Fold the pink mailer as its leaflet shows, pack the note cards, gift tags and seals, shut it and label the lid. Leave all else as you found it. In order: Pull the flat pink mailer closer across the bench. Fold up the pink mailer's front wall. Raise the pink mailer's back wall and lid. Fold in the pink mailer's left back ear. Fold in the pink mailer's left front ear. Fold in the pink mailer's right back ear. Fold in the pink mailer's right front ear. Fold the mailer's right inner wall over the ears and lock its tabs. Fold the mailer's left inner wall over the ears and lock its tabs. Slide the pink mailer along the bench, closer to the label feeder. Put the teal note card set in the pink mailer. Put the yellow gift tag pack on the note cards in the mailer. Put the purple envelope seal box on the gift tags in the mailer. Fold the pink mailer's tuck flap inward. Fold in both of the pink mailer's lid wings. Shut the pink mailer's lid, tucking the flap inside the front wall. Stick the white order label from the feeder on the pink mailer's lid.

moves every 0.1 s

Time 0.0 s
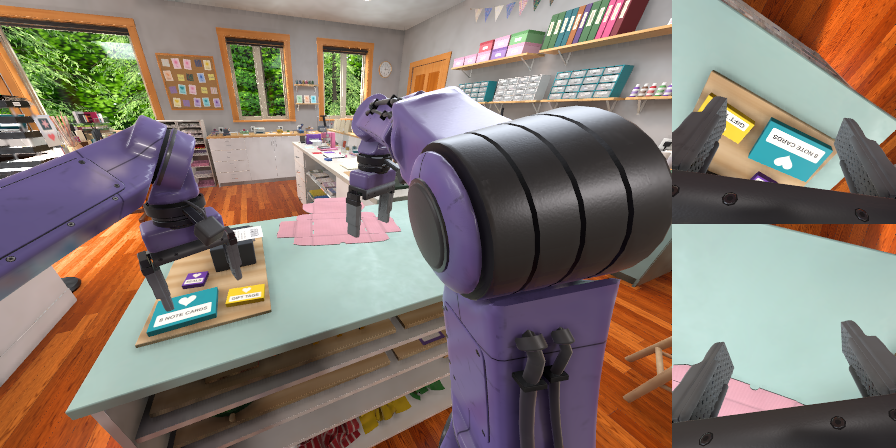C527 R518560364500600500426500433094e523513281 L444568322500600500426500433094e430538243 E458527

hold
R500499500 L500498500
R500495500e500495500 L500495500e500495500
R500490500e500489500 L500490500e500489500
R500484500e500483500 L500484500e499483500
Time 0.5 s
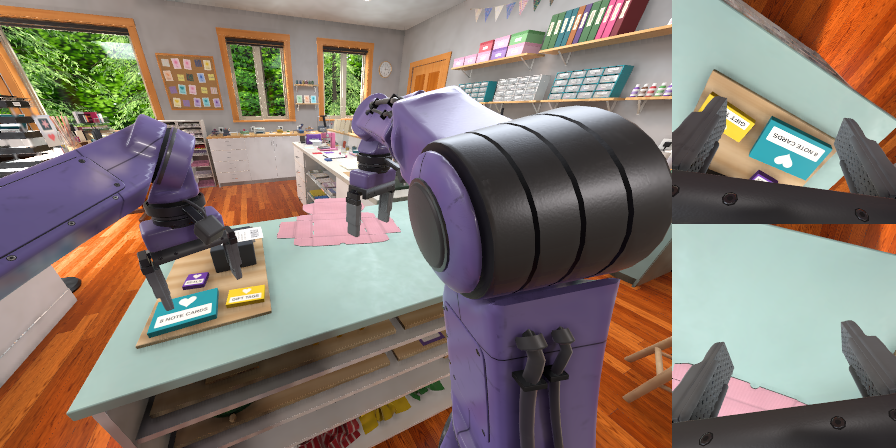C527 R518560364500600500426500433094e523513280 L444568322500600500426500433094e430538243 E458527

R500478499e500478500 L500478499e499479500
R500473499e500476500 L500473500e501476500
R500468500e501474500 L500469500e504474501
R500469500e501474501 L500469500e504473501
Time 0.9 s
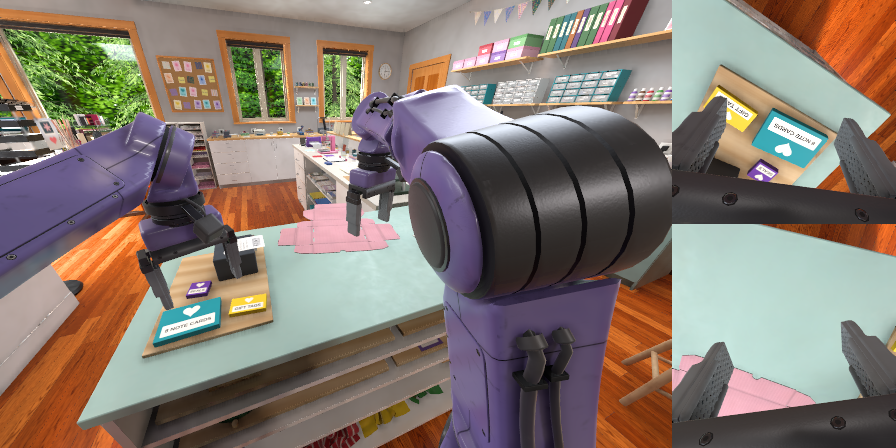C527 R518559364500600500426500433094e523513281 L444567323500600500426500433094e430538244 E458527

R500472500e501474500 L500472500e502473500
R500475500e500474500 L500474500e500474500
R500475500e500474500 L500475500e500474500
R500474500e500474500 L500474500e500474500
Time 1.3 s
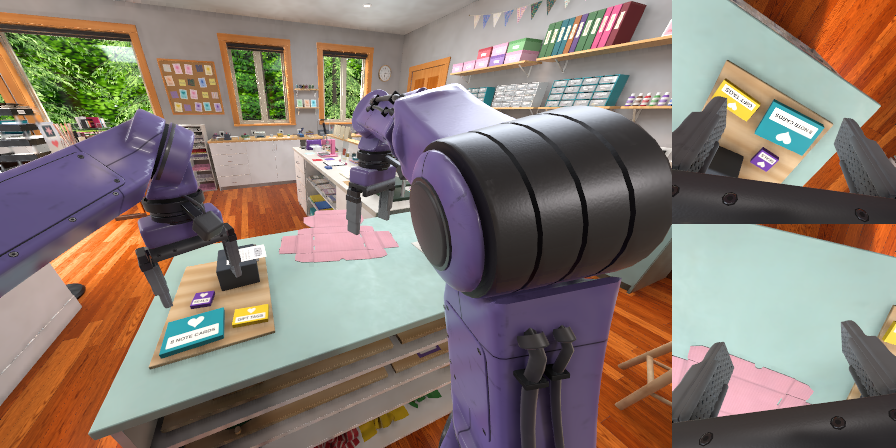C527 R518558364500600500426500433094e523511281 L444566323500600500426500433094e431536244 E458527

R500473499e500474500 L500473500e500474500
R500474499e500474500 L500474500e499474500
R500474500e500474500 L500474500e499474500
R500474500e500474500 L500474500e500474500
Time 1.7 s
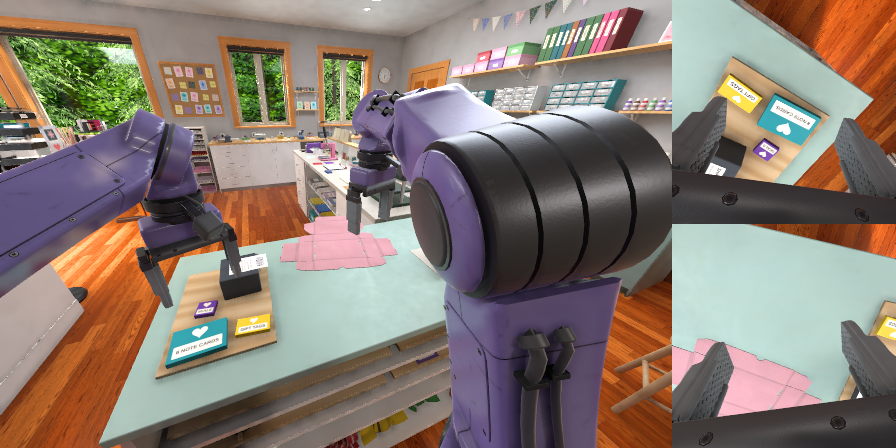C527 R518558364500600500426500433094e523513281 L444566323500600500426500433094e431537244 E458527

R500473500e500474500 L500473500e501473500
R500473500e500474500 L500473500e500473500
R500473500e500474500 L500473499e500473500
R500474500e500474500 L500474499e500474500
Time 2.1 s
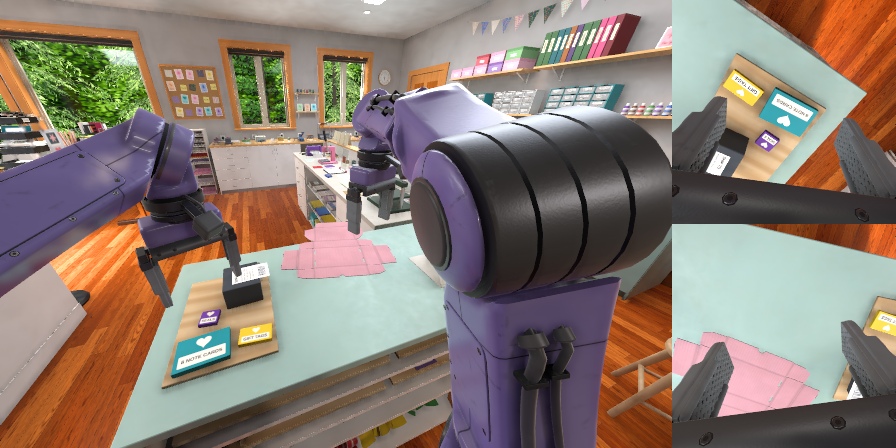C527 R518558364500600500426500433094e523513281 L444566323500600500426500433094e431537244 E458527

R500475500e500475500 L500475500e499474500
R500475500e500474500 L500475500e500474500
R500475499e500474500 L500475500e500474500
R500474499e500474500 L500474500e500474500
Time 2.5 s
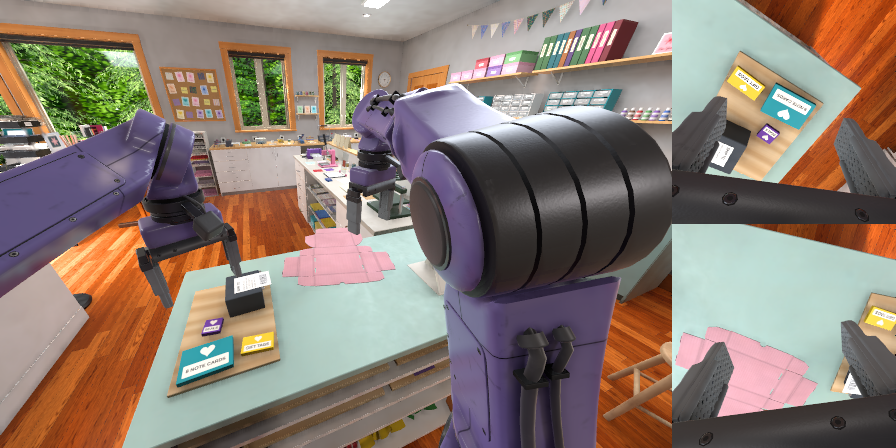C527 R518558364500600500426500433094e524512281 L444566322500600500426500433094e431537244 E458527

R500474499e500474500 L500474500e500474500
R500474500e500474500 L500475500e499474500
R500477500e499474500 L500478500e497475499
R500482500e498476499 L500482500e494477499
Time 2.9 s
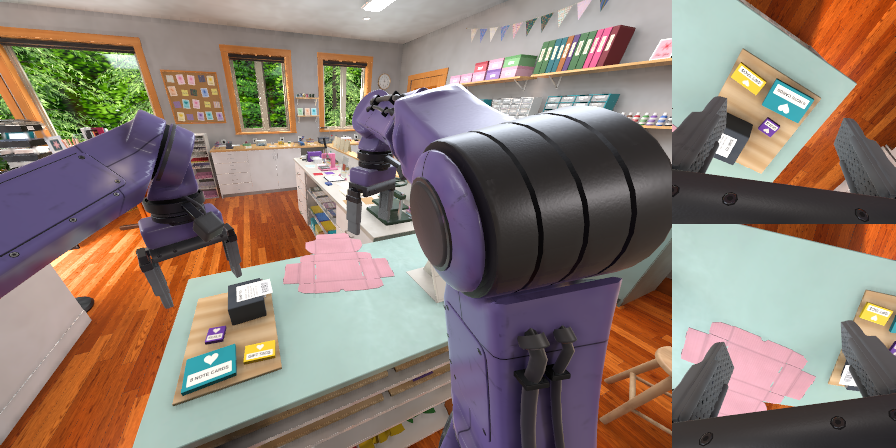C527 R518559364500600500426500433094e523513281 L444567323500600500425500433094e431537244 E458527

R499488500e499483499 L500488499e496484499
Re499492500 L499494499
hold
hold
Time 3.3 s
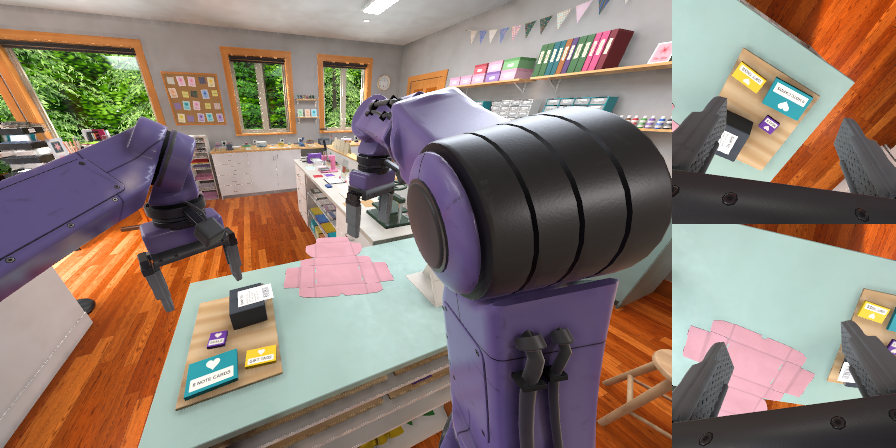C527 R518560364500600500426500433094e523513281 L444568322500600500426500433094e429538243 E458527

hold
L501499500
hold
E502501
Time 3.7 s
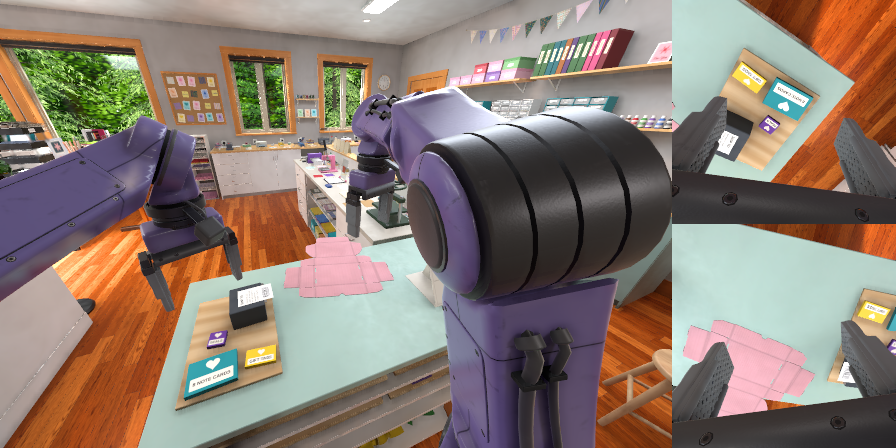C527 R518560364500600500426500433094e523513281 L444568322500600500425500433094e430538243 E458527

E518509
E547524
E581541
E608554
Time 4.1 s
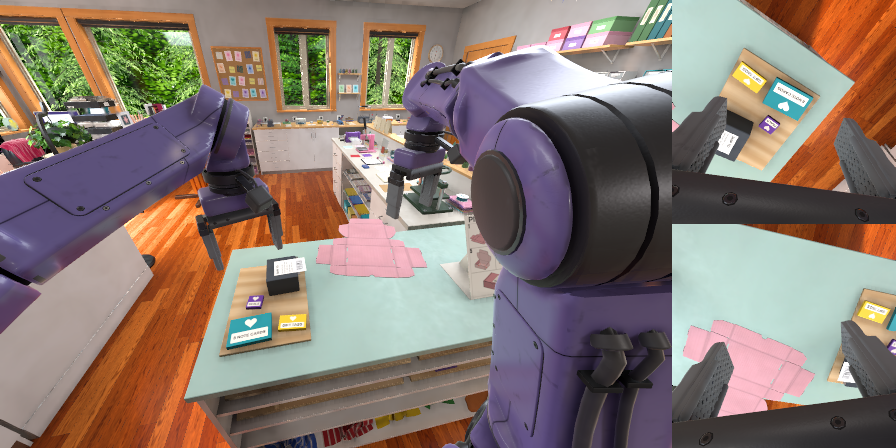C534 R547558357500600500413500451094e534510275 L466565333500600500413500451094e435535259 E470533

E620560
E613557
E589545
E554527
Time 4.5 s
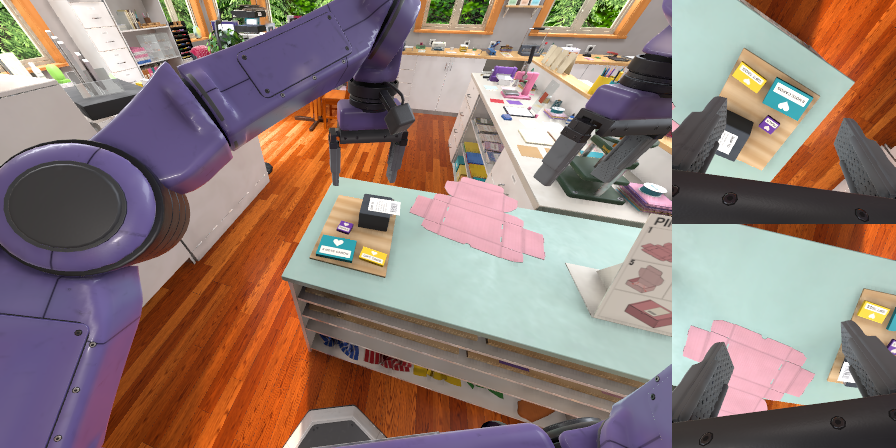C546 R596553328500600500400500491094e550506258 L512561339500600500400500491094e453531284 E495545

hold
hold
hold
hold
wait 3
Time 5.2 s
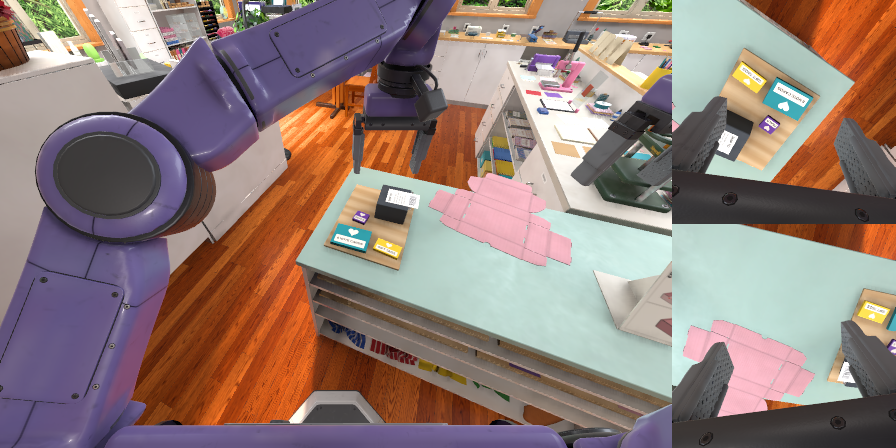C548 R604552320500600500400500500094e552505254 L521560338500600500400500500094e458530288 E500548

B500500496
B500500490
B500500482
R501500499 B500500475
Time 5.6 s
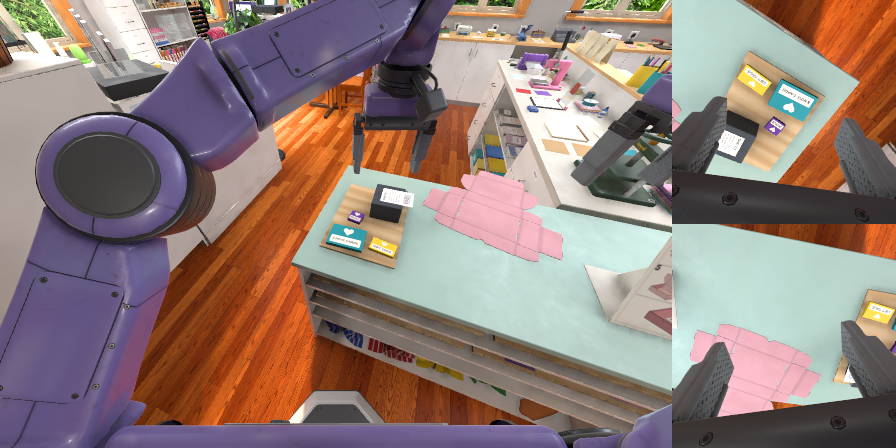C548 R604552320500600500400500500094e552505254 L521560338500600500400500500094e458530288 E500548

R502500498 B500500468
B500500462
B500500456
L501500500 B500500450
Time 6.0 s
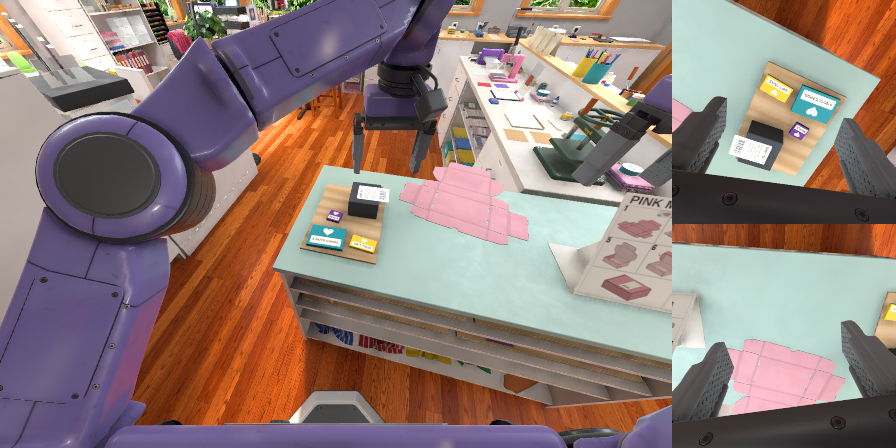C548 R605552319500600500400500500094e553505254 L521560338500600500400500500094e458530288 E500548

B500500444
R501500499 B500500439
L501499499 B500500435
B500500431
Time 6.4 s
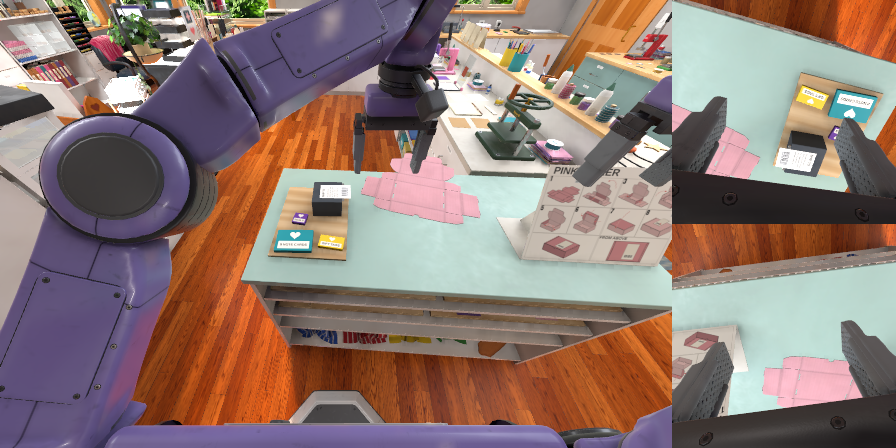C548 R605552319500600500400500500094e553505254 L522560338500600500400500500094e459530288 E500548

B500500427
B500500423
B500500420
B500500418
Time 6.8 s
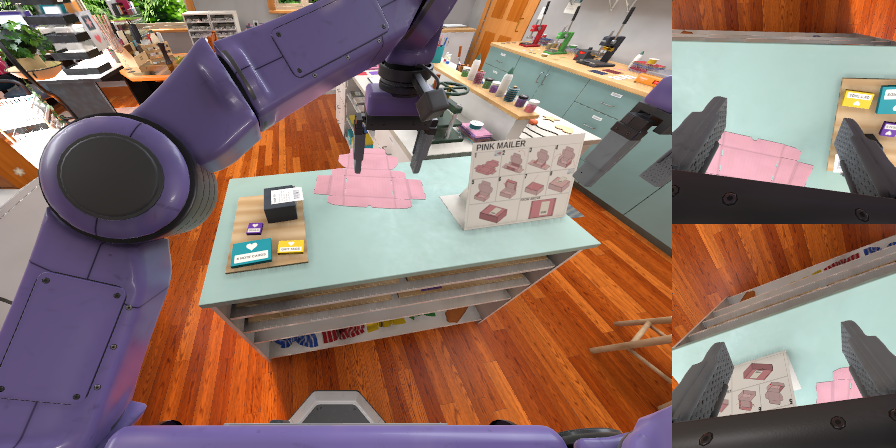C548 R605552319500600500400500500094e551505255 L522560338500600500400500500094e456530287 E500548

B500500417
L500500499 B500500416
R500499499 B500500415
B500500415
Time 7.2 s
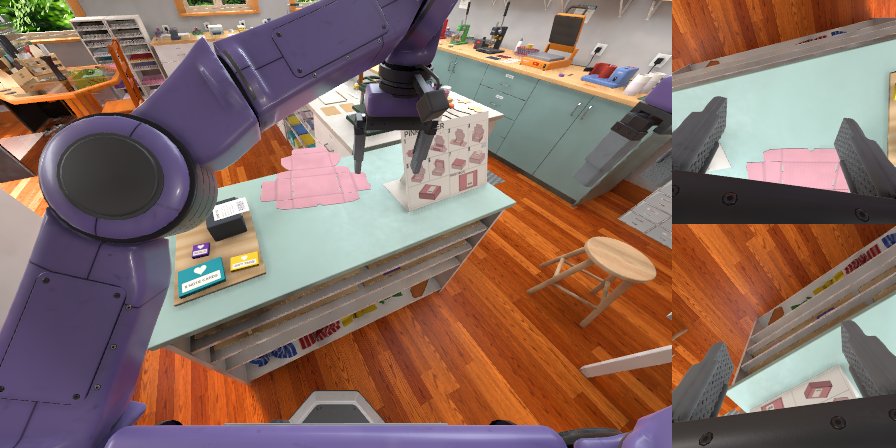C548 R605552319500600500400500500094e551505255 L522560338500600500400500500094e456530287 E500548

B500500416
B500500418
B500500420
B500500422
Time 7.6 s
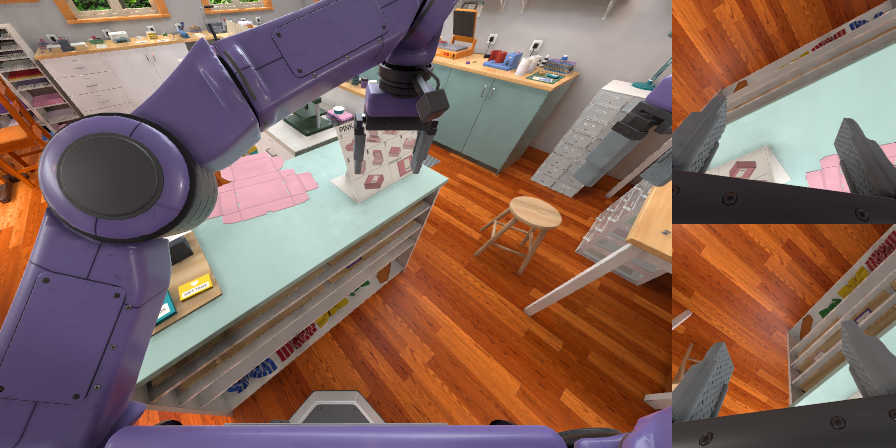C548 R605552319500600500400500500094e553505254 L522560338500600500400500500094e458530288 E500548

B500500425
B500500429
R499500500 B500500433
B500500437
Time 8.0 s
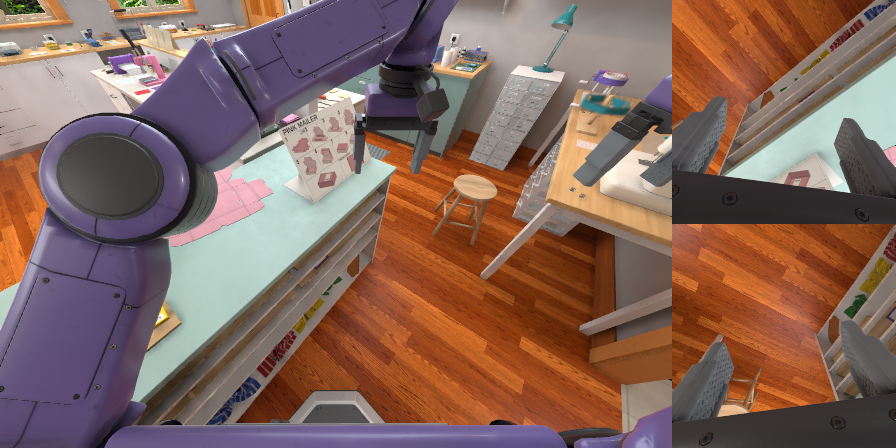C548 R605552319500600500400500500094e552505255 L522560338500600500400500500094e457530287 E500548

B500500443
B500500448
B500500454
B500500460
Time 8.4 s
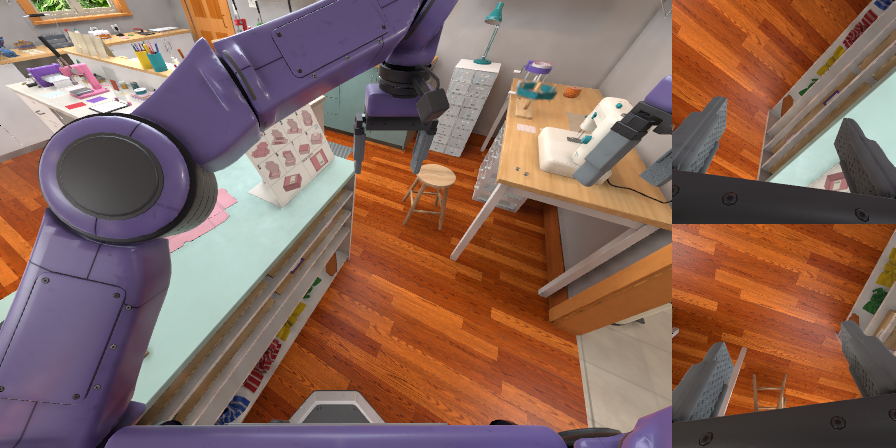C548 R605552319500600500400500500094e552505255 L522560338500600500400500500094e457530288 E500548

B500500467
L498500501 B500500473
R498500501 B500500479
B500500486
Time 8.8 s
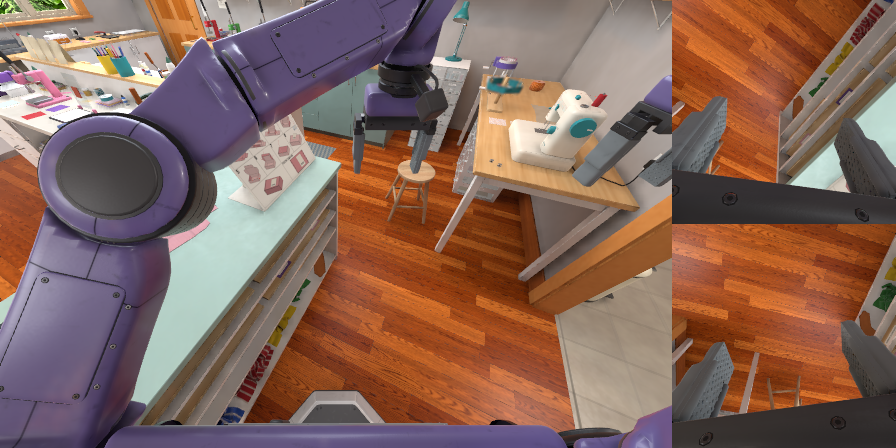C548 R605552319500600500400500500094e552505254 L521560338500600500400500500094e458530288 E500548

L498500500 B500500494
hold
hold
R499499500
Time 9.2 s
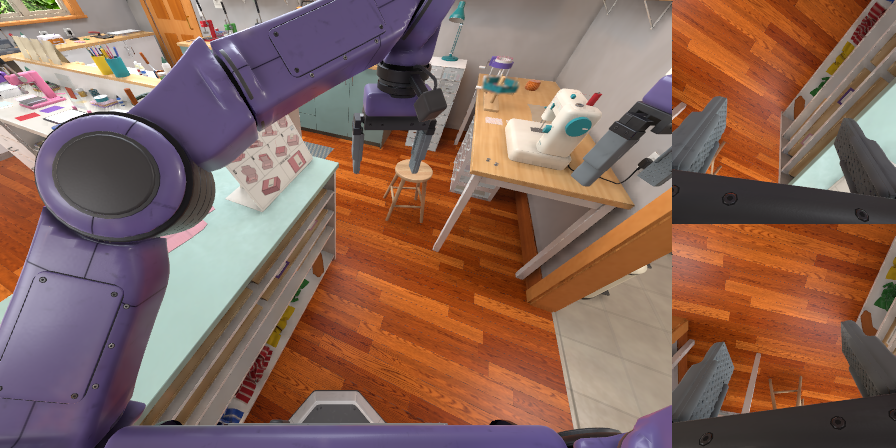C548 R605552319500600500400500500094e553505254 L521560338500600500400500500094e458530288 E500548

hold
hold
hold
B504500500
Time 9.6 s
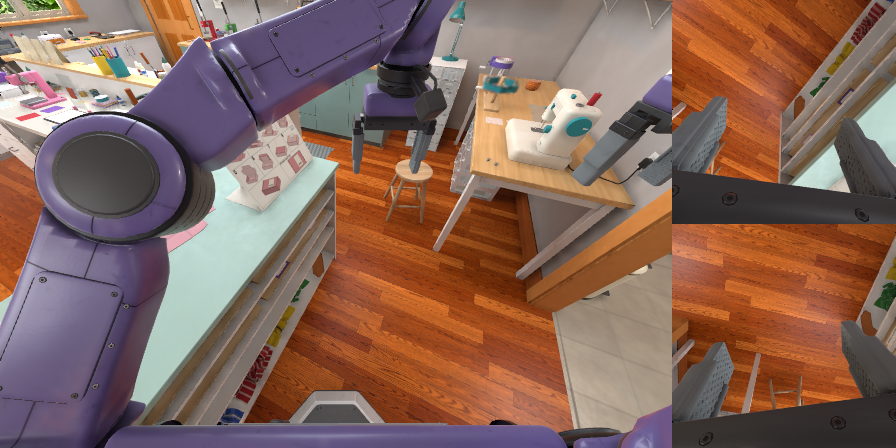C548 R604552319500600500400500500094e552505254 L521560338500600500400500500094e458530289 E500548

B514500499
B526500498
B538500497
B548500497
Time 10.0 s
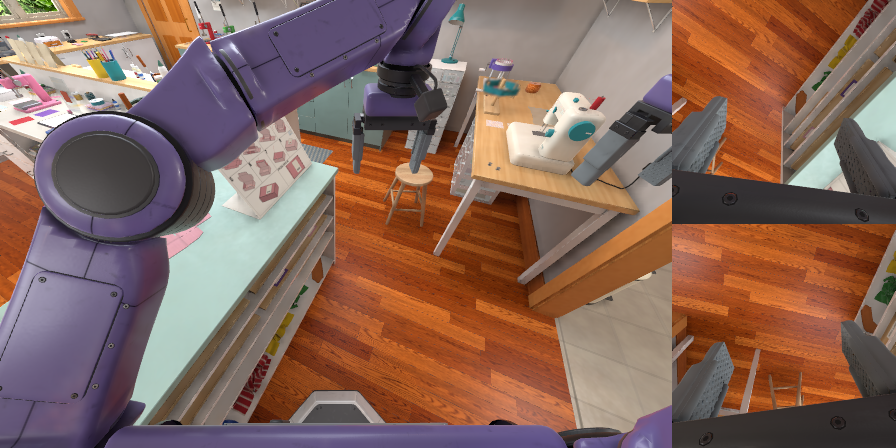C548 R604552320500600500400500500094e552505252 L521560338500600501400500500094e458530287 E500548

B556500496
B561500496
B564500495
B564500495
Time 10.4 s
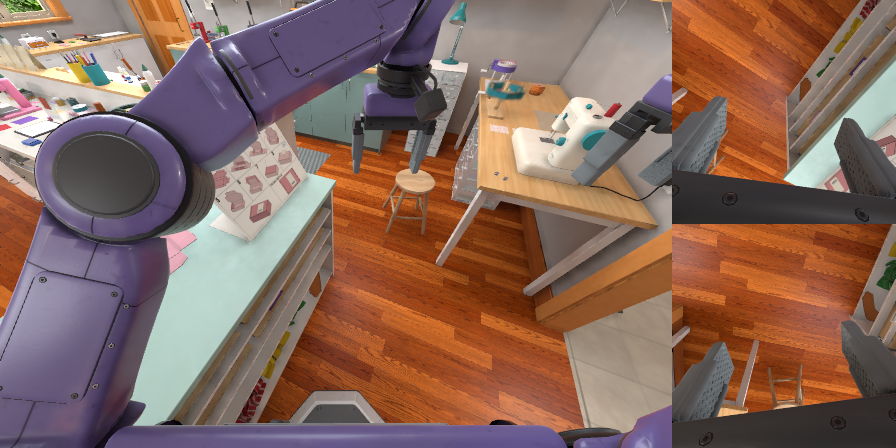C548 R604552319500600500400500500094e553505251 L521560338500600500400500500094e458530285 E500548

B562500496
B557500496
B550500496
B541500497
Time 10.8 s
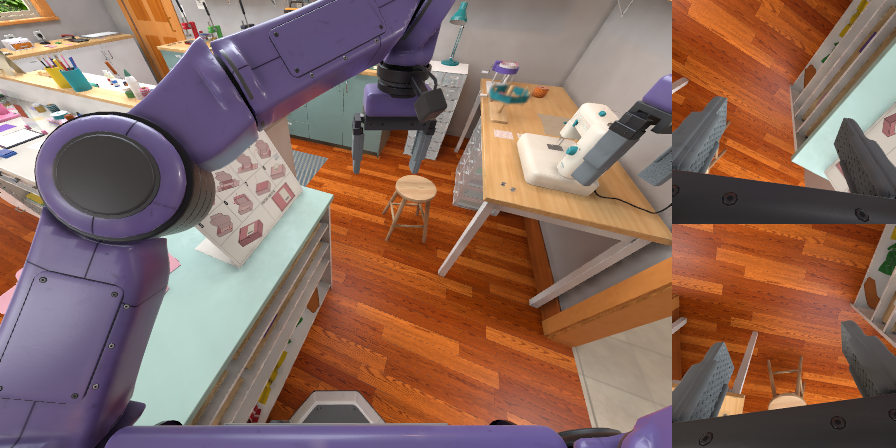C548 R604552319500600500400500500094e552505250 L521560338500600500400500500094e458530285 E500548

B530500498
B518500499
B506500501
B500500506
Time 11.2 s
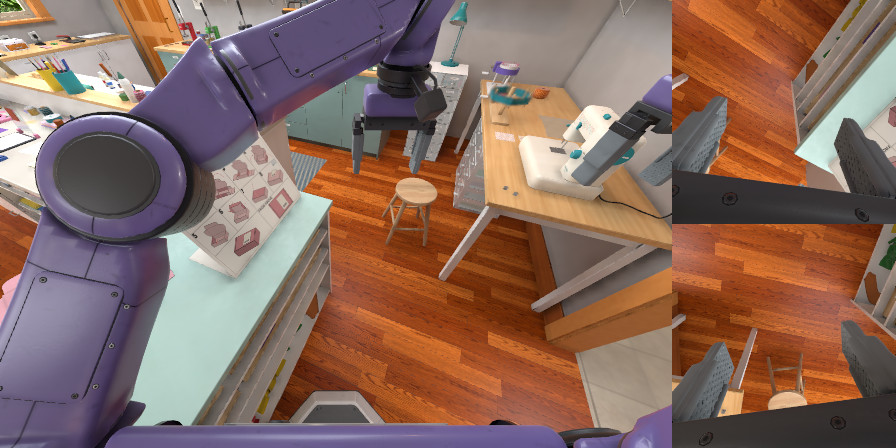C548 R604552319500600500400500500094e552505253 L521560338500600500400500500094e458530288 E500548

B499500514
B500500524
R498501503 L498501503 B500500532
B500500539
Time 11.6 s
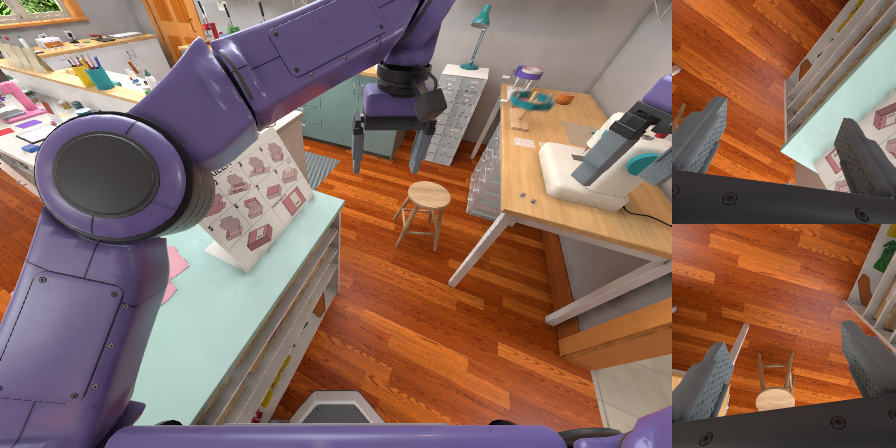C548 R604552319500600500400500500094e553505253 L521560338500600500400500500094e459530289 E500548

R498500502 L498500501 B500500546
B500500553
L499499498 B500500560
B500500565
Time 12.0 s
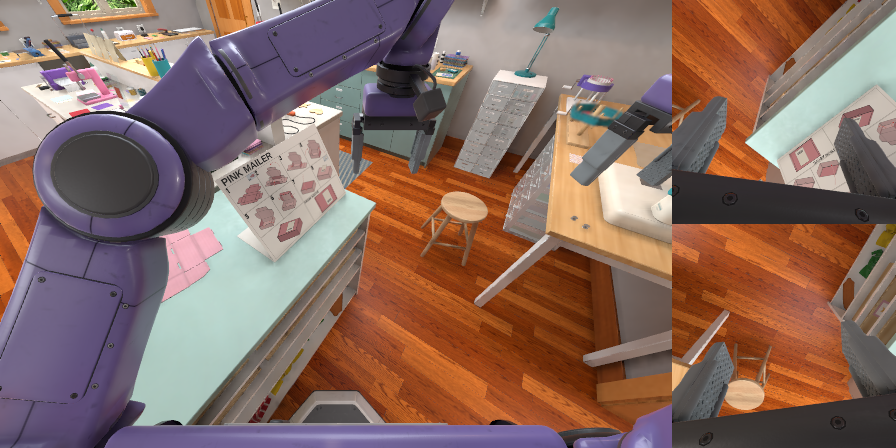C548 R604552320500600500400500500094e553505253 L521560338500600500400500500094e459530290 E500548

B500500570
R499500501 L498500501 B500500574
B500500578
B500500580
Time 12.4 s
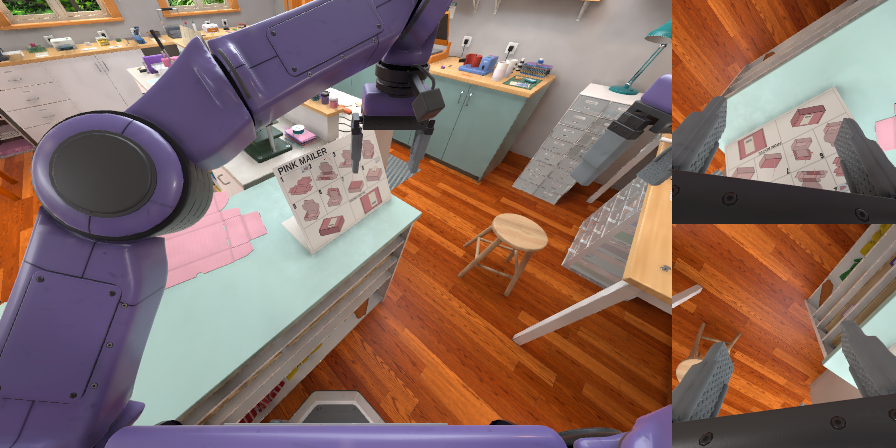C548 R604552320500600500400500500094e553505252 L521560338500600500400500500094e459529290 E500548

R498499499 B500500582
B500500583
B500500583
R500500500 B500500581
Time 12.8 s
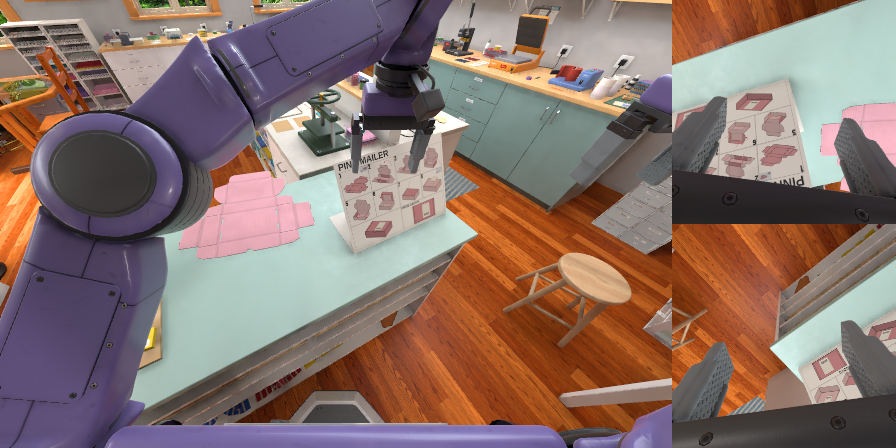C548 R604552320500600500400500500094e553505252 L521560338500600500400500500094e460529290 E500548

B500500579
L500500499 B500500577
B500500574
B500500569
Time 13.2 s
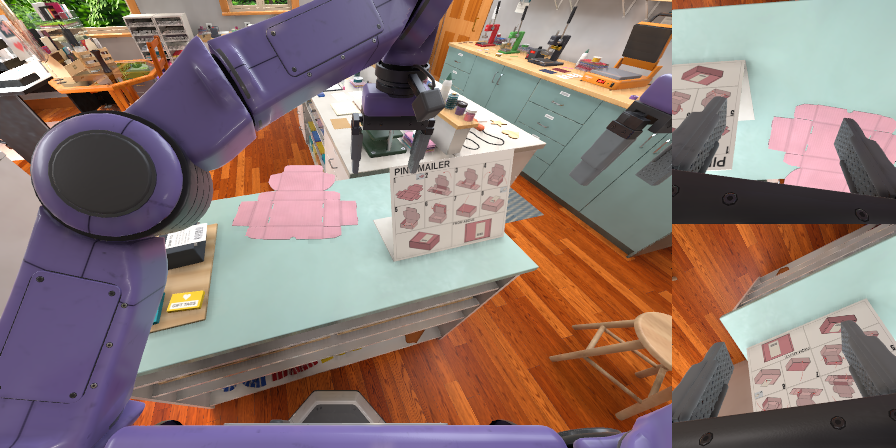C548 R604552320500600500400500500094e553505253 L521560338500600500400500500094e459530290 E500548

B500500564
B500500558
R501500499 B500500551
L501500499 B500500544
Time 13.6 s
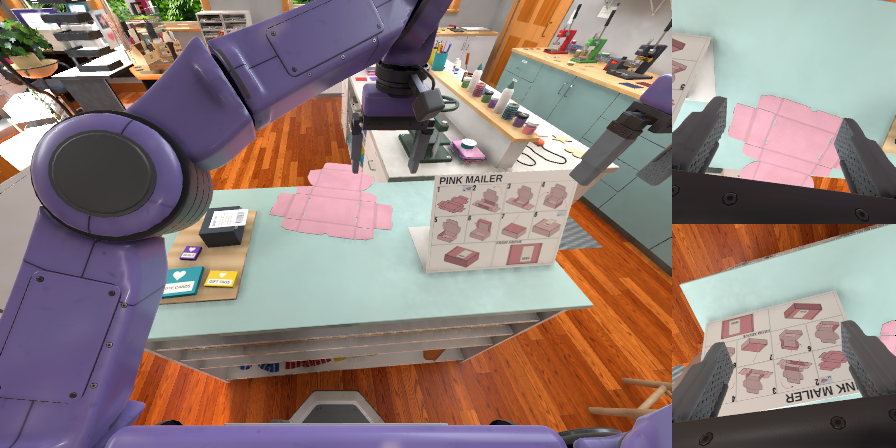C548 R604552320500600500400500500094e553505253 L521560338500600500400500500094e459530289 E500548

B499500537
R501500499 B499500529
L501499499 B500500520
R501499498 B501500512
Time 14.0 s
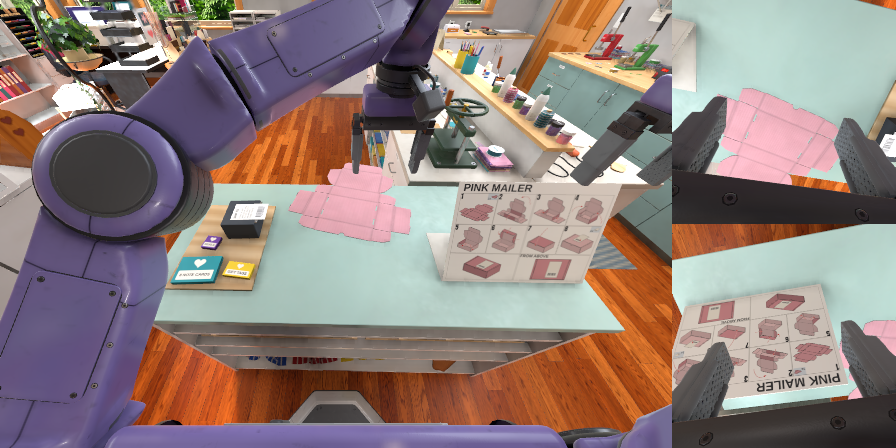C548 R604552320500600500400500500094e553505254 L521560338500600500400500500094e458530289 E500548

R502500499 L502500500
hold
hold
hold
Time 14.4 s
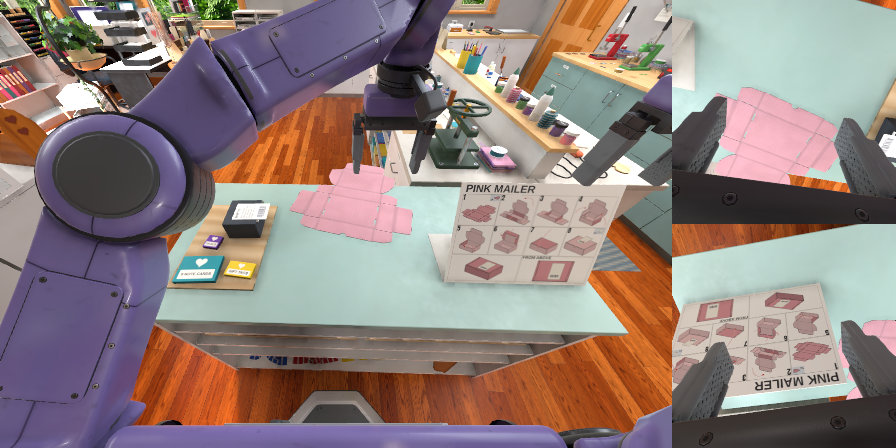C548 R605552319500600500400500500094e552505254 L521560338500600500400500500094e458530288 E500548

hold
hold
hold
hold
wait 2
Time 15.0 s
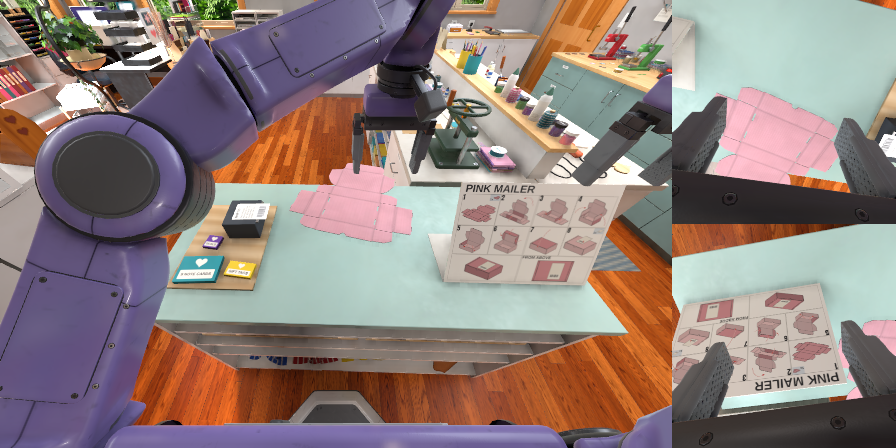C548 R605552319500600500400500500094e553505254 L521560338500600500400500500094e458530288 E500548

L499501503501499500500
L496503509504497501500
L493505519507495502500
L490508529511492503500
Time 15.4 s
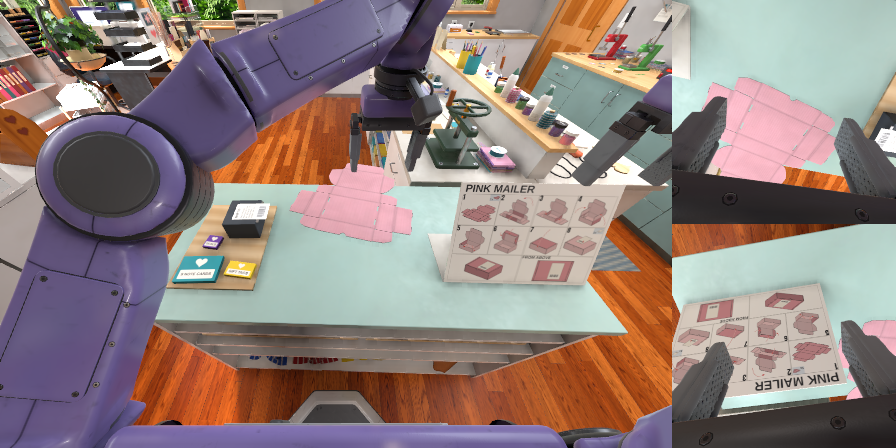C548 R605552319500600500400500500094e553505254 L520561342498600505400499496094e457530289 E500548

L486509539515489503500
L483510548520486503500
L480509556524485503500e490509510
L477508563527484502500e489512512
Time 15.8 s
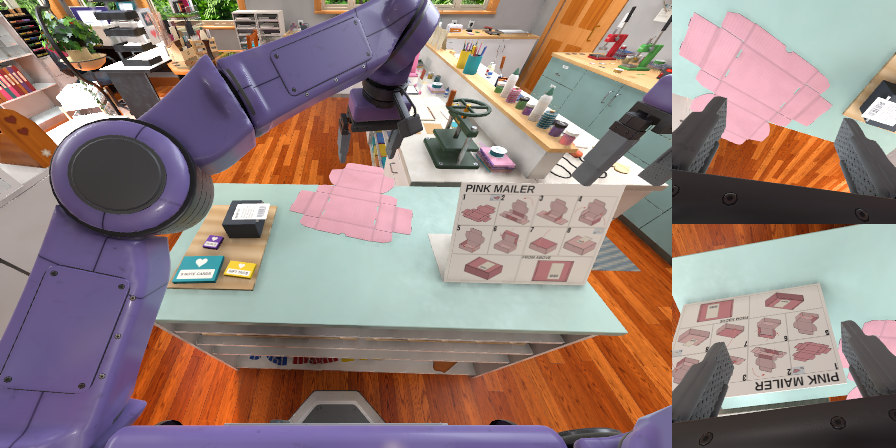C548 R605552319500600500400500500094e553505254 L514565360492596528402498478094e456532291 E500548

L476505570531484500500e488513513
L476501574535484498500e487514513
L477496576538486496500e486515513
L481492575540489494500e485516513
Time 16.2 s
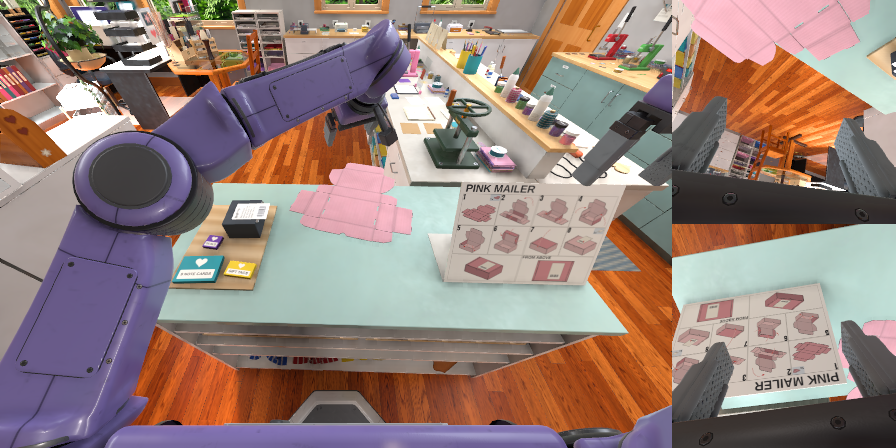C548 R605552319500600500400500500094e553505254 L505565385485577562408513462094e452537296 E500548

L486489571541493491500e484518514
L494487566541499489500
L503487558540505486500
L514489547537512485500
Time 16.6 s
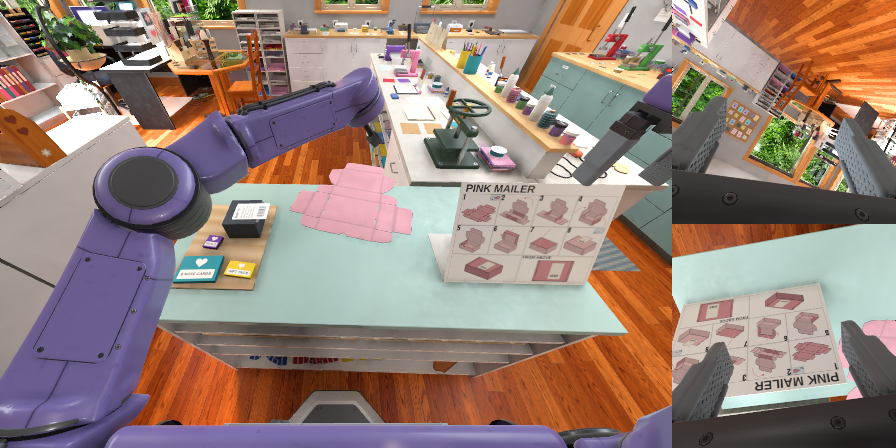C548 R605552319500600500400500500094e553505254 L503561408492541591413542474094e447544300 E500548

L524495535532519484500
L534501522527526484500e481525512
L542503509523531486500e483524510
L547503496519535491500e485520507
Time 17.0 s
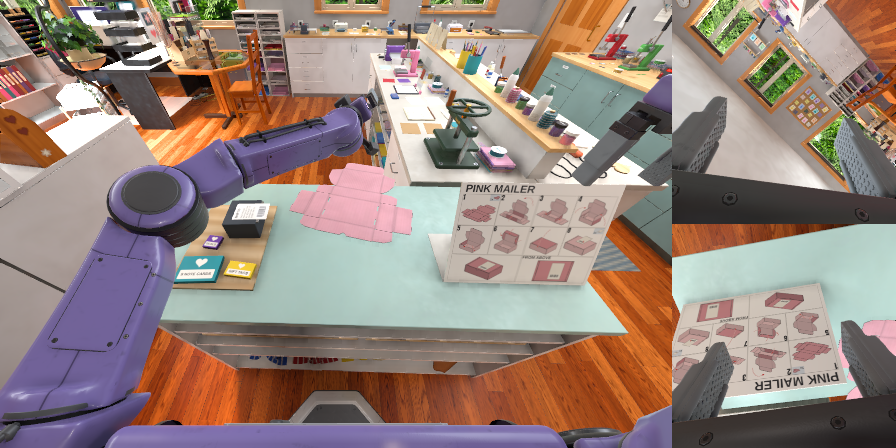C548 R605552319500600500400500500094e553505254 L515561416526508596421559516094e441552304 E500548

L550506485515537496500e489519506
L548517477509537502500e491518505
L543534471502535508500e492517504
L533552470495531514500e493517504
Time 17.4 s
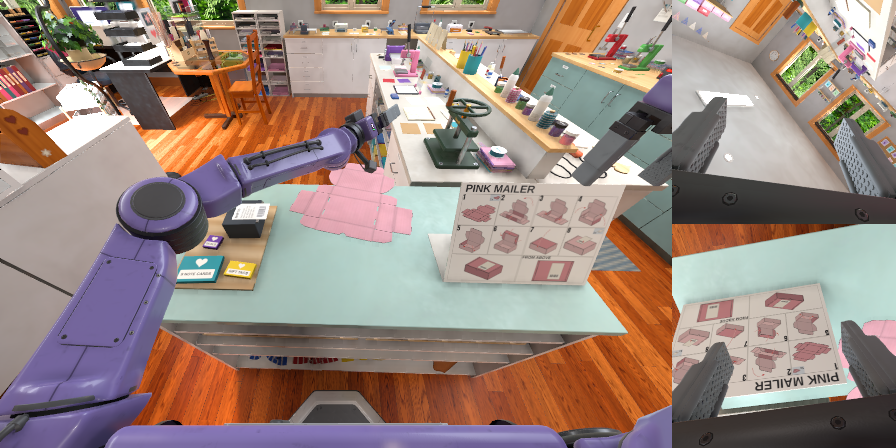C548 R605552319500600500400500500094e553505254 L530565410560499580433555551094e438558306 E500548

L520566471489526519500e492516503
L506576475485520524500e493516503
L492581480483513527500e494514502
L478581487484506528500e495515503
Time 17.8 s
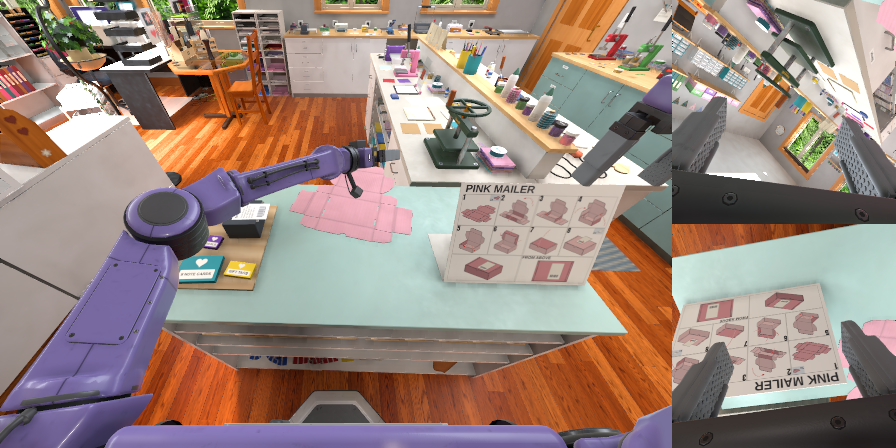C548 R605552319500600500400500500094e553505254 L533594400575533558434545560094e436564307 E500548

L467577493485500529500e495513501
L458570498487495528500e496512502
L453561503489490527500e497511501
L450552506492487525500e498509501
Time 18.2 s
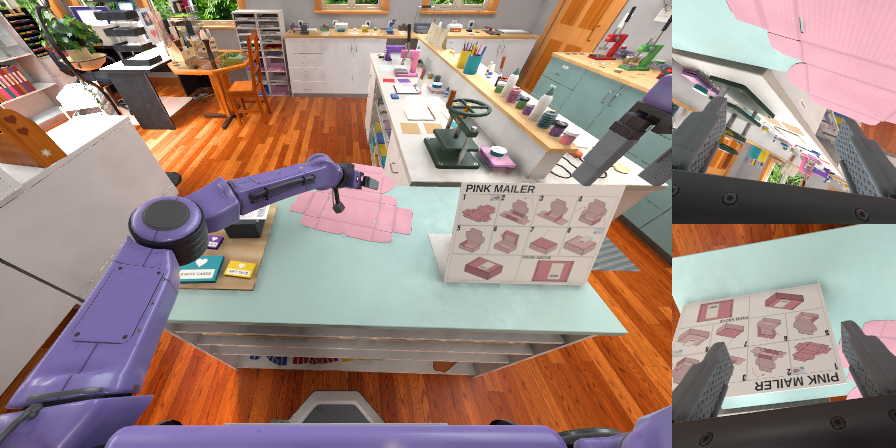C548 R605552319500600500400500500094e553505254 L519619399555564555418529549094e434568308 E500548

L450541508495486523500e497509500
L452531509497486520500e498506500
L457523509499487517500e498507500
L464516508500489514500e498505499
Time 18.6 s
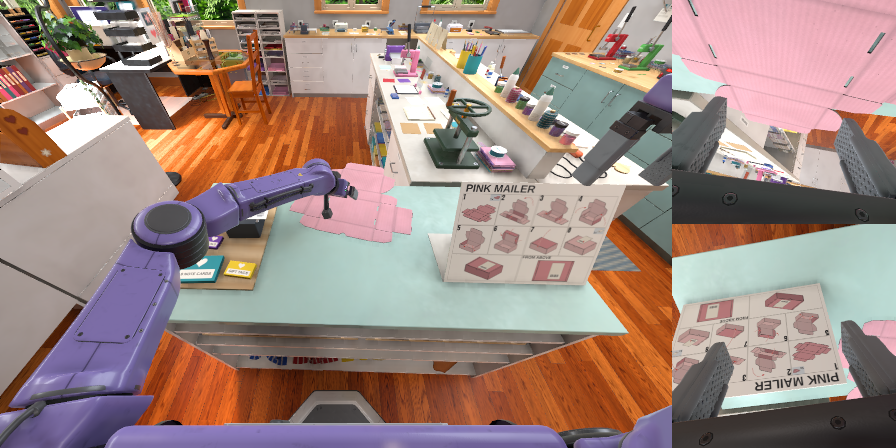C548 R605552319500600500400500500094e553505254 L502630402529575559406509534094e433571308 E500548

L471511507501491511500e499505500
L480507505501493507500e501503501
L488504503501495504500e501500500
hold
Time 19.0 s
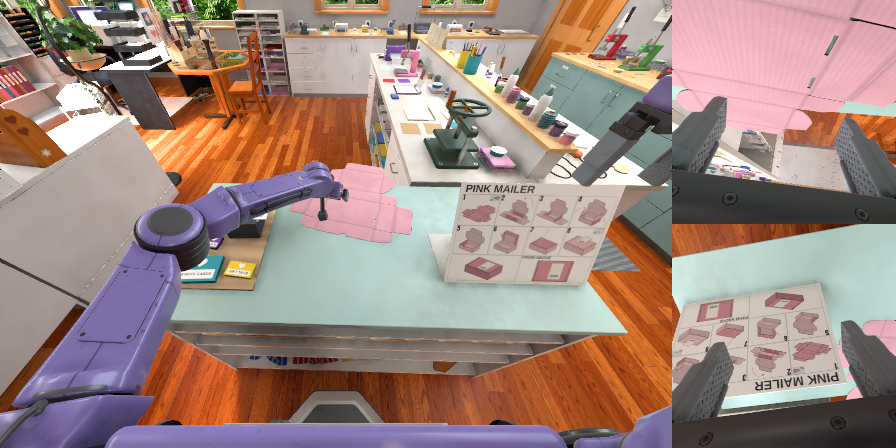C548 R605552319500600500400500500094e553505254 L495632404517577562403501526094e432573308 E500548

hold
hold
R498502502501500500500 L500500500500500500460
R486514516504501500500 L500500500500500500460
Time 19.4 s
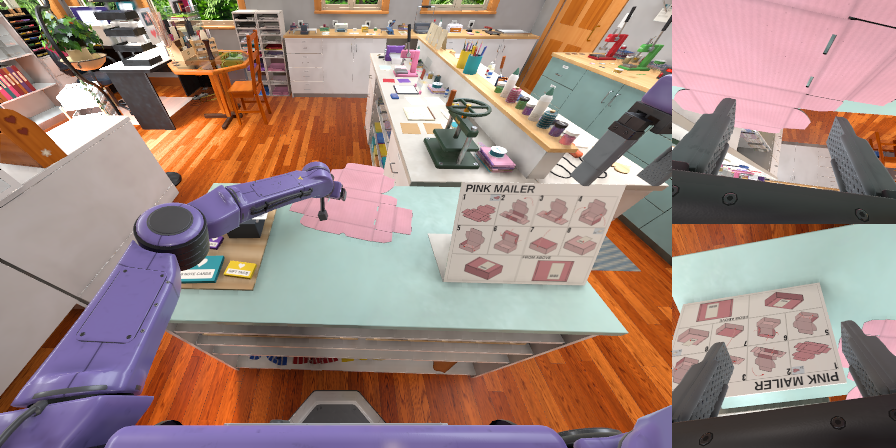C548 R604553320500600501400500500094e553505254 L495632404517577562403500526065e433572308 E500548

R472528531507503499489 L500500500500500500460
R463538543510504498500 L499500500500500500460
R459541547511504498479 L499500500500500500460
R459542547512504498500 L499500500
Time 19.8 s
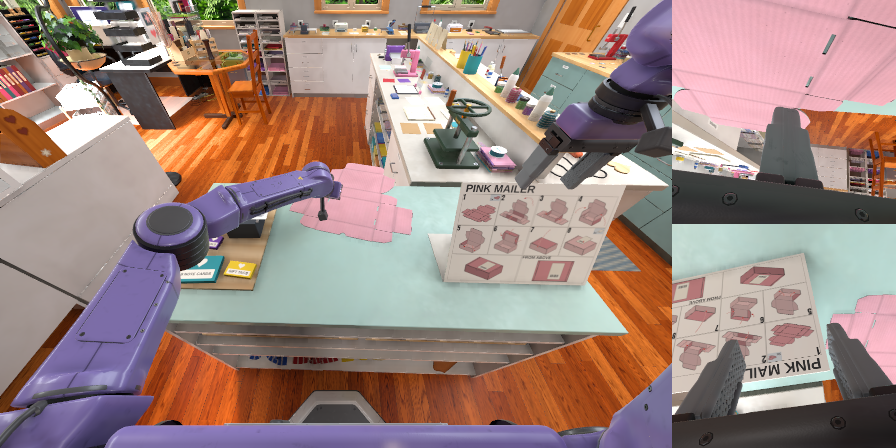C548 R592566334502599512400502504072e546507257 L495632404517577562403500526000e433572308 E500548

R460542546512504499490e487506510
R461542546512504499500e498503508
R460541546512504499489e507501509
R459541547512504499500e508504513
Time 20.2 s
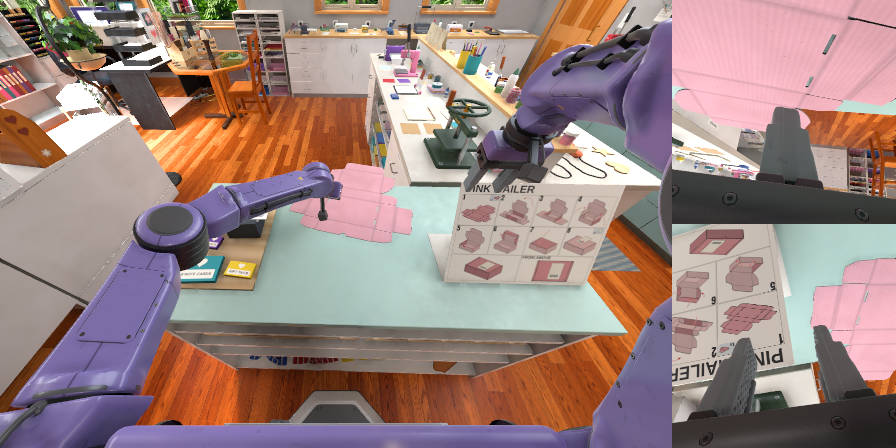C548 R578581351505597525401502510051e543509261 L495632404517577562403500526000e432572308 E500548

R458540547512504499489e508506518
R458540548512504499500e506509523
R459540547512504499489e502513527
R459540547512504499500e498518530
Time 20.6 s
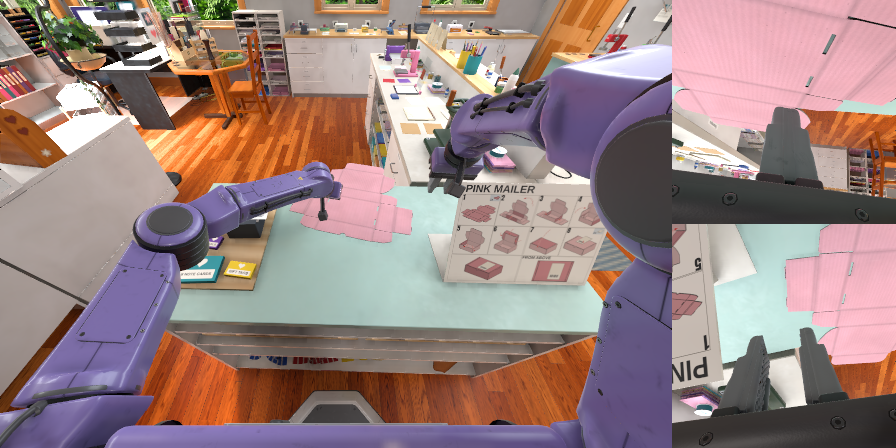C548 R563595367508593537401503515029e545512269 L495632404517577562403500526000e433572308 E500548

R459540547512504499489e496522532
R459540547513503499500e494526534
R461538545512503499500e493528533
R472527531509502499500e502520524
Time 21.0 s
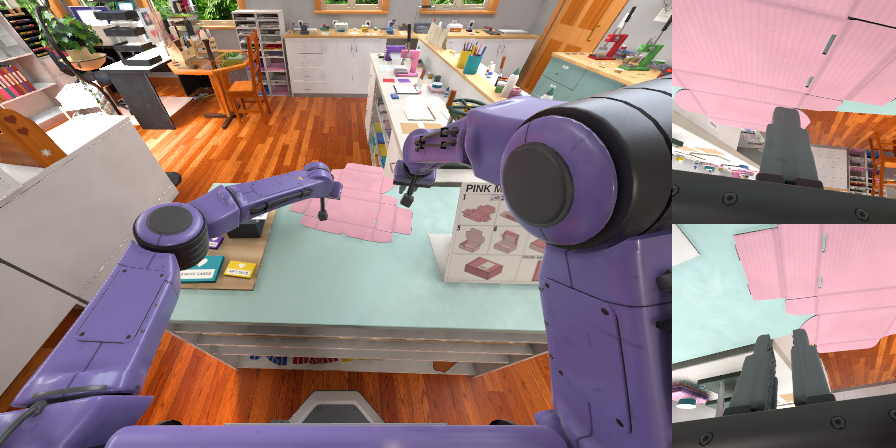C548 R550609383512587549402502520018e542521281 L495632404517577562403500526000e433572308 E500548

R485513516e513508514 L500500500
Re523499506
Re527497504
Re528498504
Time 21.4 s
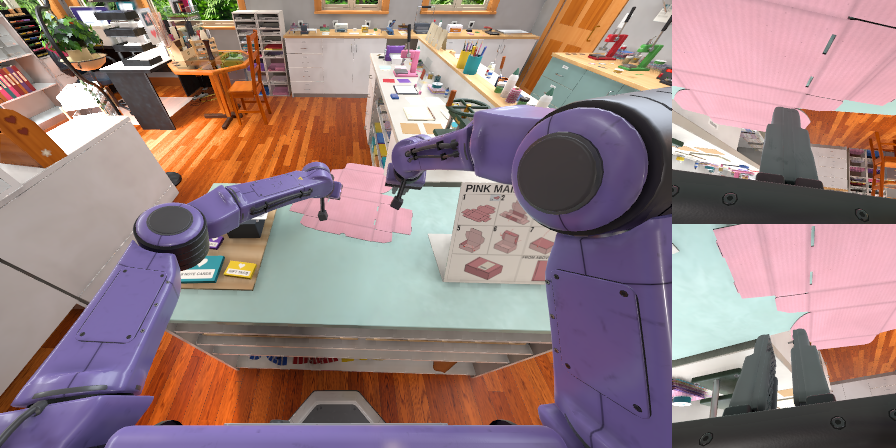C548 R547611386512585551402502521018e548523285 L495632404517577562403500526000e433572308 E500548

R500500500e529500504
Re530502505
R498502501500500500491e529504506
R489515510504501500500e504513513
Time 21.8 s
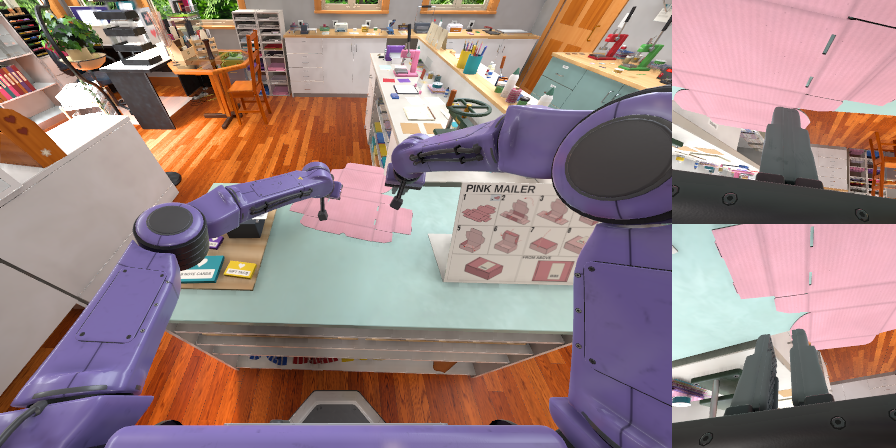C548 R547611386512585551402502521017e559523287 L495632404517577562403500526000e433572308 E500548

R478534519508503499484
R471552521510504499500
R469559517511504499500
R478544510508502499500e451531509
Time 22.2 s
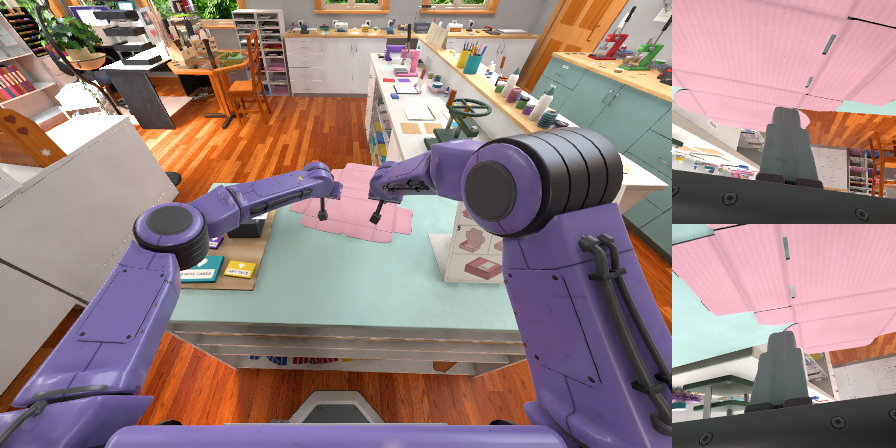C548 R538629392516579560403500526000e545533293 L495632404517577562403500526000e433572307 E500548

R488522503e473517503
Re492505500
R500500499501500500500
hold
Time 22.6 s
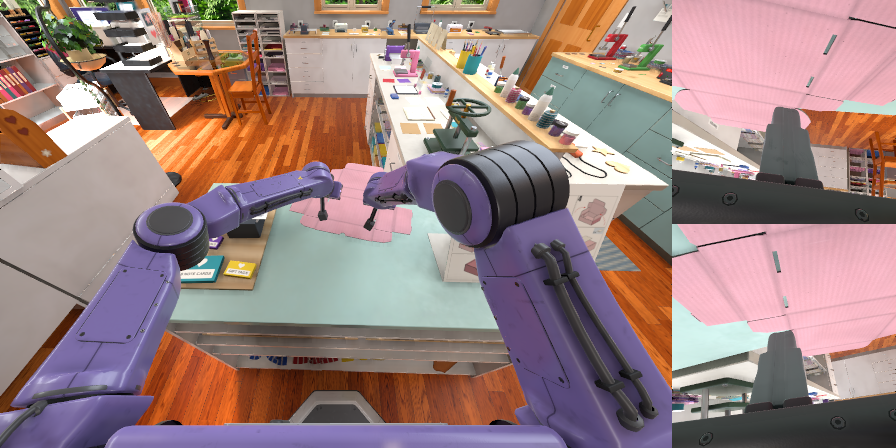C548 R536632393517577562403500526000e538538294 L495632404517577562403500526000e432572308 E500548

hold
hold
hold
R496518501499500500500e503512509 L496517502499501501500
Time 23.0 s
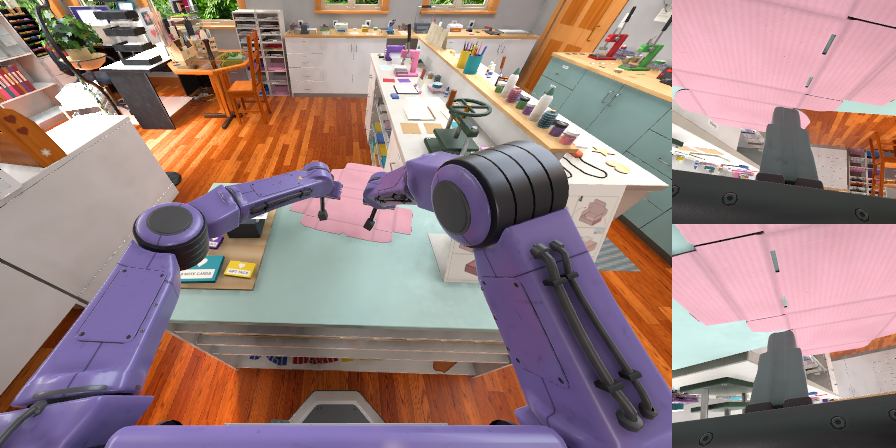C548 R536632393517577562403500526000e538538294 L495632404517577562403500526000e433572308 E500548

R491536503498500501500e506525517 L491535504498501501500
R486550505497501501500e509537522 L487550506497501501500
R486551506e510540521 L486551507
R490540504 L490541504
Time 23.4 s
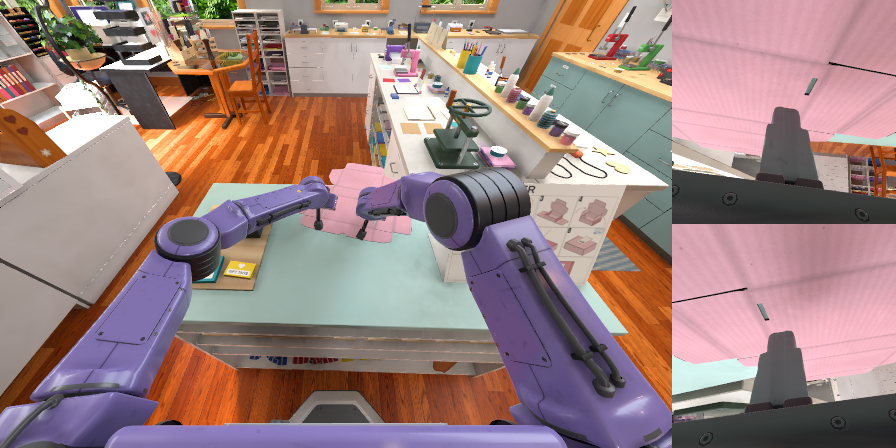C548 R532649394517579559404500527000e541549300 L491649406517579560404500527000e435580307 E500548

R496526501 L495527501
R499513499 L499514499500500500500
R500507499 L500507499
hold
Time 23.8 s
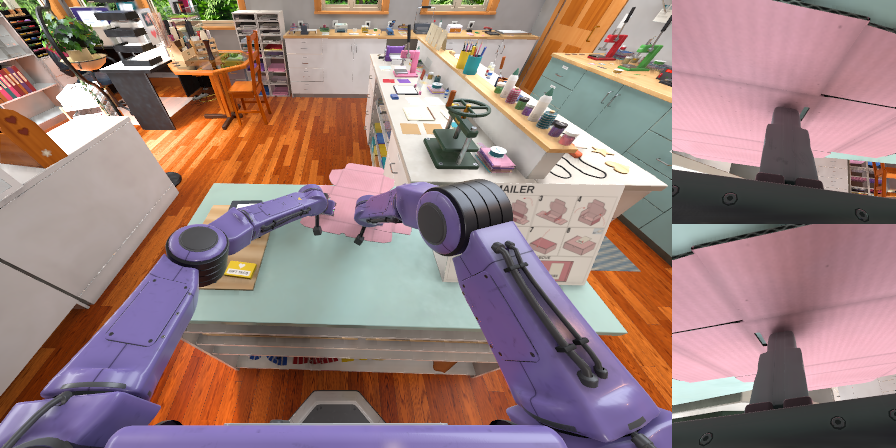C548 R531654395517578560404500527000e541555303 L490654407517579560404500527000e437585308 E500548

R500503497499499500500 L500502497499500500500
R500504478496496500500e508484497 L500502480497497500500e482492501
R499504455493493501500e513470492 L499503459495495501500e470482499
R498504437490490501500e512462488 L498503443493493501500e464477499
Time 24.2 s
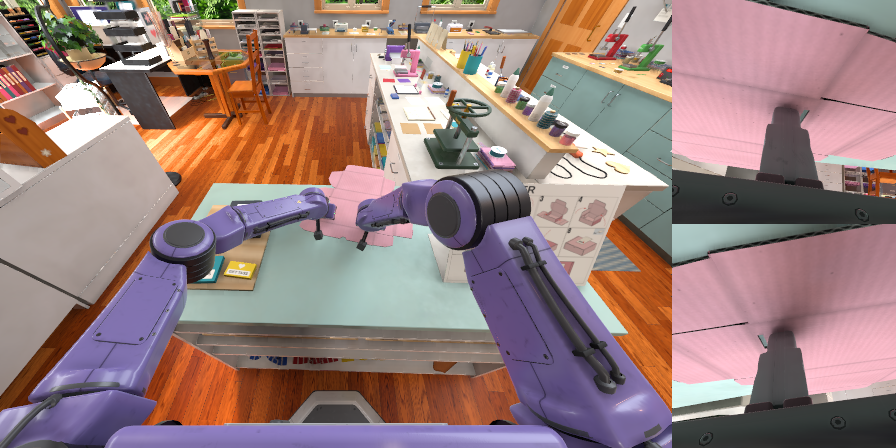C548 R531654386513581557402501522000e542550301 L490654398514580558403500523000e432582307 E500548

R497505430489489501500e513463486 L497503436492492501500e467477497
R498505431489489500500e512466485 L497504436492491500500e473480496
R498505432489489501500e521471488 L497504437492491500500e477482496
R499505431489489501500e521473488 L497503438492491501500e481483496
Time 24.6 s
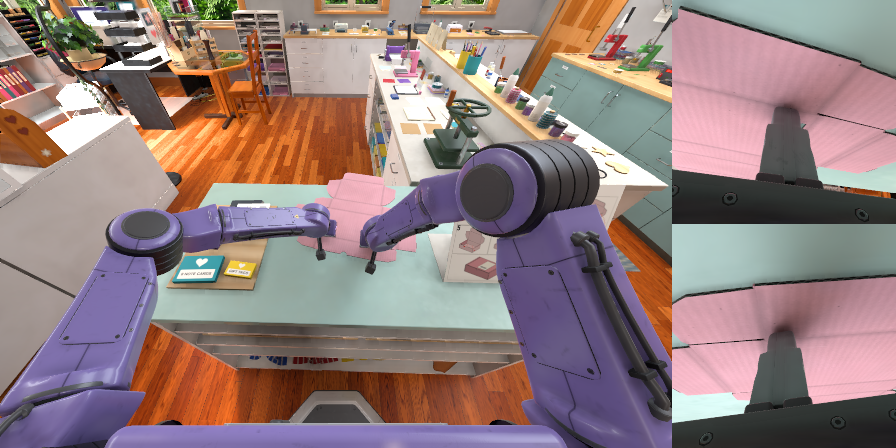C548 R530654366507586550401502510000e546537296 L489654379509584553401502514000e422574307 E500548

R498504430488489501500e520476488 L498503437491492501500e485485496
R499504429488489501500 L498503437491492501500e488487496
R499504430489488500500 L497503437492492501500e490487496
R499504431489488500500 L497504436492491501500e494487497
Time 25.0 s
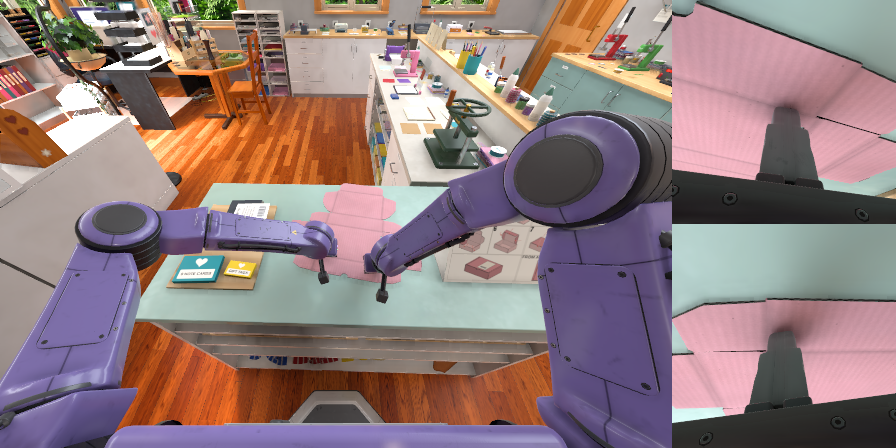C548 R529654340499592539400501494000e553529292 L489654355503589545400502503000e416568305 E500548

R499504435490489500500 L497504437492491501500e497490498
R500503455492493500500 L497504438491491501500e497489498
R500499477 L497504438491491501500e501492499
R500485494 L498503437492492501500e501490499
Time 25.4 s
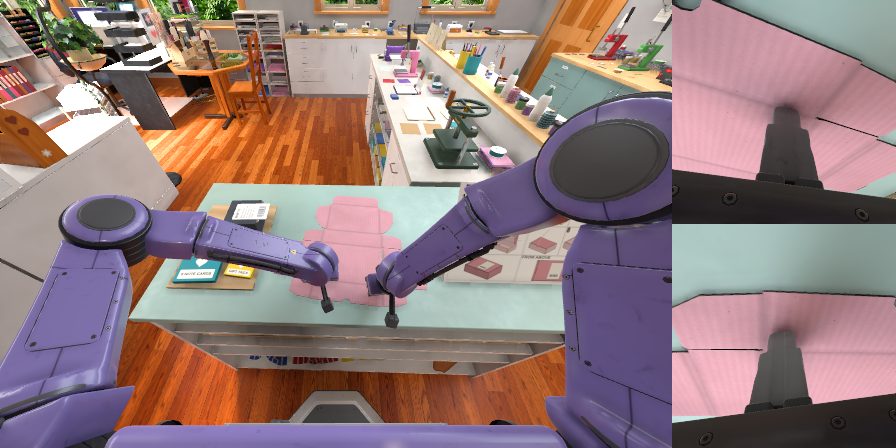C548 R529654325496595531401500486000e556525289 L488655333498593537400501492000e415564304 E500548

R500472500e488475473 L497503441492492501500e504493500
R500473500e493479476 L497502458
L498499478
L500485493
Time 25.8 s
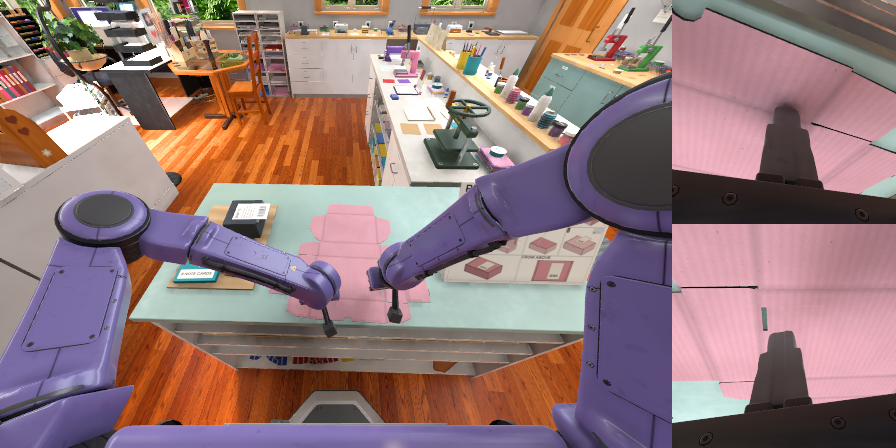C548 R529647325496595531401500486000e553518281 L487655319496595531401500487000e416562304 E500548

R500498501500498500500 L501469500499501500500
R500487501499490498500e532498499 L501455504498508499500e484478489
R500475499498481496500 L502451507496517499500e477485487
R502470494496474495500 L506461516495527498500e475498489
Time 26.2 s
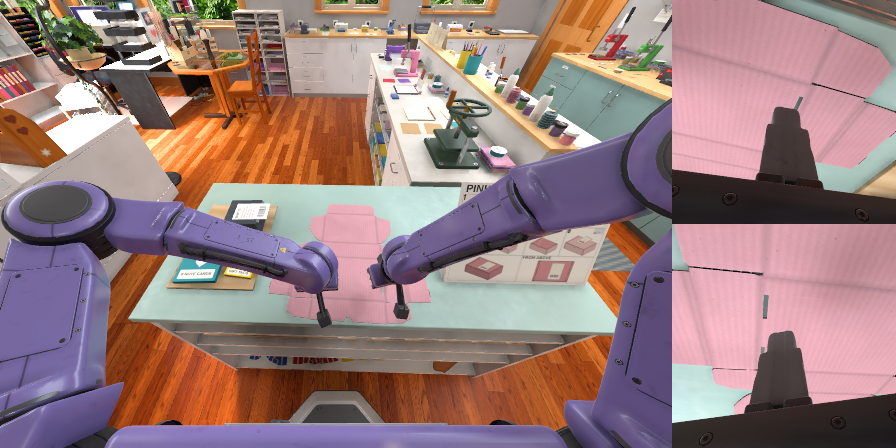C548 R530641325495596529404503472000e563517281 L488640321501596529400501499000e411556301 E500548

R503474490496472495500 L510476526494533498500e481510494
R504481487496471495500 L511489534494535498500e487519499
R504486485496471494500 L511494537494536498500e495523503
R503489484496471494500 L511494537494537497500e500523505
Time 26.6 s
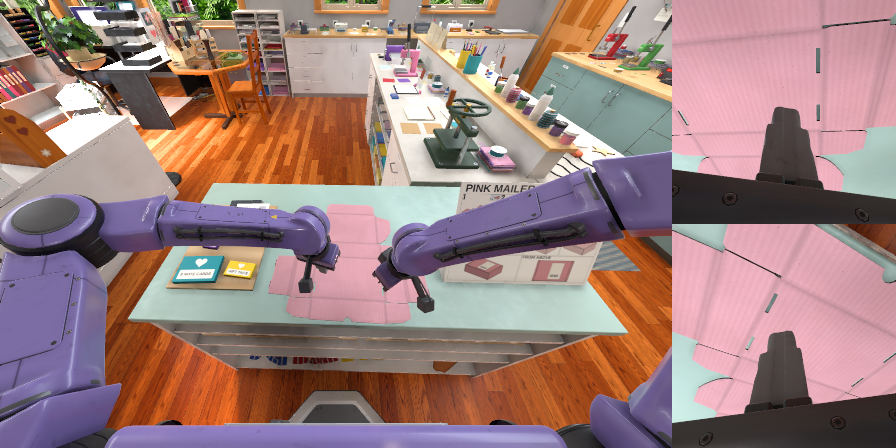C548 R531634320492597521420507441000e583520277 L492635332513598518409505540000e406560299 E500548

R501491483496471494500 L511494536494537497500e509522508
R496493486496471494500 L512494536494537497500e515522510
R492495489496471494500 L512494535494537498500e521521511
R485497493496471494500 L514495532494537498500
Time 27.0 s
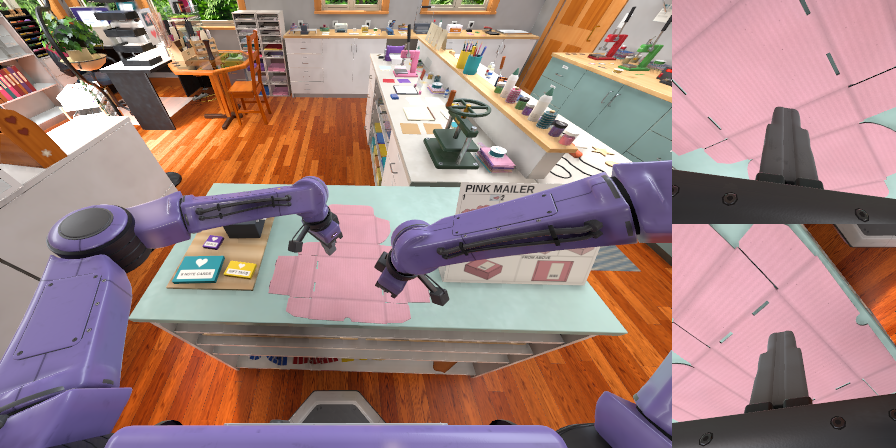C548 R529632315493599514446508416000e590523278 L496633345520598502436512576000e410568303 E500548

R479499496496472494500 L518496527494537497500
R475499498496472494500 L526497520494537497500
R474500499496472494500 L534497513494537497500e556515511
R474500500496471495500 L541498507494536497500
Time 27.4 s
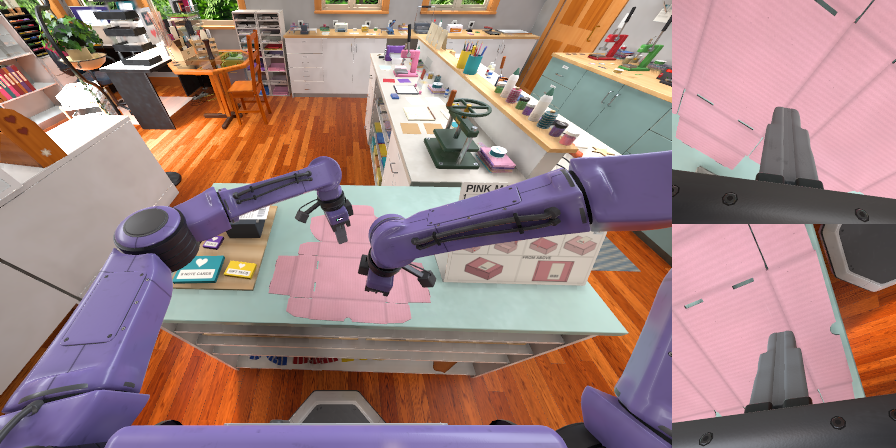C548 R521631314498600507479506402000e586527284 L506631352521596484476521595000e426573307 E500548

R475500500497473495500 L542500503494534498500
R482500500498481497500 L530500501497524499500
L515500500499512499500
hold
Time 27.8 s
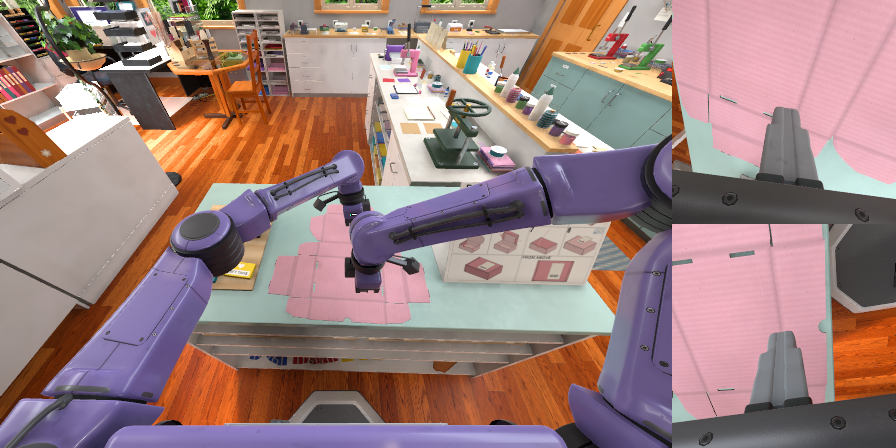C548 R515632314500600504501504400000e580529289 L515631352517595474502526597000e445576307 E500548

hold
hold
R499513489500501500500e497504504 L500513490500501500500
R498527478500502500500 L501527480500502500500
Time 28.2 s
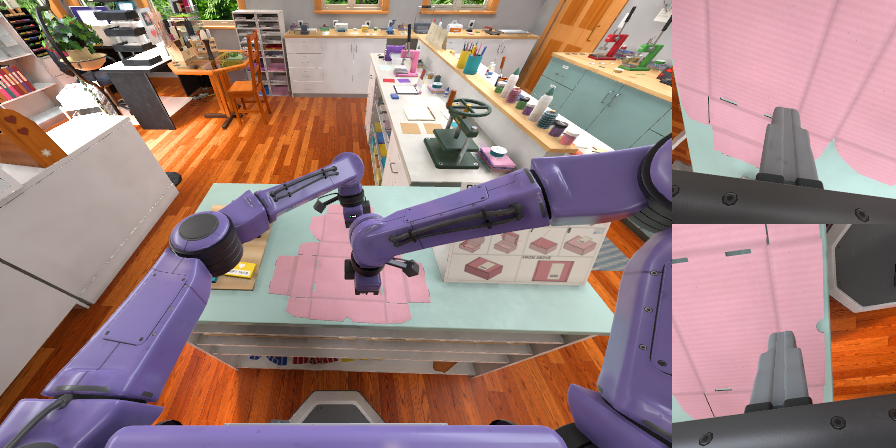C548 R515634313500600504500504400000e580530289 L515634350517595474503526597000e445576307 E500548

R496537468500503500500 L500537472500503500500
R495538467500504500500 L499538470500503500500e481520499
R495538466500504500500 L499538470500503500500e483520498
R496537469 L499537472500503500500e487520498
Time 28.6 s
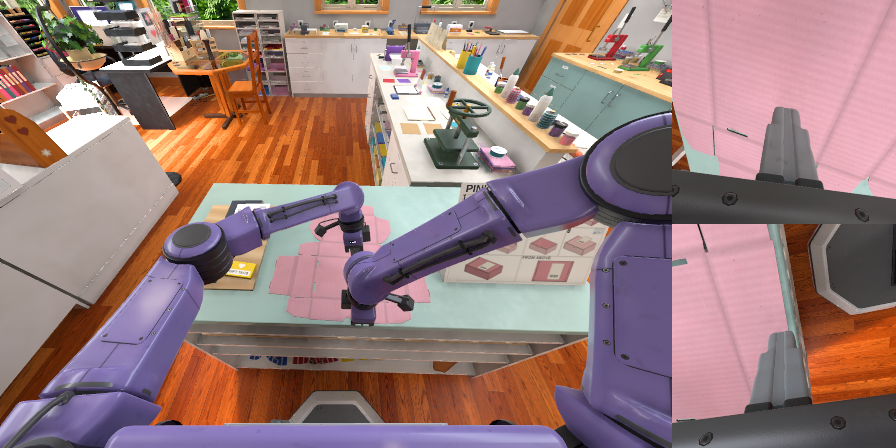C548 R513648301500600505495505400000e571531293 L515647340516595474506525597000e438583308 E500548

R498532479499502500500 L500531481e493516498
R499524491 L500524490
R500515499 L500518498
R500509502 L500514500
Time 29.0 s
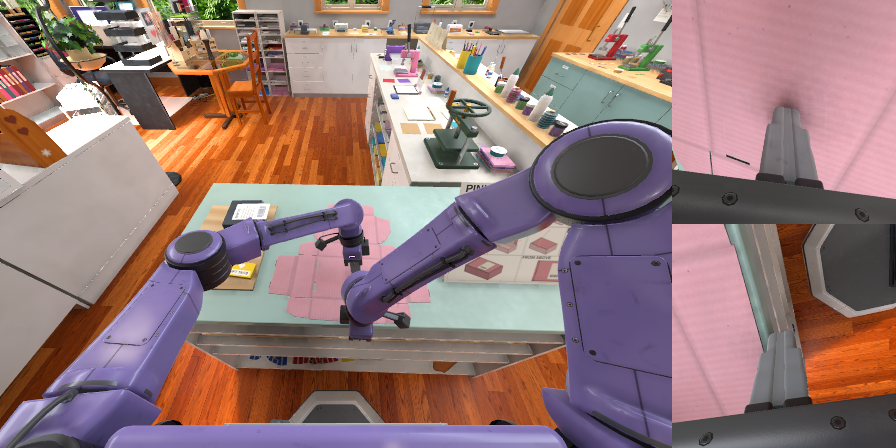C548 R513656298500600504494504400000e564534296 L515655336516595473507526596000e437588307 E500548

R500504502
R501503504 L500508500
R501502509
R501501513
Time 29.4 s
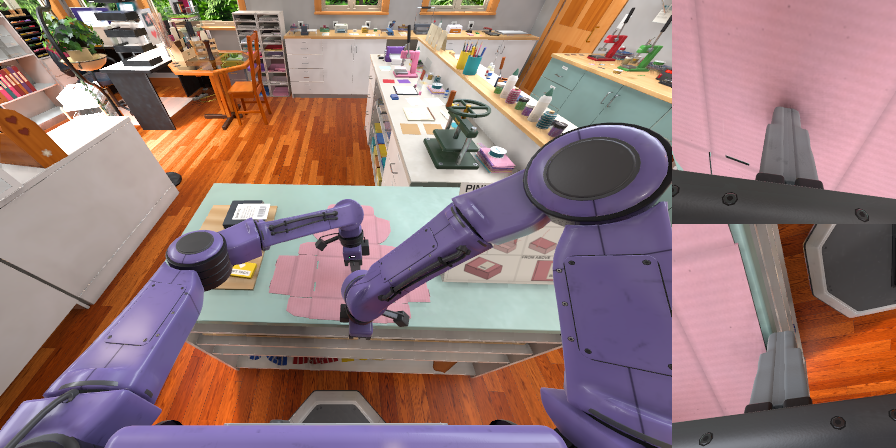C548 R513657300500600504494504400000e563535297 L515655337515595474507525596000e437588307 E500548

R501497512e508503501
R501493508e509499499
R501486508501500500500e510494495
R500481510e512491493
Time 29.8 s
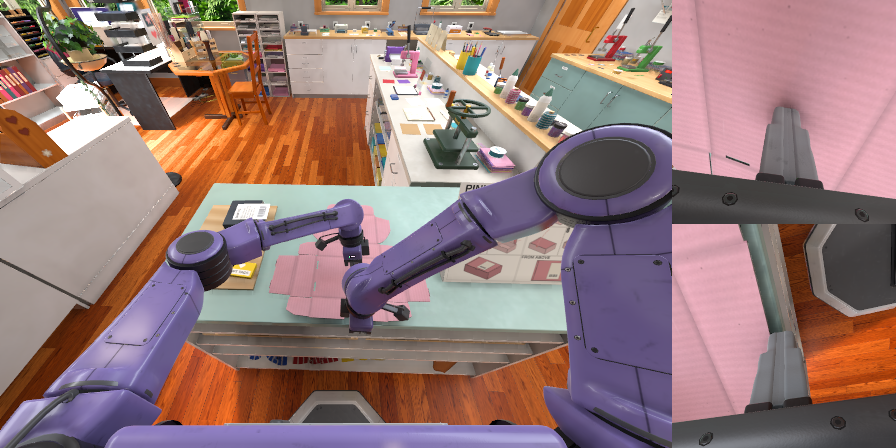C548 R513655301500600503494503400000e566535297 L515656337516595474507525597000e437588308 E500548

R501477516
R500476518502500500500
R500484508508500500500
R499496493514500499500
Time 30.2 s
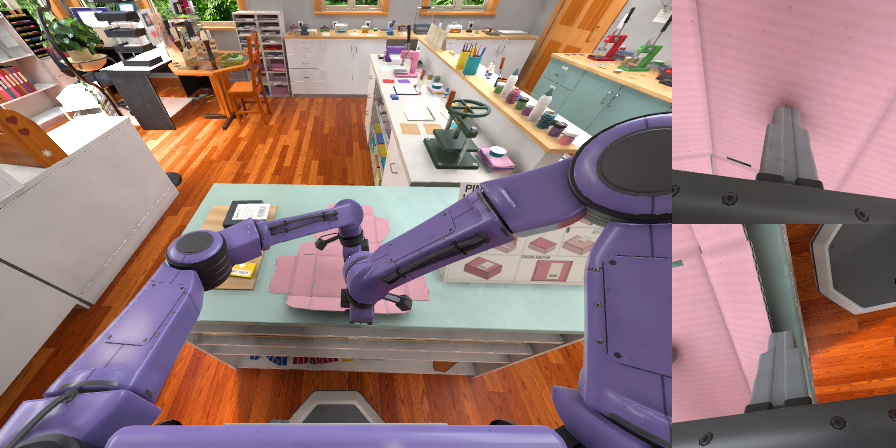C548 R513647304501600508494508400000e570532294 L515656337515595474507525597000e437588307 E500548

R498511484518500499500e448476482
R500521483519500499500e438487487
R501523492516500499500e446499493
R501519499513500500500e460505498
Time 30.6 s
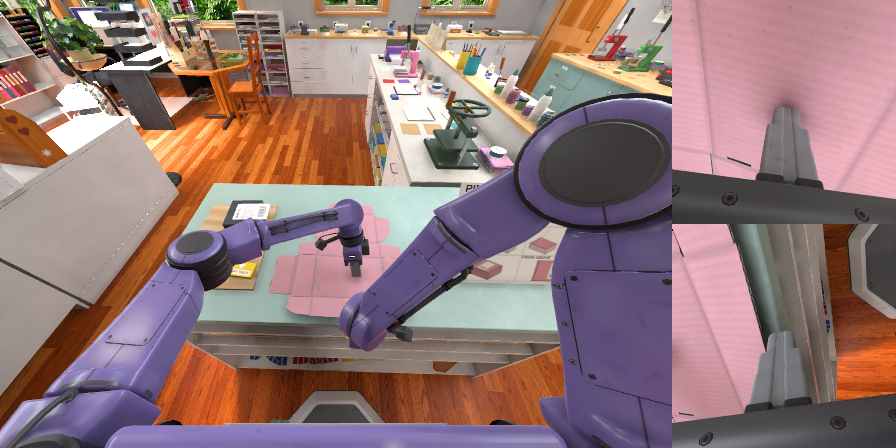C548 R513654299502596529495529405000e551526289 L515655337516595474507525597000e437588307 E500548

R500511503508500500500e478506500
R500505502e490503500
hold
hold
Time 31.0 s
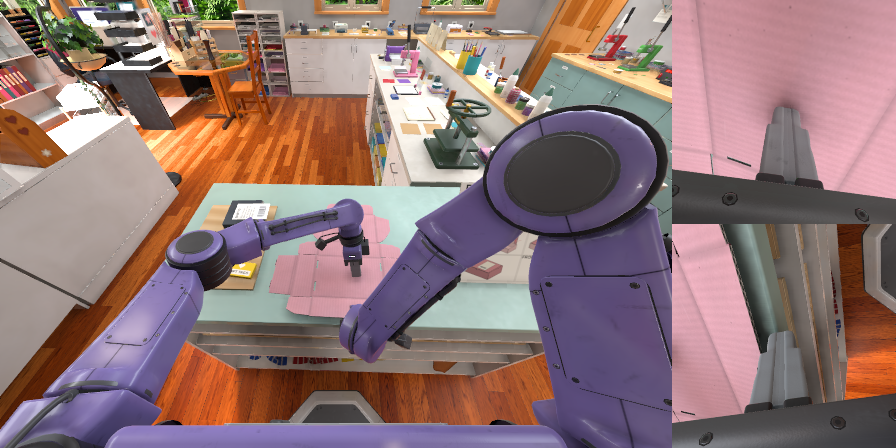C548 R513655300502594534495534406000e545527289 L515655337515595474507525597000e437588307 E500548

hold
hold
hold
R500500502
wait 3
R503502504500499500500
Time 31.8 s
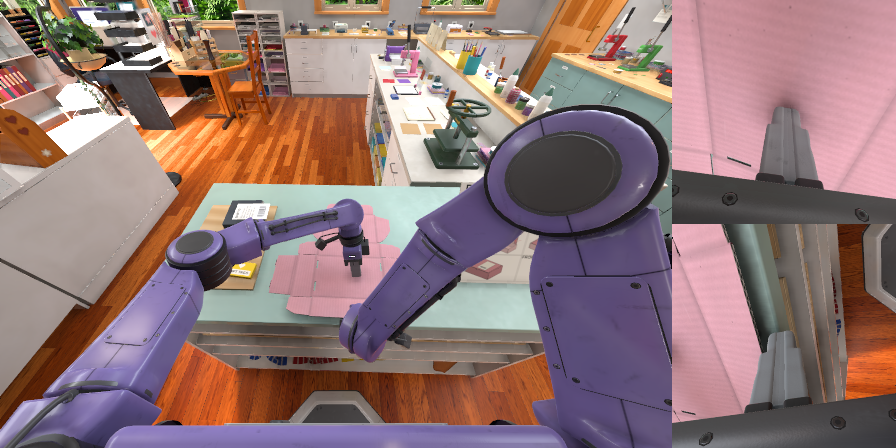C548 R513655300502594534495534406000e545527289 L515655337515595474507525597000e437588307 E500548

R505502508
R504498512
R502492516
R501485519499499501500
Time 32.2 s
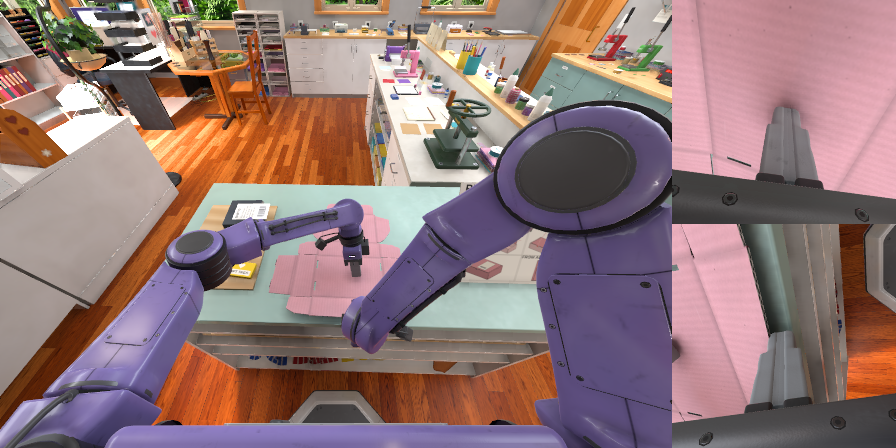C548 R514655303502594534495534406000e547527289 L515655337515595474507525597000e437588307 E500548

R501480526499499501500
R501479534498499501500
R501481541499500500500
R502488545504500500500
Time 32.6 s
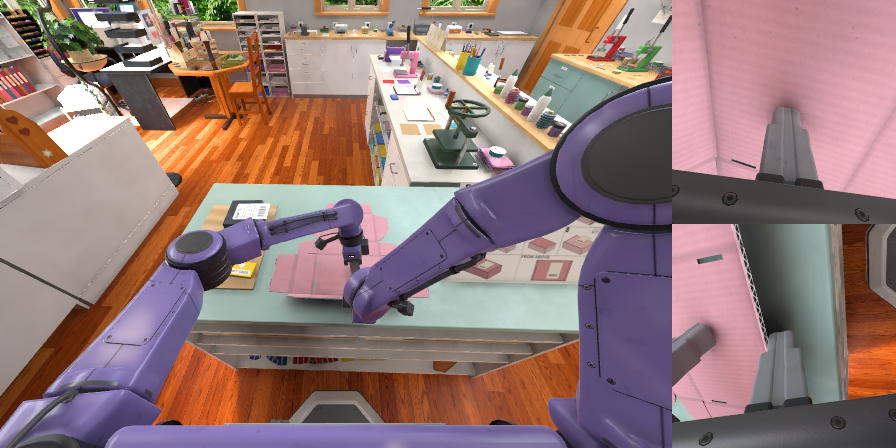C548 R514646313501595531496531405000e554522286 L515655338515596475507524597000e437588308 E500548

R502498542508501499500
R502506534510500499500e487507505
R502511528511500499500e484511508
R501514521509500500500
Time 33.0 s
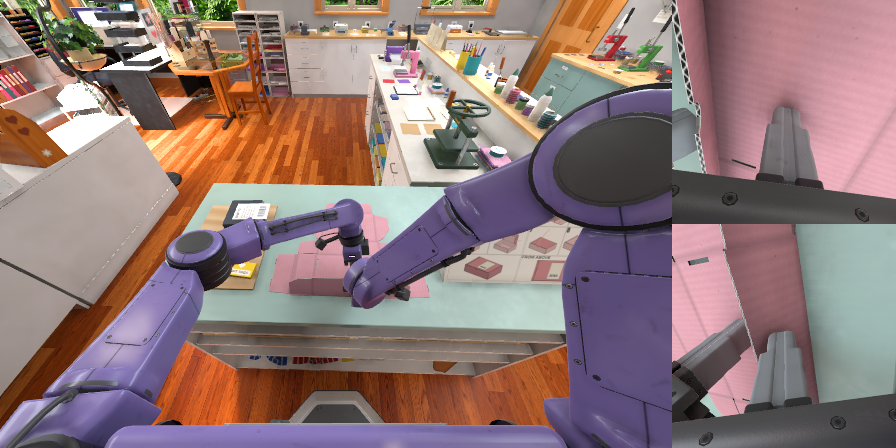C548 R515647324502591542496542409000e552524287 L515655338515596475507524597000e437588307 E500548

R501511514
R501496502499501500500
R500479491494500500500
R500469483493500500500
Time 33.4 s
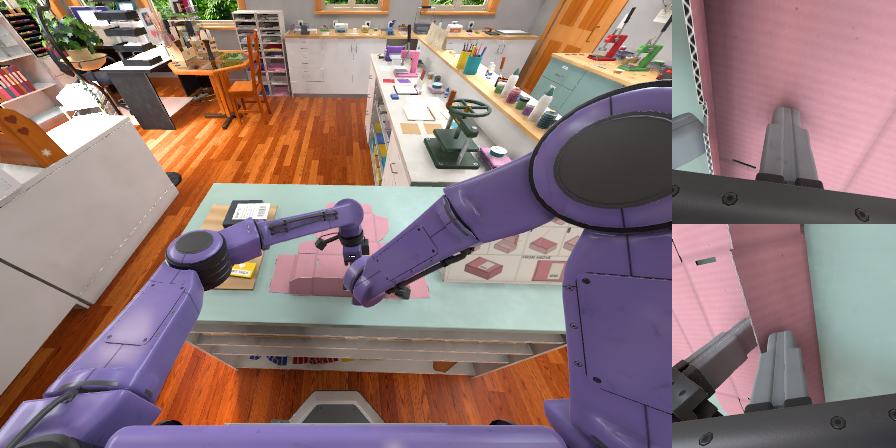C548 R515645323502591541496541409000e552523286 L515655337515595474507525597000e437588307 E500548

R499470478495500500520
R499482475497500500500
R499495477498500500540 L500506498
R500512486e490502502 L495496501
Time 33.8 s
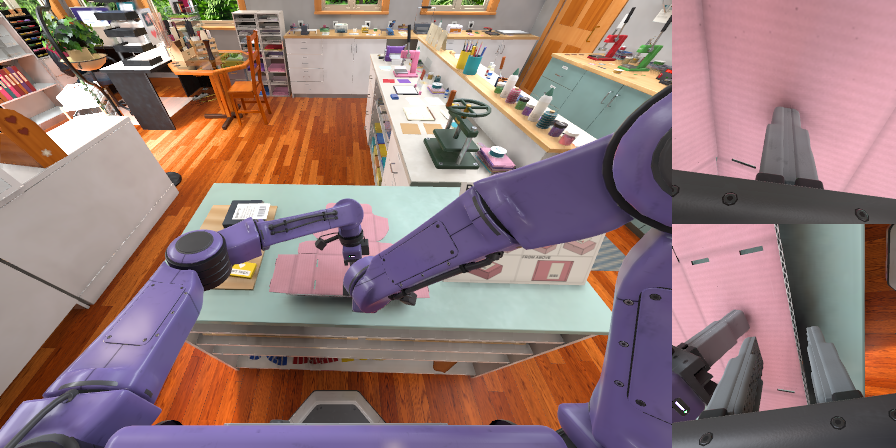C548 R514639315502593537496537407040e555516279 L515655337515595474507525597000e437588307 E500548

R500524497e485512512 L489484505
R500526504e485515516 L482476513500500498500
R499520506e488513514 L478475519502499495500
R500512504e493508509 L475483523503499492500
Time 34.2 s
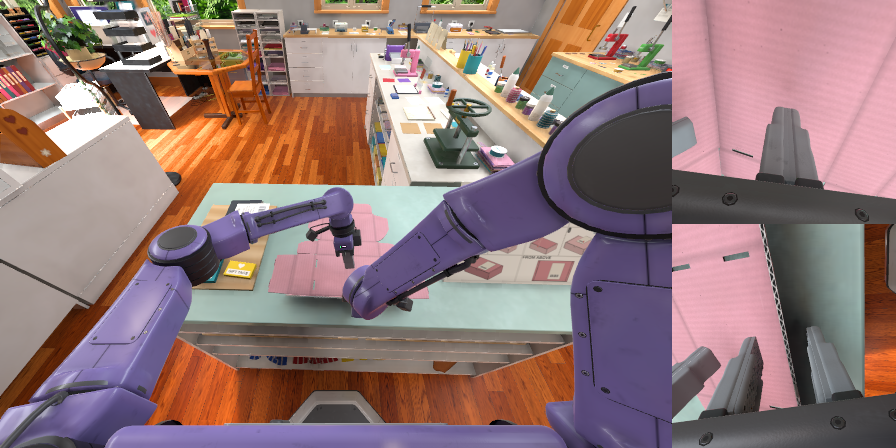C548 R514646315502593537496537407040e550520283 L509649340517595475508524597000e431585307 E500548

R500506501501500500460e497504505 L474491526504498490500
Re499502501 L474497528505498490500
L474498530505497489500
L474498530505497489500
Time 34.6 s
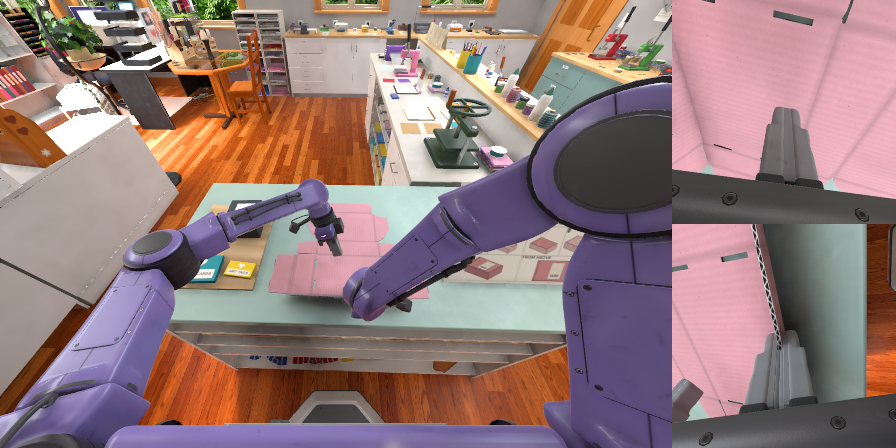C548 R514648316502593538496538408003e549522284 L500646350530593480508518598000e422586305 E500548

L475498528505497489500
L483498519
L491500509502499496500
hold
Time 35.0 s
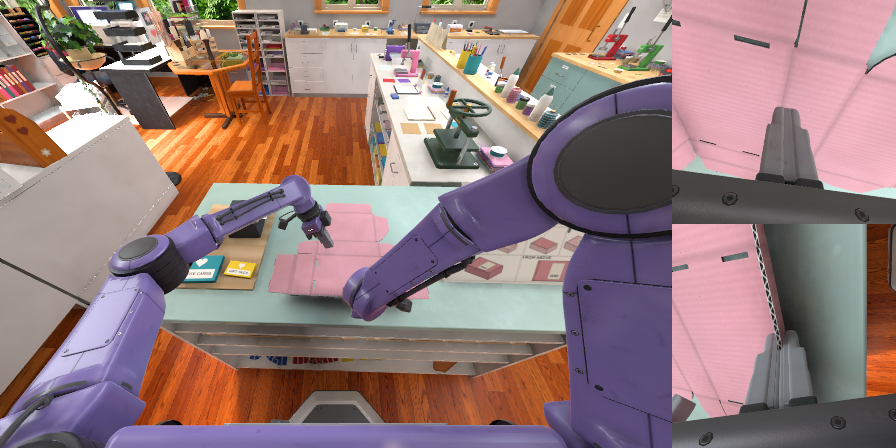C548 R514648316502593538496538408003e549522284 L494646358540591486507513599000e416588304 E500548

hold
L501500500
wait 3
L501500500
hold
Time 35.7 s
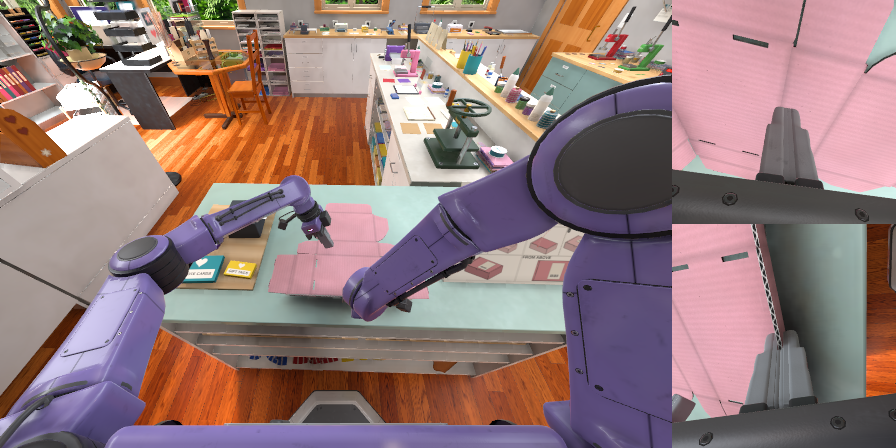C548 R514648316502593538496538408003e549522284 L494646358540591486507513599000e416588304 E500548

hold
hold
R501498500 L498510499500498500500e498508498
R501495499498500500500 L496519498500495500500e495512496
R502495491493497500500 L496524497
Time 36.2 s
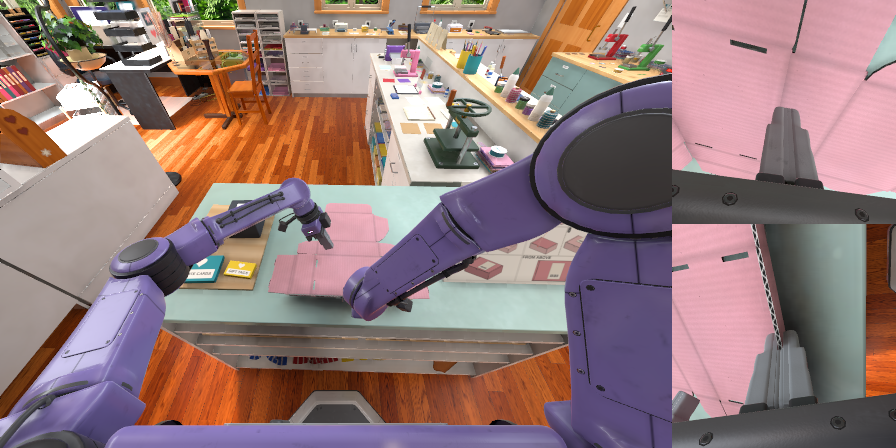C548 R515647316502593537496537407003e550521284 L493649358540591487504513599000e415590303 E500548

R502496482488495500500 L497522498
R502500483 L499517499
R501503489 L500513500
L501507500
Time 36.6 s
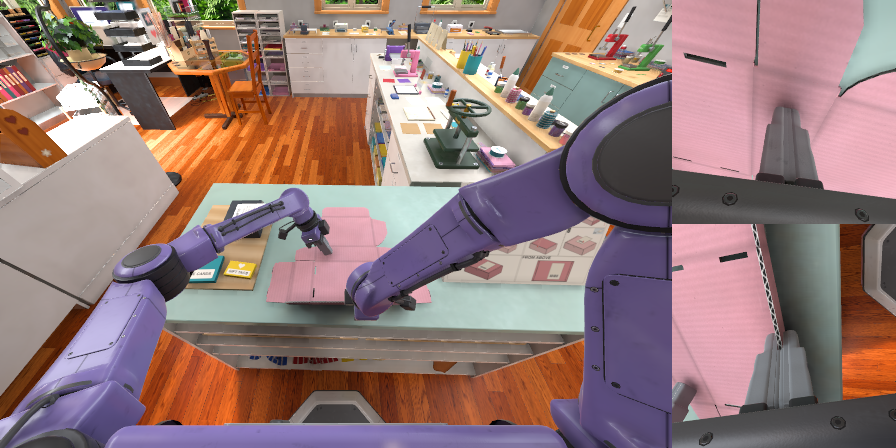C548 R515646311500596528500528404003e554521284 L493655357541590487503513599000e415592302 E500548

R500501498497499500500
R500489504490499500500e536508510
R501476509480499500500e561517516
R501464517472499500500e568527519
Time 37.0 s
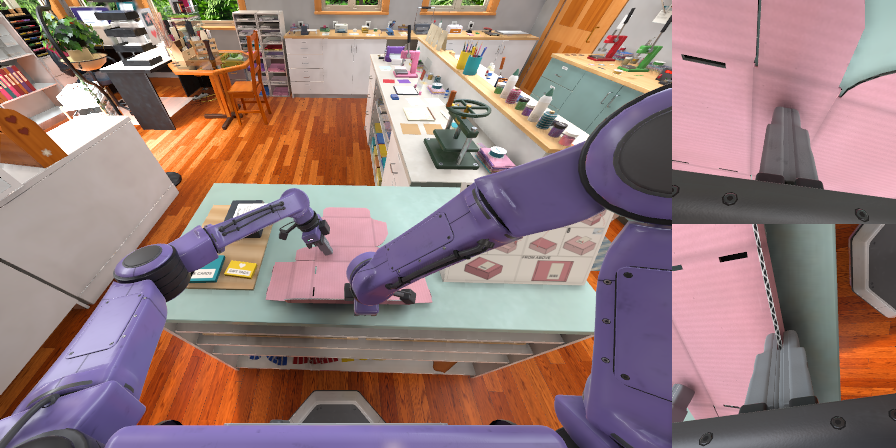C548 R515645312501597522499522403003e564523287 L493655357541590488503512599000e415593303 E500548

R501457524468499500500e552531518
R500455531467499500500e528531518
R499456536468500501500e505529520
R498461540471500501500e488527521
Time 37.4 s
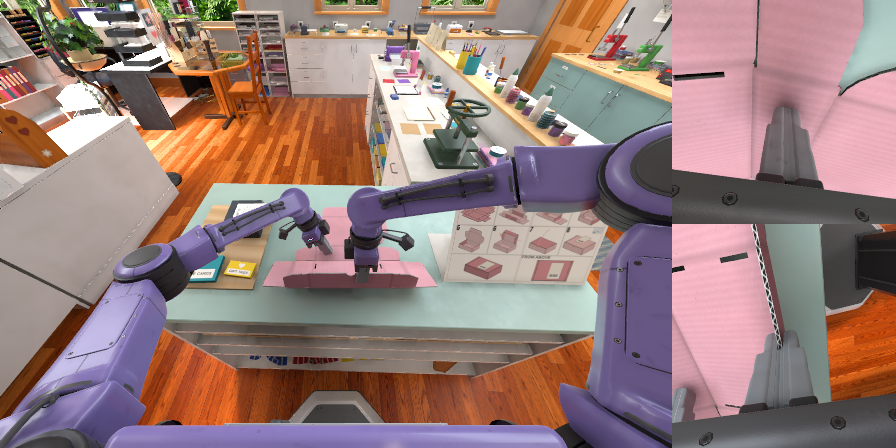C548 R515628322501598478500478402003e576534294 L493654358541590488503512599000e415592303 E500548

R498467542475500501500e477527522
R498475541480499501500
R499482537484499501500
R499489527489500501500
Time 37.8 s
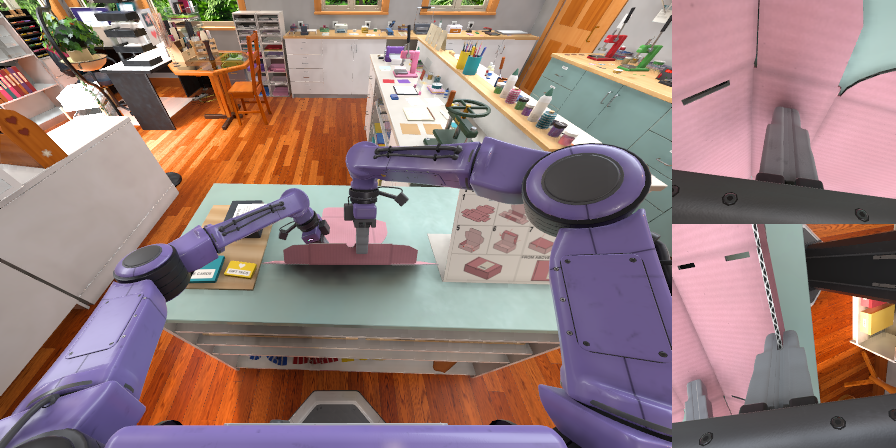C548 R515618335501587452500452413003e567544302 L493655358541590488503512599000e415593303 E500548

R498494517494500501500 L499506501
R498499506 L495492504
R498502498 L489473509499499500500e494488501
R499510484508500500500 L484462512496488497500e485486498
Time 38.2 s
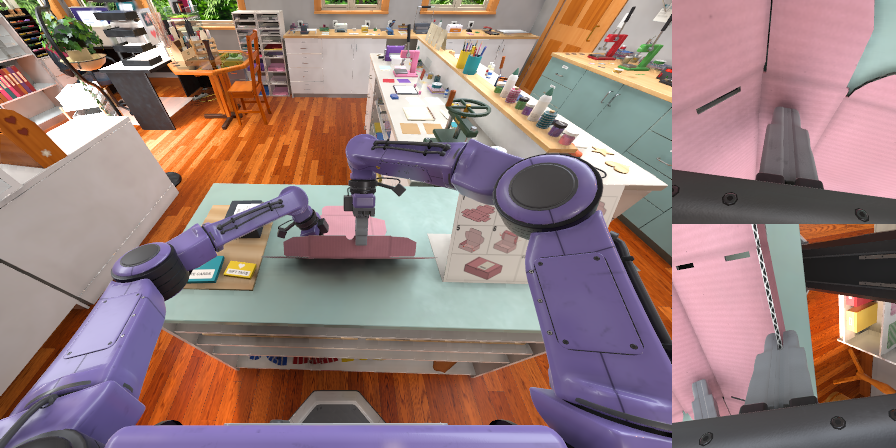C548 R515617338500585447501447415003e564547303 L491652358541591487502513599000e414591302 E500548

R500516468517501499500 L483463510491473494512e476489493
R501519462523500500500 L481470506486461491500
R501519465523499500500 L479475505484454489513
R500519472521499500500 L477479506483452488500
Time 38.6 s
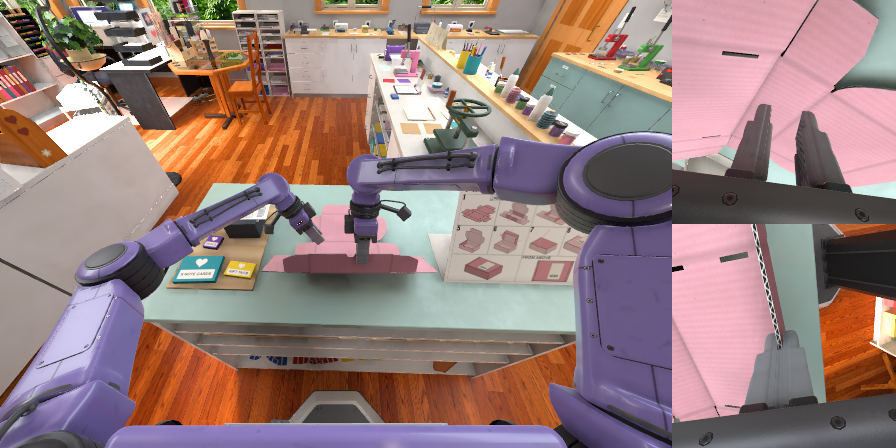C548 R515623327500595468500468405003e574537296 L485640362553585494465528590025e404587299 E500548

R499520476519500500500 L476482508483451487514e461494477
R499521478519500501500 L476484509483451487500e465495477
R500522479519500501500 L478488509482452487514e469497476
R500522480519500500500e491481487 L482495509480457481500
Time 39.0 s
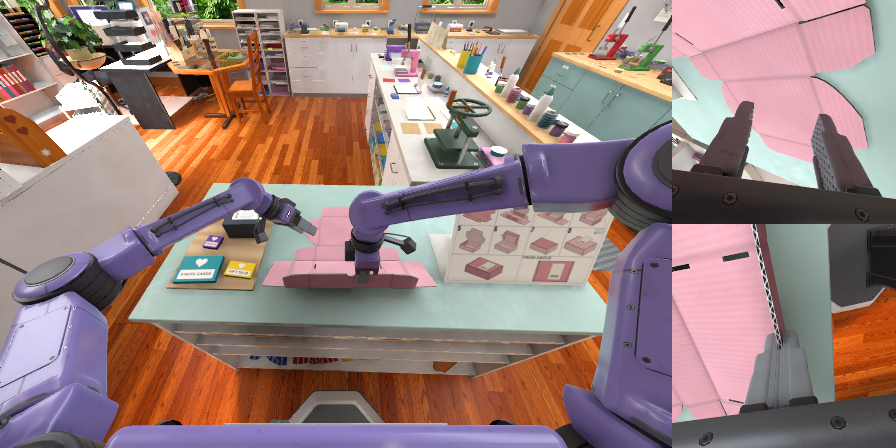C548 R515630319500600492500492400003e577529290 L477634364563576513428551548053e391584290 E500548

R500523482520500500500e480479486 L486504510478464473520
R499527483522500500500e459474482 L490515513478471466500
R498532484525500500500e426469472 L493522516479475462521
R500531485523499500500e414476469 L495521513485481470500
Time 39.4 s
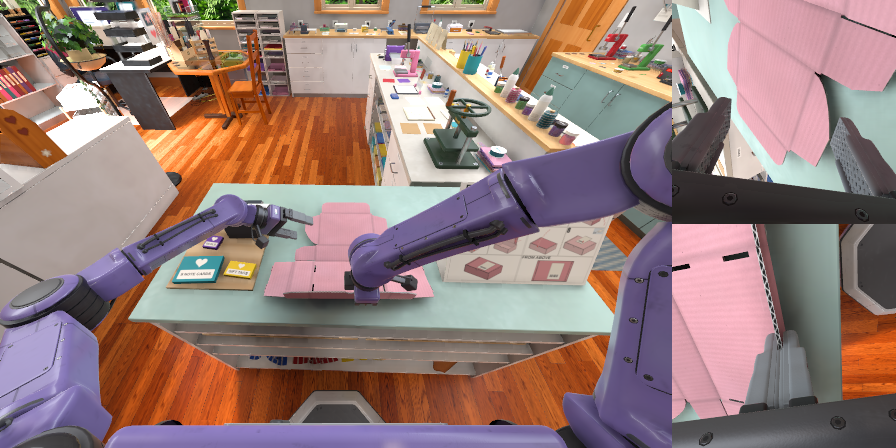C548 R515640313500598520499520402003e562520283 L473638368580555523443582502094e386593284 E500548

R502526487519499500500e429491479 L496512507492489483500
R502518491512499500500e460503493
R501511495507500501500 L502501501
R500506499
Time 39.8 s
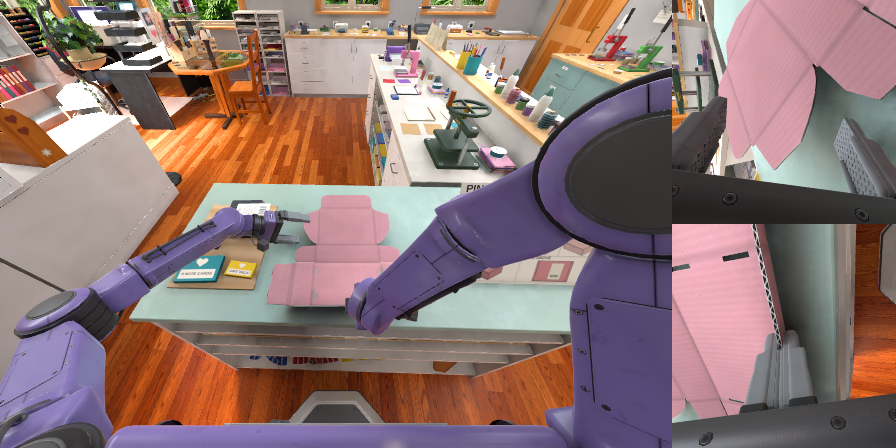C548 R516647310500593537500537407003e545518279 L472640371585544528457590491094e388598283 E500548

R500502500501500500500
R499501501
hold
hold
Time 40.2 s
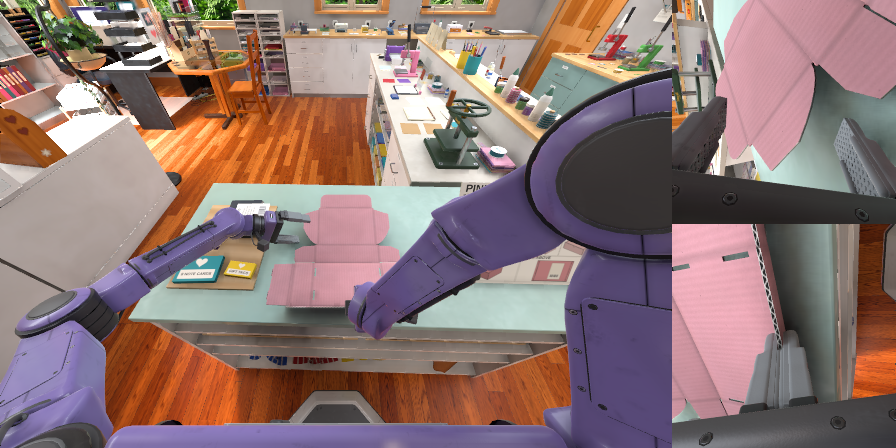C548 R515647309500592539500539408003e544519279 L472641371585544528457590491094e387598283 E500548

R500501501500500500537
hold
hold
hold
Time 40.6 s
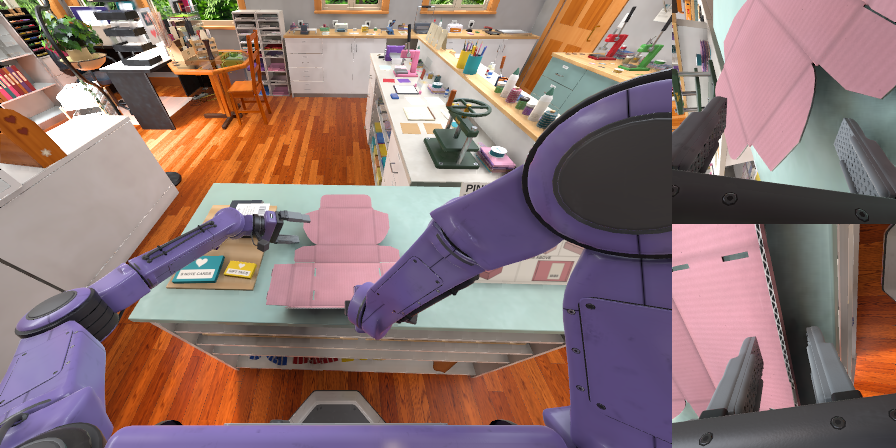C548 R515648309500592539500539408040e544519279 L472641371585544528457590491094e387598283 E500548

R500499500
R499486495500501501500e513492494
R497469489500504502504e525481482
R497461490501516507500e528477474
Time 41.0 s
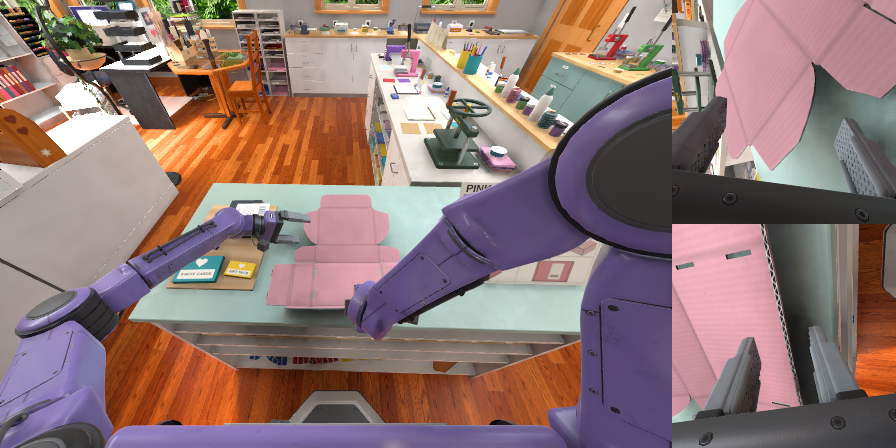C548 R515643308499592539498539408044e548516276 L472641370585544528457590491094e387598282 E500548

R497464496501532513508
R498472505501544519500e522489486
R498479514501549522508e517494494
R500488522502550523500e507498497 L505502501500500499500
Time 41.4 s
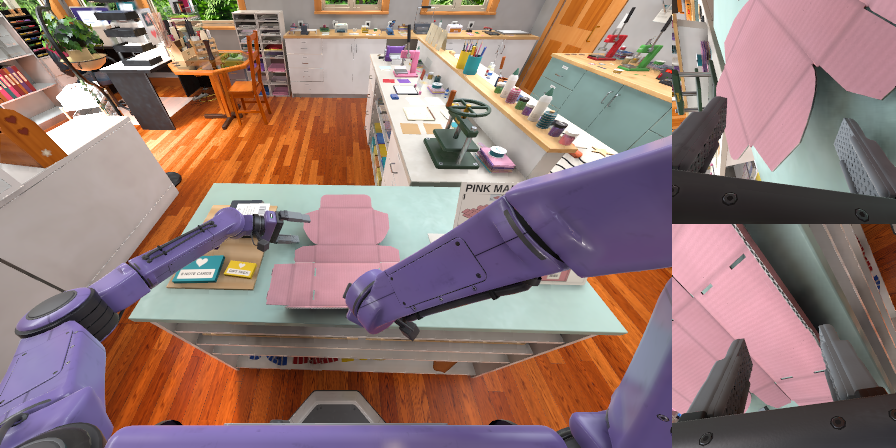C548 R514633308499591541458537417060e556511271 L472640371585544528457590491094e387598283 E500548

R501495529502550523510 L513504501501500498500
R502501532503549523500 L519505500
R502503534504549524510e478503501 L520505500501499498500
R502512530503543521500e480509512 L523504502501499498500
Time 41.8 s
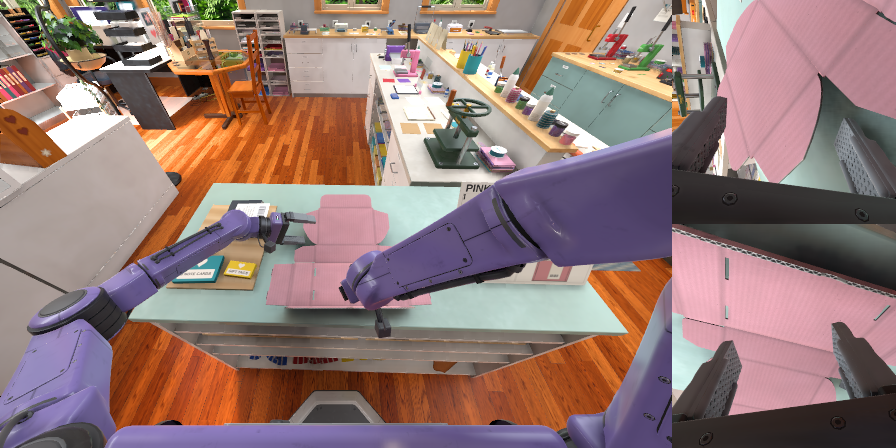C548 R514631319499590544407516467080e551511270 L477642371586542528459591492094e389600284 E500548

R501524525502535517505e485517524 L527503502
R501539516502522511500e483526534 L530502504
R501551508501511505500e488536543 L531501504
R501549501e500538545 L523500503
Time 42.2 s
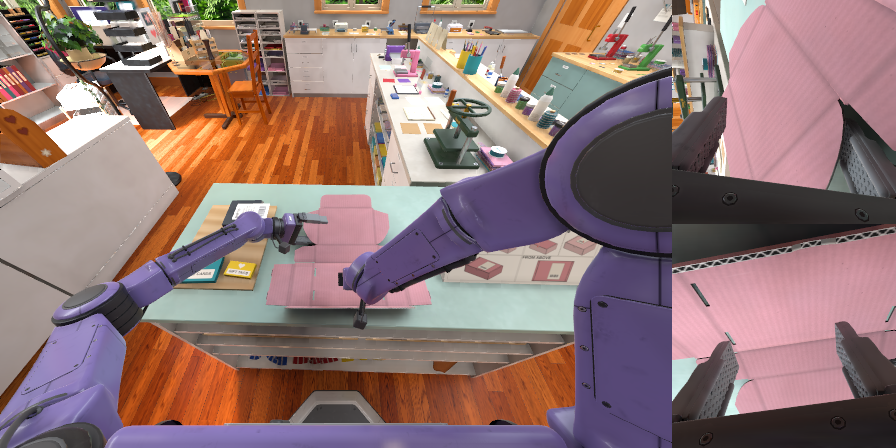C548 R515643326500589547400501499085e545519280 L487643372587541529460591492094e394602288 E500548

R500538499e507533537 L513500501
R500526499e506524524
R500518499e502517515 L501499499
R499511499e500511508 L499491496502503499500
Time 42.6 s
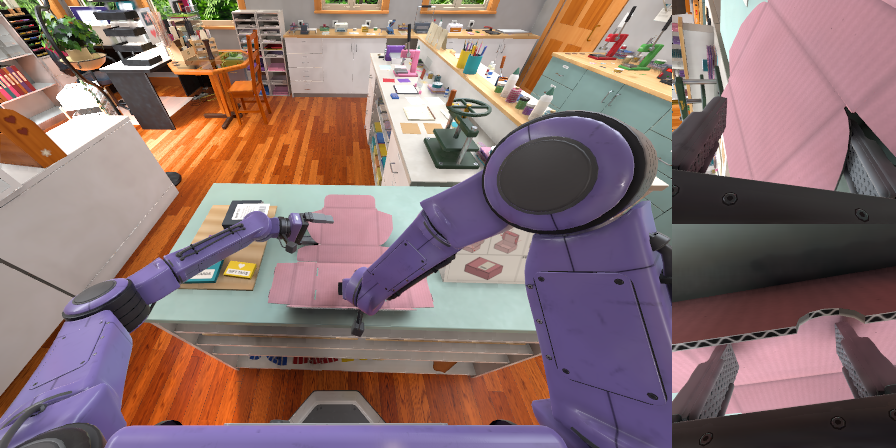C548 R515654326500588547400500499085e547529290 L491643372587541529460591492094e396602289 E500548

R499508499e499507505 L497481493506506498500
Re498506504 L496471482516514494500
L493462468527524490500
L494462452540528493500
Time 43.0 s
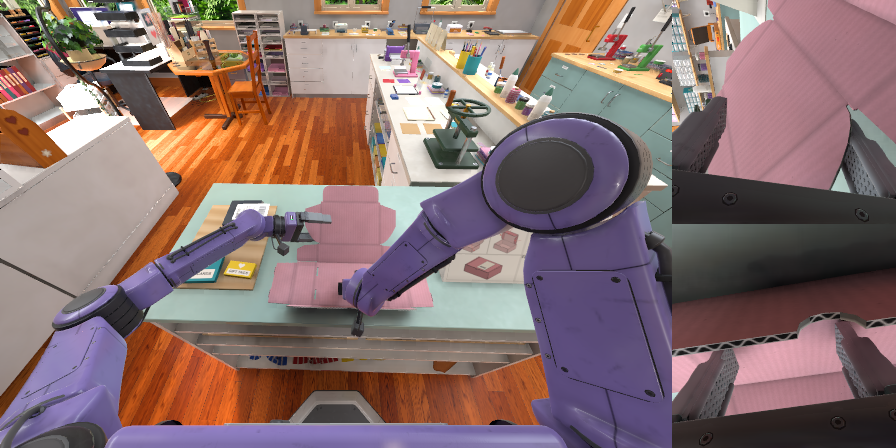C548 R515654327500588548400500499085e547529291 L490636368591534524463593507094e393604286 E500548

L495468441549525499500
L497481433554521504500e470508459
L498495429555519506500
L498509433553517505500
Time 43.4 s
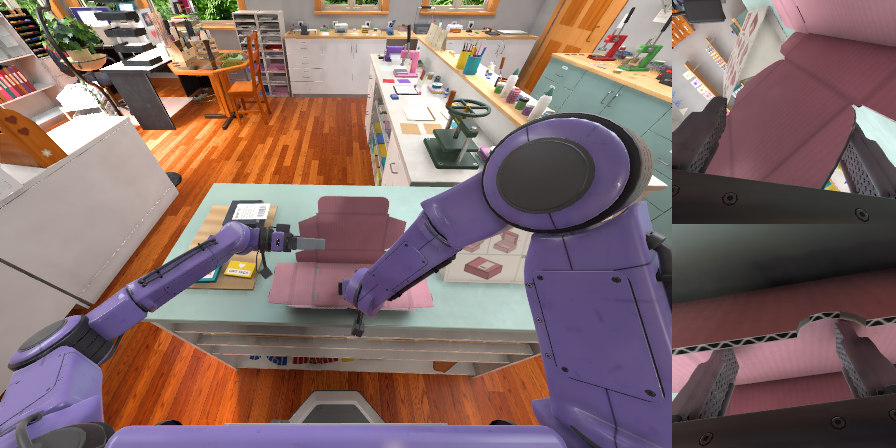C548 R515654327500588548400500499085e547529291 L488627344596524512475564573094e383607272 E500548

R500508500499500500500 L498520440548516504500e481503463
L498522455536512503500e487502472
L499517471521507502500
L501502499499501500500
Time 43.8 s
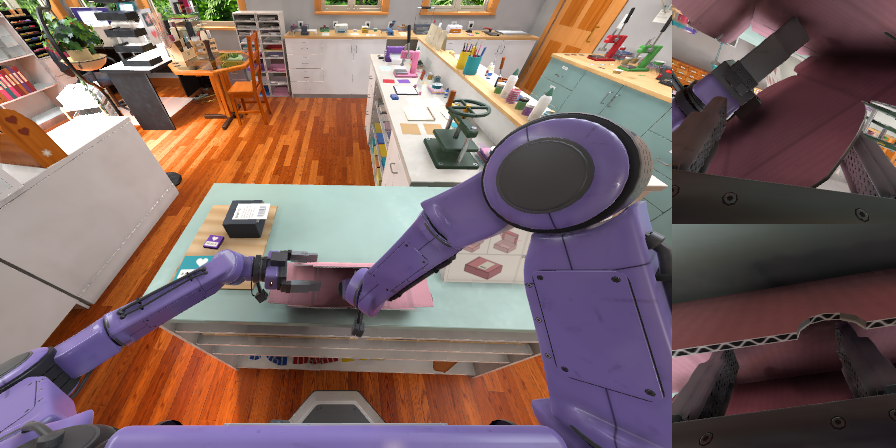C548 R515654327500588548400500499085e547529291 L487633327597523510485521597094e378608261 E500548

L503484527477494498500
L504477553458489496500
L504480569448486495500e522491546
L502492575443484494500e528494546
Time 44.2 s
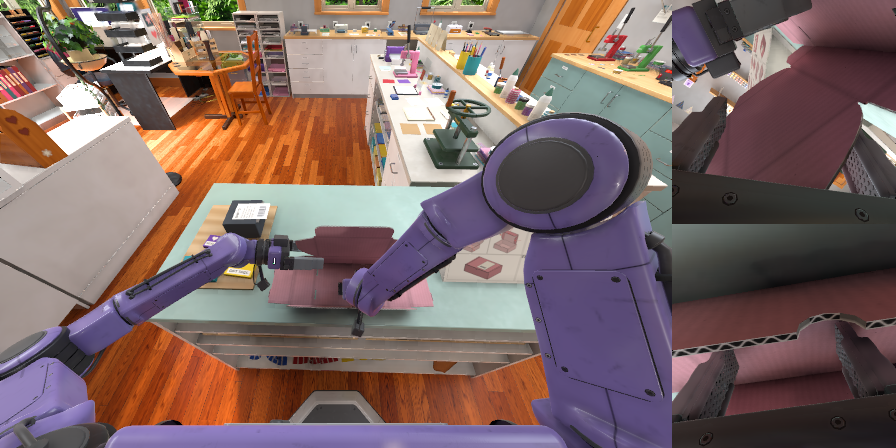C548 R515654327500588548400500499085e547529292 L488627340597523510478557579094e381605271 E500548

L500505574443483493500e532496544
L486513561453483496500e521493529
L469516544466483501500e504488512
L452514528478483506500e487482497
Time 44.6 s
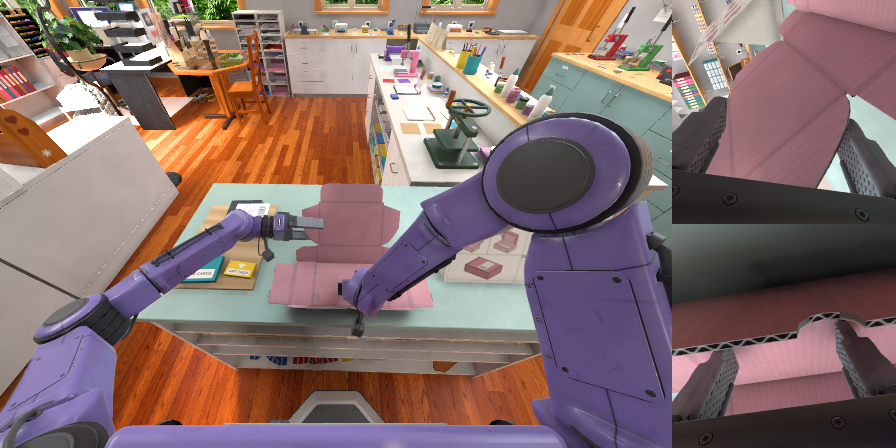C548 R515654327500588548400500499085e547529291 L484630362595526515471591529094e389603282 E500548

L444512518485484510491e478478488
L449514511488486516500e479475489
L459519507490490522478e485471496
L474525504491496530500e496468508
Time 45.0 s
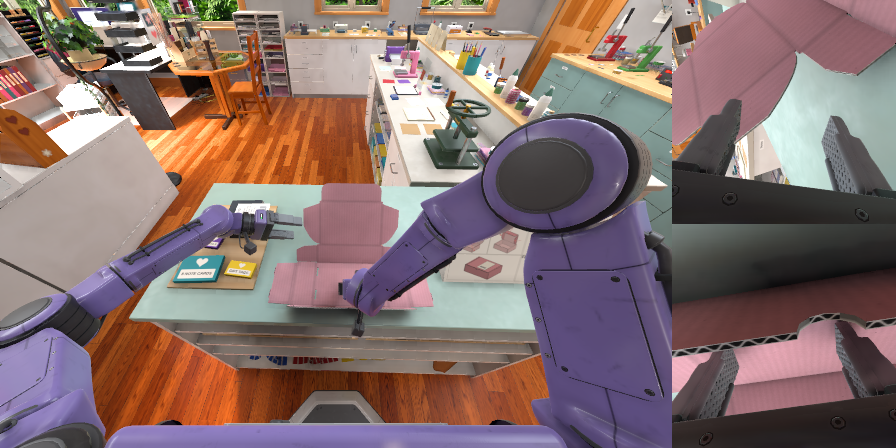C548 R515654327500588548400500499085e547529292 L467635366586545525452588507063e382595280 E500548

L486529502492501536460e508470520
L494531501492505541460
L496531501492506542466
L496523501494504533500
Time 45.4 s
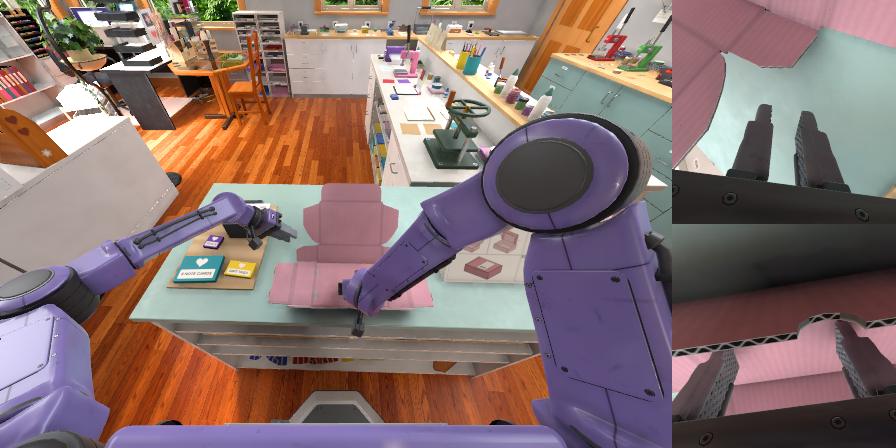C548 R515654327500588548400500499085e547529292 L463645366557580516418558502022e387584288 E500548

L497512502497502519500
hold
hold
hold
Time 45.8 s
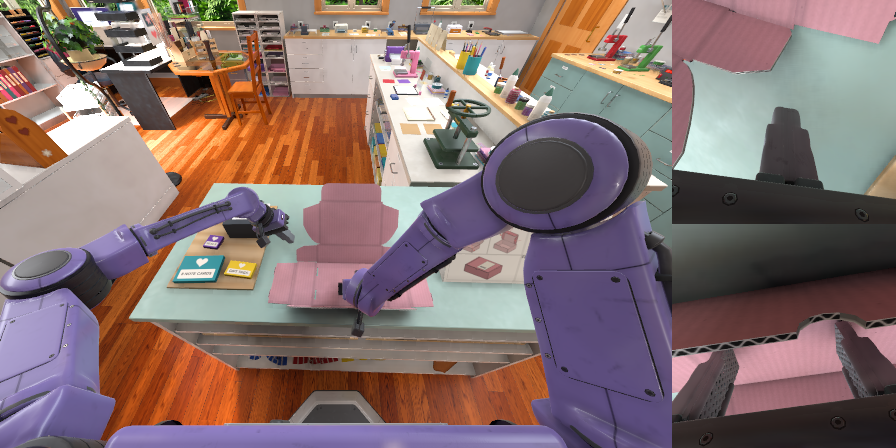C548 R515654327500588548400500499085e547529292 L462648366543589513410543503000e391581292 E500548

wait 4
L500502502
hold
L500502502
hold
hold
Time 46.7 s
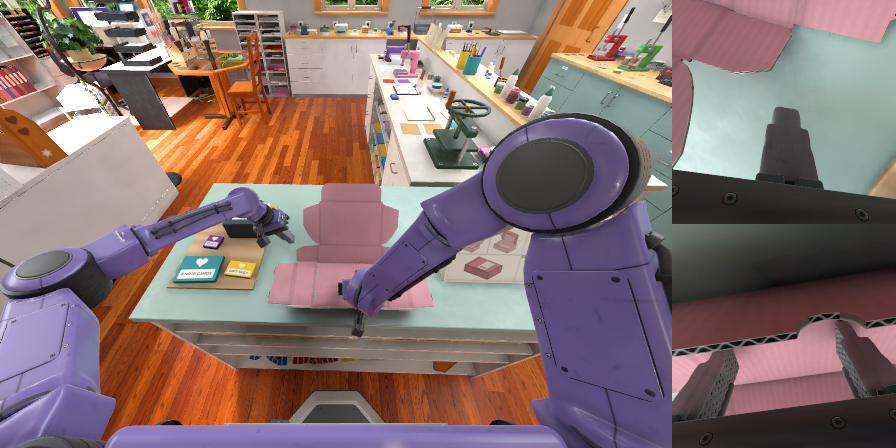C548 R515654327500588548400500499085e547529291 L462648366543589513410543503000e392581292 E500548

R500507500 L511509499
R500506500 L522514494500501500500
L525509484501501501500e503503502
L519497476502500503500
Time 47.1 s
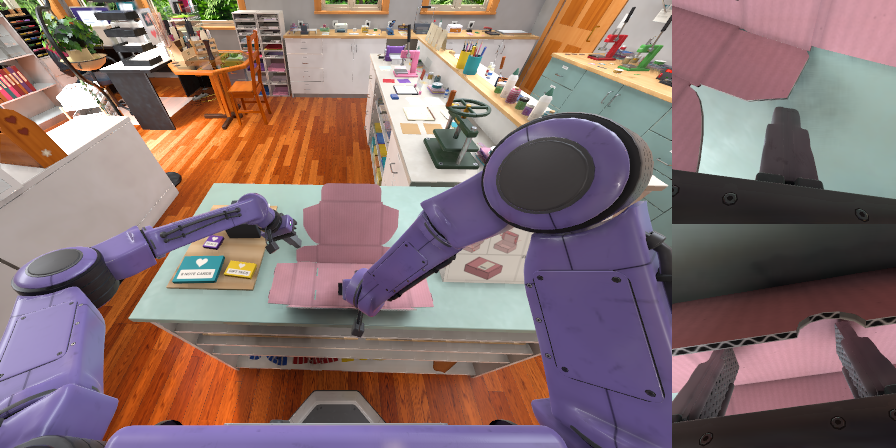C548 R515654326500588547400500499085e547529291 L469651362543589513410543504000e393582293 E500548

L512487470504499505500
L510485468506499506500
L514490467507498507500
L519495469507498507500e497490498
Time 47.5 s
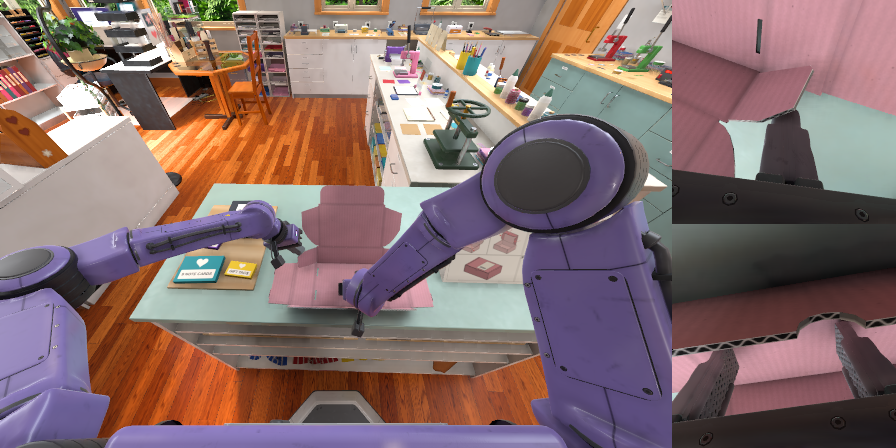C548 R515655327500588548400500499085e547530292 L473647351536591522407536505000e389577290 E500548

L524502472507498507500e505494506
L528509477505499505500e513500509
L533512484503499503500e519504515
L535516490e524507518
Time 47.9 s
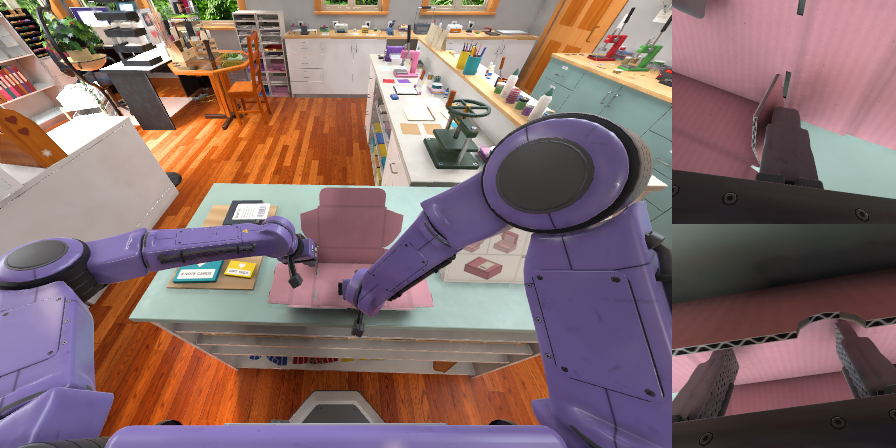C548 R515654327500588548400500499085e547529291 L481648344530591527405530505000e392576293 E500548

L535516502
L532515512
L522509513
L509503506
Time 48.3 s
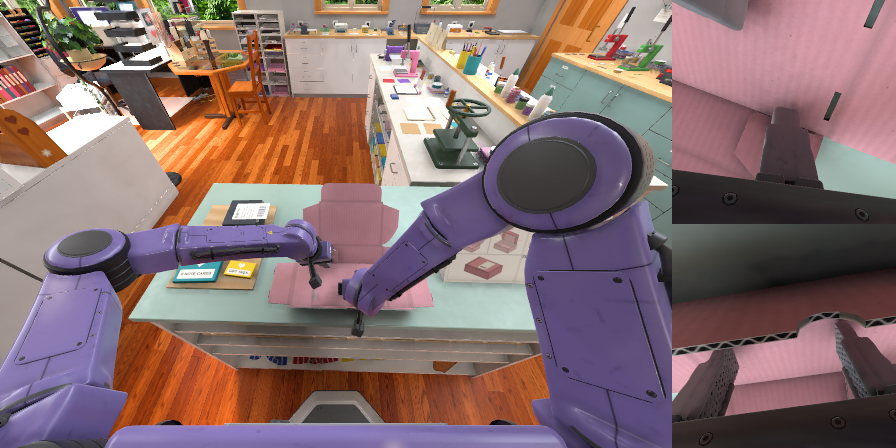C548 R515654327500588548400500499085e547529291 L493653346529592527404529505000e402578299 E500548

L491493489501500499500
L476484474500500499500
L465478466495501500500e461488475
L460476464488502502500
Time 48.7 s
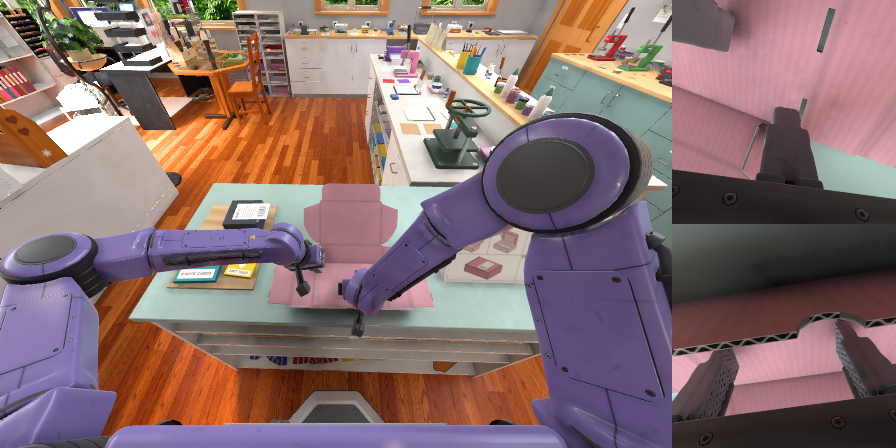C548 R515654327500588548400500499085e547529291 L484647337530592525405530504000e395575295 E500548

L458477463482503504500
L458479461479503505500
L460485458482502504500e474491472
L462492455489502503500e470498465
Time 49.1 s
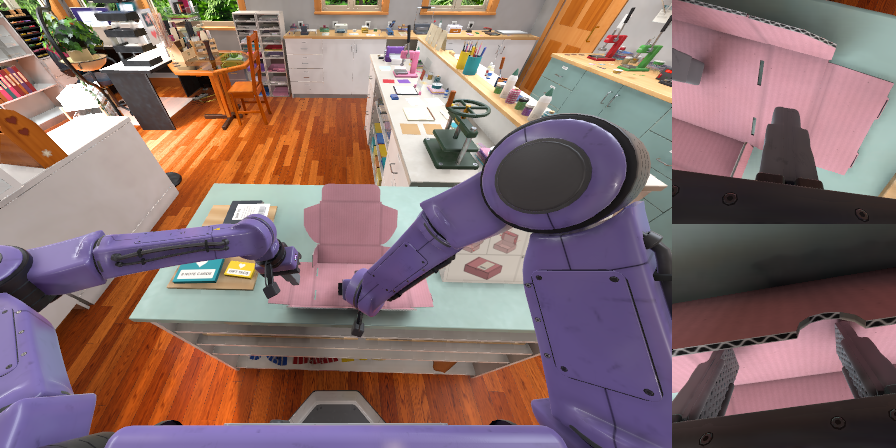C548 R515654327500588548400500499085e547529291 L470641323526596505403526501000e384570285 E500548

L465500452e469504459
L469506452e470507456
L479519454496500501500
L492530460493500501500
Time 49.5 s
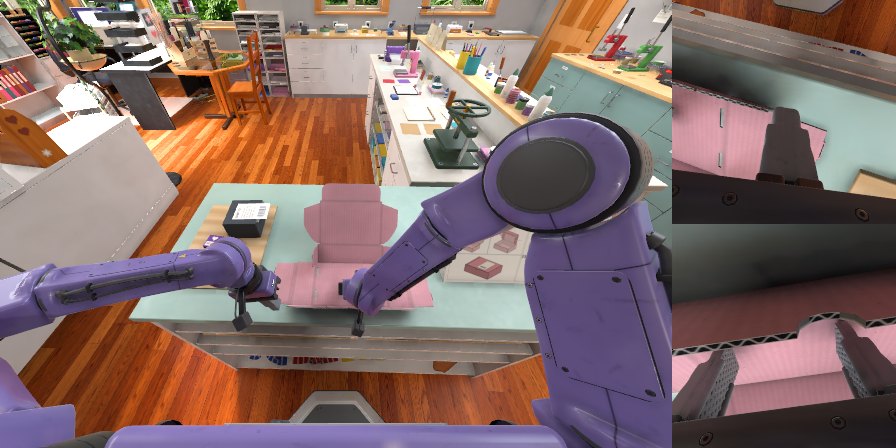C548 R515654327500588548400500499085e547529292 L460644306525597501403525501000e373572271 E500548

L513535475
L529532493499500500500
Re499504503 L530517513507500500500e520506531
L522500527513500500500e514502521
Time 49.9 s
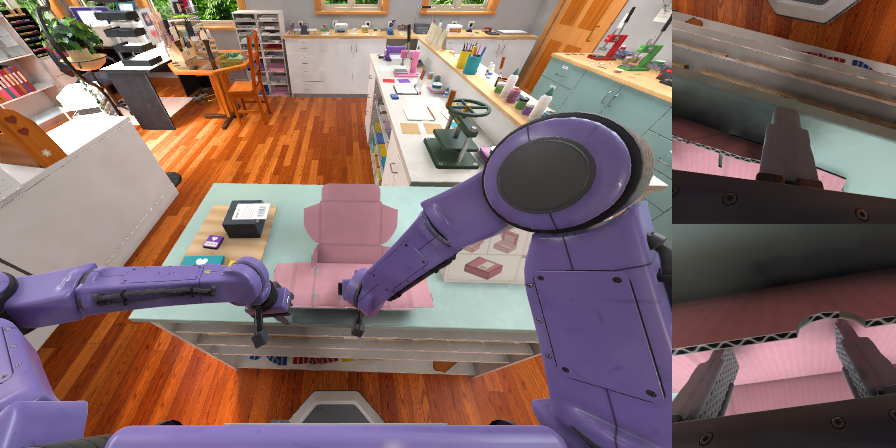C548 R515654326500588547400500499085e547529291 L468653304525597502403525501000e378575278 E500548

L514489534e511498515
L513487535502500499500
L516491534496500499500
L521497531493500500500
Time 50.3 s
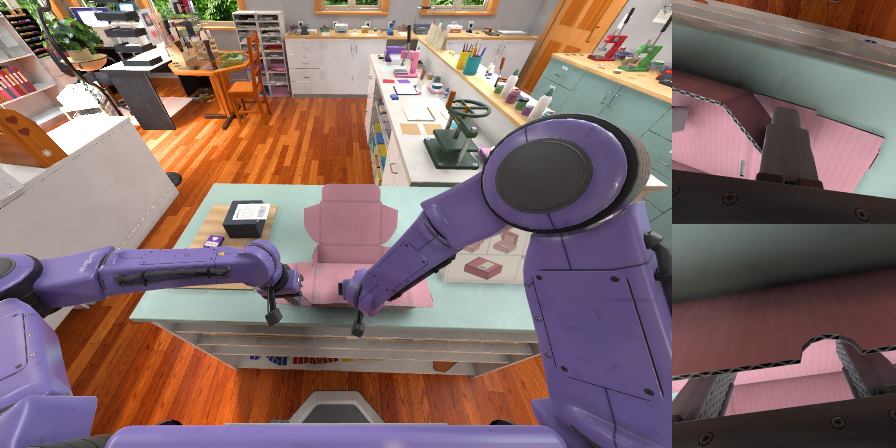C548 R515654327500588548400500499085e547529292 L474649316525597505403525502000e383574284 E500548

L526502526494500500500
L530506521496500500500
L533509512e529507524
L534511503499500499500
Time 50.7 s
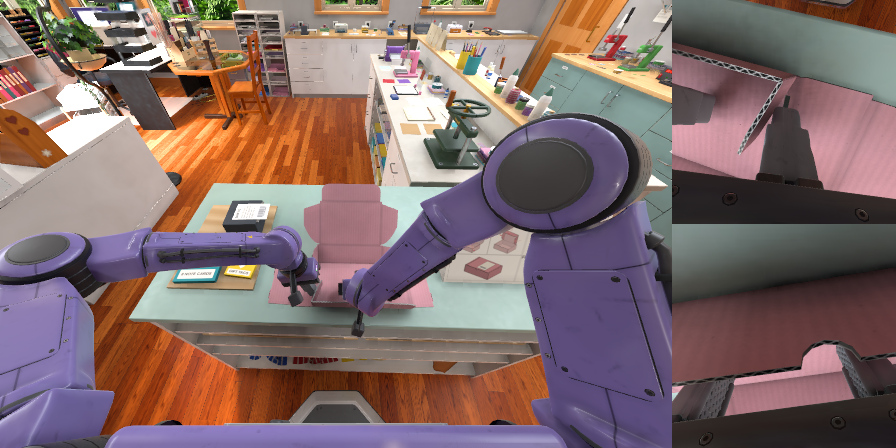C548 R515654327500588548400500499085e547529291 L484651322525597500403525501000e394574294 E500548

L531509493499500494500
L525506487498500489500
L515503489499500490500
L504500497
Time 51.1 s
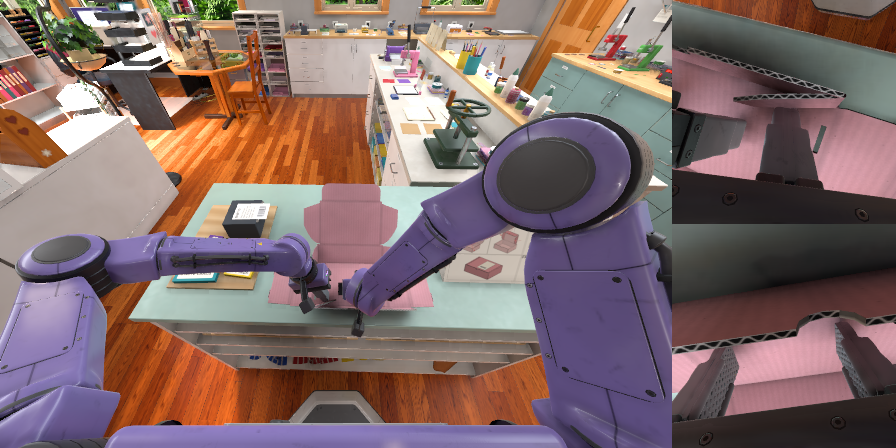C548 R515654327500588548400500499085e547529291 L492653318534594498406534501000e397577296 E500548

L488492515501500504500
L474481531501500510500e498484499
L471464536501500510500e496478497
R500503500 L478453530501502505500e495476495
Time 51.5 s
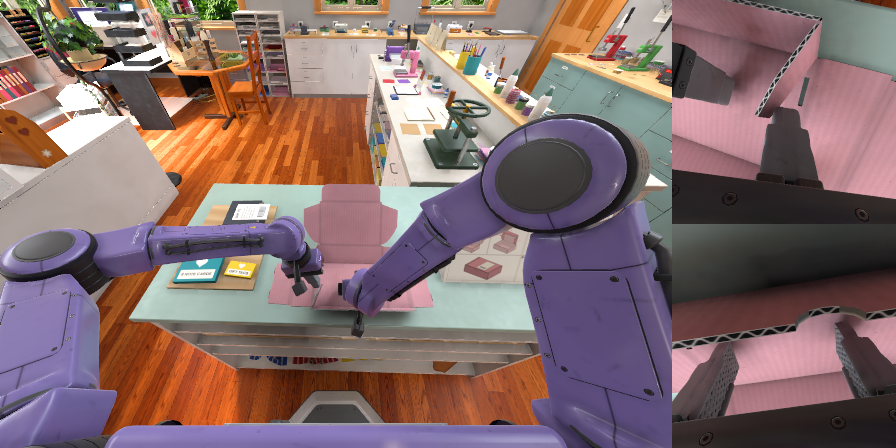C548 R515654327500588548400500499085e547529291 L484645327526597500403526501000e396573295 E500548

R504485501499501500500 L492456520504515502500e499482498
R510466502499502501500 L505467512507531502511e507490504
R521453505496501504500 L515481505510546502500e515500510
R532454507492499507471 L521491501512555503523e519506512
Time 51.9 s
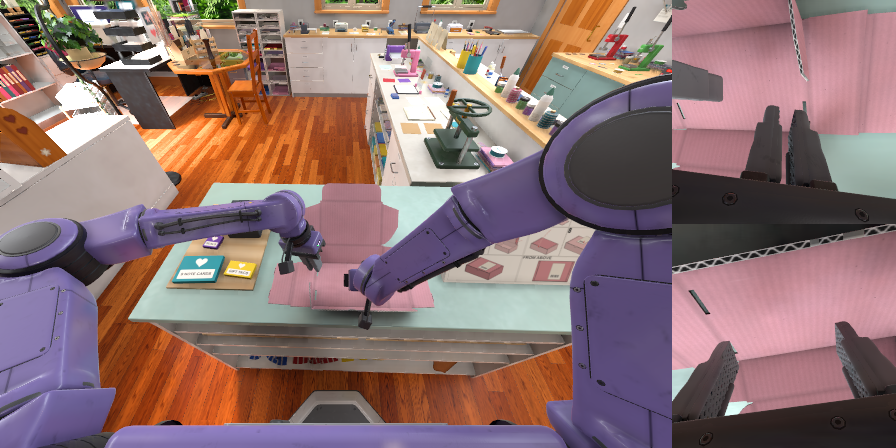C548 R520643327498589545400498501085e552521284 L486633331524597499411522540023e397568296 E500548

R540461513489498510500e564478474 L524497500513559503500e522510514
R543469520489497511460e590499485 L525500500513560503515e523512514
R544480528490497510472e603523496 L524503501513560502500e522513512
R545490533491497508480e596540501 L523507501513558502514e522515511
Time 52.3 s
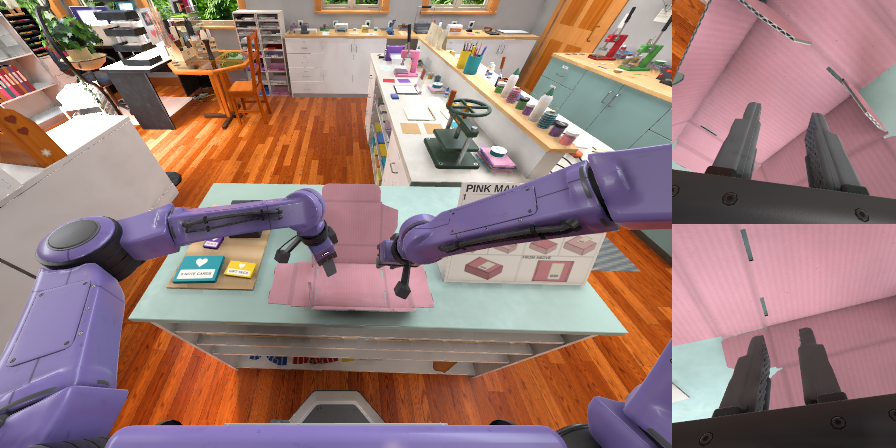C548 R532633333487593534401487499028e580518277 L493633331519598498454511588040e405572300 E500548

R545497538491498507500 L524517501511547501500e522518510
R543502540492498506492 L524531499507534501514e524524509
R538510542492498506500 L521546499504519501500e523529507
R531519543493498505492 L518554500502508500512e520530504
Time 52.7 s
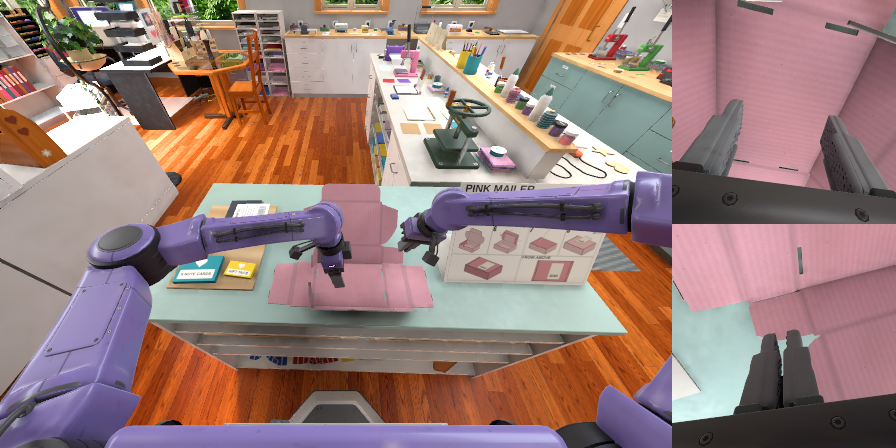C548 R549634349477595522403477498000e603536279 L502645331517599499500500600079e413580304 E500548

R520531542494499505500 L511546500e513526501
R510537537496499504500 L505530500
R502530524 L500518500
R499515511500500501500 L499513499
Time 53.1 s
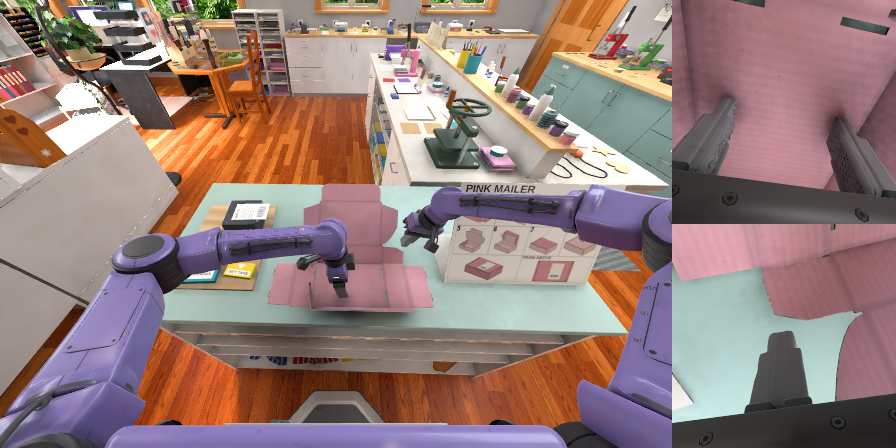C548 R553645360473595516404473498000e604550288 L504655331517598500501500600080e416587304 E500548

R498503503 L499509499
hold
hold
hold
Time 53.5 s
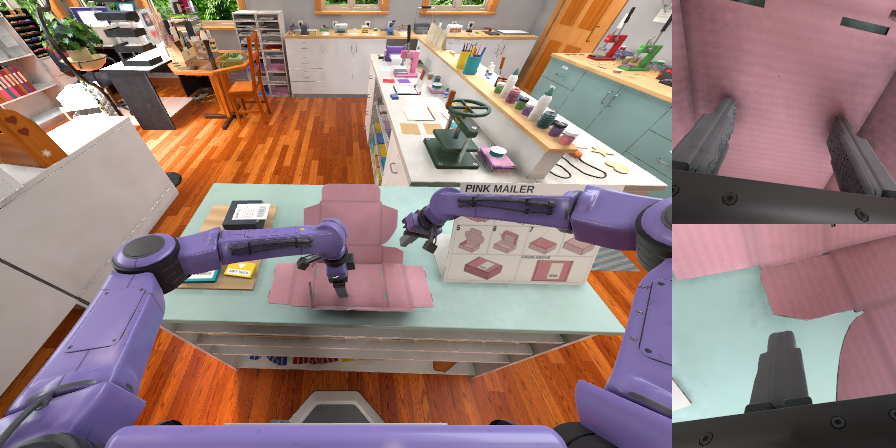C548 R553645361473595517404473499000e603550289 L504656332518598500501500600080e417587304 E500548

hold
hold
R499500501
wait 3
R495513501500500503500
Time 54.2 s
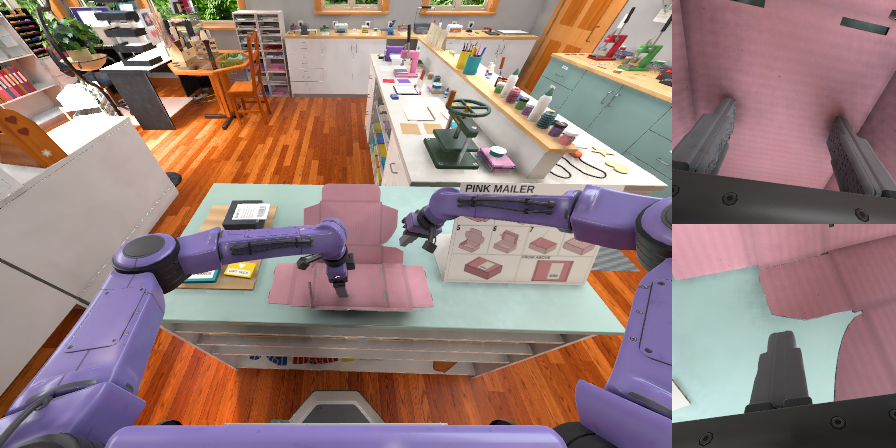C548 R552645361473595517404473499000e603550290 L504656332518598500501500600080e417587304 E500548

R490523499500501505500
R490516488499501505500
R492498477500501503500
R491486468503500502500e512480480
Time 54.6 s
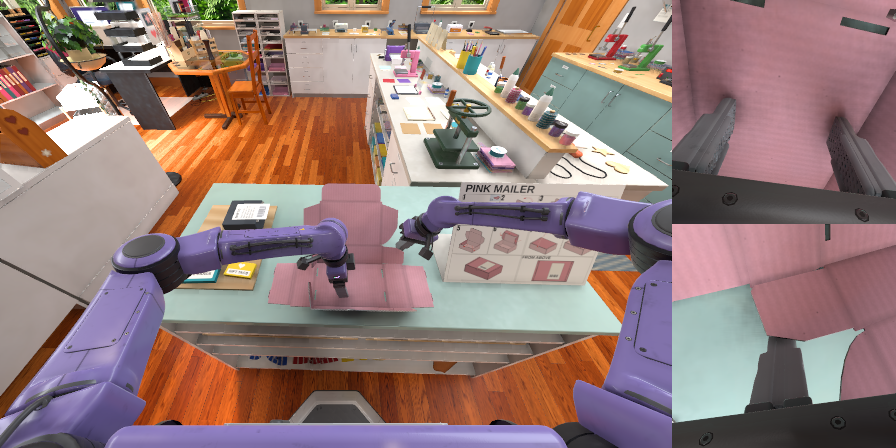C548 R550649358468593518405468500000e604552289 L504656331517598500501500600080e417587304 E500548

R486487464506500501500e508476480
R480493468507501499500
R475499471507502498500
R471507476505501498500
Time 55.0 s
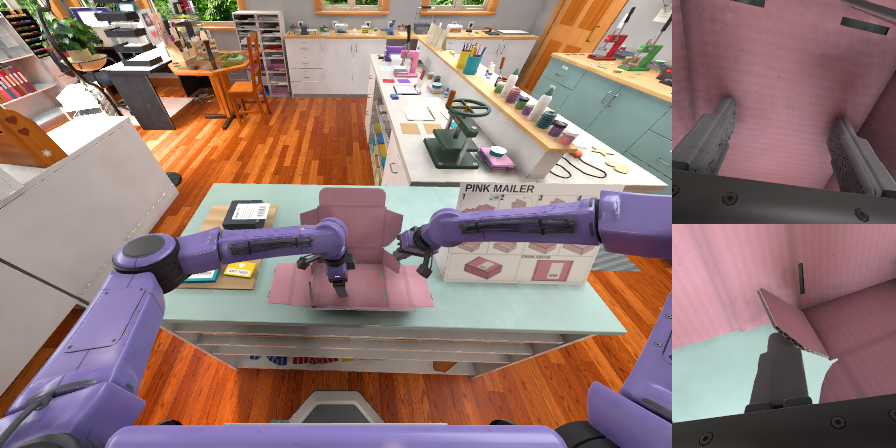C548 R543646346469592526405469498000e602541285 L504655332517598500501500600080e416587305 E500548

R468512481503501498500
R466515490
R466515498e447491520
R475511502
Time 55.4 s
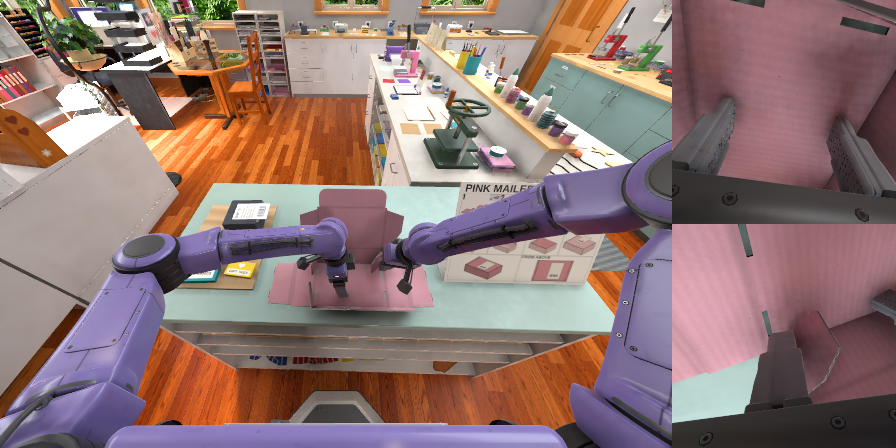C548 R532650342471591529404471498000e583532291 L505655332518598500501500600080e417587305 E500548

R488504500
R508493489
R522482478
R530479472494499499500e557498469
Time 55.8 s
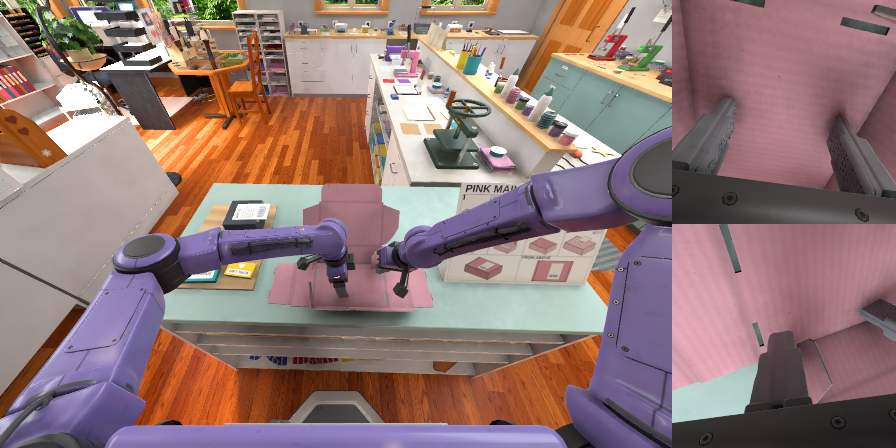C548 R532649338471591529405470498000e581529289 L505656332518598500501500600080e417587304 E500548

R532480470487498498500e573514467
R533482468481497497500e572523467
R536482463478497497500e555518467
R535485459481497497500e542511466
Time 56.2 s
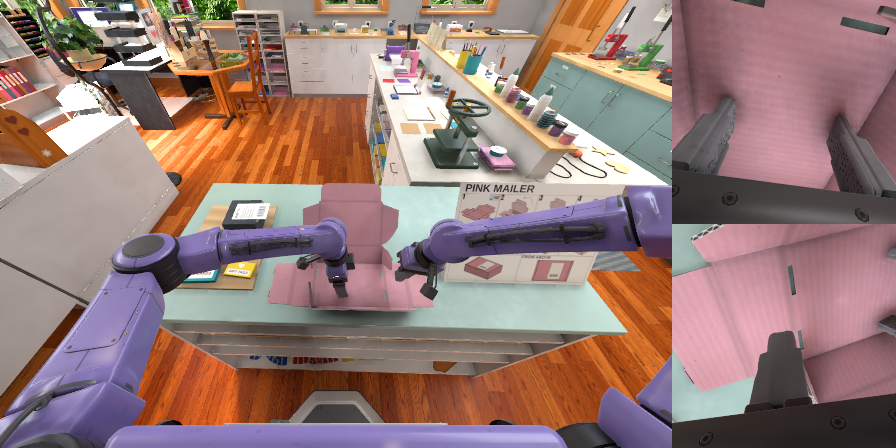C548 R544642327474596511404473501000e604534277 L504655332517598500501500600080e416587304 E500548

R533492455489498498500e533504461
R530500453e528501457
R528505452500499499500
R520513454498499500500
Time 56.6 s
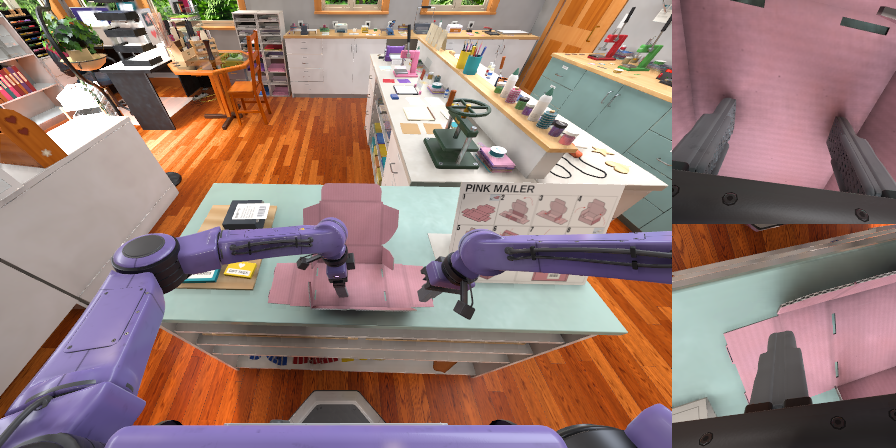C548 R555640311475597503403475502000e615534262 L504655332518598500501500600080e417587304 E500548

R509525459494499500500e508506492
R493533471492500500500e496508521
R476535487496500499500e481504544
R469524505504500499500
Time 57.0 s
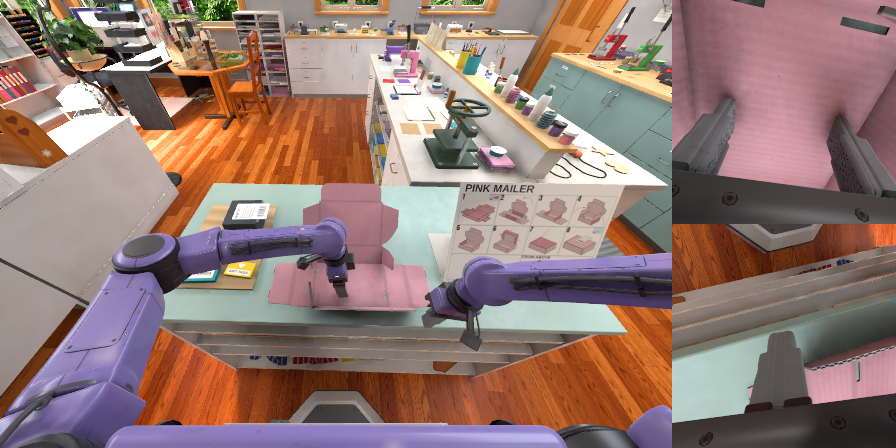C548 R555650300475597497403475503000e614536266 L504655332517598500501500600080e416587305 E500548

R474507522512500500500
R482493533513500501500
R488487537506500501500
R485489537498500501500
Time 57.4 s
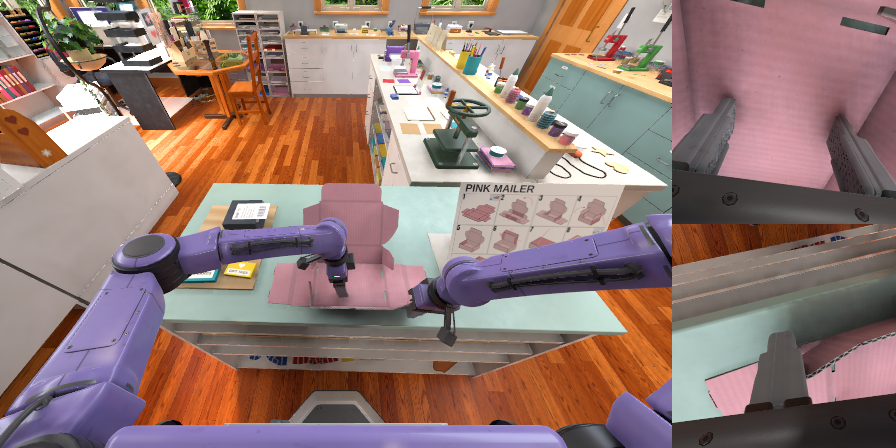C548 R548651307475597508403475500000e606532274 L504655332518598500501500600080e417587305 E500548

R481494535493500500500
R475500530493500500500
R470505524
R466508515498500501500e475509528
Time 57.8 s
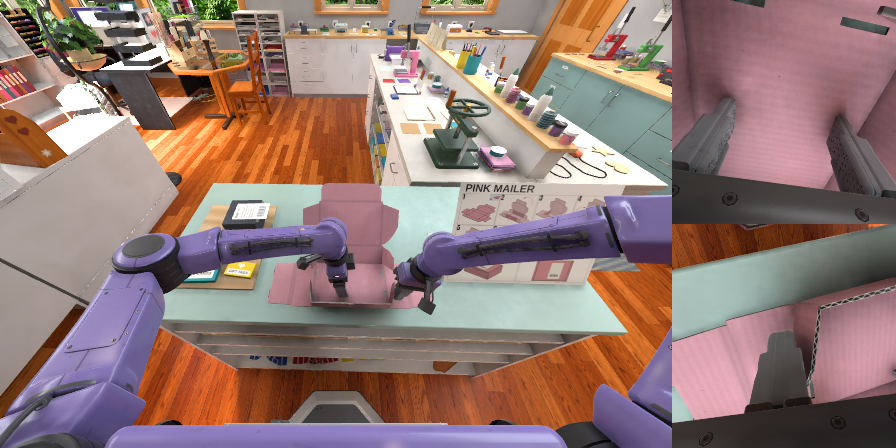C548 R540649319476597501403476502000e601537283 L504655332517598500501500600080e417587304 E500548

R463510505e472505525
R469509499
R481507498
R502497506500500500500
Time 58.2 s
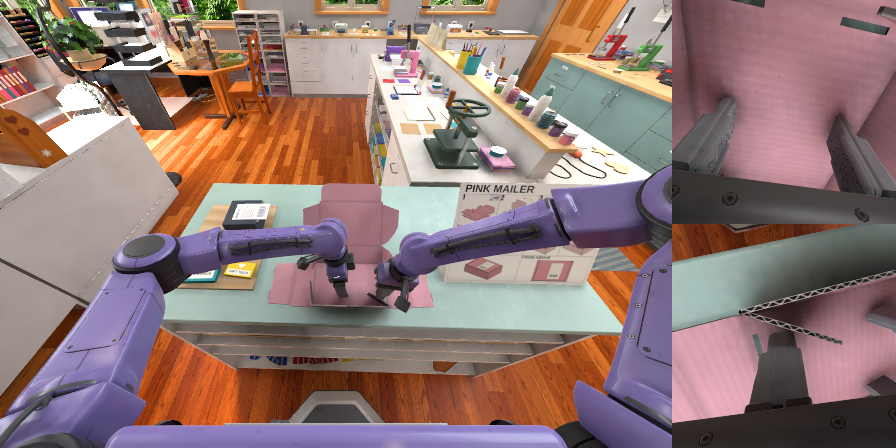C548 R529652320475597501403475502000e592538290 L505656332518598500501500600080e417587304 E500548

R524486518500500499500
R543479522500500496500
R557479516500500493500e533497471
R564485507499500491500
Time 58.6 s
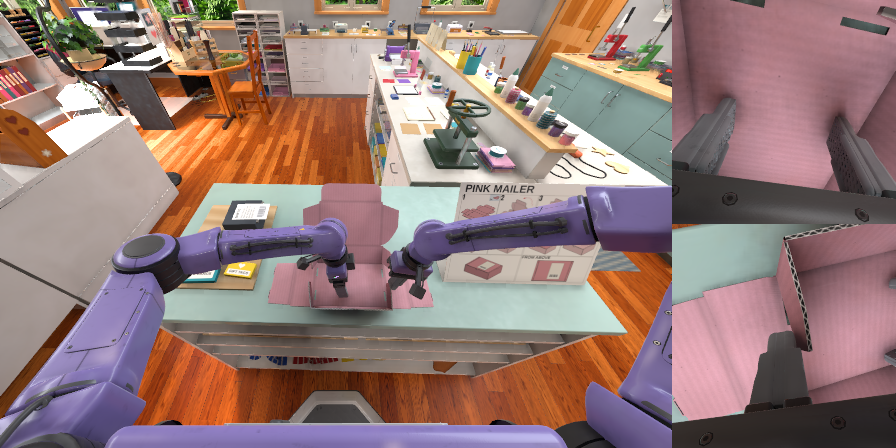C548 R541646325479598501402479502000e601538284 L504656332518598500501500600080e417587304 E500548

R567492502499500490500
R568500500499500489500e522498475
R569507500500500489500e518501479
R557509499500500491500e514503484
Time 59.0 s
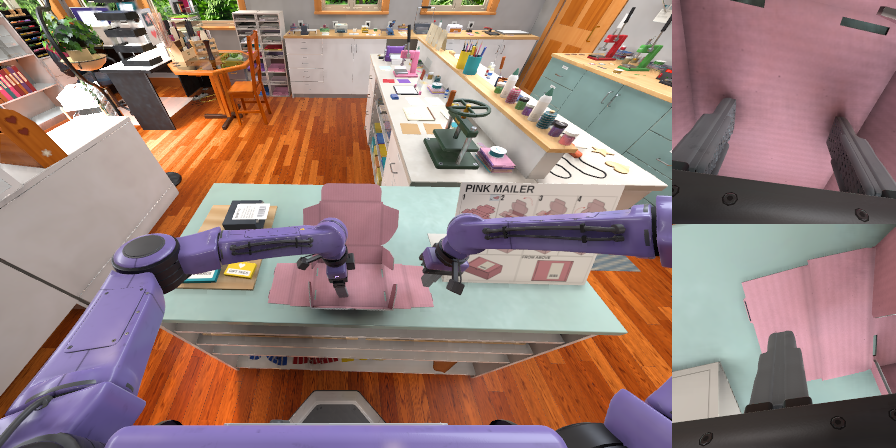C548 R565645325490600500401490502000e610538274 L504656332518598500501500600080e417587304 E500548

R534507500500500494500e507502492
R514503500
hold
hold
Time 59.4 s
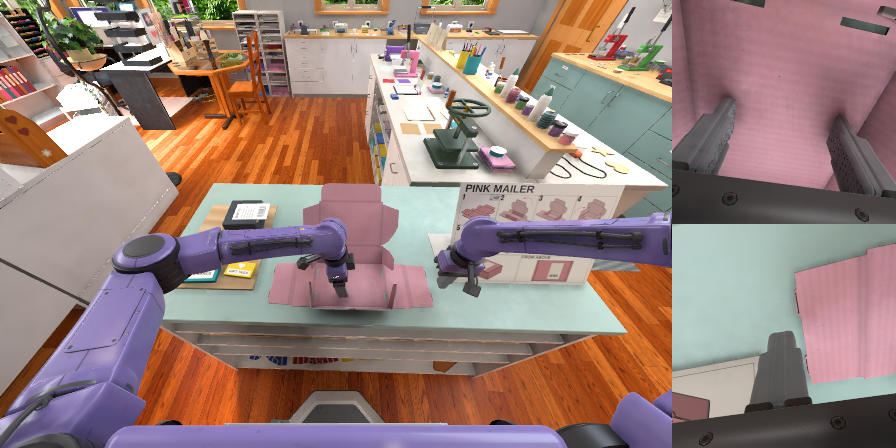C548 R573647325495600500400495502000e612538272 L504655332518598500501500600080e417587304 E500548

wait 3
R500501501
hold
hold
R499515501
R498528501
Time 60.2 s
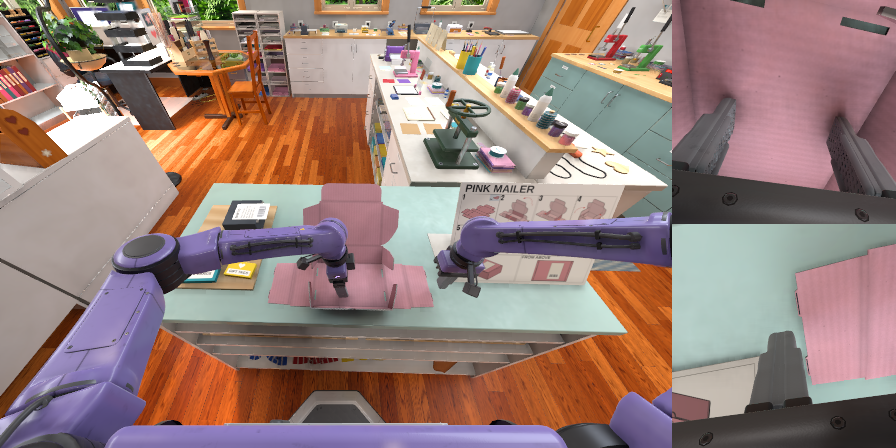C548 R573648325495600500400495502000e612538273 L504656332518598500501500600080e417587305 E500548

R497530501
R497522501
R495512501
R494506501
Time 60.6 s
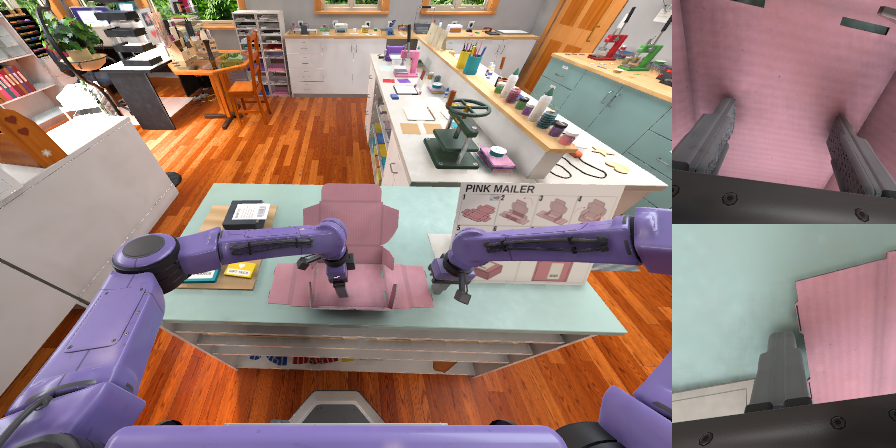C548 R572656325496600500400496502000e609541278 L504655332518598500501500600080e417587304 E500548

R492502501e497502504
R490499501e498501503
R490488501
R490476502
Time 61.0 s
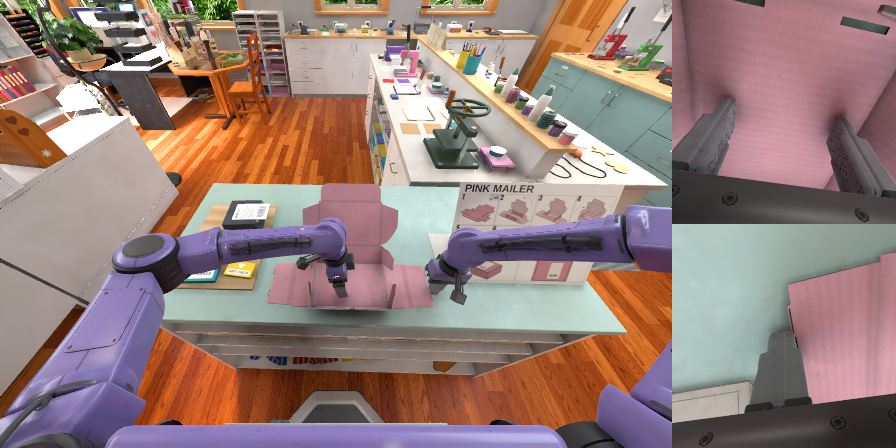C548 R570656325497600500400497502000e608541279 L504656332517599500501500600080e416587304 E500548

R486468502500500501500
R481468502
R476473502e494488494
R473479502
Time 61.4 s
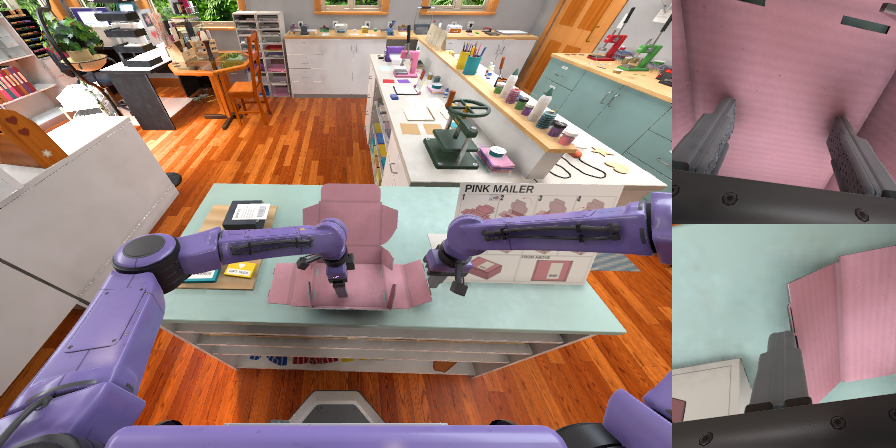C548 R566645325497600500400497502000e607535276 L504656332517599500501500600080e417587305 E500548

R470487502
R468495502
R467502503
R468508502
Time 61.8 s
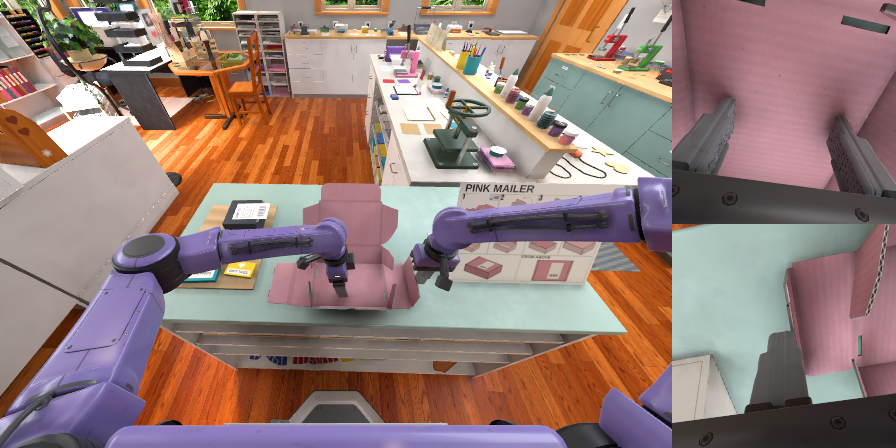C548 R557640326496600500400496502000e601532279 L504655332517599500501500600080e417587305 E500548

R471514502e481503520
R477515502
R495506502
R516496501
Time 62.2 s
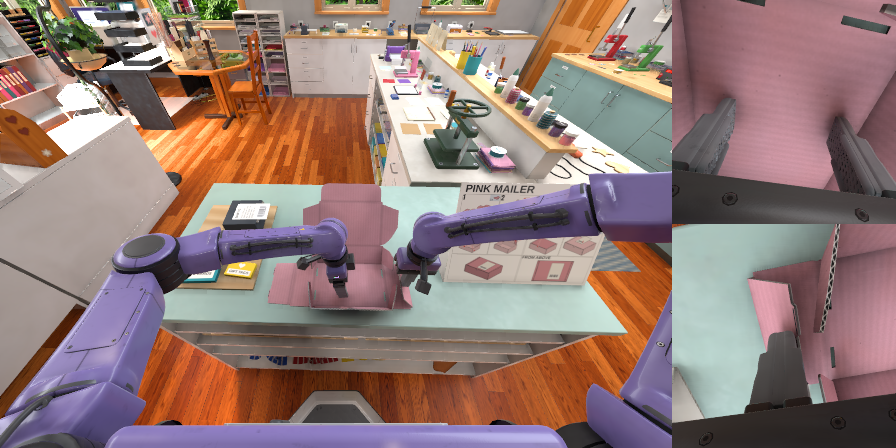C548 R547645326496600500400496502000e595533284 L504656332517598500501500600080e417587304 E500548

R538494501
R552500500e536508474
R555512500e535515478
R550522500e529519485
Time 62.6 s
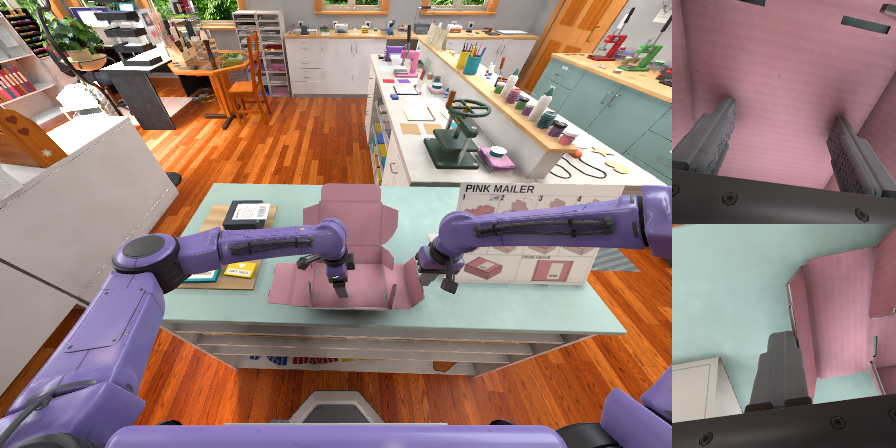C548 R563644326495600500400495502000e606535276 L504656332517598500501500600080e417587305 E500548

R532531500e515519500
R512535500
R487528501
R468517502
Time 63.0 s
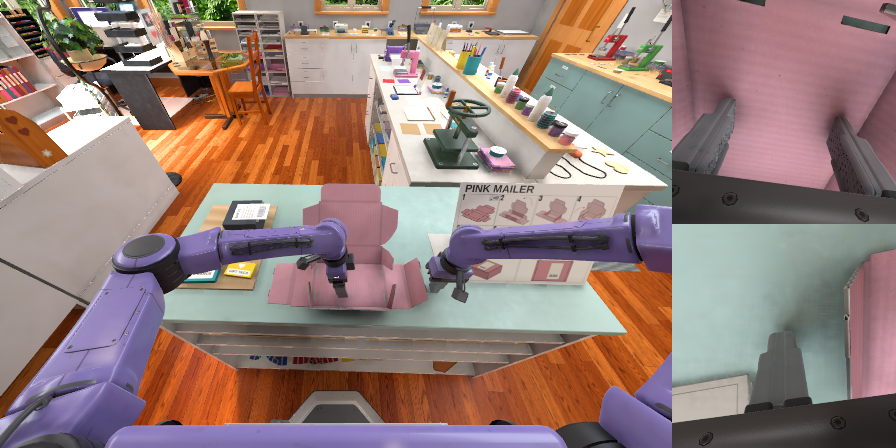C548 R569655325495600500400495502000e608541279 L504656332517599500501500600080e417587304 E500548

R461507502
R463503501e477498519
R472501501e483500513
R480500501
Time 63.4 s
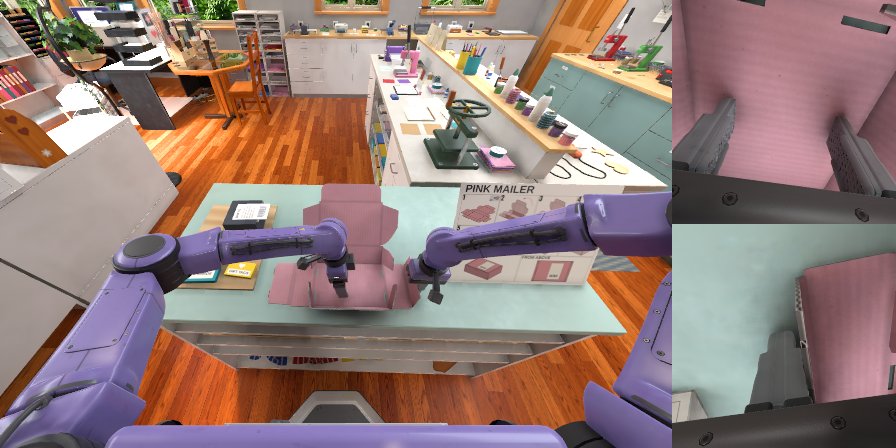C548 R557657326496600500400496502000e600540287 L504656332517598500501500600080e417587304 E500548

R489497501
R493493501
R492487501
R491482501
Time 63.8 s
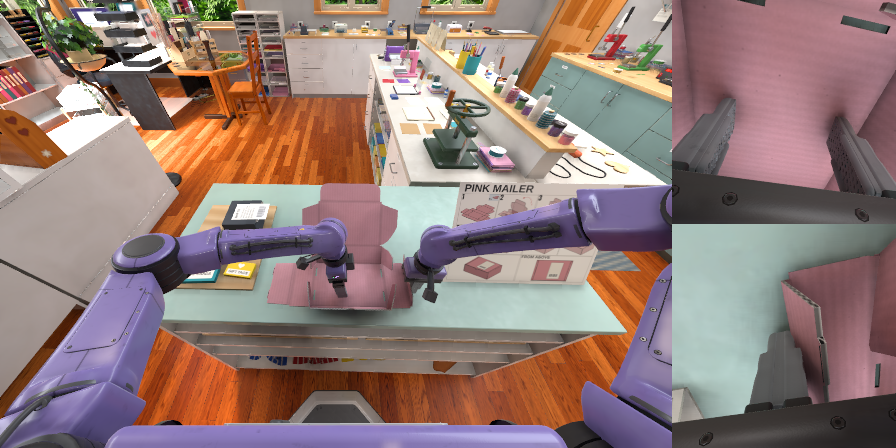C548 R554654326497600500400497502000e597538287 L504656332517599500501500600080e416587305 E500548

R487479501
R483478502
R478480502
R474484502e492494501
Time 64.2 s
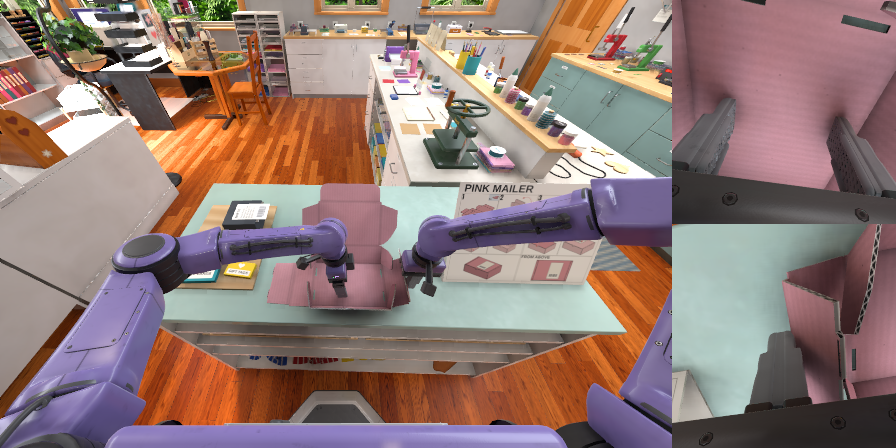C548 R550646326497600500400497502000e596534285 L504656332516599500501500600080e416587305 E500548

R469490502e489497505
R467496502
R470500502
R475501502
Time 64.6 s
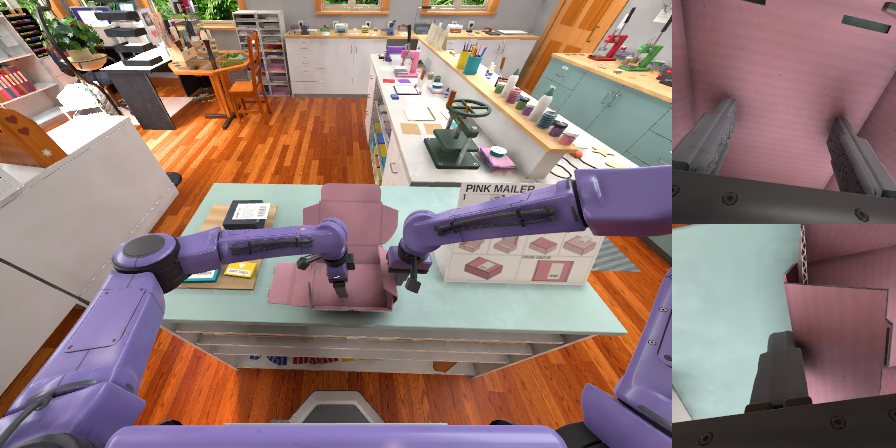C548 R541643326496600500400496502000e591532287 L504655332517599500501500600080e417587305 E500548

R482502501 L500509500
R491502501
R506500501
R519499501
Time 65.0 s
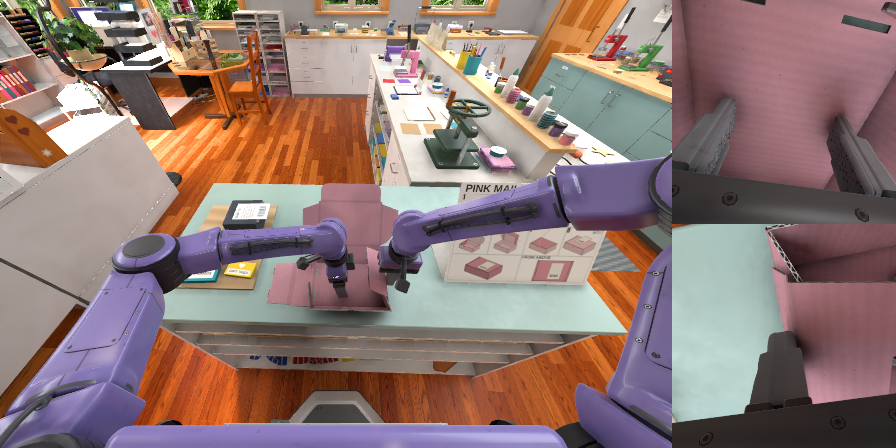C548 R537643326496600500400496502000e588532288 L504655332517598500501500600080e417587304 E500548

R528501500
R532505501499500502500e530508487
R536507501500500511500e553523477
R538507501500500522510
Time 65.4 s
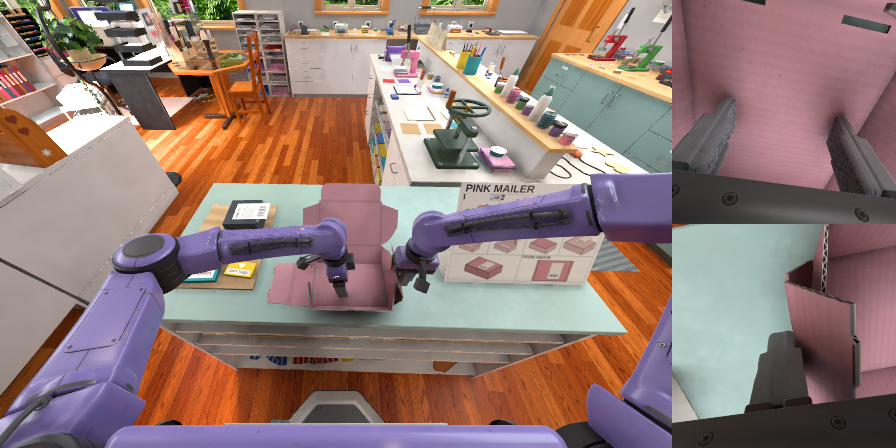C548 R548644326492600500400492502000e599535283 L505655332518598500501500600080e417587305 E500548

R532505500501500530500
R521502500501500533525
R506501501500500533500
R496499502500500532509 L500506500
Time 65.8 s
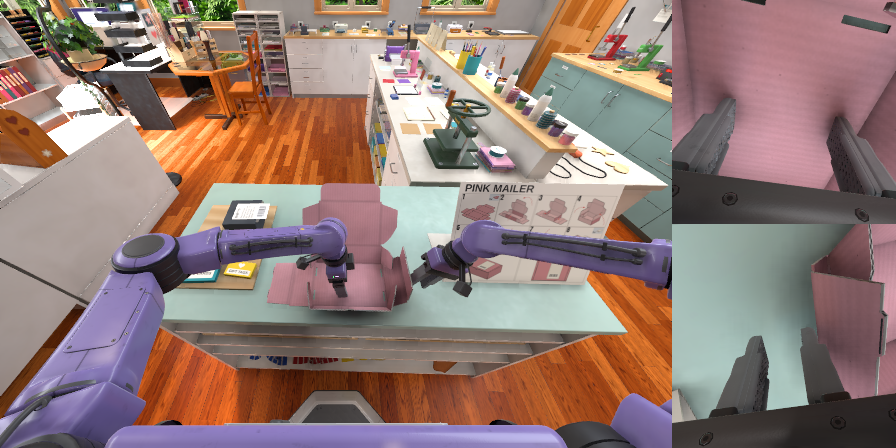C548 R555645326455589501411455502031e623554267 L504655332517599500501500600080e416587305 E500548

R495500502500500522500 L499489500
L497468499500500500505e492482500
L493449500e490473500
L486444499e486470498
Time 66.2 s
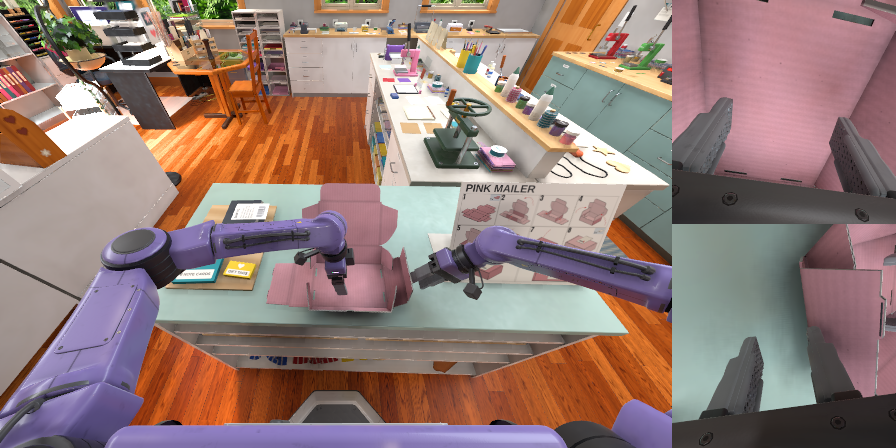C548 R554645325438579500421438502040e627562262 L503647331517599500501500600085e414582304 E500548

L471456501501501505500e481472495
L456471505503500509505e476476491
L444485508504500513500e473480488
L442492508504499513500e473486487
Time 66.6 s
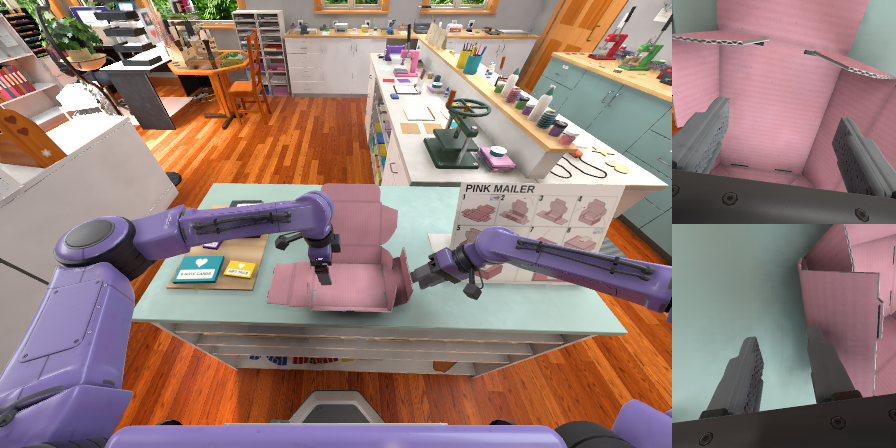C548 R554645325439579501421439502040e627562262 L490634332509600503502497600090e407573301 E500548

Re501503499 L457496505502500510500
hold
L493501500
hold
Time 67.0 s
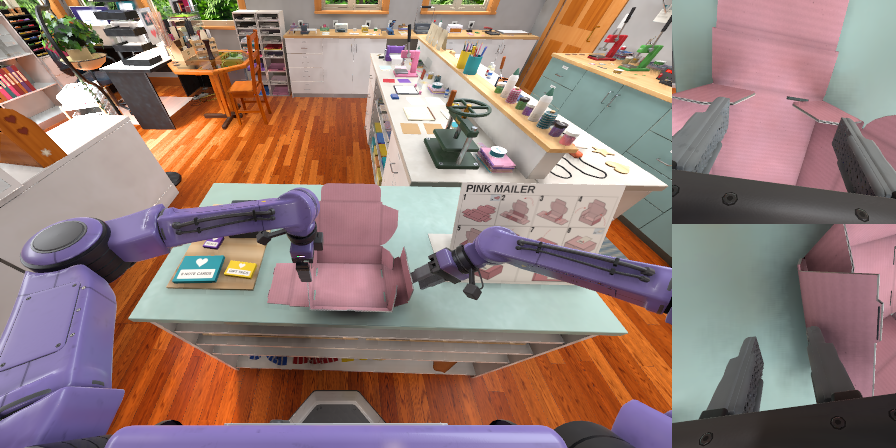C548 R554645325439579501421439502040e627563262 L480633334501600505502495600090e402571299 E500548

hold
hold
hold
R500500499 L499500499
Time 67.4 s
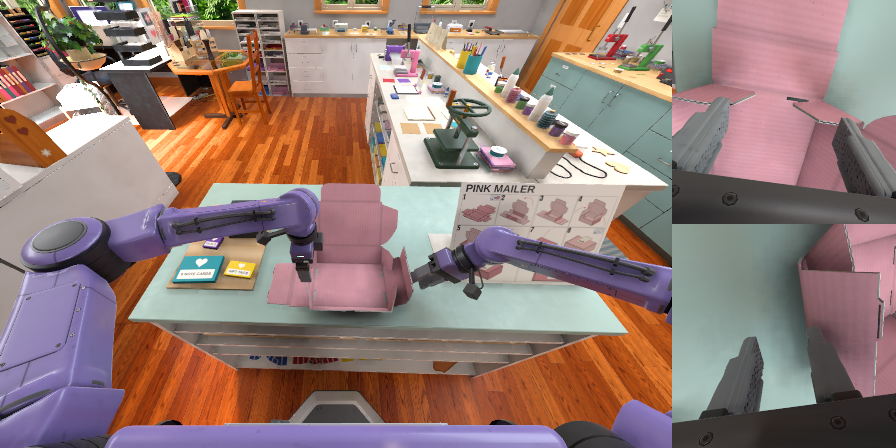C548 R554645325439579501421439502040e627563262 L480633333500600505502495600090e402571299 E500548

R500499498 L499499499
hold
hold
hold
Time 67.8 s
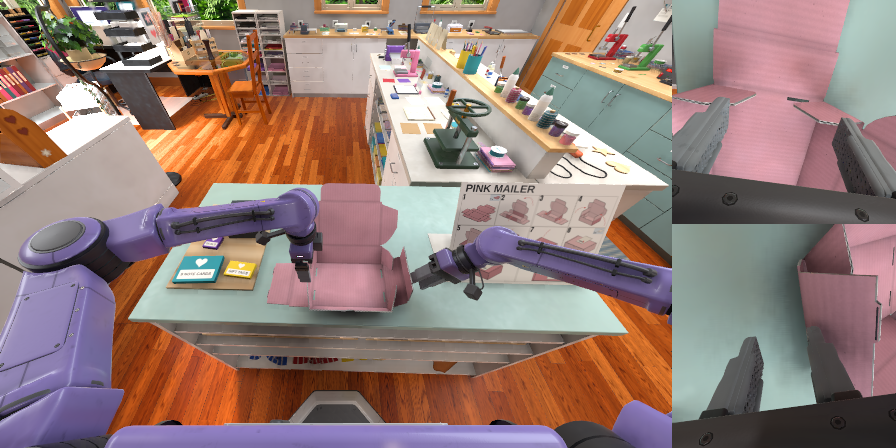C548 R554644325439579501421439502040e627563261 L479633333500600505502495600090e402571299 E500548

hold
L503507500494500500500
L505512501489499500504
L505515501489499500500
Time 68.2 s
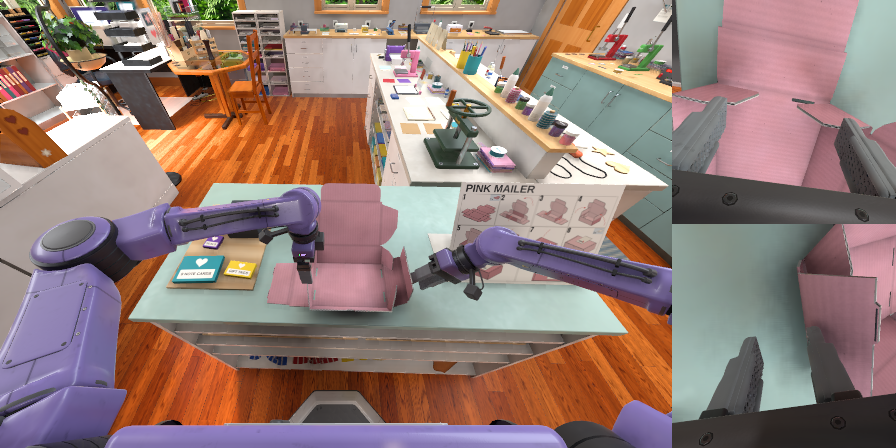C548 R554644325439579501421439502040e627563261 L480636334500600497502503600094e404572300 E500548

L502513501
L501509498
L499506494
L499507493502500500500
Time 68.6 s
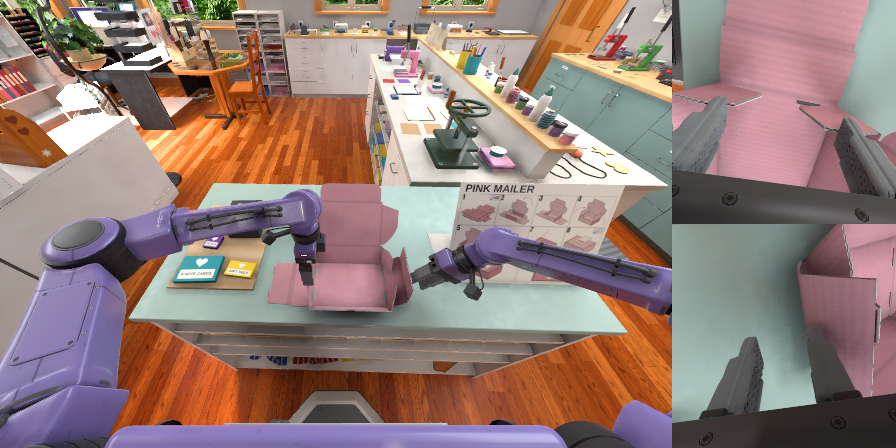C548 R554644325439579501421439501040e627563262 L481638333500600495501505600094e405573301 E500548

L500507494504500500500
L500508496505500500500
L500508498505501500500
L500507499504500500500
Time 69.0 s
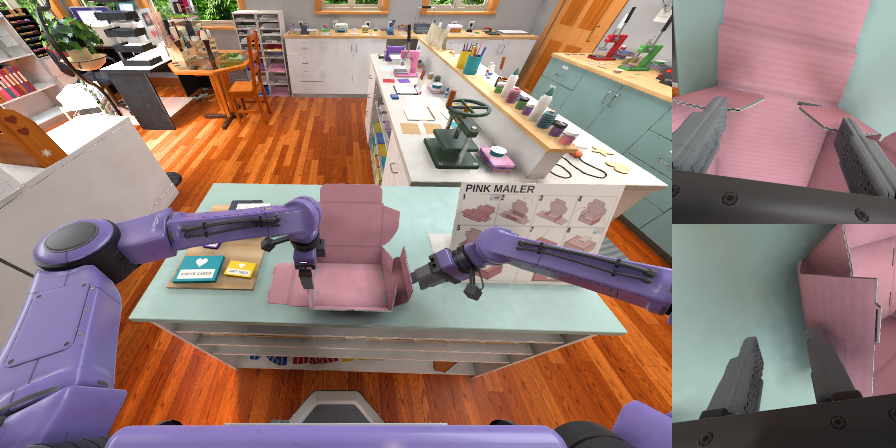C548 R554645325439579501421439502040e627563262 L481639332500600502502498600093e403573300 E500548

L500508498
L500509497502500500500
L500510497502500500491
L500511497
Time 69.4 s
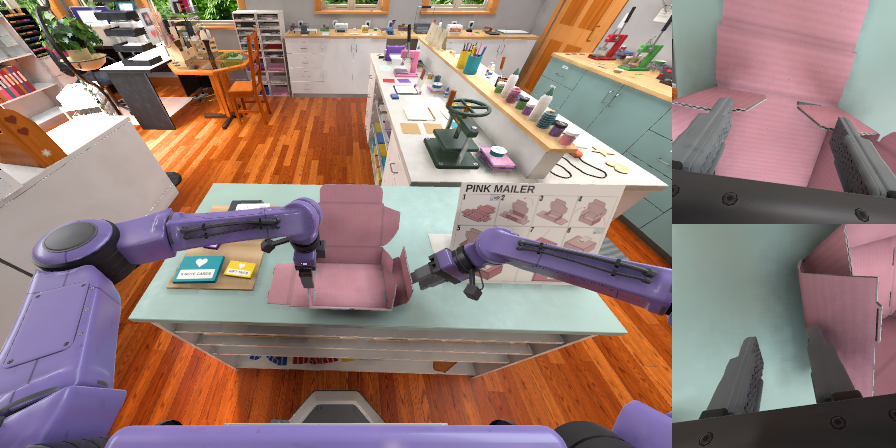C548 R554645325439579501421439502040e627563261 L481639332500600503502497600082e403573300 E500548

R498500501 L500511497503500500487
R490499504500500501500 L500512497
R482498508 L500512497502500500490
R479497511 L500513497502500500500
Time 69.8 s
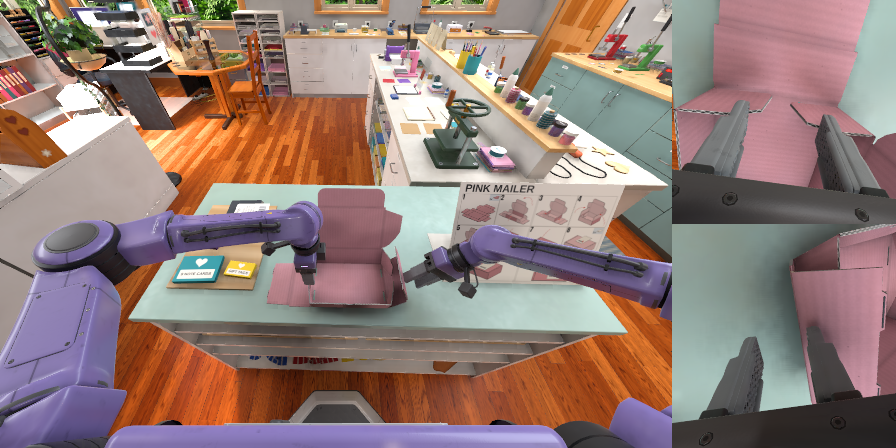C548 R550644327438578501422438501040e626562264 L481641332500600505502495600059e403573300 E500548

R480497512 L500512498501500500491e499510499
R482496513 L500514498e498510499
R482496512 L500513499500500500492
R482496512 L500513498
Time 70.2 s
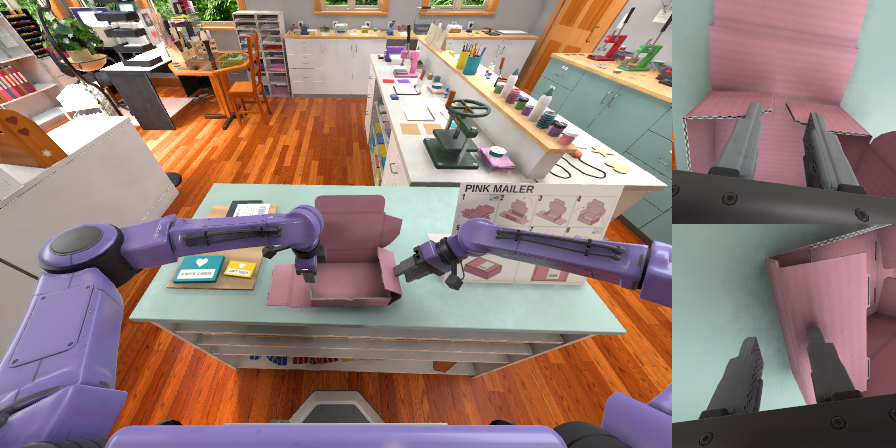C548 R544642331438578500422438501040e622559271 L481642331500600507501493600037e403575300 E500548

R481497511 L500511499500500500491
R480497508
R481497505 L499508500
R487498502
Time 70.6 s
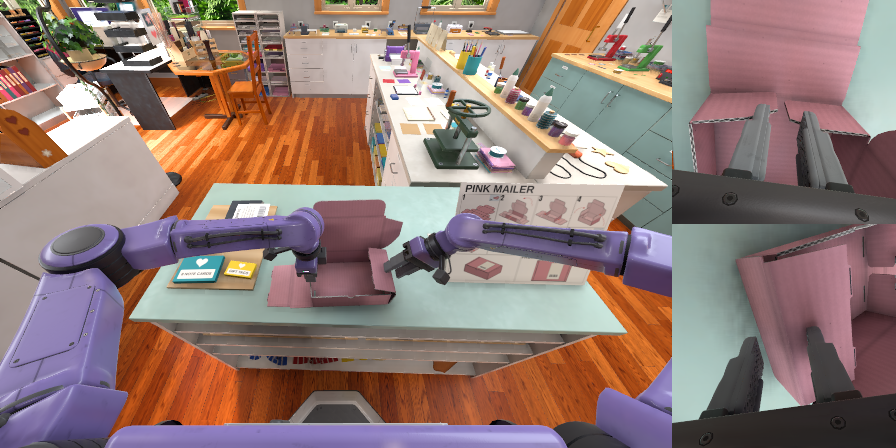C548 R537641332438578500422438501040e618557276 L481644331500600507501493600026e403576300 E500548

L499508500
R498500501
hold
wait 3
R500502503
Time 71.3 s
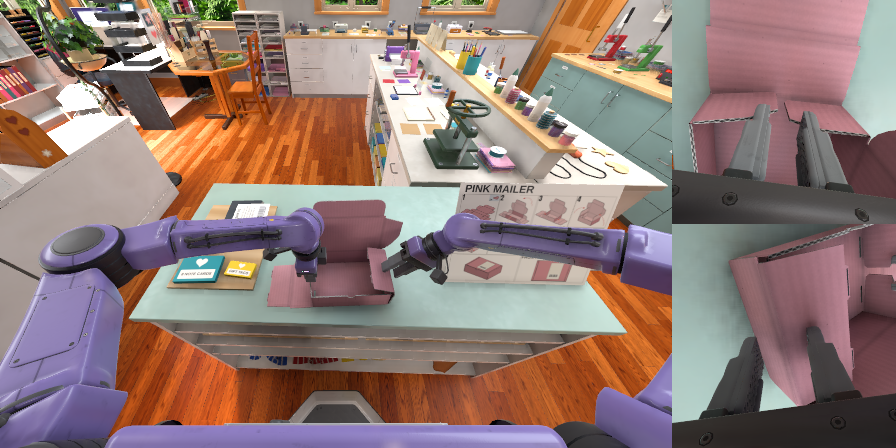C548 R536641333438578501422438501040e618556277 L481644331500600507501493600026e403576300 E500548

hold
hold
hold
hold
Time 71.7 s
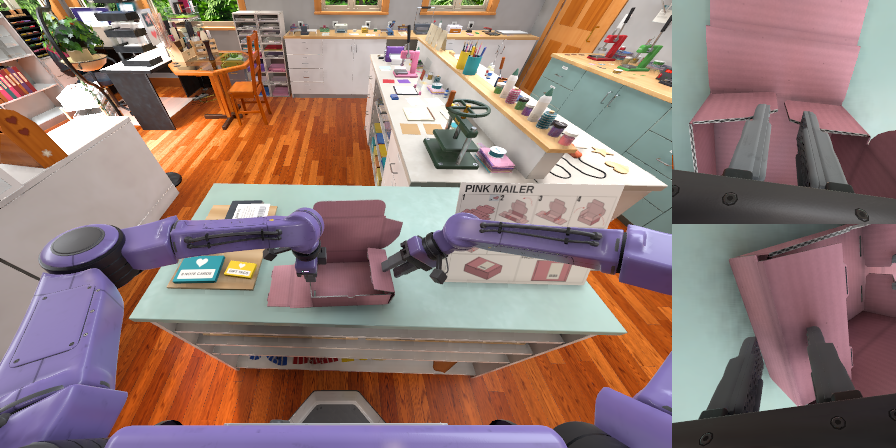C548 R536641333438578501422438501040e617557277 L481644331500600507501493600026e403576300 E500548

Re504510498
Re508516495
Re509520494
R499501502e507520496
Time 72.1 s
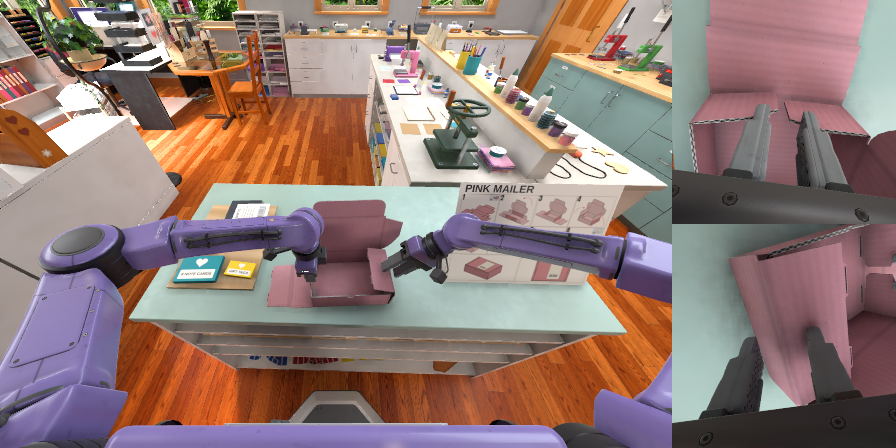C548 R536641333438578501422438501040e619561276 L481643331500600507501493600026e403576300 E500548

R492500507500497502500
R484500512500494502500
R483503512502495494500
R487506507504499483500
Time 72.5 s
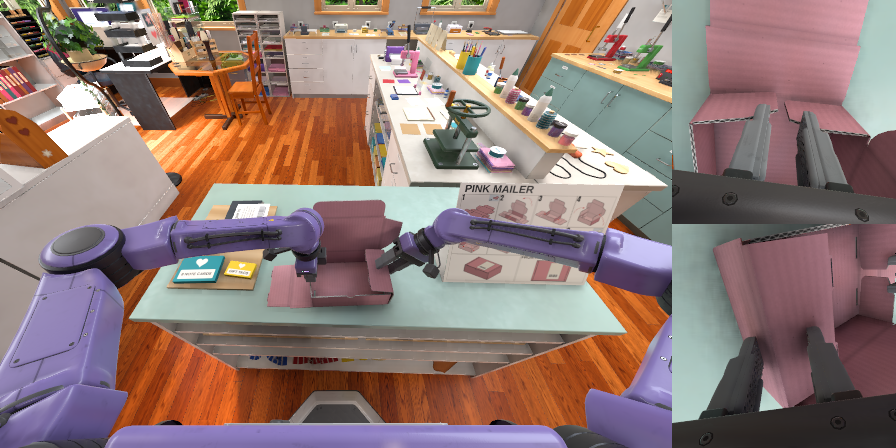C548 R532642336440580498420440497040e617564280 L481644331500600507501493600026e403576300 E500548

R493509503508503476500
R496510501511505473500e464453518
R497512502516506472500e452446518
R498513504520506473500e435440517
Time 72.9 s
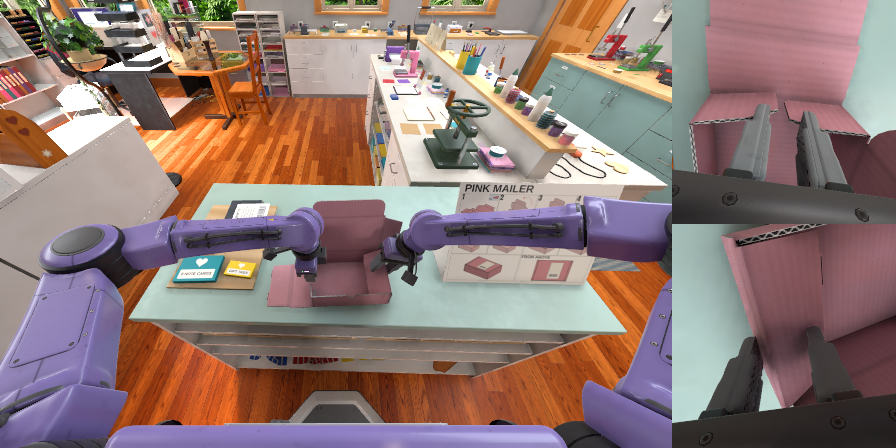C548 R531644336470594514405471495040e605548287 L481643331500600507501493600026e403576300 E500548

R500513505524505474500e421441515
R502512505526504475494e420457513
R503511505528502478496e437481514
R503509506530500483500
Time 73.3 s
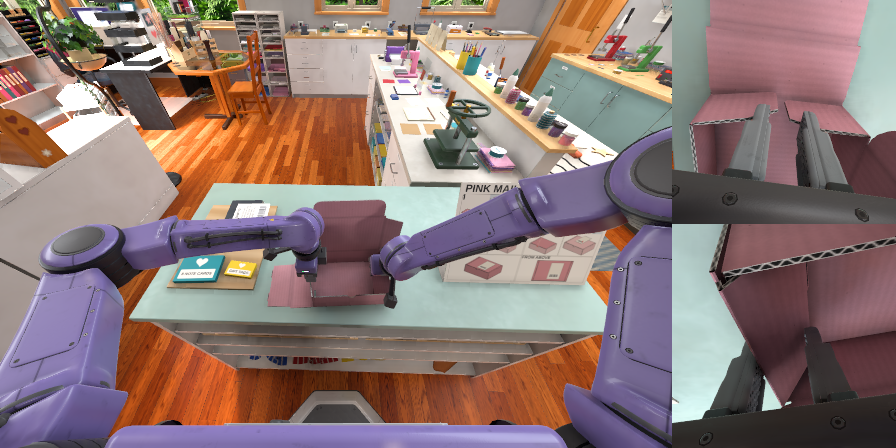C548 R532648338500589545400502495037e580532292 L481644331500600507502493600026e403576300 E500548

R503508507529499488500
R503505507526498492494
R504503506520498495500
R504502503514498497490
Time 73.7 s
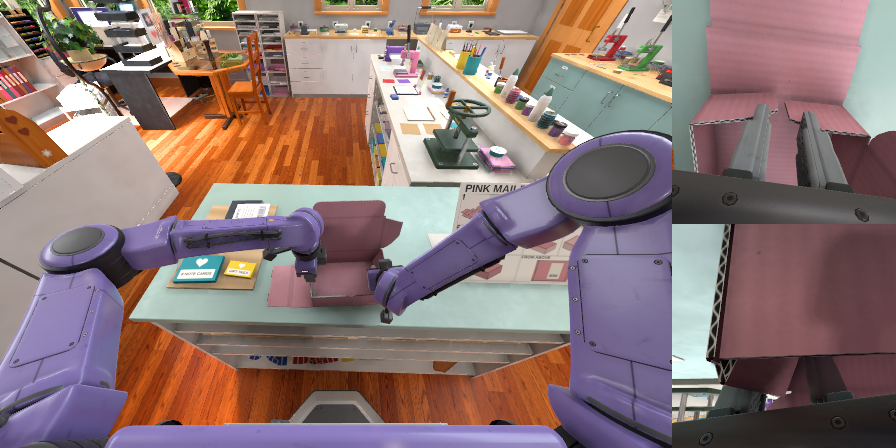C548 R533649340506571570401513495030e572537297 L481644331500600507502493600026e403576300 E500548

R505502502508499499500
R504503501504500501490
R505502501501500502490 L499507500499500500500
R504503501500501502490
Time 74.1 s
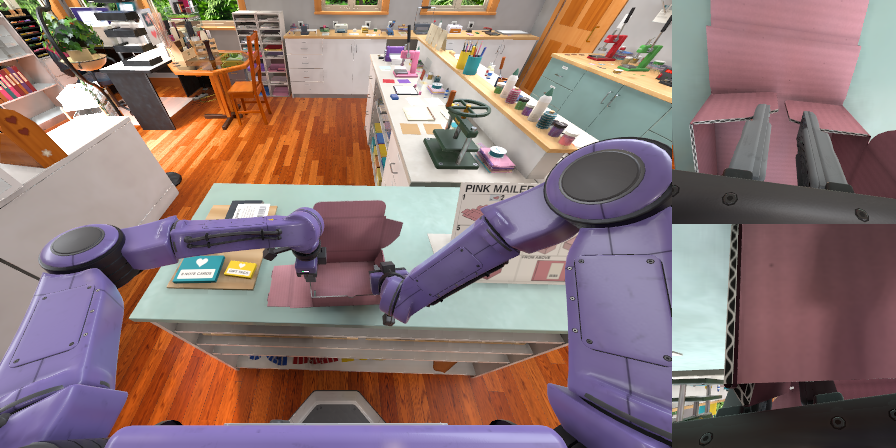C548 R534649340502568574401510494023e574539298 L481643331500600507502493600026e403576300 E500548

R504502501499501502490
R504502501499501501490e510505500
R504502501500501500490e514507500
R505502501500501500490e514509500
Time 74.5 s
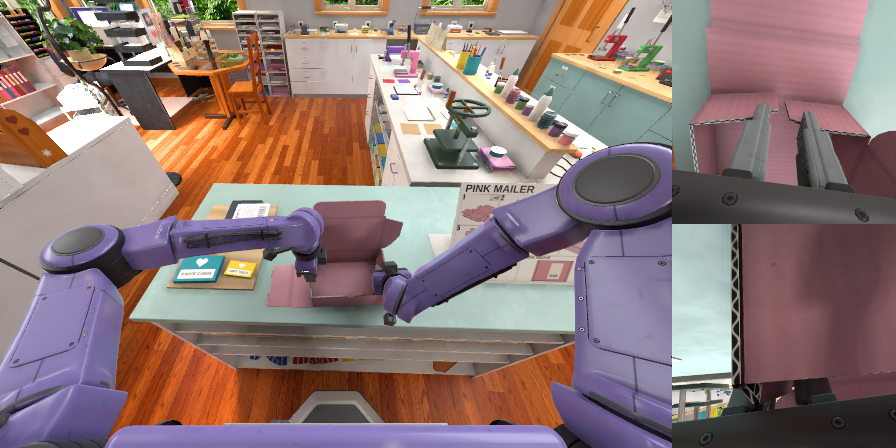C548 R534649340500568573400506494019e578540298 L481643331500600507502493600026e403576300 E500548

R506502501e511506500
R507502502500501498497e506503500
R508502502
R507504502
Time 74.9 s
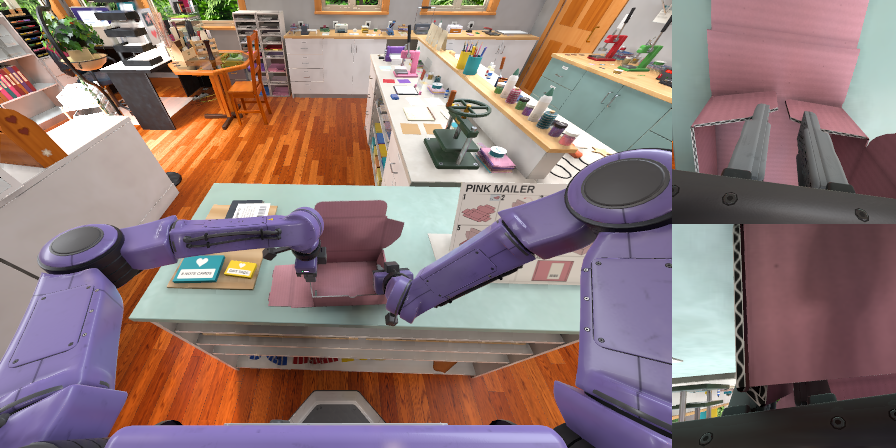C548 R535649340499568574400505494019e582542298 L481643331500600507502493600028e403576300 E500548

R506505502499501498508
R505508502
R506512502 L500508501
R506515501
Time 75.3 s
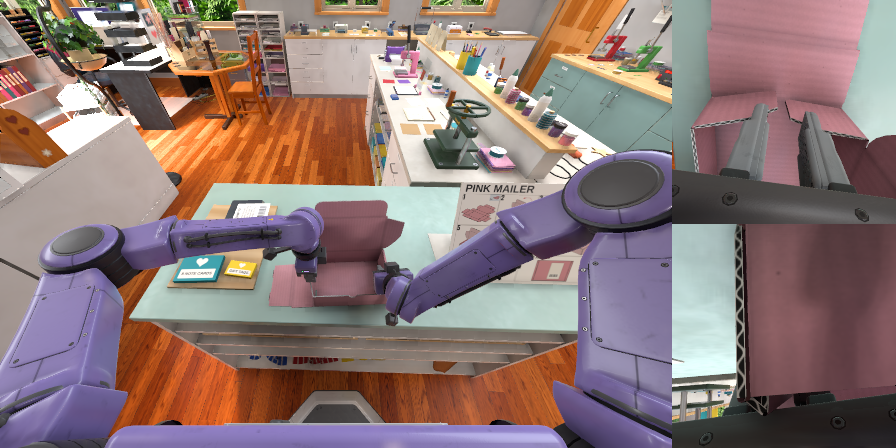C548 R535650340500568573400506494018e582543298 L481643331500600507502493600028e403576300 E500548

R506515501
hold
hold
hold
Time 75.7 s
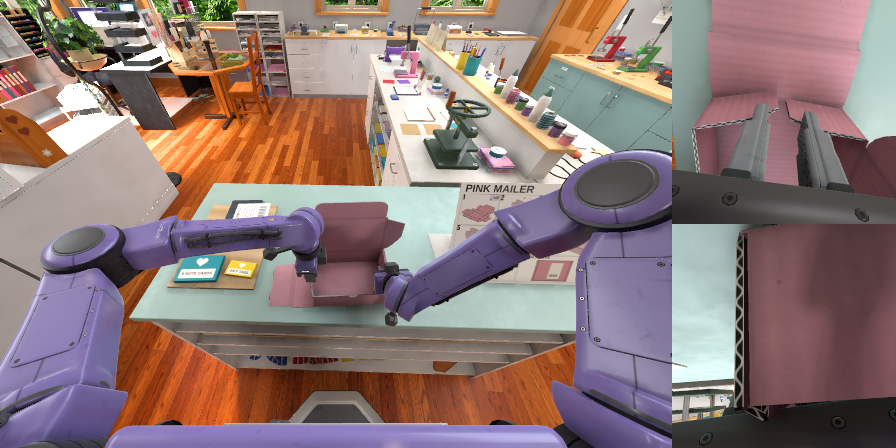C548 R536651340501570571400506496018e581543299 L482644331500600507502493600027e404576301 E500548

hold
hold
hold
R504505503
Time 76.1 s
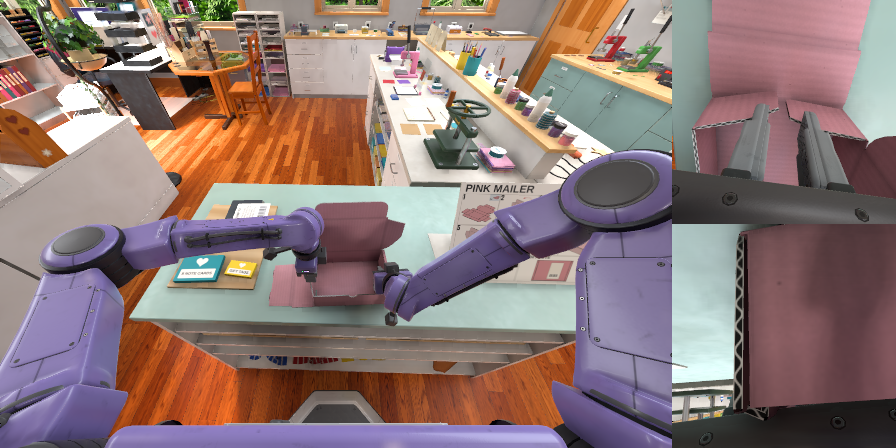C548 R536651340501570571400506496018e581543299 L482643331500600507502493600027e404576301 E500548

R503500503
R501496503
R500494503
R500495502 L500507501
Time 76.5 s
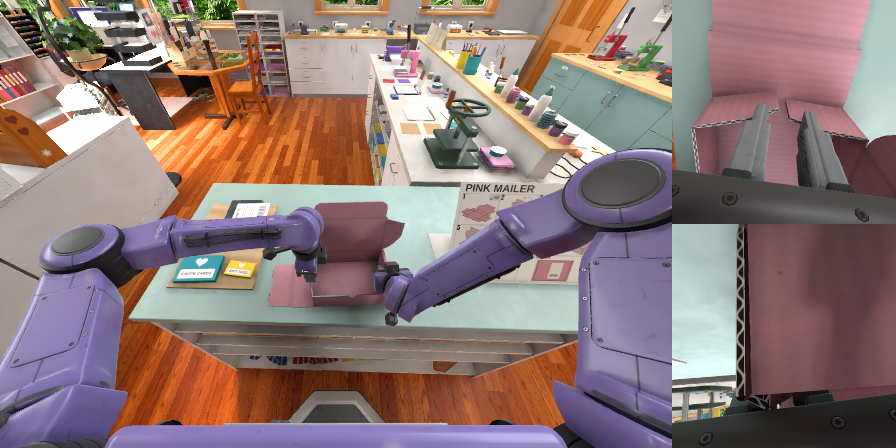C548 R535649340501569573400506495017e581542298 L481643331500600506502494600027e403576300 E500548

R500497502501500499490
hold
R500501501500500499494
R501502501
R502502501
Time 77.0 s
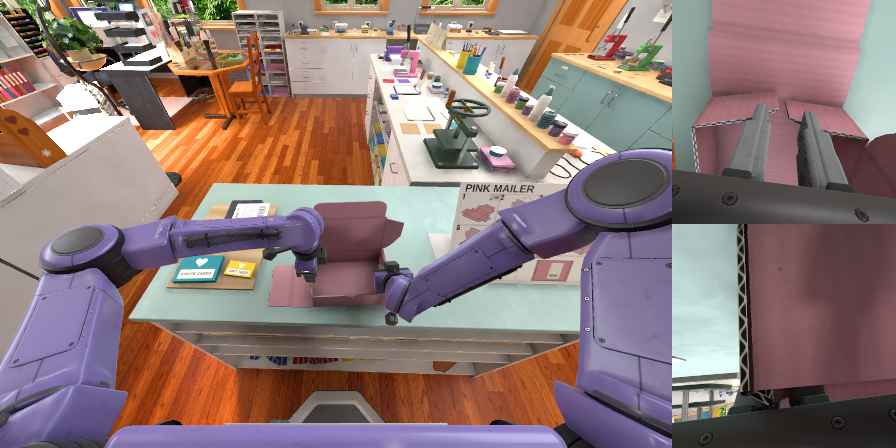C548 R535649340500568573400506495014e582542297 L481643331500600506502494600027e403576300 E500548

R503501501500500499504
R504501501500500499510
R504502501500500499504
R503503501
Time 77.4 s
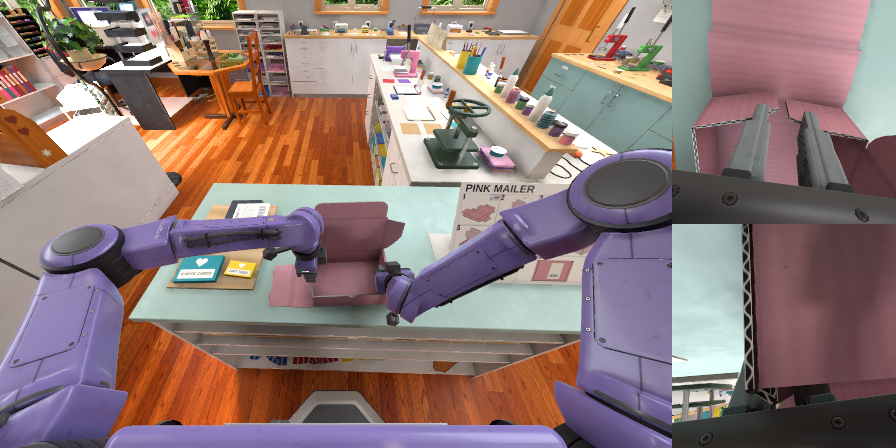C548 R536649340501568573400506495019e582542297 L481643331500600506502494600027e403576300 E500548

R503505501
R503508501
R503512501
R504514501
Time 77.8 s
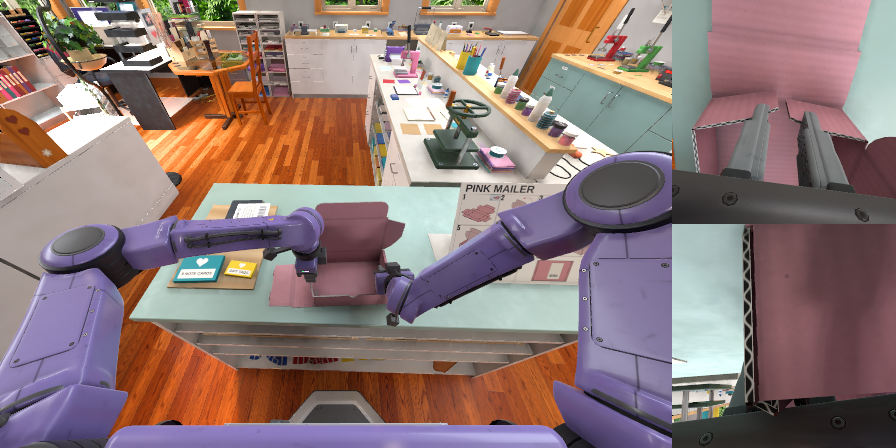C548 R536650340501568573400507495018e583543298 L481644331500600507502493600027e403576300 E500548

R504514501
hold
hold
hold
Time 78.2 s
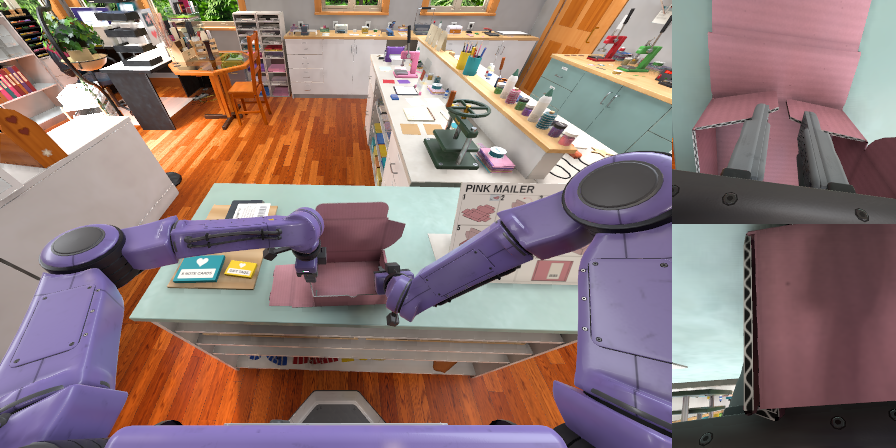C548 R536651340501570571400506495018e583543298 L481644331500600507502493600027e403576300 E500548

R502504503
R500499503
R499496503
R498494503
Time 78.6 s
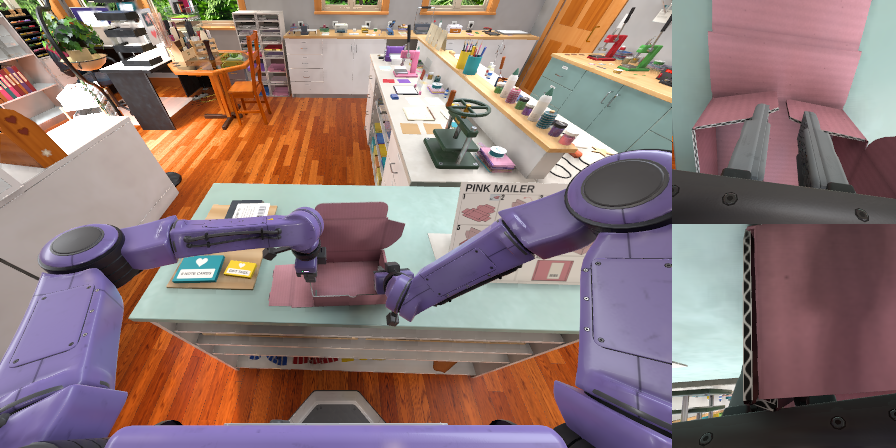C548 R536650339501570572400506495018e582542298 L481643331500600506502494600027e403576300 E500548

R498495502
R498497502502500500491
hold
R500500502
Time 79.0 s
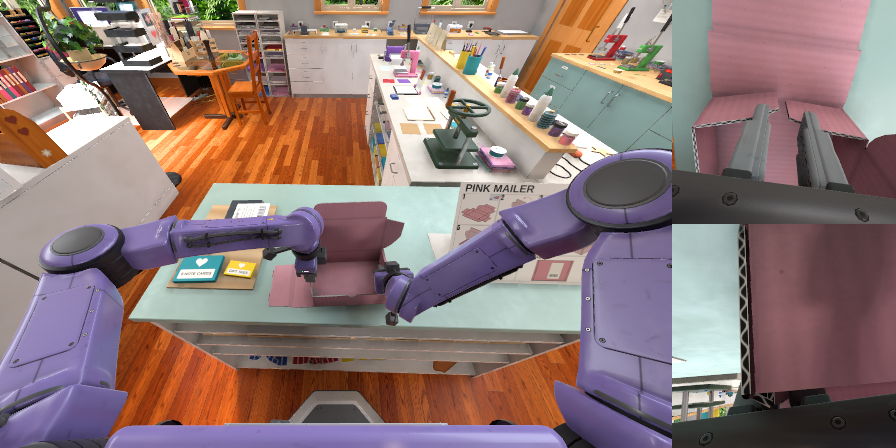C548 R535649340500569573400506495014e582542297 L481643331500600506502494600027e403576300 E500548

hold
R502501502501500499495
hold
R503501502501500499510
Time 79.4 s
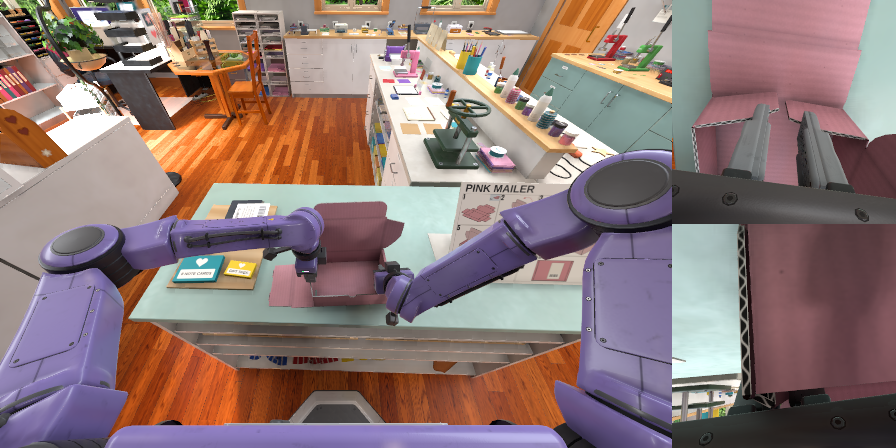C548 R535649340500568573400506495014e583542297 L481643331500600506502494600027e403576300 E500548

R504502502500500498504
R504503502
R503505501500501499500
R503508501
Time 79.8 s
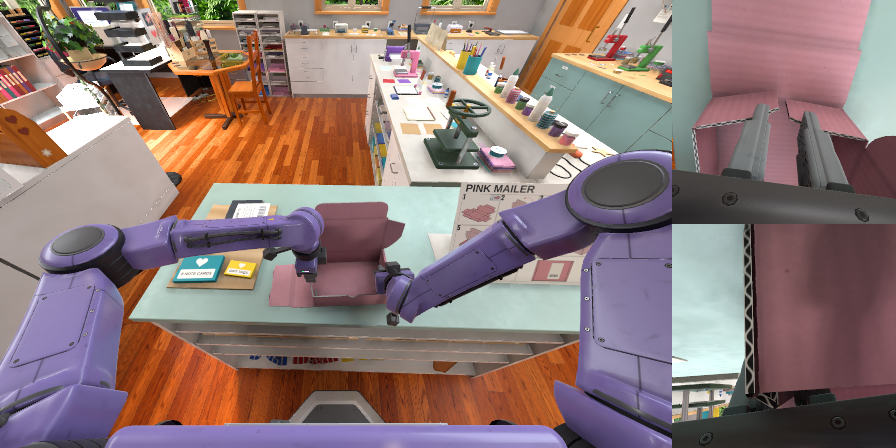C548 R536650340501568573400507495019e583543298 L481643331500600506502494600027e403576300 E500548

R503511501
R503514501
R504513501
R504512501
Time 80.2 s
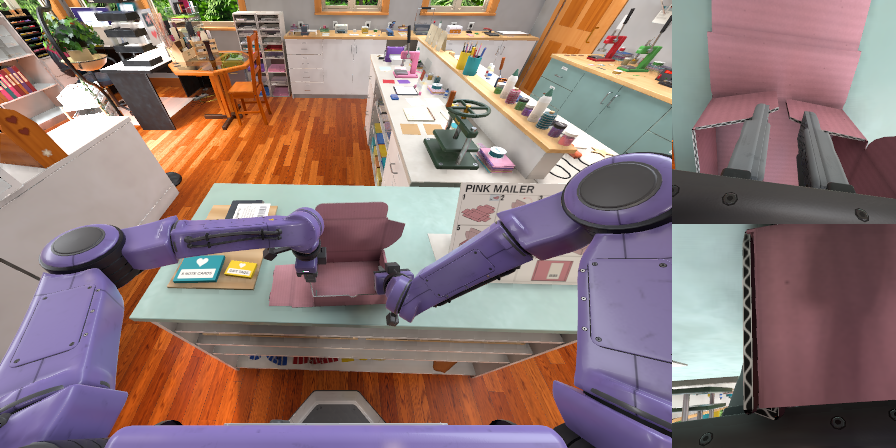C548 R536651340501569572400506495018e583544299 L481644331500600507502493600027e403576300 E500548

hold
hold
hold
R503506503503500498500
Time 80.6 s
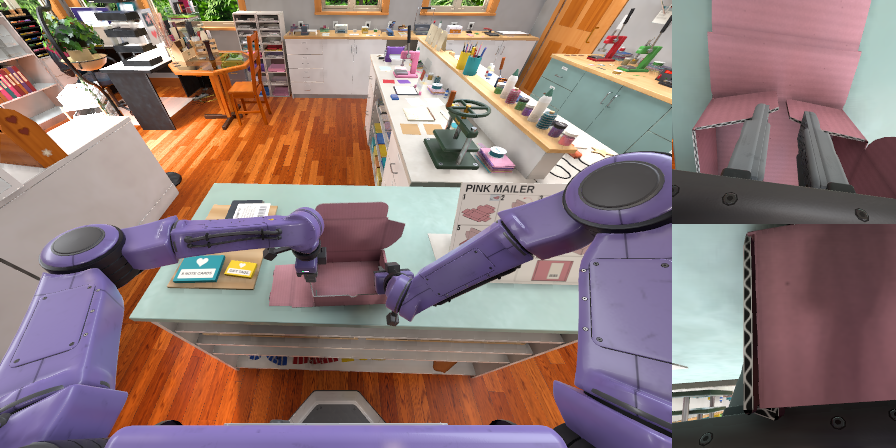C548 R536651340501570571400506495018e583543298 L481644331500600507502493600027e403576300 E500548

R502503503504499497500
R501503504504499496500
R501503504504500495491
hold
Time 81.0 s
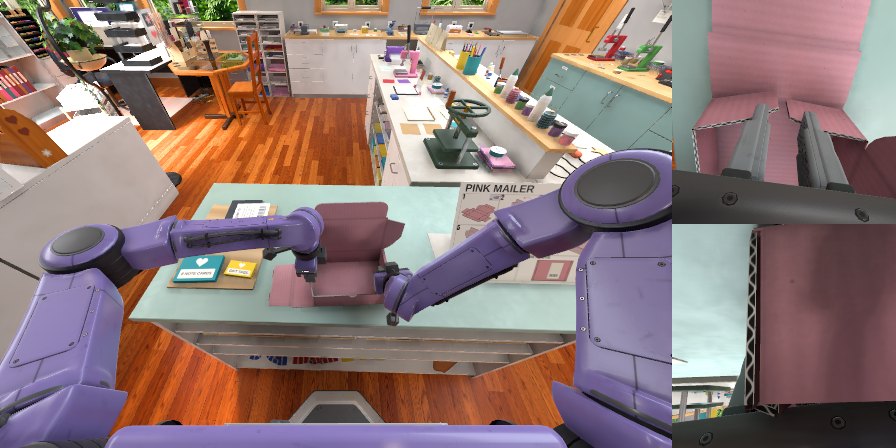C548 R536651340503570572401511494016e581543298 L481643331500600507502493600027e403576300 E500548

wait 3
R502504503503501498493
R502505503
R502507503
R502509503
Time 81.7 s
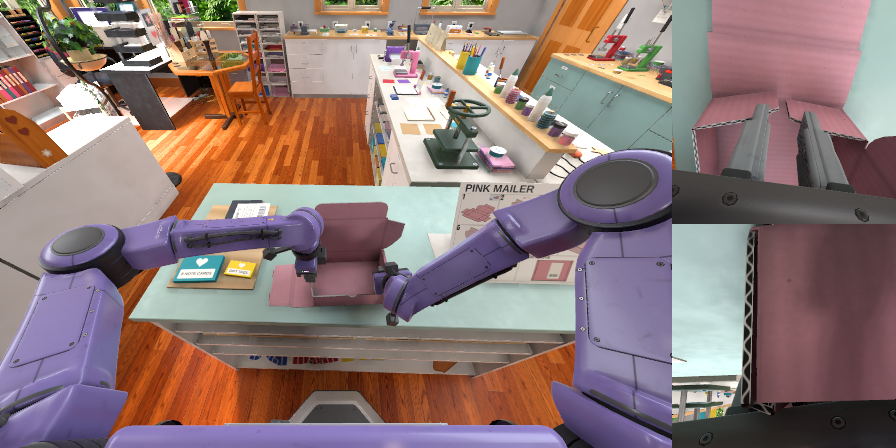C548 R536651340503570572401510494016e581543299 L481644331500600507502493600027e403576300 E500548

R502510503
R502512503503501498507
hold
hold
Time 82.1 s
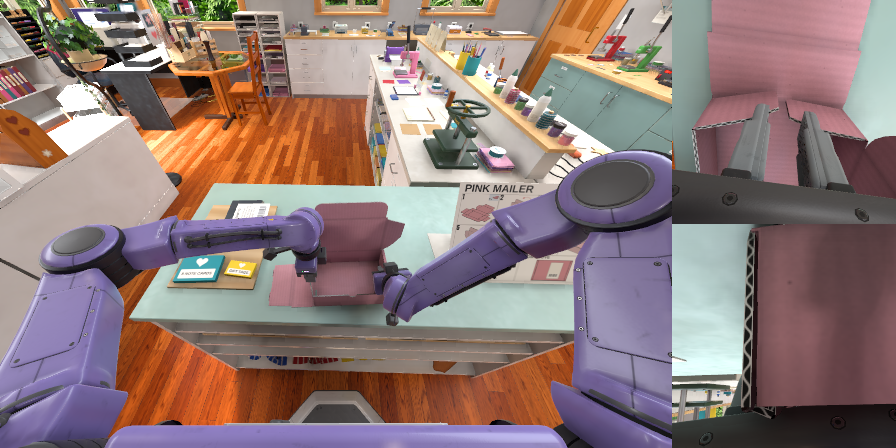C548 R536651340503569572401511494016e580543299 L481644331500600507502493600027e403576301 E500548

hold
R503512503502501498510
hold
R503510503503501499500
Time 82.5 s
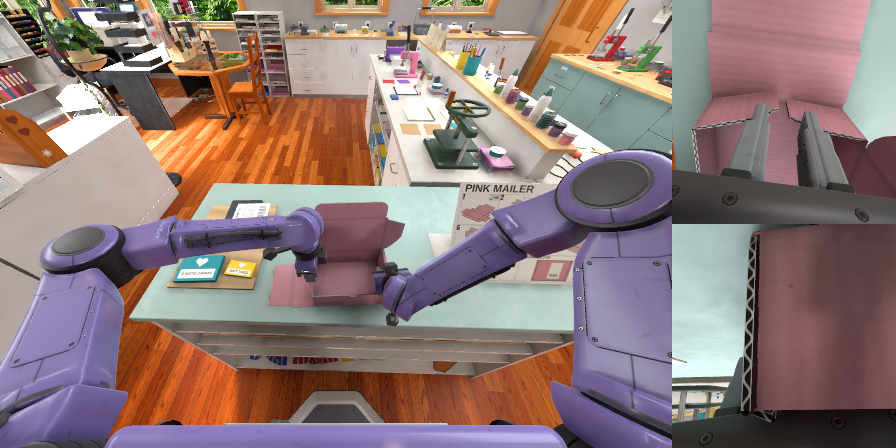C548 R536651340503570571401511494027e580543299 L481644331500600507502493600027e403576301 E500548

hold
hold
R502510504504501499490
hold
R503510504
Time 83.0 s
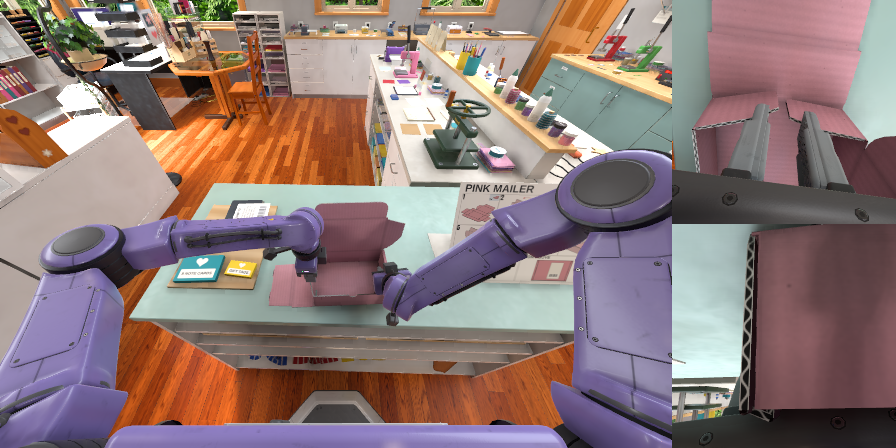C548 R536651340503570571401511493018e580543299 L481644331500600507502493600027e403576301 E500548

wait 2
R502505504504501500500
R501501504504501501500e497503503
R501498504504501502503 L500506501
R501495504 L500504501500500500505
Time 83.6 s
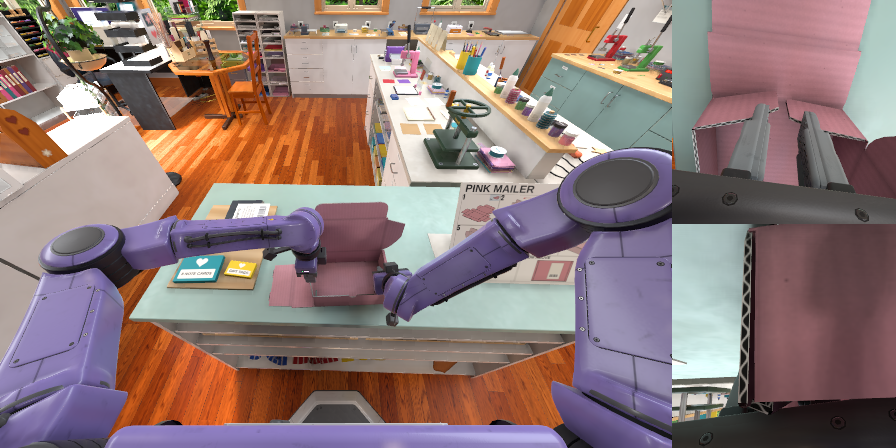C548 R536651340502570571401509494022e580542298 L481644331500600506502494600027e403576300 E500548

L500503501
L500503501499500500506
R500500502 L500504500
hold
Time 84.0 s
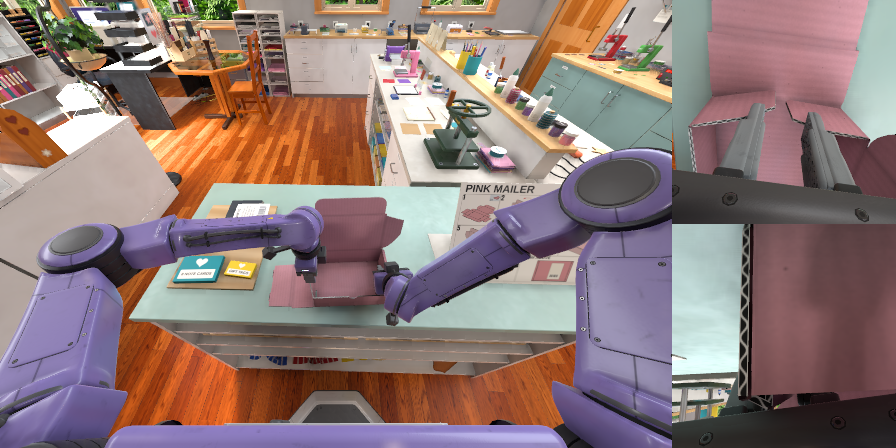C548 R536650340502568573401509495022e580542298 L481643331500600506502494600034e403575300 E500548

hold
R501500501
hold
R501500501500500499488
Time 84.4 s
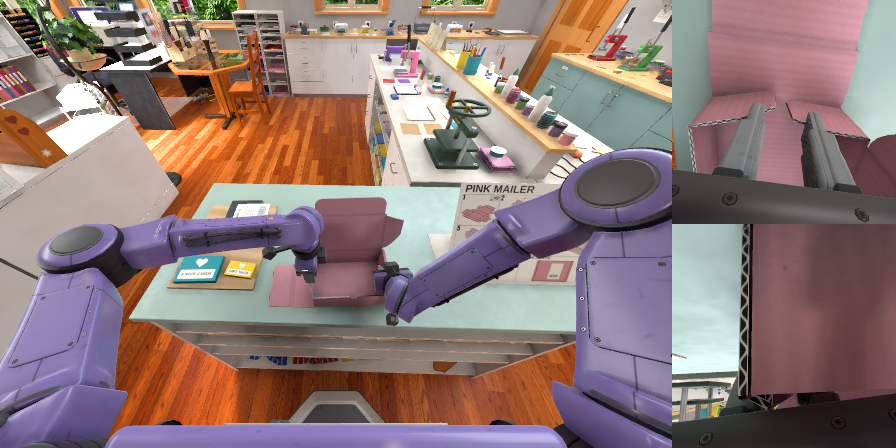C548 R536650340502568573401509494022e581542298 L481643331500600506502494600034e403575300 E500548

hold
hold
L500505500500500500500
R501502501500500500494
R501503501500500500504
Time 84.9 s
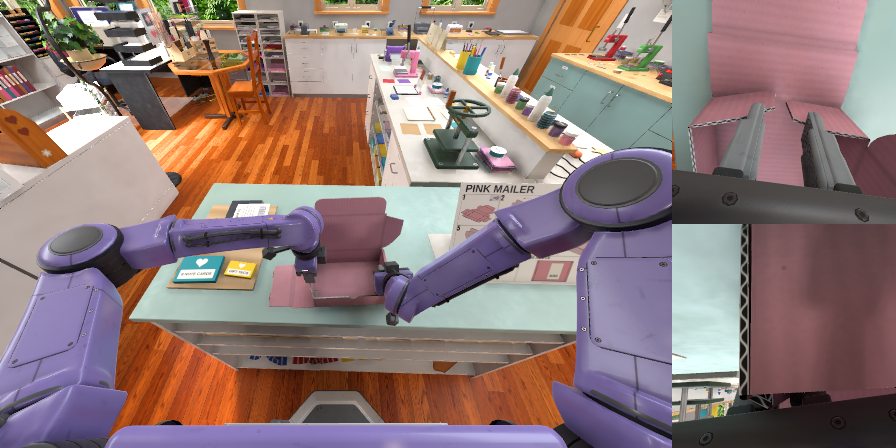C548 R536650340502568573401509494015e581542298 L481643331500600507502493600034e403575300 E500548

R502504501
R502506501
R503508501500500499508
R503511501500500500500
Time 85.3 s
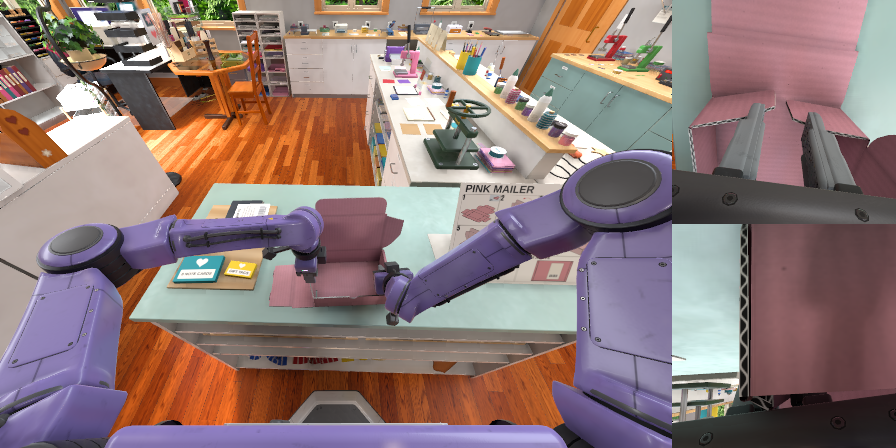C548 R536650340502568573400508494016e581543298 L481643331500600507502493600034e403575300 E500548

R504512501
R504513501500500501500
R505512501501500501510
hold
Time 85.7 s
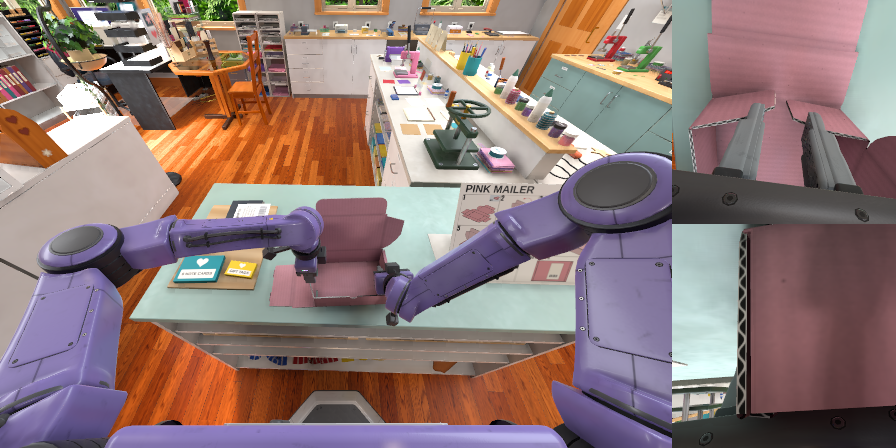C548 R537652340501569572400507495026e582544299 L481643331500600507502493600034e403575300 E500548

hold
hold
R504508502
R504508502503499500491
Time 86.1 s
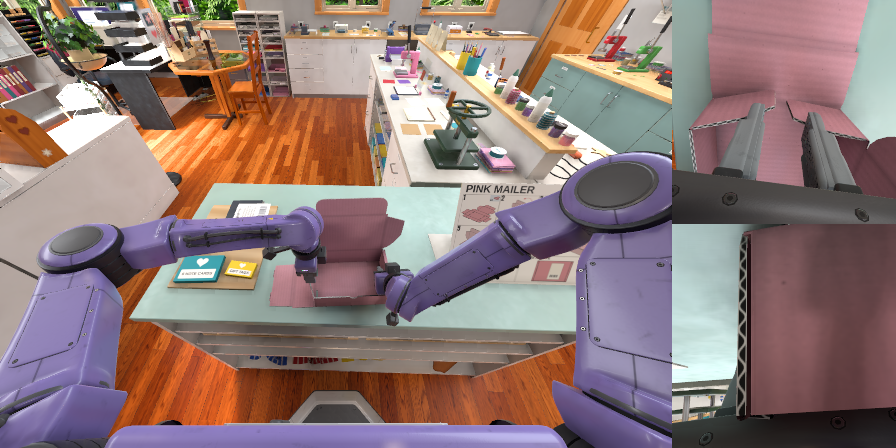C548 R537652340502570571400507496026e582544298 L481643331500600507502493600034e404575300 E500548

hold
hold
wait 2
R500504502503499503500e509510501 L501488501
R497500502503499506492e515511499 L500474501499498500500
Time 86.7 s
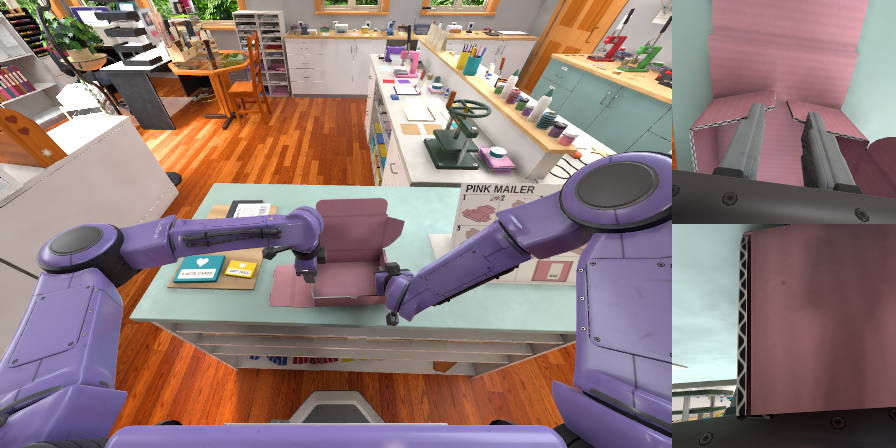C548 R537652340501570571400506495017e583543298 L481642331500600506502494600035e403575300 E500548

R496499502 L491473501499486499500
L479483501499472499491e482486489
L469494502498462498500e479490486
R499501502 L465498503498458498490e477492484
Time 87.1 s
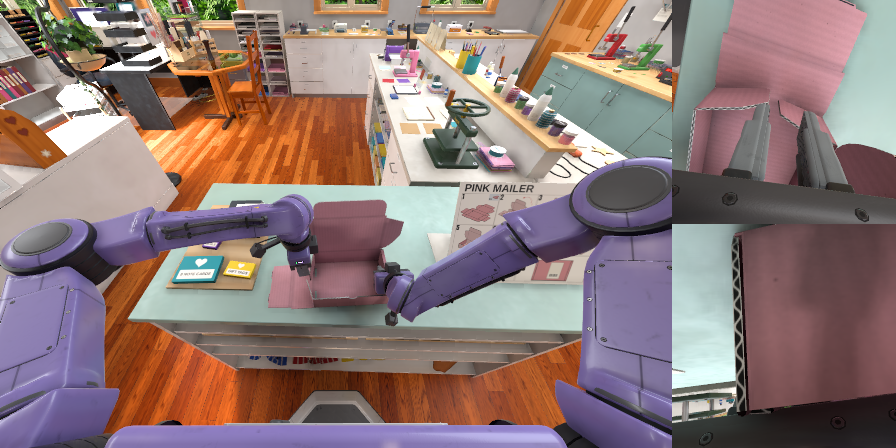C548 R535651340497569572400501495014e585545297 L475635331500600505475495597026e397570296 E500548

R499502502502500500495 L466500503497457498500e477492483
L467499502497457498492e477495482
R501502501 L468500502497458498500
L467501502498458498490
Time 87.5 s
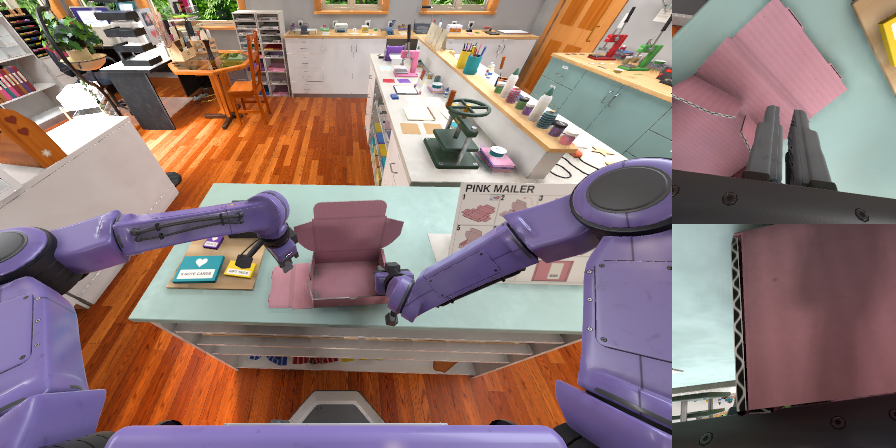C548 R535651340497569572400501495014e585545297 L463635332501600502429499571010e390568290 E500548

L467504501498458498500
L468506500498458498500e482500481
L469508500498458498500e481504480
L471512500498459498500
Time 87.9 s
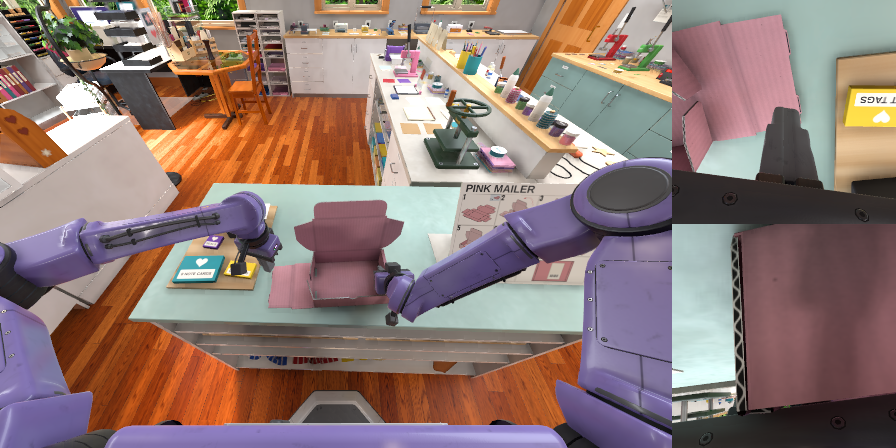C548 R535651340497569572400501495014e586545297 L452636332503600501404503526000e383567283 E500548

L477525499498468499500
L484536499498480499500
L492530500499490500500
hold
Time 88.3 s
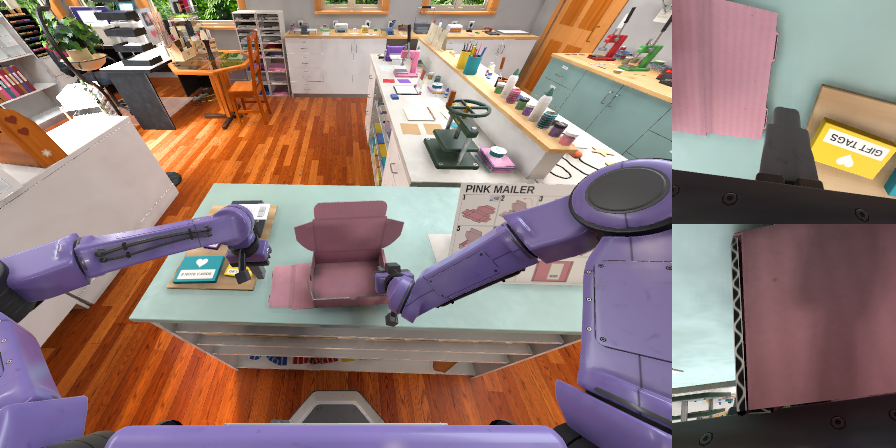C548 R535651339497570572400501495014e586545297 L445646331504600500400504495000e380570280 E500548

hold
hold
hold
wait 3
L501500501
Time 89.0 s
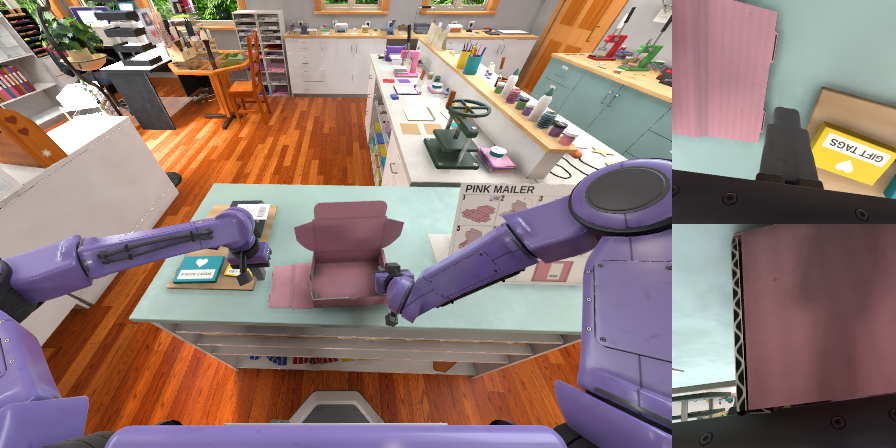C548 R535651340497569572400501495014e586545297 L445647331504600500400504495000e380570280 E500548

hold
hold
hold
L503515500
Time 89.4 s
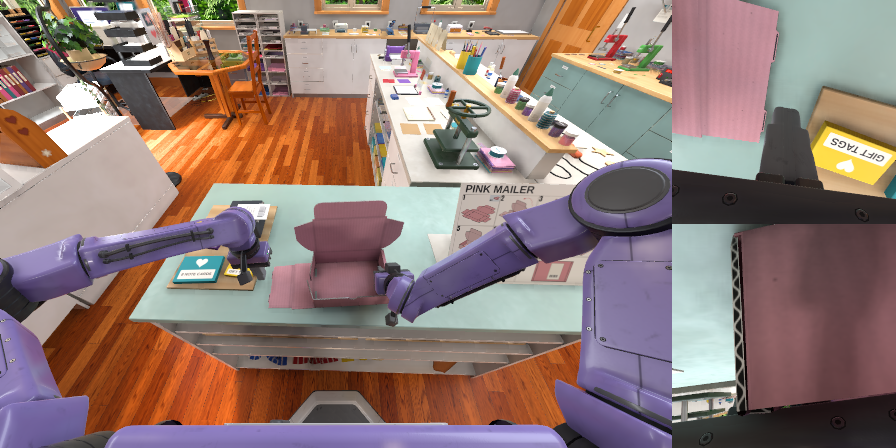C548 R535651340497569572400501495014e586545297 L445647332504600500400504495000e380570280 E500548

L505528499e504513506
L505530499
L504521500
L505511500
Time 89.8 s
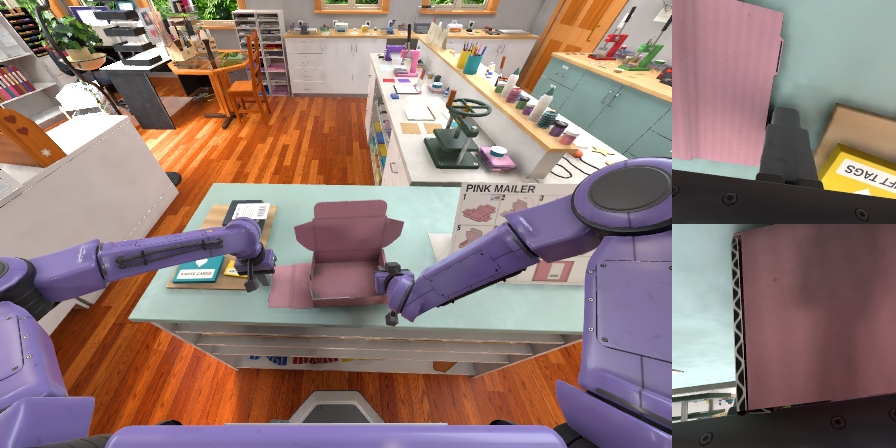C548 R535651339497570572400501495014e586545297 L447656331504600500400504495000e382574282 E500548

L506505500
L508502501
L511498501
L512488501500500499500
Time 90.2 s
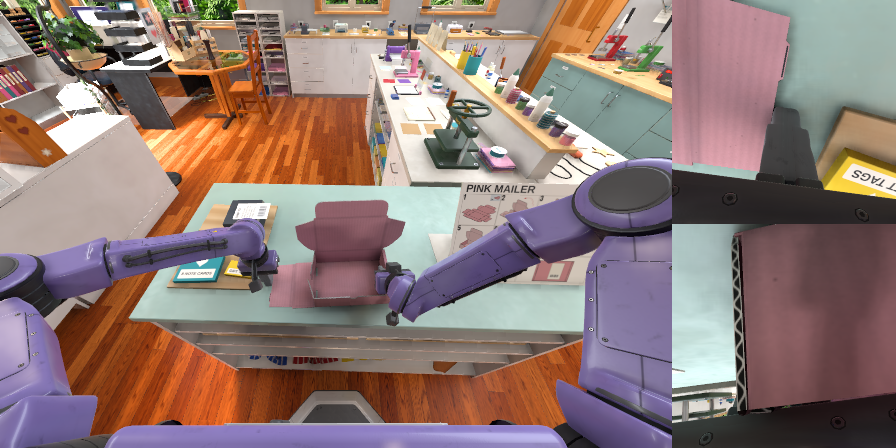C548 R536651340498570572400501495014e586545297 L449656332503600500400503494000e383574284 E500548

L512475501
L514467500
L518467500e505488504
L523473501e507491507
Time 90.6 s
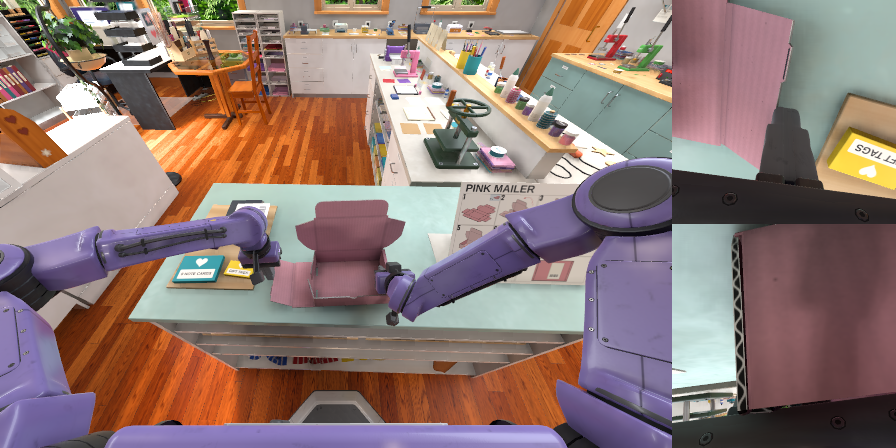C548 R536651340498570572400501495014e586545297 L452646332503600500400503495000e384569285 E500548

L527479502
L530487502
L532494503
L532501503
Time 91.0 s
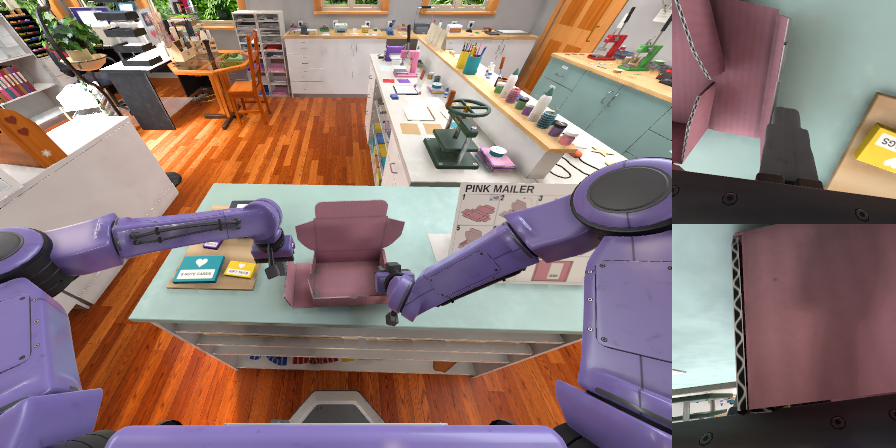C548 R535651340498570571400501495014e585545297 L461641332504600500400504495000e389567290 E500548

L530506502e521502517
L528511502e521505516
L522512501e518506513
L505505501e502503502
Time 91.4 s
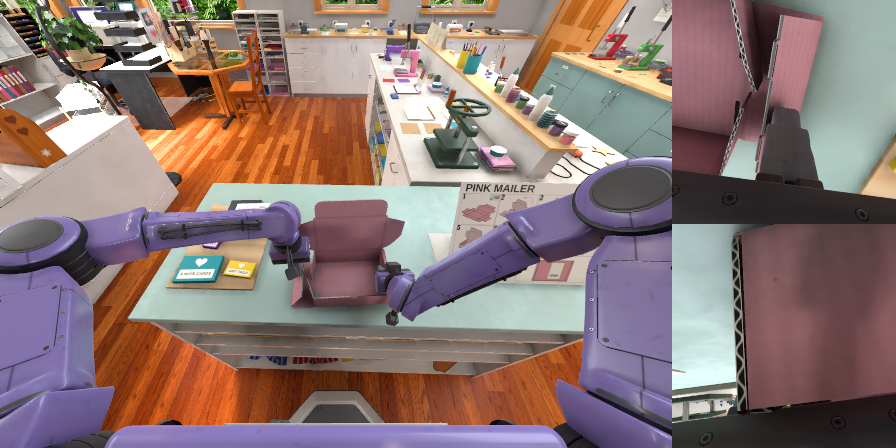C548 R535651340497570571400501495014e585544297 L472644333504600500400504494000e397567295 E500548

L484496499e487501491
L462495498e472500479
L448500497e465503471
L444512497e463509467
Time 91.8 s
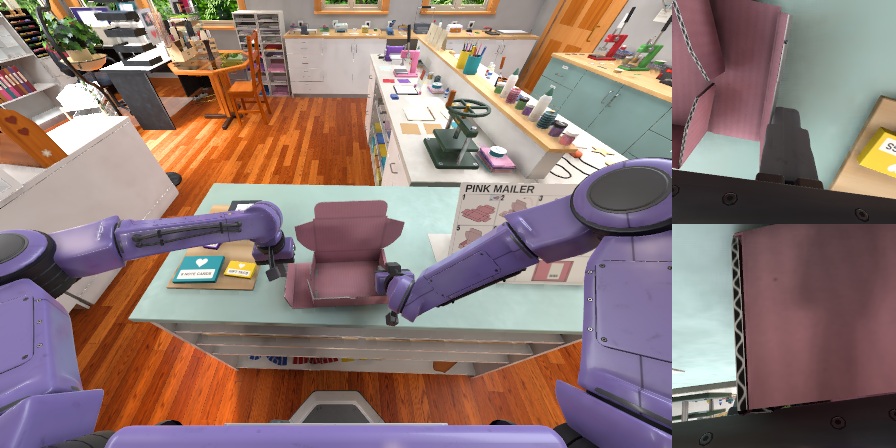C548 R535651340497570572400501495014e586545297 L459644332505600500400505494000e389568290 E500548

L450521498e470512471
L468531499e485515485
L489534500e497514498
L514528501e511512513
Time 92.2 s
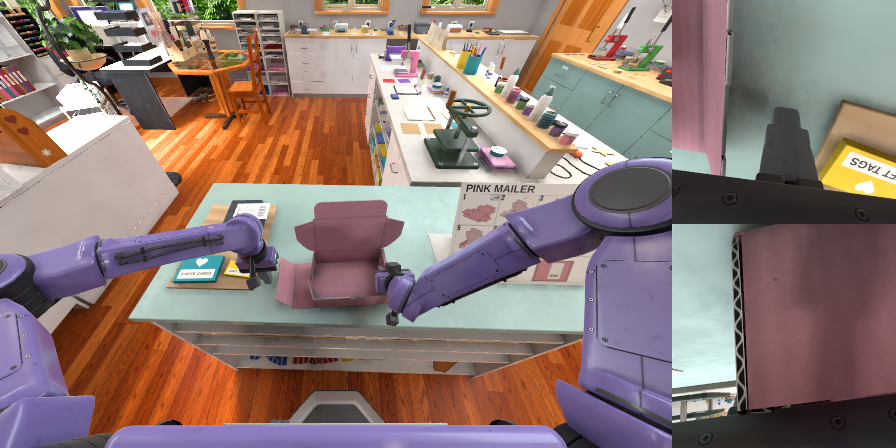C548 R535651340497569572400501494014e586545297 L449652331505600500400505494000e382572283 E500548

L532516502
L539507503
L536502502
L528501501
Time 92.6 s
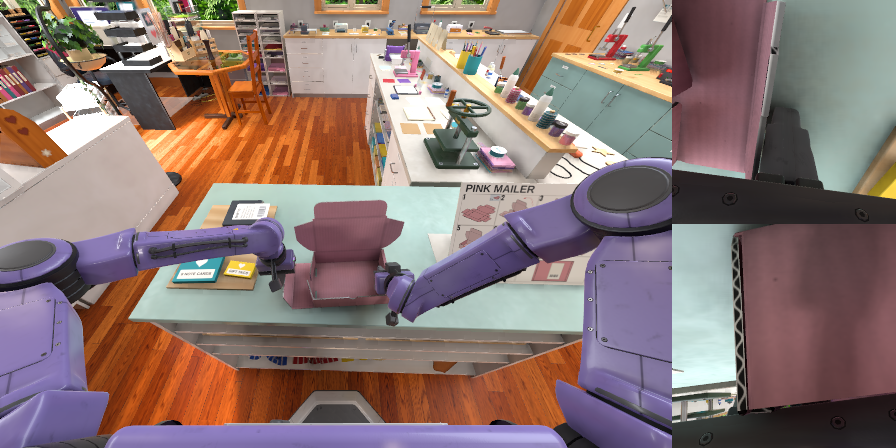C548 R535651340497569572400501495014e586545297 L461657332504600500400504494000e390574291 E500548

L521500501
L513497501
L508493501
L507487501e500497500
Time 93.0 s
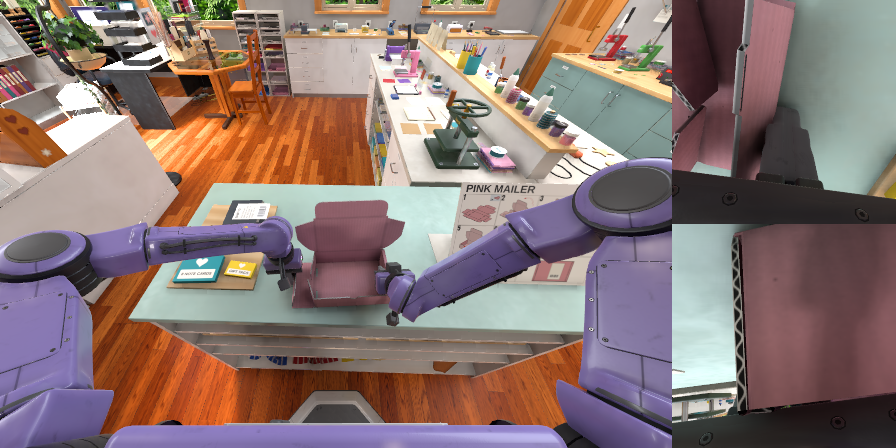C548 R536651340497570572400501495014e586545297 L465655332503600500400503494000e394573294 E500548

L508484501
L509483500500500497500
L510484500501500493500
L511486500501500487500
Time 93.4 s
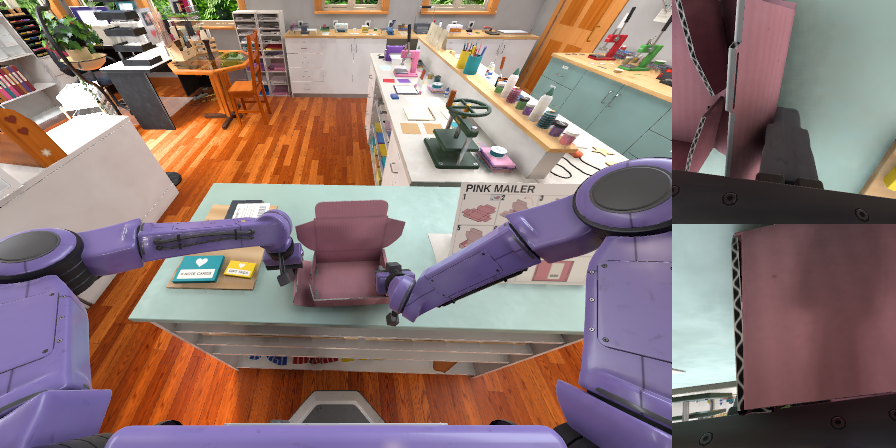C548 R536651339497570572400501495014e586545297 L467650332507600500400507494000e393571293 E500548

L511488500501500481510
L511489501501500477509
L512491501502500475518
L514494501502499473500e477521475
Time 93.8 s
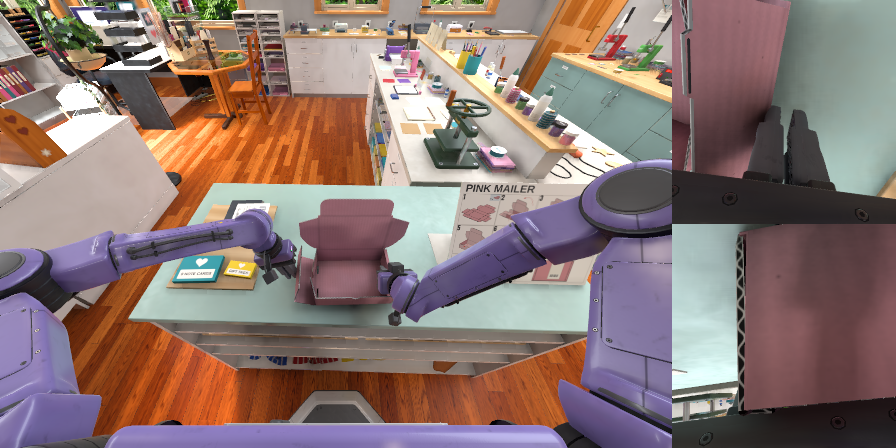C548 R537651340496569572400500495014e588545296 L467647333527596501404527495009e385574286 E500548

L516496499502500472521
L517499498501500472500
L519497499501500474521
L518490499501499482500
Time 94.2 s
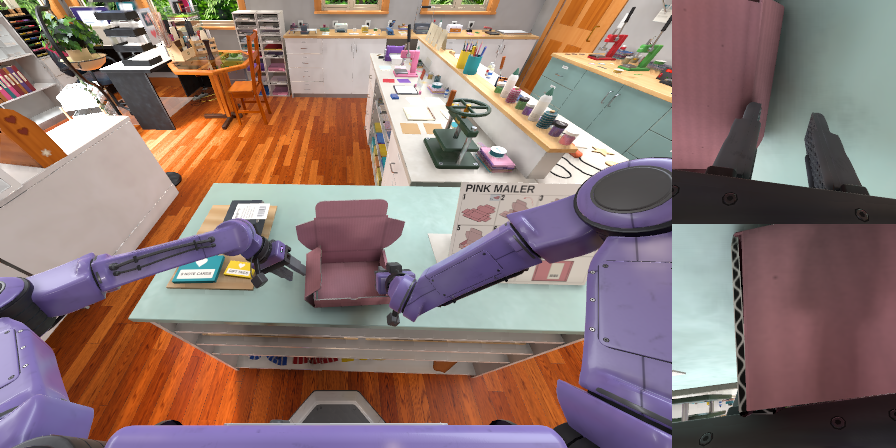C548 R535651339497570571400501495014e586545297 L471646333557582503418558496040e379581278 E500548

L507485501500499491500
L512483501500499495500
L520487501500500497500
R501502501 L526493501500500497500e509502512
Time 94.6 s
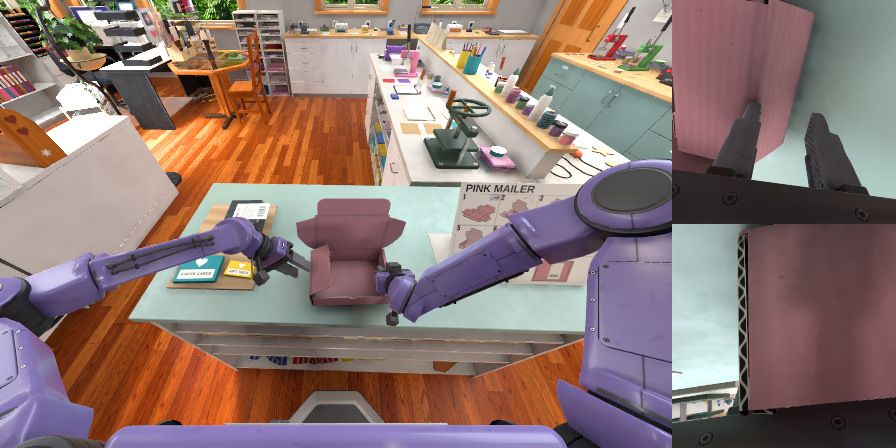C548 R535651340496569572400500495014e587545297 L477641333562578504422562496040e378580278 E500548

L525495501500500497500e510505512
L516499501e507504508
L509499501
hold
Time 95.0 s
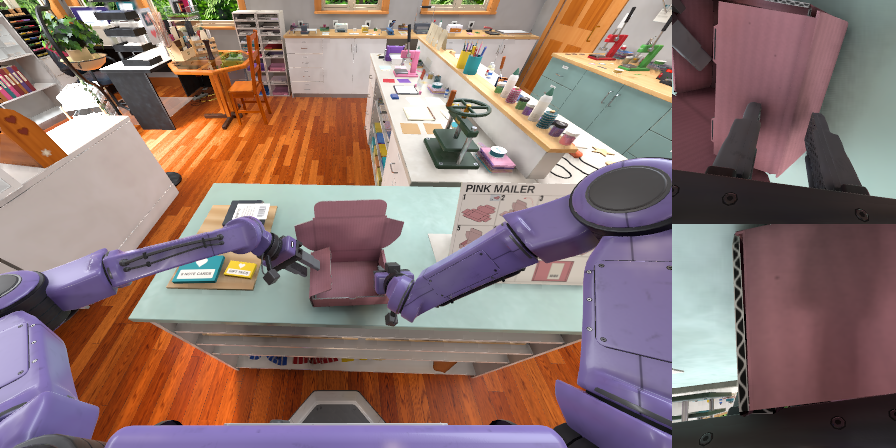C548 R535651340497569572400501495014e585545297 L482640333564577504423564495040e381581281 E500548

hold
hold
L506501502500501500500
L512501502500501501500
L513504502501500510500
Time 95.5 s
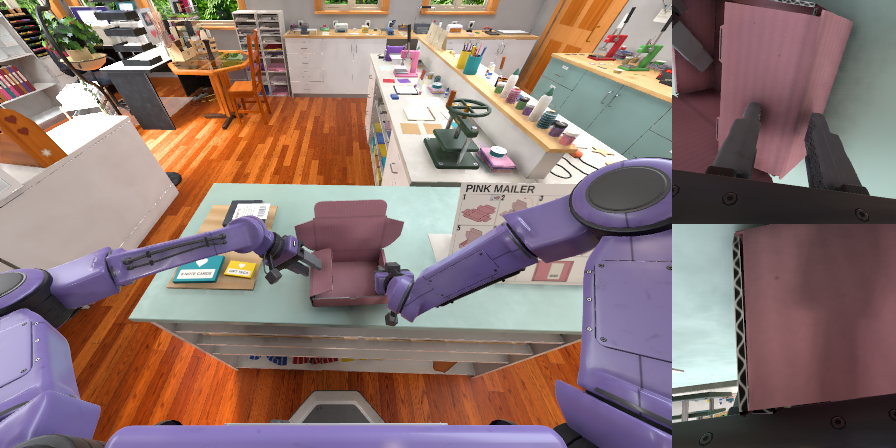C548 R535651340497569572400501495014e586545297 L484641334564577504423564496040e383581283 E500548

L509507501502498519500
L505509501505496526500e526478526
L503510501509495528500e529476526
L503512502514494529500e535476527
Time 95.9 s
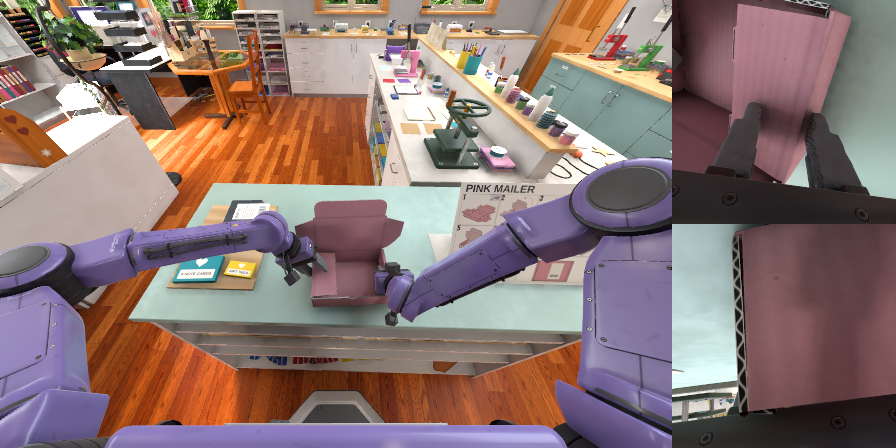C548 R535651340498570572400501495014e585545297 L486643334541591510409542496040e391575291 E500548

L502512504518494529500e541475527
L500512505523494530500e545478526
L498512506527496529494e552483525
L497509507530498525496e548486520
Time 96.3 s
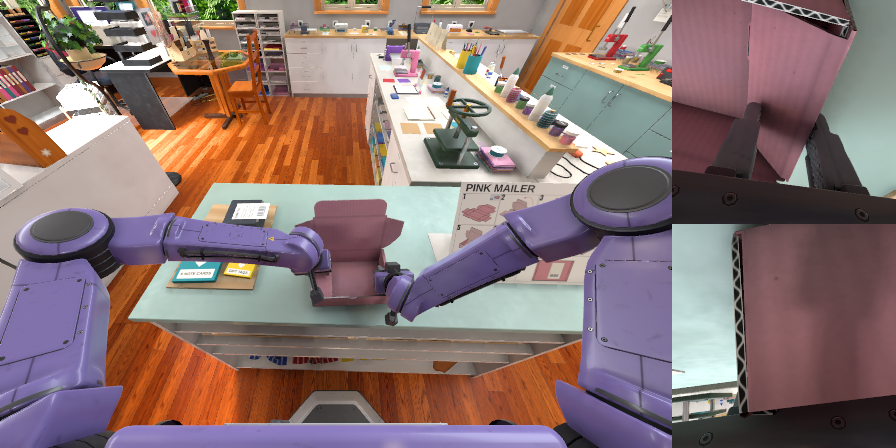C548 R535651340498570572400501496014e585545297 L486647335505593535400507495037e406566300 E500548

L497507507531500519497e544493516
L496507506527501514500e537499512
L496506505523502511494e528502509
L495505503517501507500
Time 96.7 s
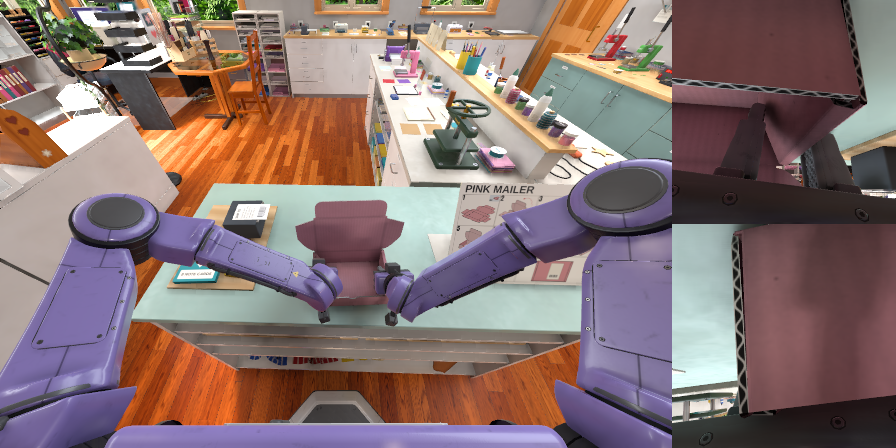C548 R535652340498570572400501496014e585545298 L484649337488575565401489496033e419565305 E500548

L496505501512501503490
L495503500
L495504500502499499490
L495504501500499499490
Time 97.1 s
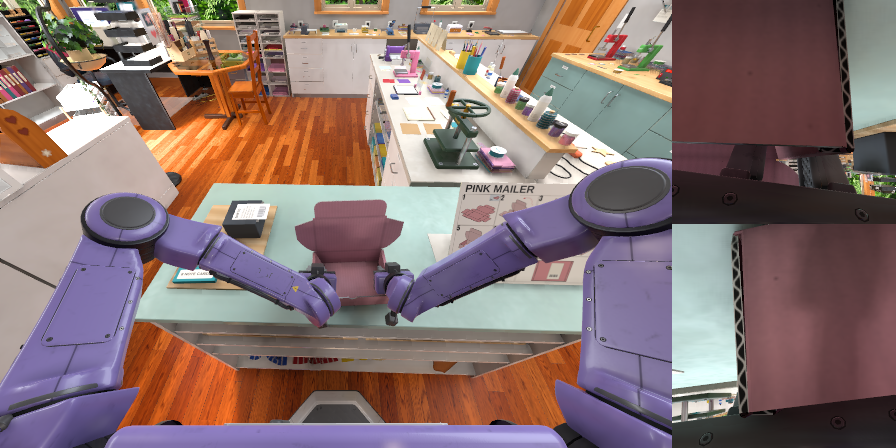C548 R535651340497570572400501495014e585545297 L484648337490568573401489496027e420565306 E500548

L495504501500499498490
L496504501500499499490
L496505501500498499490
L496505501500498500490
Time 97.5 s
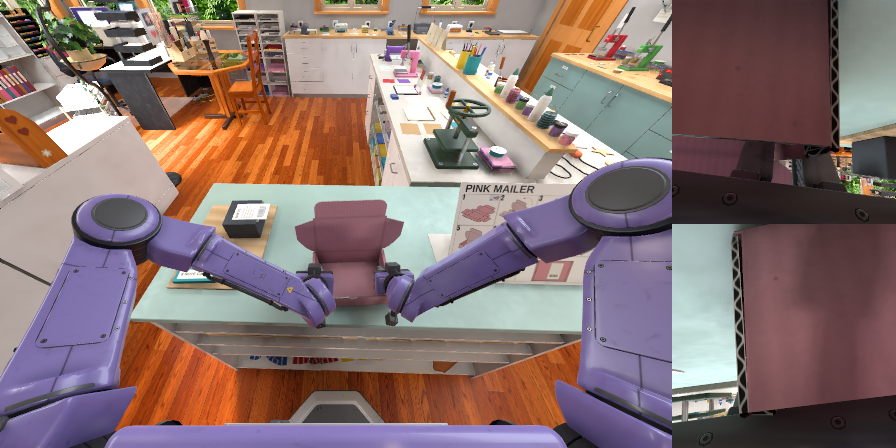C548 R535651340497570572400501495014e585545297 L483648337493568573400493496019e417565305 E500548

L496505501
L496507501
L496509501
L496511501
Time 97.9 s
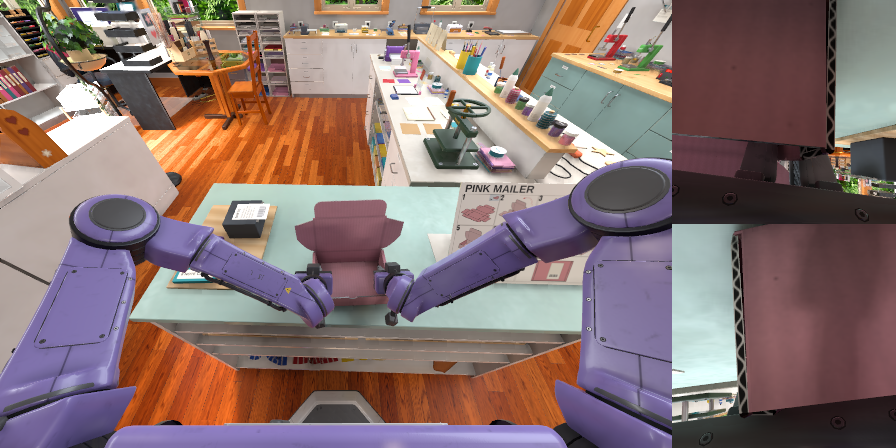C548 R535651340497570572400501495014e585545298 L482648337493567574400494496016e417565305 E500548

L496514501499499502506
L495516501
L494517500
L494515500
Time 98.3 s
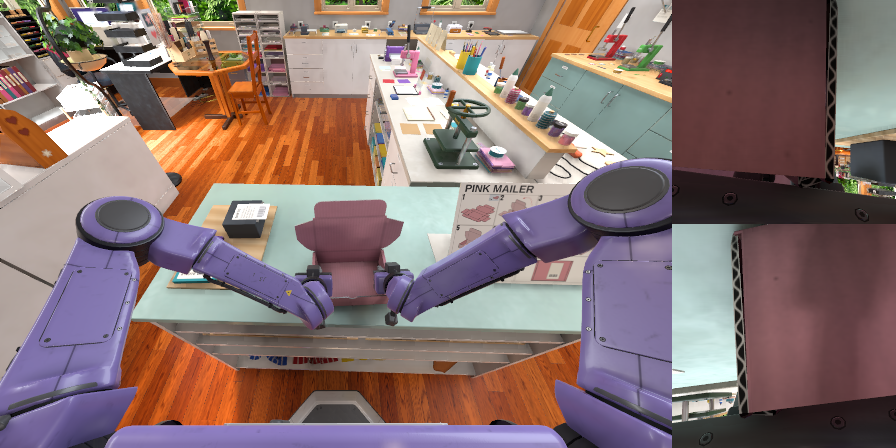C548 R535651340497569572400501495014e585545298 L482650338493566574400495496017e417566305 E500548

L493515500498499502510
hold
hold
L495510502501500501500
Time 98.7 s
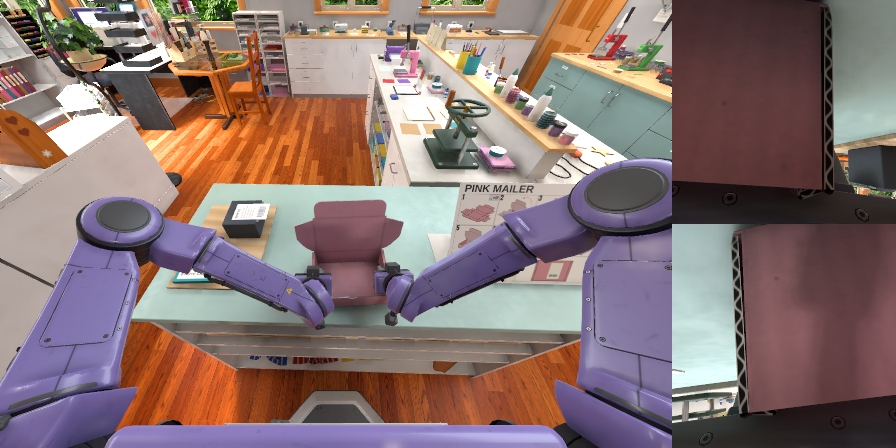C548 R535651340497569572400501495014e585545298 L482651337492569572400494495027e417566305 E500548

L495509502
L495509502502500501490
hold
hold
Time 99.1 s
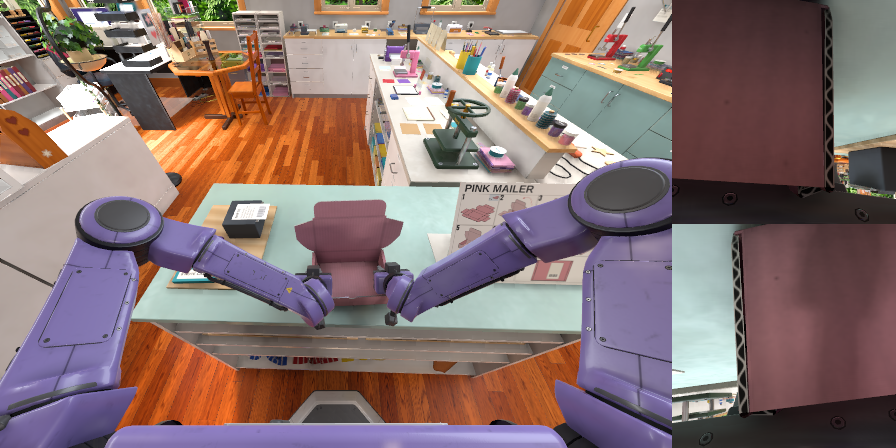C548 R535651340497569572400501495014e585545298 L482652337492570571400494495019e417566305 E500548

hold
hold
L495504502
L497500502503499503500
L497498502503499504500
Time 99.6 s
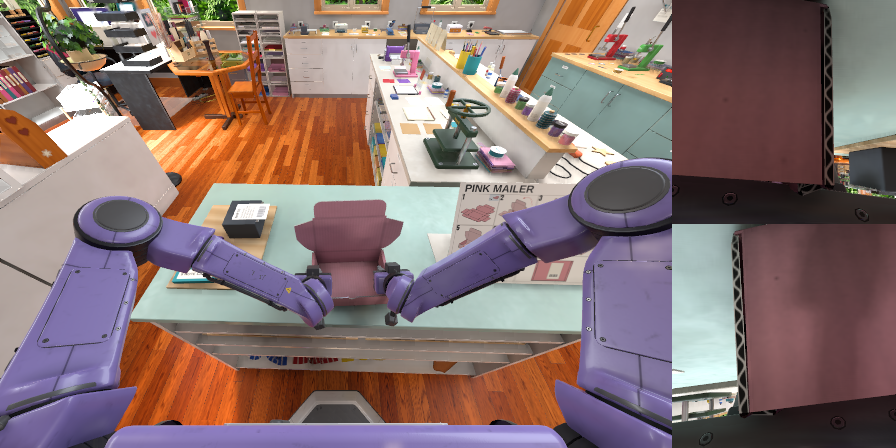C548 R535651340497569572400501495014e585545297 L482651337492570571400493496019e417566305 E500548

L498496503503499504500
L499497503502499504500
L499499502
Le502503501
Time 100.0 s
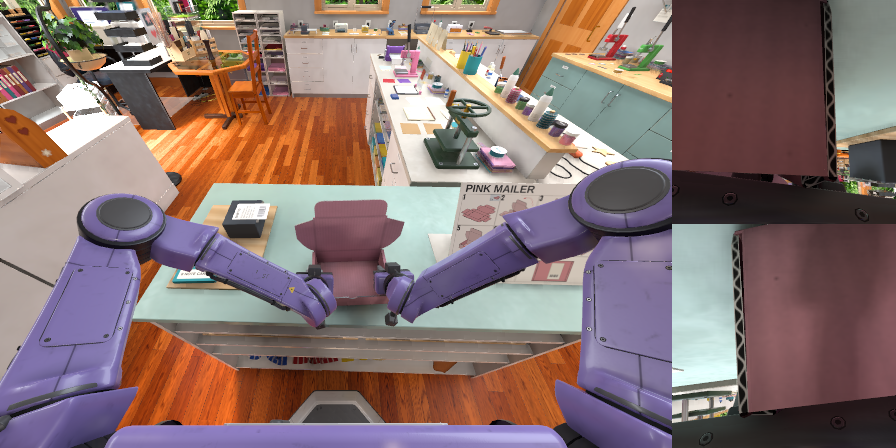C548 R535651340497569573400501495014e585545297 L482650337490569572401490495018e419565305 E500548

hold
hold
L499501502501500501491
hold
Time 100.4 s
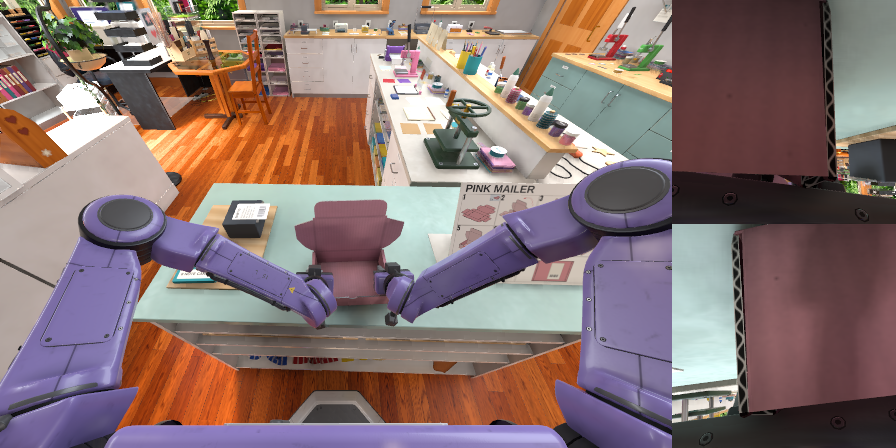C548 R535651340497569573400501495014e585545297 L482650337490568572401490495016e418566305 E500548

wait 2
L500501501501499501494
L499505501
L499509501
L498512501
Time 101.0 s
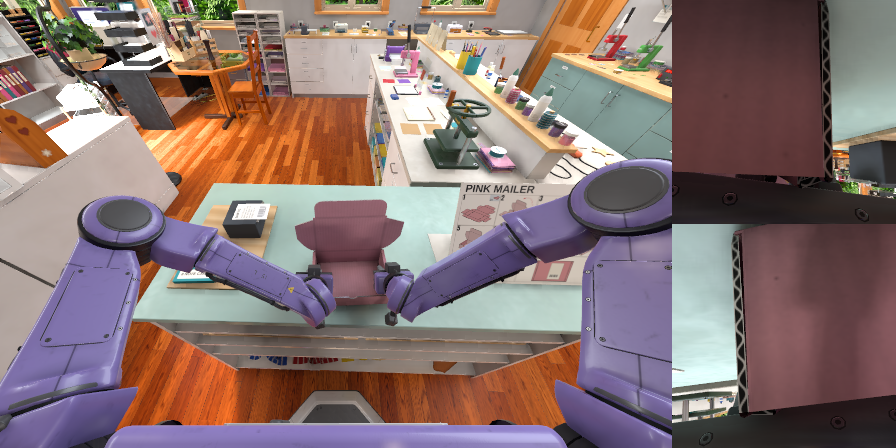C548 R535651340498569572400501495014e585545298 L482651337491569572401491496015e418566305 E500548

L498515500
hold
L498514500501499502505
hold
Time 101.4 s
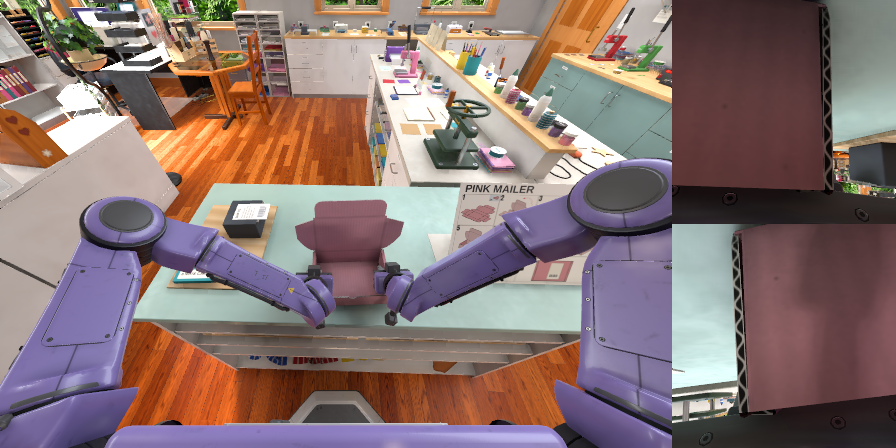C548 R535651340498569572400501496014e585545298 L482652338491569572400491496016e418566306 E500548

hold
L497512501
L497512501502499501490
hold
hold
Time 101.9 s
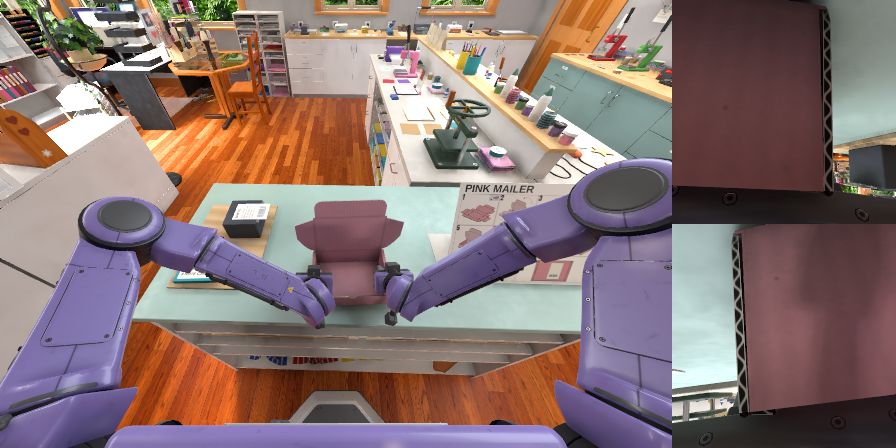C548 R535651340498569572400501496014e585545298 L482652338491569571400492495015e418566306 E500548

hold
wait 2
R500500501502499501500 L497510501
L497509501502500502513
L497508501
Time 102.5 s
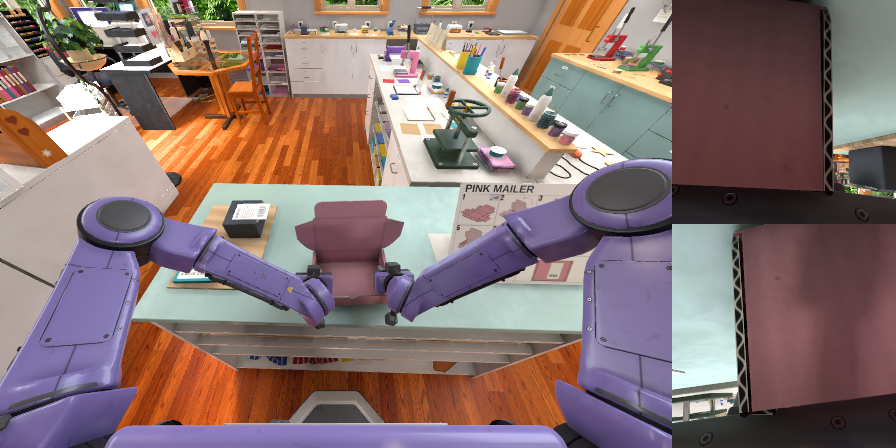C548 R535651340497569572400500496014e586545298 L482652337491570571400492495028e417566305 E500548

R500500501
hold
L498506501
L501502502504500496500
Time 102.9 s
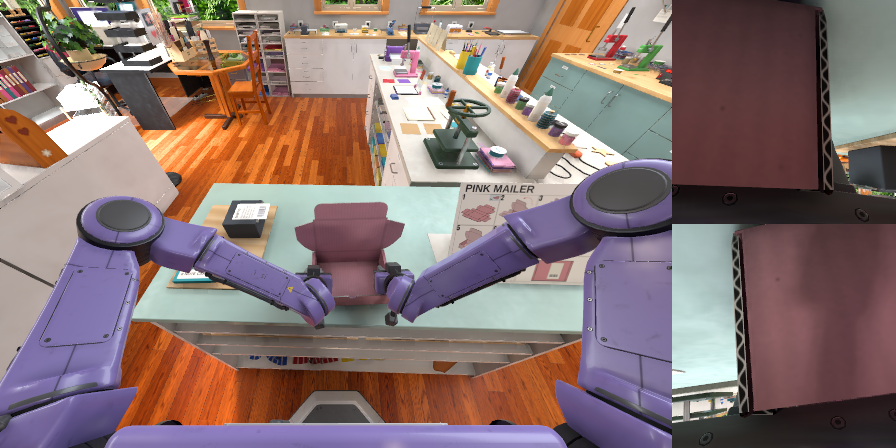C548 R535651340497569572400500496014e586545297 L482652337491570571400492496028e418566305 E500548

L504494501503499492506
L504479498502499492500e487492495
L503464494499500495500e485481492
L502454489494500498500e482471488
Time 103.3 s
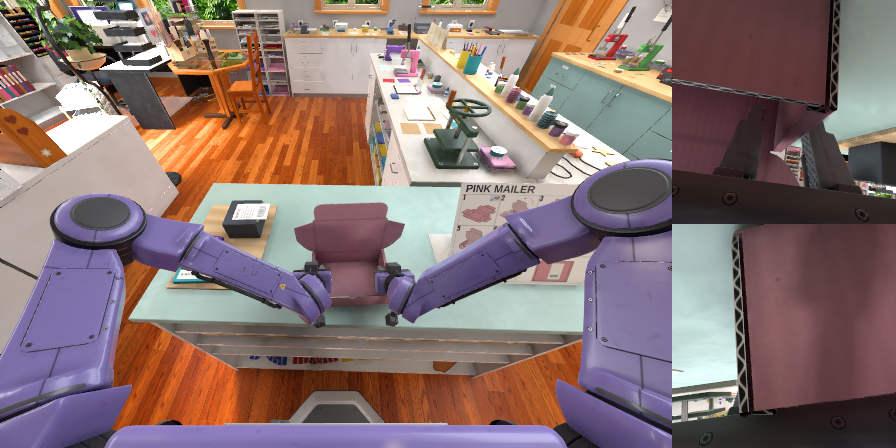C548 R535651340496569573400500495014e586545297 L483644335496571571400500495034e414563303 E500548

L498452486489501499500e478468483
R500498501 L483457482483504501500e461474474
R500495502 L465464479480510503503e441483461
R495495512500501500500 L447477487481521507500e425501448
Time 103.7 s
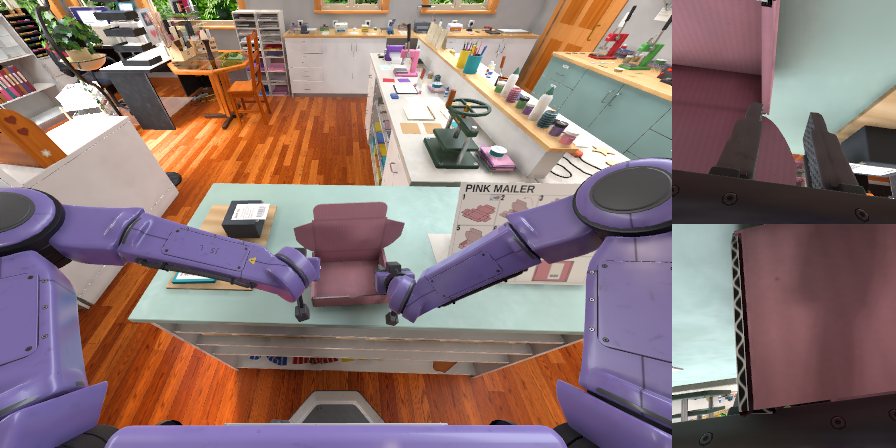C548 R535650340496568573400500495014e586545296 L475629329499583555400497503037e400554294 E500548

R489497522 L436489498484532509510e423517437
R485499531 L429497507486538511500e433526434
R485500533500501501500 L427501511487540511510e447528436
R487500534501502501500 L428501512487541512500e462524445
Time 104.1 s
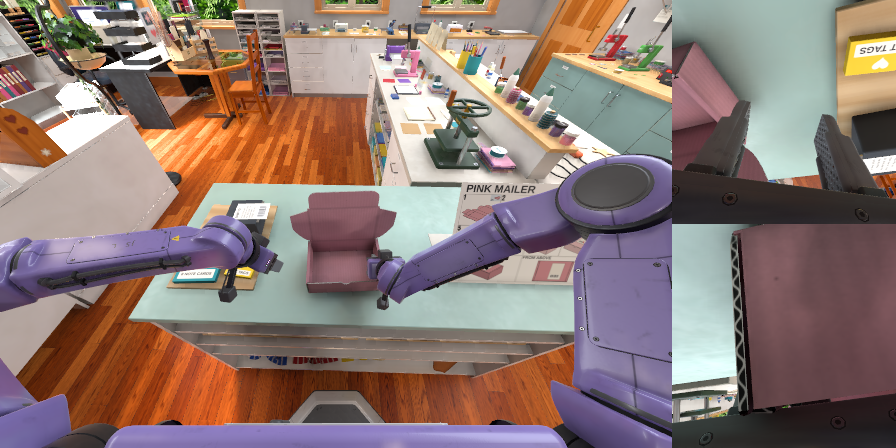C548 R531650351498569573400501497014e582545298 L451627331509592538412489547057e377561272 E500548

R488500533 L428500511487541512510e475520457
R487499533 L427500511487541512500e484516469
R486499533500501500500 L426500511487540511509
R486500533500502500500 L424501511487540511500
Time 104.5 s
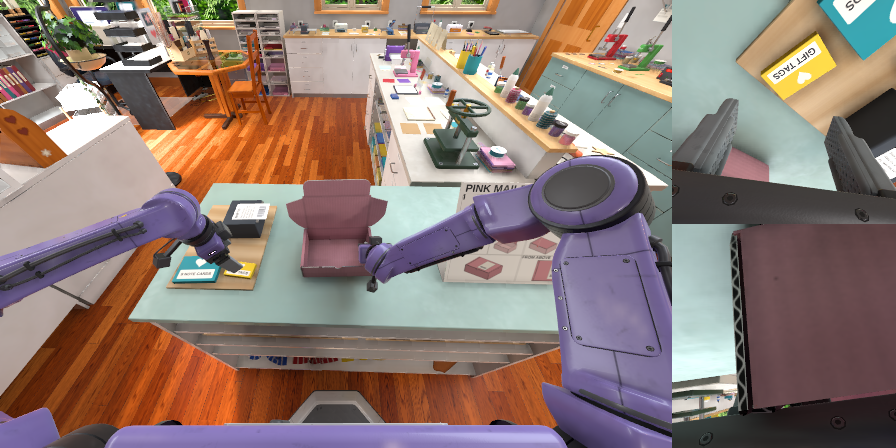C548 R526650363499568573400501498014e575546301 L425627335510598518448489585076e369567259 E500548

R486500531 L425500512488540511518
R491503521500501501500 L429504511488539511500
R496507510 L437508510490534511500
R500506503 L457508506493523508500
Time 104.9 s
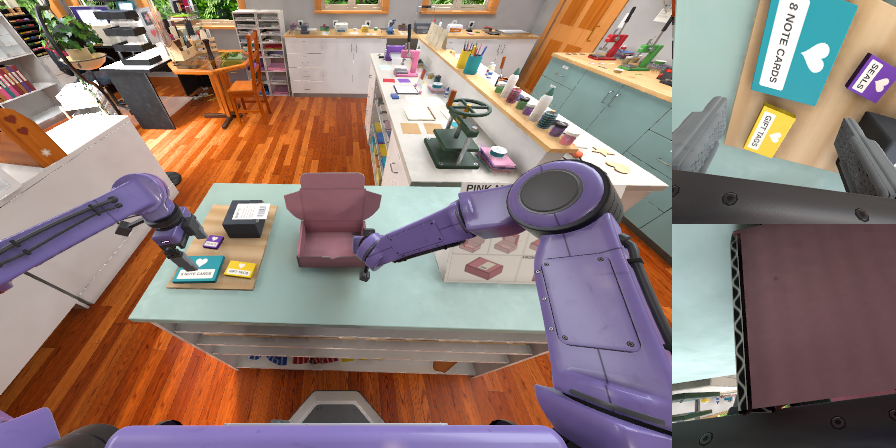C548 R523651369500569573400500500014e571549303 L401629339503600502491498600094e369567260 E500548

hold
hold
hold
hold
L495508503
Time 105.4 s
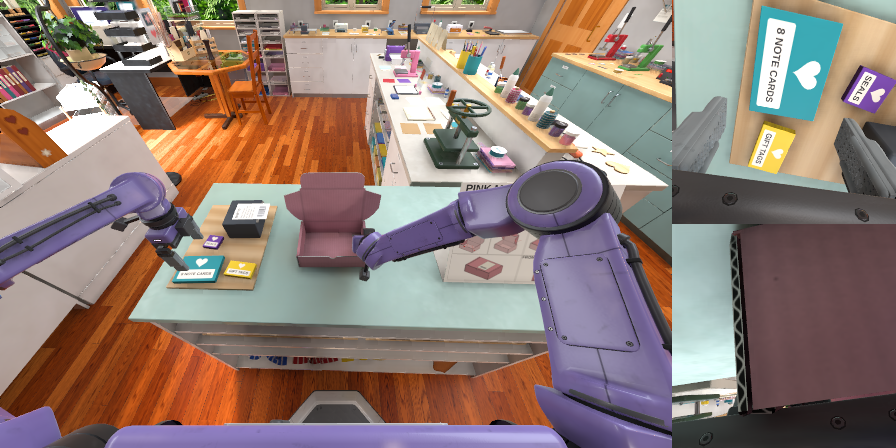C548 R523651370499569572400500500014e571549303 L398629340500600500497500600094e370567261 E500548

L491516504
L491525503503500500500
L496530500506500500500
L499532498509500500500
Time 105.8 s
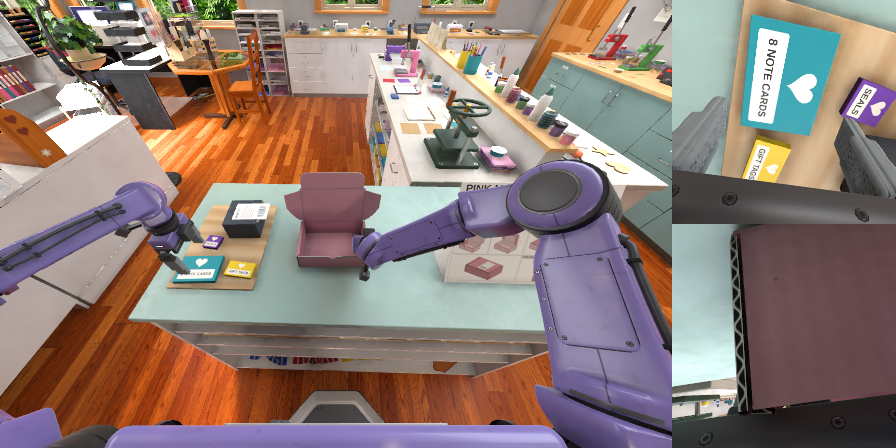C548 R523651369500570572400500500014e571549303 L396637340500600503497497600094e369569260 E500548

L500532497510500500500
L500529499511500500500
L500526499511500501500
L501520501
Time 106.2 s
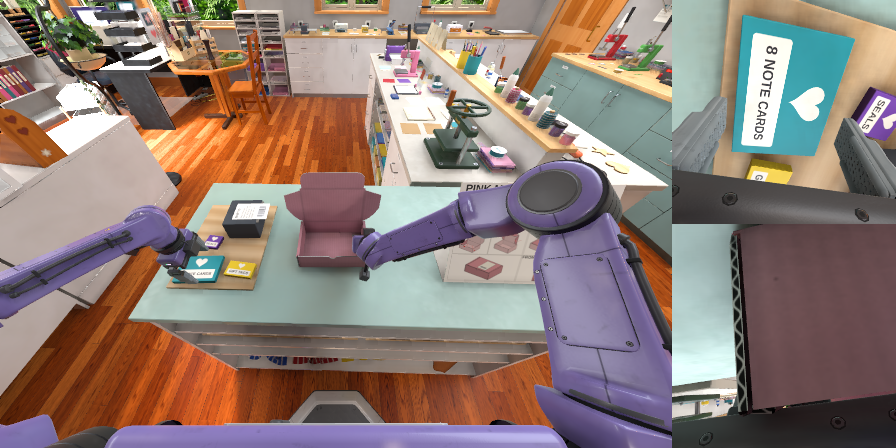C548 R523651370500569572400500500014e571549303 L395647340500599516497484599094e367572255 E500548

L501514502
L500508504
L500506505498500500500
L500506505493500499500
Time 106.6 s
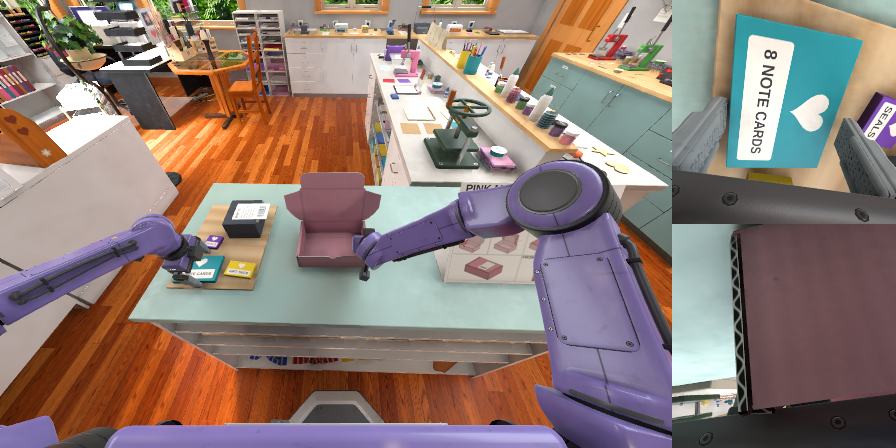C548 R523651370500569572400500500014e571549303 L396651341499598518497482598094e367573256 E500548

L500506503488500499500
L500507501486500499500e509498525
L500506501488500500500
L500504500492500500500
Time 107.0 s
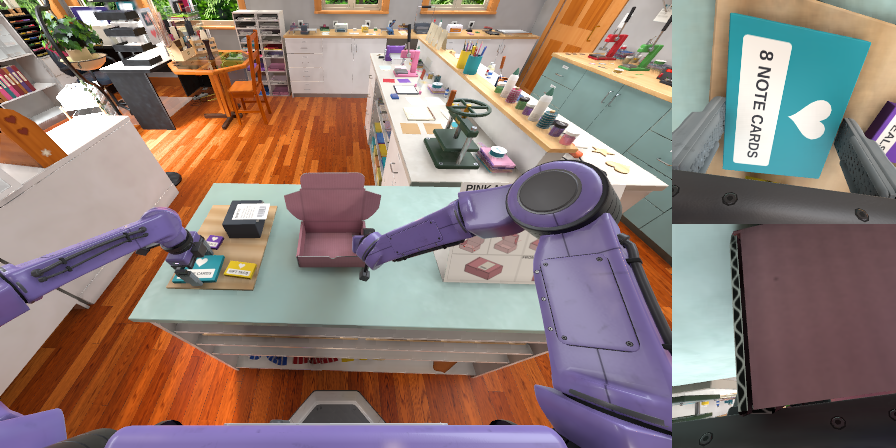C548 R523651369500570572400500500014e570549303 L395654341500600503496497600094e370572264 E500548

hold
hold
hold
L500500500500500500496
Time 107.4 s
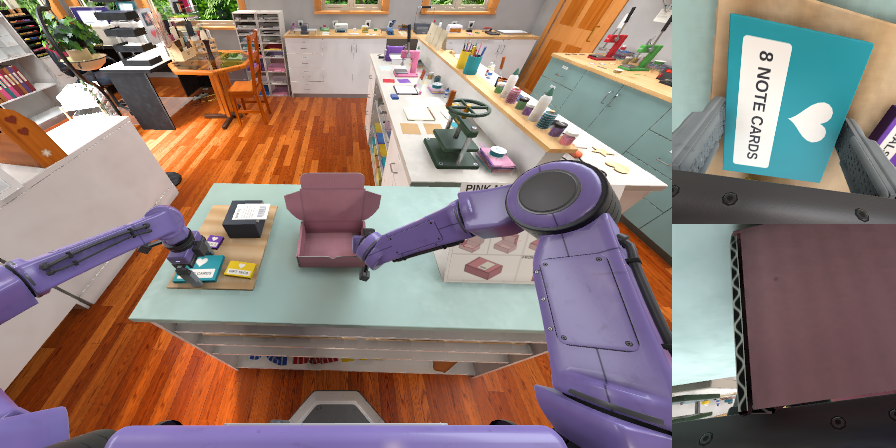C548 R523651370500569572400500500014e570549303 L395654341500600500497500600094e371572266 E500548

hold
L501500500500500500496
hold
hold
hold
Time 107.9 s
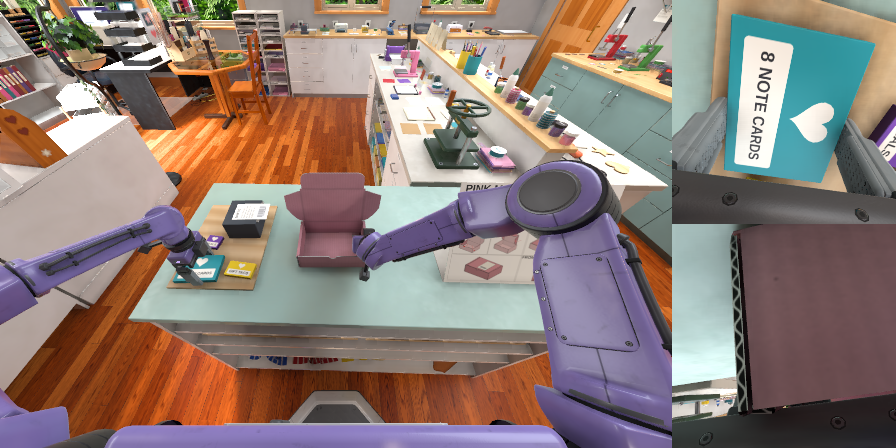C548 R523651370500569572400500500014e571549303 L396654341500600500497500600090e371572266 E500548

L500481501
L500461501
L501441501
L506436501
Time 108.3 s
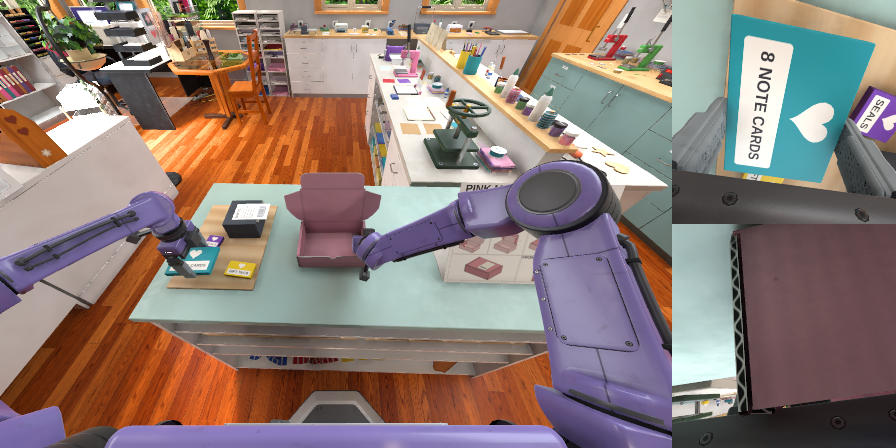C548 R523651370500569572400500500014e571549303 L396643341500600501497499600090e370569263 E500548

L524446505
L544463509e510486518
L560483512e517488531
L567495513e521489535
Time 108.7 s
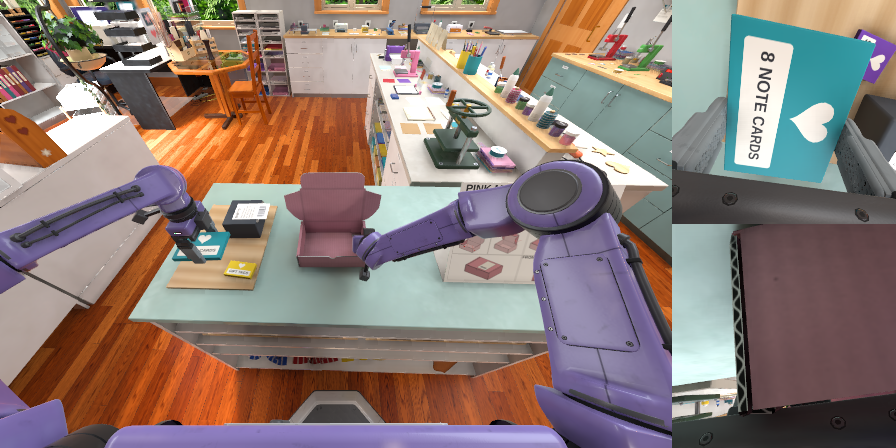C548 R523651370500569572400500500014e571549303 L411628344500600500497500600090e373564268 E500548

L570502513500501500500e526489539
L571504513
L571504513
L572504513
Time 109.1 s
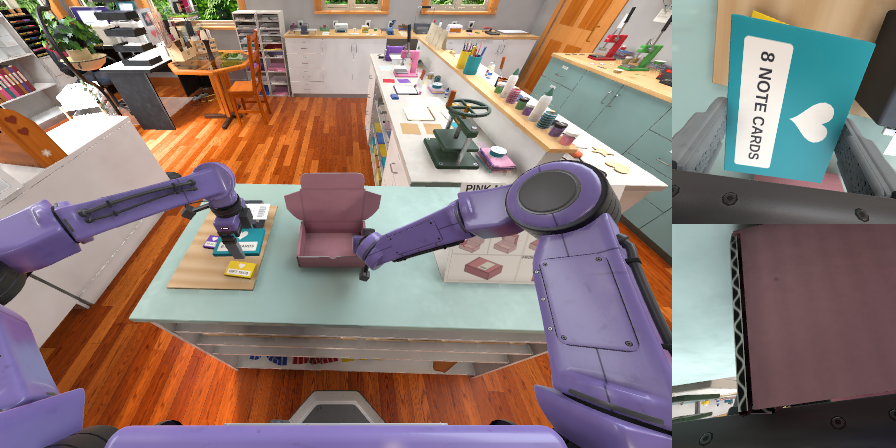C548 R523651370500569572400500500014e570549303 L436629349499600500497500600090e384560282 E500548

L571504513e542495538
L571504513e545499536
L571505514e549501534
L571505514501501499500e553501531
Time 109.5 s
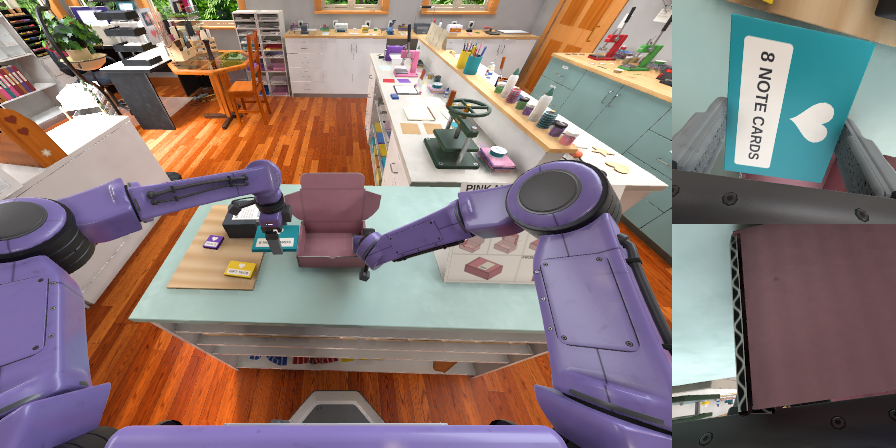C548 R523651370500569572400500500014e571549303 L461631353499600500497500600090e400558295 E500548

L571505516e556504528
L569507519e560508525
L564516521e562516522
L557527521
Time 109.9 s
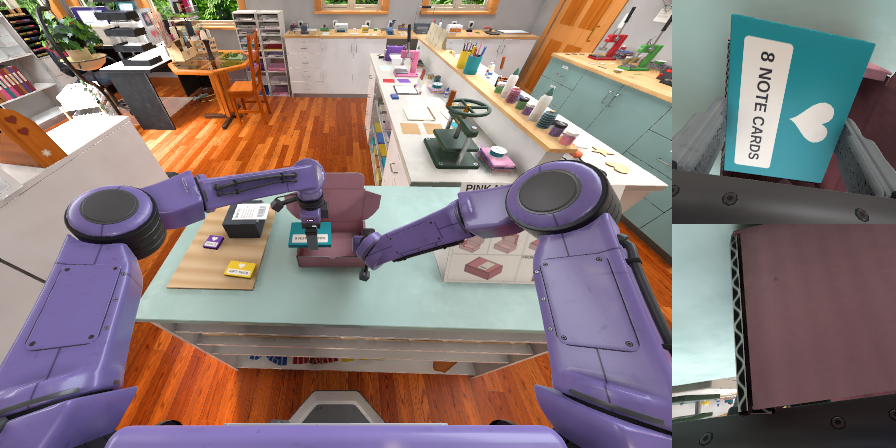C548 R523651370500569572400500500014e570549303 L485635360500600499498501600090e421561305 E500548

L538545517
L520556511
L506550505
R500502500 L500534502e505521502
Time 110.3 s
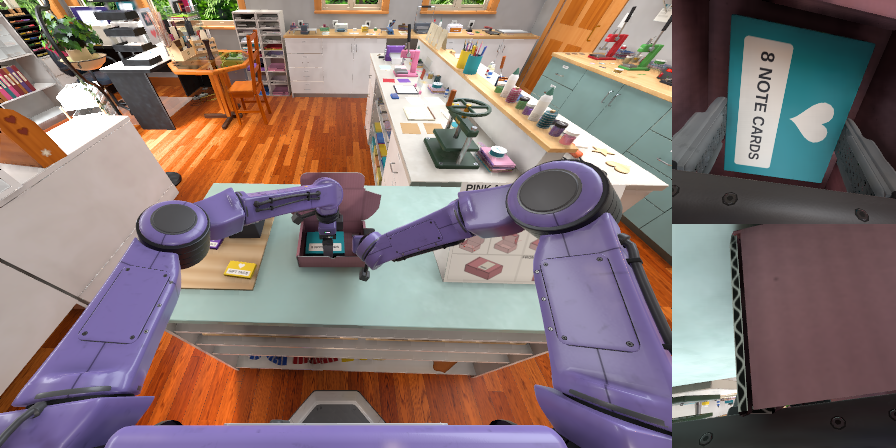C548 R523651369500570572400500500014e570549303 L492652363500600500498500600090e434571308 E500548

L498519501
L499510501500500500500
L499505501
L499502501
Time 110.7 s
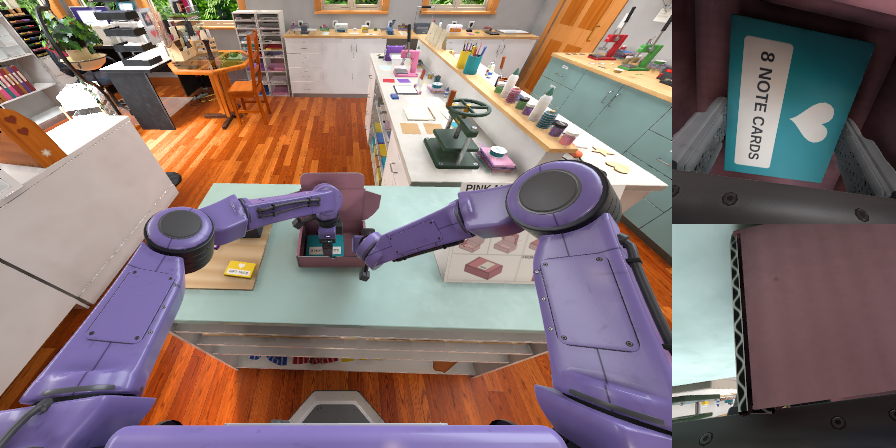C548 R523651370500570572400500500014e570549303 L492655363500600500498500600090e434575308 E500548

hold
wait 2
L500501500500500500510
L500501500
hold
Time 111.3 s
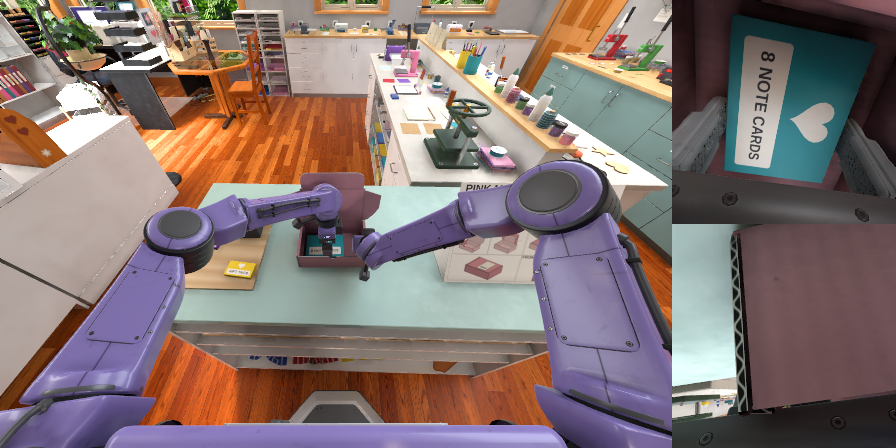C548 R523651370500569572400500500014e570549303 L492656363500600500498500600094e434575308 E500548

hold
L500496501
L500476500
L499453499
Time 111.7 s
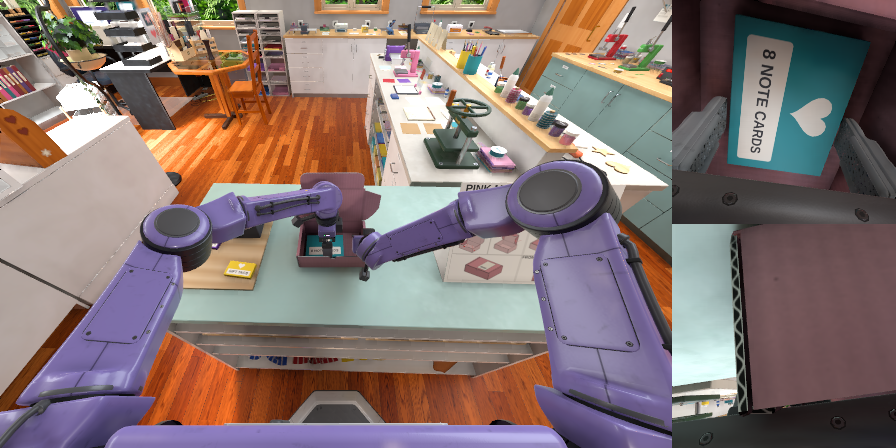C548 R523651370500570572400500500014e570549303 L492653363500600500498500600094e434573308 E500548

L492438493e481464496
L482439485e469463492
L467450478e455467487
L453464475499501500500e446474482
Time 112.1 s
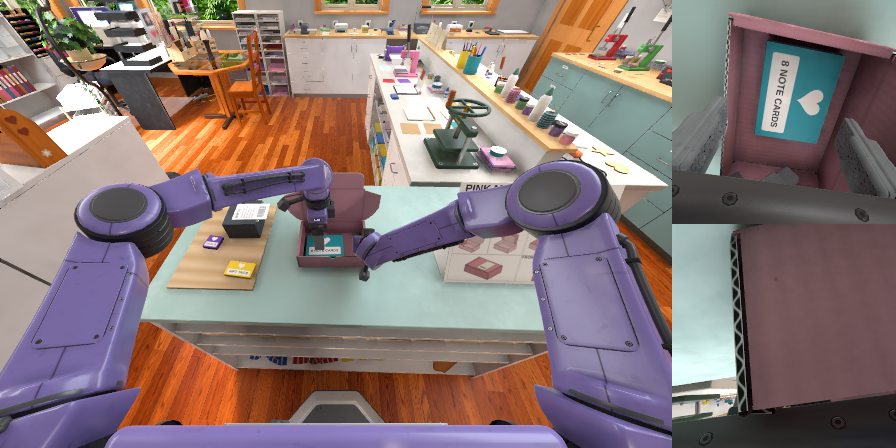C548 R522651370500569572400499500014e570549303 L485631358500600501498499600094e424560306 E500548

L441480476499502500500e441484478
L434491479499503500496e440492474
L431497481499503501500e442499471
L431499482499503501496e445503468
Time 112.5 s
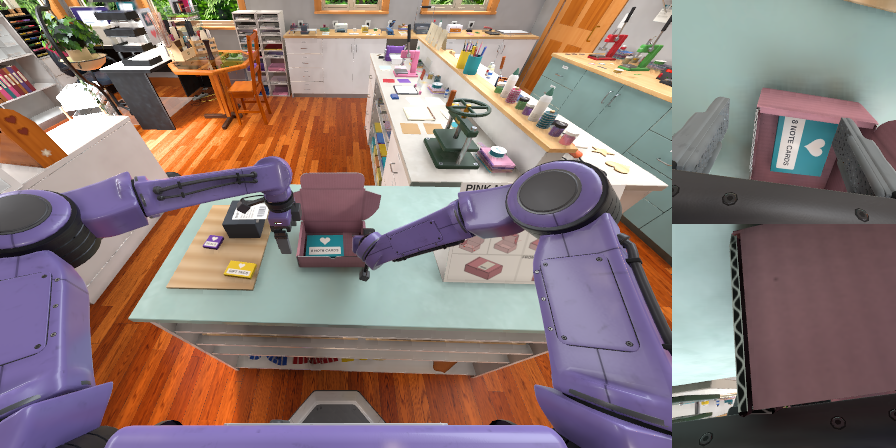C548 R523651370500569572400500500014e570549303 L462627350500600501502499600086e403556297 E500548

L431499482499503501500e448506464
L431500482499503500496e451508461
L430501482499503500500e455509458
L433504483499503500496e461512459
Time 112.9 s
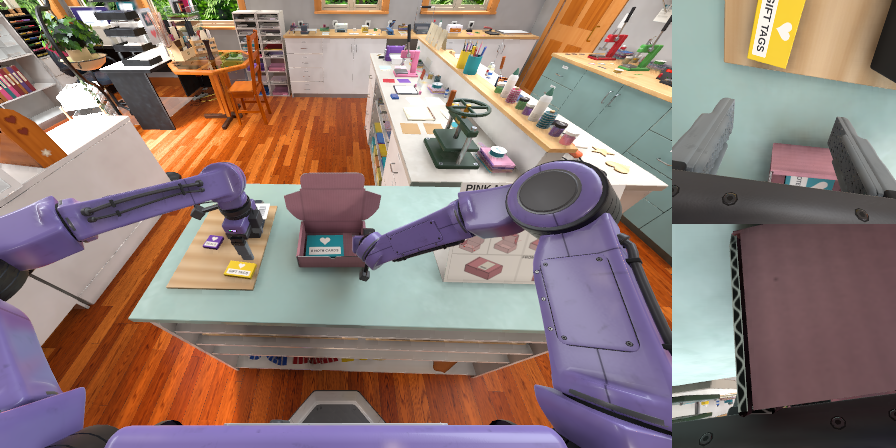C548 R523651370500569572400500500014e570549303 L438627344501600501505499600078e385559283 E500548

L448522486e472518470
L466539491499502501500
L483537496
L493521499
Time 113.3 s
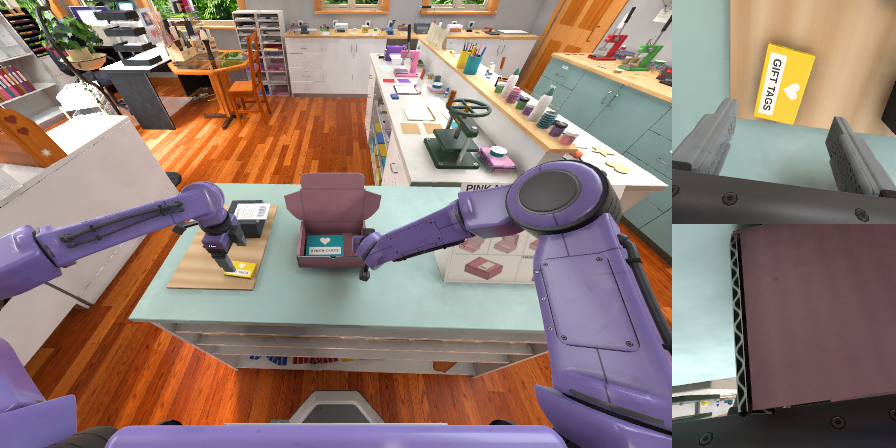C548 R523651369500570572400500500014e571549303 L426638341500600500507500600078e377565275 E500548

hold
L499501499500500500497
L500500500500500500497
L500500500500500500497
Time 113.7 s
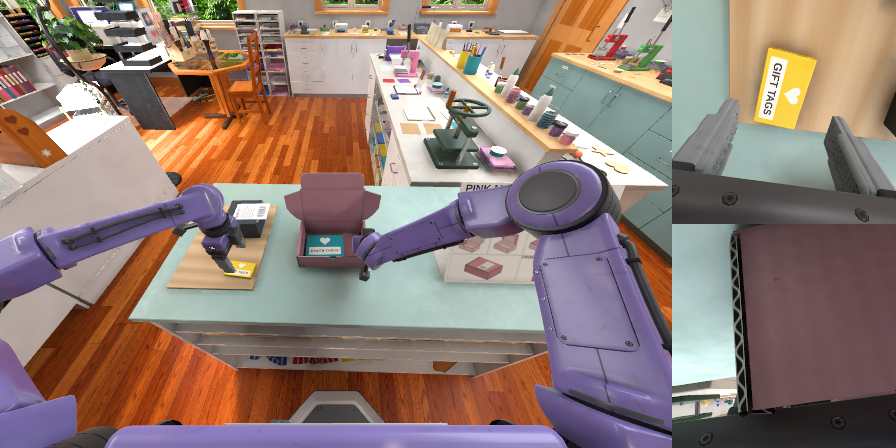C548 R523651370500569572400500500014e570549303 L426638341500600500508500600075e377565275 E500548

hold
hold
L498520500500503500500
L496538499500506500500
L495543498500506500500
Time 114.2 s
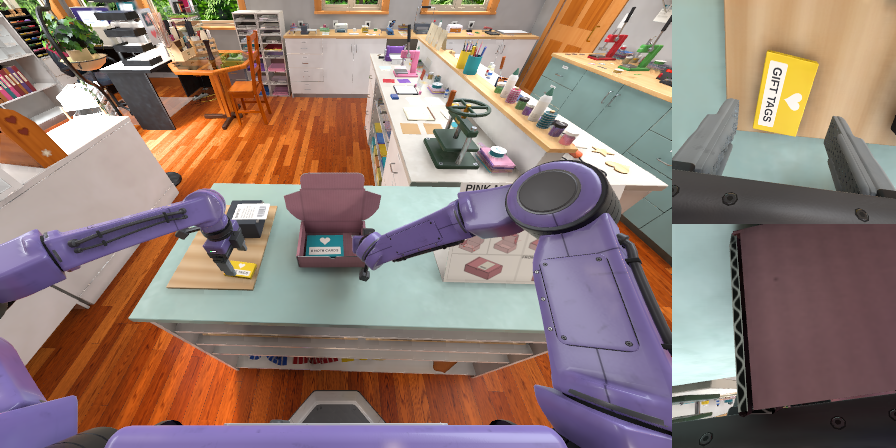C548 R523651370500569572400500500014e570549303 L425644341500600500511500599075e377567276 E500548

L497533499
L499521500
L500512500
hold
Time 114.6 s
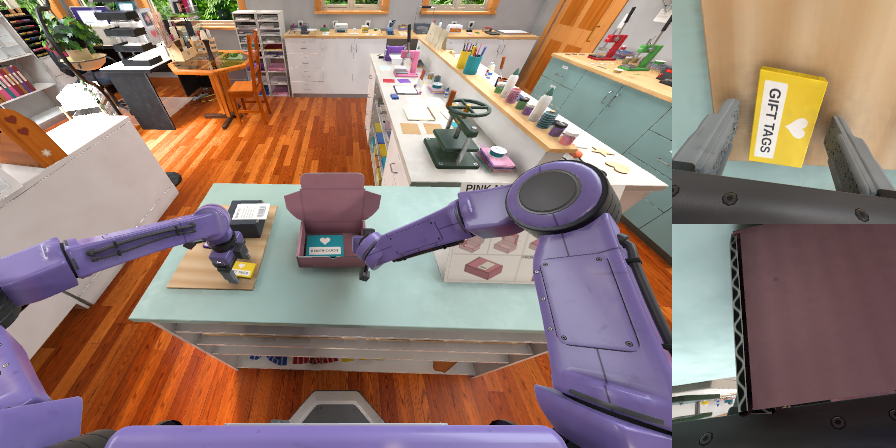C548 R523651370500569572400500500014e570549303 L425653340500600500514500599075e378570277 E500548

L501502500
hold
L500500500500500500496
L500500501
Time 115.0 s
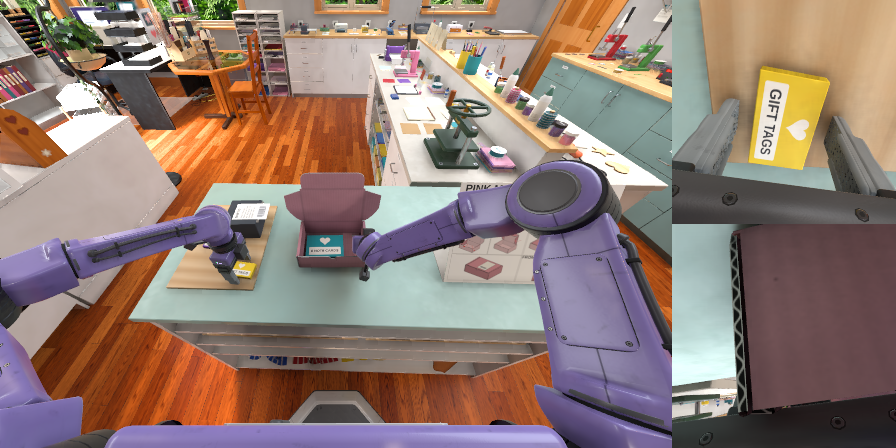C548 R523651370500569572400500500014e570549303 L425654340500600500514500599071e378570277 E500548

hold
L500500501500500500496
hold
L500500500500500500496
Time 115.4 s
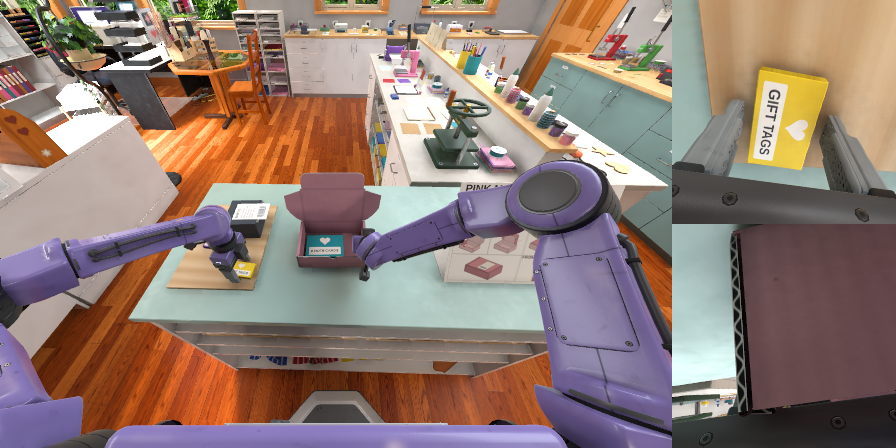C548 R523651370500569572400500500014e570549303 L425654340500600500514500599063e378570277 E500548

hold
L500500500500500500496
hold
L500500500500500500496
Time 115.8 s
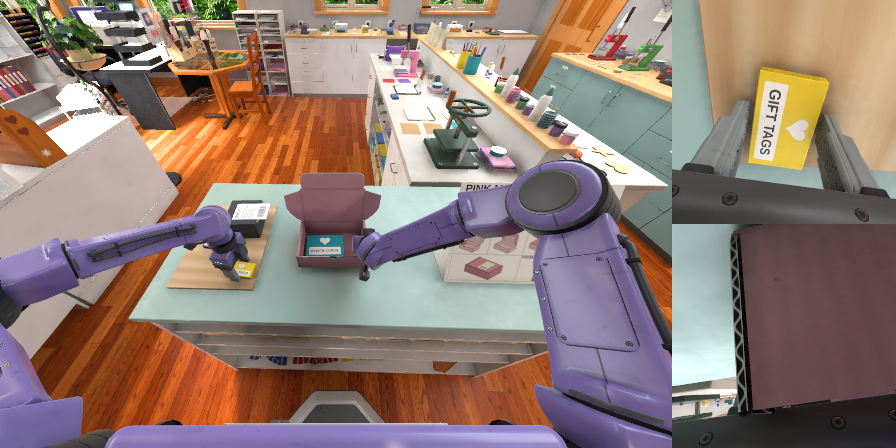C548 R523651370500569572400500500014e570549303 L425654340500600500514500599055e378570277 E500548

hold
L500500501500500500496
hold
L500500501500500500496
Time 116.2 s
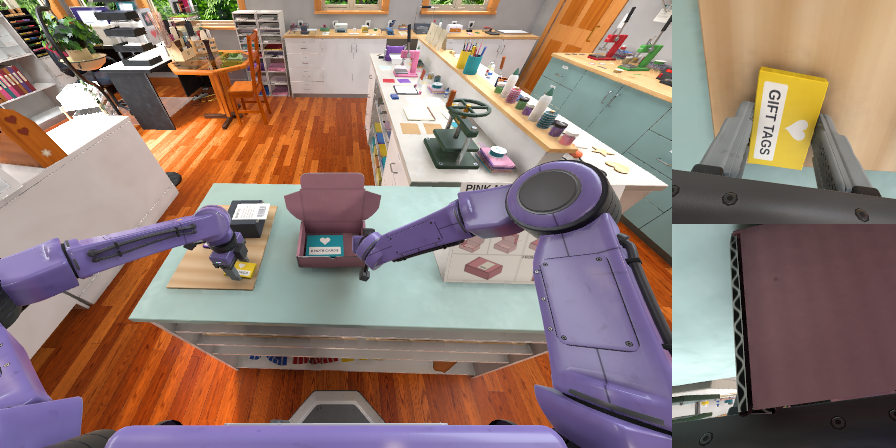C548 R523651370500569572400500500014e570549303 L425654340500600500514500599051e378570277 E500548

hold
L500501500500500500496
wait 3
L500481500e497496495
L500461500e495491491
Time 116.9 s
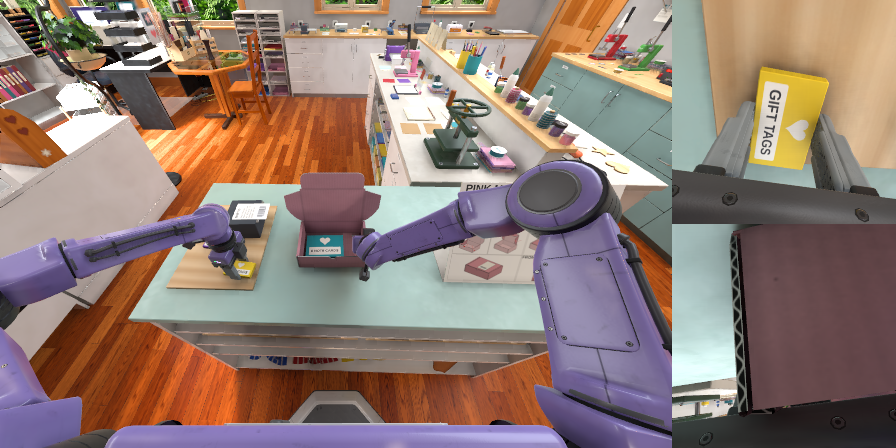C548 R523651370500570572400500500014e570549303 L425653340500600500514500599049e377569276 E500548

L502442501500499500500e496484491
L505439501499498500500e499480494
L521448507499497500500e509478508
L538464513499496500500e520481523
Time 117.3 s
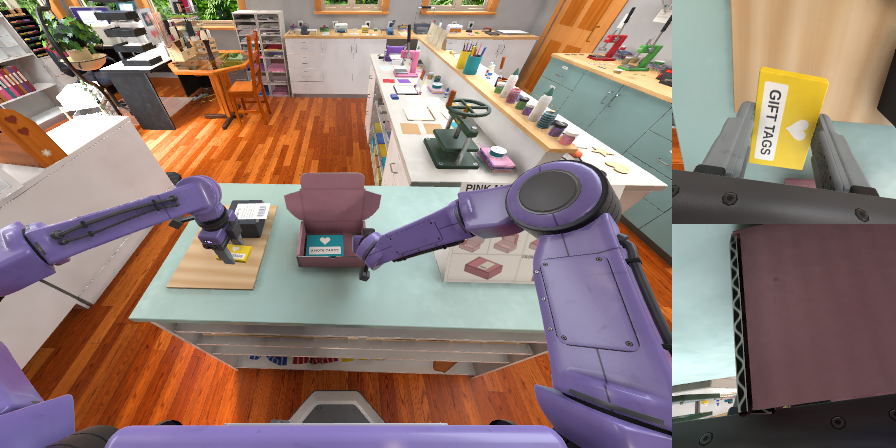C548 R523651370500569572400500500014e571549303 L429631342500600500511500599049e377563275 E500548

L554483518499495501500e532483536
L561497520500495500500e538489540
L564504520500496500500e543493540
L565506520501496499500e546497538
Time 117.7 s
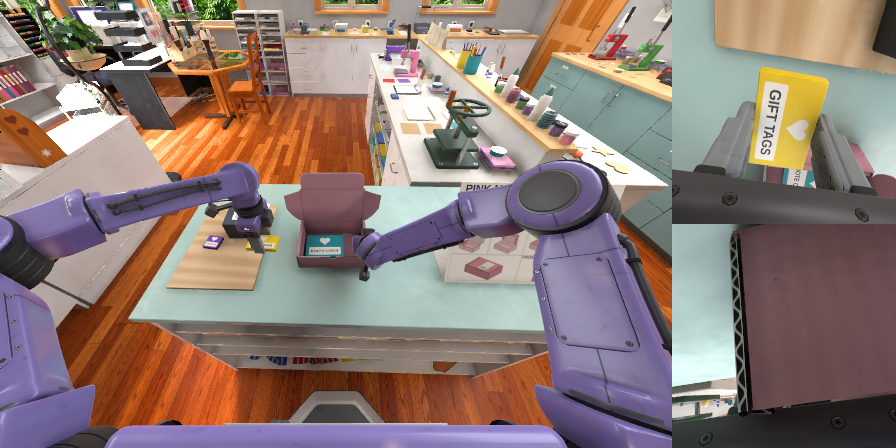C548 R523651369500570572400500500014e570549303 L449629348499600499505501600049e390558288 E500548

L565507520501496499500e550499536
L566507521501496499500e554501533
L565508522501496500500e557503529
L564509523501497500500e560508526
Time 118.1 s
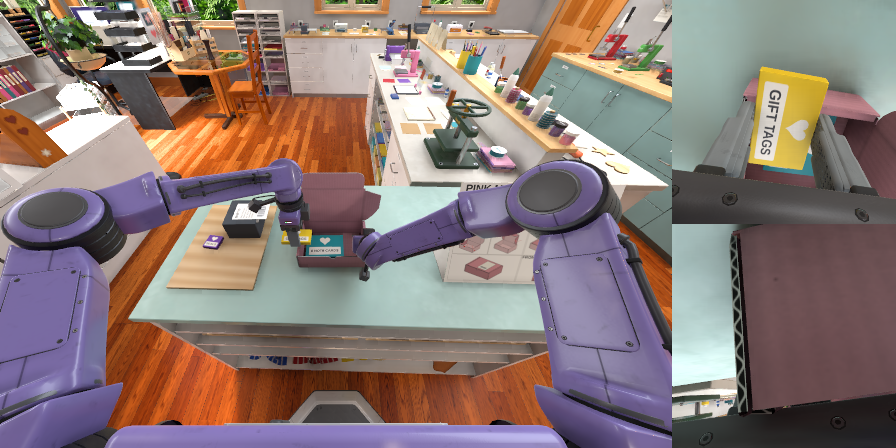C548 R523651369500570572400500500014e570549303 L472631356499600500500500600049e409558300 E500548

L563513523501497499500e561513522
L558519522e559521518
L542535517
L523549511
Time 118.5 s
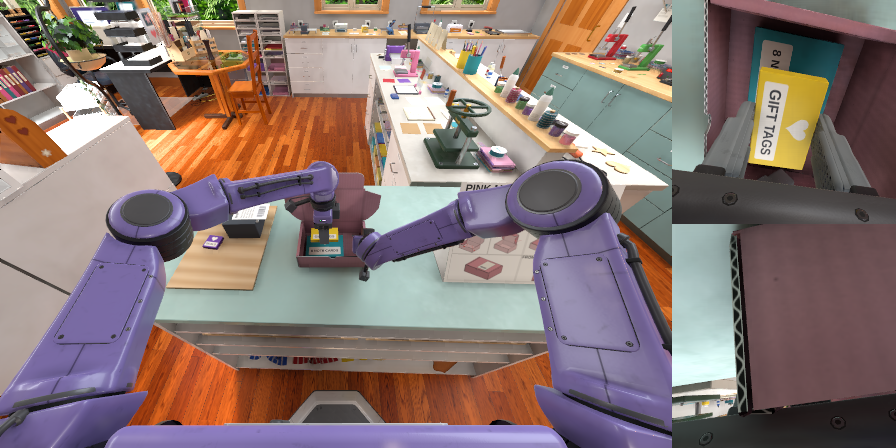C548 R522651369500570572400500500014e570549303 L491640362500600499498501600049e429565307 E500548

L508546506501500500500
L501533503
L500519501
L499512500
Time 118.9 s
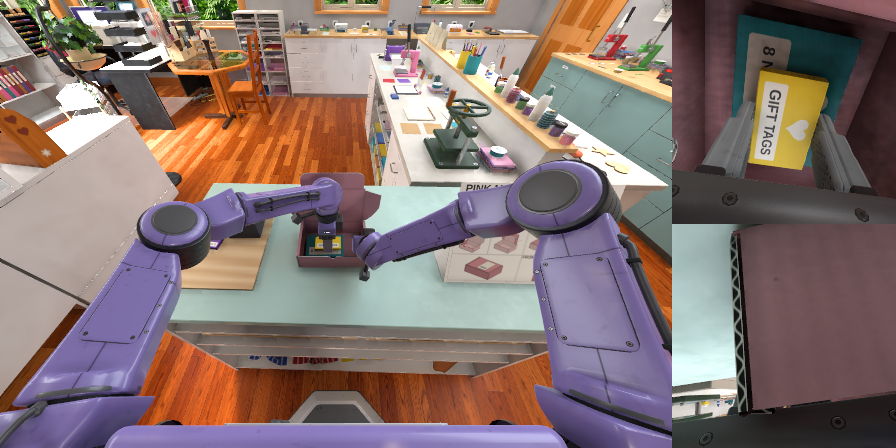C548 R523651370500569572400500500014e570549303 L492651363500600500498500600049e434571308 E500548

hold
hold
hold
L500500500
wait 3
L500500501500500500517
hold
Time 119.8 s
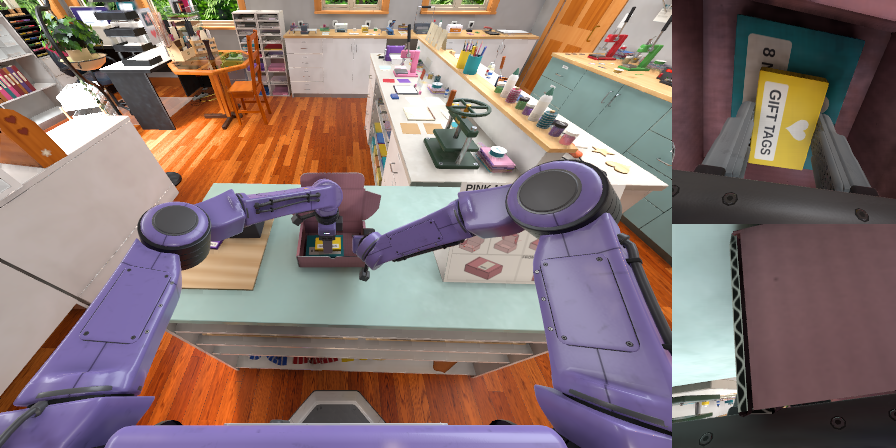C548 R523651370500570572400500500014e570549303 L492652363500600500498500600060e434572308 E500548

hold
hold
L500491500
L498468498
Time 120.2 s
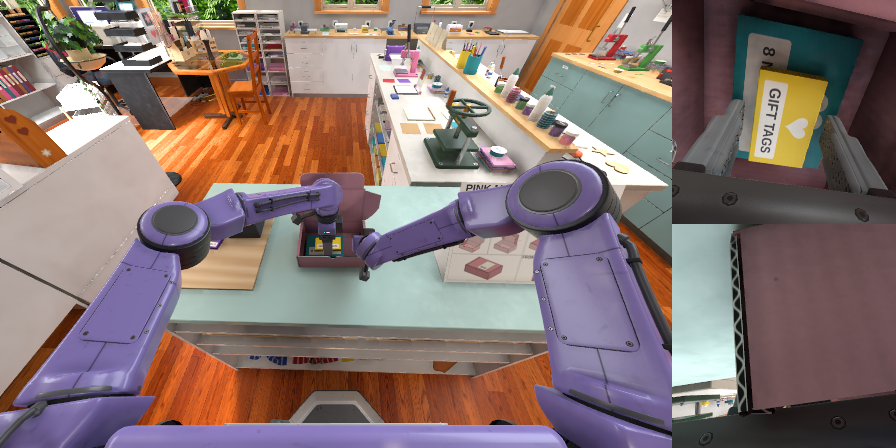C548 R523651370500570572400500500014e570549303 L492650363500600500498500600066e434571308 E500548

L492448494
L480440485e466464491
L465448479
L447465481499502500500
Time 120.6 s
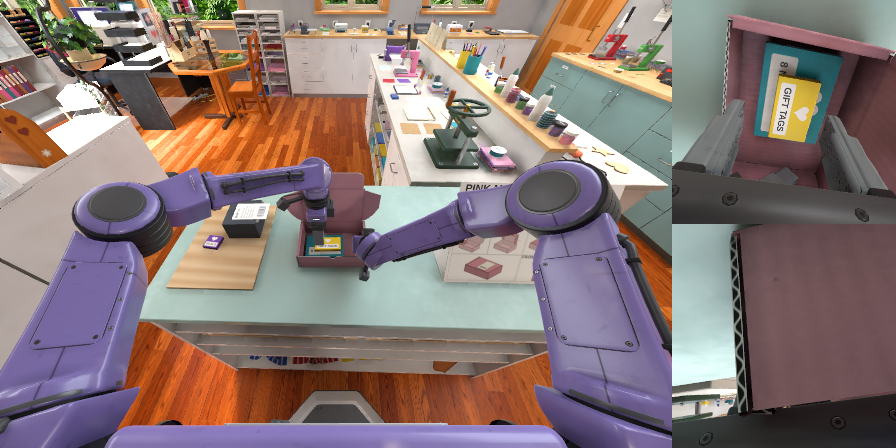C548 R522651370500569572400499500014e570549303 L484631358500600501499499600066e424560305 E500548

L434481487499503500500
L427492493499503500500e442498477
L424497496499503500500
L424499496499504501500
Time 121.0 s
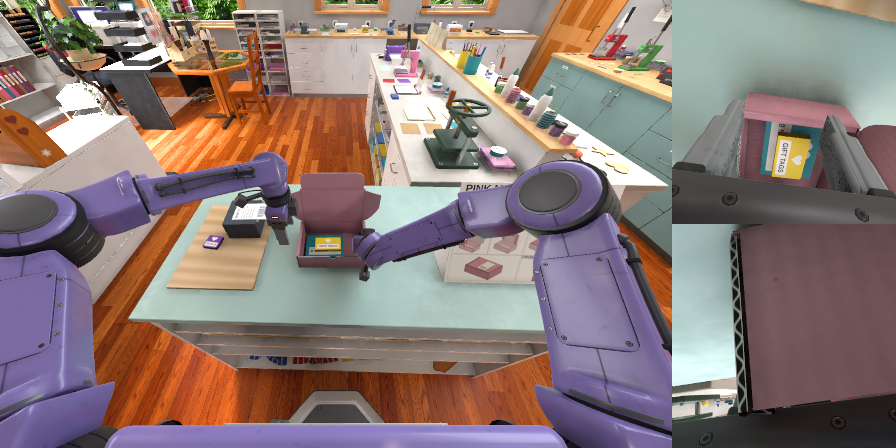C548 R523651369500569572400500500014e570549303 L462627356501600501502499600066e403557297 E500548

L423500497499504501500e454508471
L424499500499504501500
L424500505499503500500
L425500511499503501500
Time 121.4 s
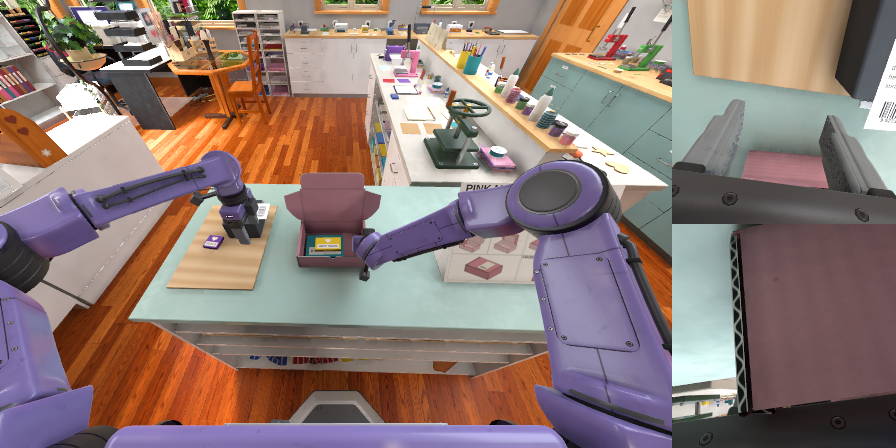C548 R523651370500569572400500500014e570549303 L432627356501600500507500600066e388559287 E500548

L426500516500503501504e482511485
L427500519500503501500
L429503520500503500506
L433507520500503500500
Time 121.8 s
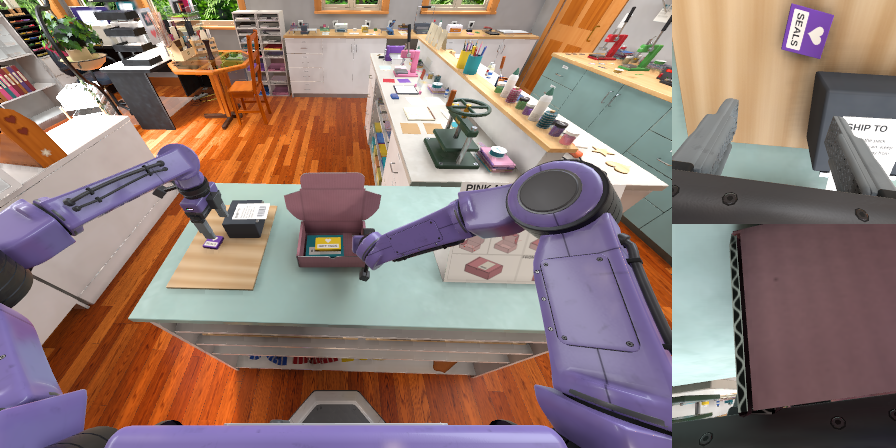C548 R523651369500569572400500500014e570549303 L407627362501600500511500599076e383562282 E500548

L444510517
L466508510500502501500
L486504505
hold
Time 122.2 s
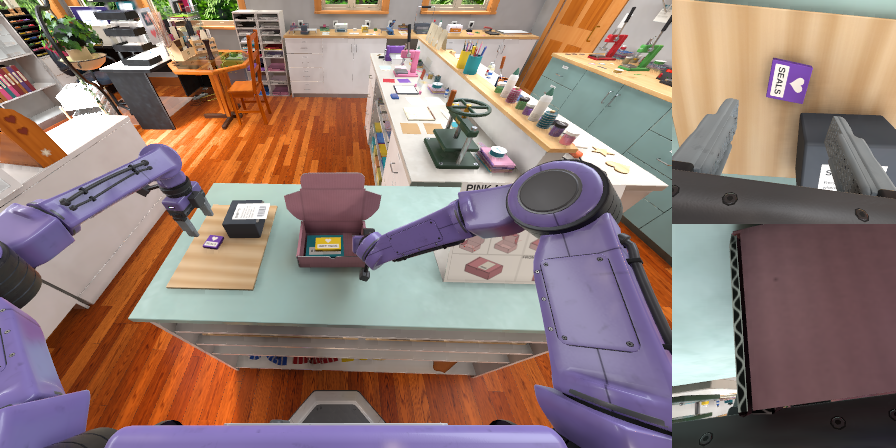C548 R523651369500569572400500500014e571549303 L395629366500600500513500599076e384565283 E500548

hold
hold
L498508503501501500500
L496516504500503500500
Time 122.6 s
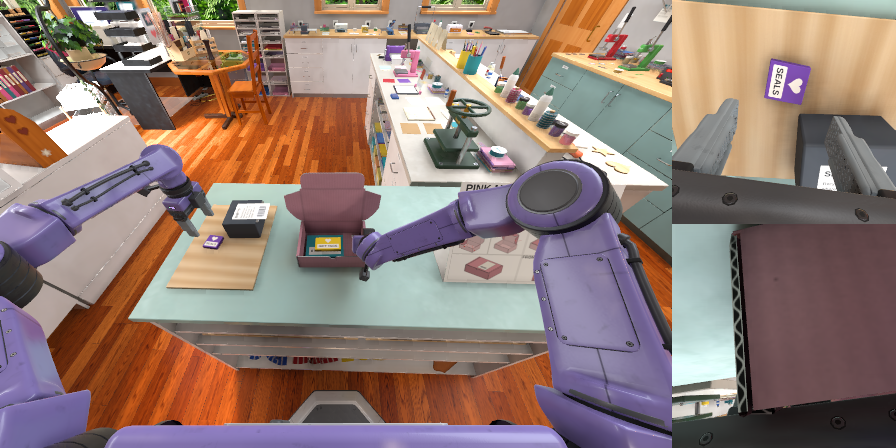C548 R523651370500569572400500500014e570549303 L395630366500600500514500599076e384565284 E500548

L496528504e503514506
L498536503e503516505
L499542501e502519504
L499542500
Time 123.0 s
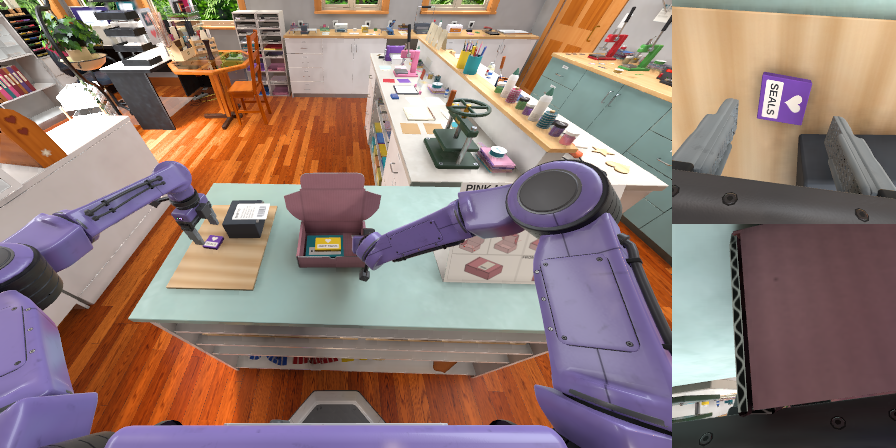C548 R523651369500570572400500500014e570549303 L394643367500600499516501599076e385570286 E500548

L500536500
L500528500
L501520500501500500500
L501512500
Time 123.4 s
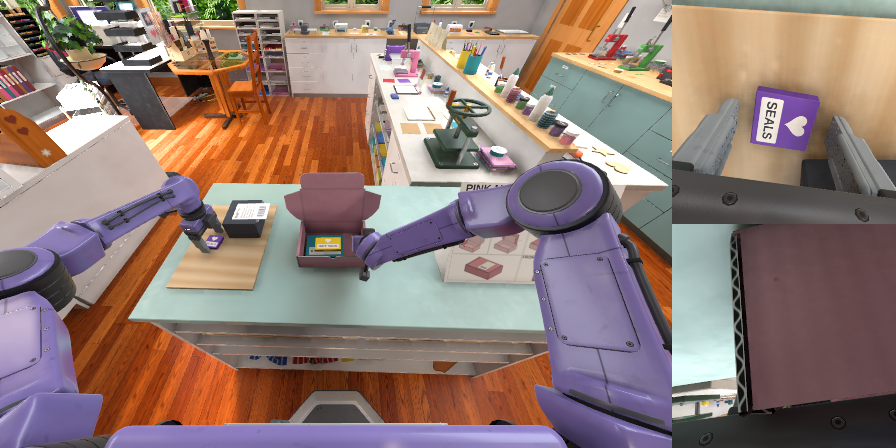C548 R523651369500569572400500500014e570549303 L394653367500600500516500599076e386574287 E500548

L500506500
hold
hold
L500500500500500500496
hold
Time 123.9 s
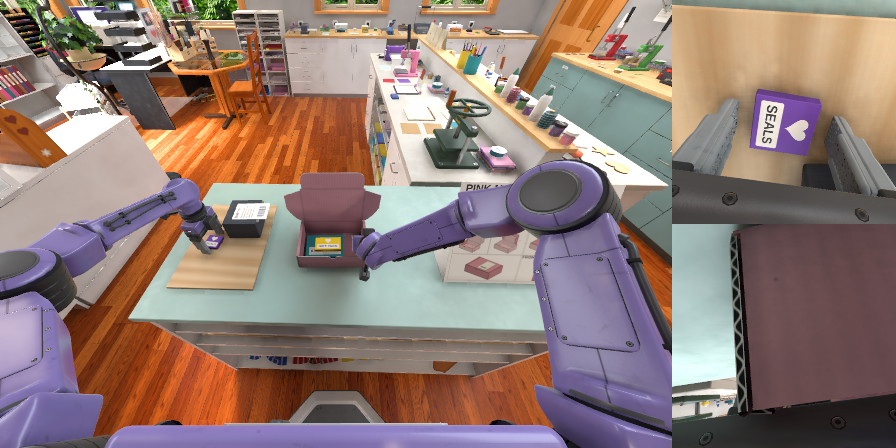C548 R523651370500570572400500500014e570549303 L394654367500600500516500599076e386575287 E500548

hold
L500500501500500500496
hold
L500500501500500500496
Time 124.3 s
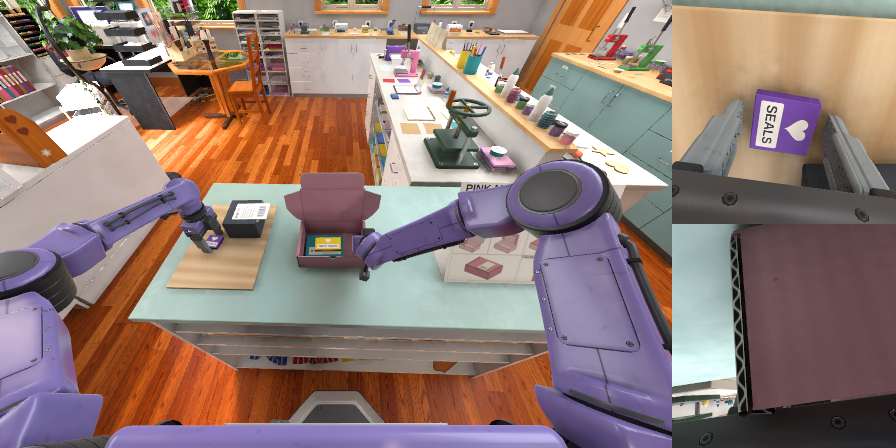C548 R523651370500570572400500500014e570549303 L394654367500600500516500599068e386575287 E500548

hold
L500501500500500500496
hold
L500500500500500500496
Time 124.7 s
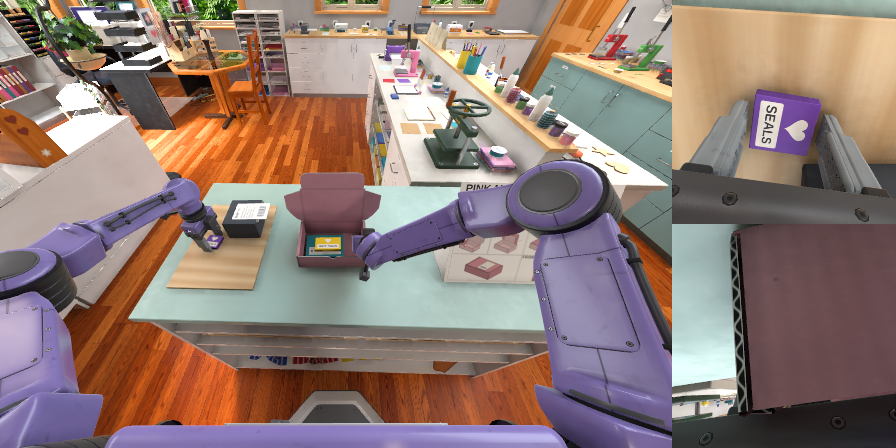C548 R523651370500570572400500500014e570549303 L394654367500600500516500599060e386575287 E500548

hold
L500500500500500500496
hold
L500500500500500500496
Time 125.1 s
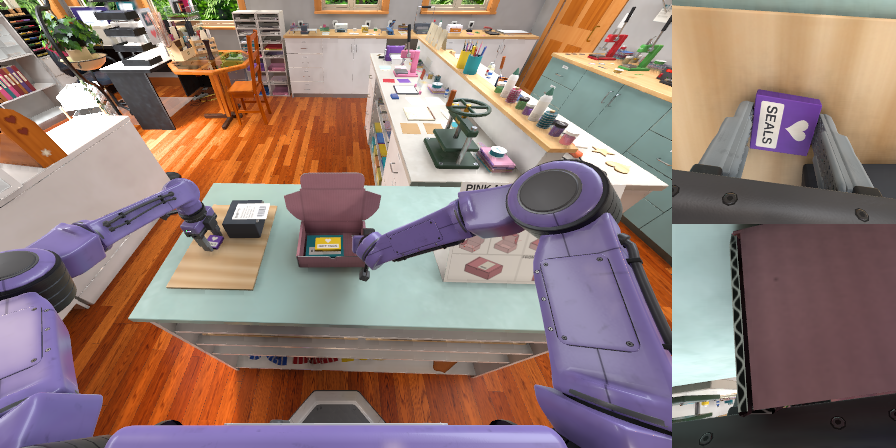C548 R523651370500570572400500500014e570549303 L394654367500600500516500599052e386575287 E500548

hold
L501500501500500500496
hold
hold
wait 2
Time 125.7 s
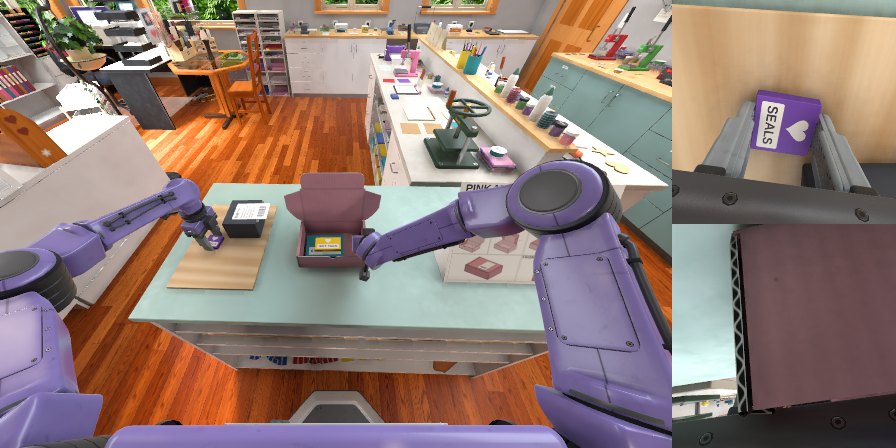C548 R523651369500570572400500500014e570549303 L394654367500600501516499599049e386575287 E500548

L487479493
L477457486
L476439485
L488437488499500500500e487480481
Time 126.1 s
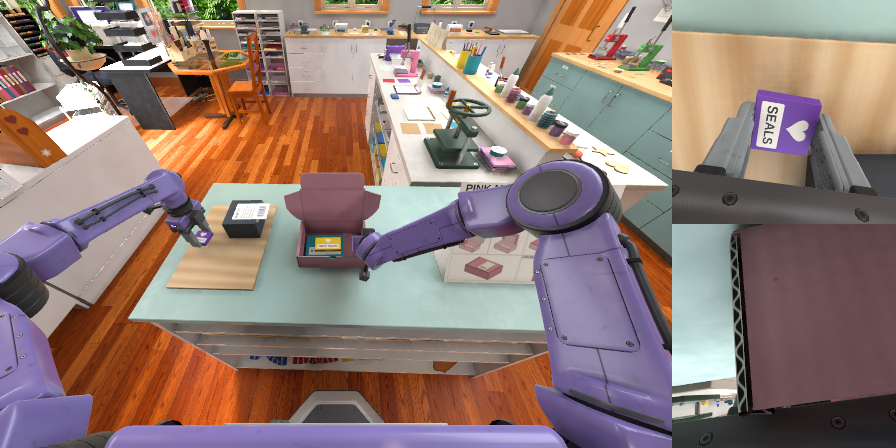C548 R523651370500569572400500500014e571549303 L388642364500600501516499599049e381570281 E500548

L513448491499499500500e494483491
L536464492499498500500e498487495
L554481491499497500500e502489500
L562491490499496500500e505491504
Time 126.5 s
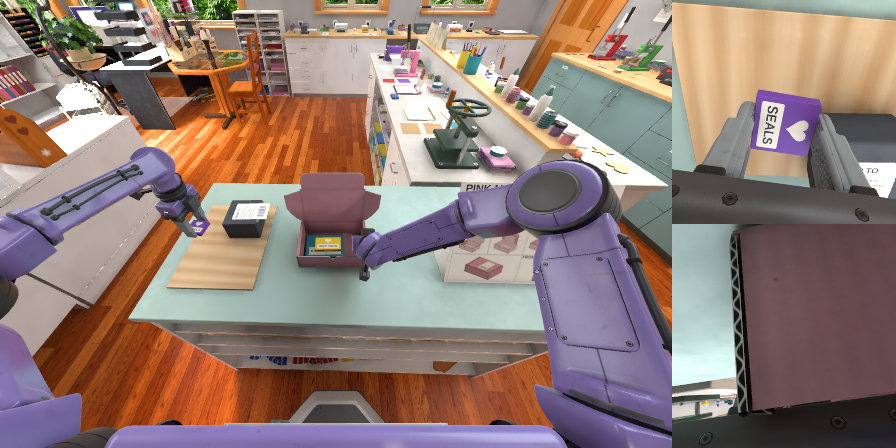C548 R523651370500569572400500500014e570549303 L397627360500600501514499599049e379564278 E500548

L566498489499496500500e508492508
L567500490
L566501490499497499500
L566501491500496499500
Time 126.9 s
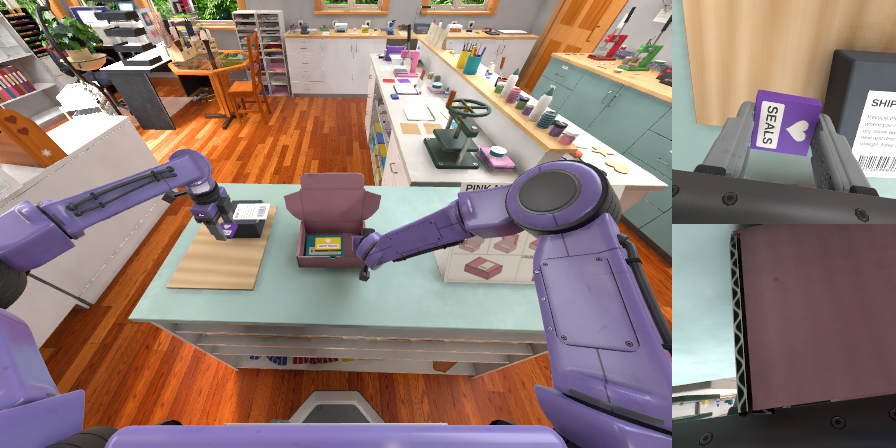C548 R523651370500569572400500500014e570549303 L420627357500600500509500600049e383561282 E500548

L566502493500496499500e522493521
L567504496500496500500e527495524
L567506500500496500500e532495526
L567507502500496500500e537495527
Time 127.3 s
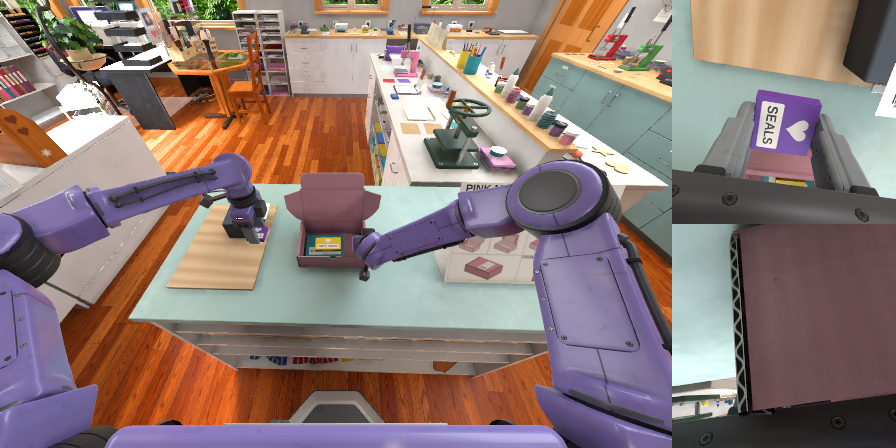C548 R523651370500569572400500500014e570549303 L444628355499600500504500600049e392559290 E500548

L566508503500497499500e540498527
L566509504500497499500e543500525
L565509507500497499500e547503524
L565508510501497500500e552505523
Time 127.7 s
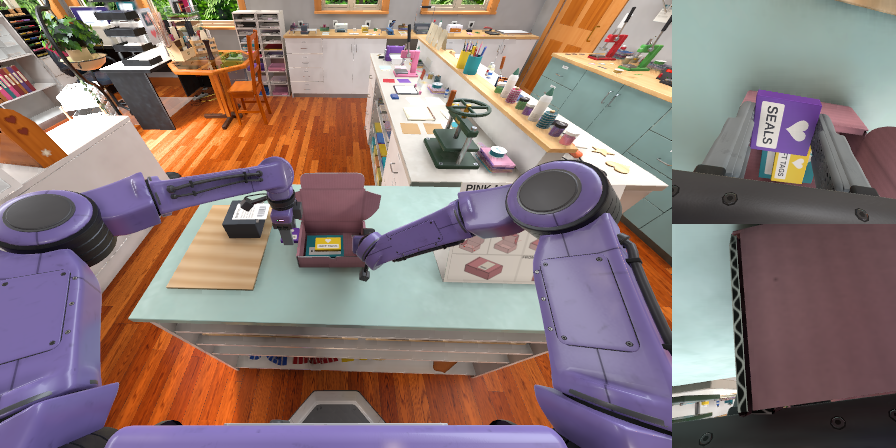C548 R523651370500570572400500500014e570549303 L467631356500600500500500600049e408558300 E500548

L564509515
L560513519
L546528518
L529542514
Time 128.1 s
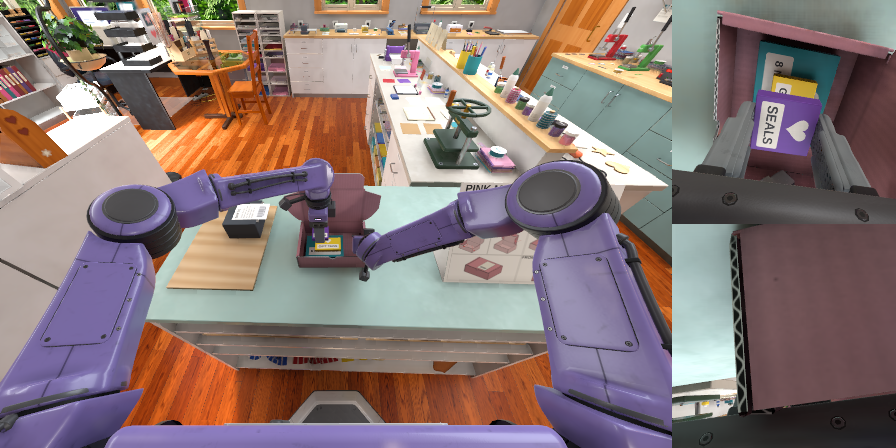C548 R522651369500570572400499500014e570549303 L488636361499600500498500600049e428563307 E500548

L513541508e518528505
L504530504e506521502
L500518502500500499500e500512500
L499511501
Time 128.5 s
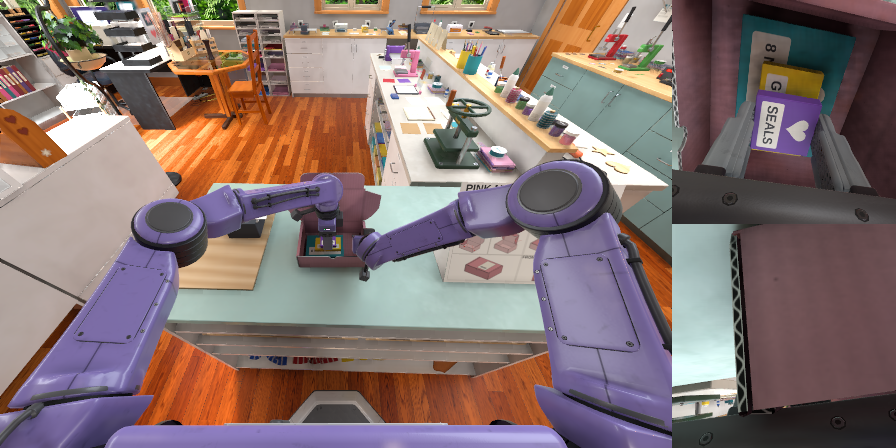C548 R523651369500569572400500500014e570549303 L492648363500600500498500600049e433570308 E500548

hold
hold
hold
L499501501500500500517
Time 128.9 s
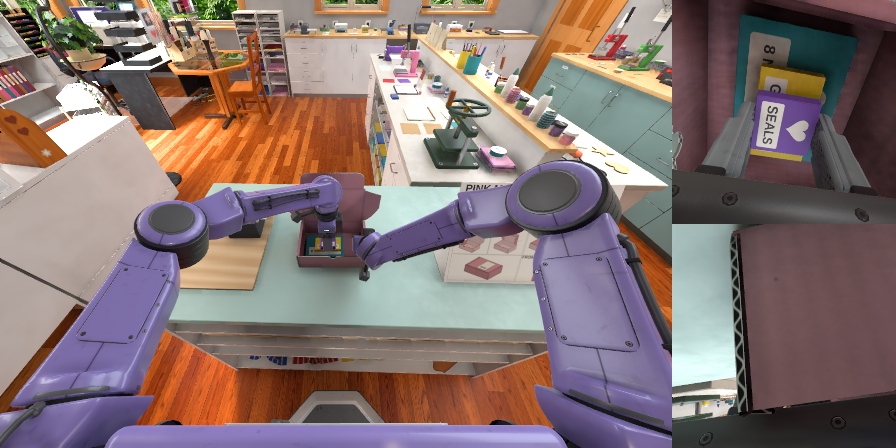C548 R523651370500570572400500500014e570549303 L492649363500600500498500600049e433571308 E500548

hold
hold
hold
L500496500
L500475500
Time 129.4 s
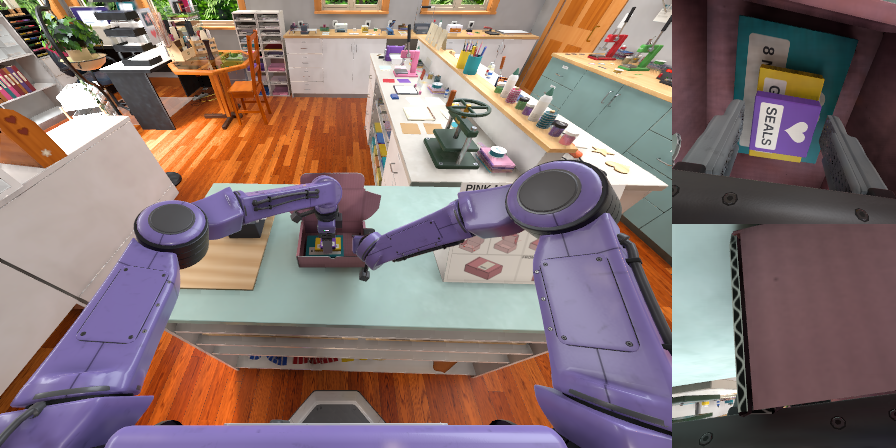C548 R523651369500570572400500500014e570549303 L492649363500600500498500600066e433571308 E500548

L498452500502501501500
L495435499507500504500e488459493
L491430497513499508494e484453488
L488429495517498510500e485450485
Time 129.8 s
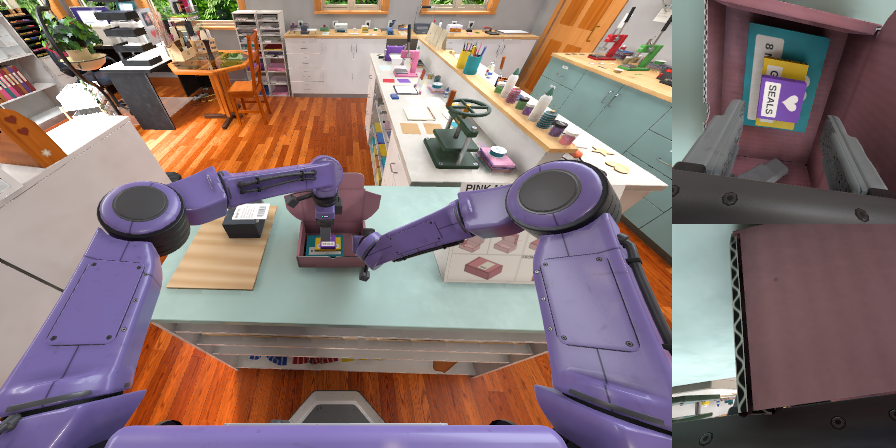C548 R523651370500569572400500500014e570549303 L490629363496600508498492600061e429558306 E500548

L487428495518498510493e487449481
L486428496518498510500e491451479
L487430500518498510492e497456478
L492437517514499509500e509471486
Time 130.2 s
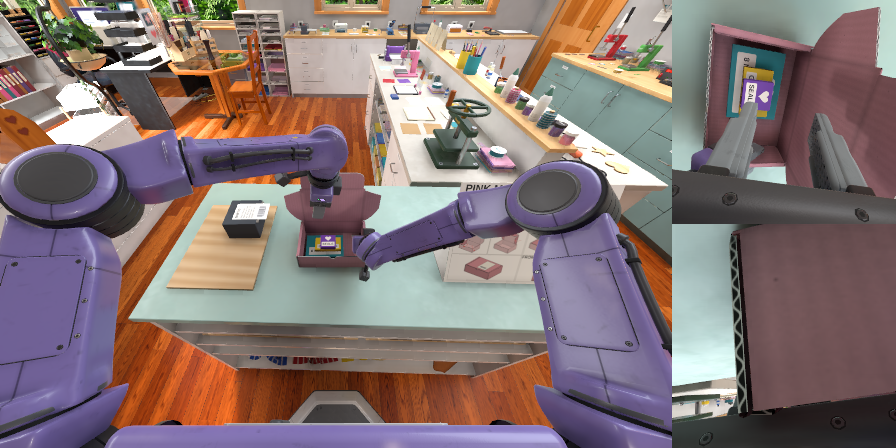C548 R523651370500569572400499500014e570549303 L486607362486595527498472596046e425541299 E500548

L498450535509499506500e522489497
L500477548e527509508
L499503549e525522514
L496520537e516523513
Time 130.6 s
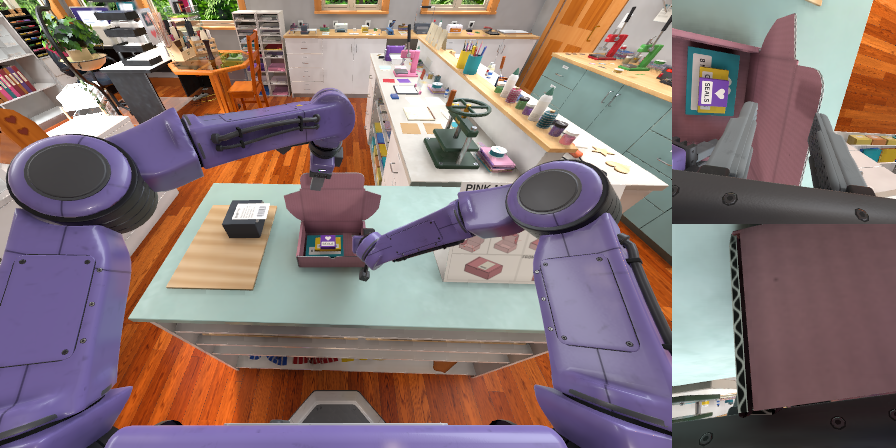C548 R523651369500569572400500500014e570549303 L485592375479591536499463593046e433541300 E500548

L495523522
L496518505
L498512495501500500460
L499506493501500500460
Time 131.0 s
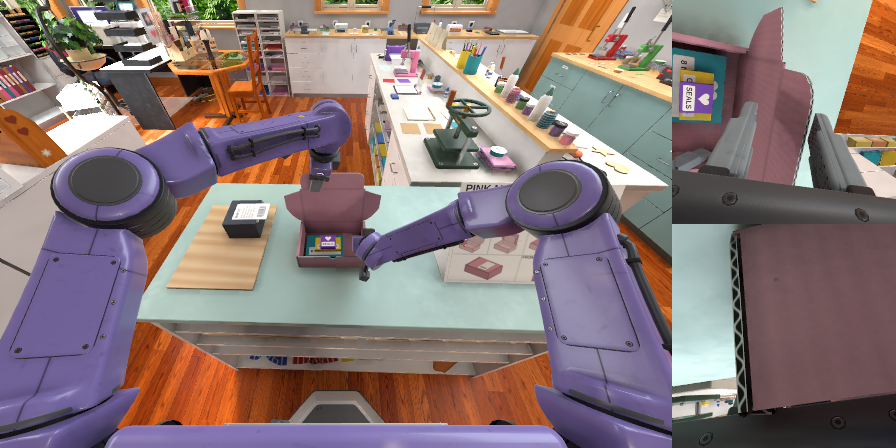C548 R523651369500569572400500500014e570549303 L483599379479591537499462593046e434545302 E500548

L500502496500500500460
L500503498499500500483
L500504501
hold
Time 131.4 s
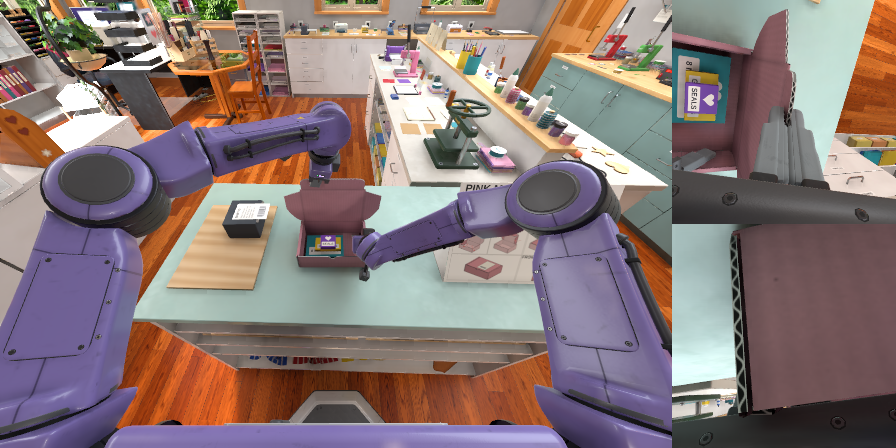C548 R523651370500569572400500500014e570549303 L484599378479591537499462593003e433544301 E500548

L500503502502500500500
L500504500510500500500
L500505499519500500500
L500506496526500500500e481486491
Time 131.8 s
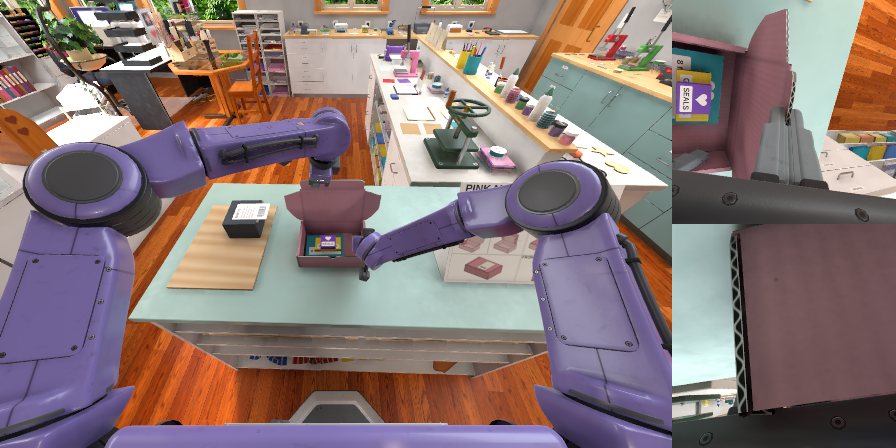C548 R523651370500569572400500500014e570549303 L484599378479586546499453588002e430542300 E500548

L499507496529500501500e485486490
L499509497536499501500e494487492
L499511500541499501500e506491496
L500512510540500501500e516501503
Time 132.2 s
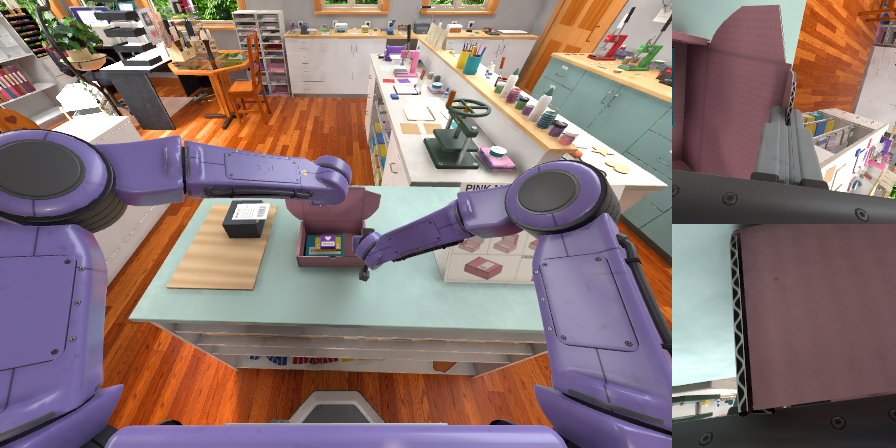C548 R523651370500570572400500500014e570549303 L484601376479560577499421561002e427537297 E500548

L500513521534500500500e523513510
L499515531529500500500e525523515
L499518534527499500500e526532517
L498522534527499501500e528540518
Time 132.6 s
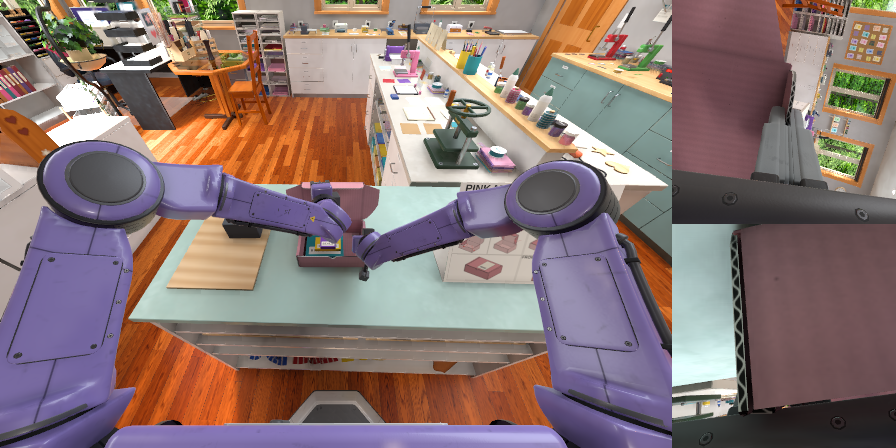C548 R523651370500570572400500500014e570549303 L484606385479525595500403525002e435543301 E500548

L498524532529499501500e529551518
L498527530531499501500
L499526526530500500500
L499519517521500500500
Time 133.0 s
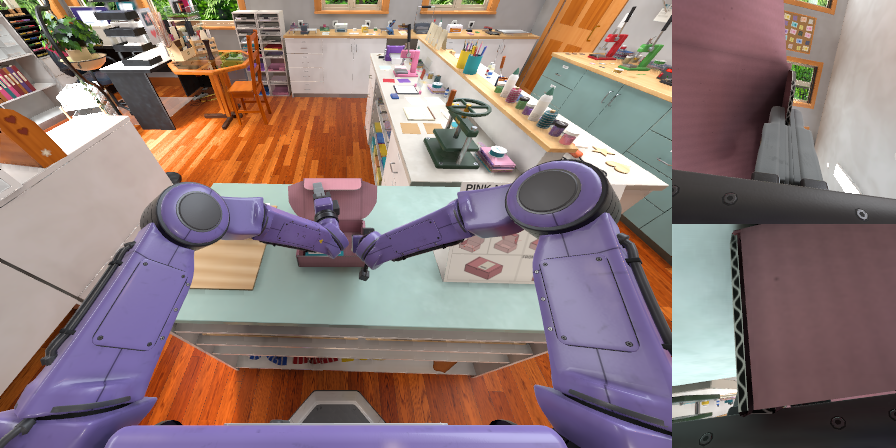C548 R522651370500569572400500500014e570549303 L483613394478493597500400493002e445563307 E500548

L499507506508500500500
L499488487489500500500
L499473467474500500500e470436490
L499469449475500499500
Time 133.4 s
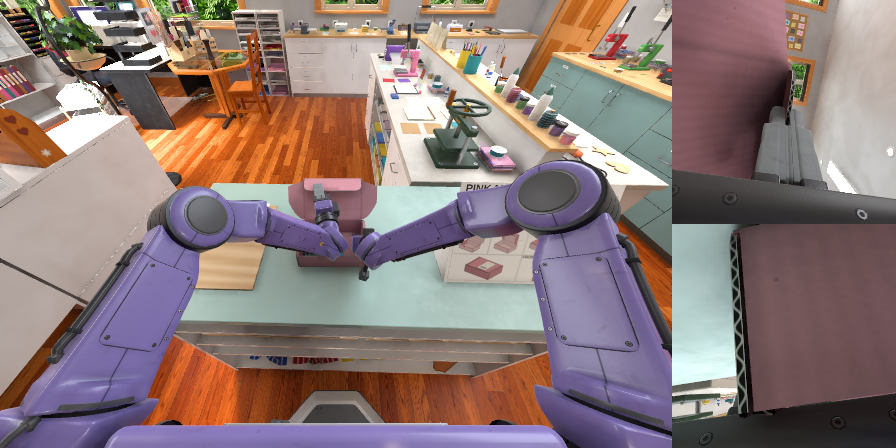C548 R522651370500569572400500500014e570549303 L483614394479489597501401489002e443558306 E500548

L500475439484500499500
L500488438
L500497444499500500533e492486494
R502501500 L500502462
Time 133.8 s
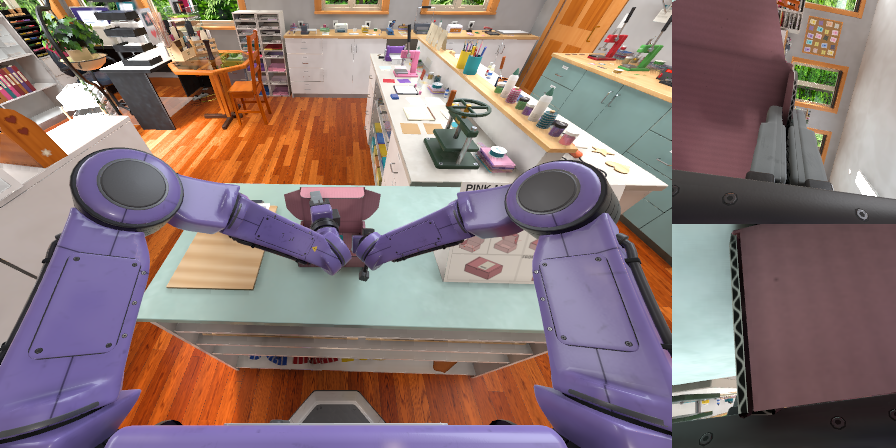C548 R523651370500569572400500500014e570549303 L484606371479507597500400507022e437544302 E500548

R501496500501499500521 L500502478
R501482497499499500500 L501499476498500500500
R501465493497499500500 L500497465495501498506e491489495
R501454488493500500500 L488496467486504495500e466482488
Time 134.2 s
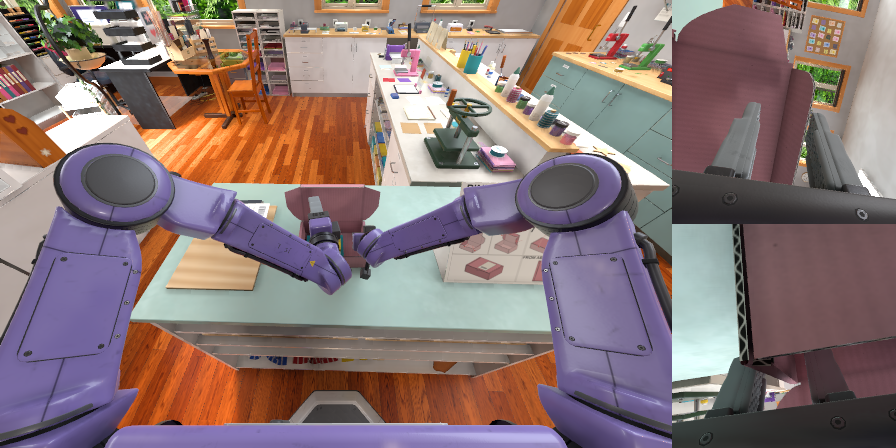C548 R523647369499570572400500499035e571544300 L484606362479508597500400509041e435542300 E500548

R502451485489500499500 L475497479477506492503e437479479
R510454482485497499500e514458469 L464497492470509490500e416482467
R519458480482493498500e531467467 L461498498467510489506e410491458
R523464486485481498500e550485470 L463498502466511488500
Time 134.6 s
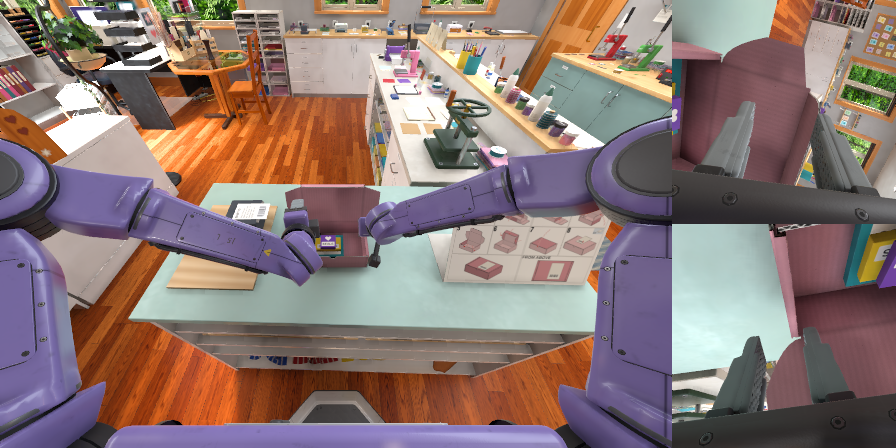C548 R527629363499581559400501496035e577530291 L473605356490542590491409541050e411536291 E500548

R523468493490470497505e561504475 L466498505466511488500
R522471500494462497500e565521480 L469499512467511488500
R521472504496459497504e562532484 L471499519467511488500
R519473506496458497500e551537489 L475500527467511488500
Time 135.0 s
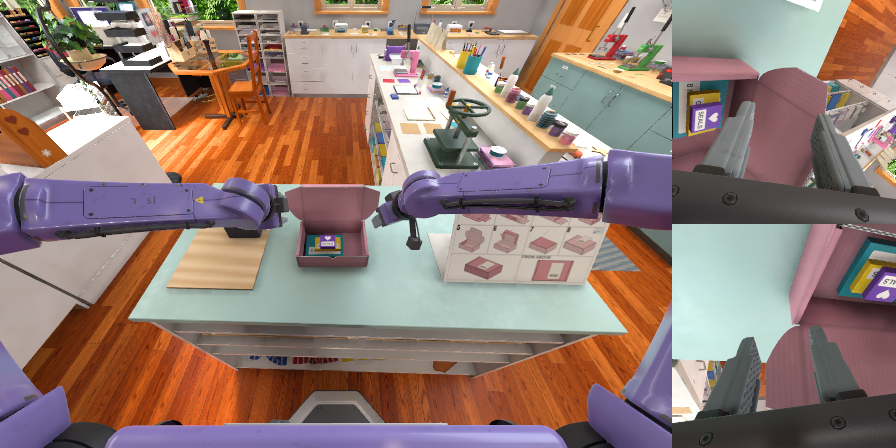C548 R534618361480587546410502457044e598534283 L460605360508575566487435575050e389540278 E500548

R517475509496458497505e537537495 L480500532467511487500
R513478514496459497500e518533506 L488502535467511488500
R509481520497459497504 L496502536468511488506
R503487524497463497500 L501502534471510489500
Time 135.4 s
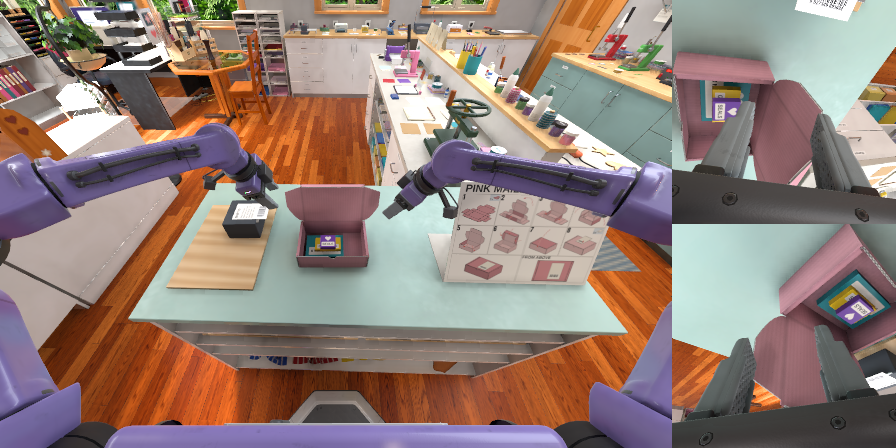C548 R539611365466589530437502422053e607546284 L455605370524591534490467594050e394546286 E500548

R499492526497468498500 L503501530475508490500
R496494527497472498507 L503500526479507491504
R495494528498472498500 L502499517486504493500
R494494530498471498500
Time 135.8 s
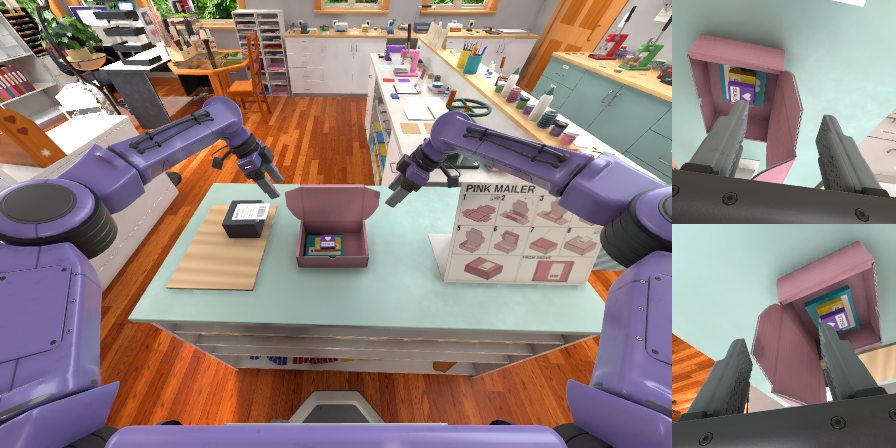C548 R539607374460591511472500404060e596552294 L456606380537593502499498600060e411555300 E500548

R495495527498473498500 L500499502498500499500
R496496517499483499500
hold
hold
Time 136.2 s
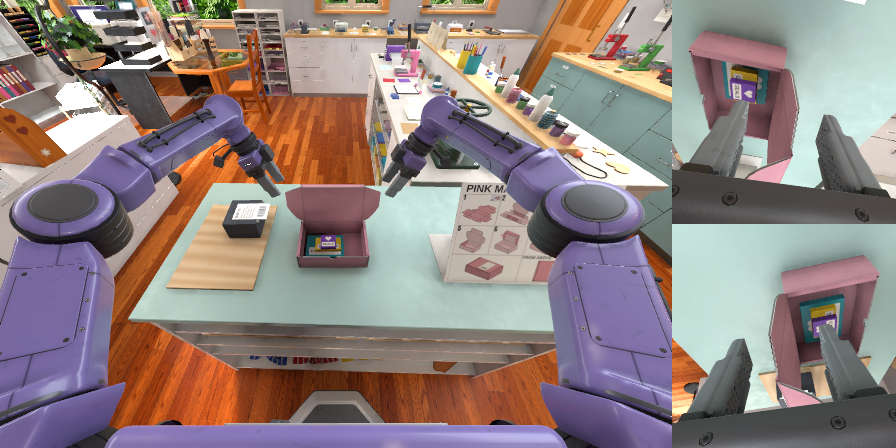C548 R537606382461592497501497400060e582557302 L456606381539592498499502600060e413555301 E500548

R502499500501500500500
hold
L499500501
hold
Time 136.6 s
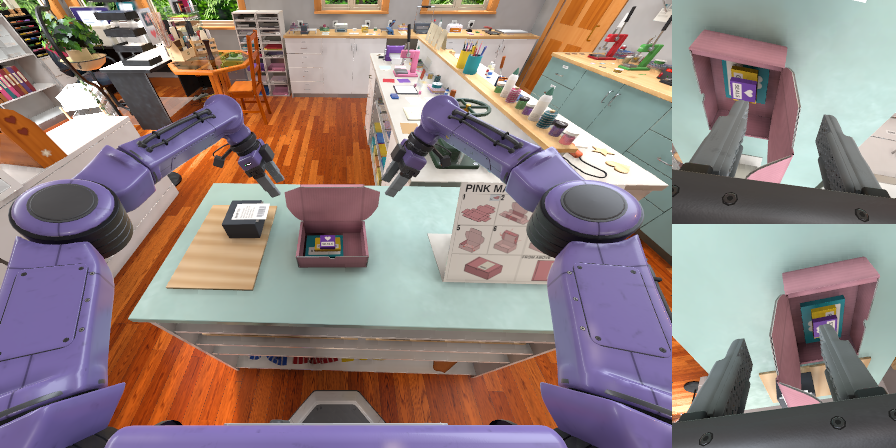C548 R537606382461592498501498400060e582557303 L456605381539592499499502600060e413555301 E500548

hold
hold
hold
hold
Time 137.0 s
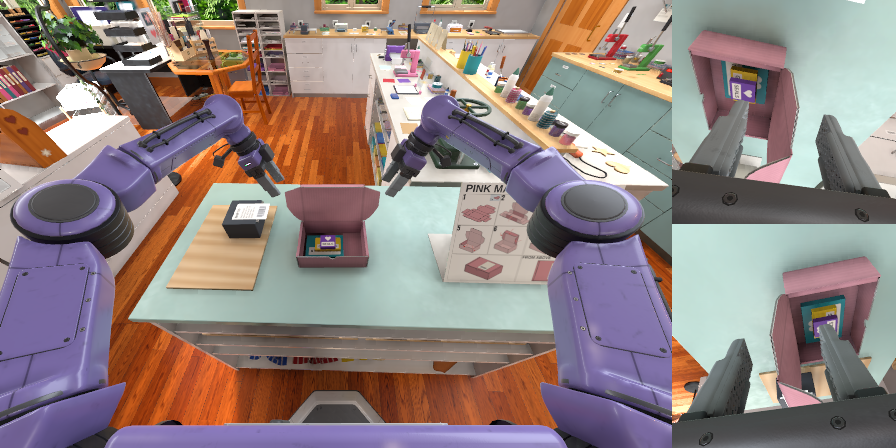C548 R537606382461592498501498400060e582557303 L456606381539592498499502600060e413556301 E500548

R500499499 L500500499
R500499498
hold
L500499499
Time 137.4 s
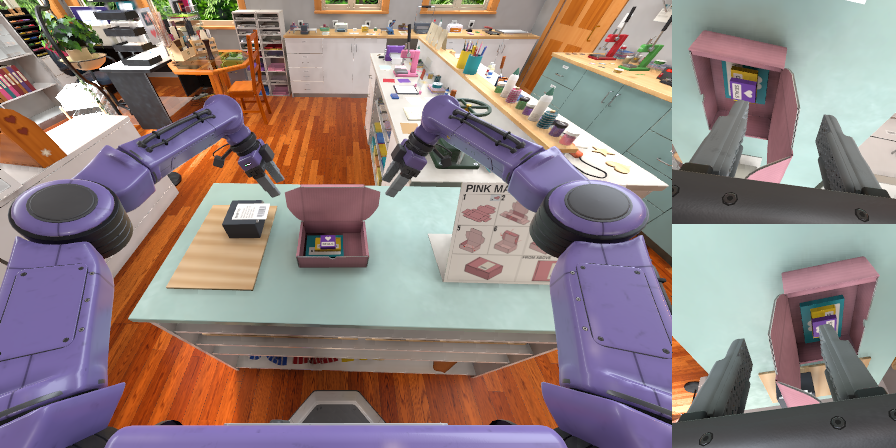C548 R537605382461592498501498400060e583557302 L456606381539592498499502600060e413555301 E500548

hold
hold
R493514499 L505514498500499500500
R487528498500500500521 L510528496500498500520
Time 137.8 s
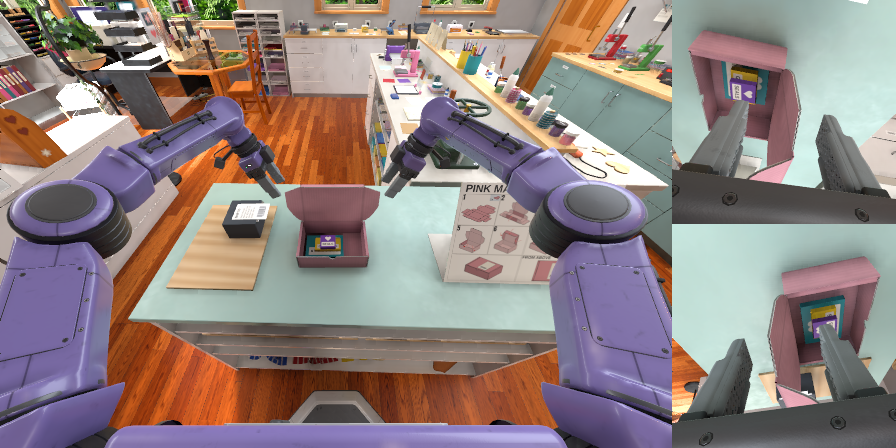C548 R536608382461592498501498400061e583557303 L457608381539592499499502600060e412556301 E500548

R484534497 L513534497
R486529498500500500460 L511530499500499500460e498513502
R492518499500500500460 L508518500500500500460
R497508500500500500460 L503508499501500500460
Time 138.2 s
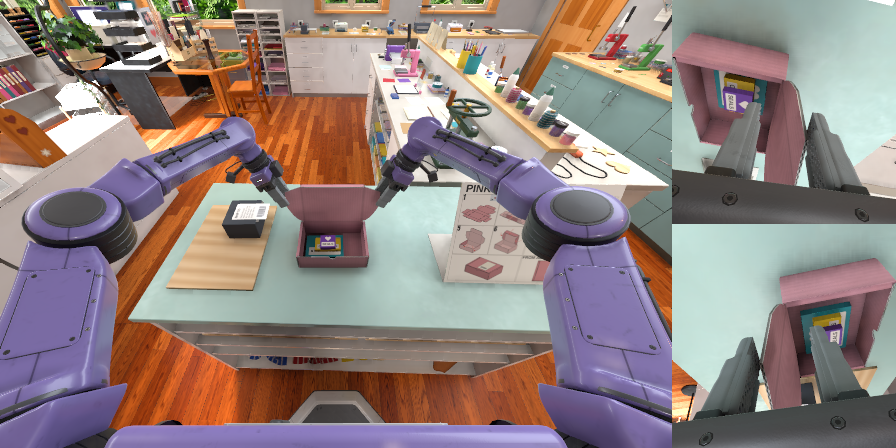C548 R532617381461592498501498400041e582560303 L460617380539592499497502600038e412559301 E500548

R499502500500500500471 L501501499501500500476
R500500499
hold
R500500500500500500484 L500500500500500500484
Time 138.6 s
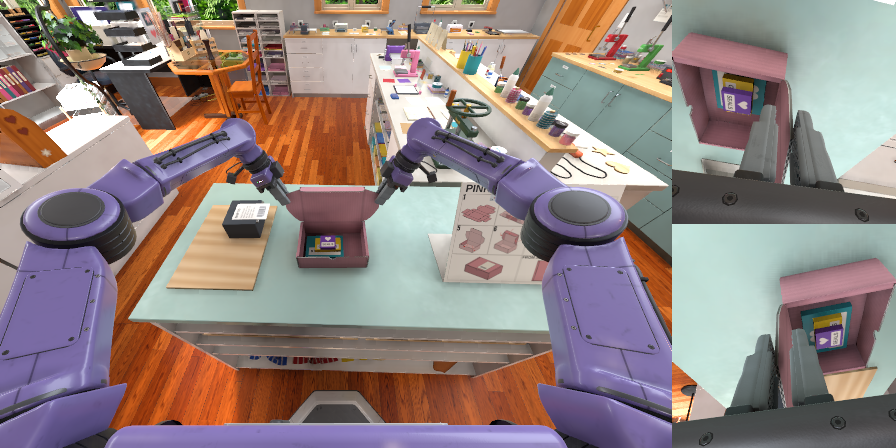C548 R532618381461592498501498400004e582560304 L461617380539592500497501600004e411560301 E500548

hold
R500500499501502500500 L500500499500498500500
R499500493503515500500e525489488 L501500493502486500500
R498500485505530500500e541478477 L502500486505472500500
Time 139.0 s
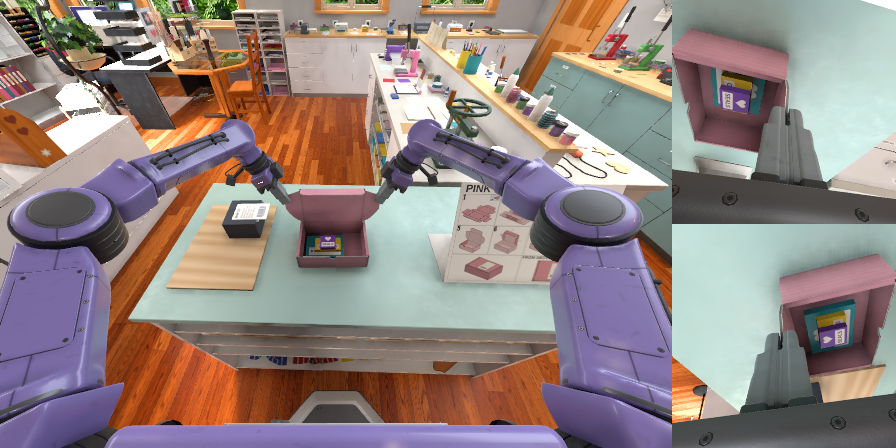C548 R532618380461592501496499400002e584559302 L461617380539592502493501600002e409558300 E500548

R496501478506542501500e542468471 L505501479507460499500
R493501476506547502500e529461470 L508502477507454498500
R490502477505549503500e508454475 L511502478506451497500
R486503478505550504500e485447480 L514503479505450496500
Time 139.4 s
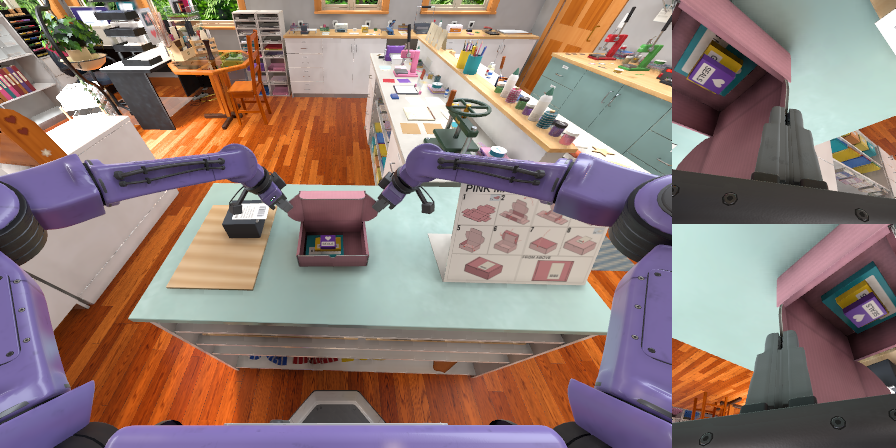C548 R529618372469590532438506422002e596546293 L463618372530590533436493577002e399546290 E500548

R483504480505550505500 L517504481505450495500
R481504481506549506500 L519504482506451494500
R481505483507545507500 L519505484508455494500
R483506486509540507500e396454475 L517506486509460493500
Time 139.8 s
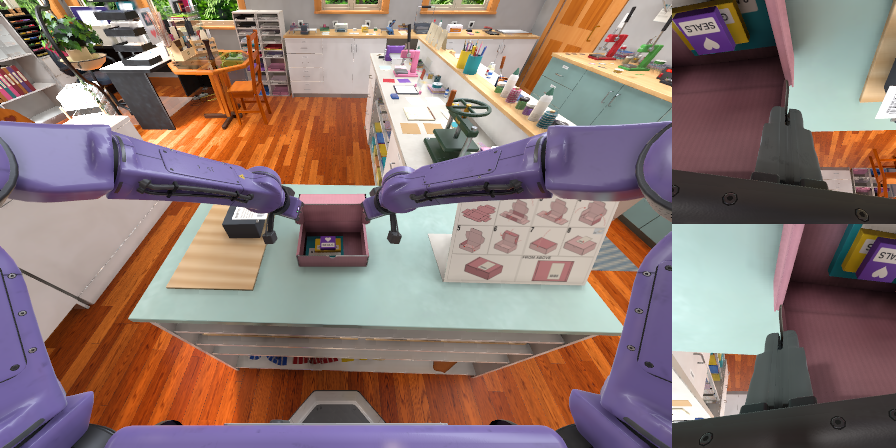C548 R524620366488584553404504472002e575524286 L469620366511584553404496526002e421523284 E500548

R487506489510530506500e405472474 L513506489510470494500
R492506492509519504500e425487477 L508506491509481497500e598491471
R495506493508511503500e444496481 L504507492508489499500e554500484
R497507494507508502500 L503507494508492499500
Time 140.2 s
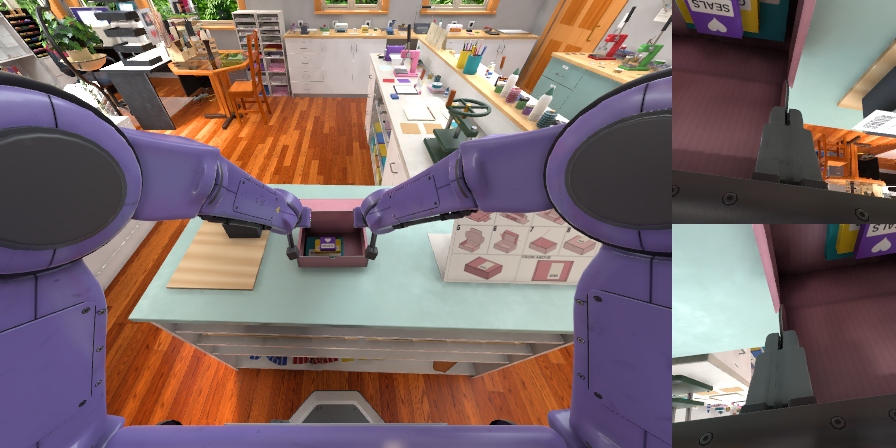C548 R521621363498577564400500496002e546517278 L471621363500577563400498503002e455516274 E500548

R497508493508507501500 L502508495509493498500
R498512491513505500500 L501512492514496498500
R499516488519502501500e532515529 L501516490519498499500e455519533
R500519488523500501500e536527539 L502519489523499499500e458531541
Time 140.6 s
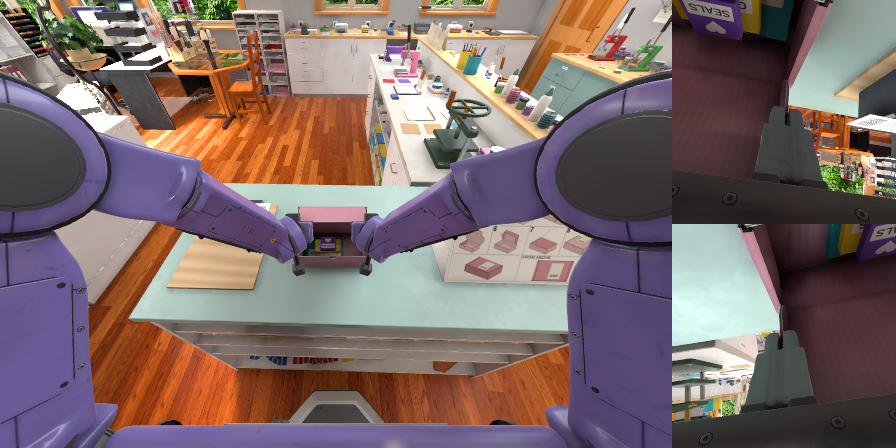C548 R521625360501564577400500501002e548519281 L472625359499563577400500498002e445519282 E500548

R499520489525500502500e531539544 L502520490524499499500e467542544
R497521491525500502500e540557552 L502521491525500500500e465557547
R497520491524500501500e556576553 L502520491524500500500e453574546
R499514494517500501500e549565537 L501514494517500500500e459562532
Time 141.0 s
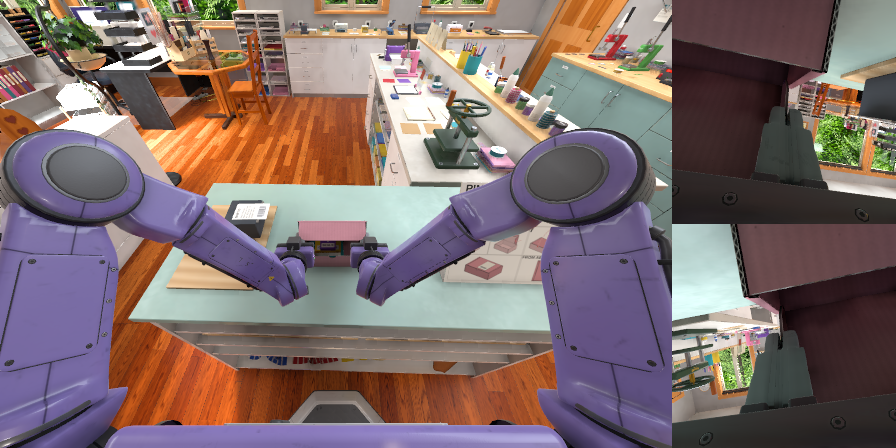C548 R520632356501539592400499501002e562536297 L472632356498539592400502497002e431537297 E500548

R500507497e529538517 L501507497e476537515
hold
hold
hold
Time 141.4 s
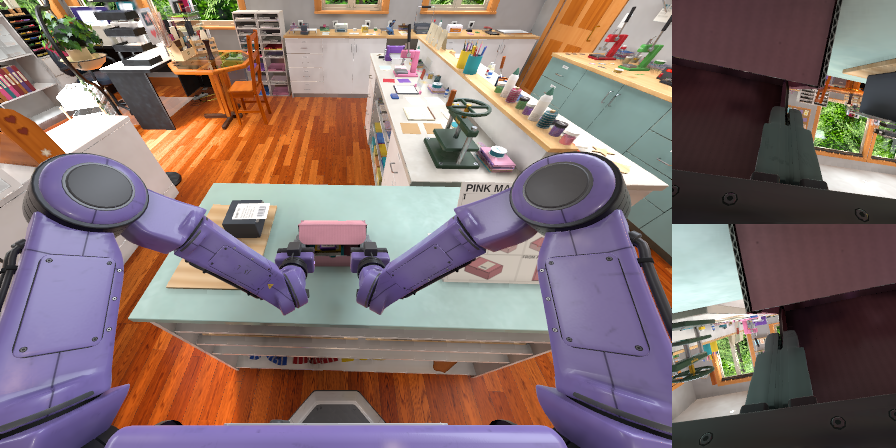C548 R520633356500534594400498501002e569546302 L472633355499534594400502498002e424546301 E500548

R499501500500500500510
hold
hold
hold
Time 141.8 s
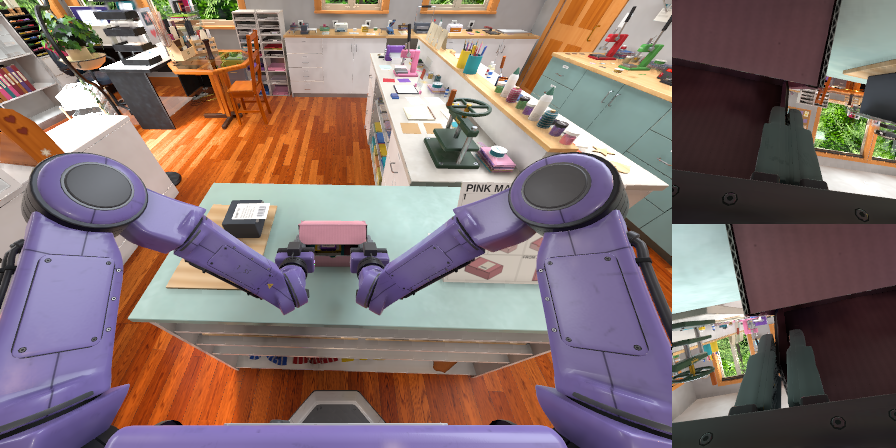C548 R520633356500534594400498501013e569546302 L472633355499535594400502498002e424546301 E500548

R501499497
R503495486e510499499
R504489473499499499500e521501497
R503483463497496497500e533500493
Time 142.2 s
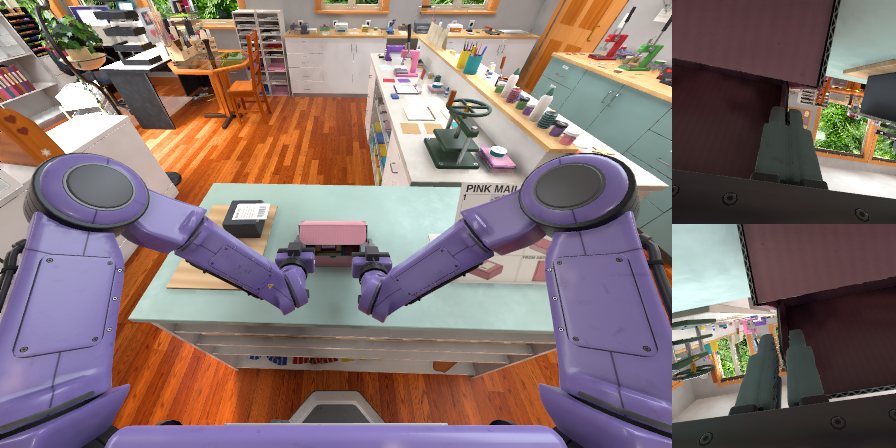C548 R521631350500535594400499500012e572546301 L473633355499535594400502498002e425546301 E500548

R500479460494492495504e539495488
R497475467489484490500e539476475
R494474477484477486512
R490474484480471483500
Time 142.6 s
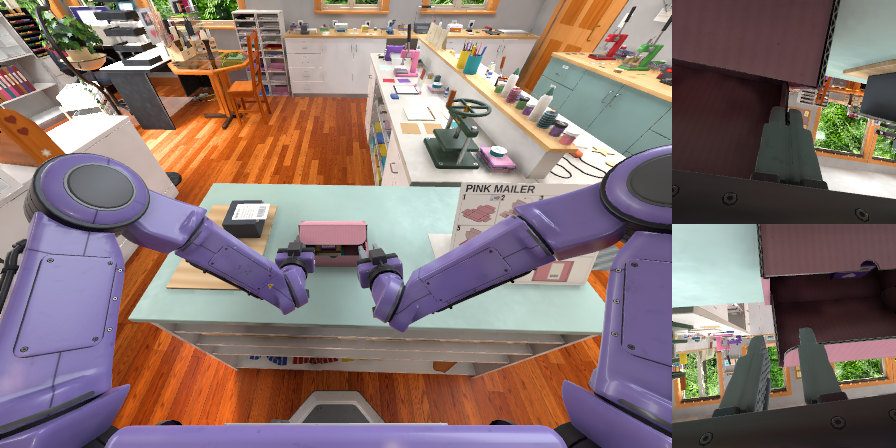C548 R520623339487549586403510480028e585539294 L472633355499535594400502498002e424546301 E500548

R487476488479469482512
R484479495479469482500
R481483501479471483510
R480486506482475486500e449452464
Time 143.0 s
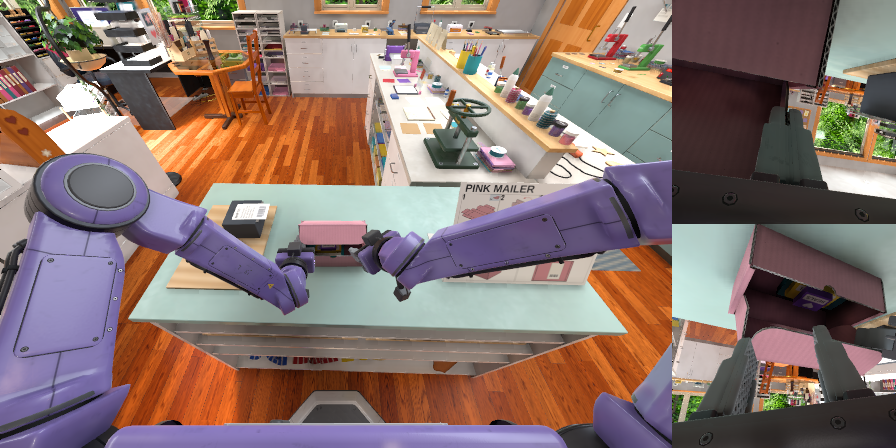C548 R515616337474574562420520443050e586522278 L472633355498535594400501498002e424546301 E500548

R481487509486480490500e447464474
R483489511490484492500e474487493 L499500500
R484491510491485493500e508512514
R485493510488483490509e529533533
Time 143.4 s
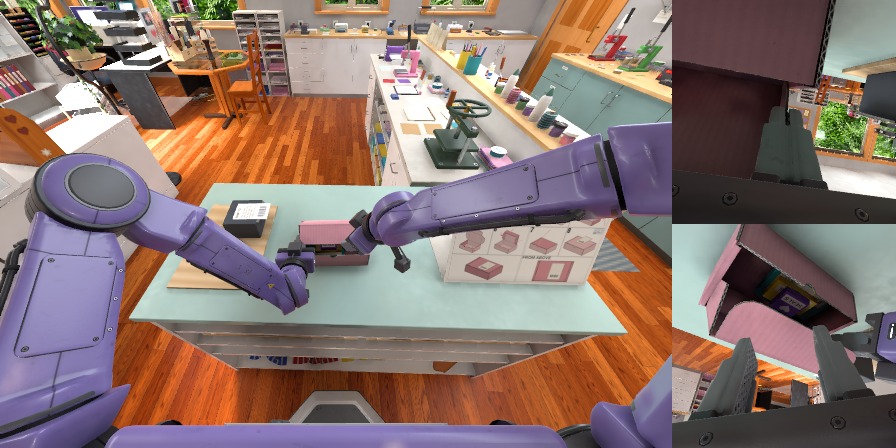C548 R509613341472584546436519426059e576514274 L473633355499534594400501498002e425546301 E500548

R483492512484478486500e525543543
R479491515480473483510
R474492518478470482500
R470495520477469482505
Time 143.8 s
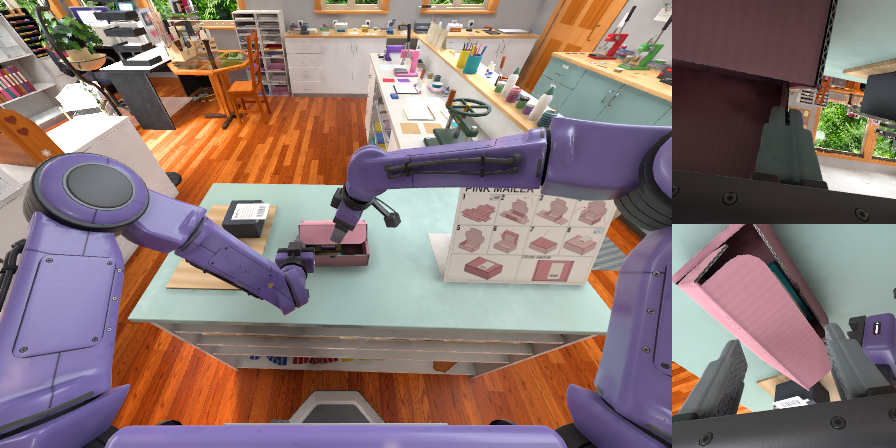C548 R501610346481597517466509406074e578529289 L472633355498535594400501498002e424546301 E500548

R470498524478470483500
R473505523481473485500
R478518518485479489500
R485528511491486492500
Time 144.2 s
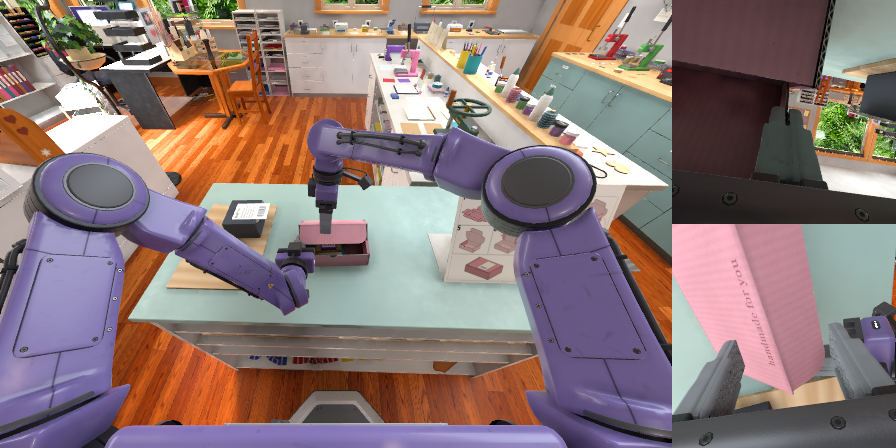C548 R492613353497599489497489401074e556544301 L472633355498535594400501498002e425546301 E500548

R493529505496493495500
R499522501500497498488
R501514499
R501508499502500500500 L500500500500500500510
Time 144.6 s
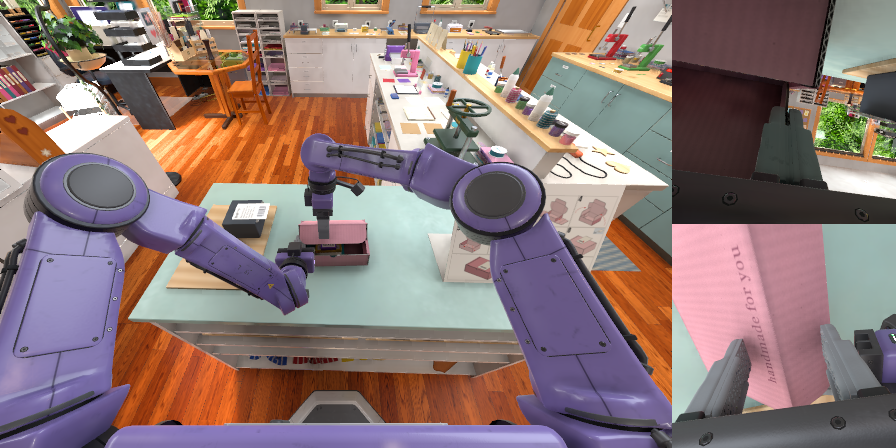C548 R491620354500599488501488401062e550550303 L472633355498534594400501498002e424546301 E500548

L500500500
hold
hold
L500498495
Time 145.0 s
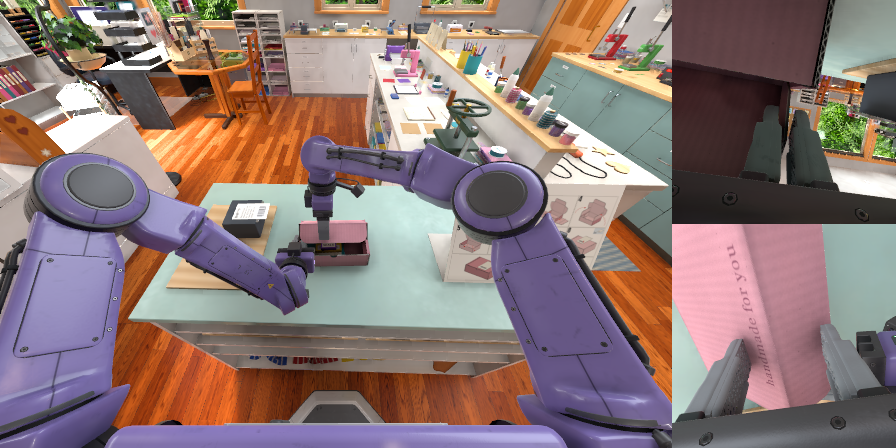C548 R491621354500599489501489401062e550550303 L472633355498535594400501498012e424546301 E500548

L498493482e487501498
L495489470e474503496
L493488465497501498500e460507492
R500500499 L489490470490503496500e447505482
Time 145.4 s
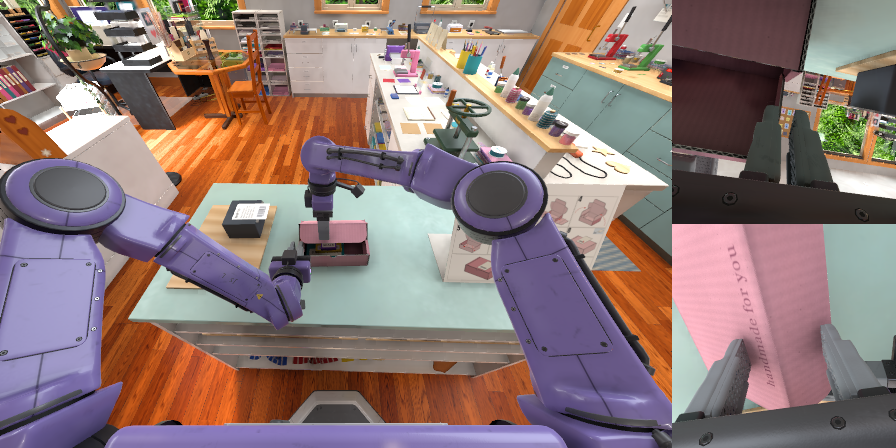C548 R491621354500599489501489401062e550550303 L471630345500537593400502499012e417547299 E500548

L483497484479505492500e437492467
L480503497471508489495
L482508507465510487500
L489508511466511486492
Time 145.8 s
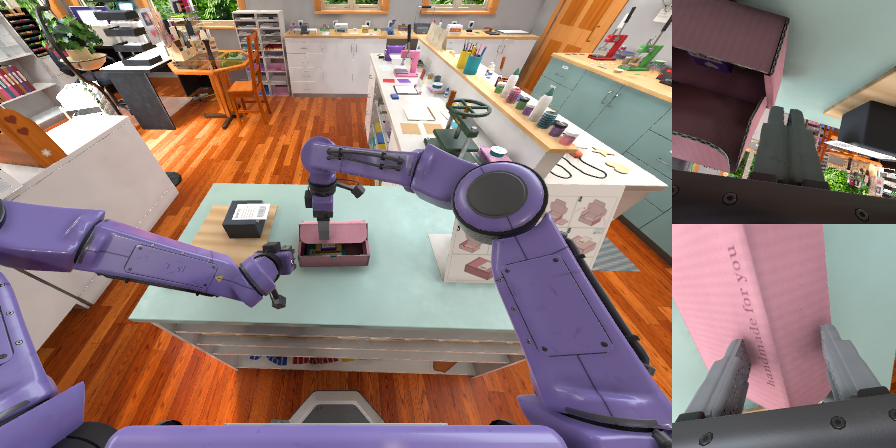C548 R491621354500599489501489401062e550550303 L464632344513566574401515504000e397542286 E500548

L497505512472509487500
L502504512479507490500
L504506510481506493500e534467500
L504506510483505494500e563457505
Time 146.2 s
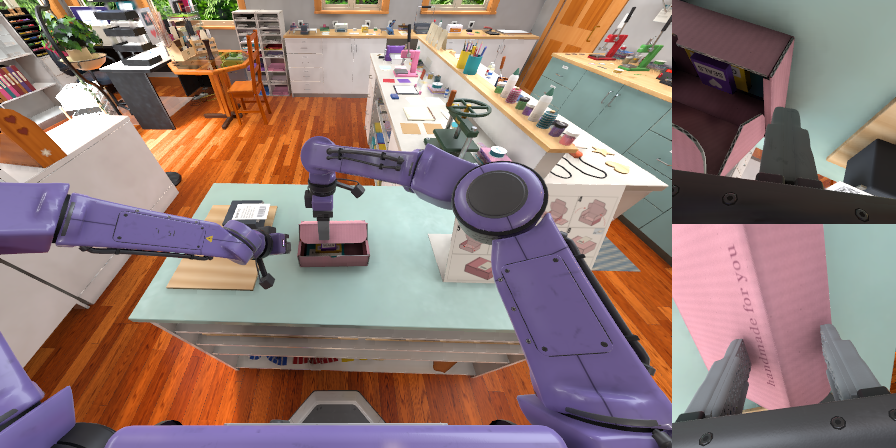C548 R491621354500599489501489401062e550550303 L464634348527582551404528507000e399534281 E500548

L508503514488504494500e531484508
L504499514490503494500e474530506
L500501509489503495500e446553504
L494503505488503495500e455549502
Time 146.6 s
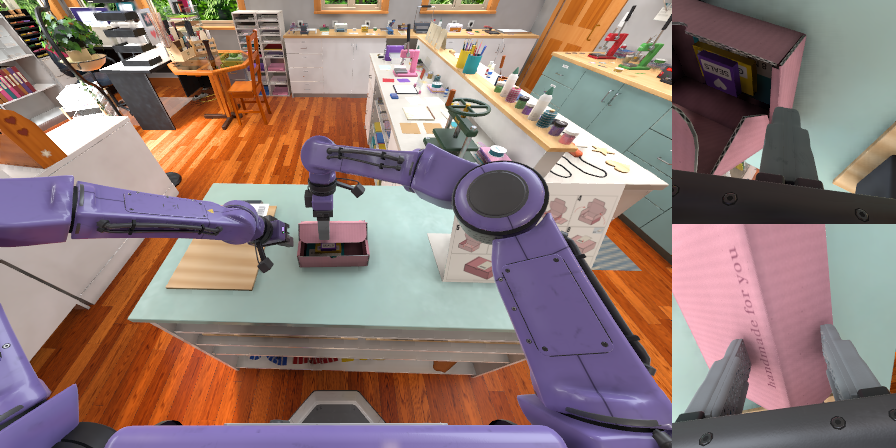C548 R491621354500599489501489401062e550550303 L464634352534586539406535506000e398537283 E500548

L497503505489503495500e475537504
L502503506490503496500e486530506
L504502506490503496500
L503505511484505494500
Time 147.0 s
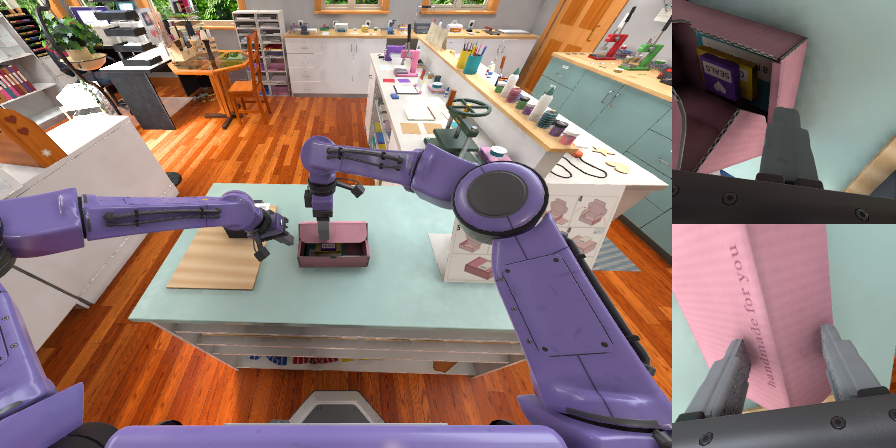C548 R491621354500599489501489401062e550550303 L465635355540588526409540504000e391548285 E500548

L502507518475507491500
L506510517476507490500
L511512510484505492500
L511514503
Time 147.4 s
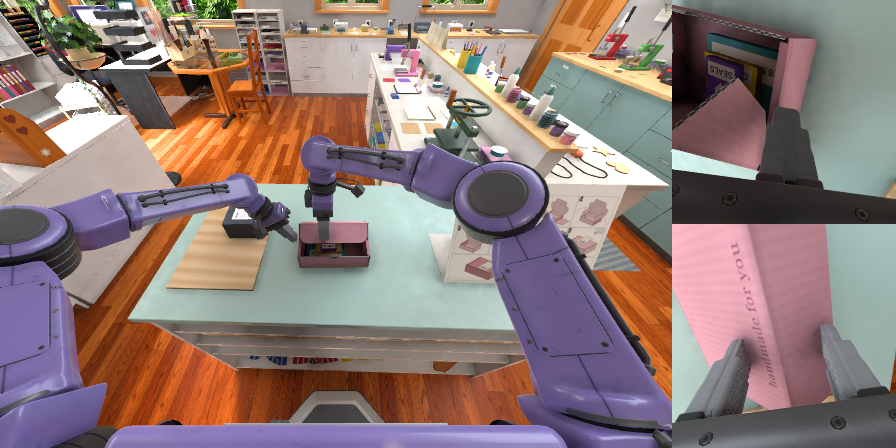C548 R491621354500599489501489401062e550550303 L466639359549587501413549500000e396560293 E500548

L507513500
L503509499
hold
hold
hold
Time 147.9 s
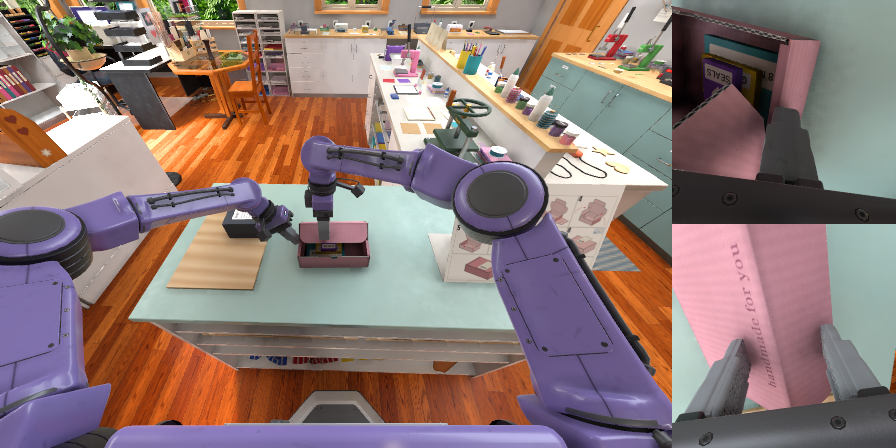C548 R491621354500599489501489401062e550550303 L468642360550586500414550499000e398562295 E500548

L500500499
L501498498
L502499498
L503500499
L502503499
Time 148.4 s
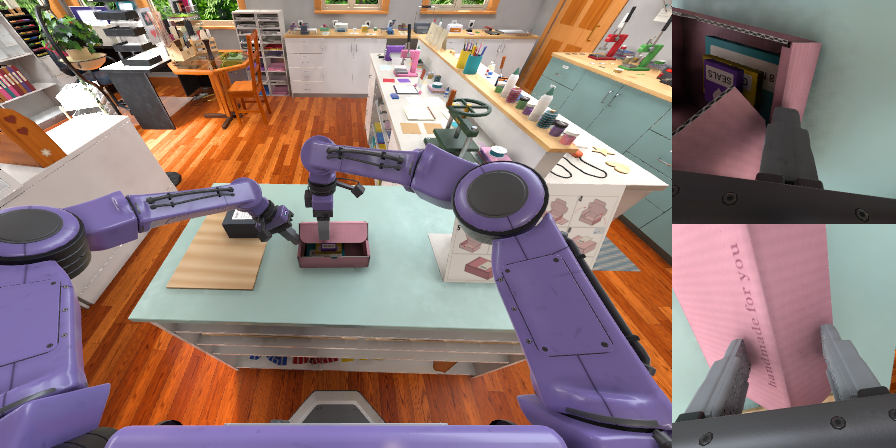C548 R491621354500599489501489401062e550550303 L469641359550587500413550499000e398561295 E500548

R500501500501500500500 L502505500
R502503498506500500500
R503506497511500500489e517486496
R504510496518500500500
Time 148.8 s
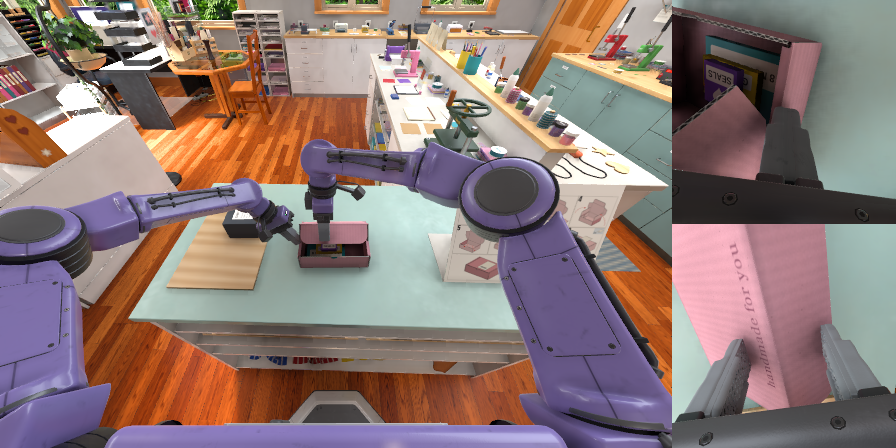C548 R491621354500600493501493400062e553547303 L469642360550586501414550499000e398562295 E500548

R503513496524500500492
R502514498529500500500
R501514498531500501494
R500512499527499501500e488471481
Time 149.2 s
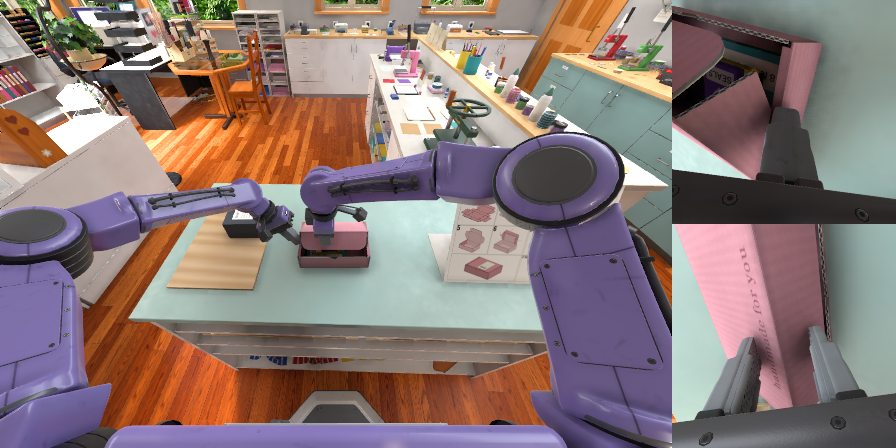C548 R492626353500596528500528404043e555537298 L469642360550586500414550499000e398562296 E500548

R500511498523499501493e482477482
R501510499518499500500
R501510498516500500500
R501510499513500500500e476492488
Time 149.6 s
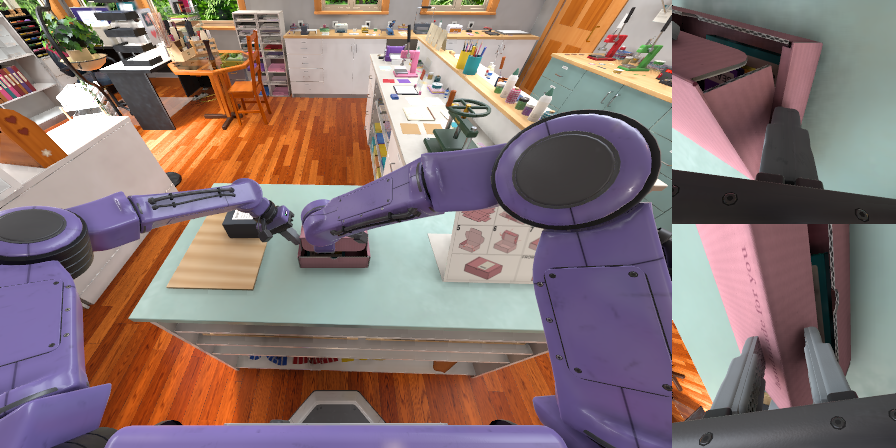C548 R492630352499586552501552414036e548529292 L469642360551586500414551499000e398562296 E500548

R501512498512500500500e480497492
R501513497509500500500e485502497
R501514496506500500500e489505501
R501513495501500500500e497506504
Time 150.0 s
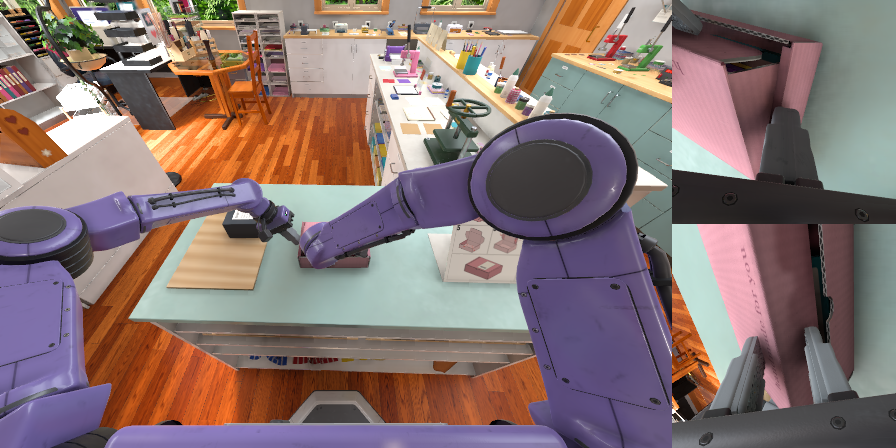C548 R492634351499578562501562422037e542529290 L469642360551586500414551499000e398562296 E500548

R501512493495500499515
R500511493488500499500
R500510493483500500500
R500511494480500500500
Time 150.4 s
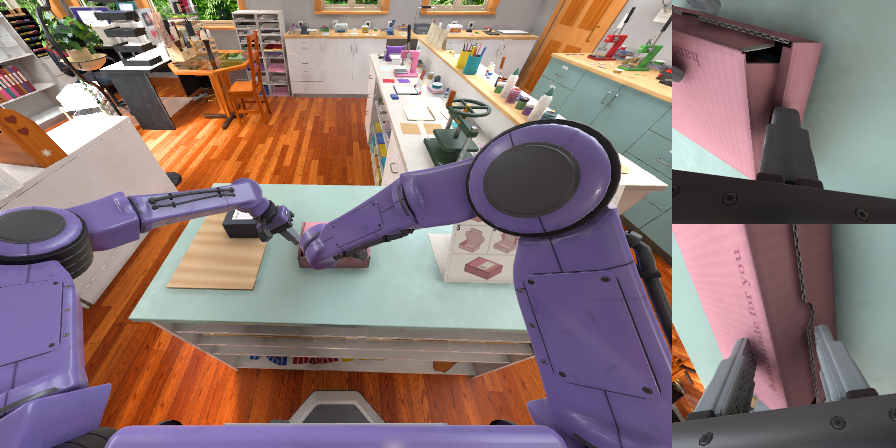C548 R492637348500584554501554416053e545532292 L469642360551586500414551499000e398562296 E500548

R500512496479500500500
R500511497479500500500
R500509498480500500500
R500508499482500500500
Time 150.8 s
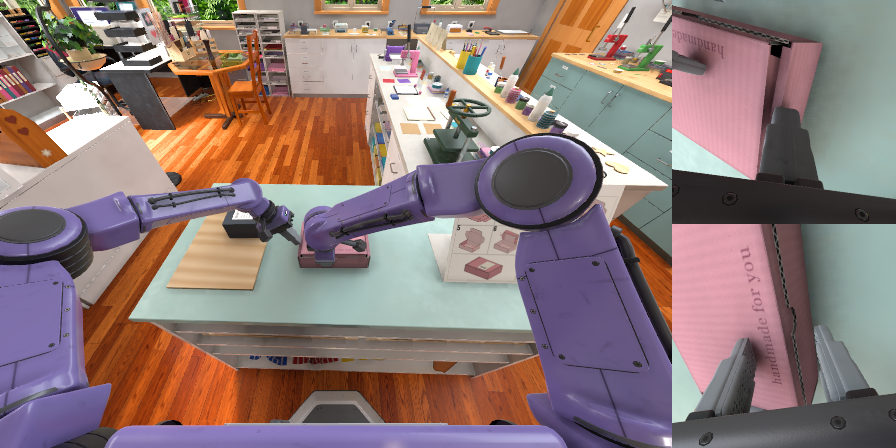C548 R492641347500595532501532405052e552539299 L469642360551586500414551499000e398562295 E500548

R501504500484500500500 L499501500
R504490502489499501500 L494482501
R510475506493499503500e525499501 L489463504501500503500
R522471512496499507500e539497499 L486459507506502515500
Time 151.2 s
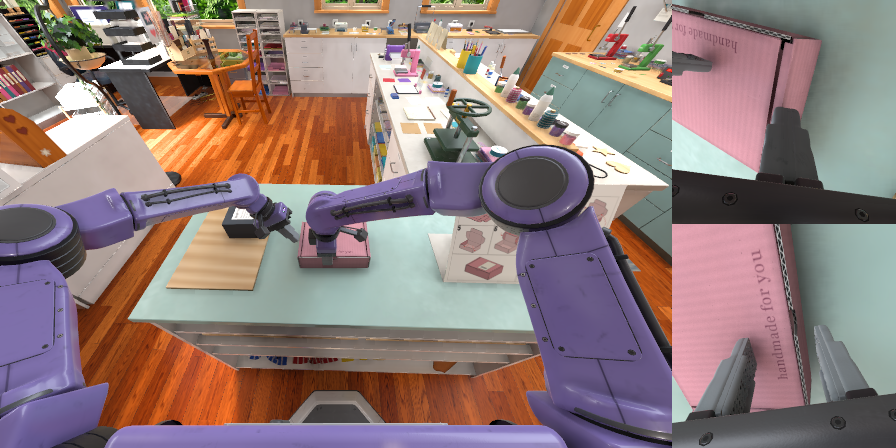C548 R493638346499599517501517401052e558543300 L467637359550587500413550499000e397559293 E500548

R533477517496500510487e549503499 L486470508510505529513
R541485521495500511500e552510499 L486481511513507538500
R544489523494499512485 L486484516514507542520
R543490523494499512500 L484485518514507543500
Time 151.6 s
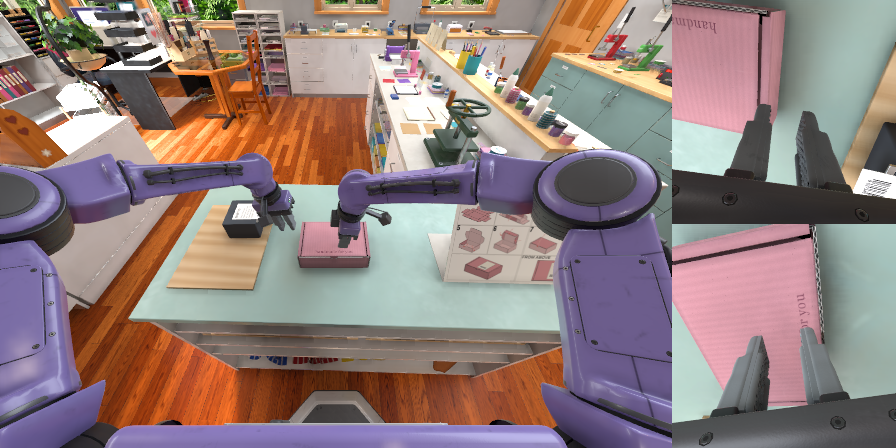C548 R506631354486598511500511401030e575545301 L462628364514598511401513510025e408544294 E500548

R542489523495499511490 L482485519515507543513e560470504
R541488522495499511500 L481486519515507543500e560480504
R541488522495499511491 L481488520515507542506
R542488523495499512500 L481491522515507542500
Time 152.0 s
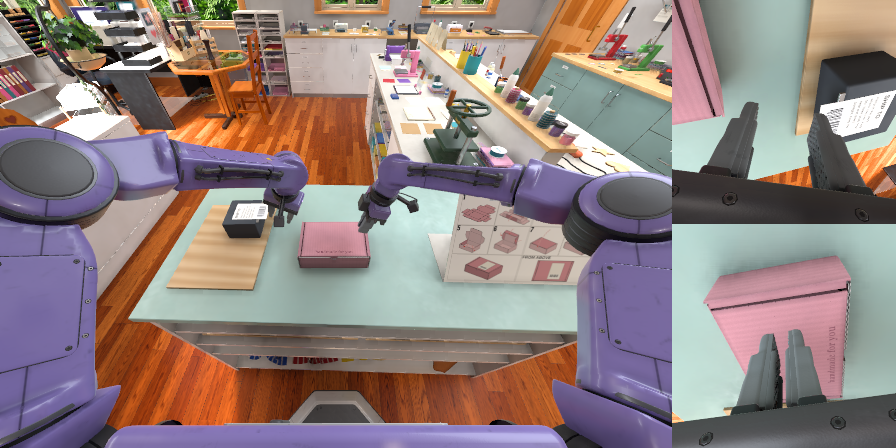C548 R519628360474596505500506400011e589551298 L456624369471592526407467516044e429535296 E500548

R540490522495499511490 L481494523515508543500
R528493515496499508500 L481496523515508543500e561517506
L482496522514507540500e553524506
L488497515510505528500
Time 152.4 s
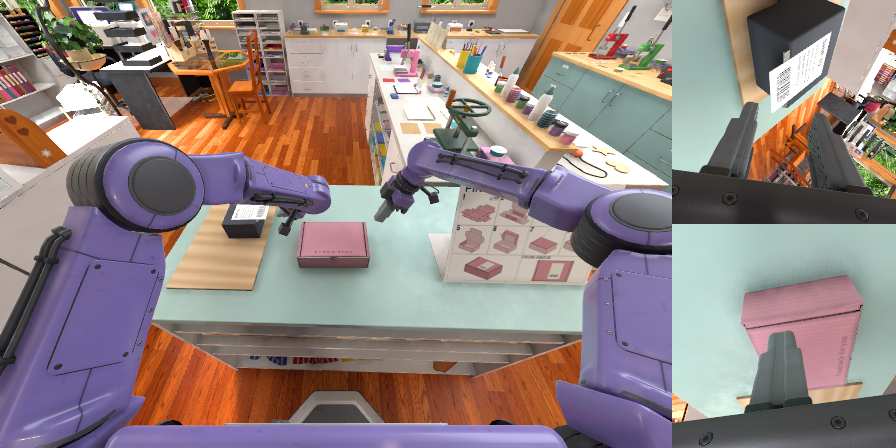C548 R531624367462593499502500400000e594556297 L448621378431556546442419512044e449539297 E500548

R499499500 L494498508
hold
hold
hold
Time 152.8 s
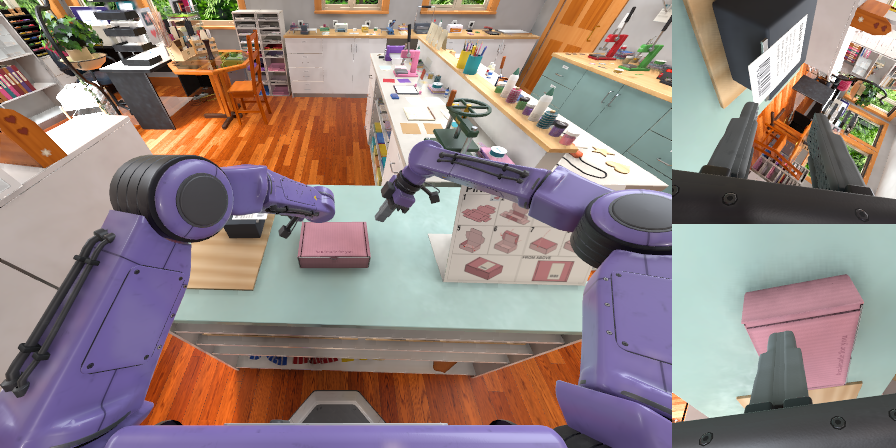C548 R532624367462593499501500400000e594556297 L447621380426545550453412510044e454542298 E500548

hold
hold
R499500500
R498500500 L499501500
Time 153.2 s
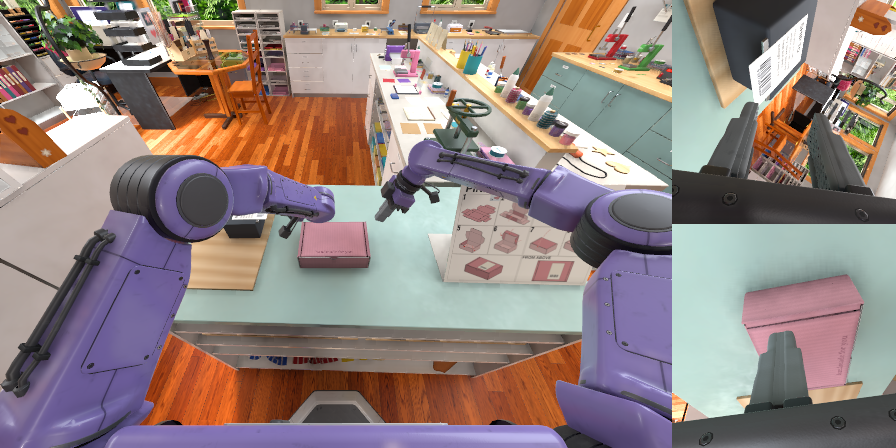C548 R531624367462593499501500400000e594556297 L447621380426545550453412510044e454542298 E500548

hold
L500501500
hold
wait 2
L496508503502499504500e500513506
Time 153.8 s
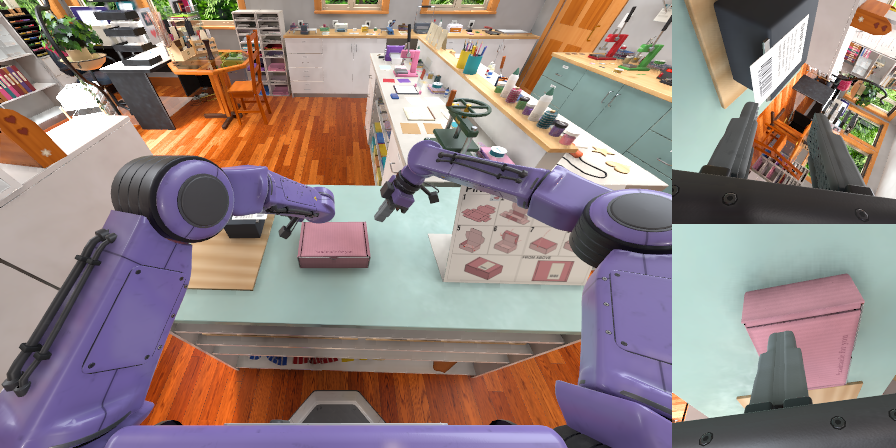C548 R531624367462593499501500400000e594556297 L447621380426545550453412510044e454542298 E500548

L493517506504497507500e501526511
L490523508505496509500e504536514
L489523509505496510500e503538513
L486521510505497509500e499536511
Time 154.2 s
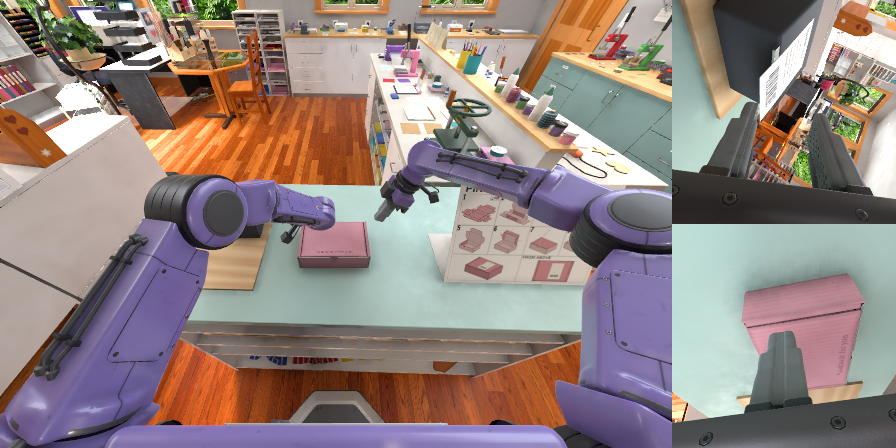C548 R531624367462593499501500400000e594556297 L444628382420535549461408503044e455553302 E500548

L483518510504498507500e495531509
L482512510
L484508509501500502468
R500500500 L490503506
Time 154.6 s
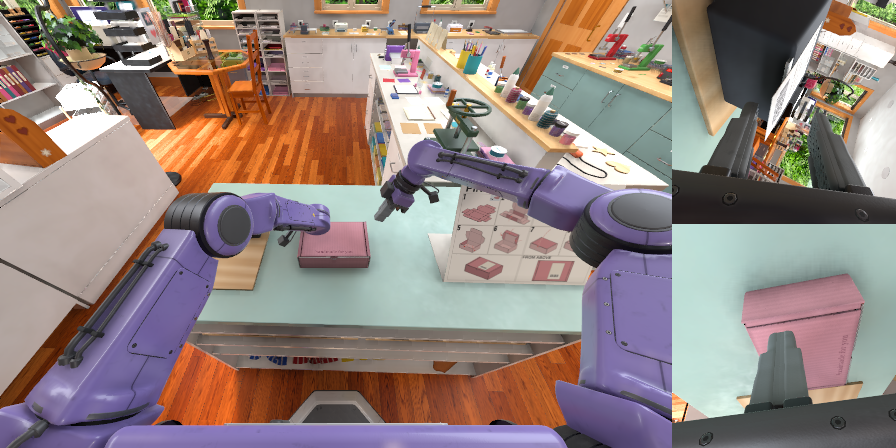C548 R531624367462593499501500400000e594556297 L438633386417528548467405499037e453561305 E500548

L496502502
hold
L500499500500500500488
hold
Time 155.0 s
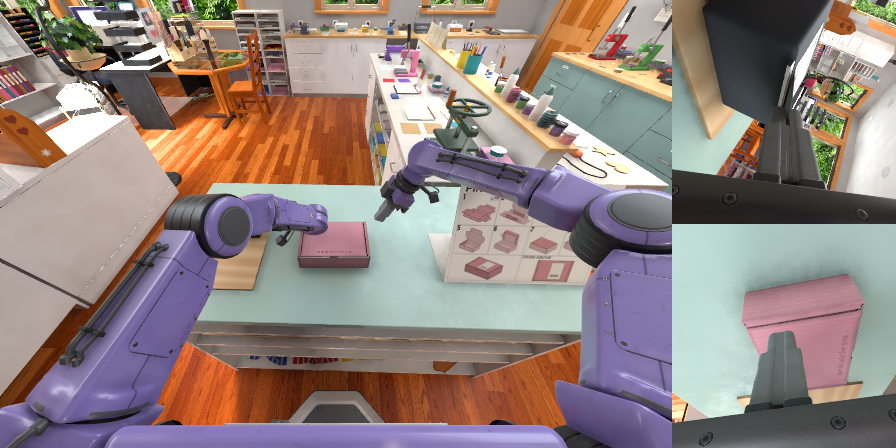C548 R531624367462593499501500400000e594556297 L437633387417528548468405500000e453562305 E500548

L500499500
L503495500500500503500
L506490500500500506500
L510486500500500510500
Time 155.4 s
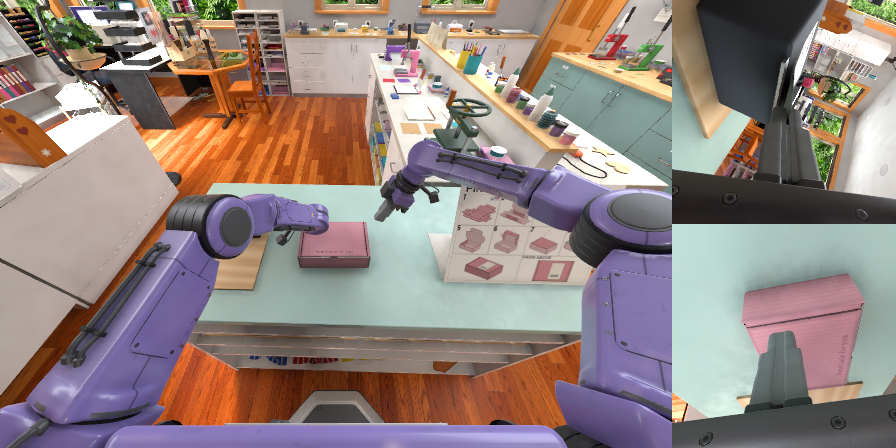C548 R531624367462593499501500400000e594556297 L438632387417527548469405500000e454562305 E500548

L512482500500500512500e507507499
L513481499500500513500e504507499
L514479499500501513500e503506500
L520473497500503515500e506502499
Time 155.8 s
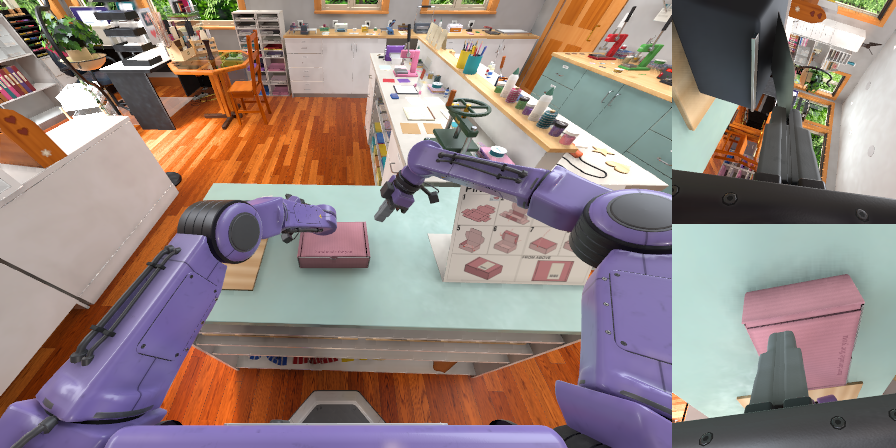C548 R531624367462593499501500400000e594556297 L442626387414515548483401500000e456565305 E500548

L528468494500507516500e504495499
L533475488501515512500e497478496
L534487482500524506500e493466495
L532498478500529501500e493461492
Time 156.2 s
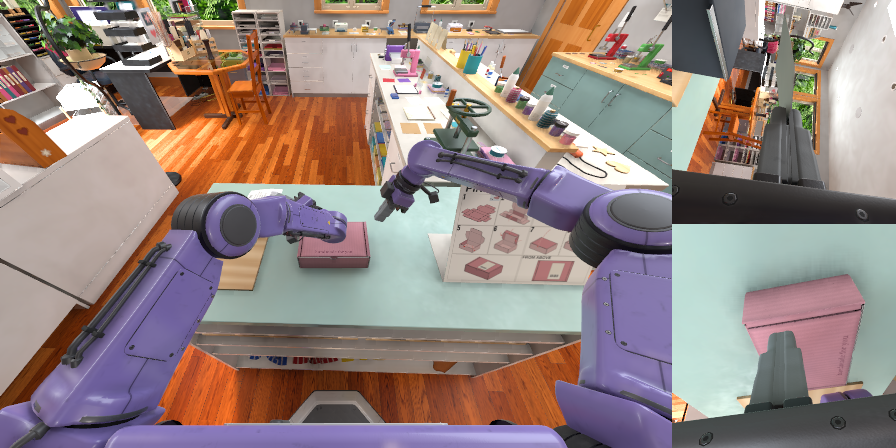C548 R531624367462593499501500400000e594556297 L453617383421501562500400501000e456559304 E500548

L532502475499531499500e495463490
L532504474499531499500e496469490
L533504474499530499500e496473490
L533504473499530499500e497476490
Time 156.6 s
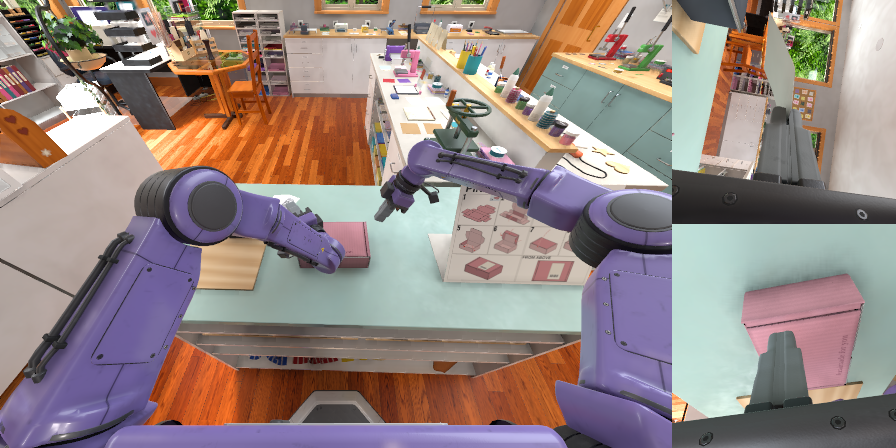C548 R531624367462593499501500400000e594556297 L465618374450502587499400502000e454547300 E500548

L533503472498530499500e497479491
L533503471498531499500e497481491
L534503471498531498500e498485492
L534504470499531498500e499488493
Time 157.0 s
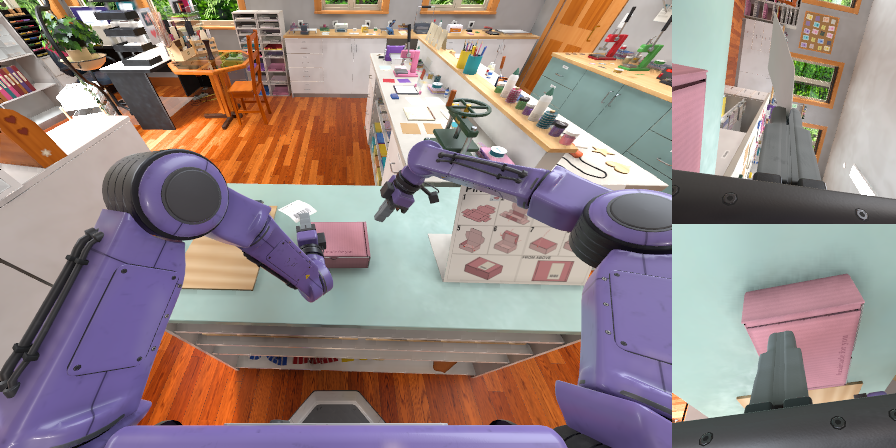C548 R531624367462593499501500400000e594556297 L477619364486504599499400504000e453540297 E500548

L535504470499531499500
L535504471499531499500
L536505474499531499500
L543508482499531499500
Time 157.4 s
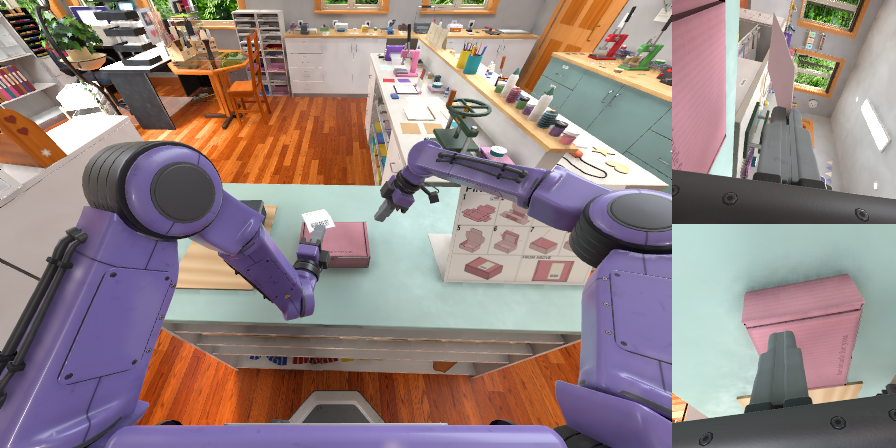C548 R531624367462593499501500400000e594556297 L489620354524506597499400506000e454536295 E500548

L547511491499529499500
L536510498499520500500
hold
L505501501500503500500
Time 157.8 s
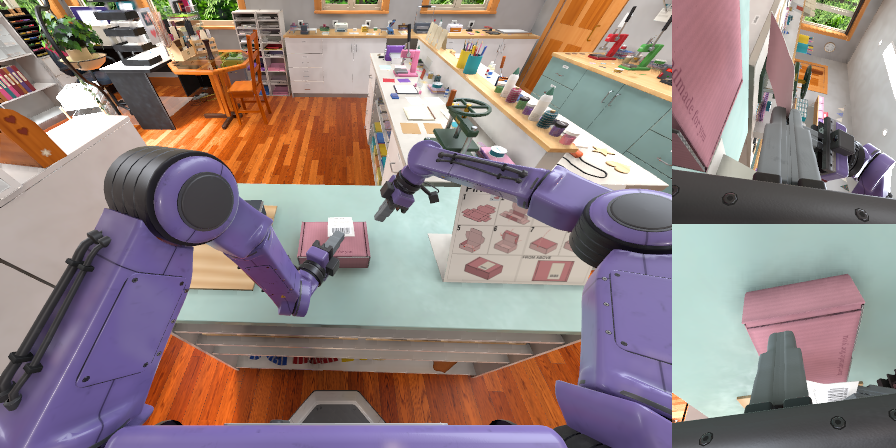C548 R531624367462593499501500400000e594556297 L502623351548506587500400507000e458538294 E500548

hold
hold
hold
hold
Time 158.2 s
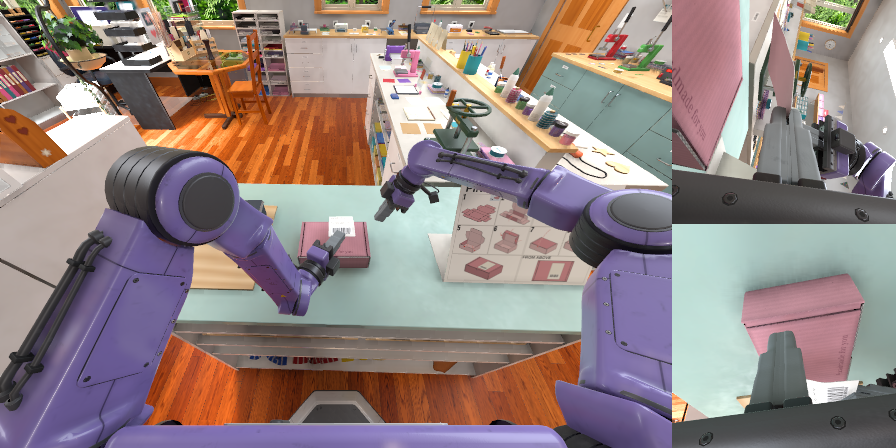C548 R531624367462593499501500400000e594556297 L502623352549506587500400507000e458538295 E500548

hold
L500499501
hold
hold
hold
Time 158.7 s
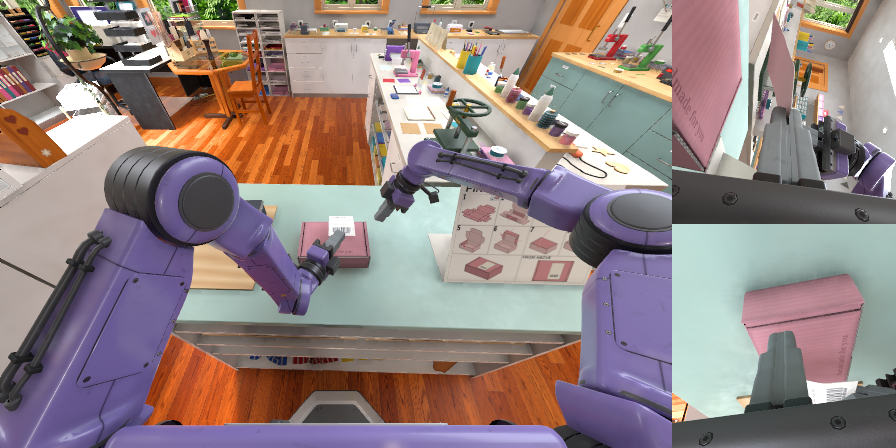C548 R531624367462593499501500400000e594556297 L502623352549506587500400507000e458538295 E500548

R483503503 L499509501497500500500e495506505
R466506506 L498519502495499500500e488511511
R453508508 L497523502494499500500e490513511
R450509509 L497520501495499500500e495513508
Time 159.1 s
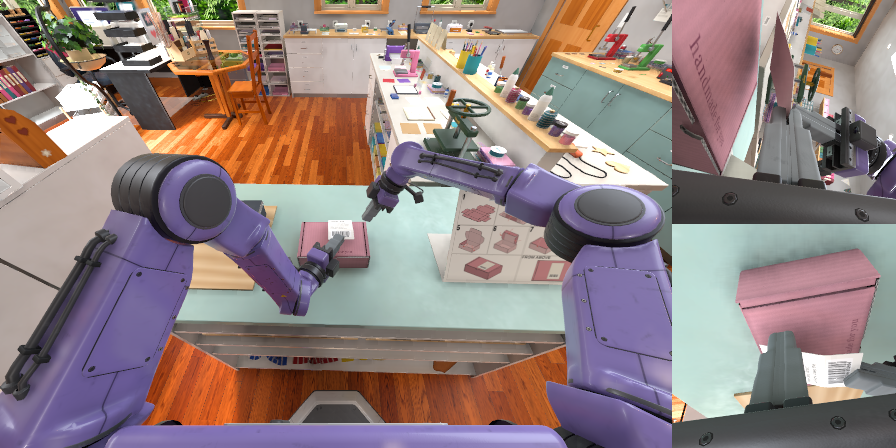C548 R522626369462593499501499400000e587557301 L502628353548510587500401511000e455541297 E500548

R451510508 L499516499
R453511507 L501512498499500500500
R457518505 L501511498
R462524503 L500510498
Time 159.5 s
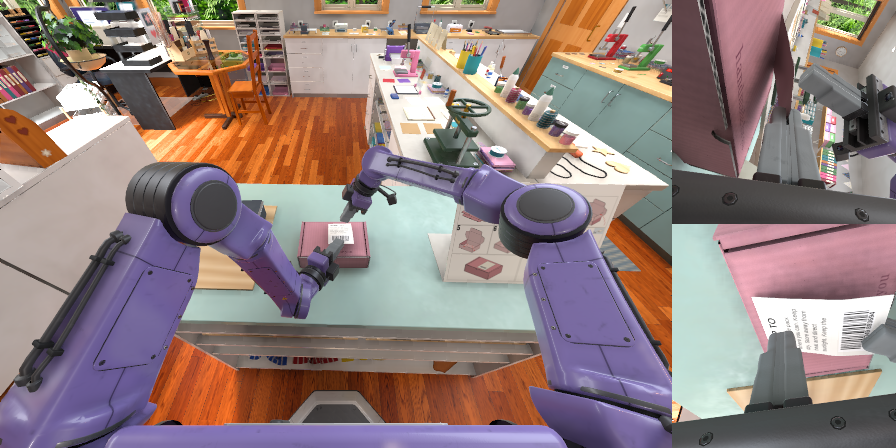C548 R503631372462593499502499400000e573561306 L502633352548512587500401514000e455545299 E500548

R475526500e481517506 L499508499
R488522499e492513503
R498516499e499509501
R501511499e501506500 L502499499
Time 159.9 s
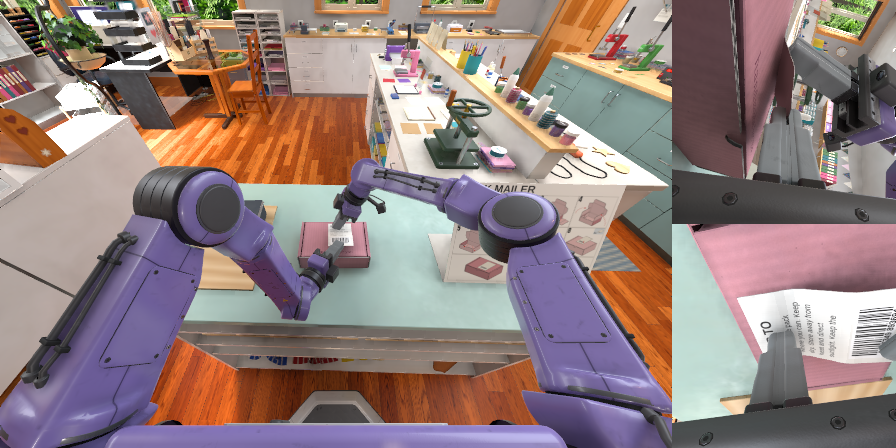C548 R499639372462593499501499400000e568566307 L502635352548512587500401514000e456547300 E500548

R500507500 L501497499
R500505500 L500496499500500500512
hold
hold
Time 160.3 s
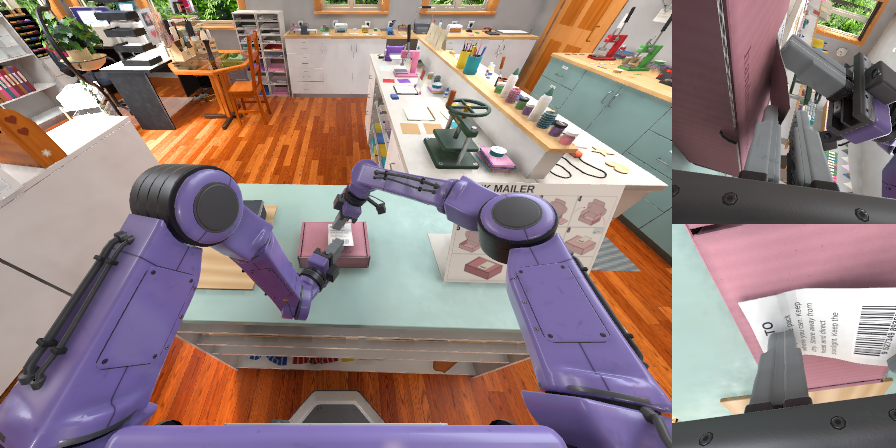C548 R499639372462593499501500400000e568566308 L502634352548512587500401514012e455546300 E500548

L500499501
L500499499
L500498490
R500504500 L500497478
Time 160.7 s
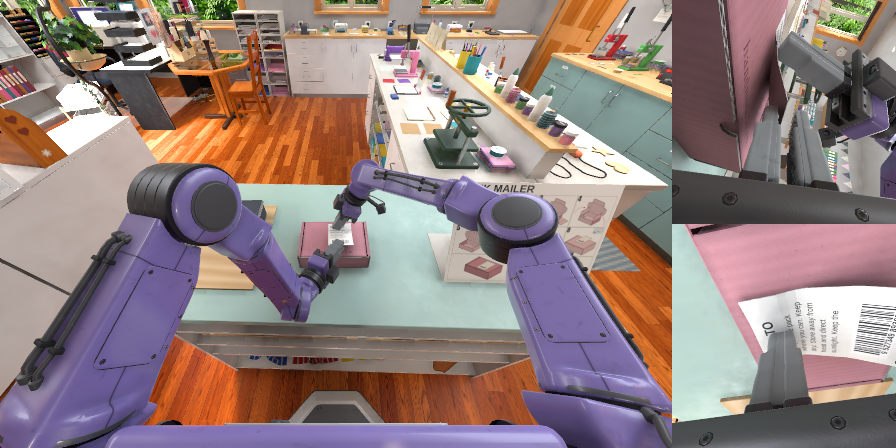C548 R499639372462593499501500400000e568566308 L502633350548512587500401514012e455546300 E500548

R500499499 L500494470
R500493495 L500490468499498500500
R500491481 L501486473496494501500
R501492469 L501483478492489502506
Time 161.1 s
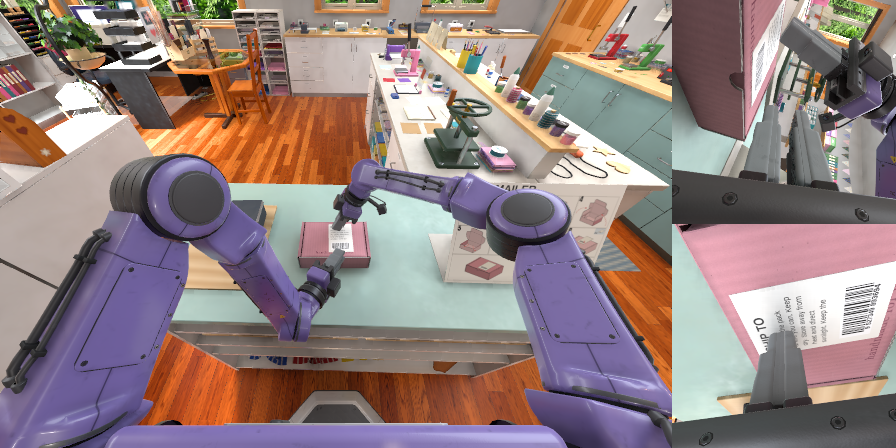C548 R499637368462593499501500400000e570564306 L502630339544515589500401517014e453542298 E500548

R501500470 L501480482490486504500
R501507481 L501480483489484504506
R500511493 L500480485489484504500
R499511498 L500482487490485503506
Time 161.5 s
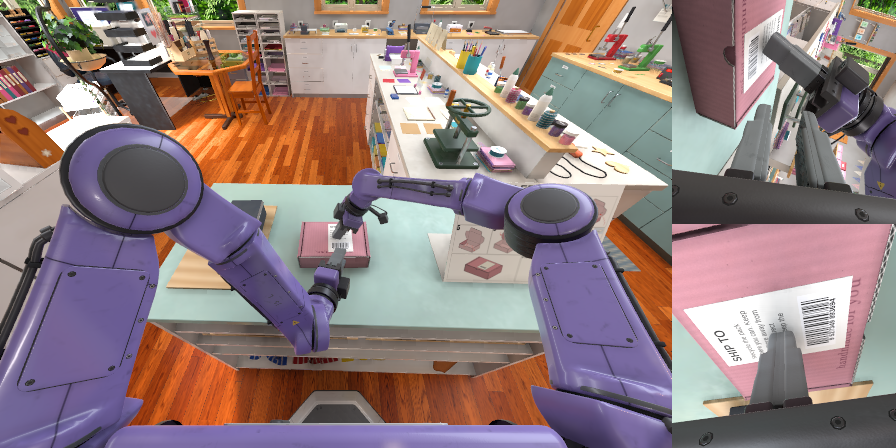C548 R499639362462593499501500400000e575561306 L502622333525529592500405530030e451533293 E500548

L500487491493490502500
R499503499
R500497498
R500491494
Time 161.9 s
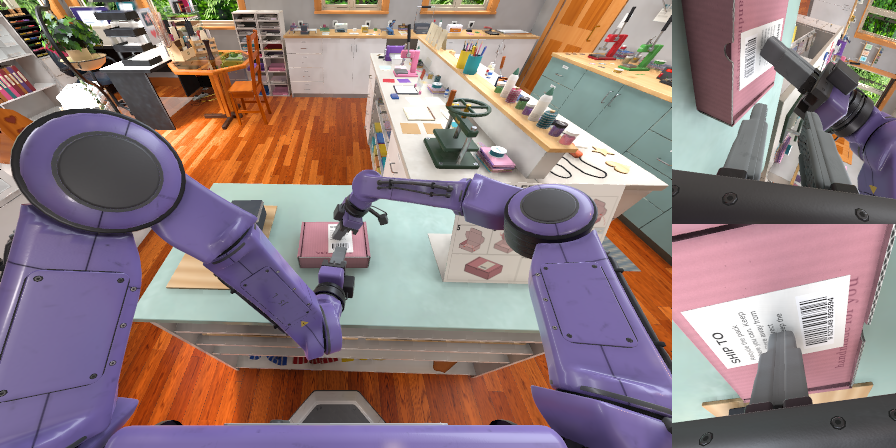C548 R499639361462593499501500400000e575561305 L502620331519533592499406534030e450529291 E500548

R500489483e511488495
R500492471e516486493
R500500472
R500507482 L500500499
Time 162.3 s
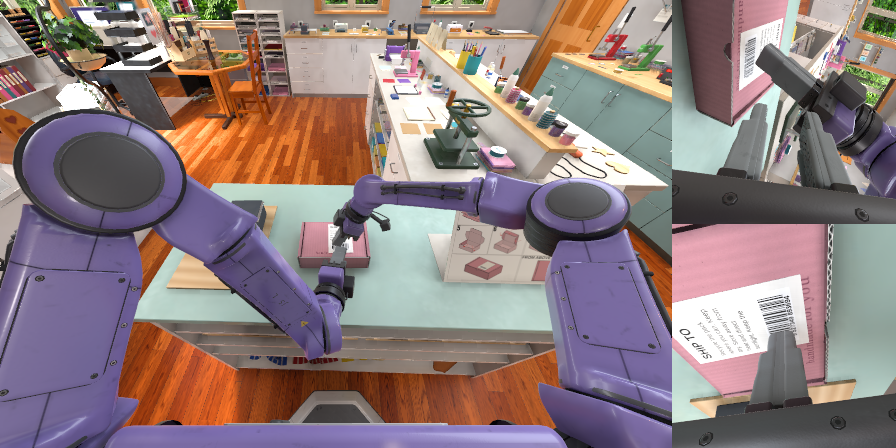C548 R499637353462593500501500400000e579557304 L502620332519533592499406534030e450529291 E500548

R500512493
R500512499
R500508500
R500501500
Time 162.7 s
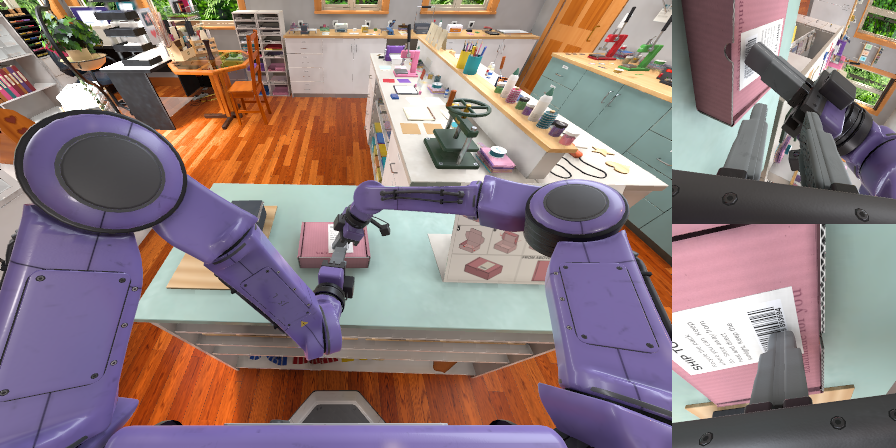C548 R499640352462593500501500400000e580557304 L502620332519533592499406534030e451529291 E500548

R502486501
R506469503
R518459507
R530461509500500500516
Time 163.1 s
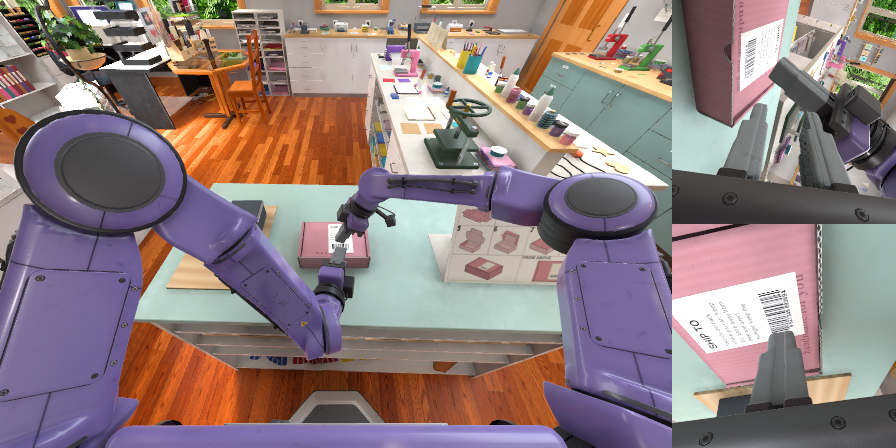C548 R501632353462593499501500400000e582553301 L502620331519533592499406534030e451529290 E500548

R540467511e527493487
R545472512500500500540e528497487
R546474513500500500531
R544476512
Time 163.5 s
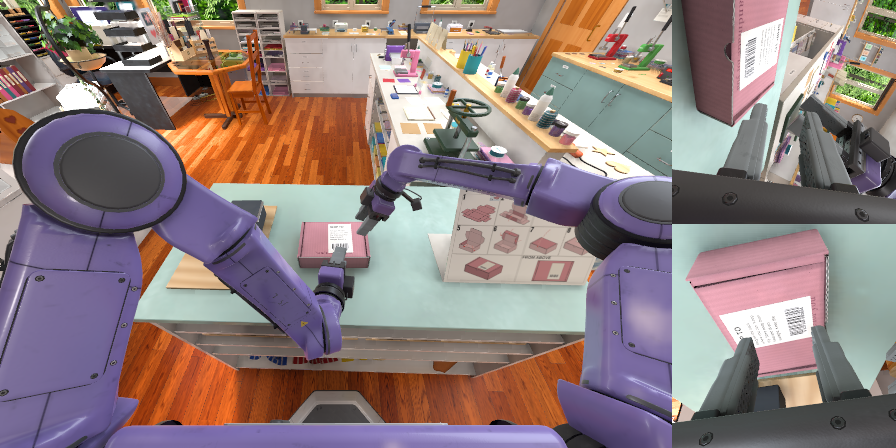C548 R518620358462592500501500400047e591551297 L502620331519533592499406534030e450529290 E500548

R530483508
hold
hold
R500500501
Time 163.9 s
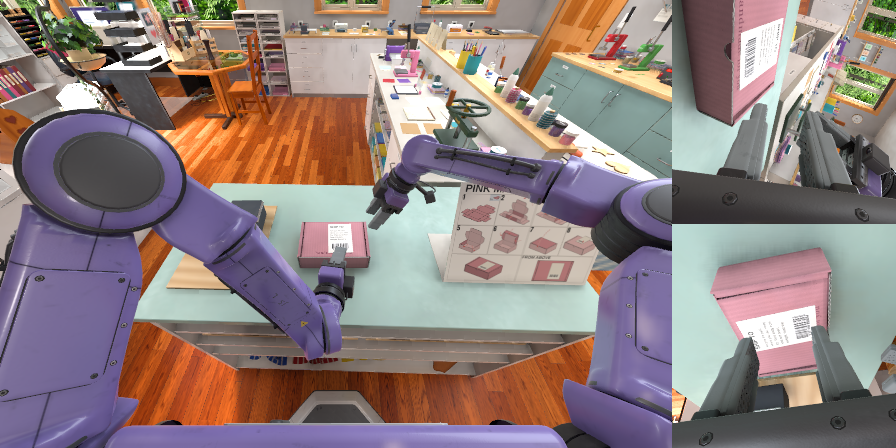C548 R524617359462592500501500400047e595550295 L502620331519533592499406534030e450529291 E500548

hold
hold
hold
L500500499
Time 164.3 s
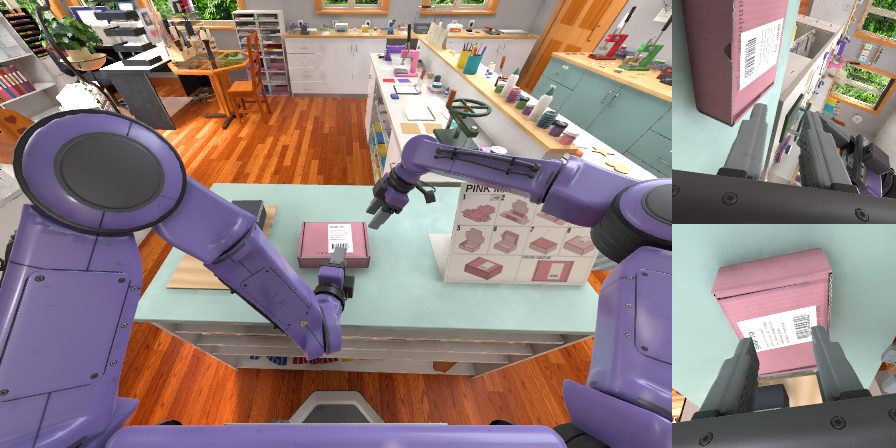C548 R524617360462593500501500400047e595550295 L502620331519533592499406534030e450529291 E500548

L500500499
hold
hold
hold
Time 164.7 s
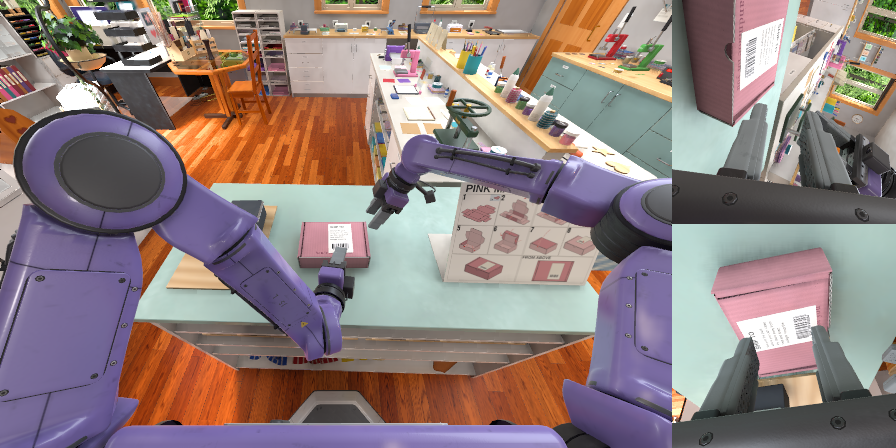C548 R524617360462593500501500400047e595550294 L502620331519533592499406534030e451529291 E500548

done
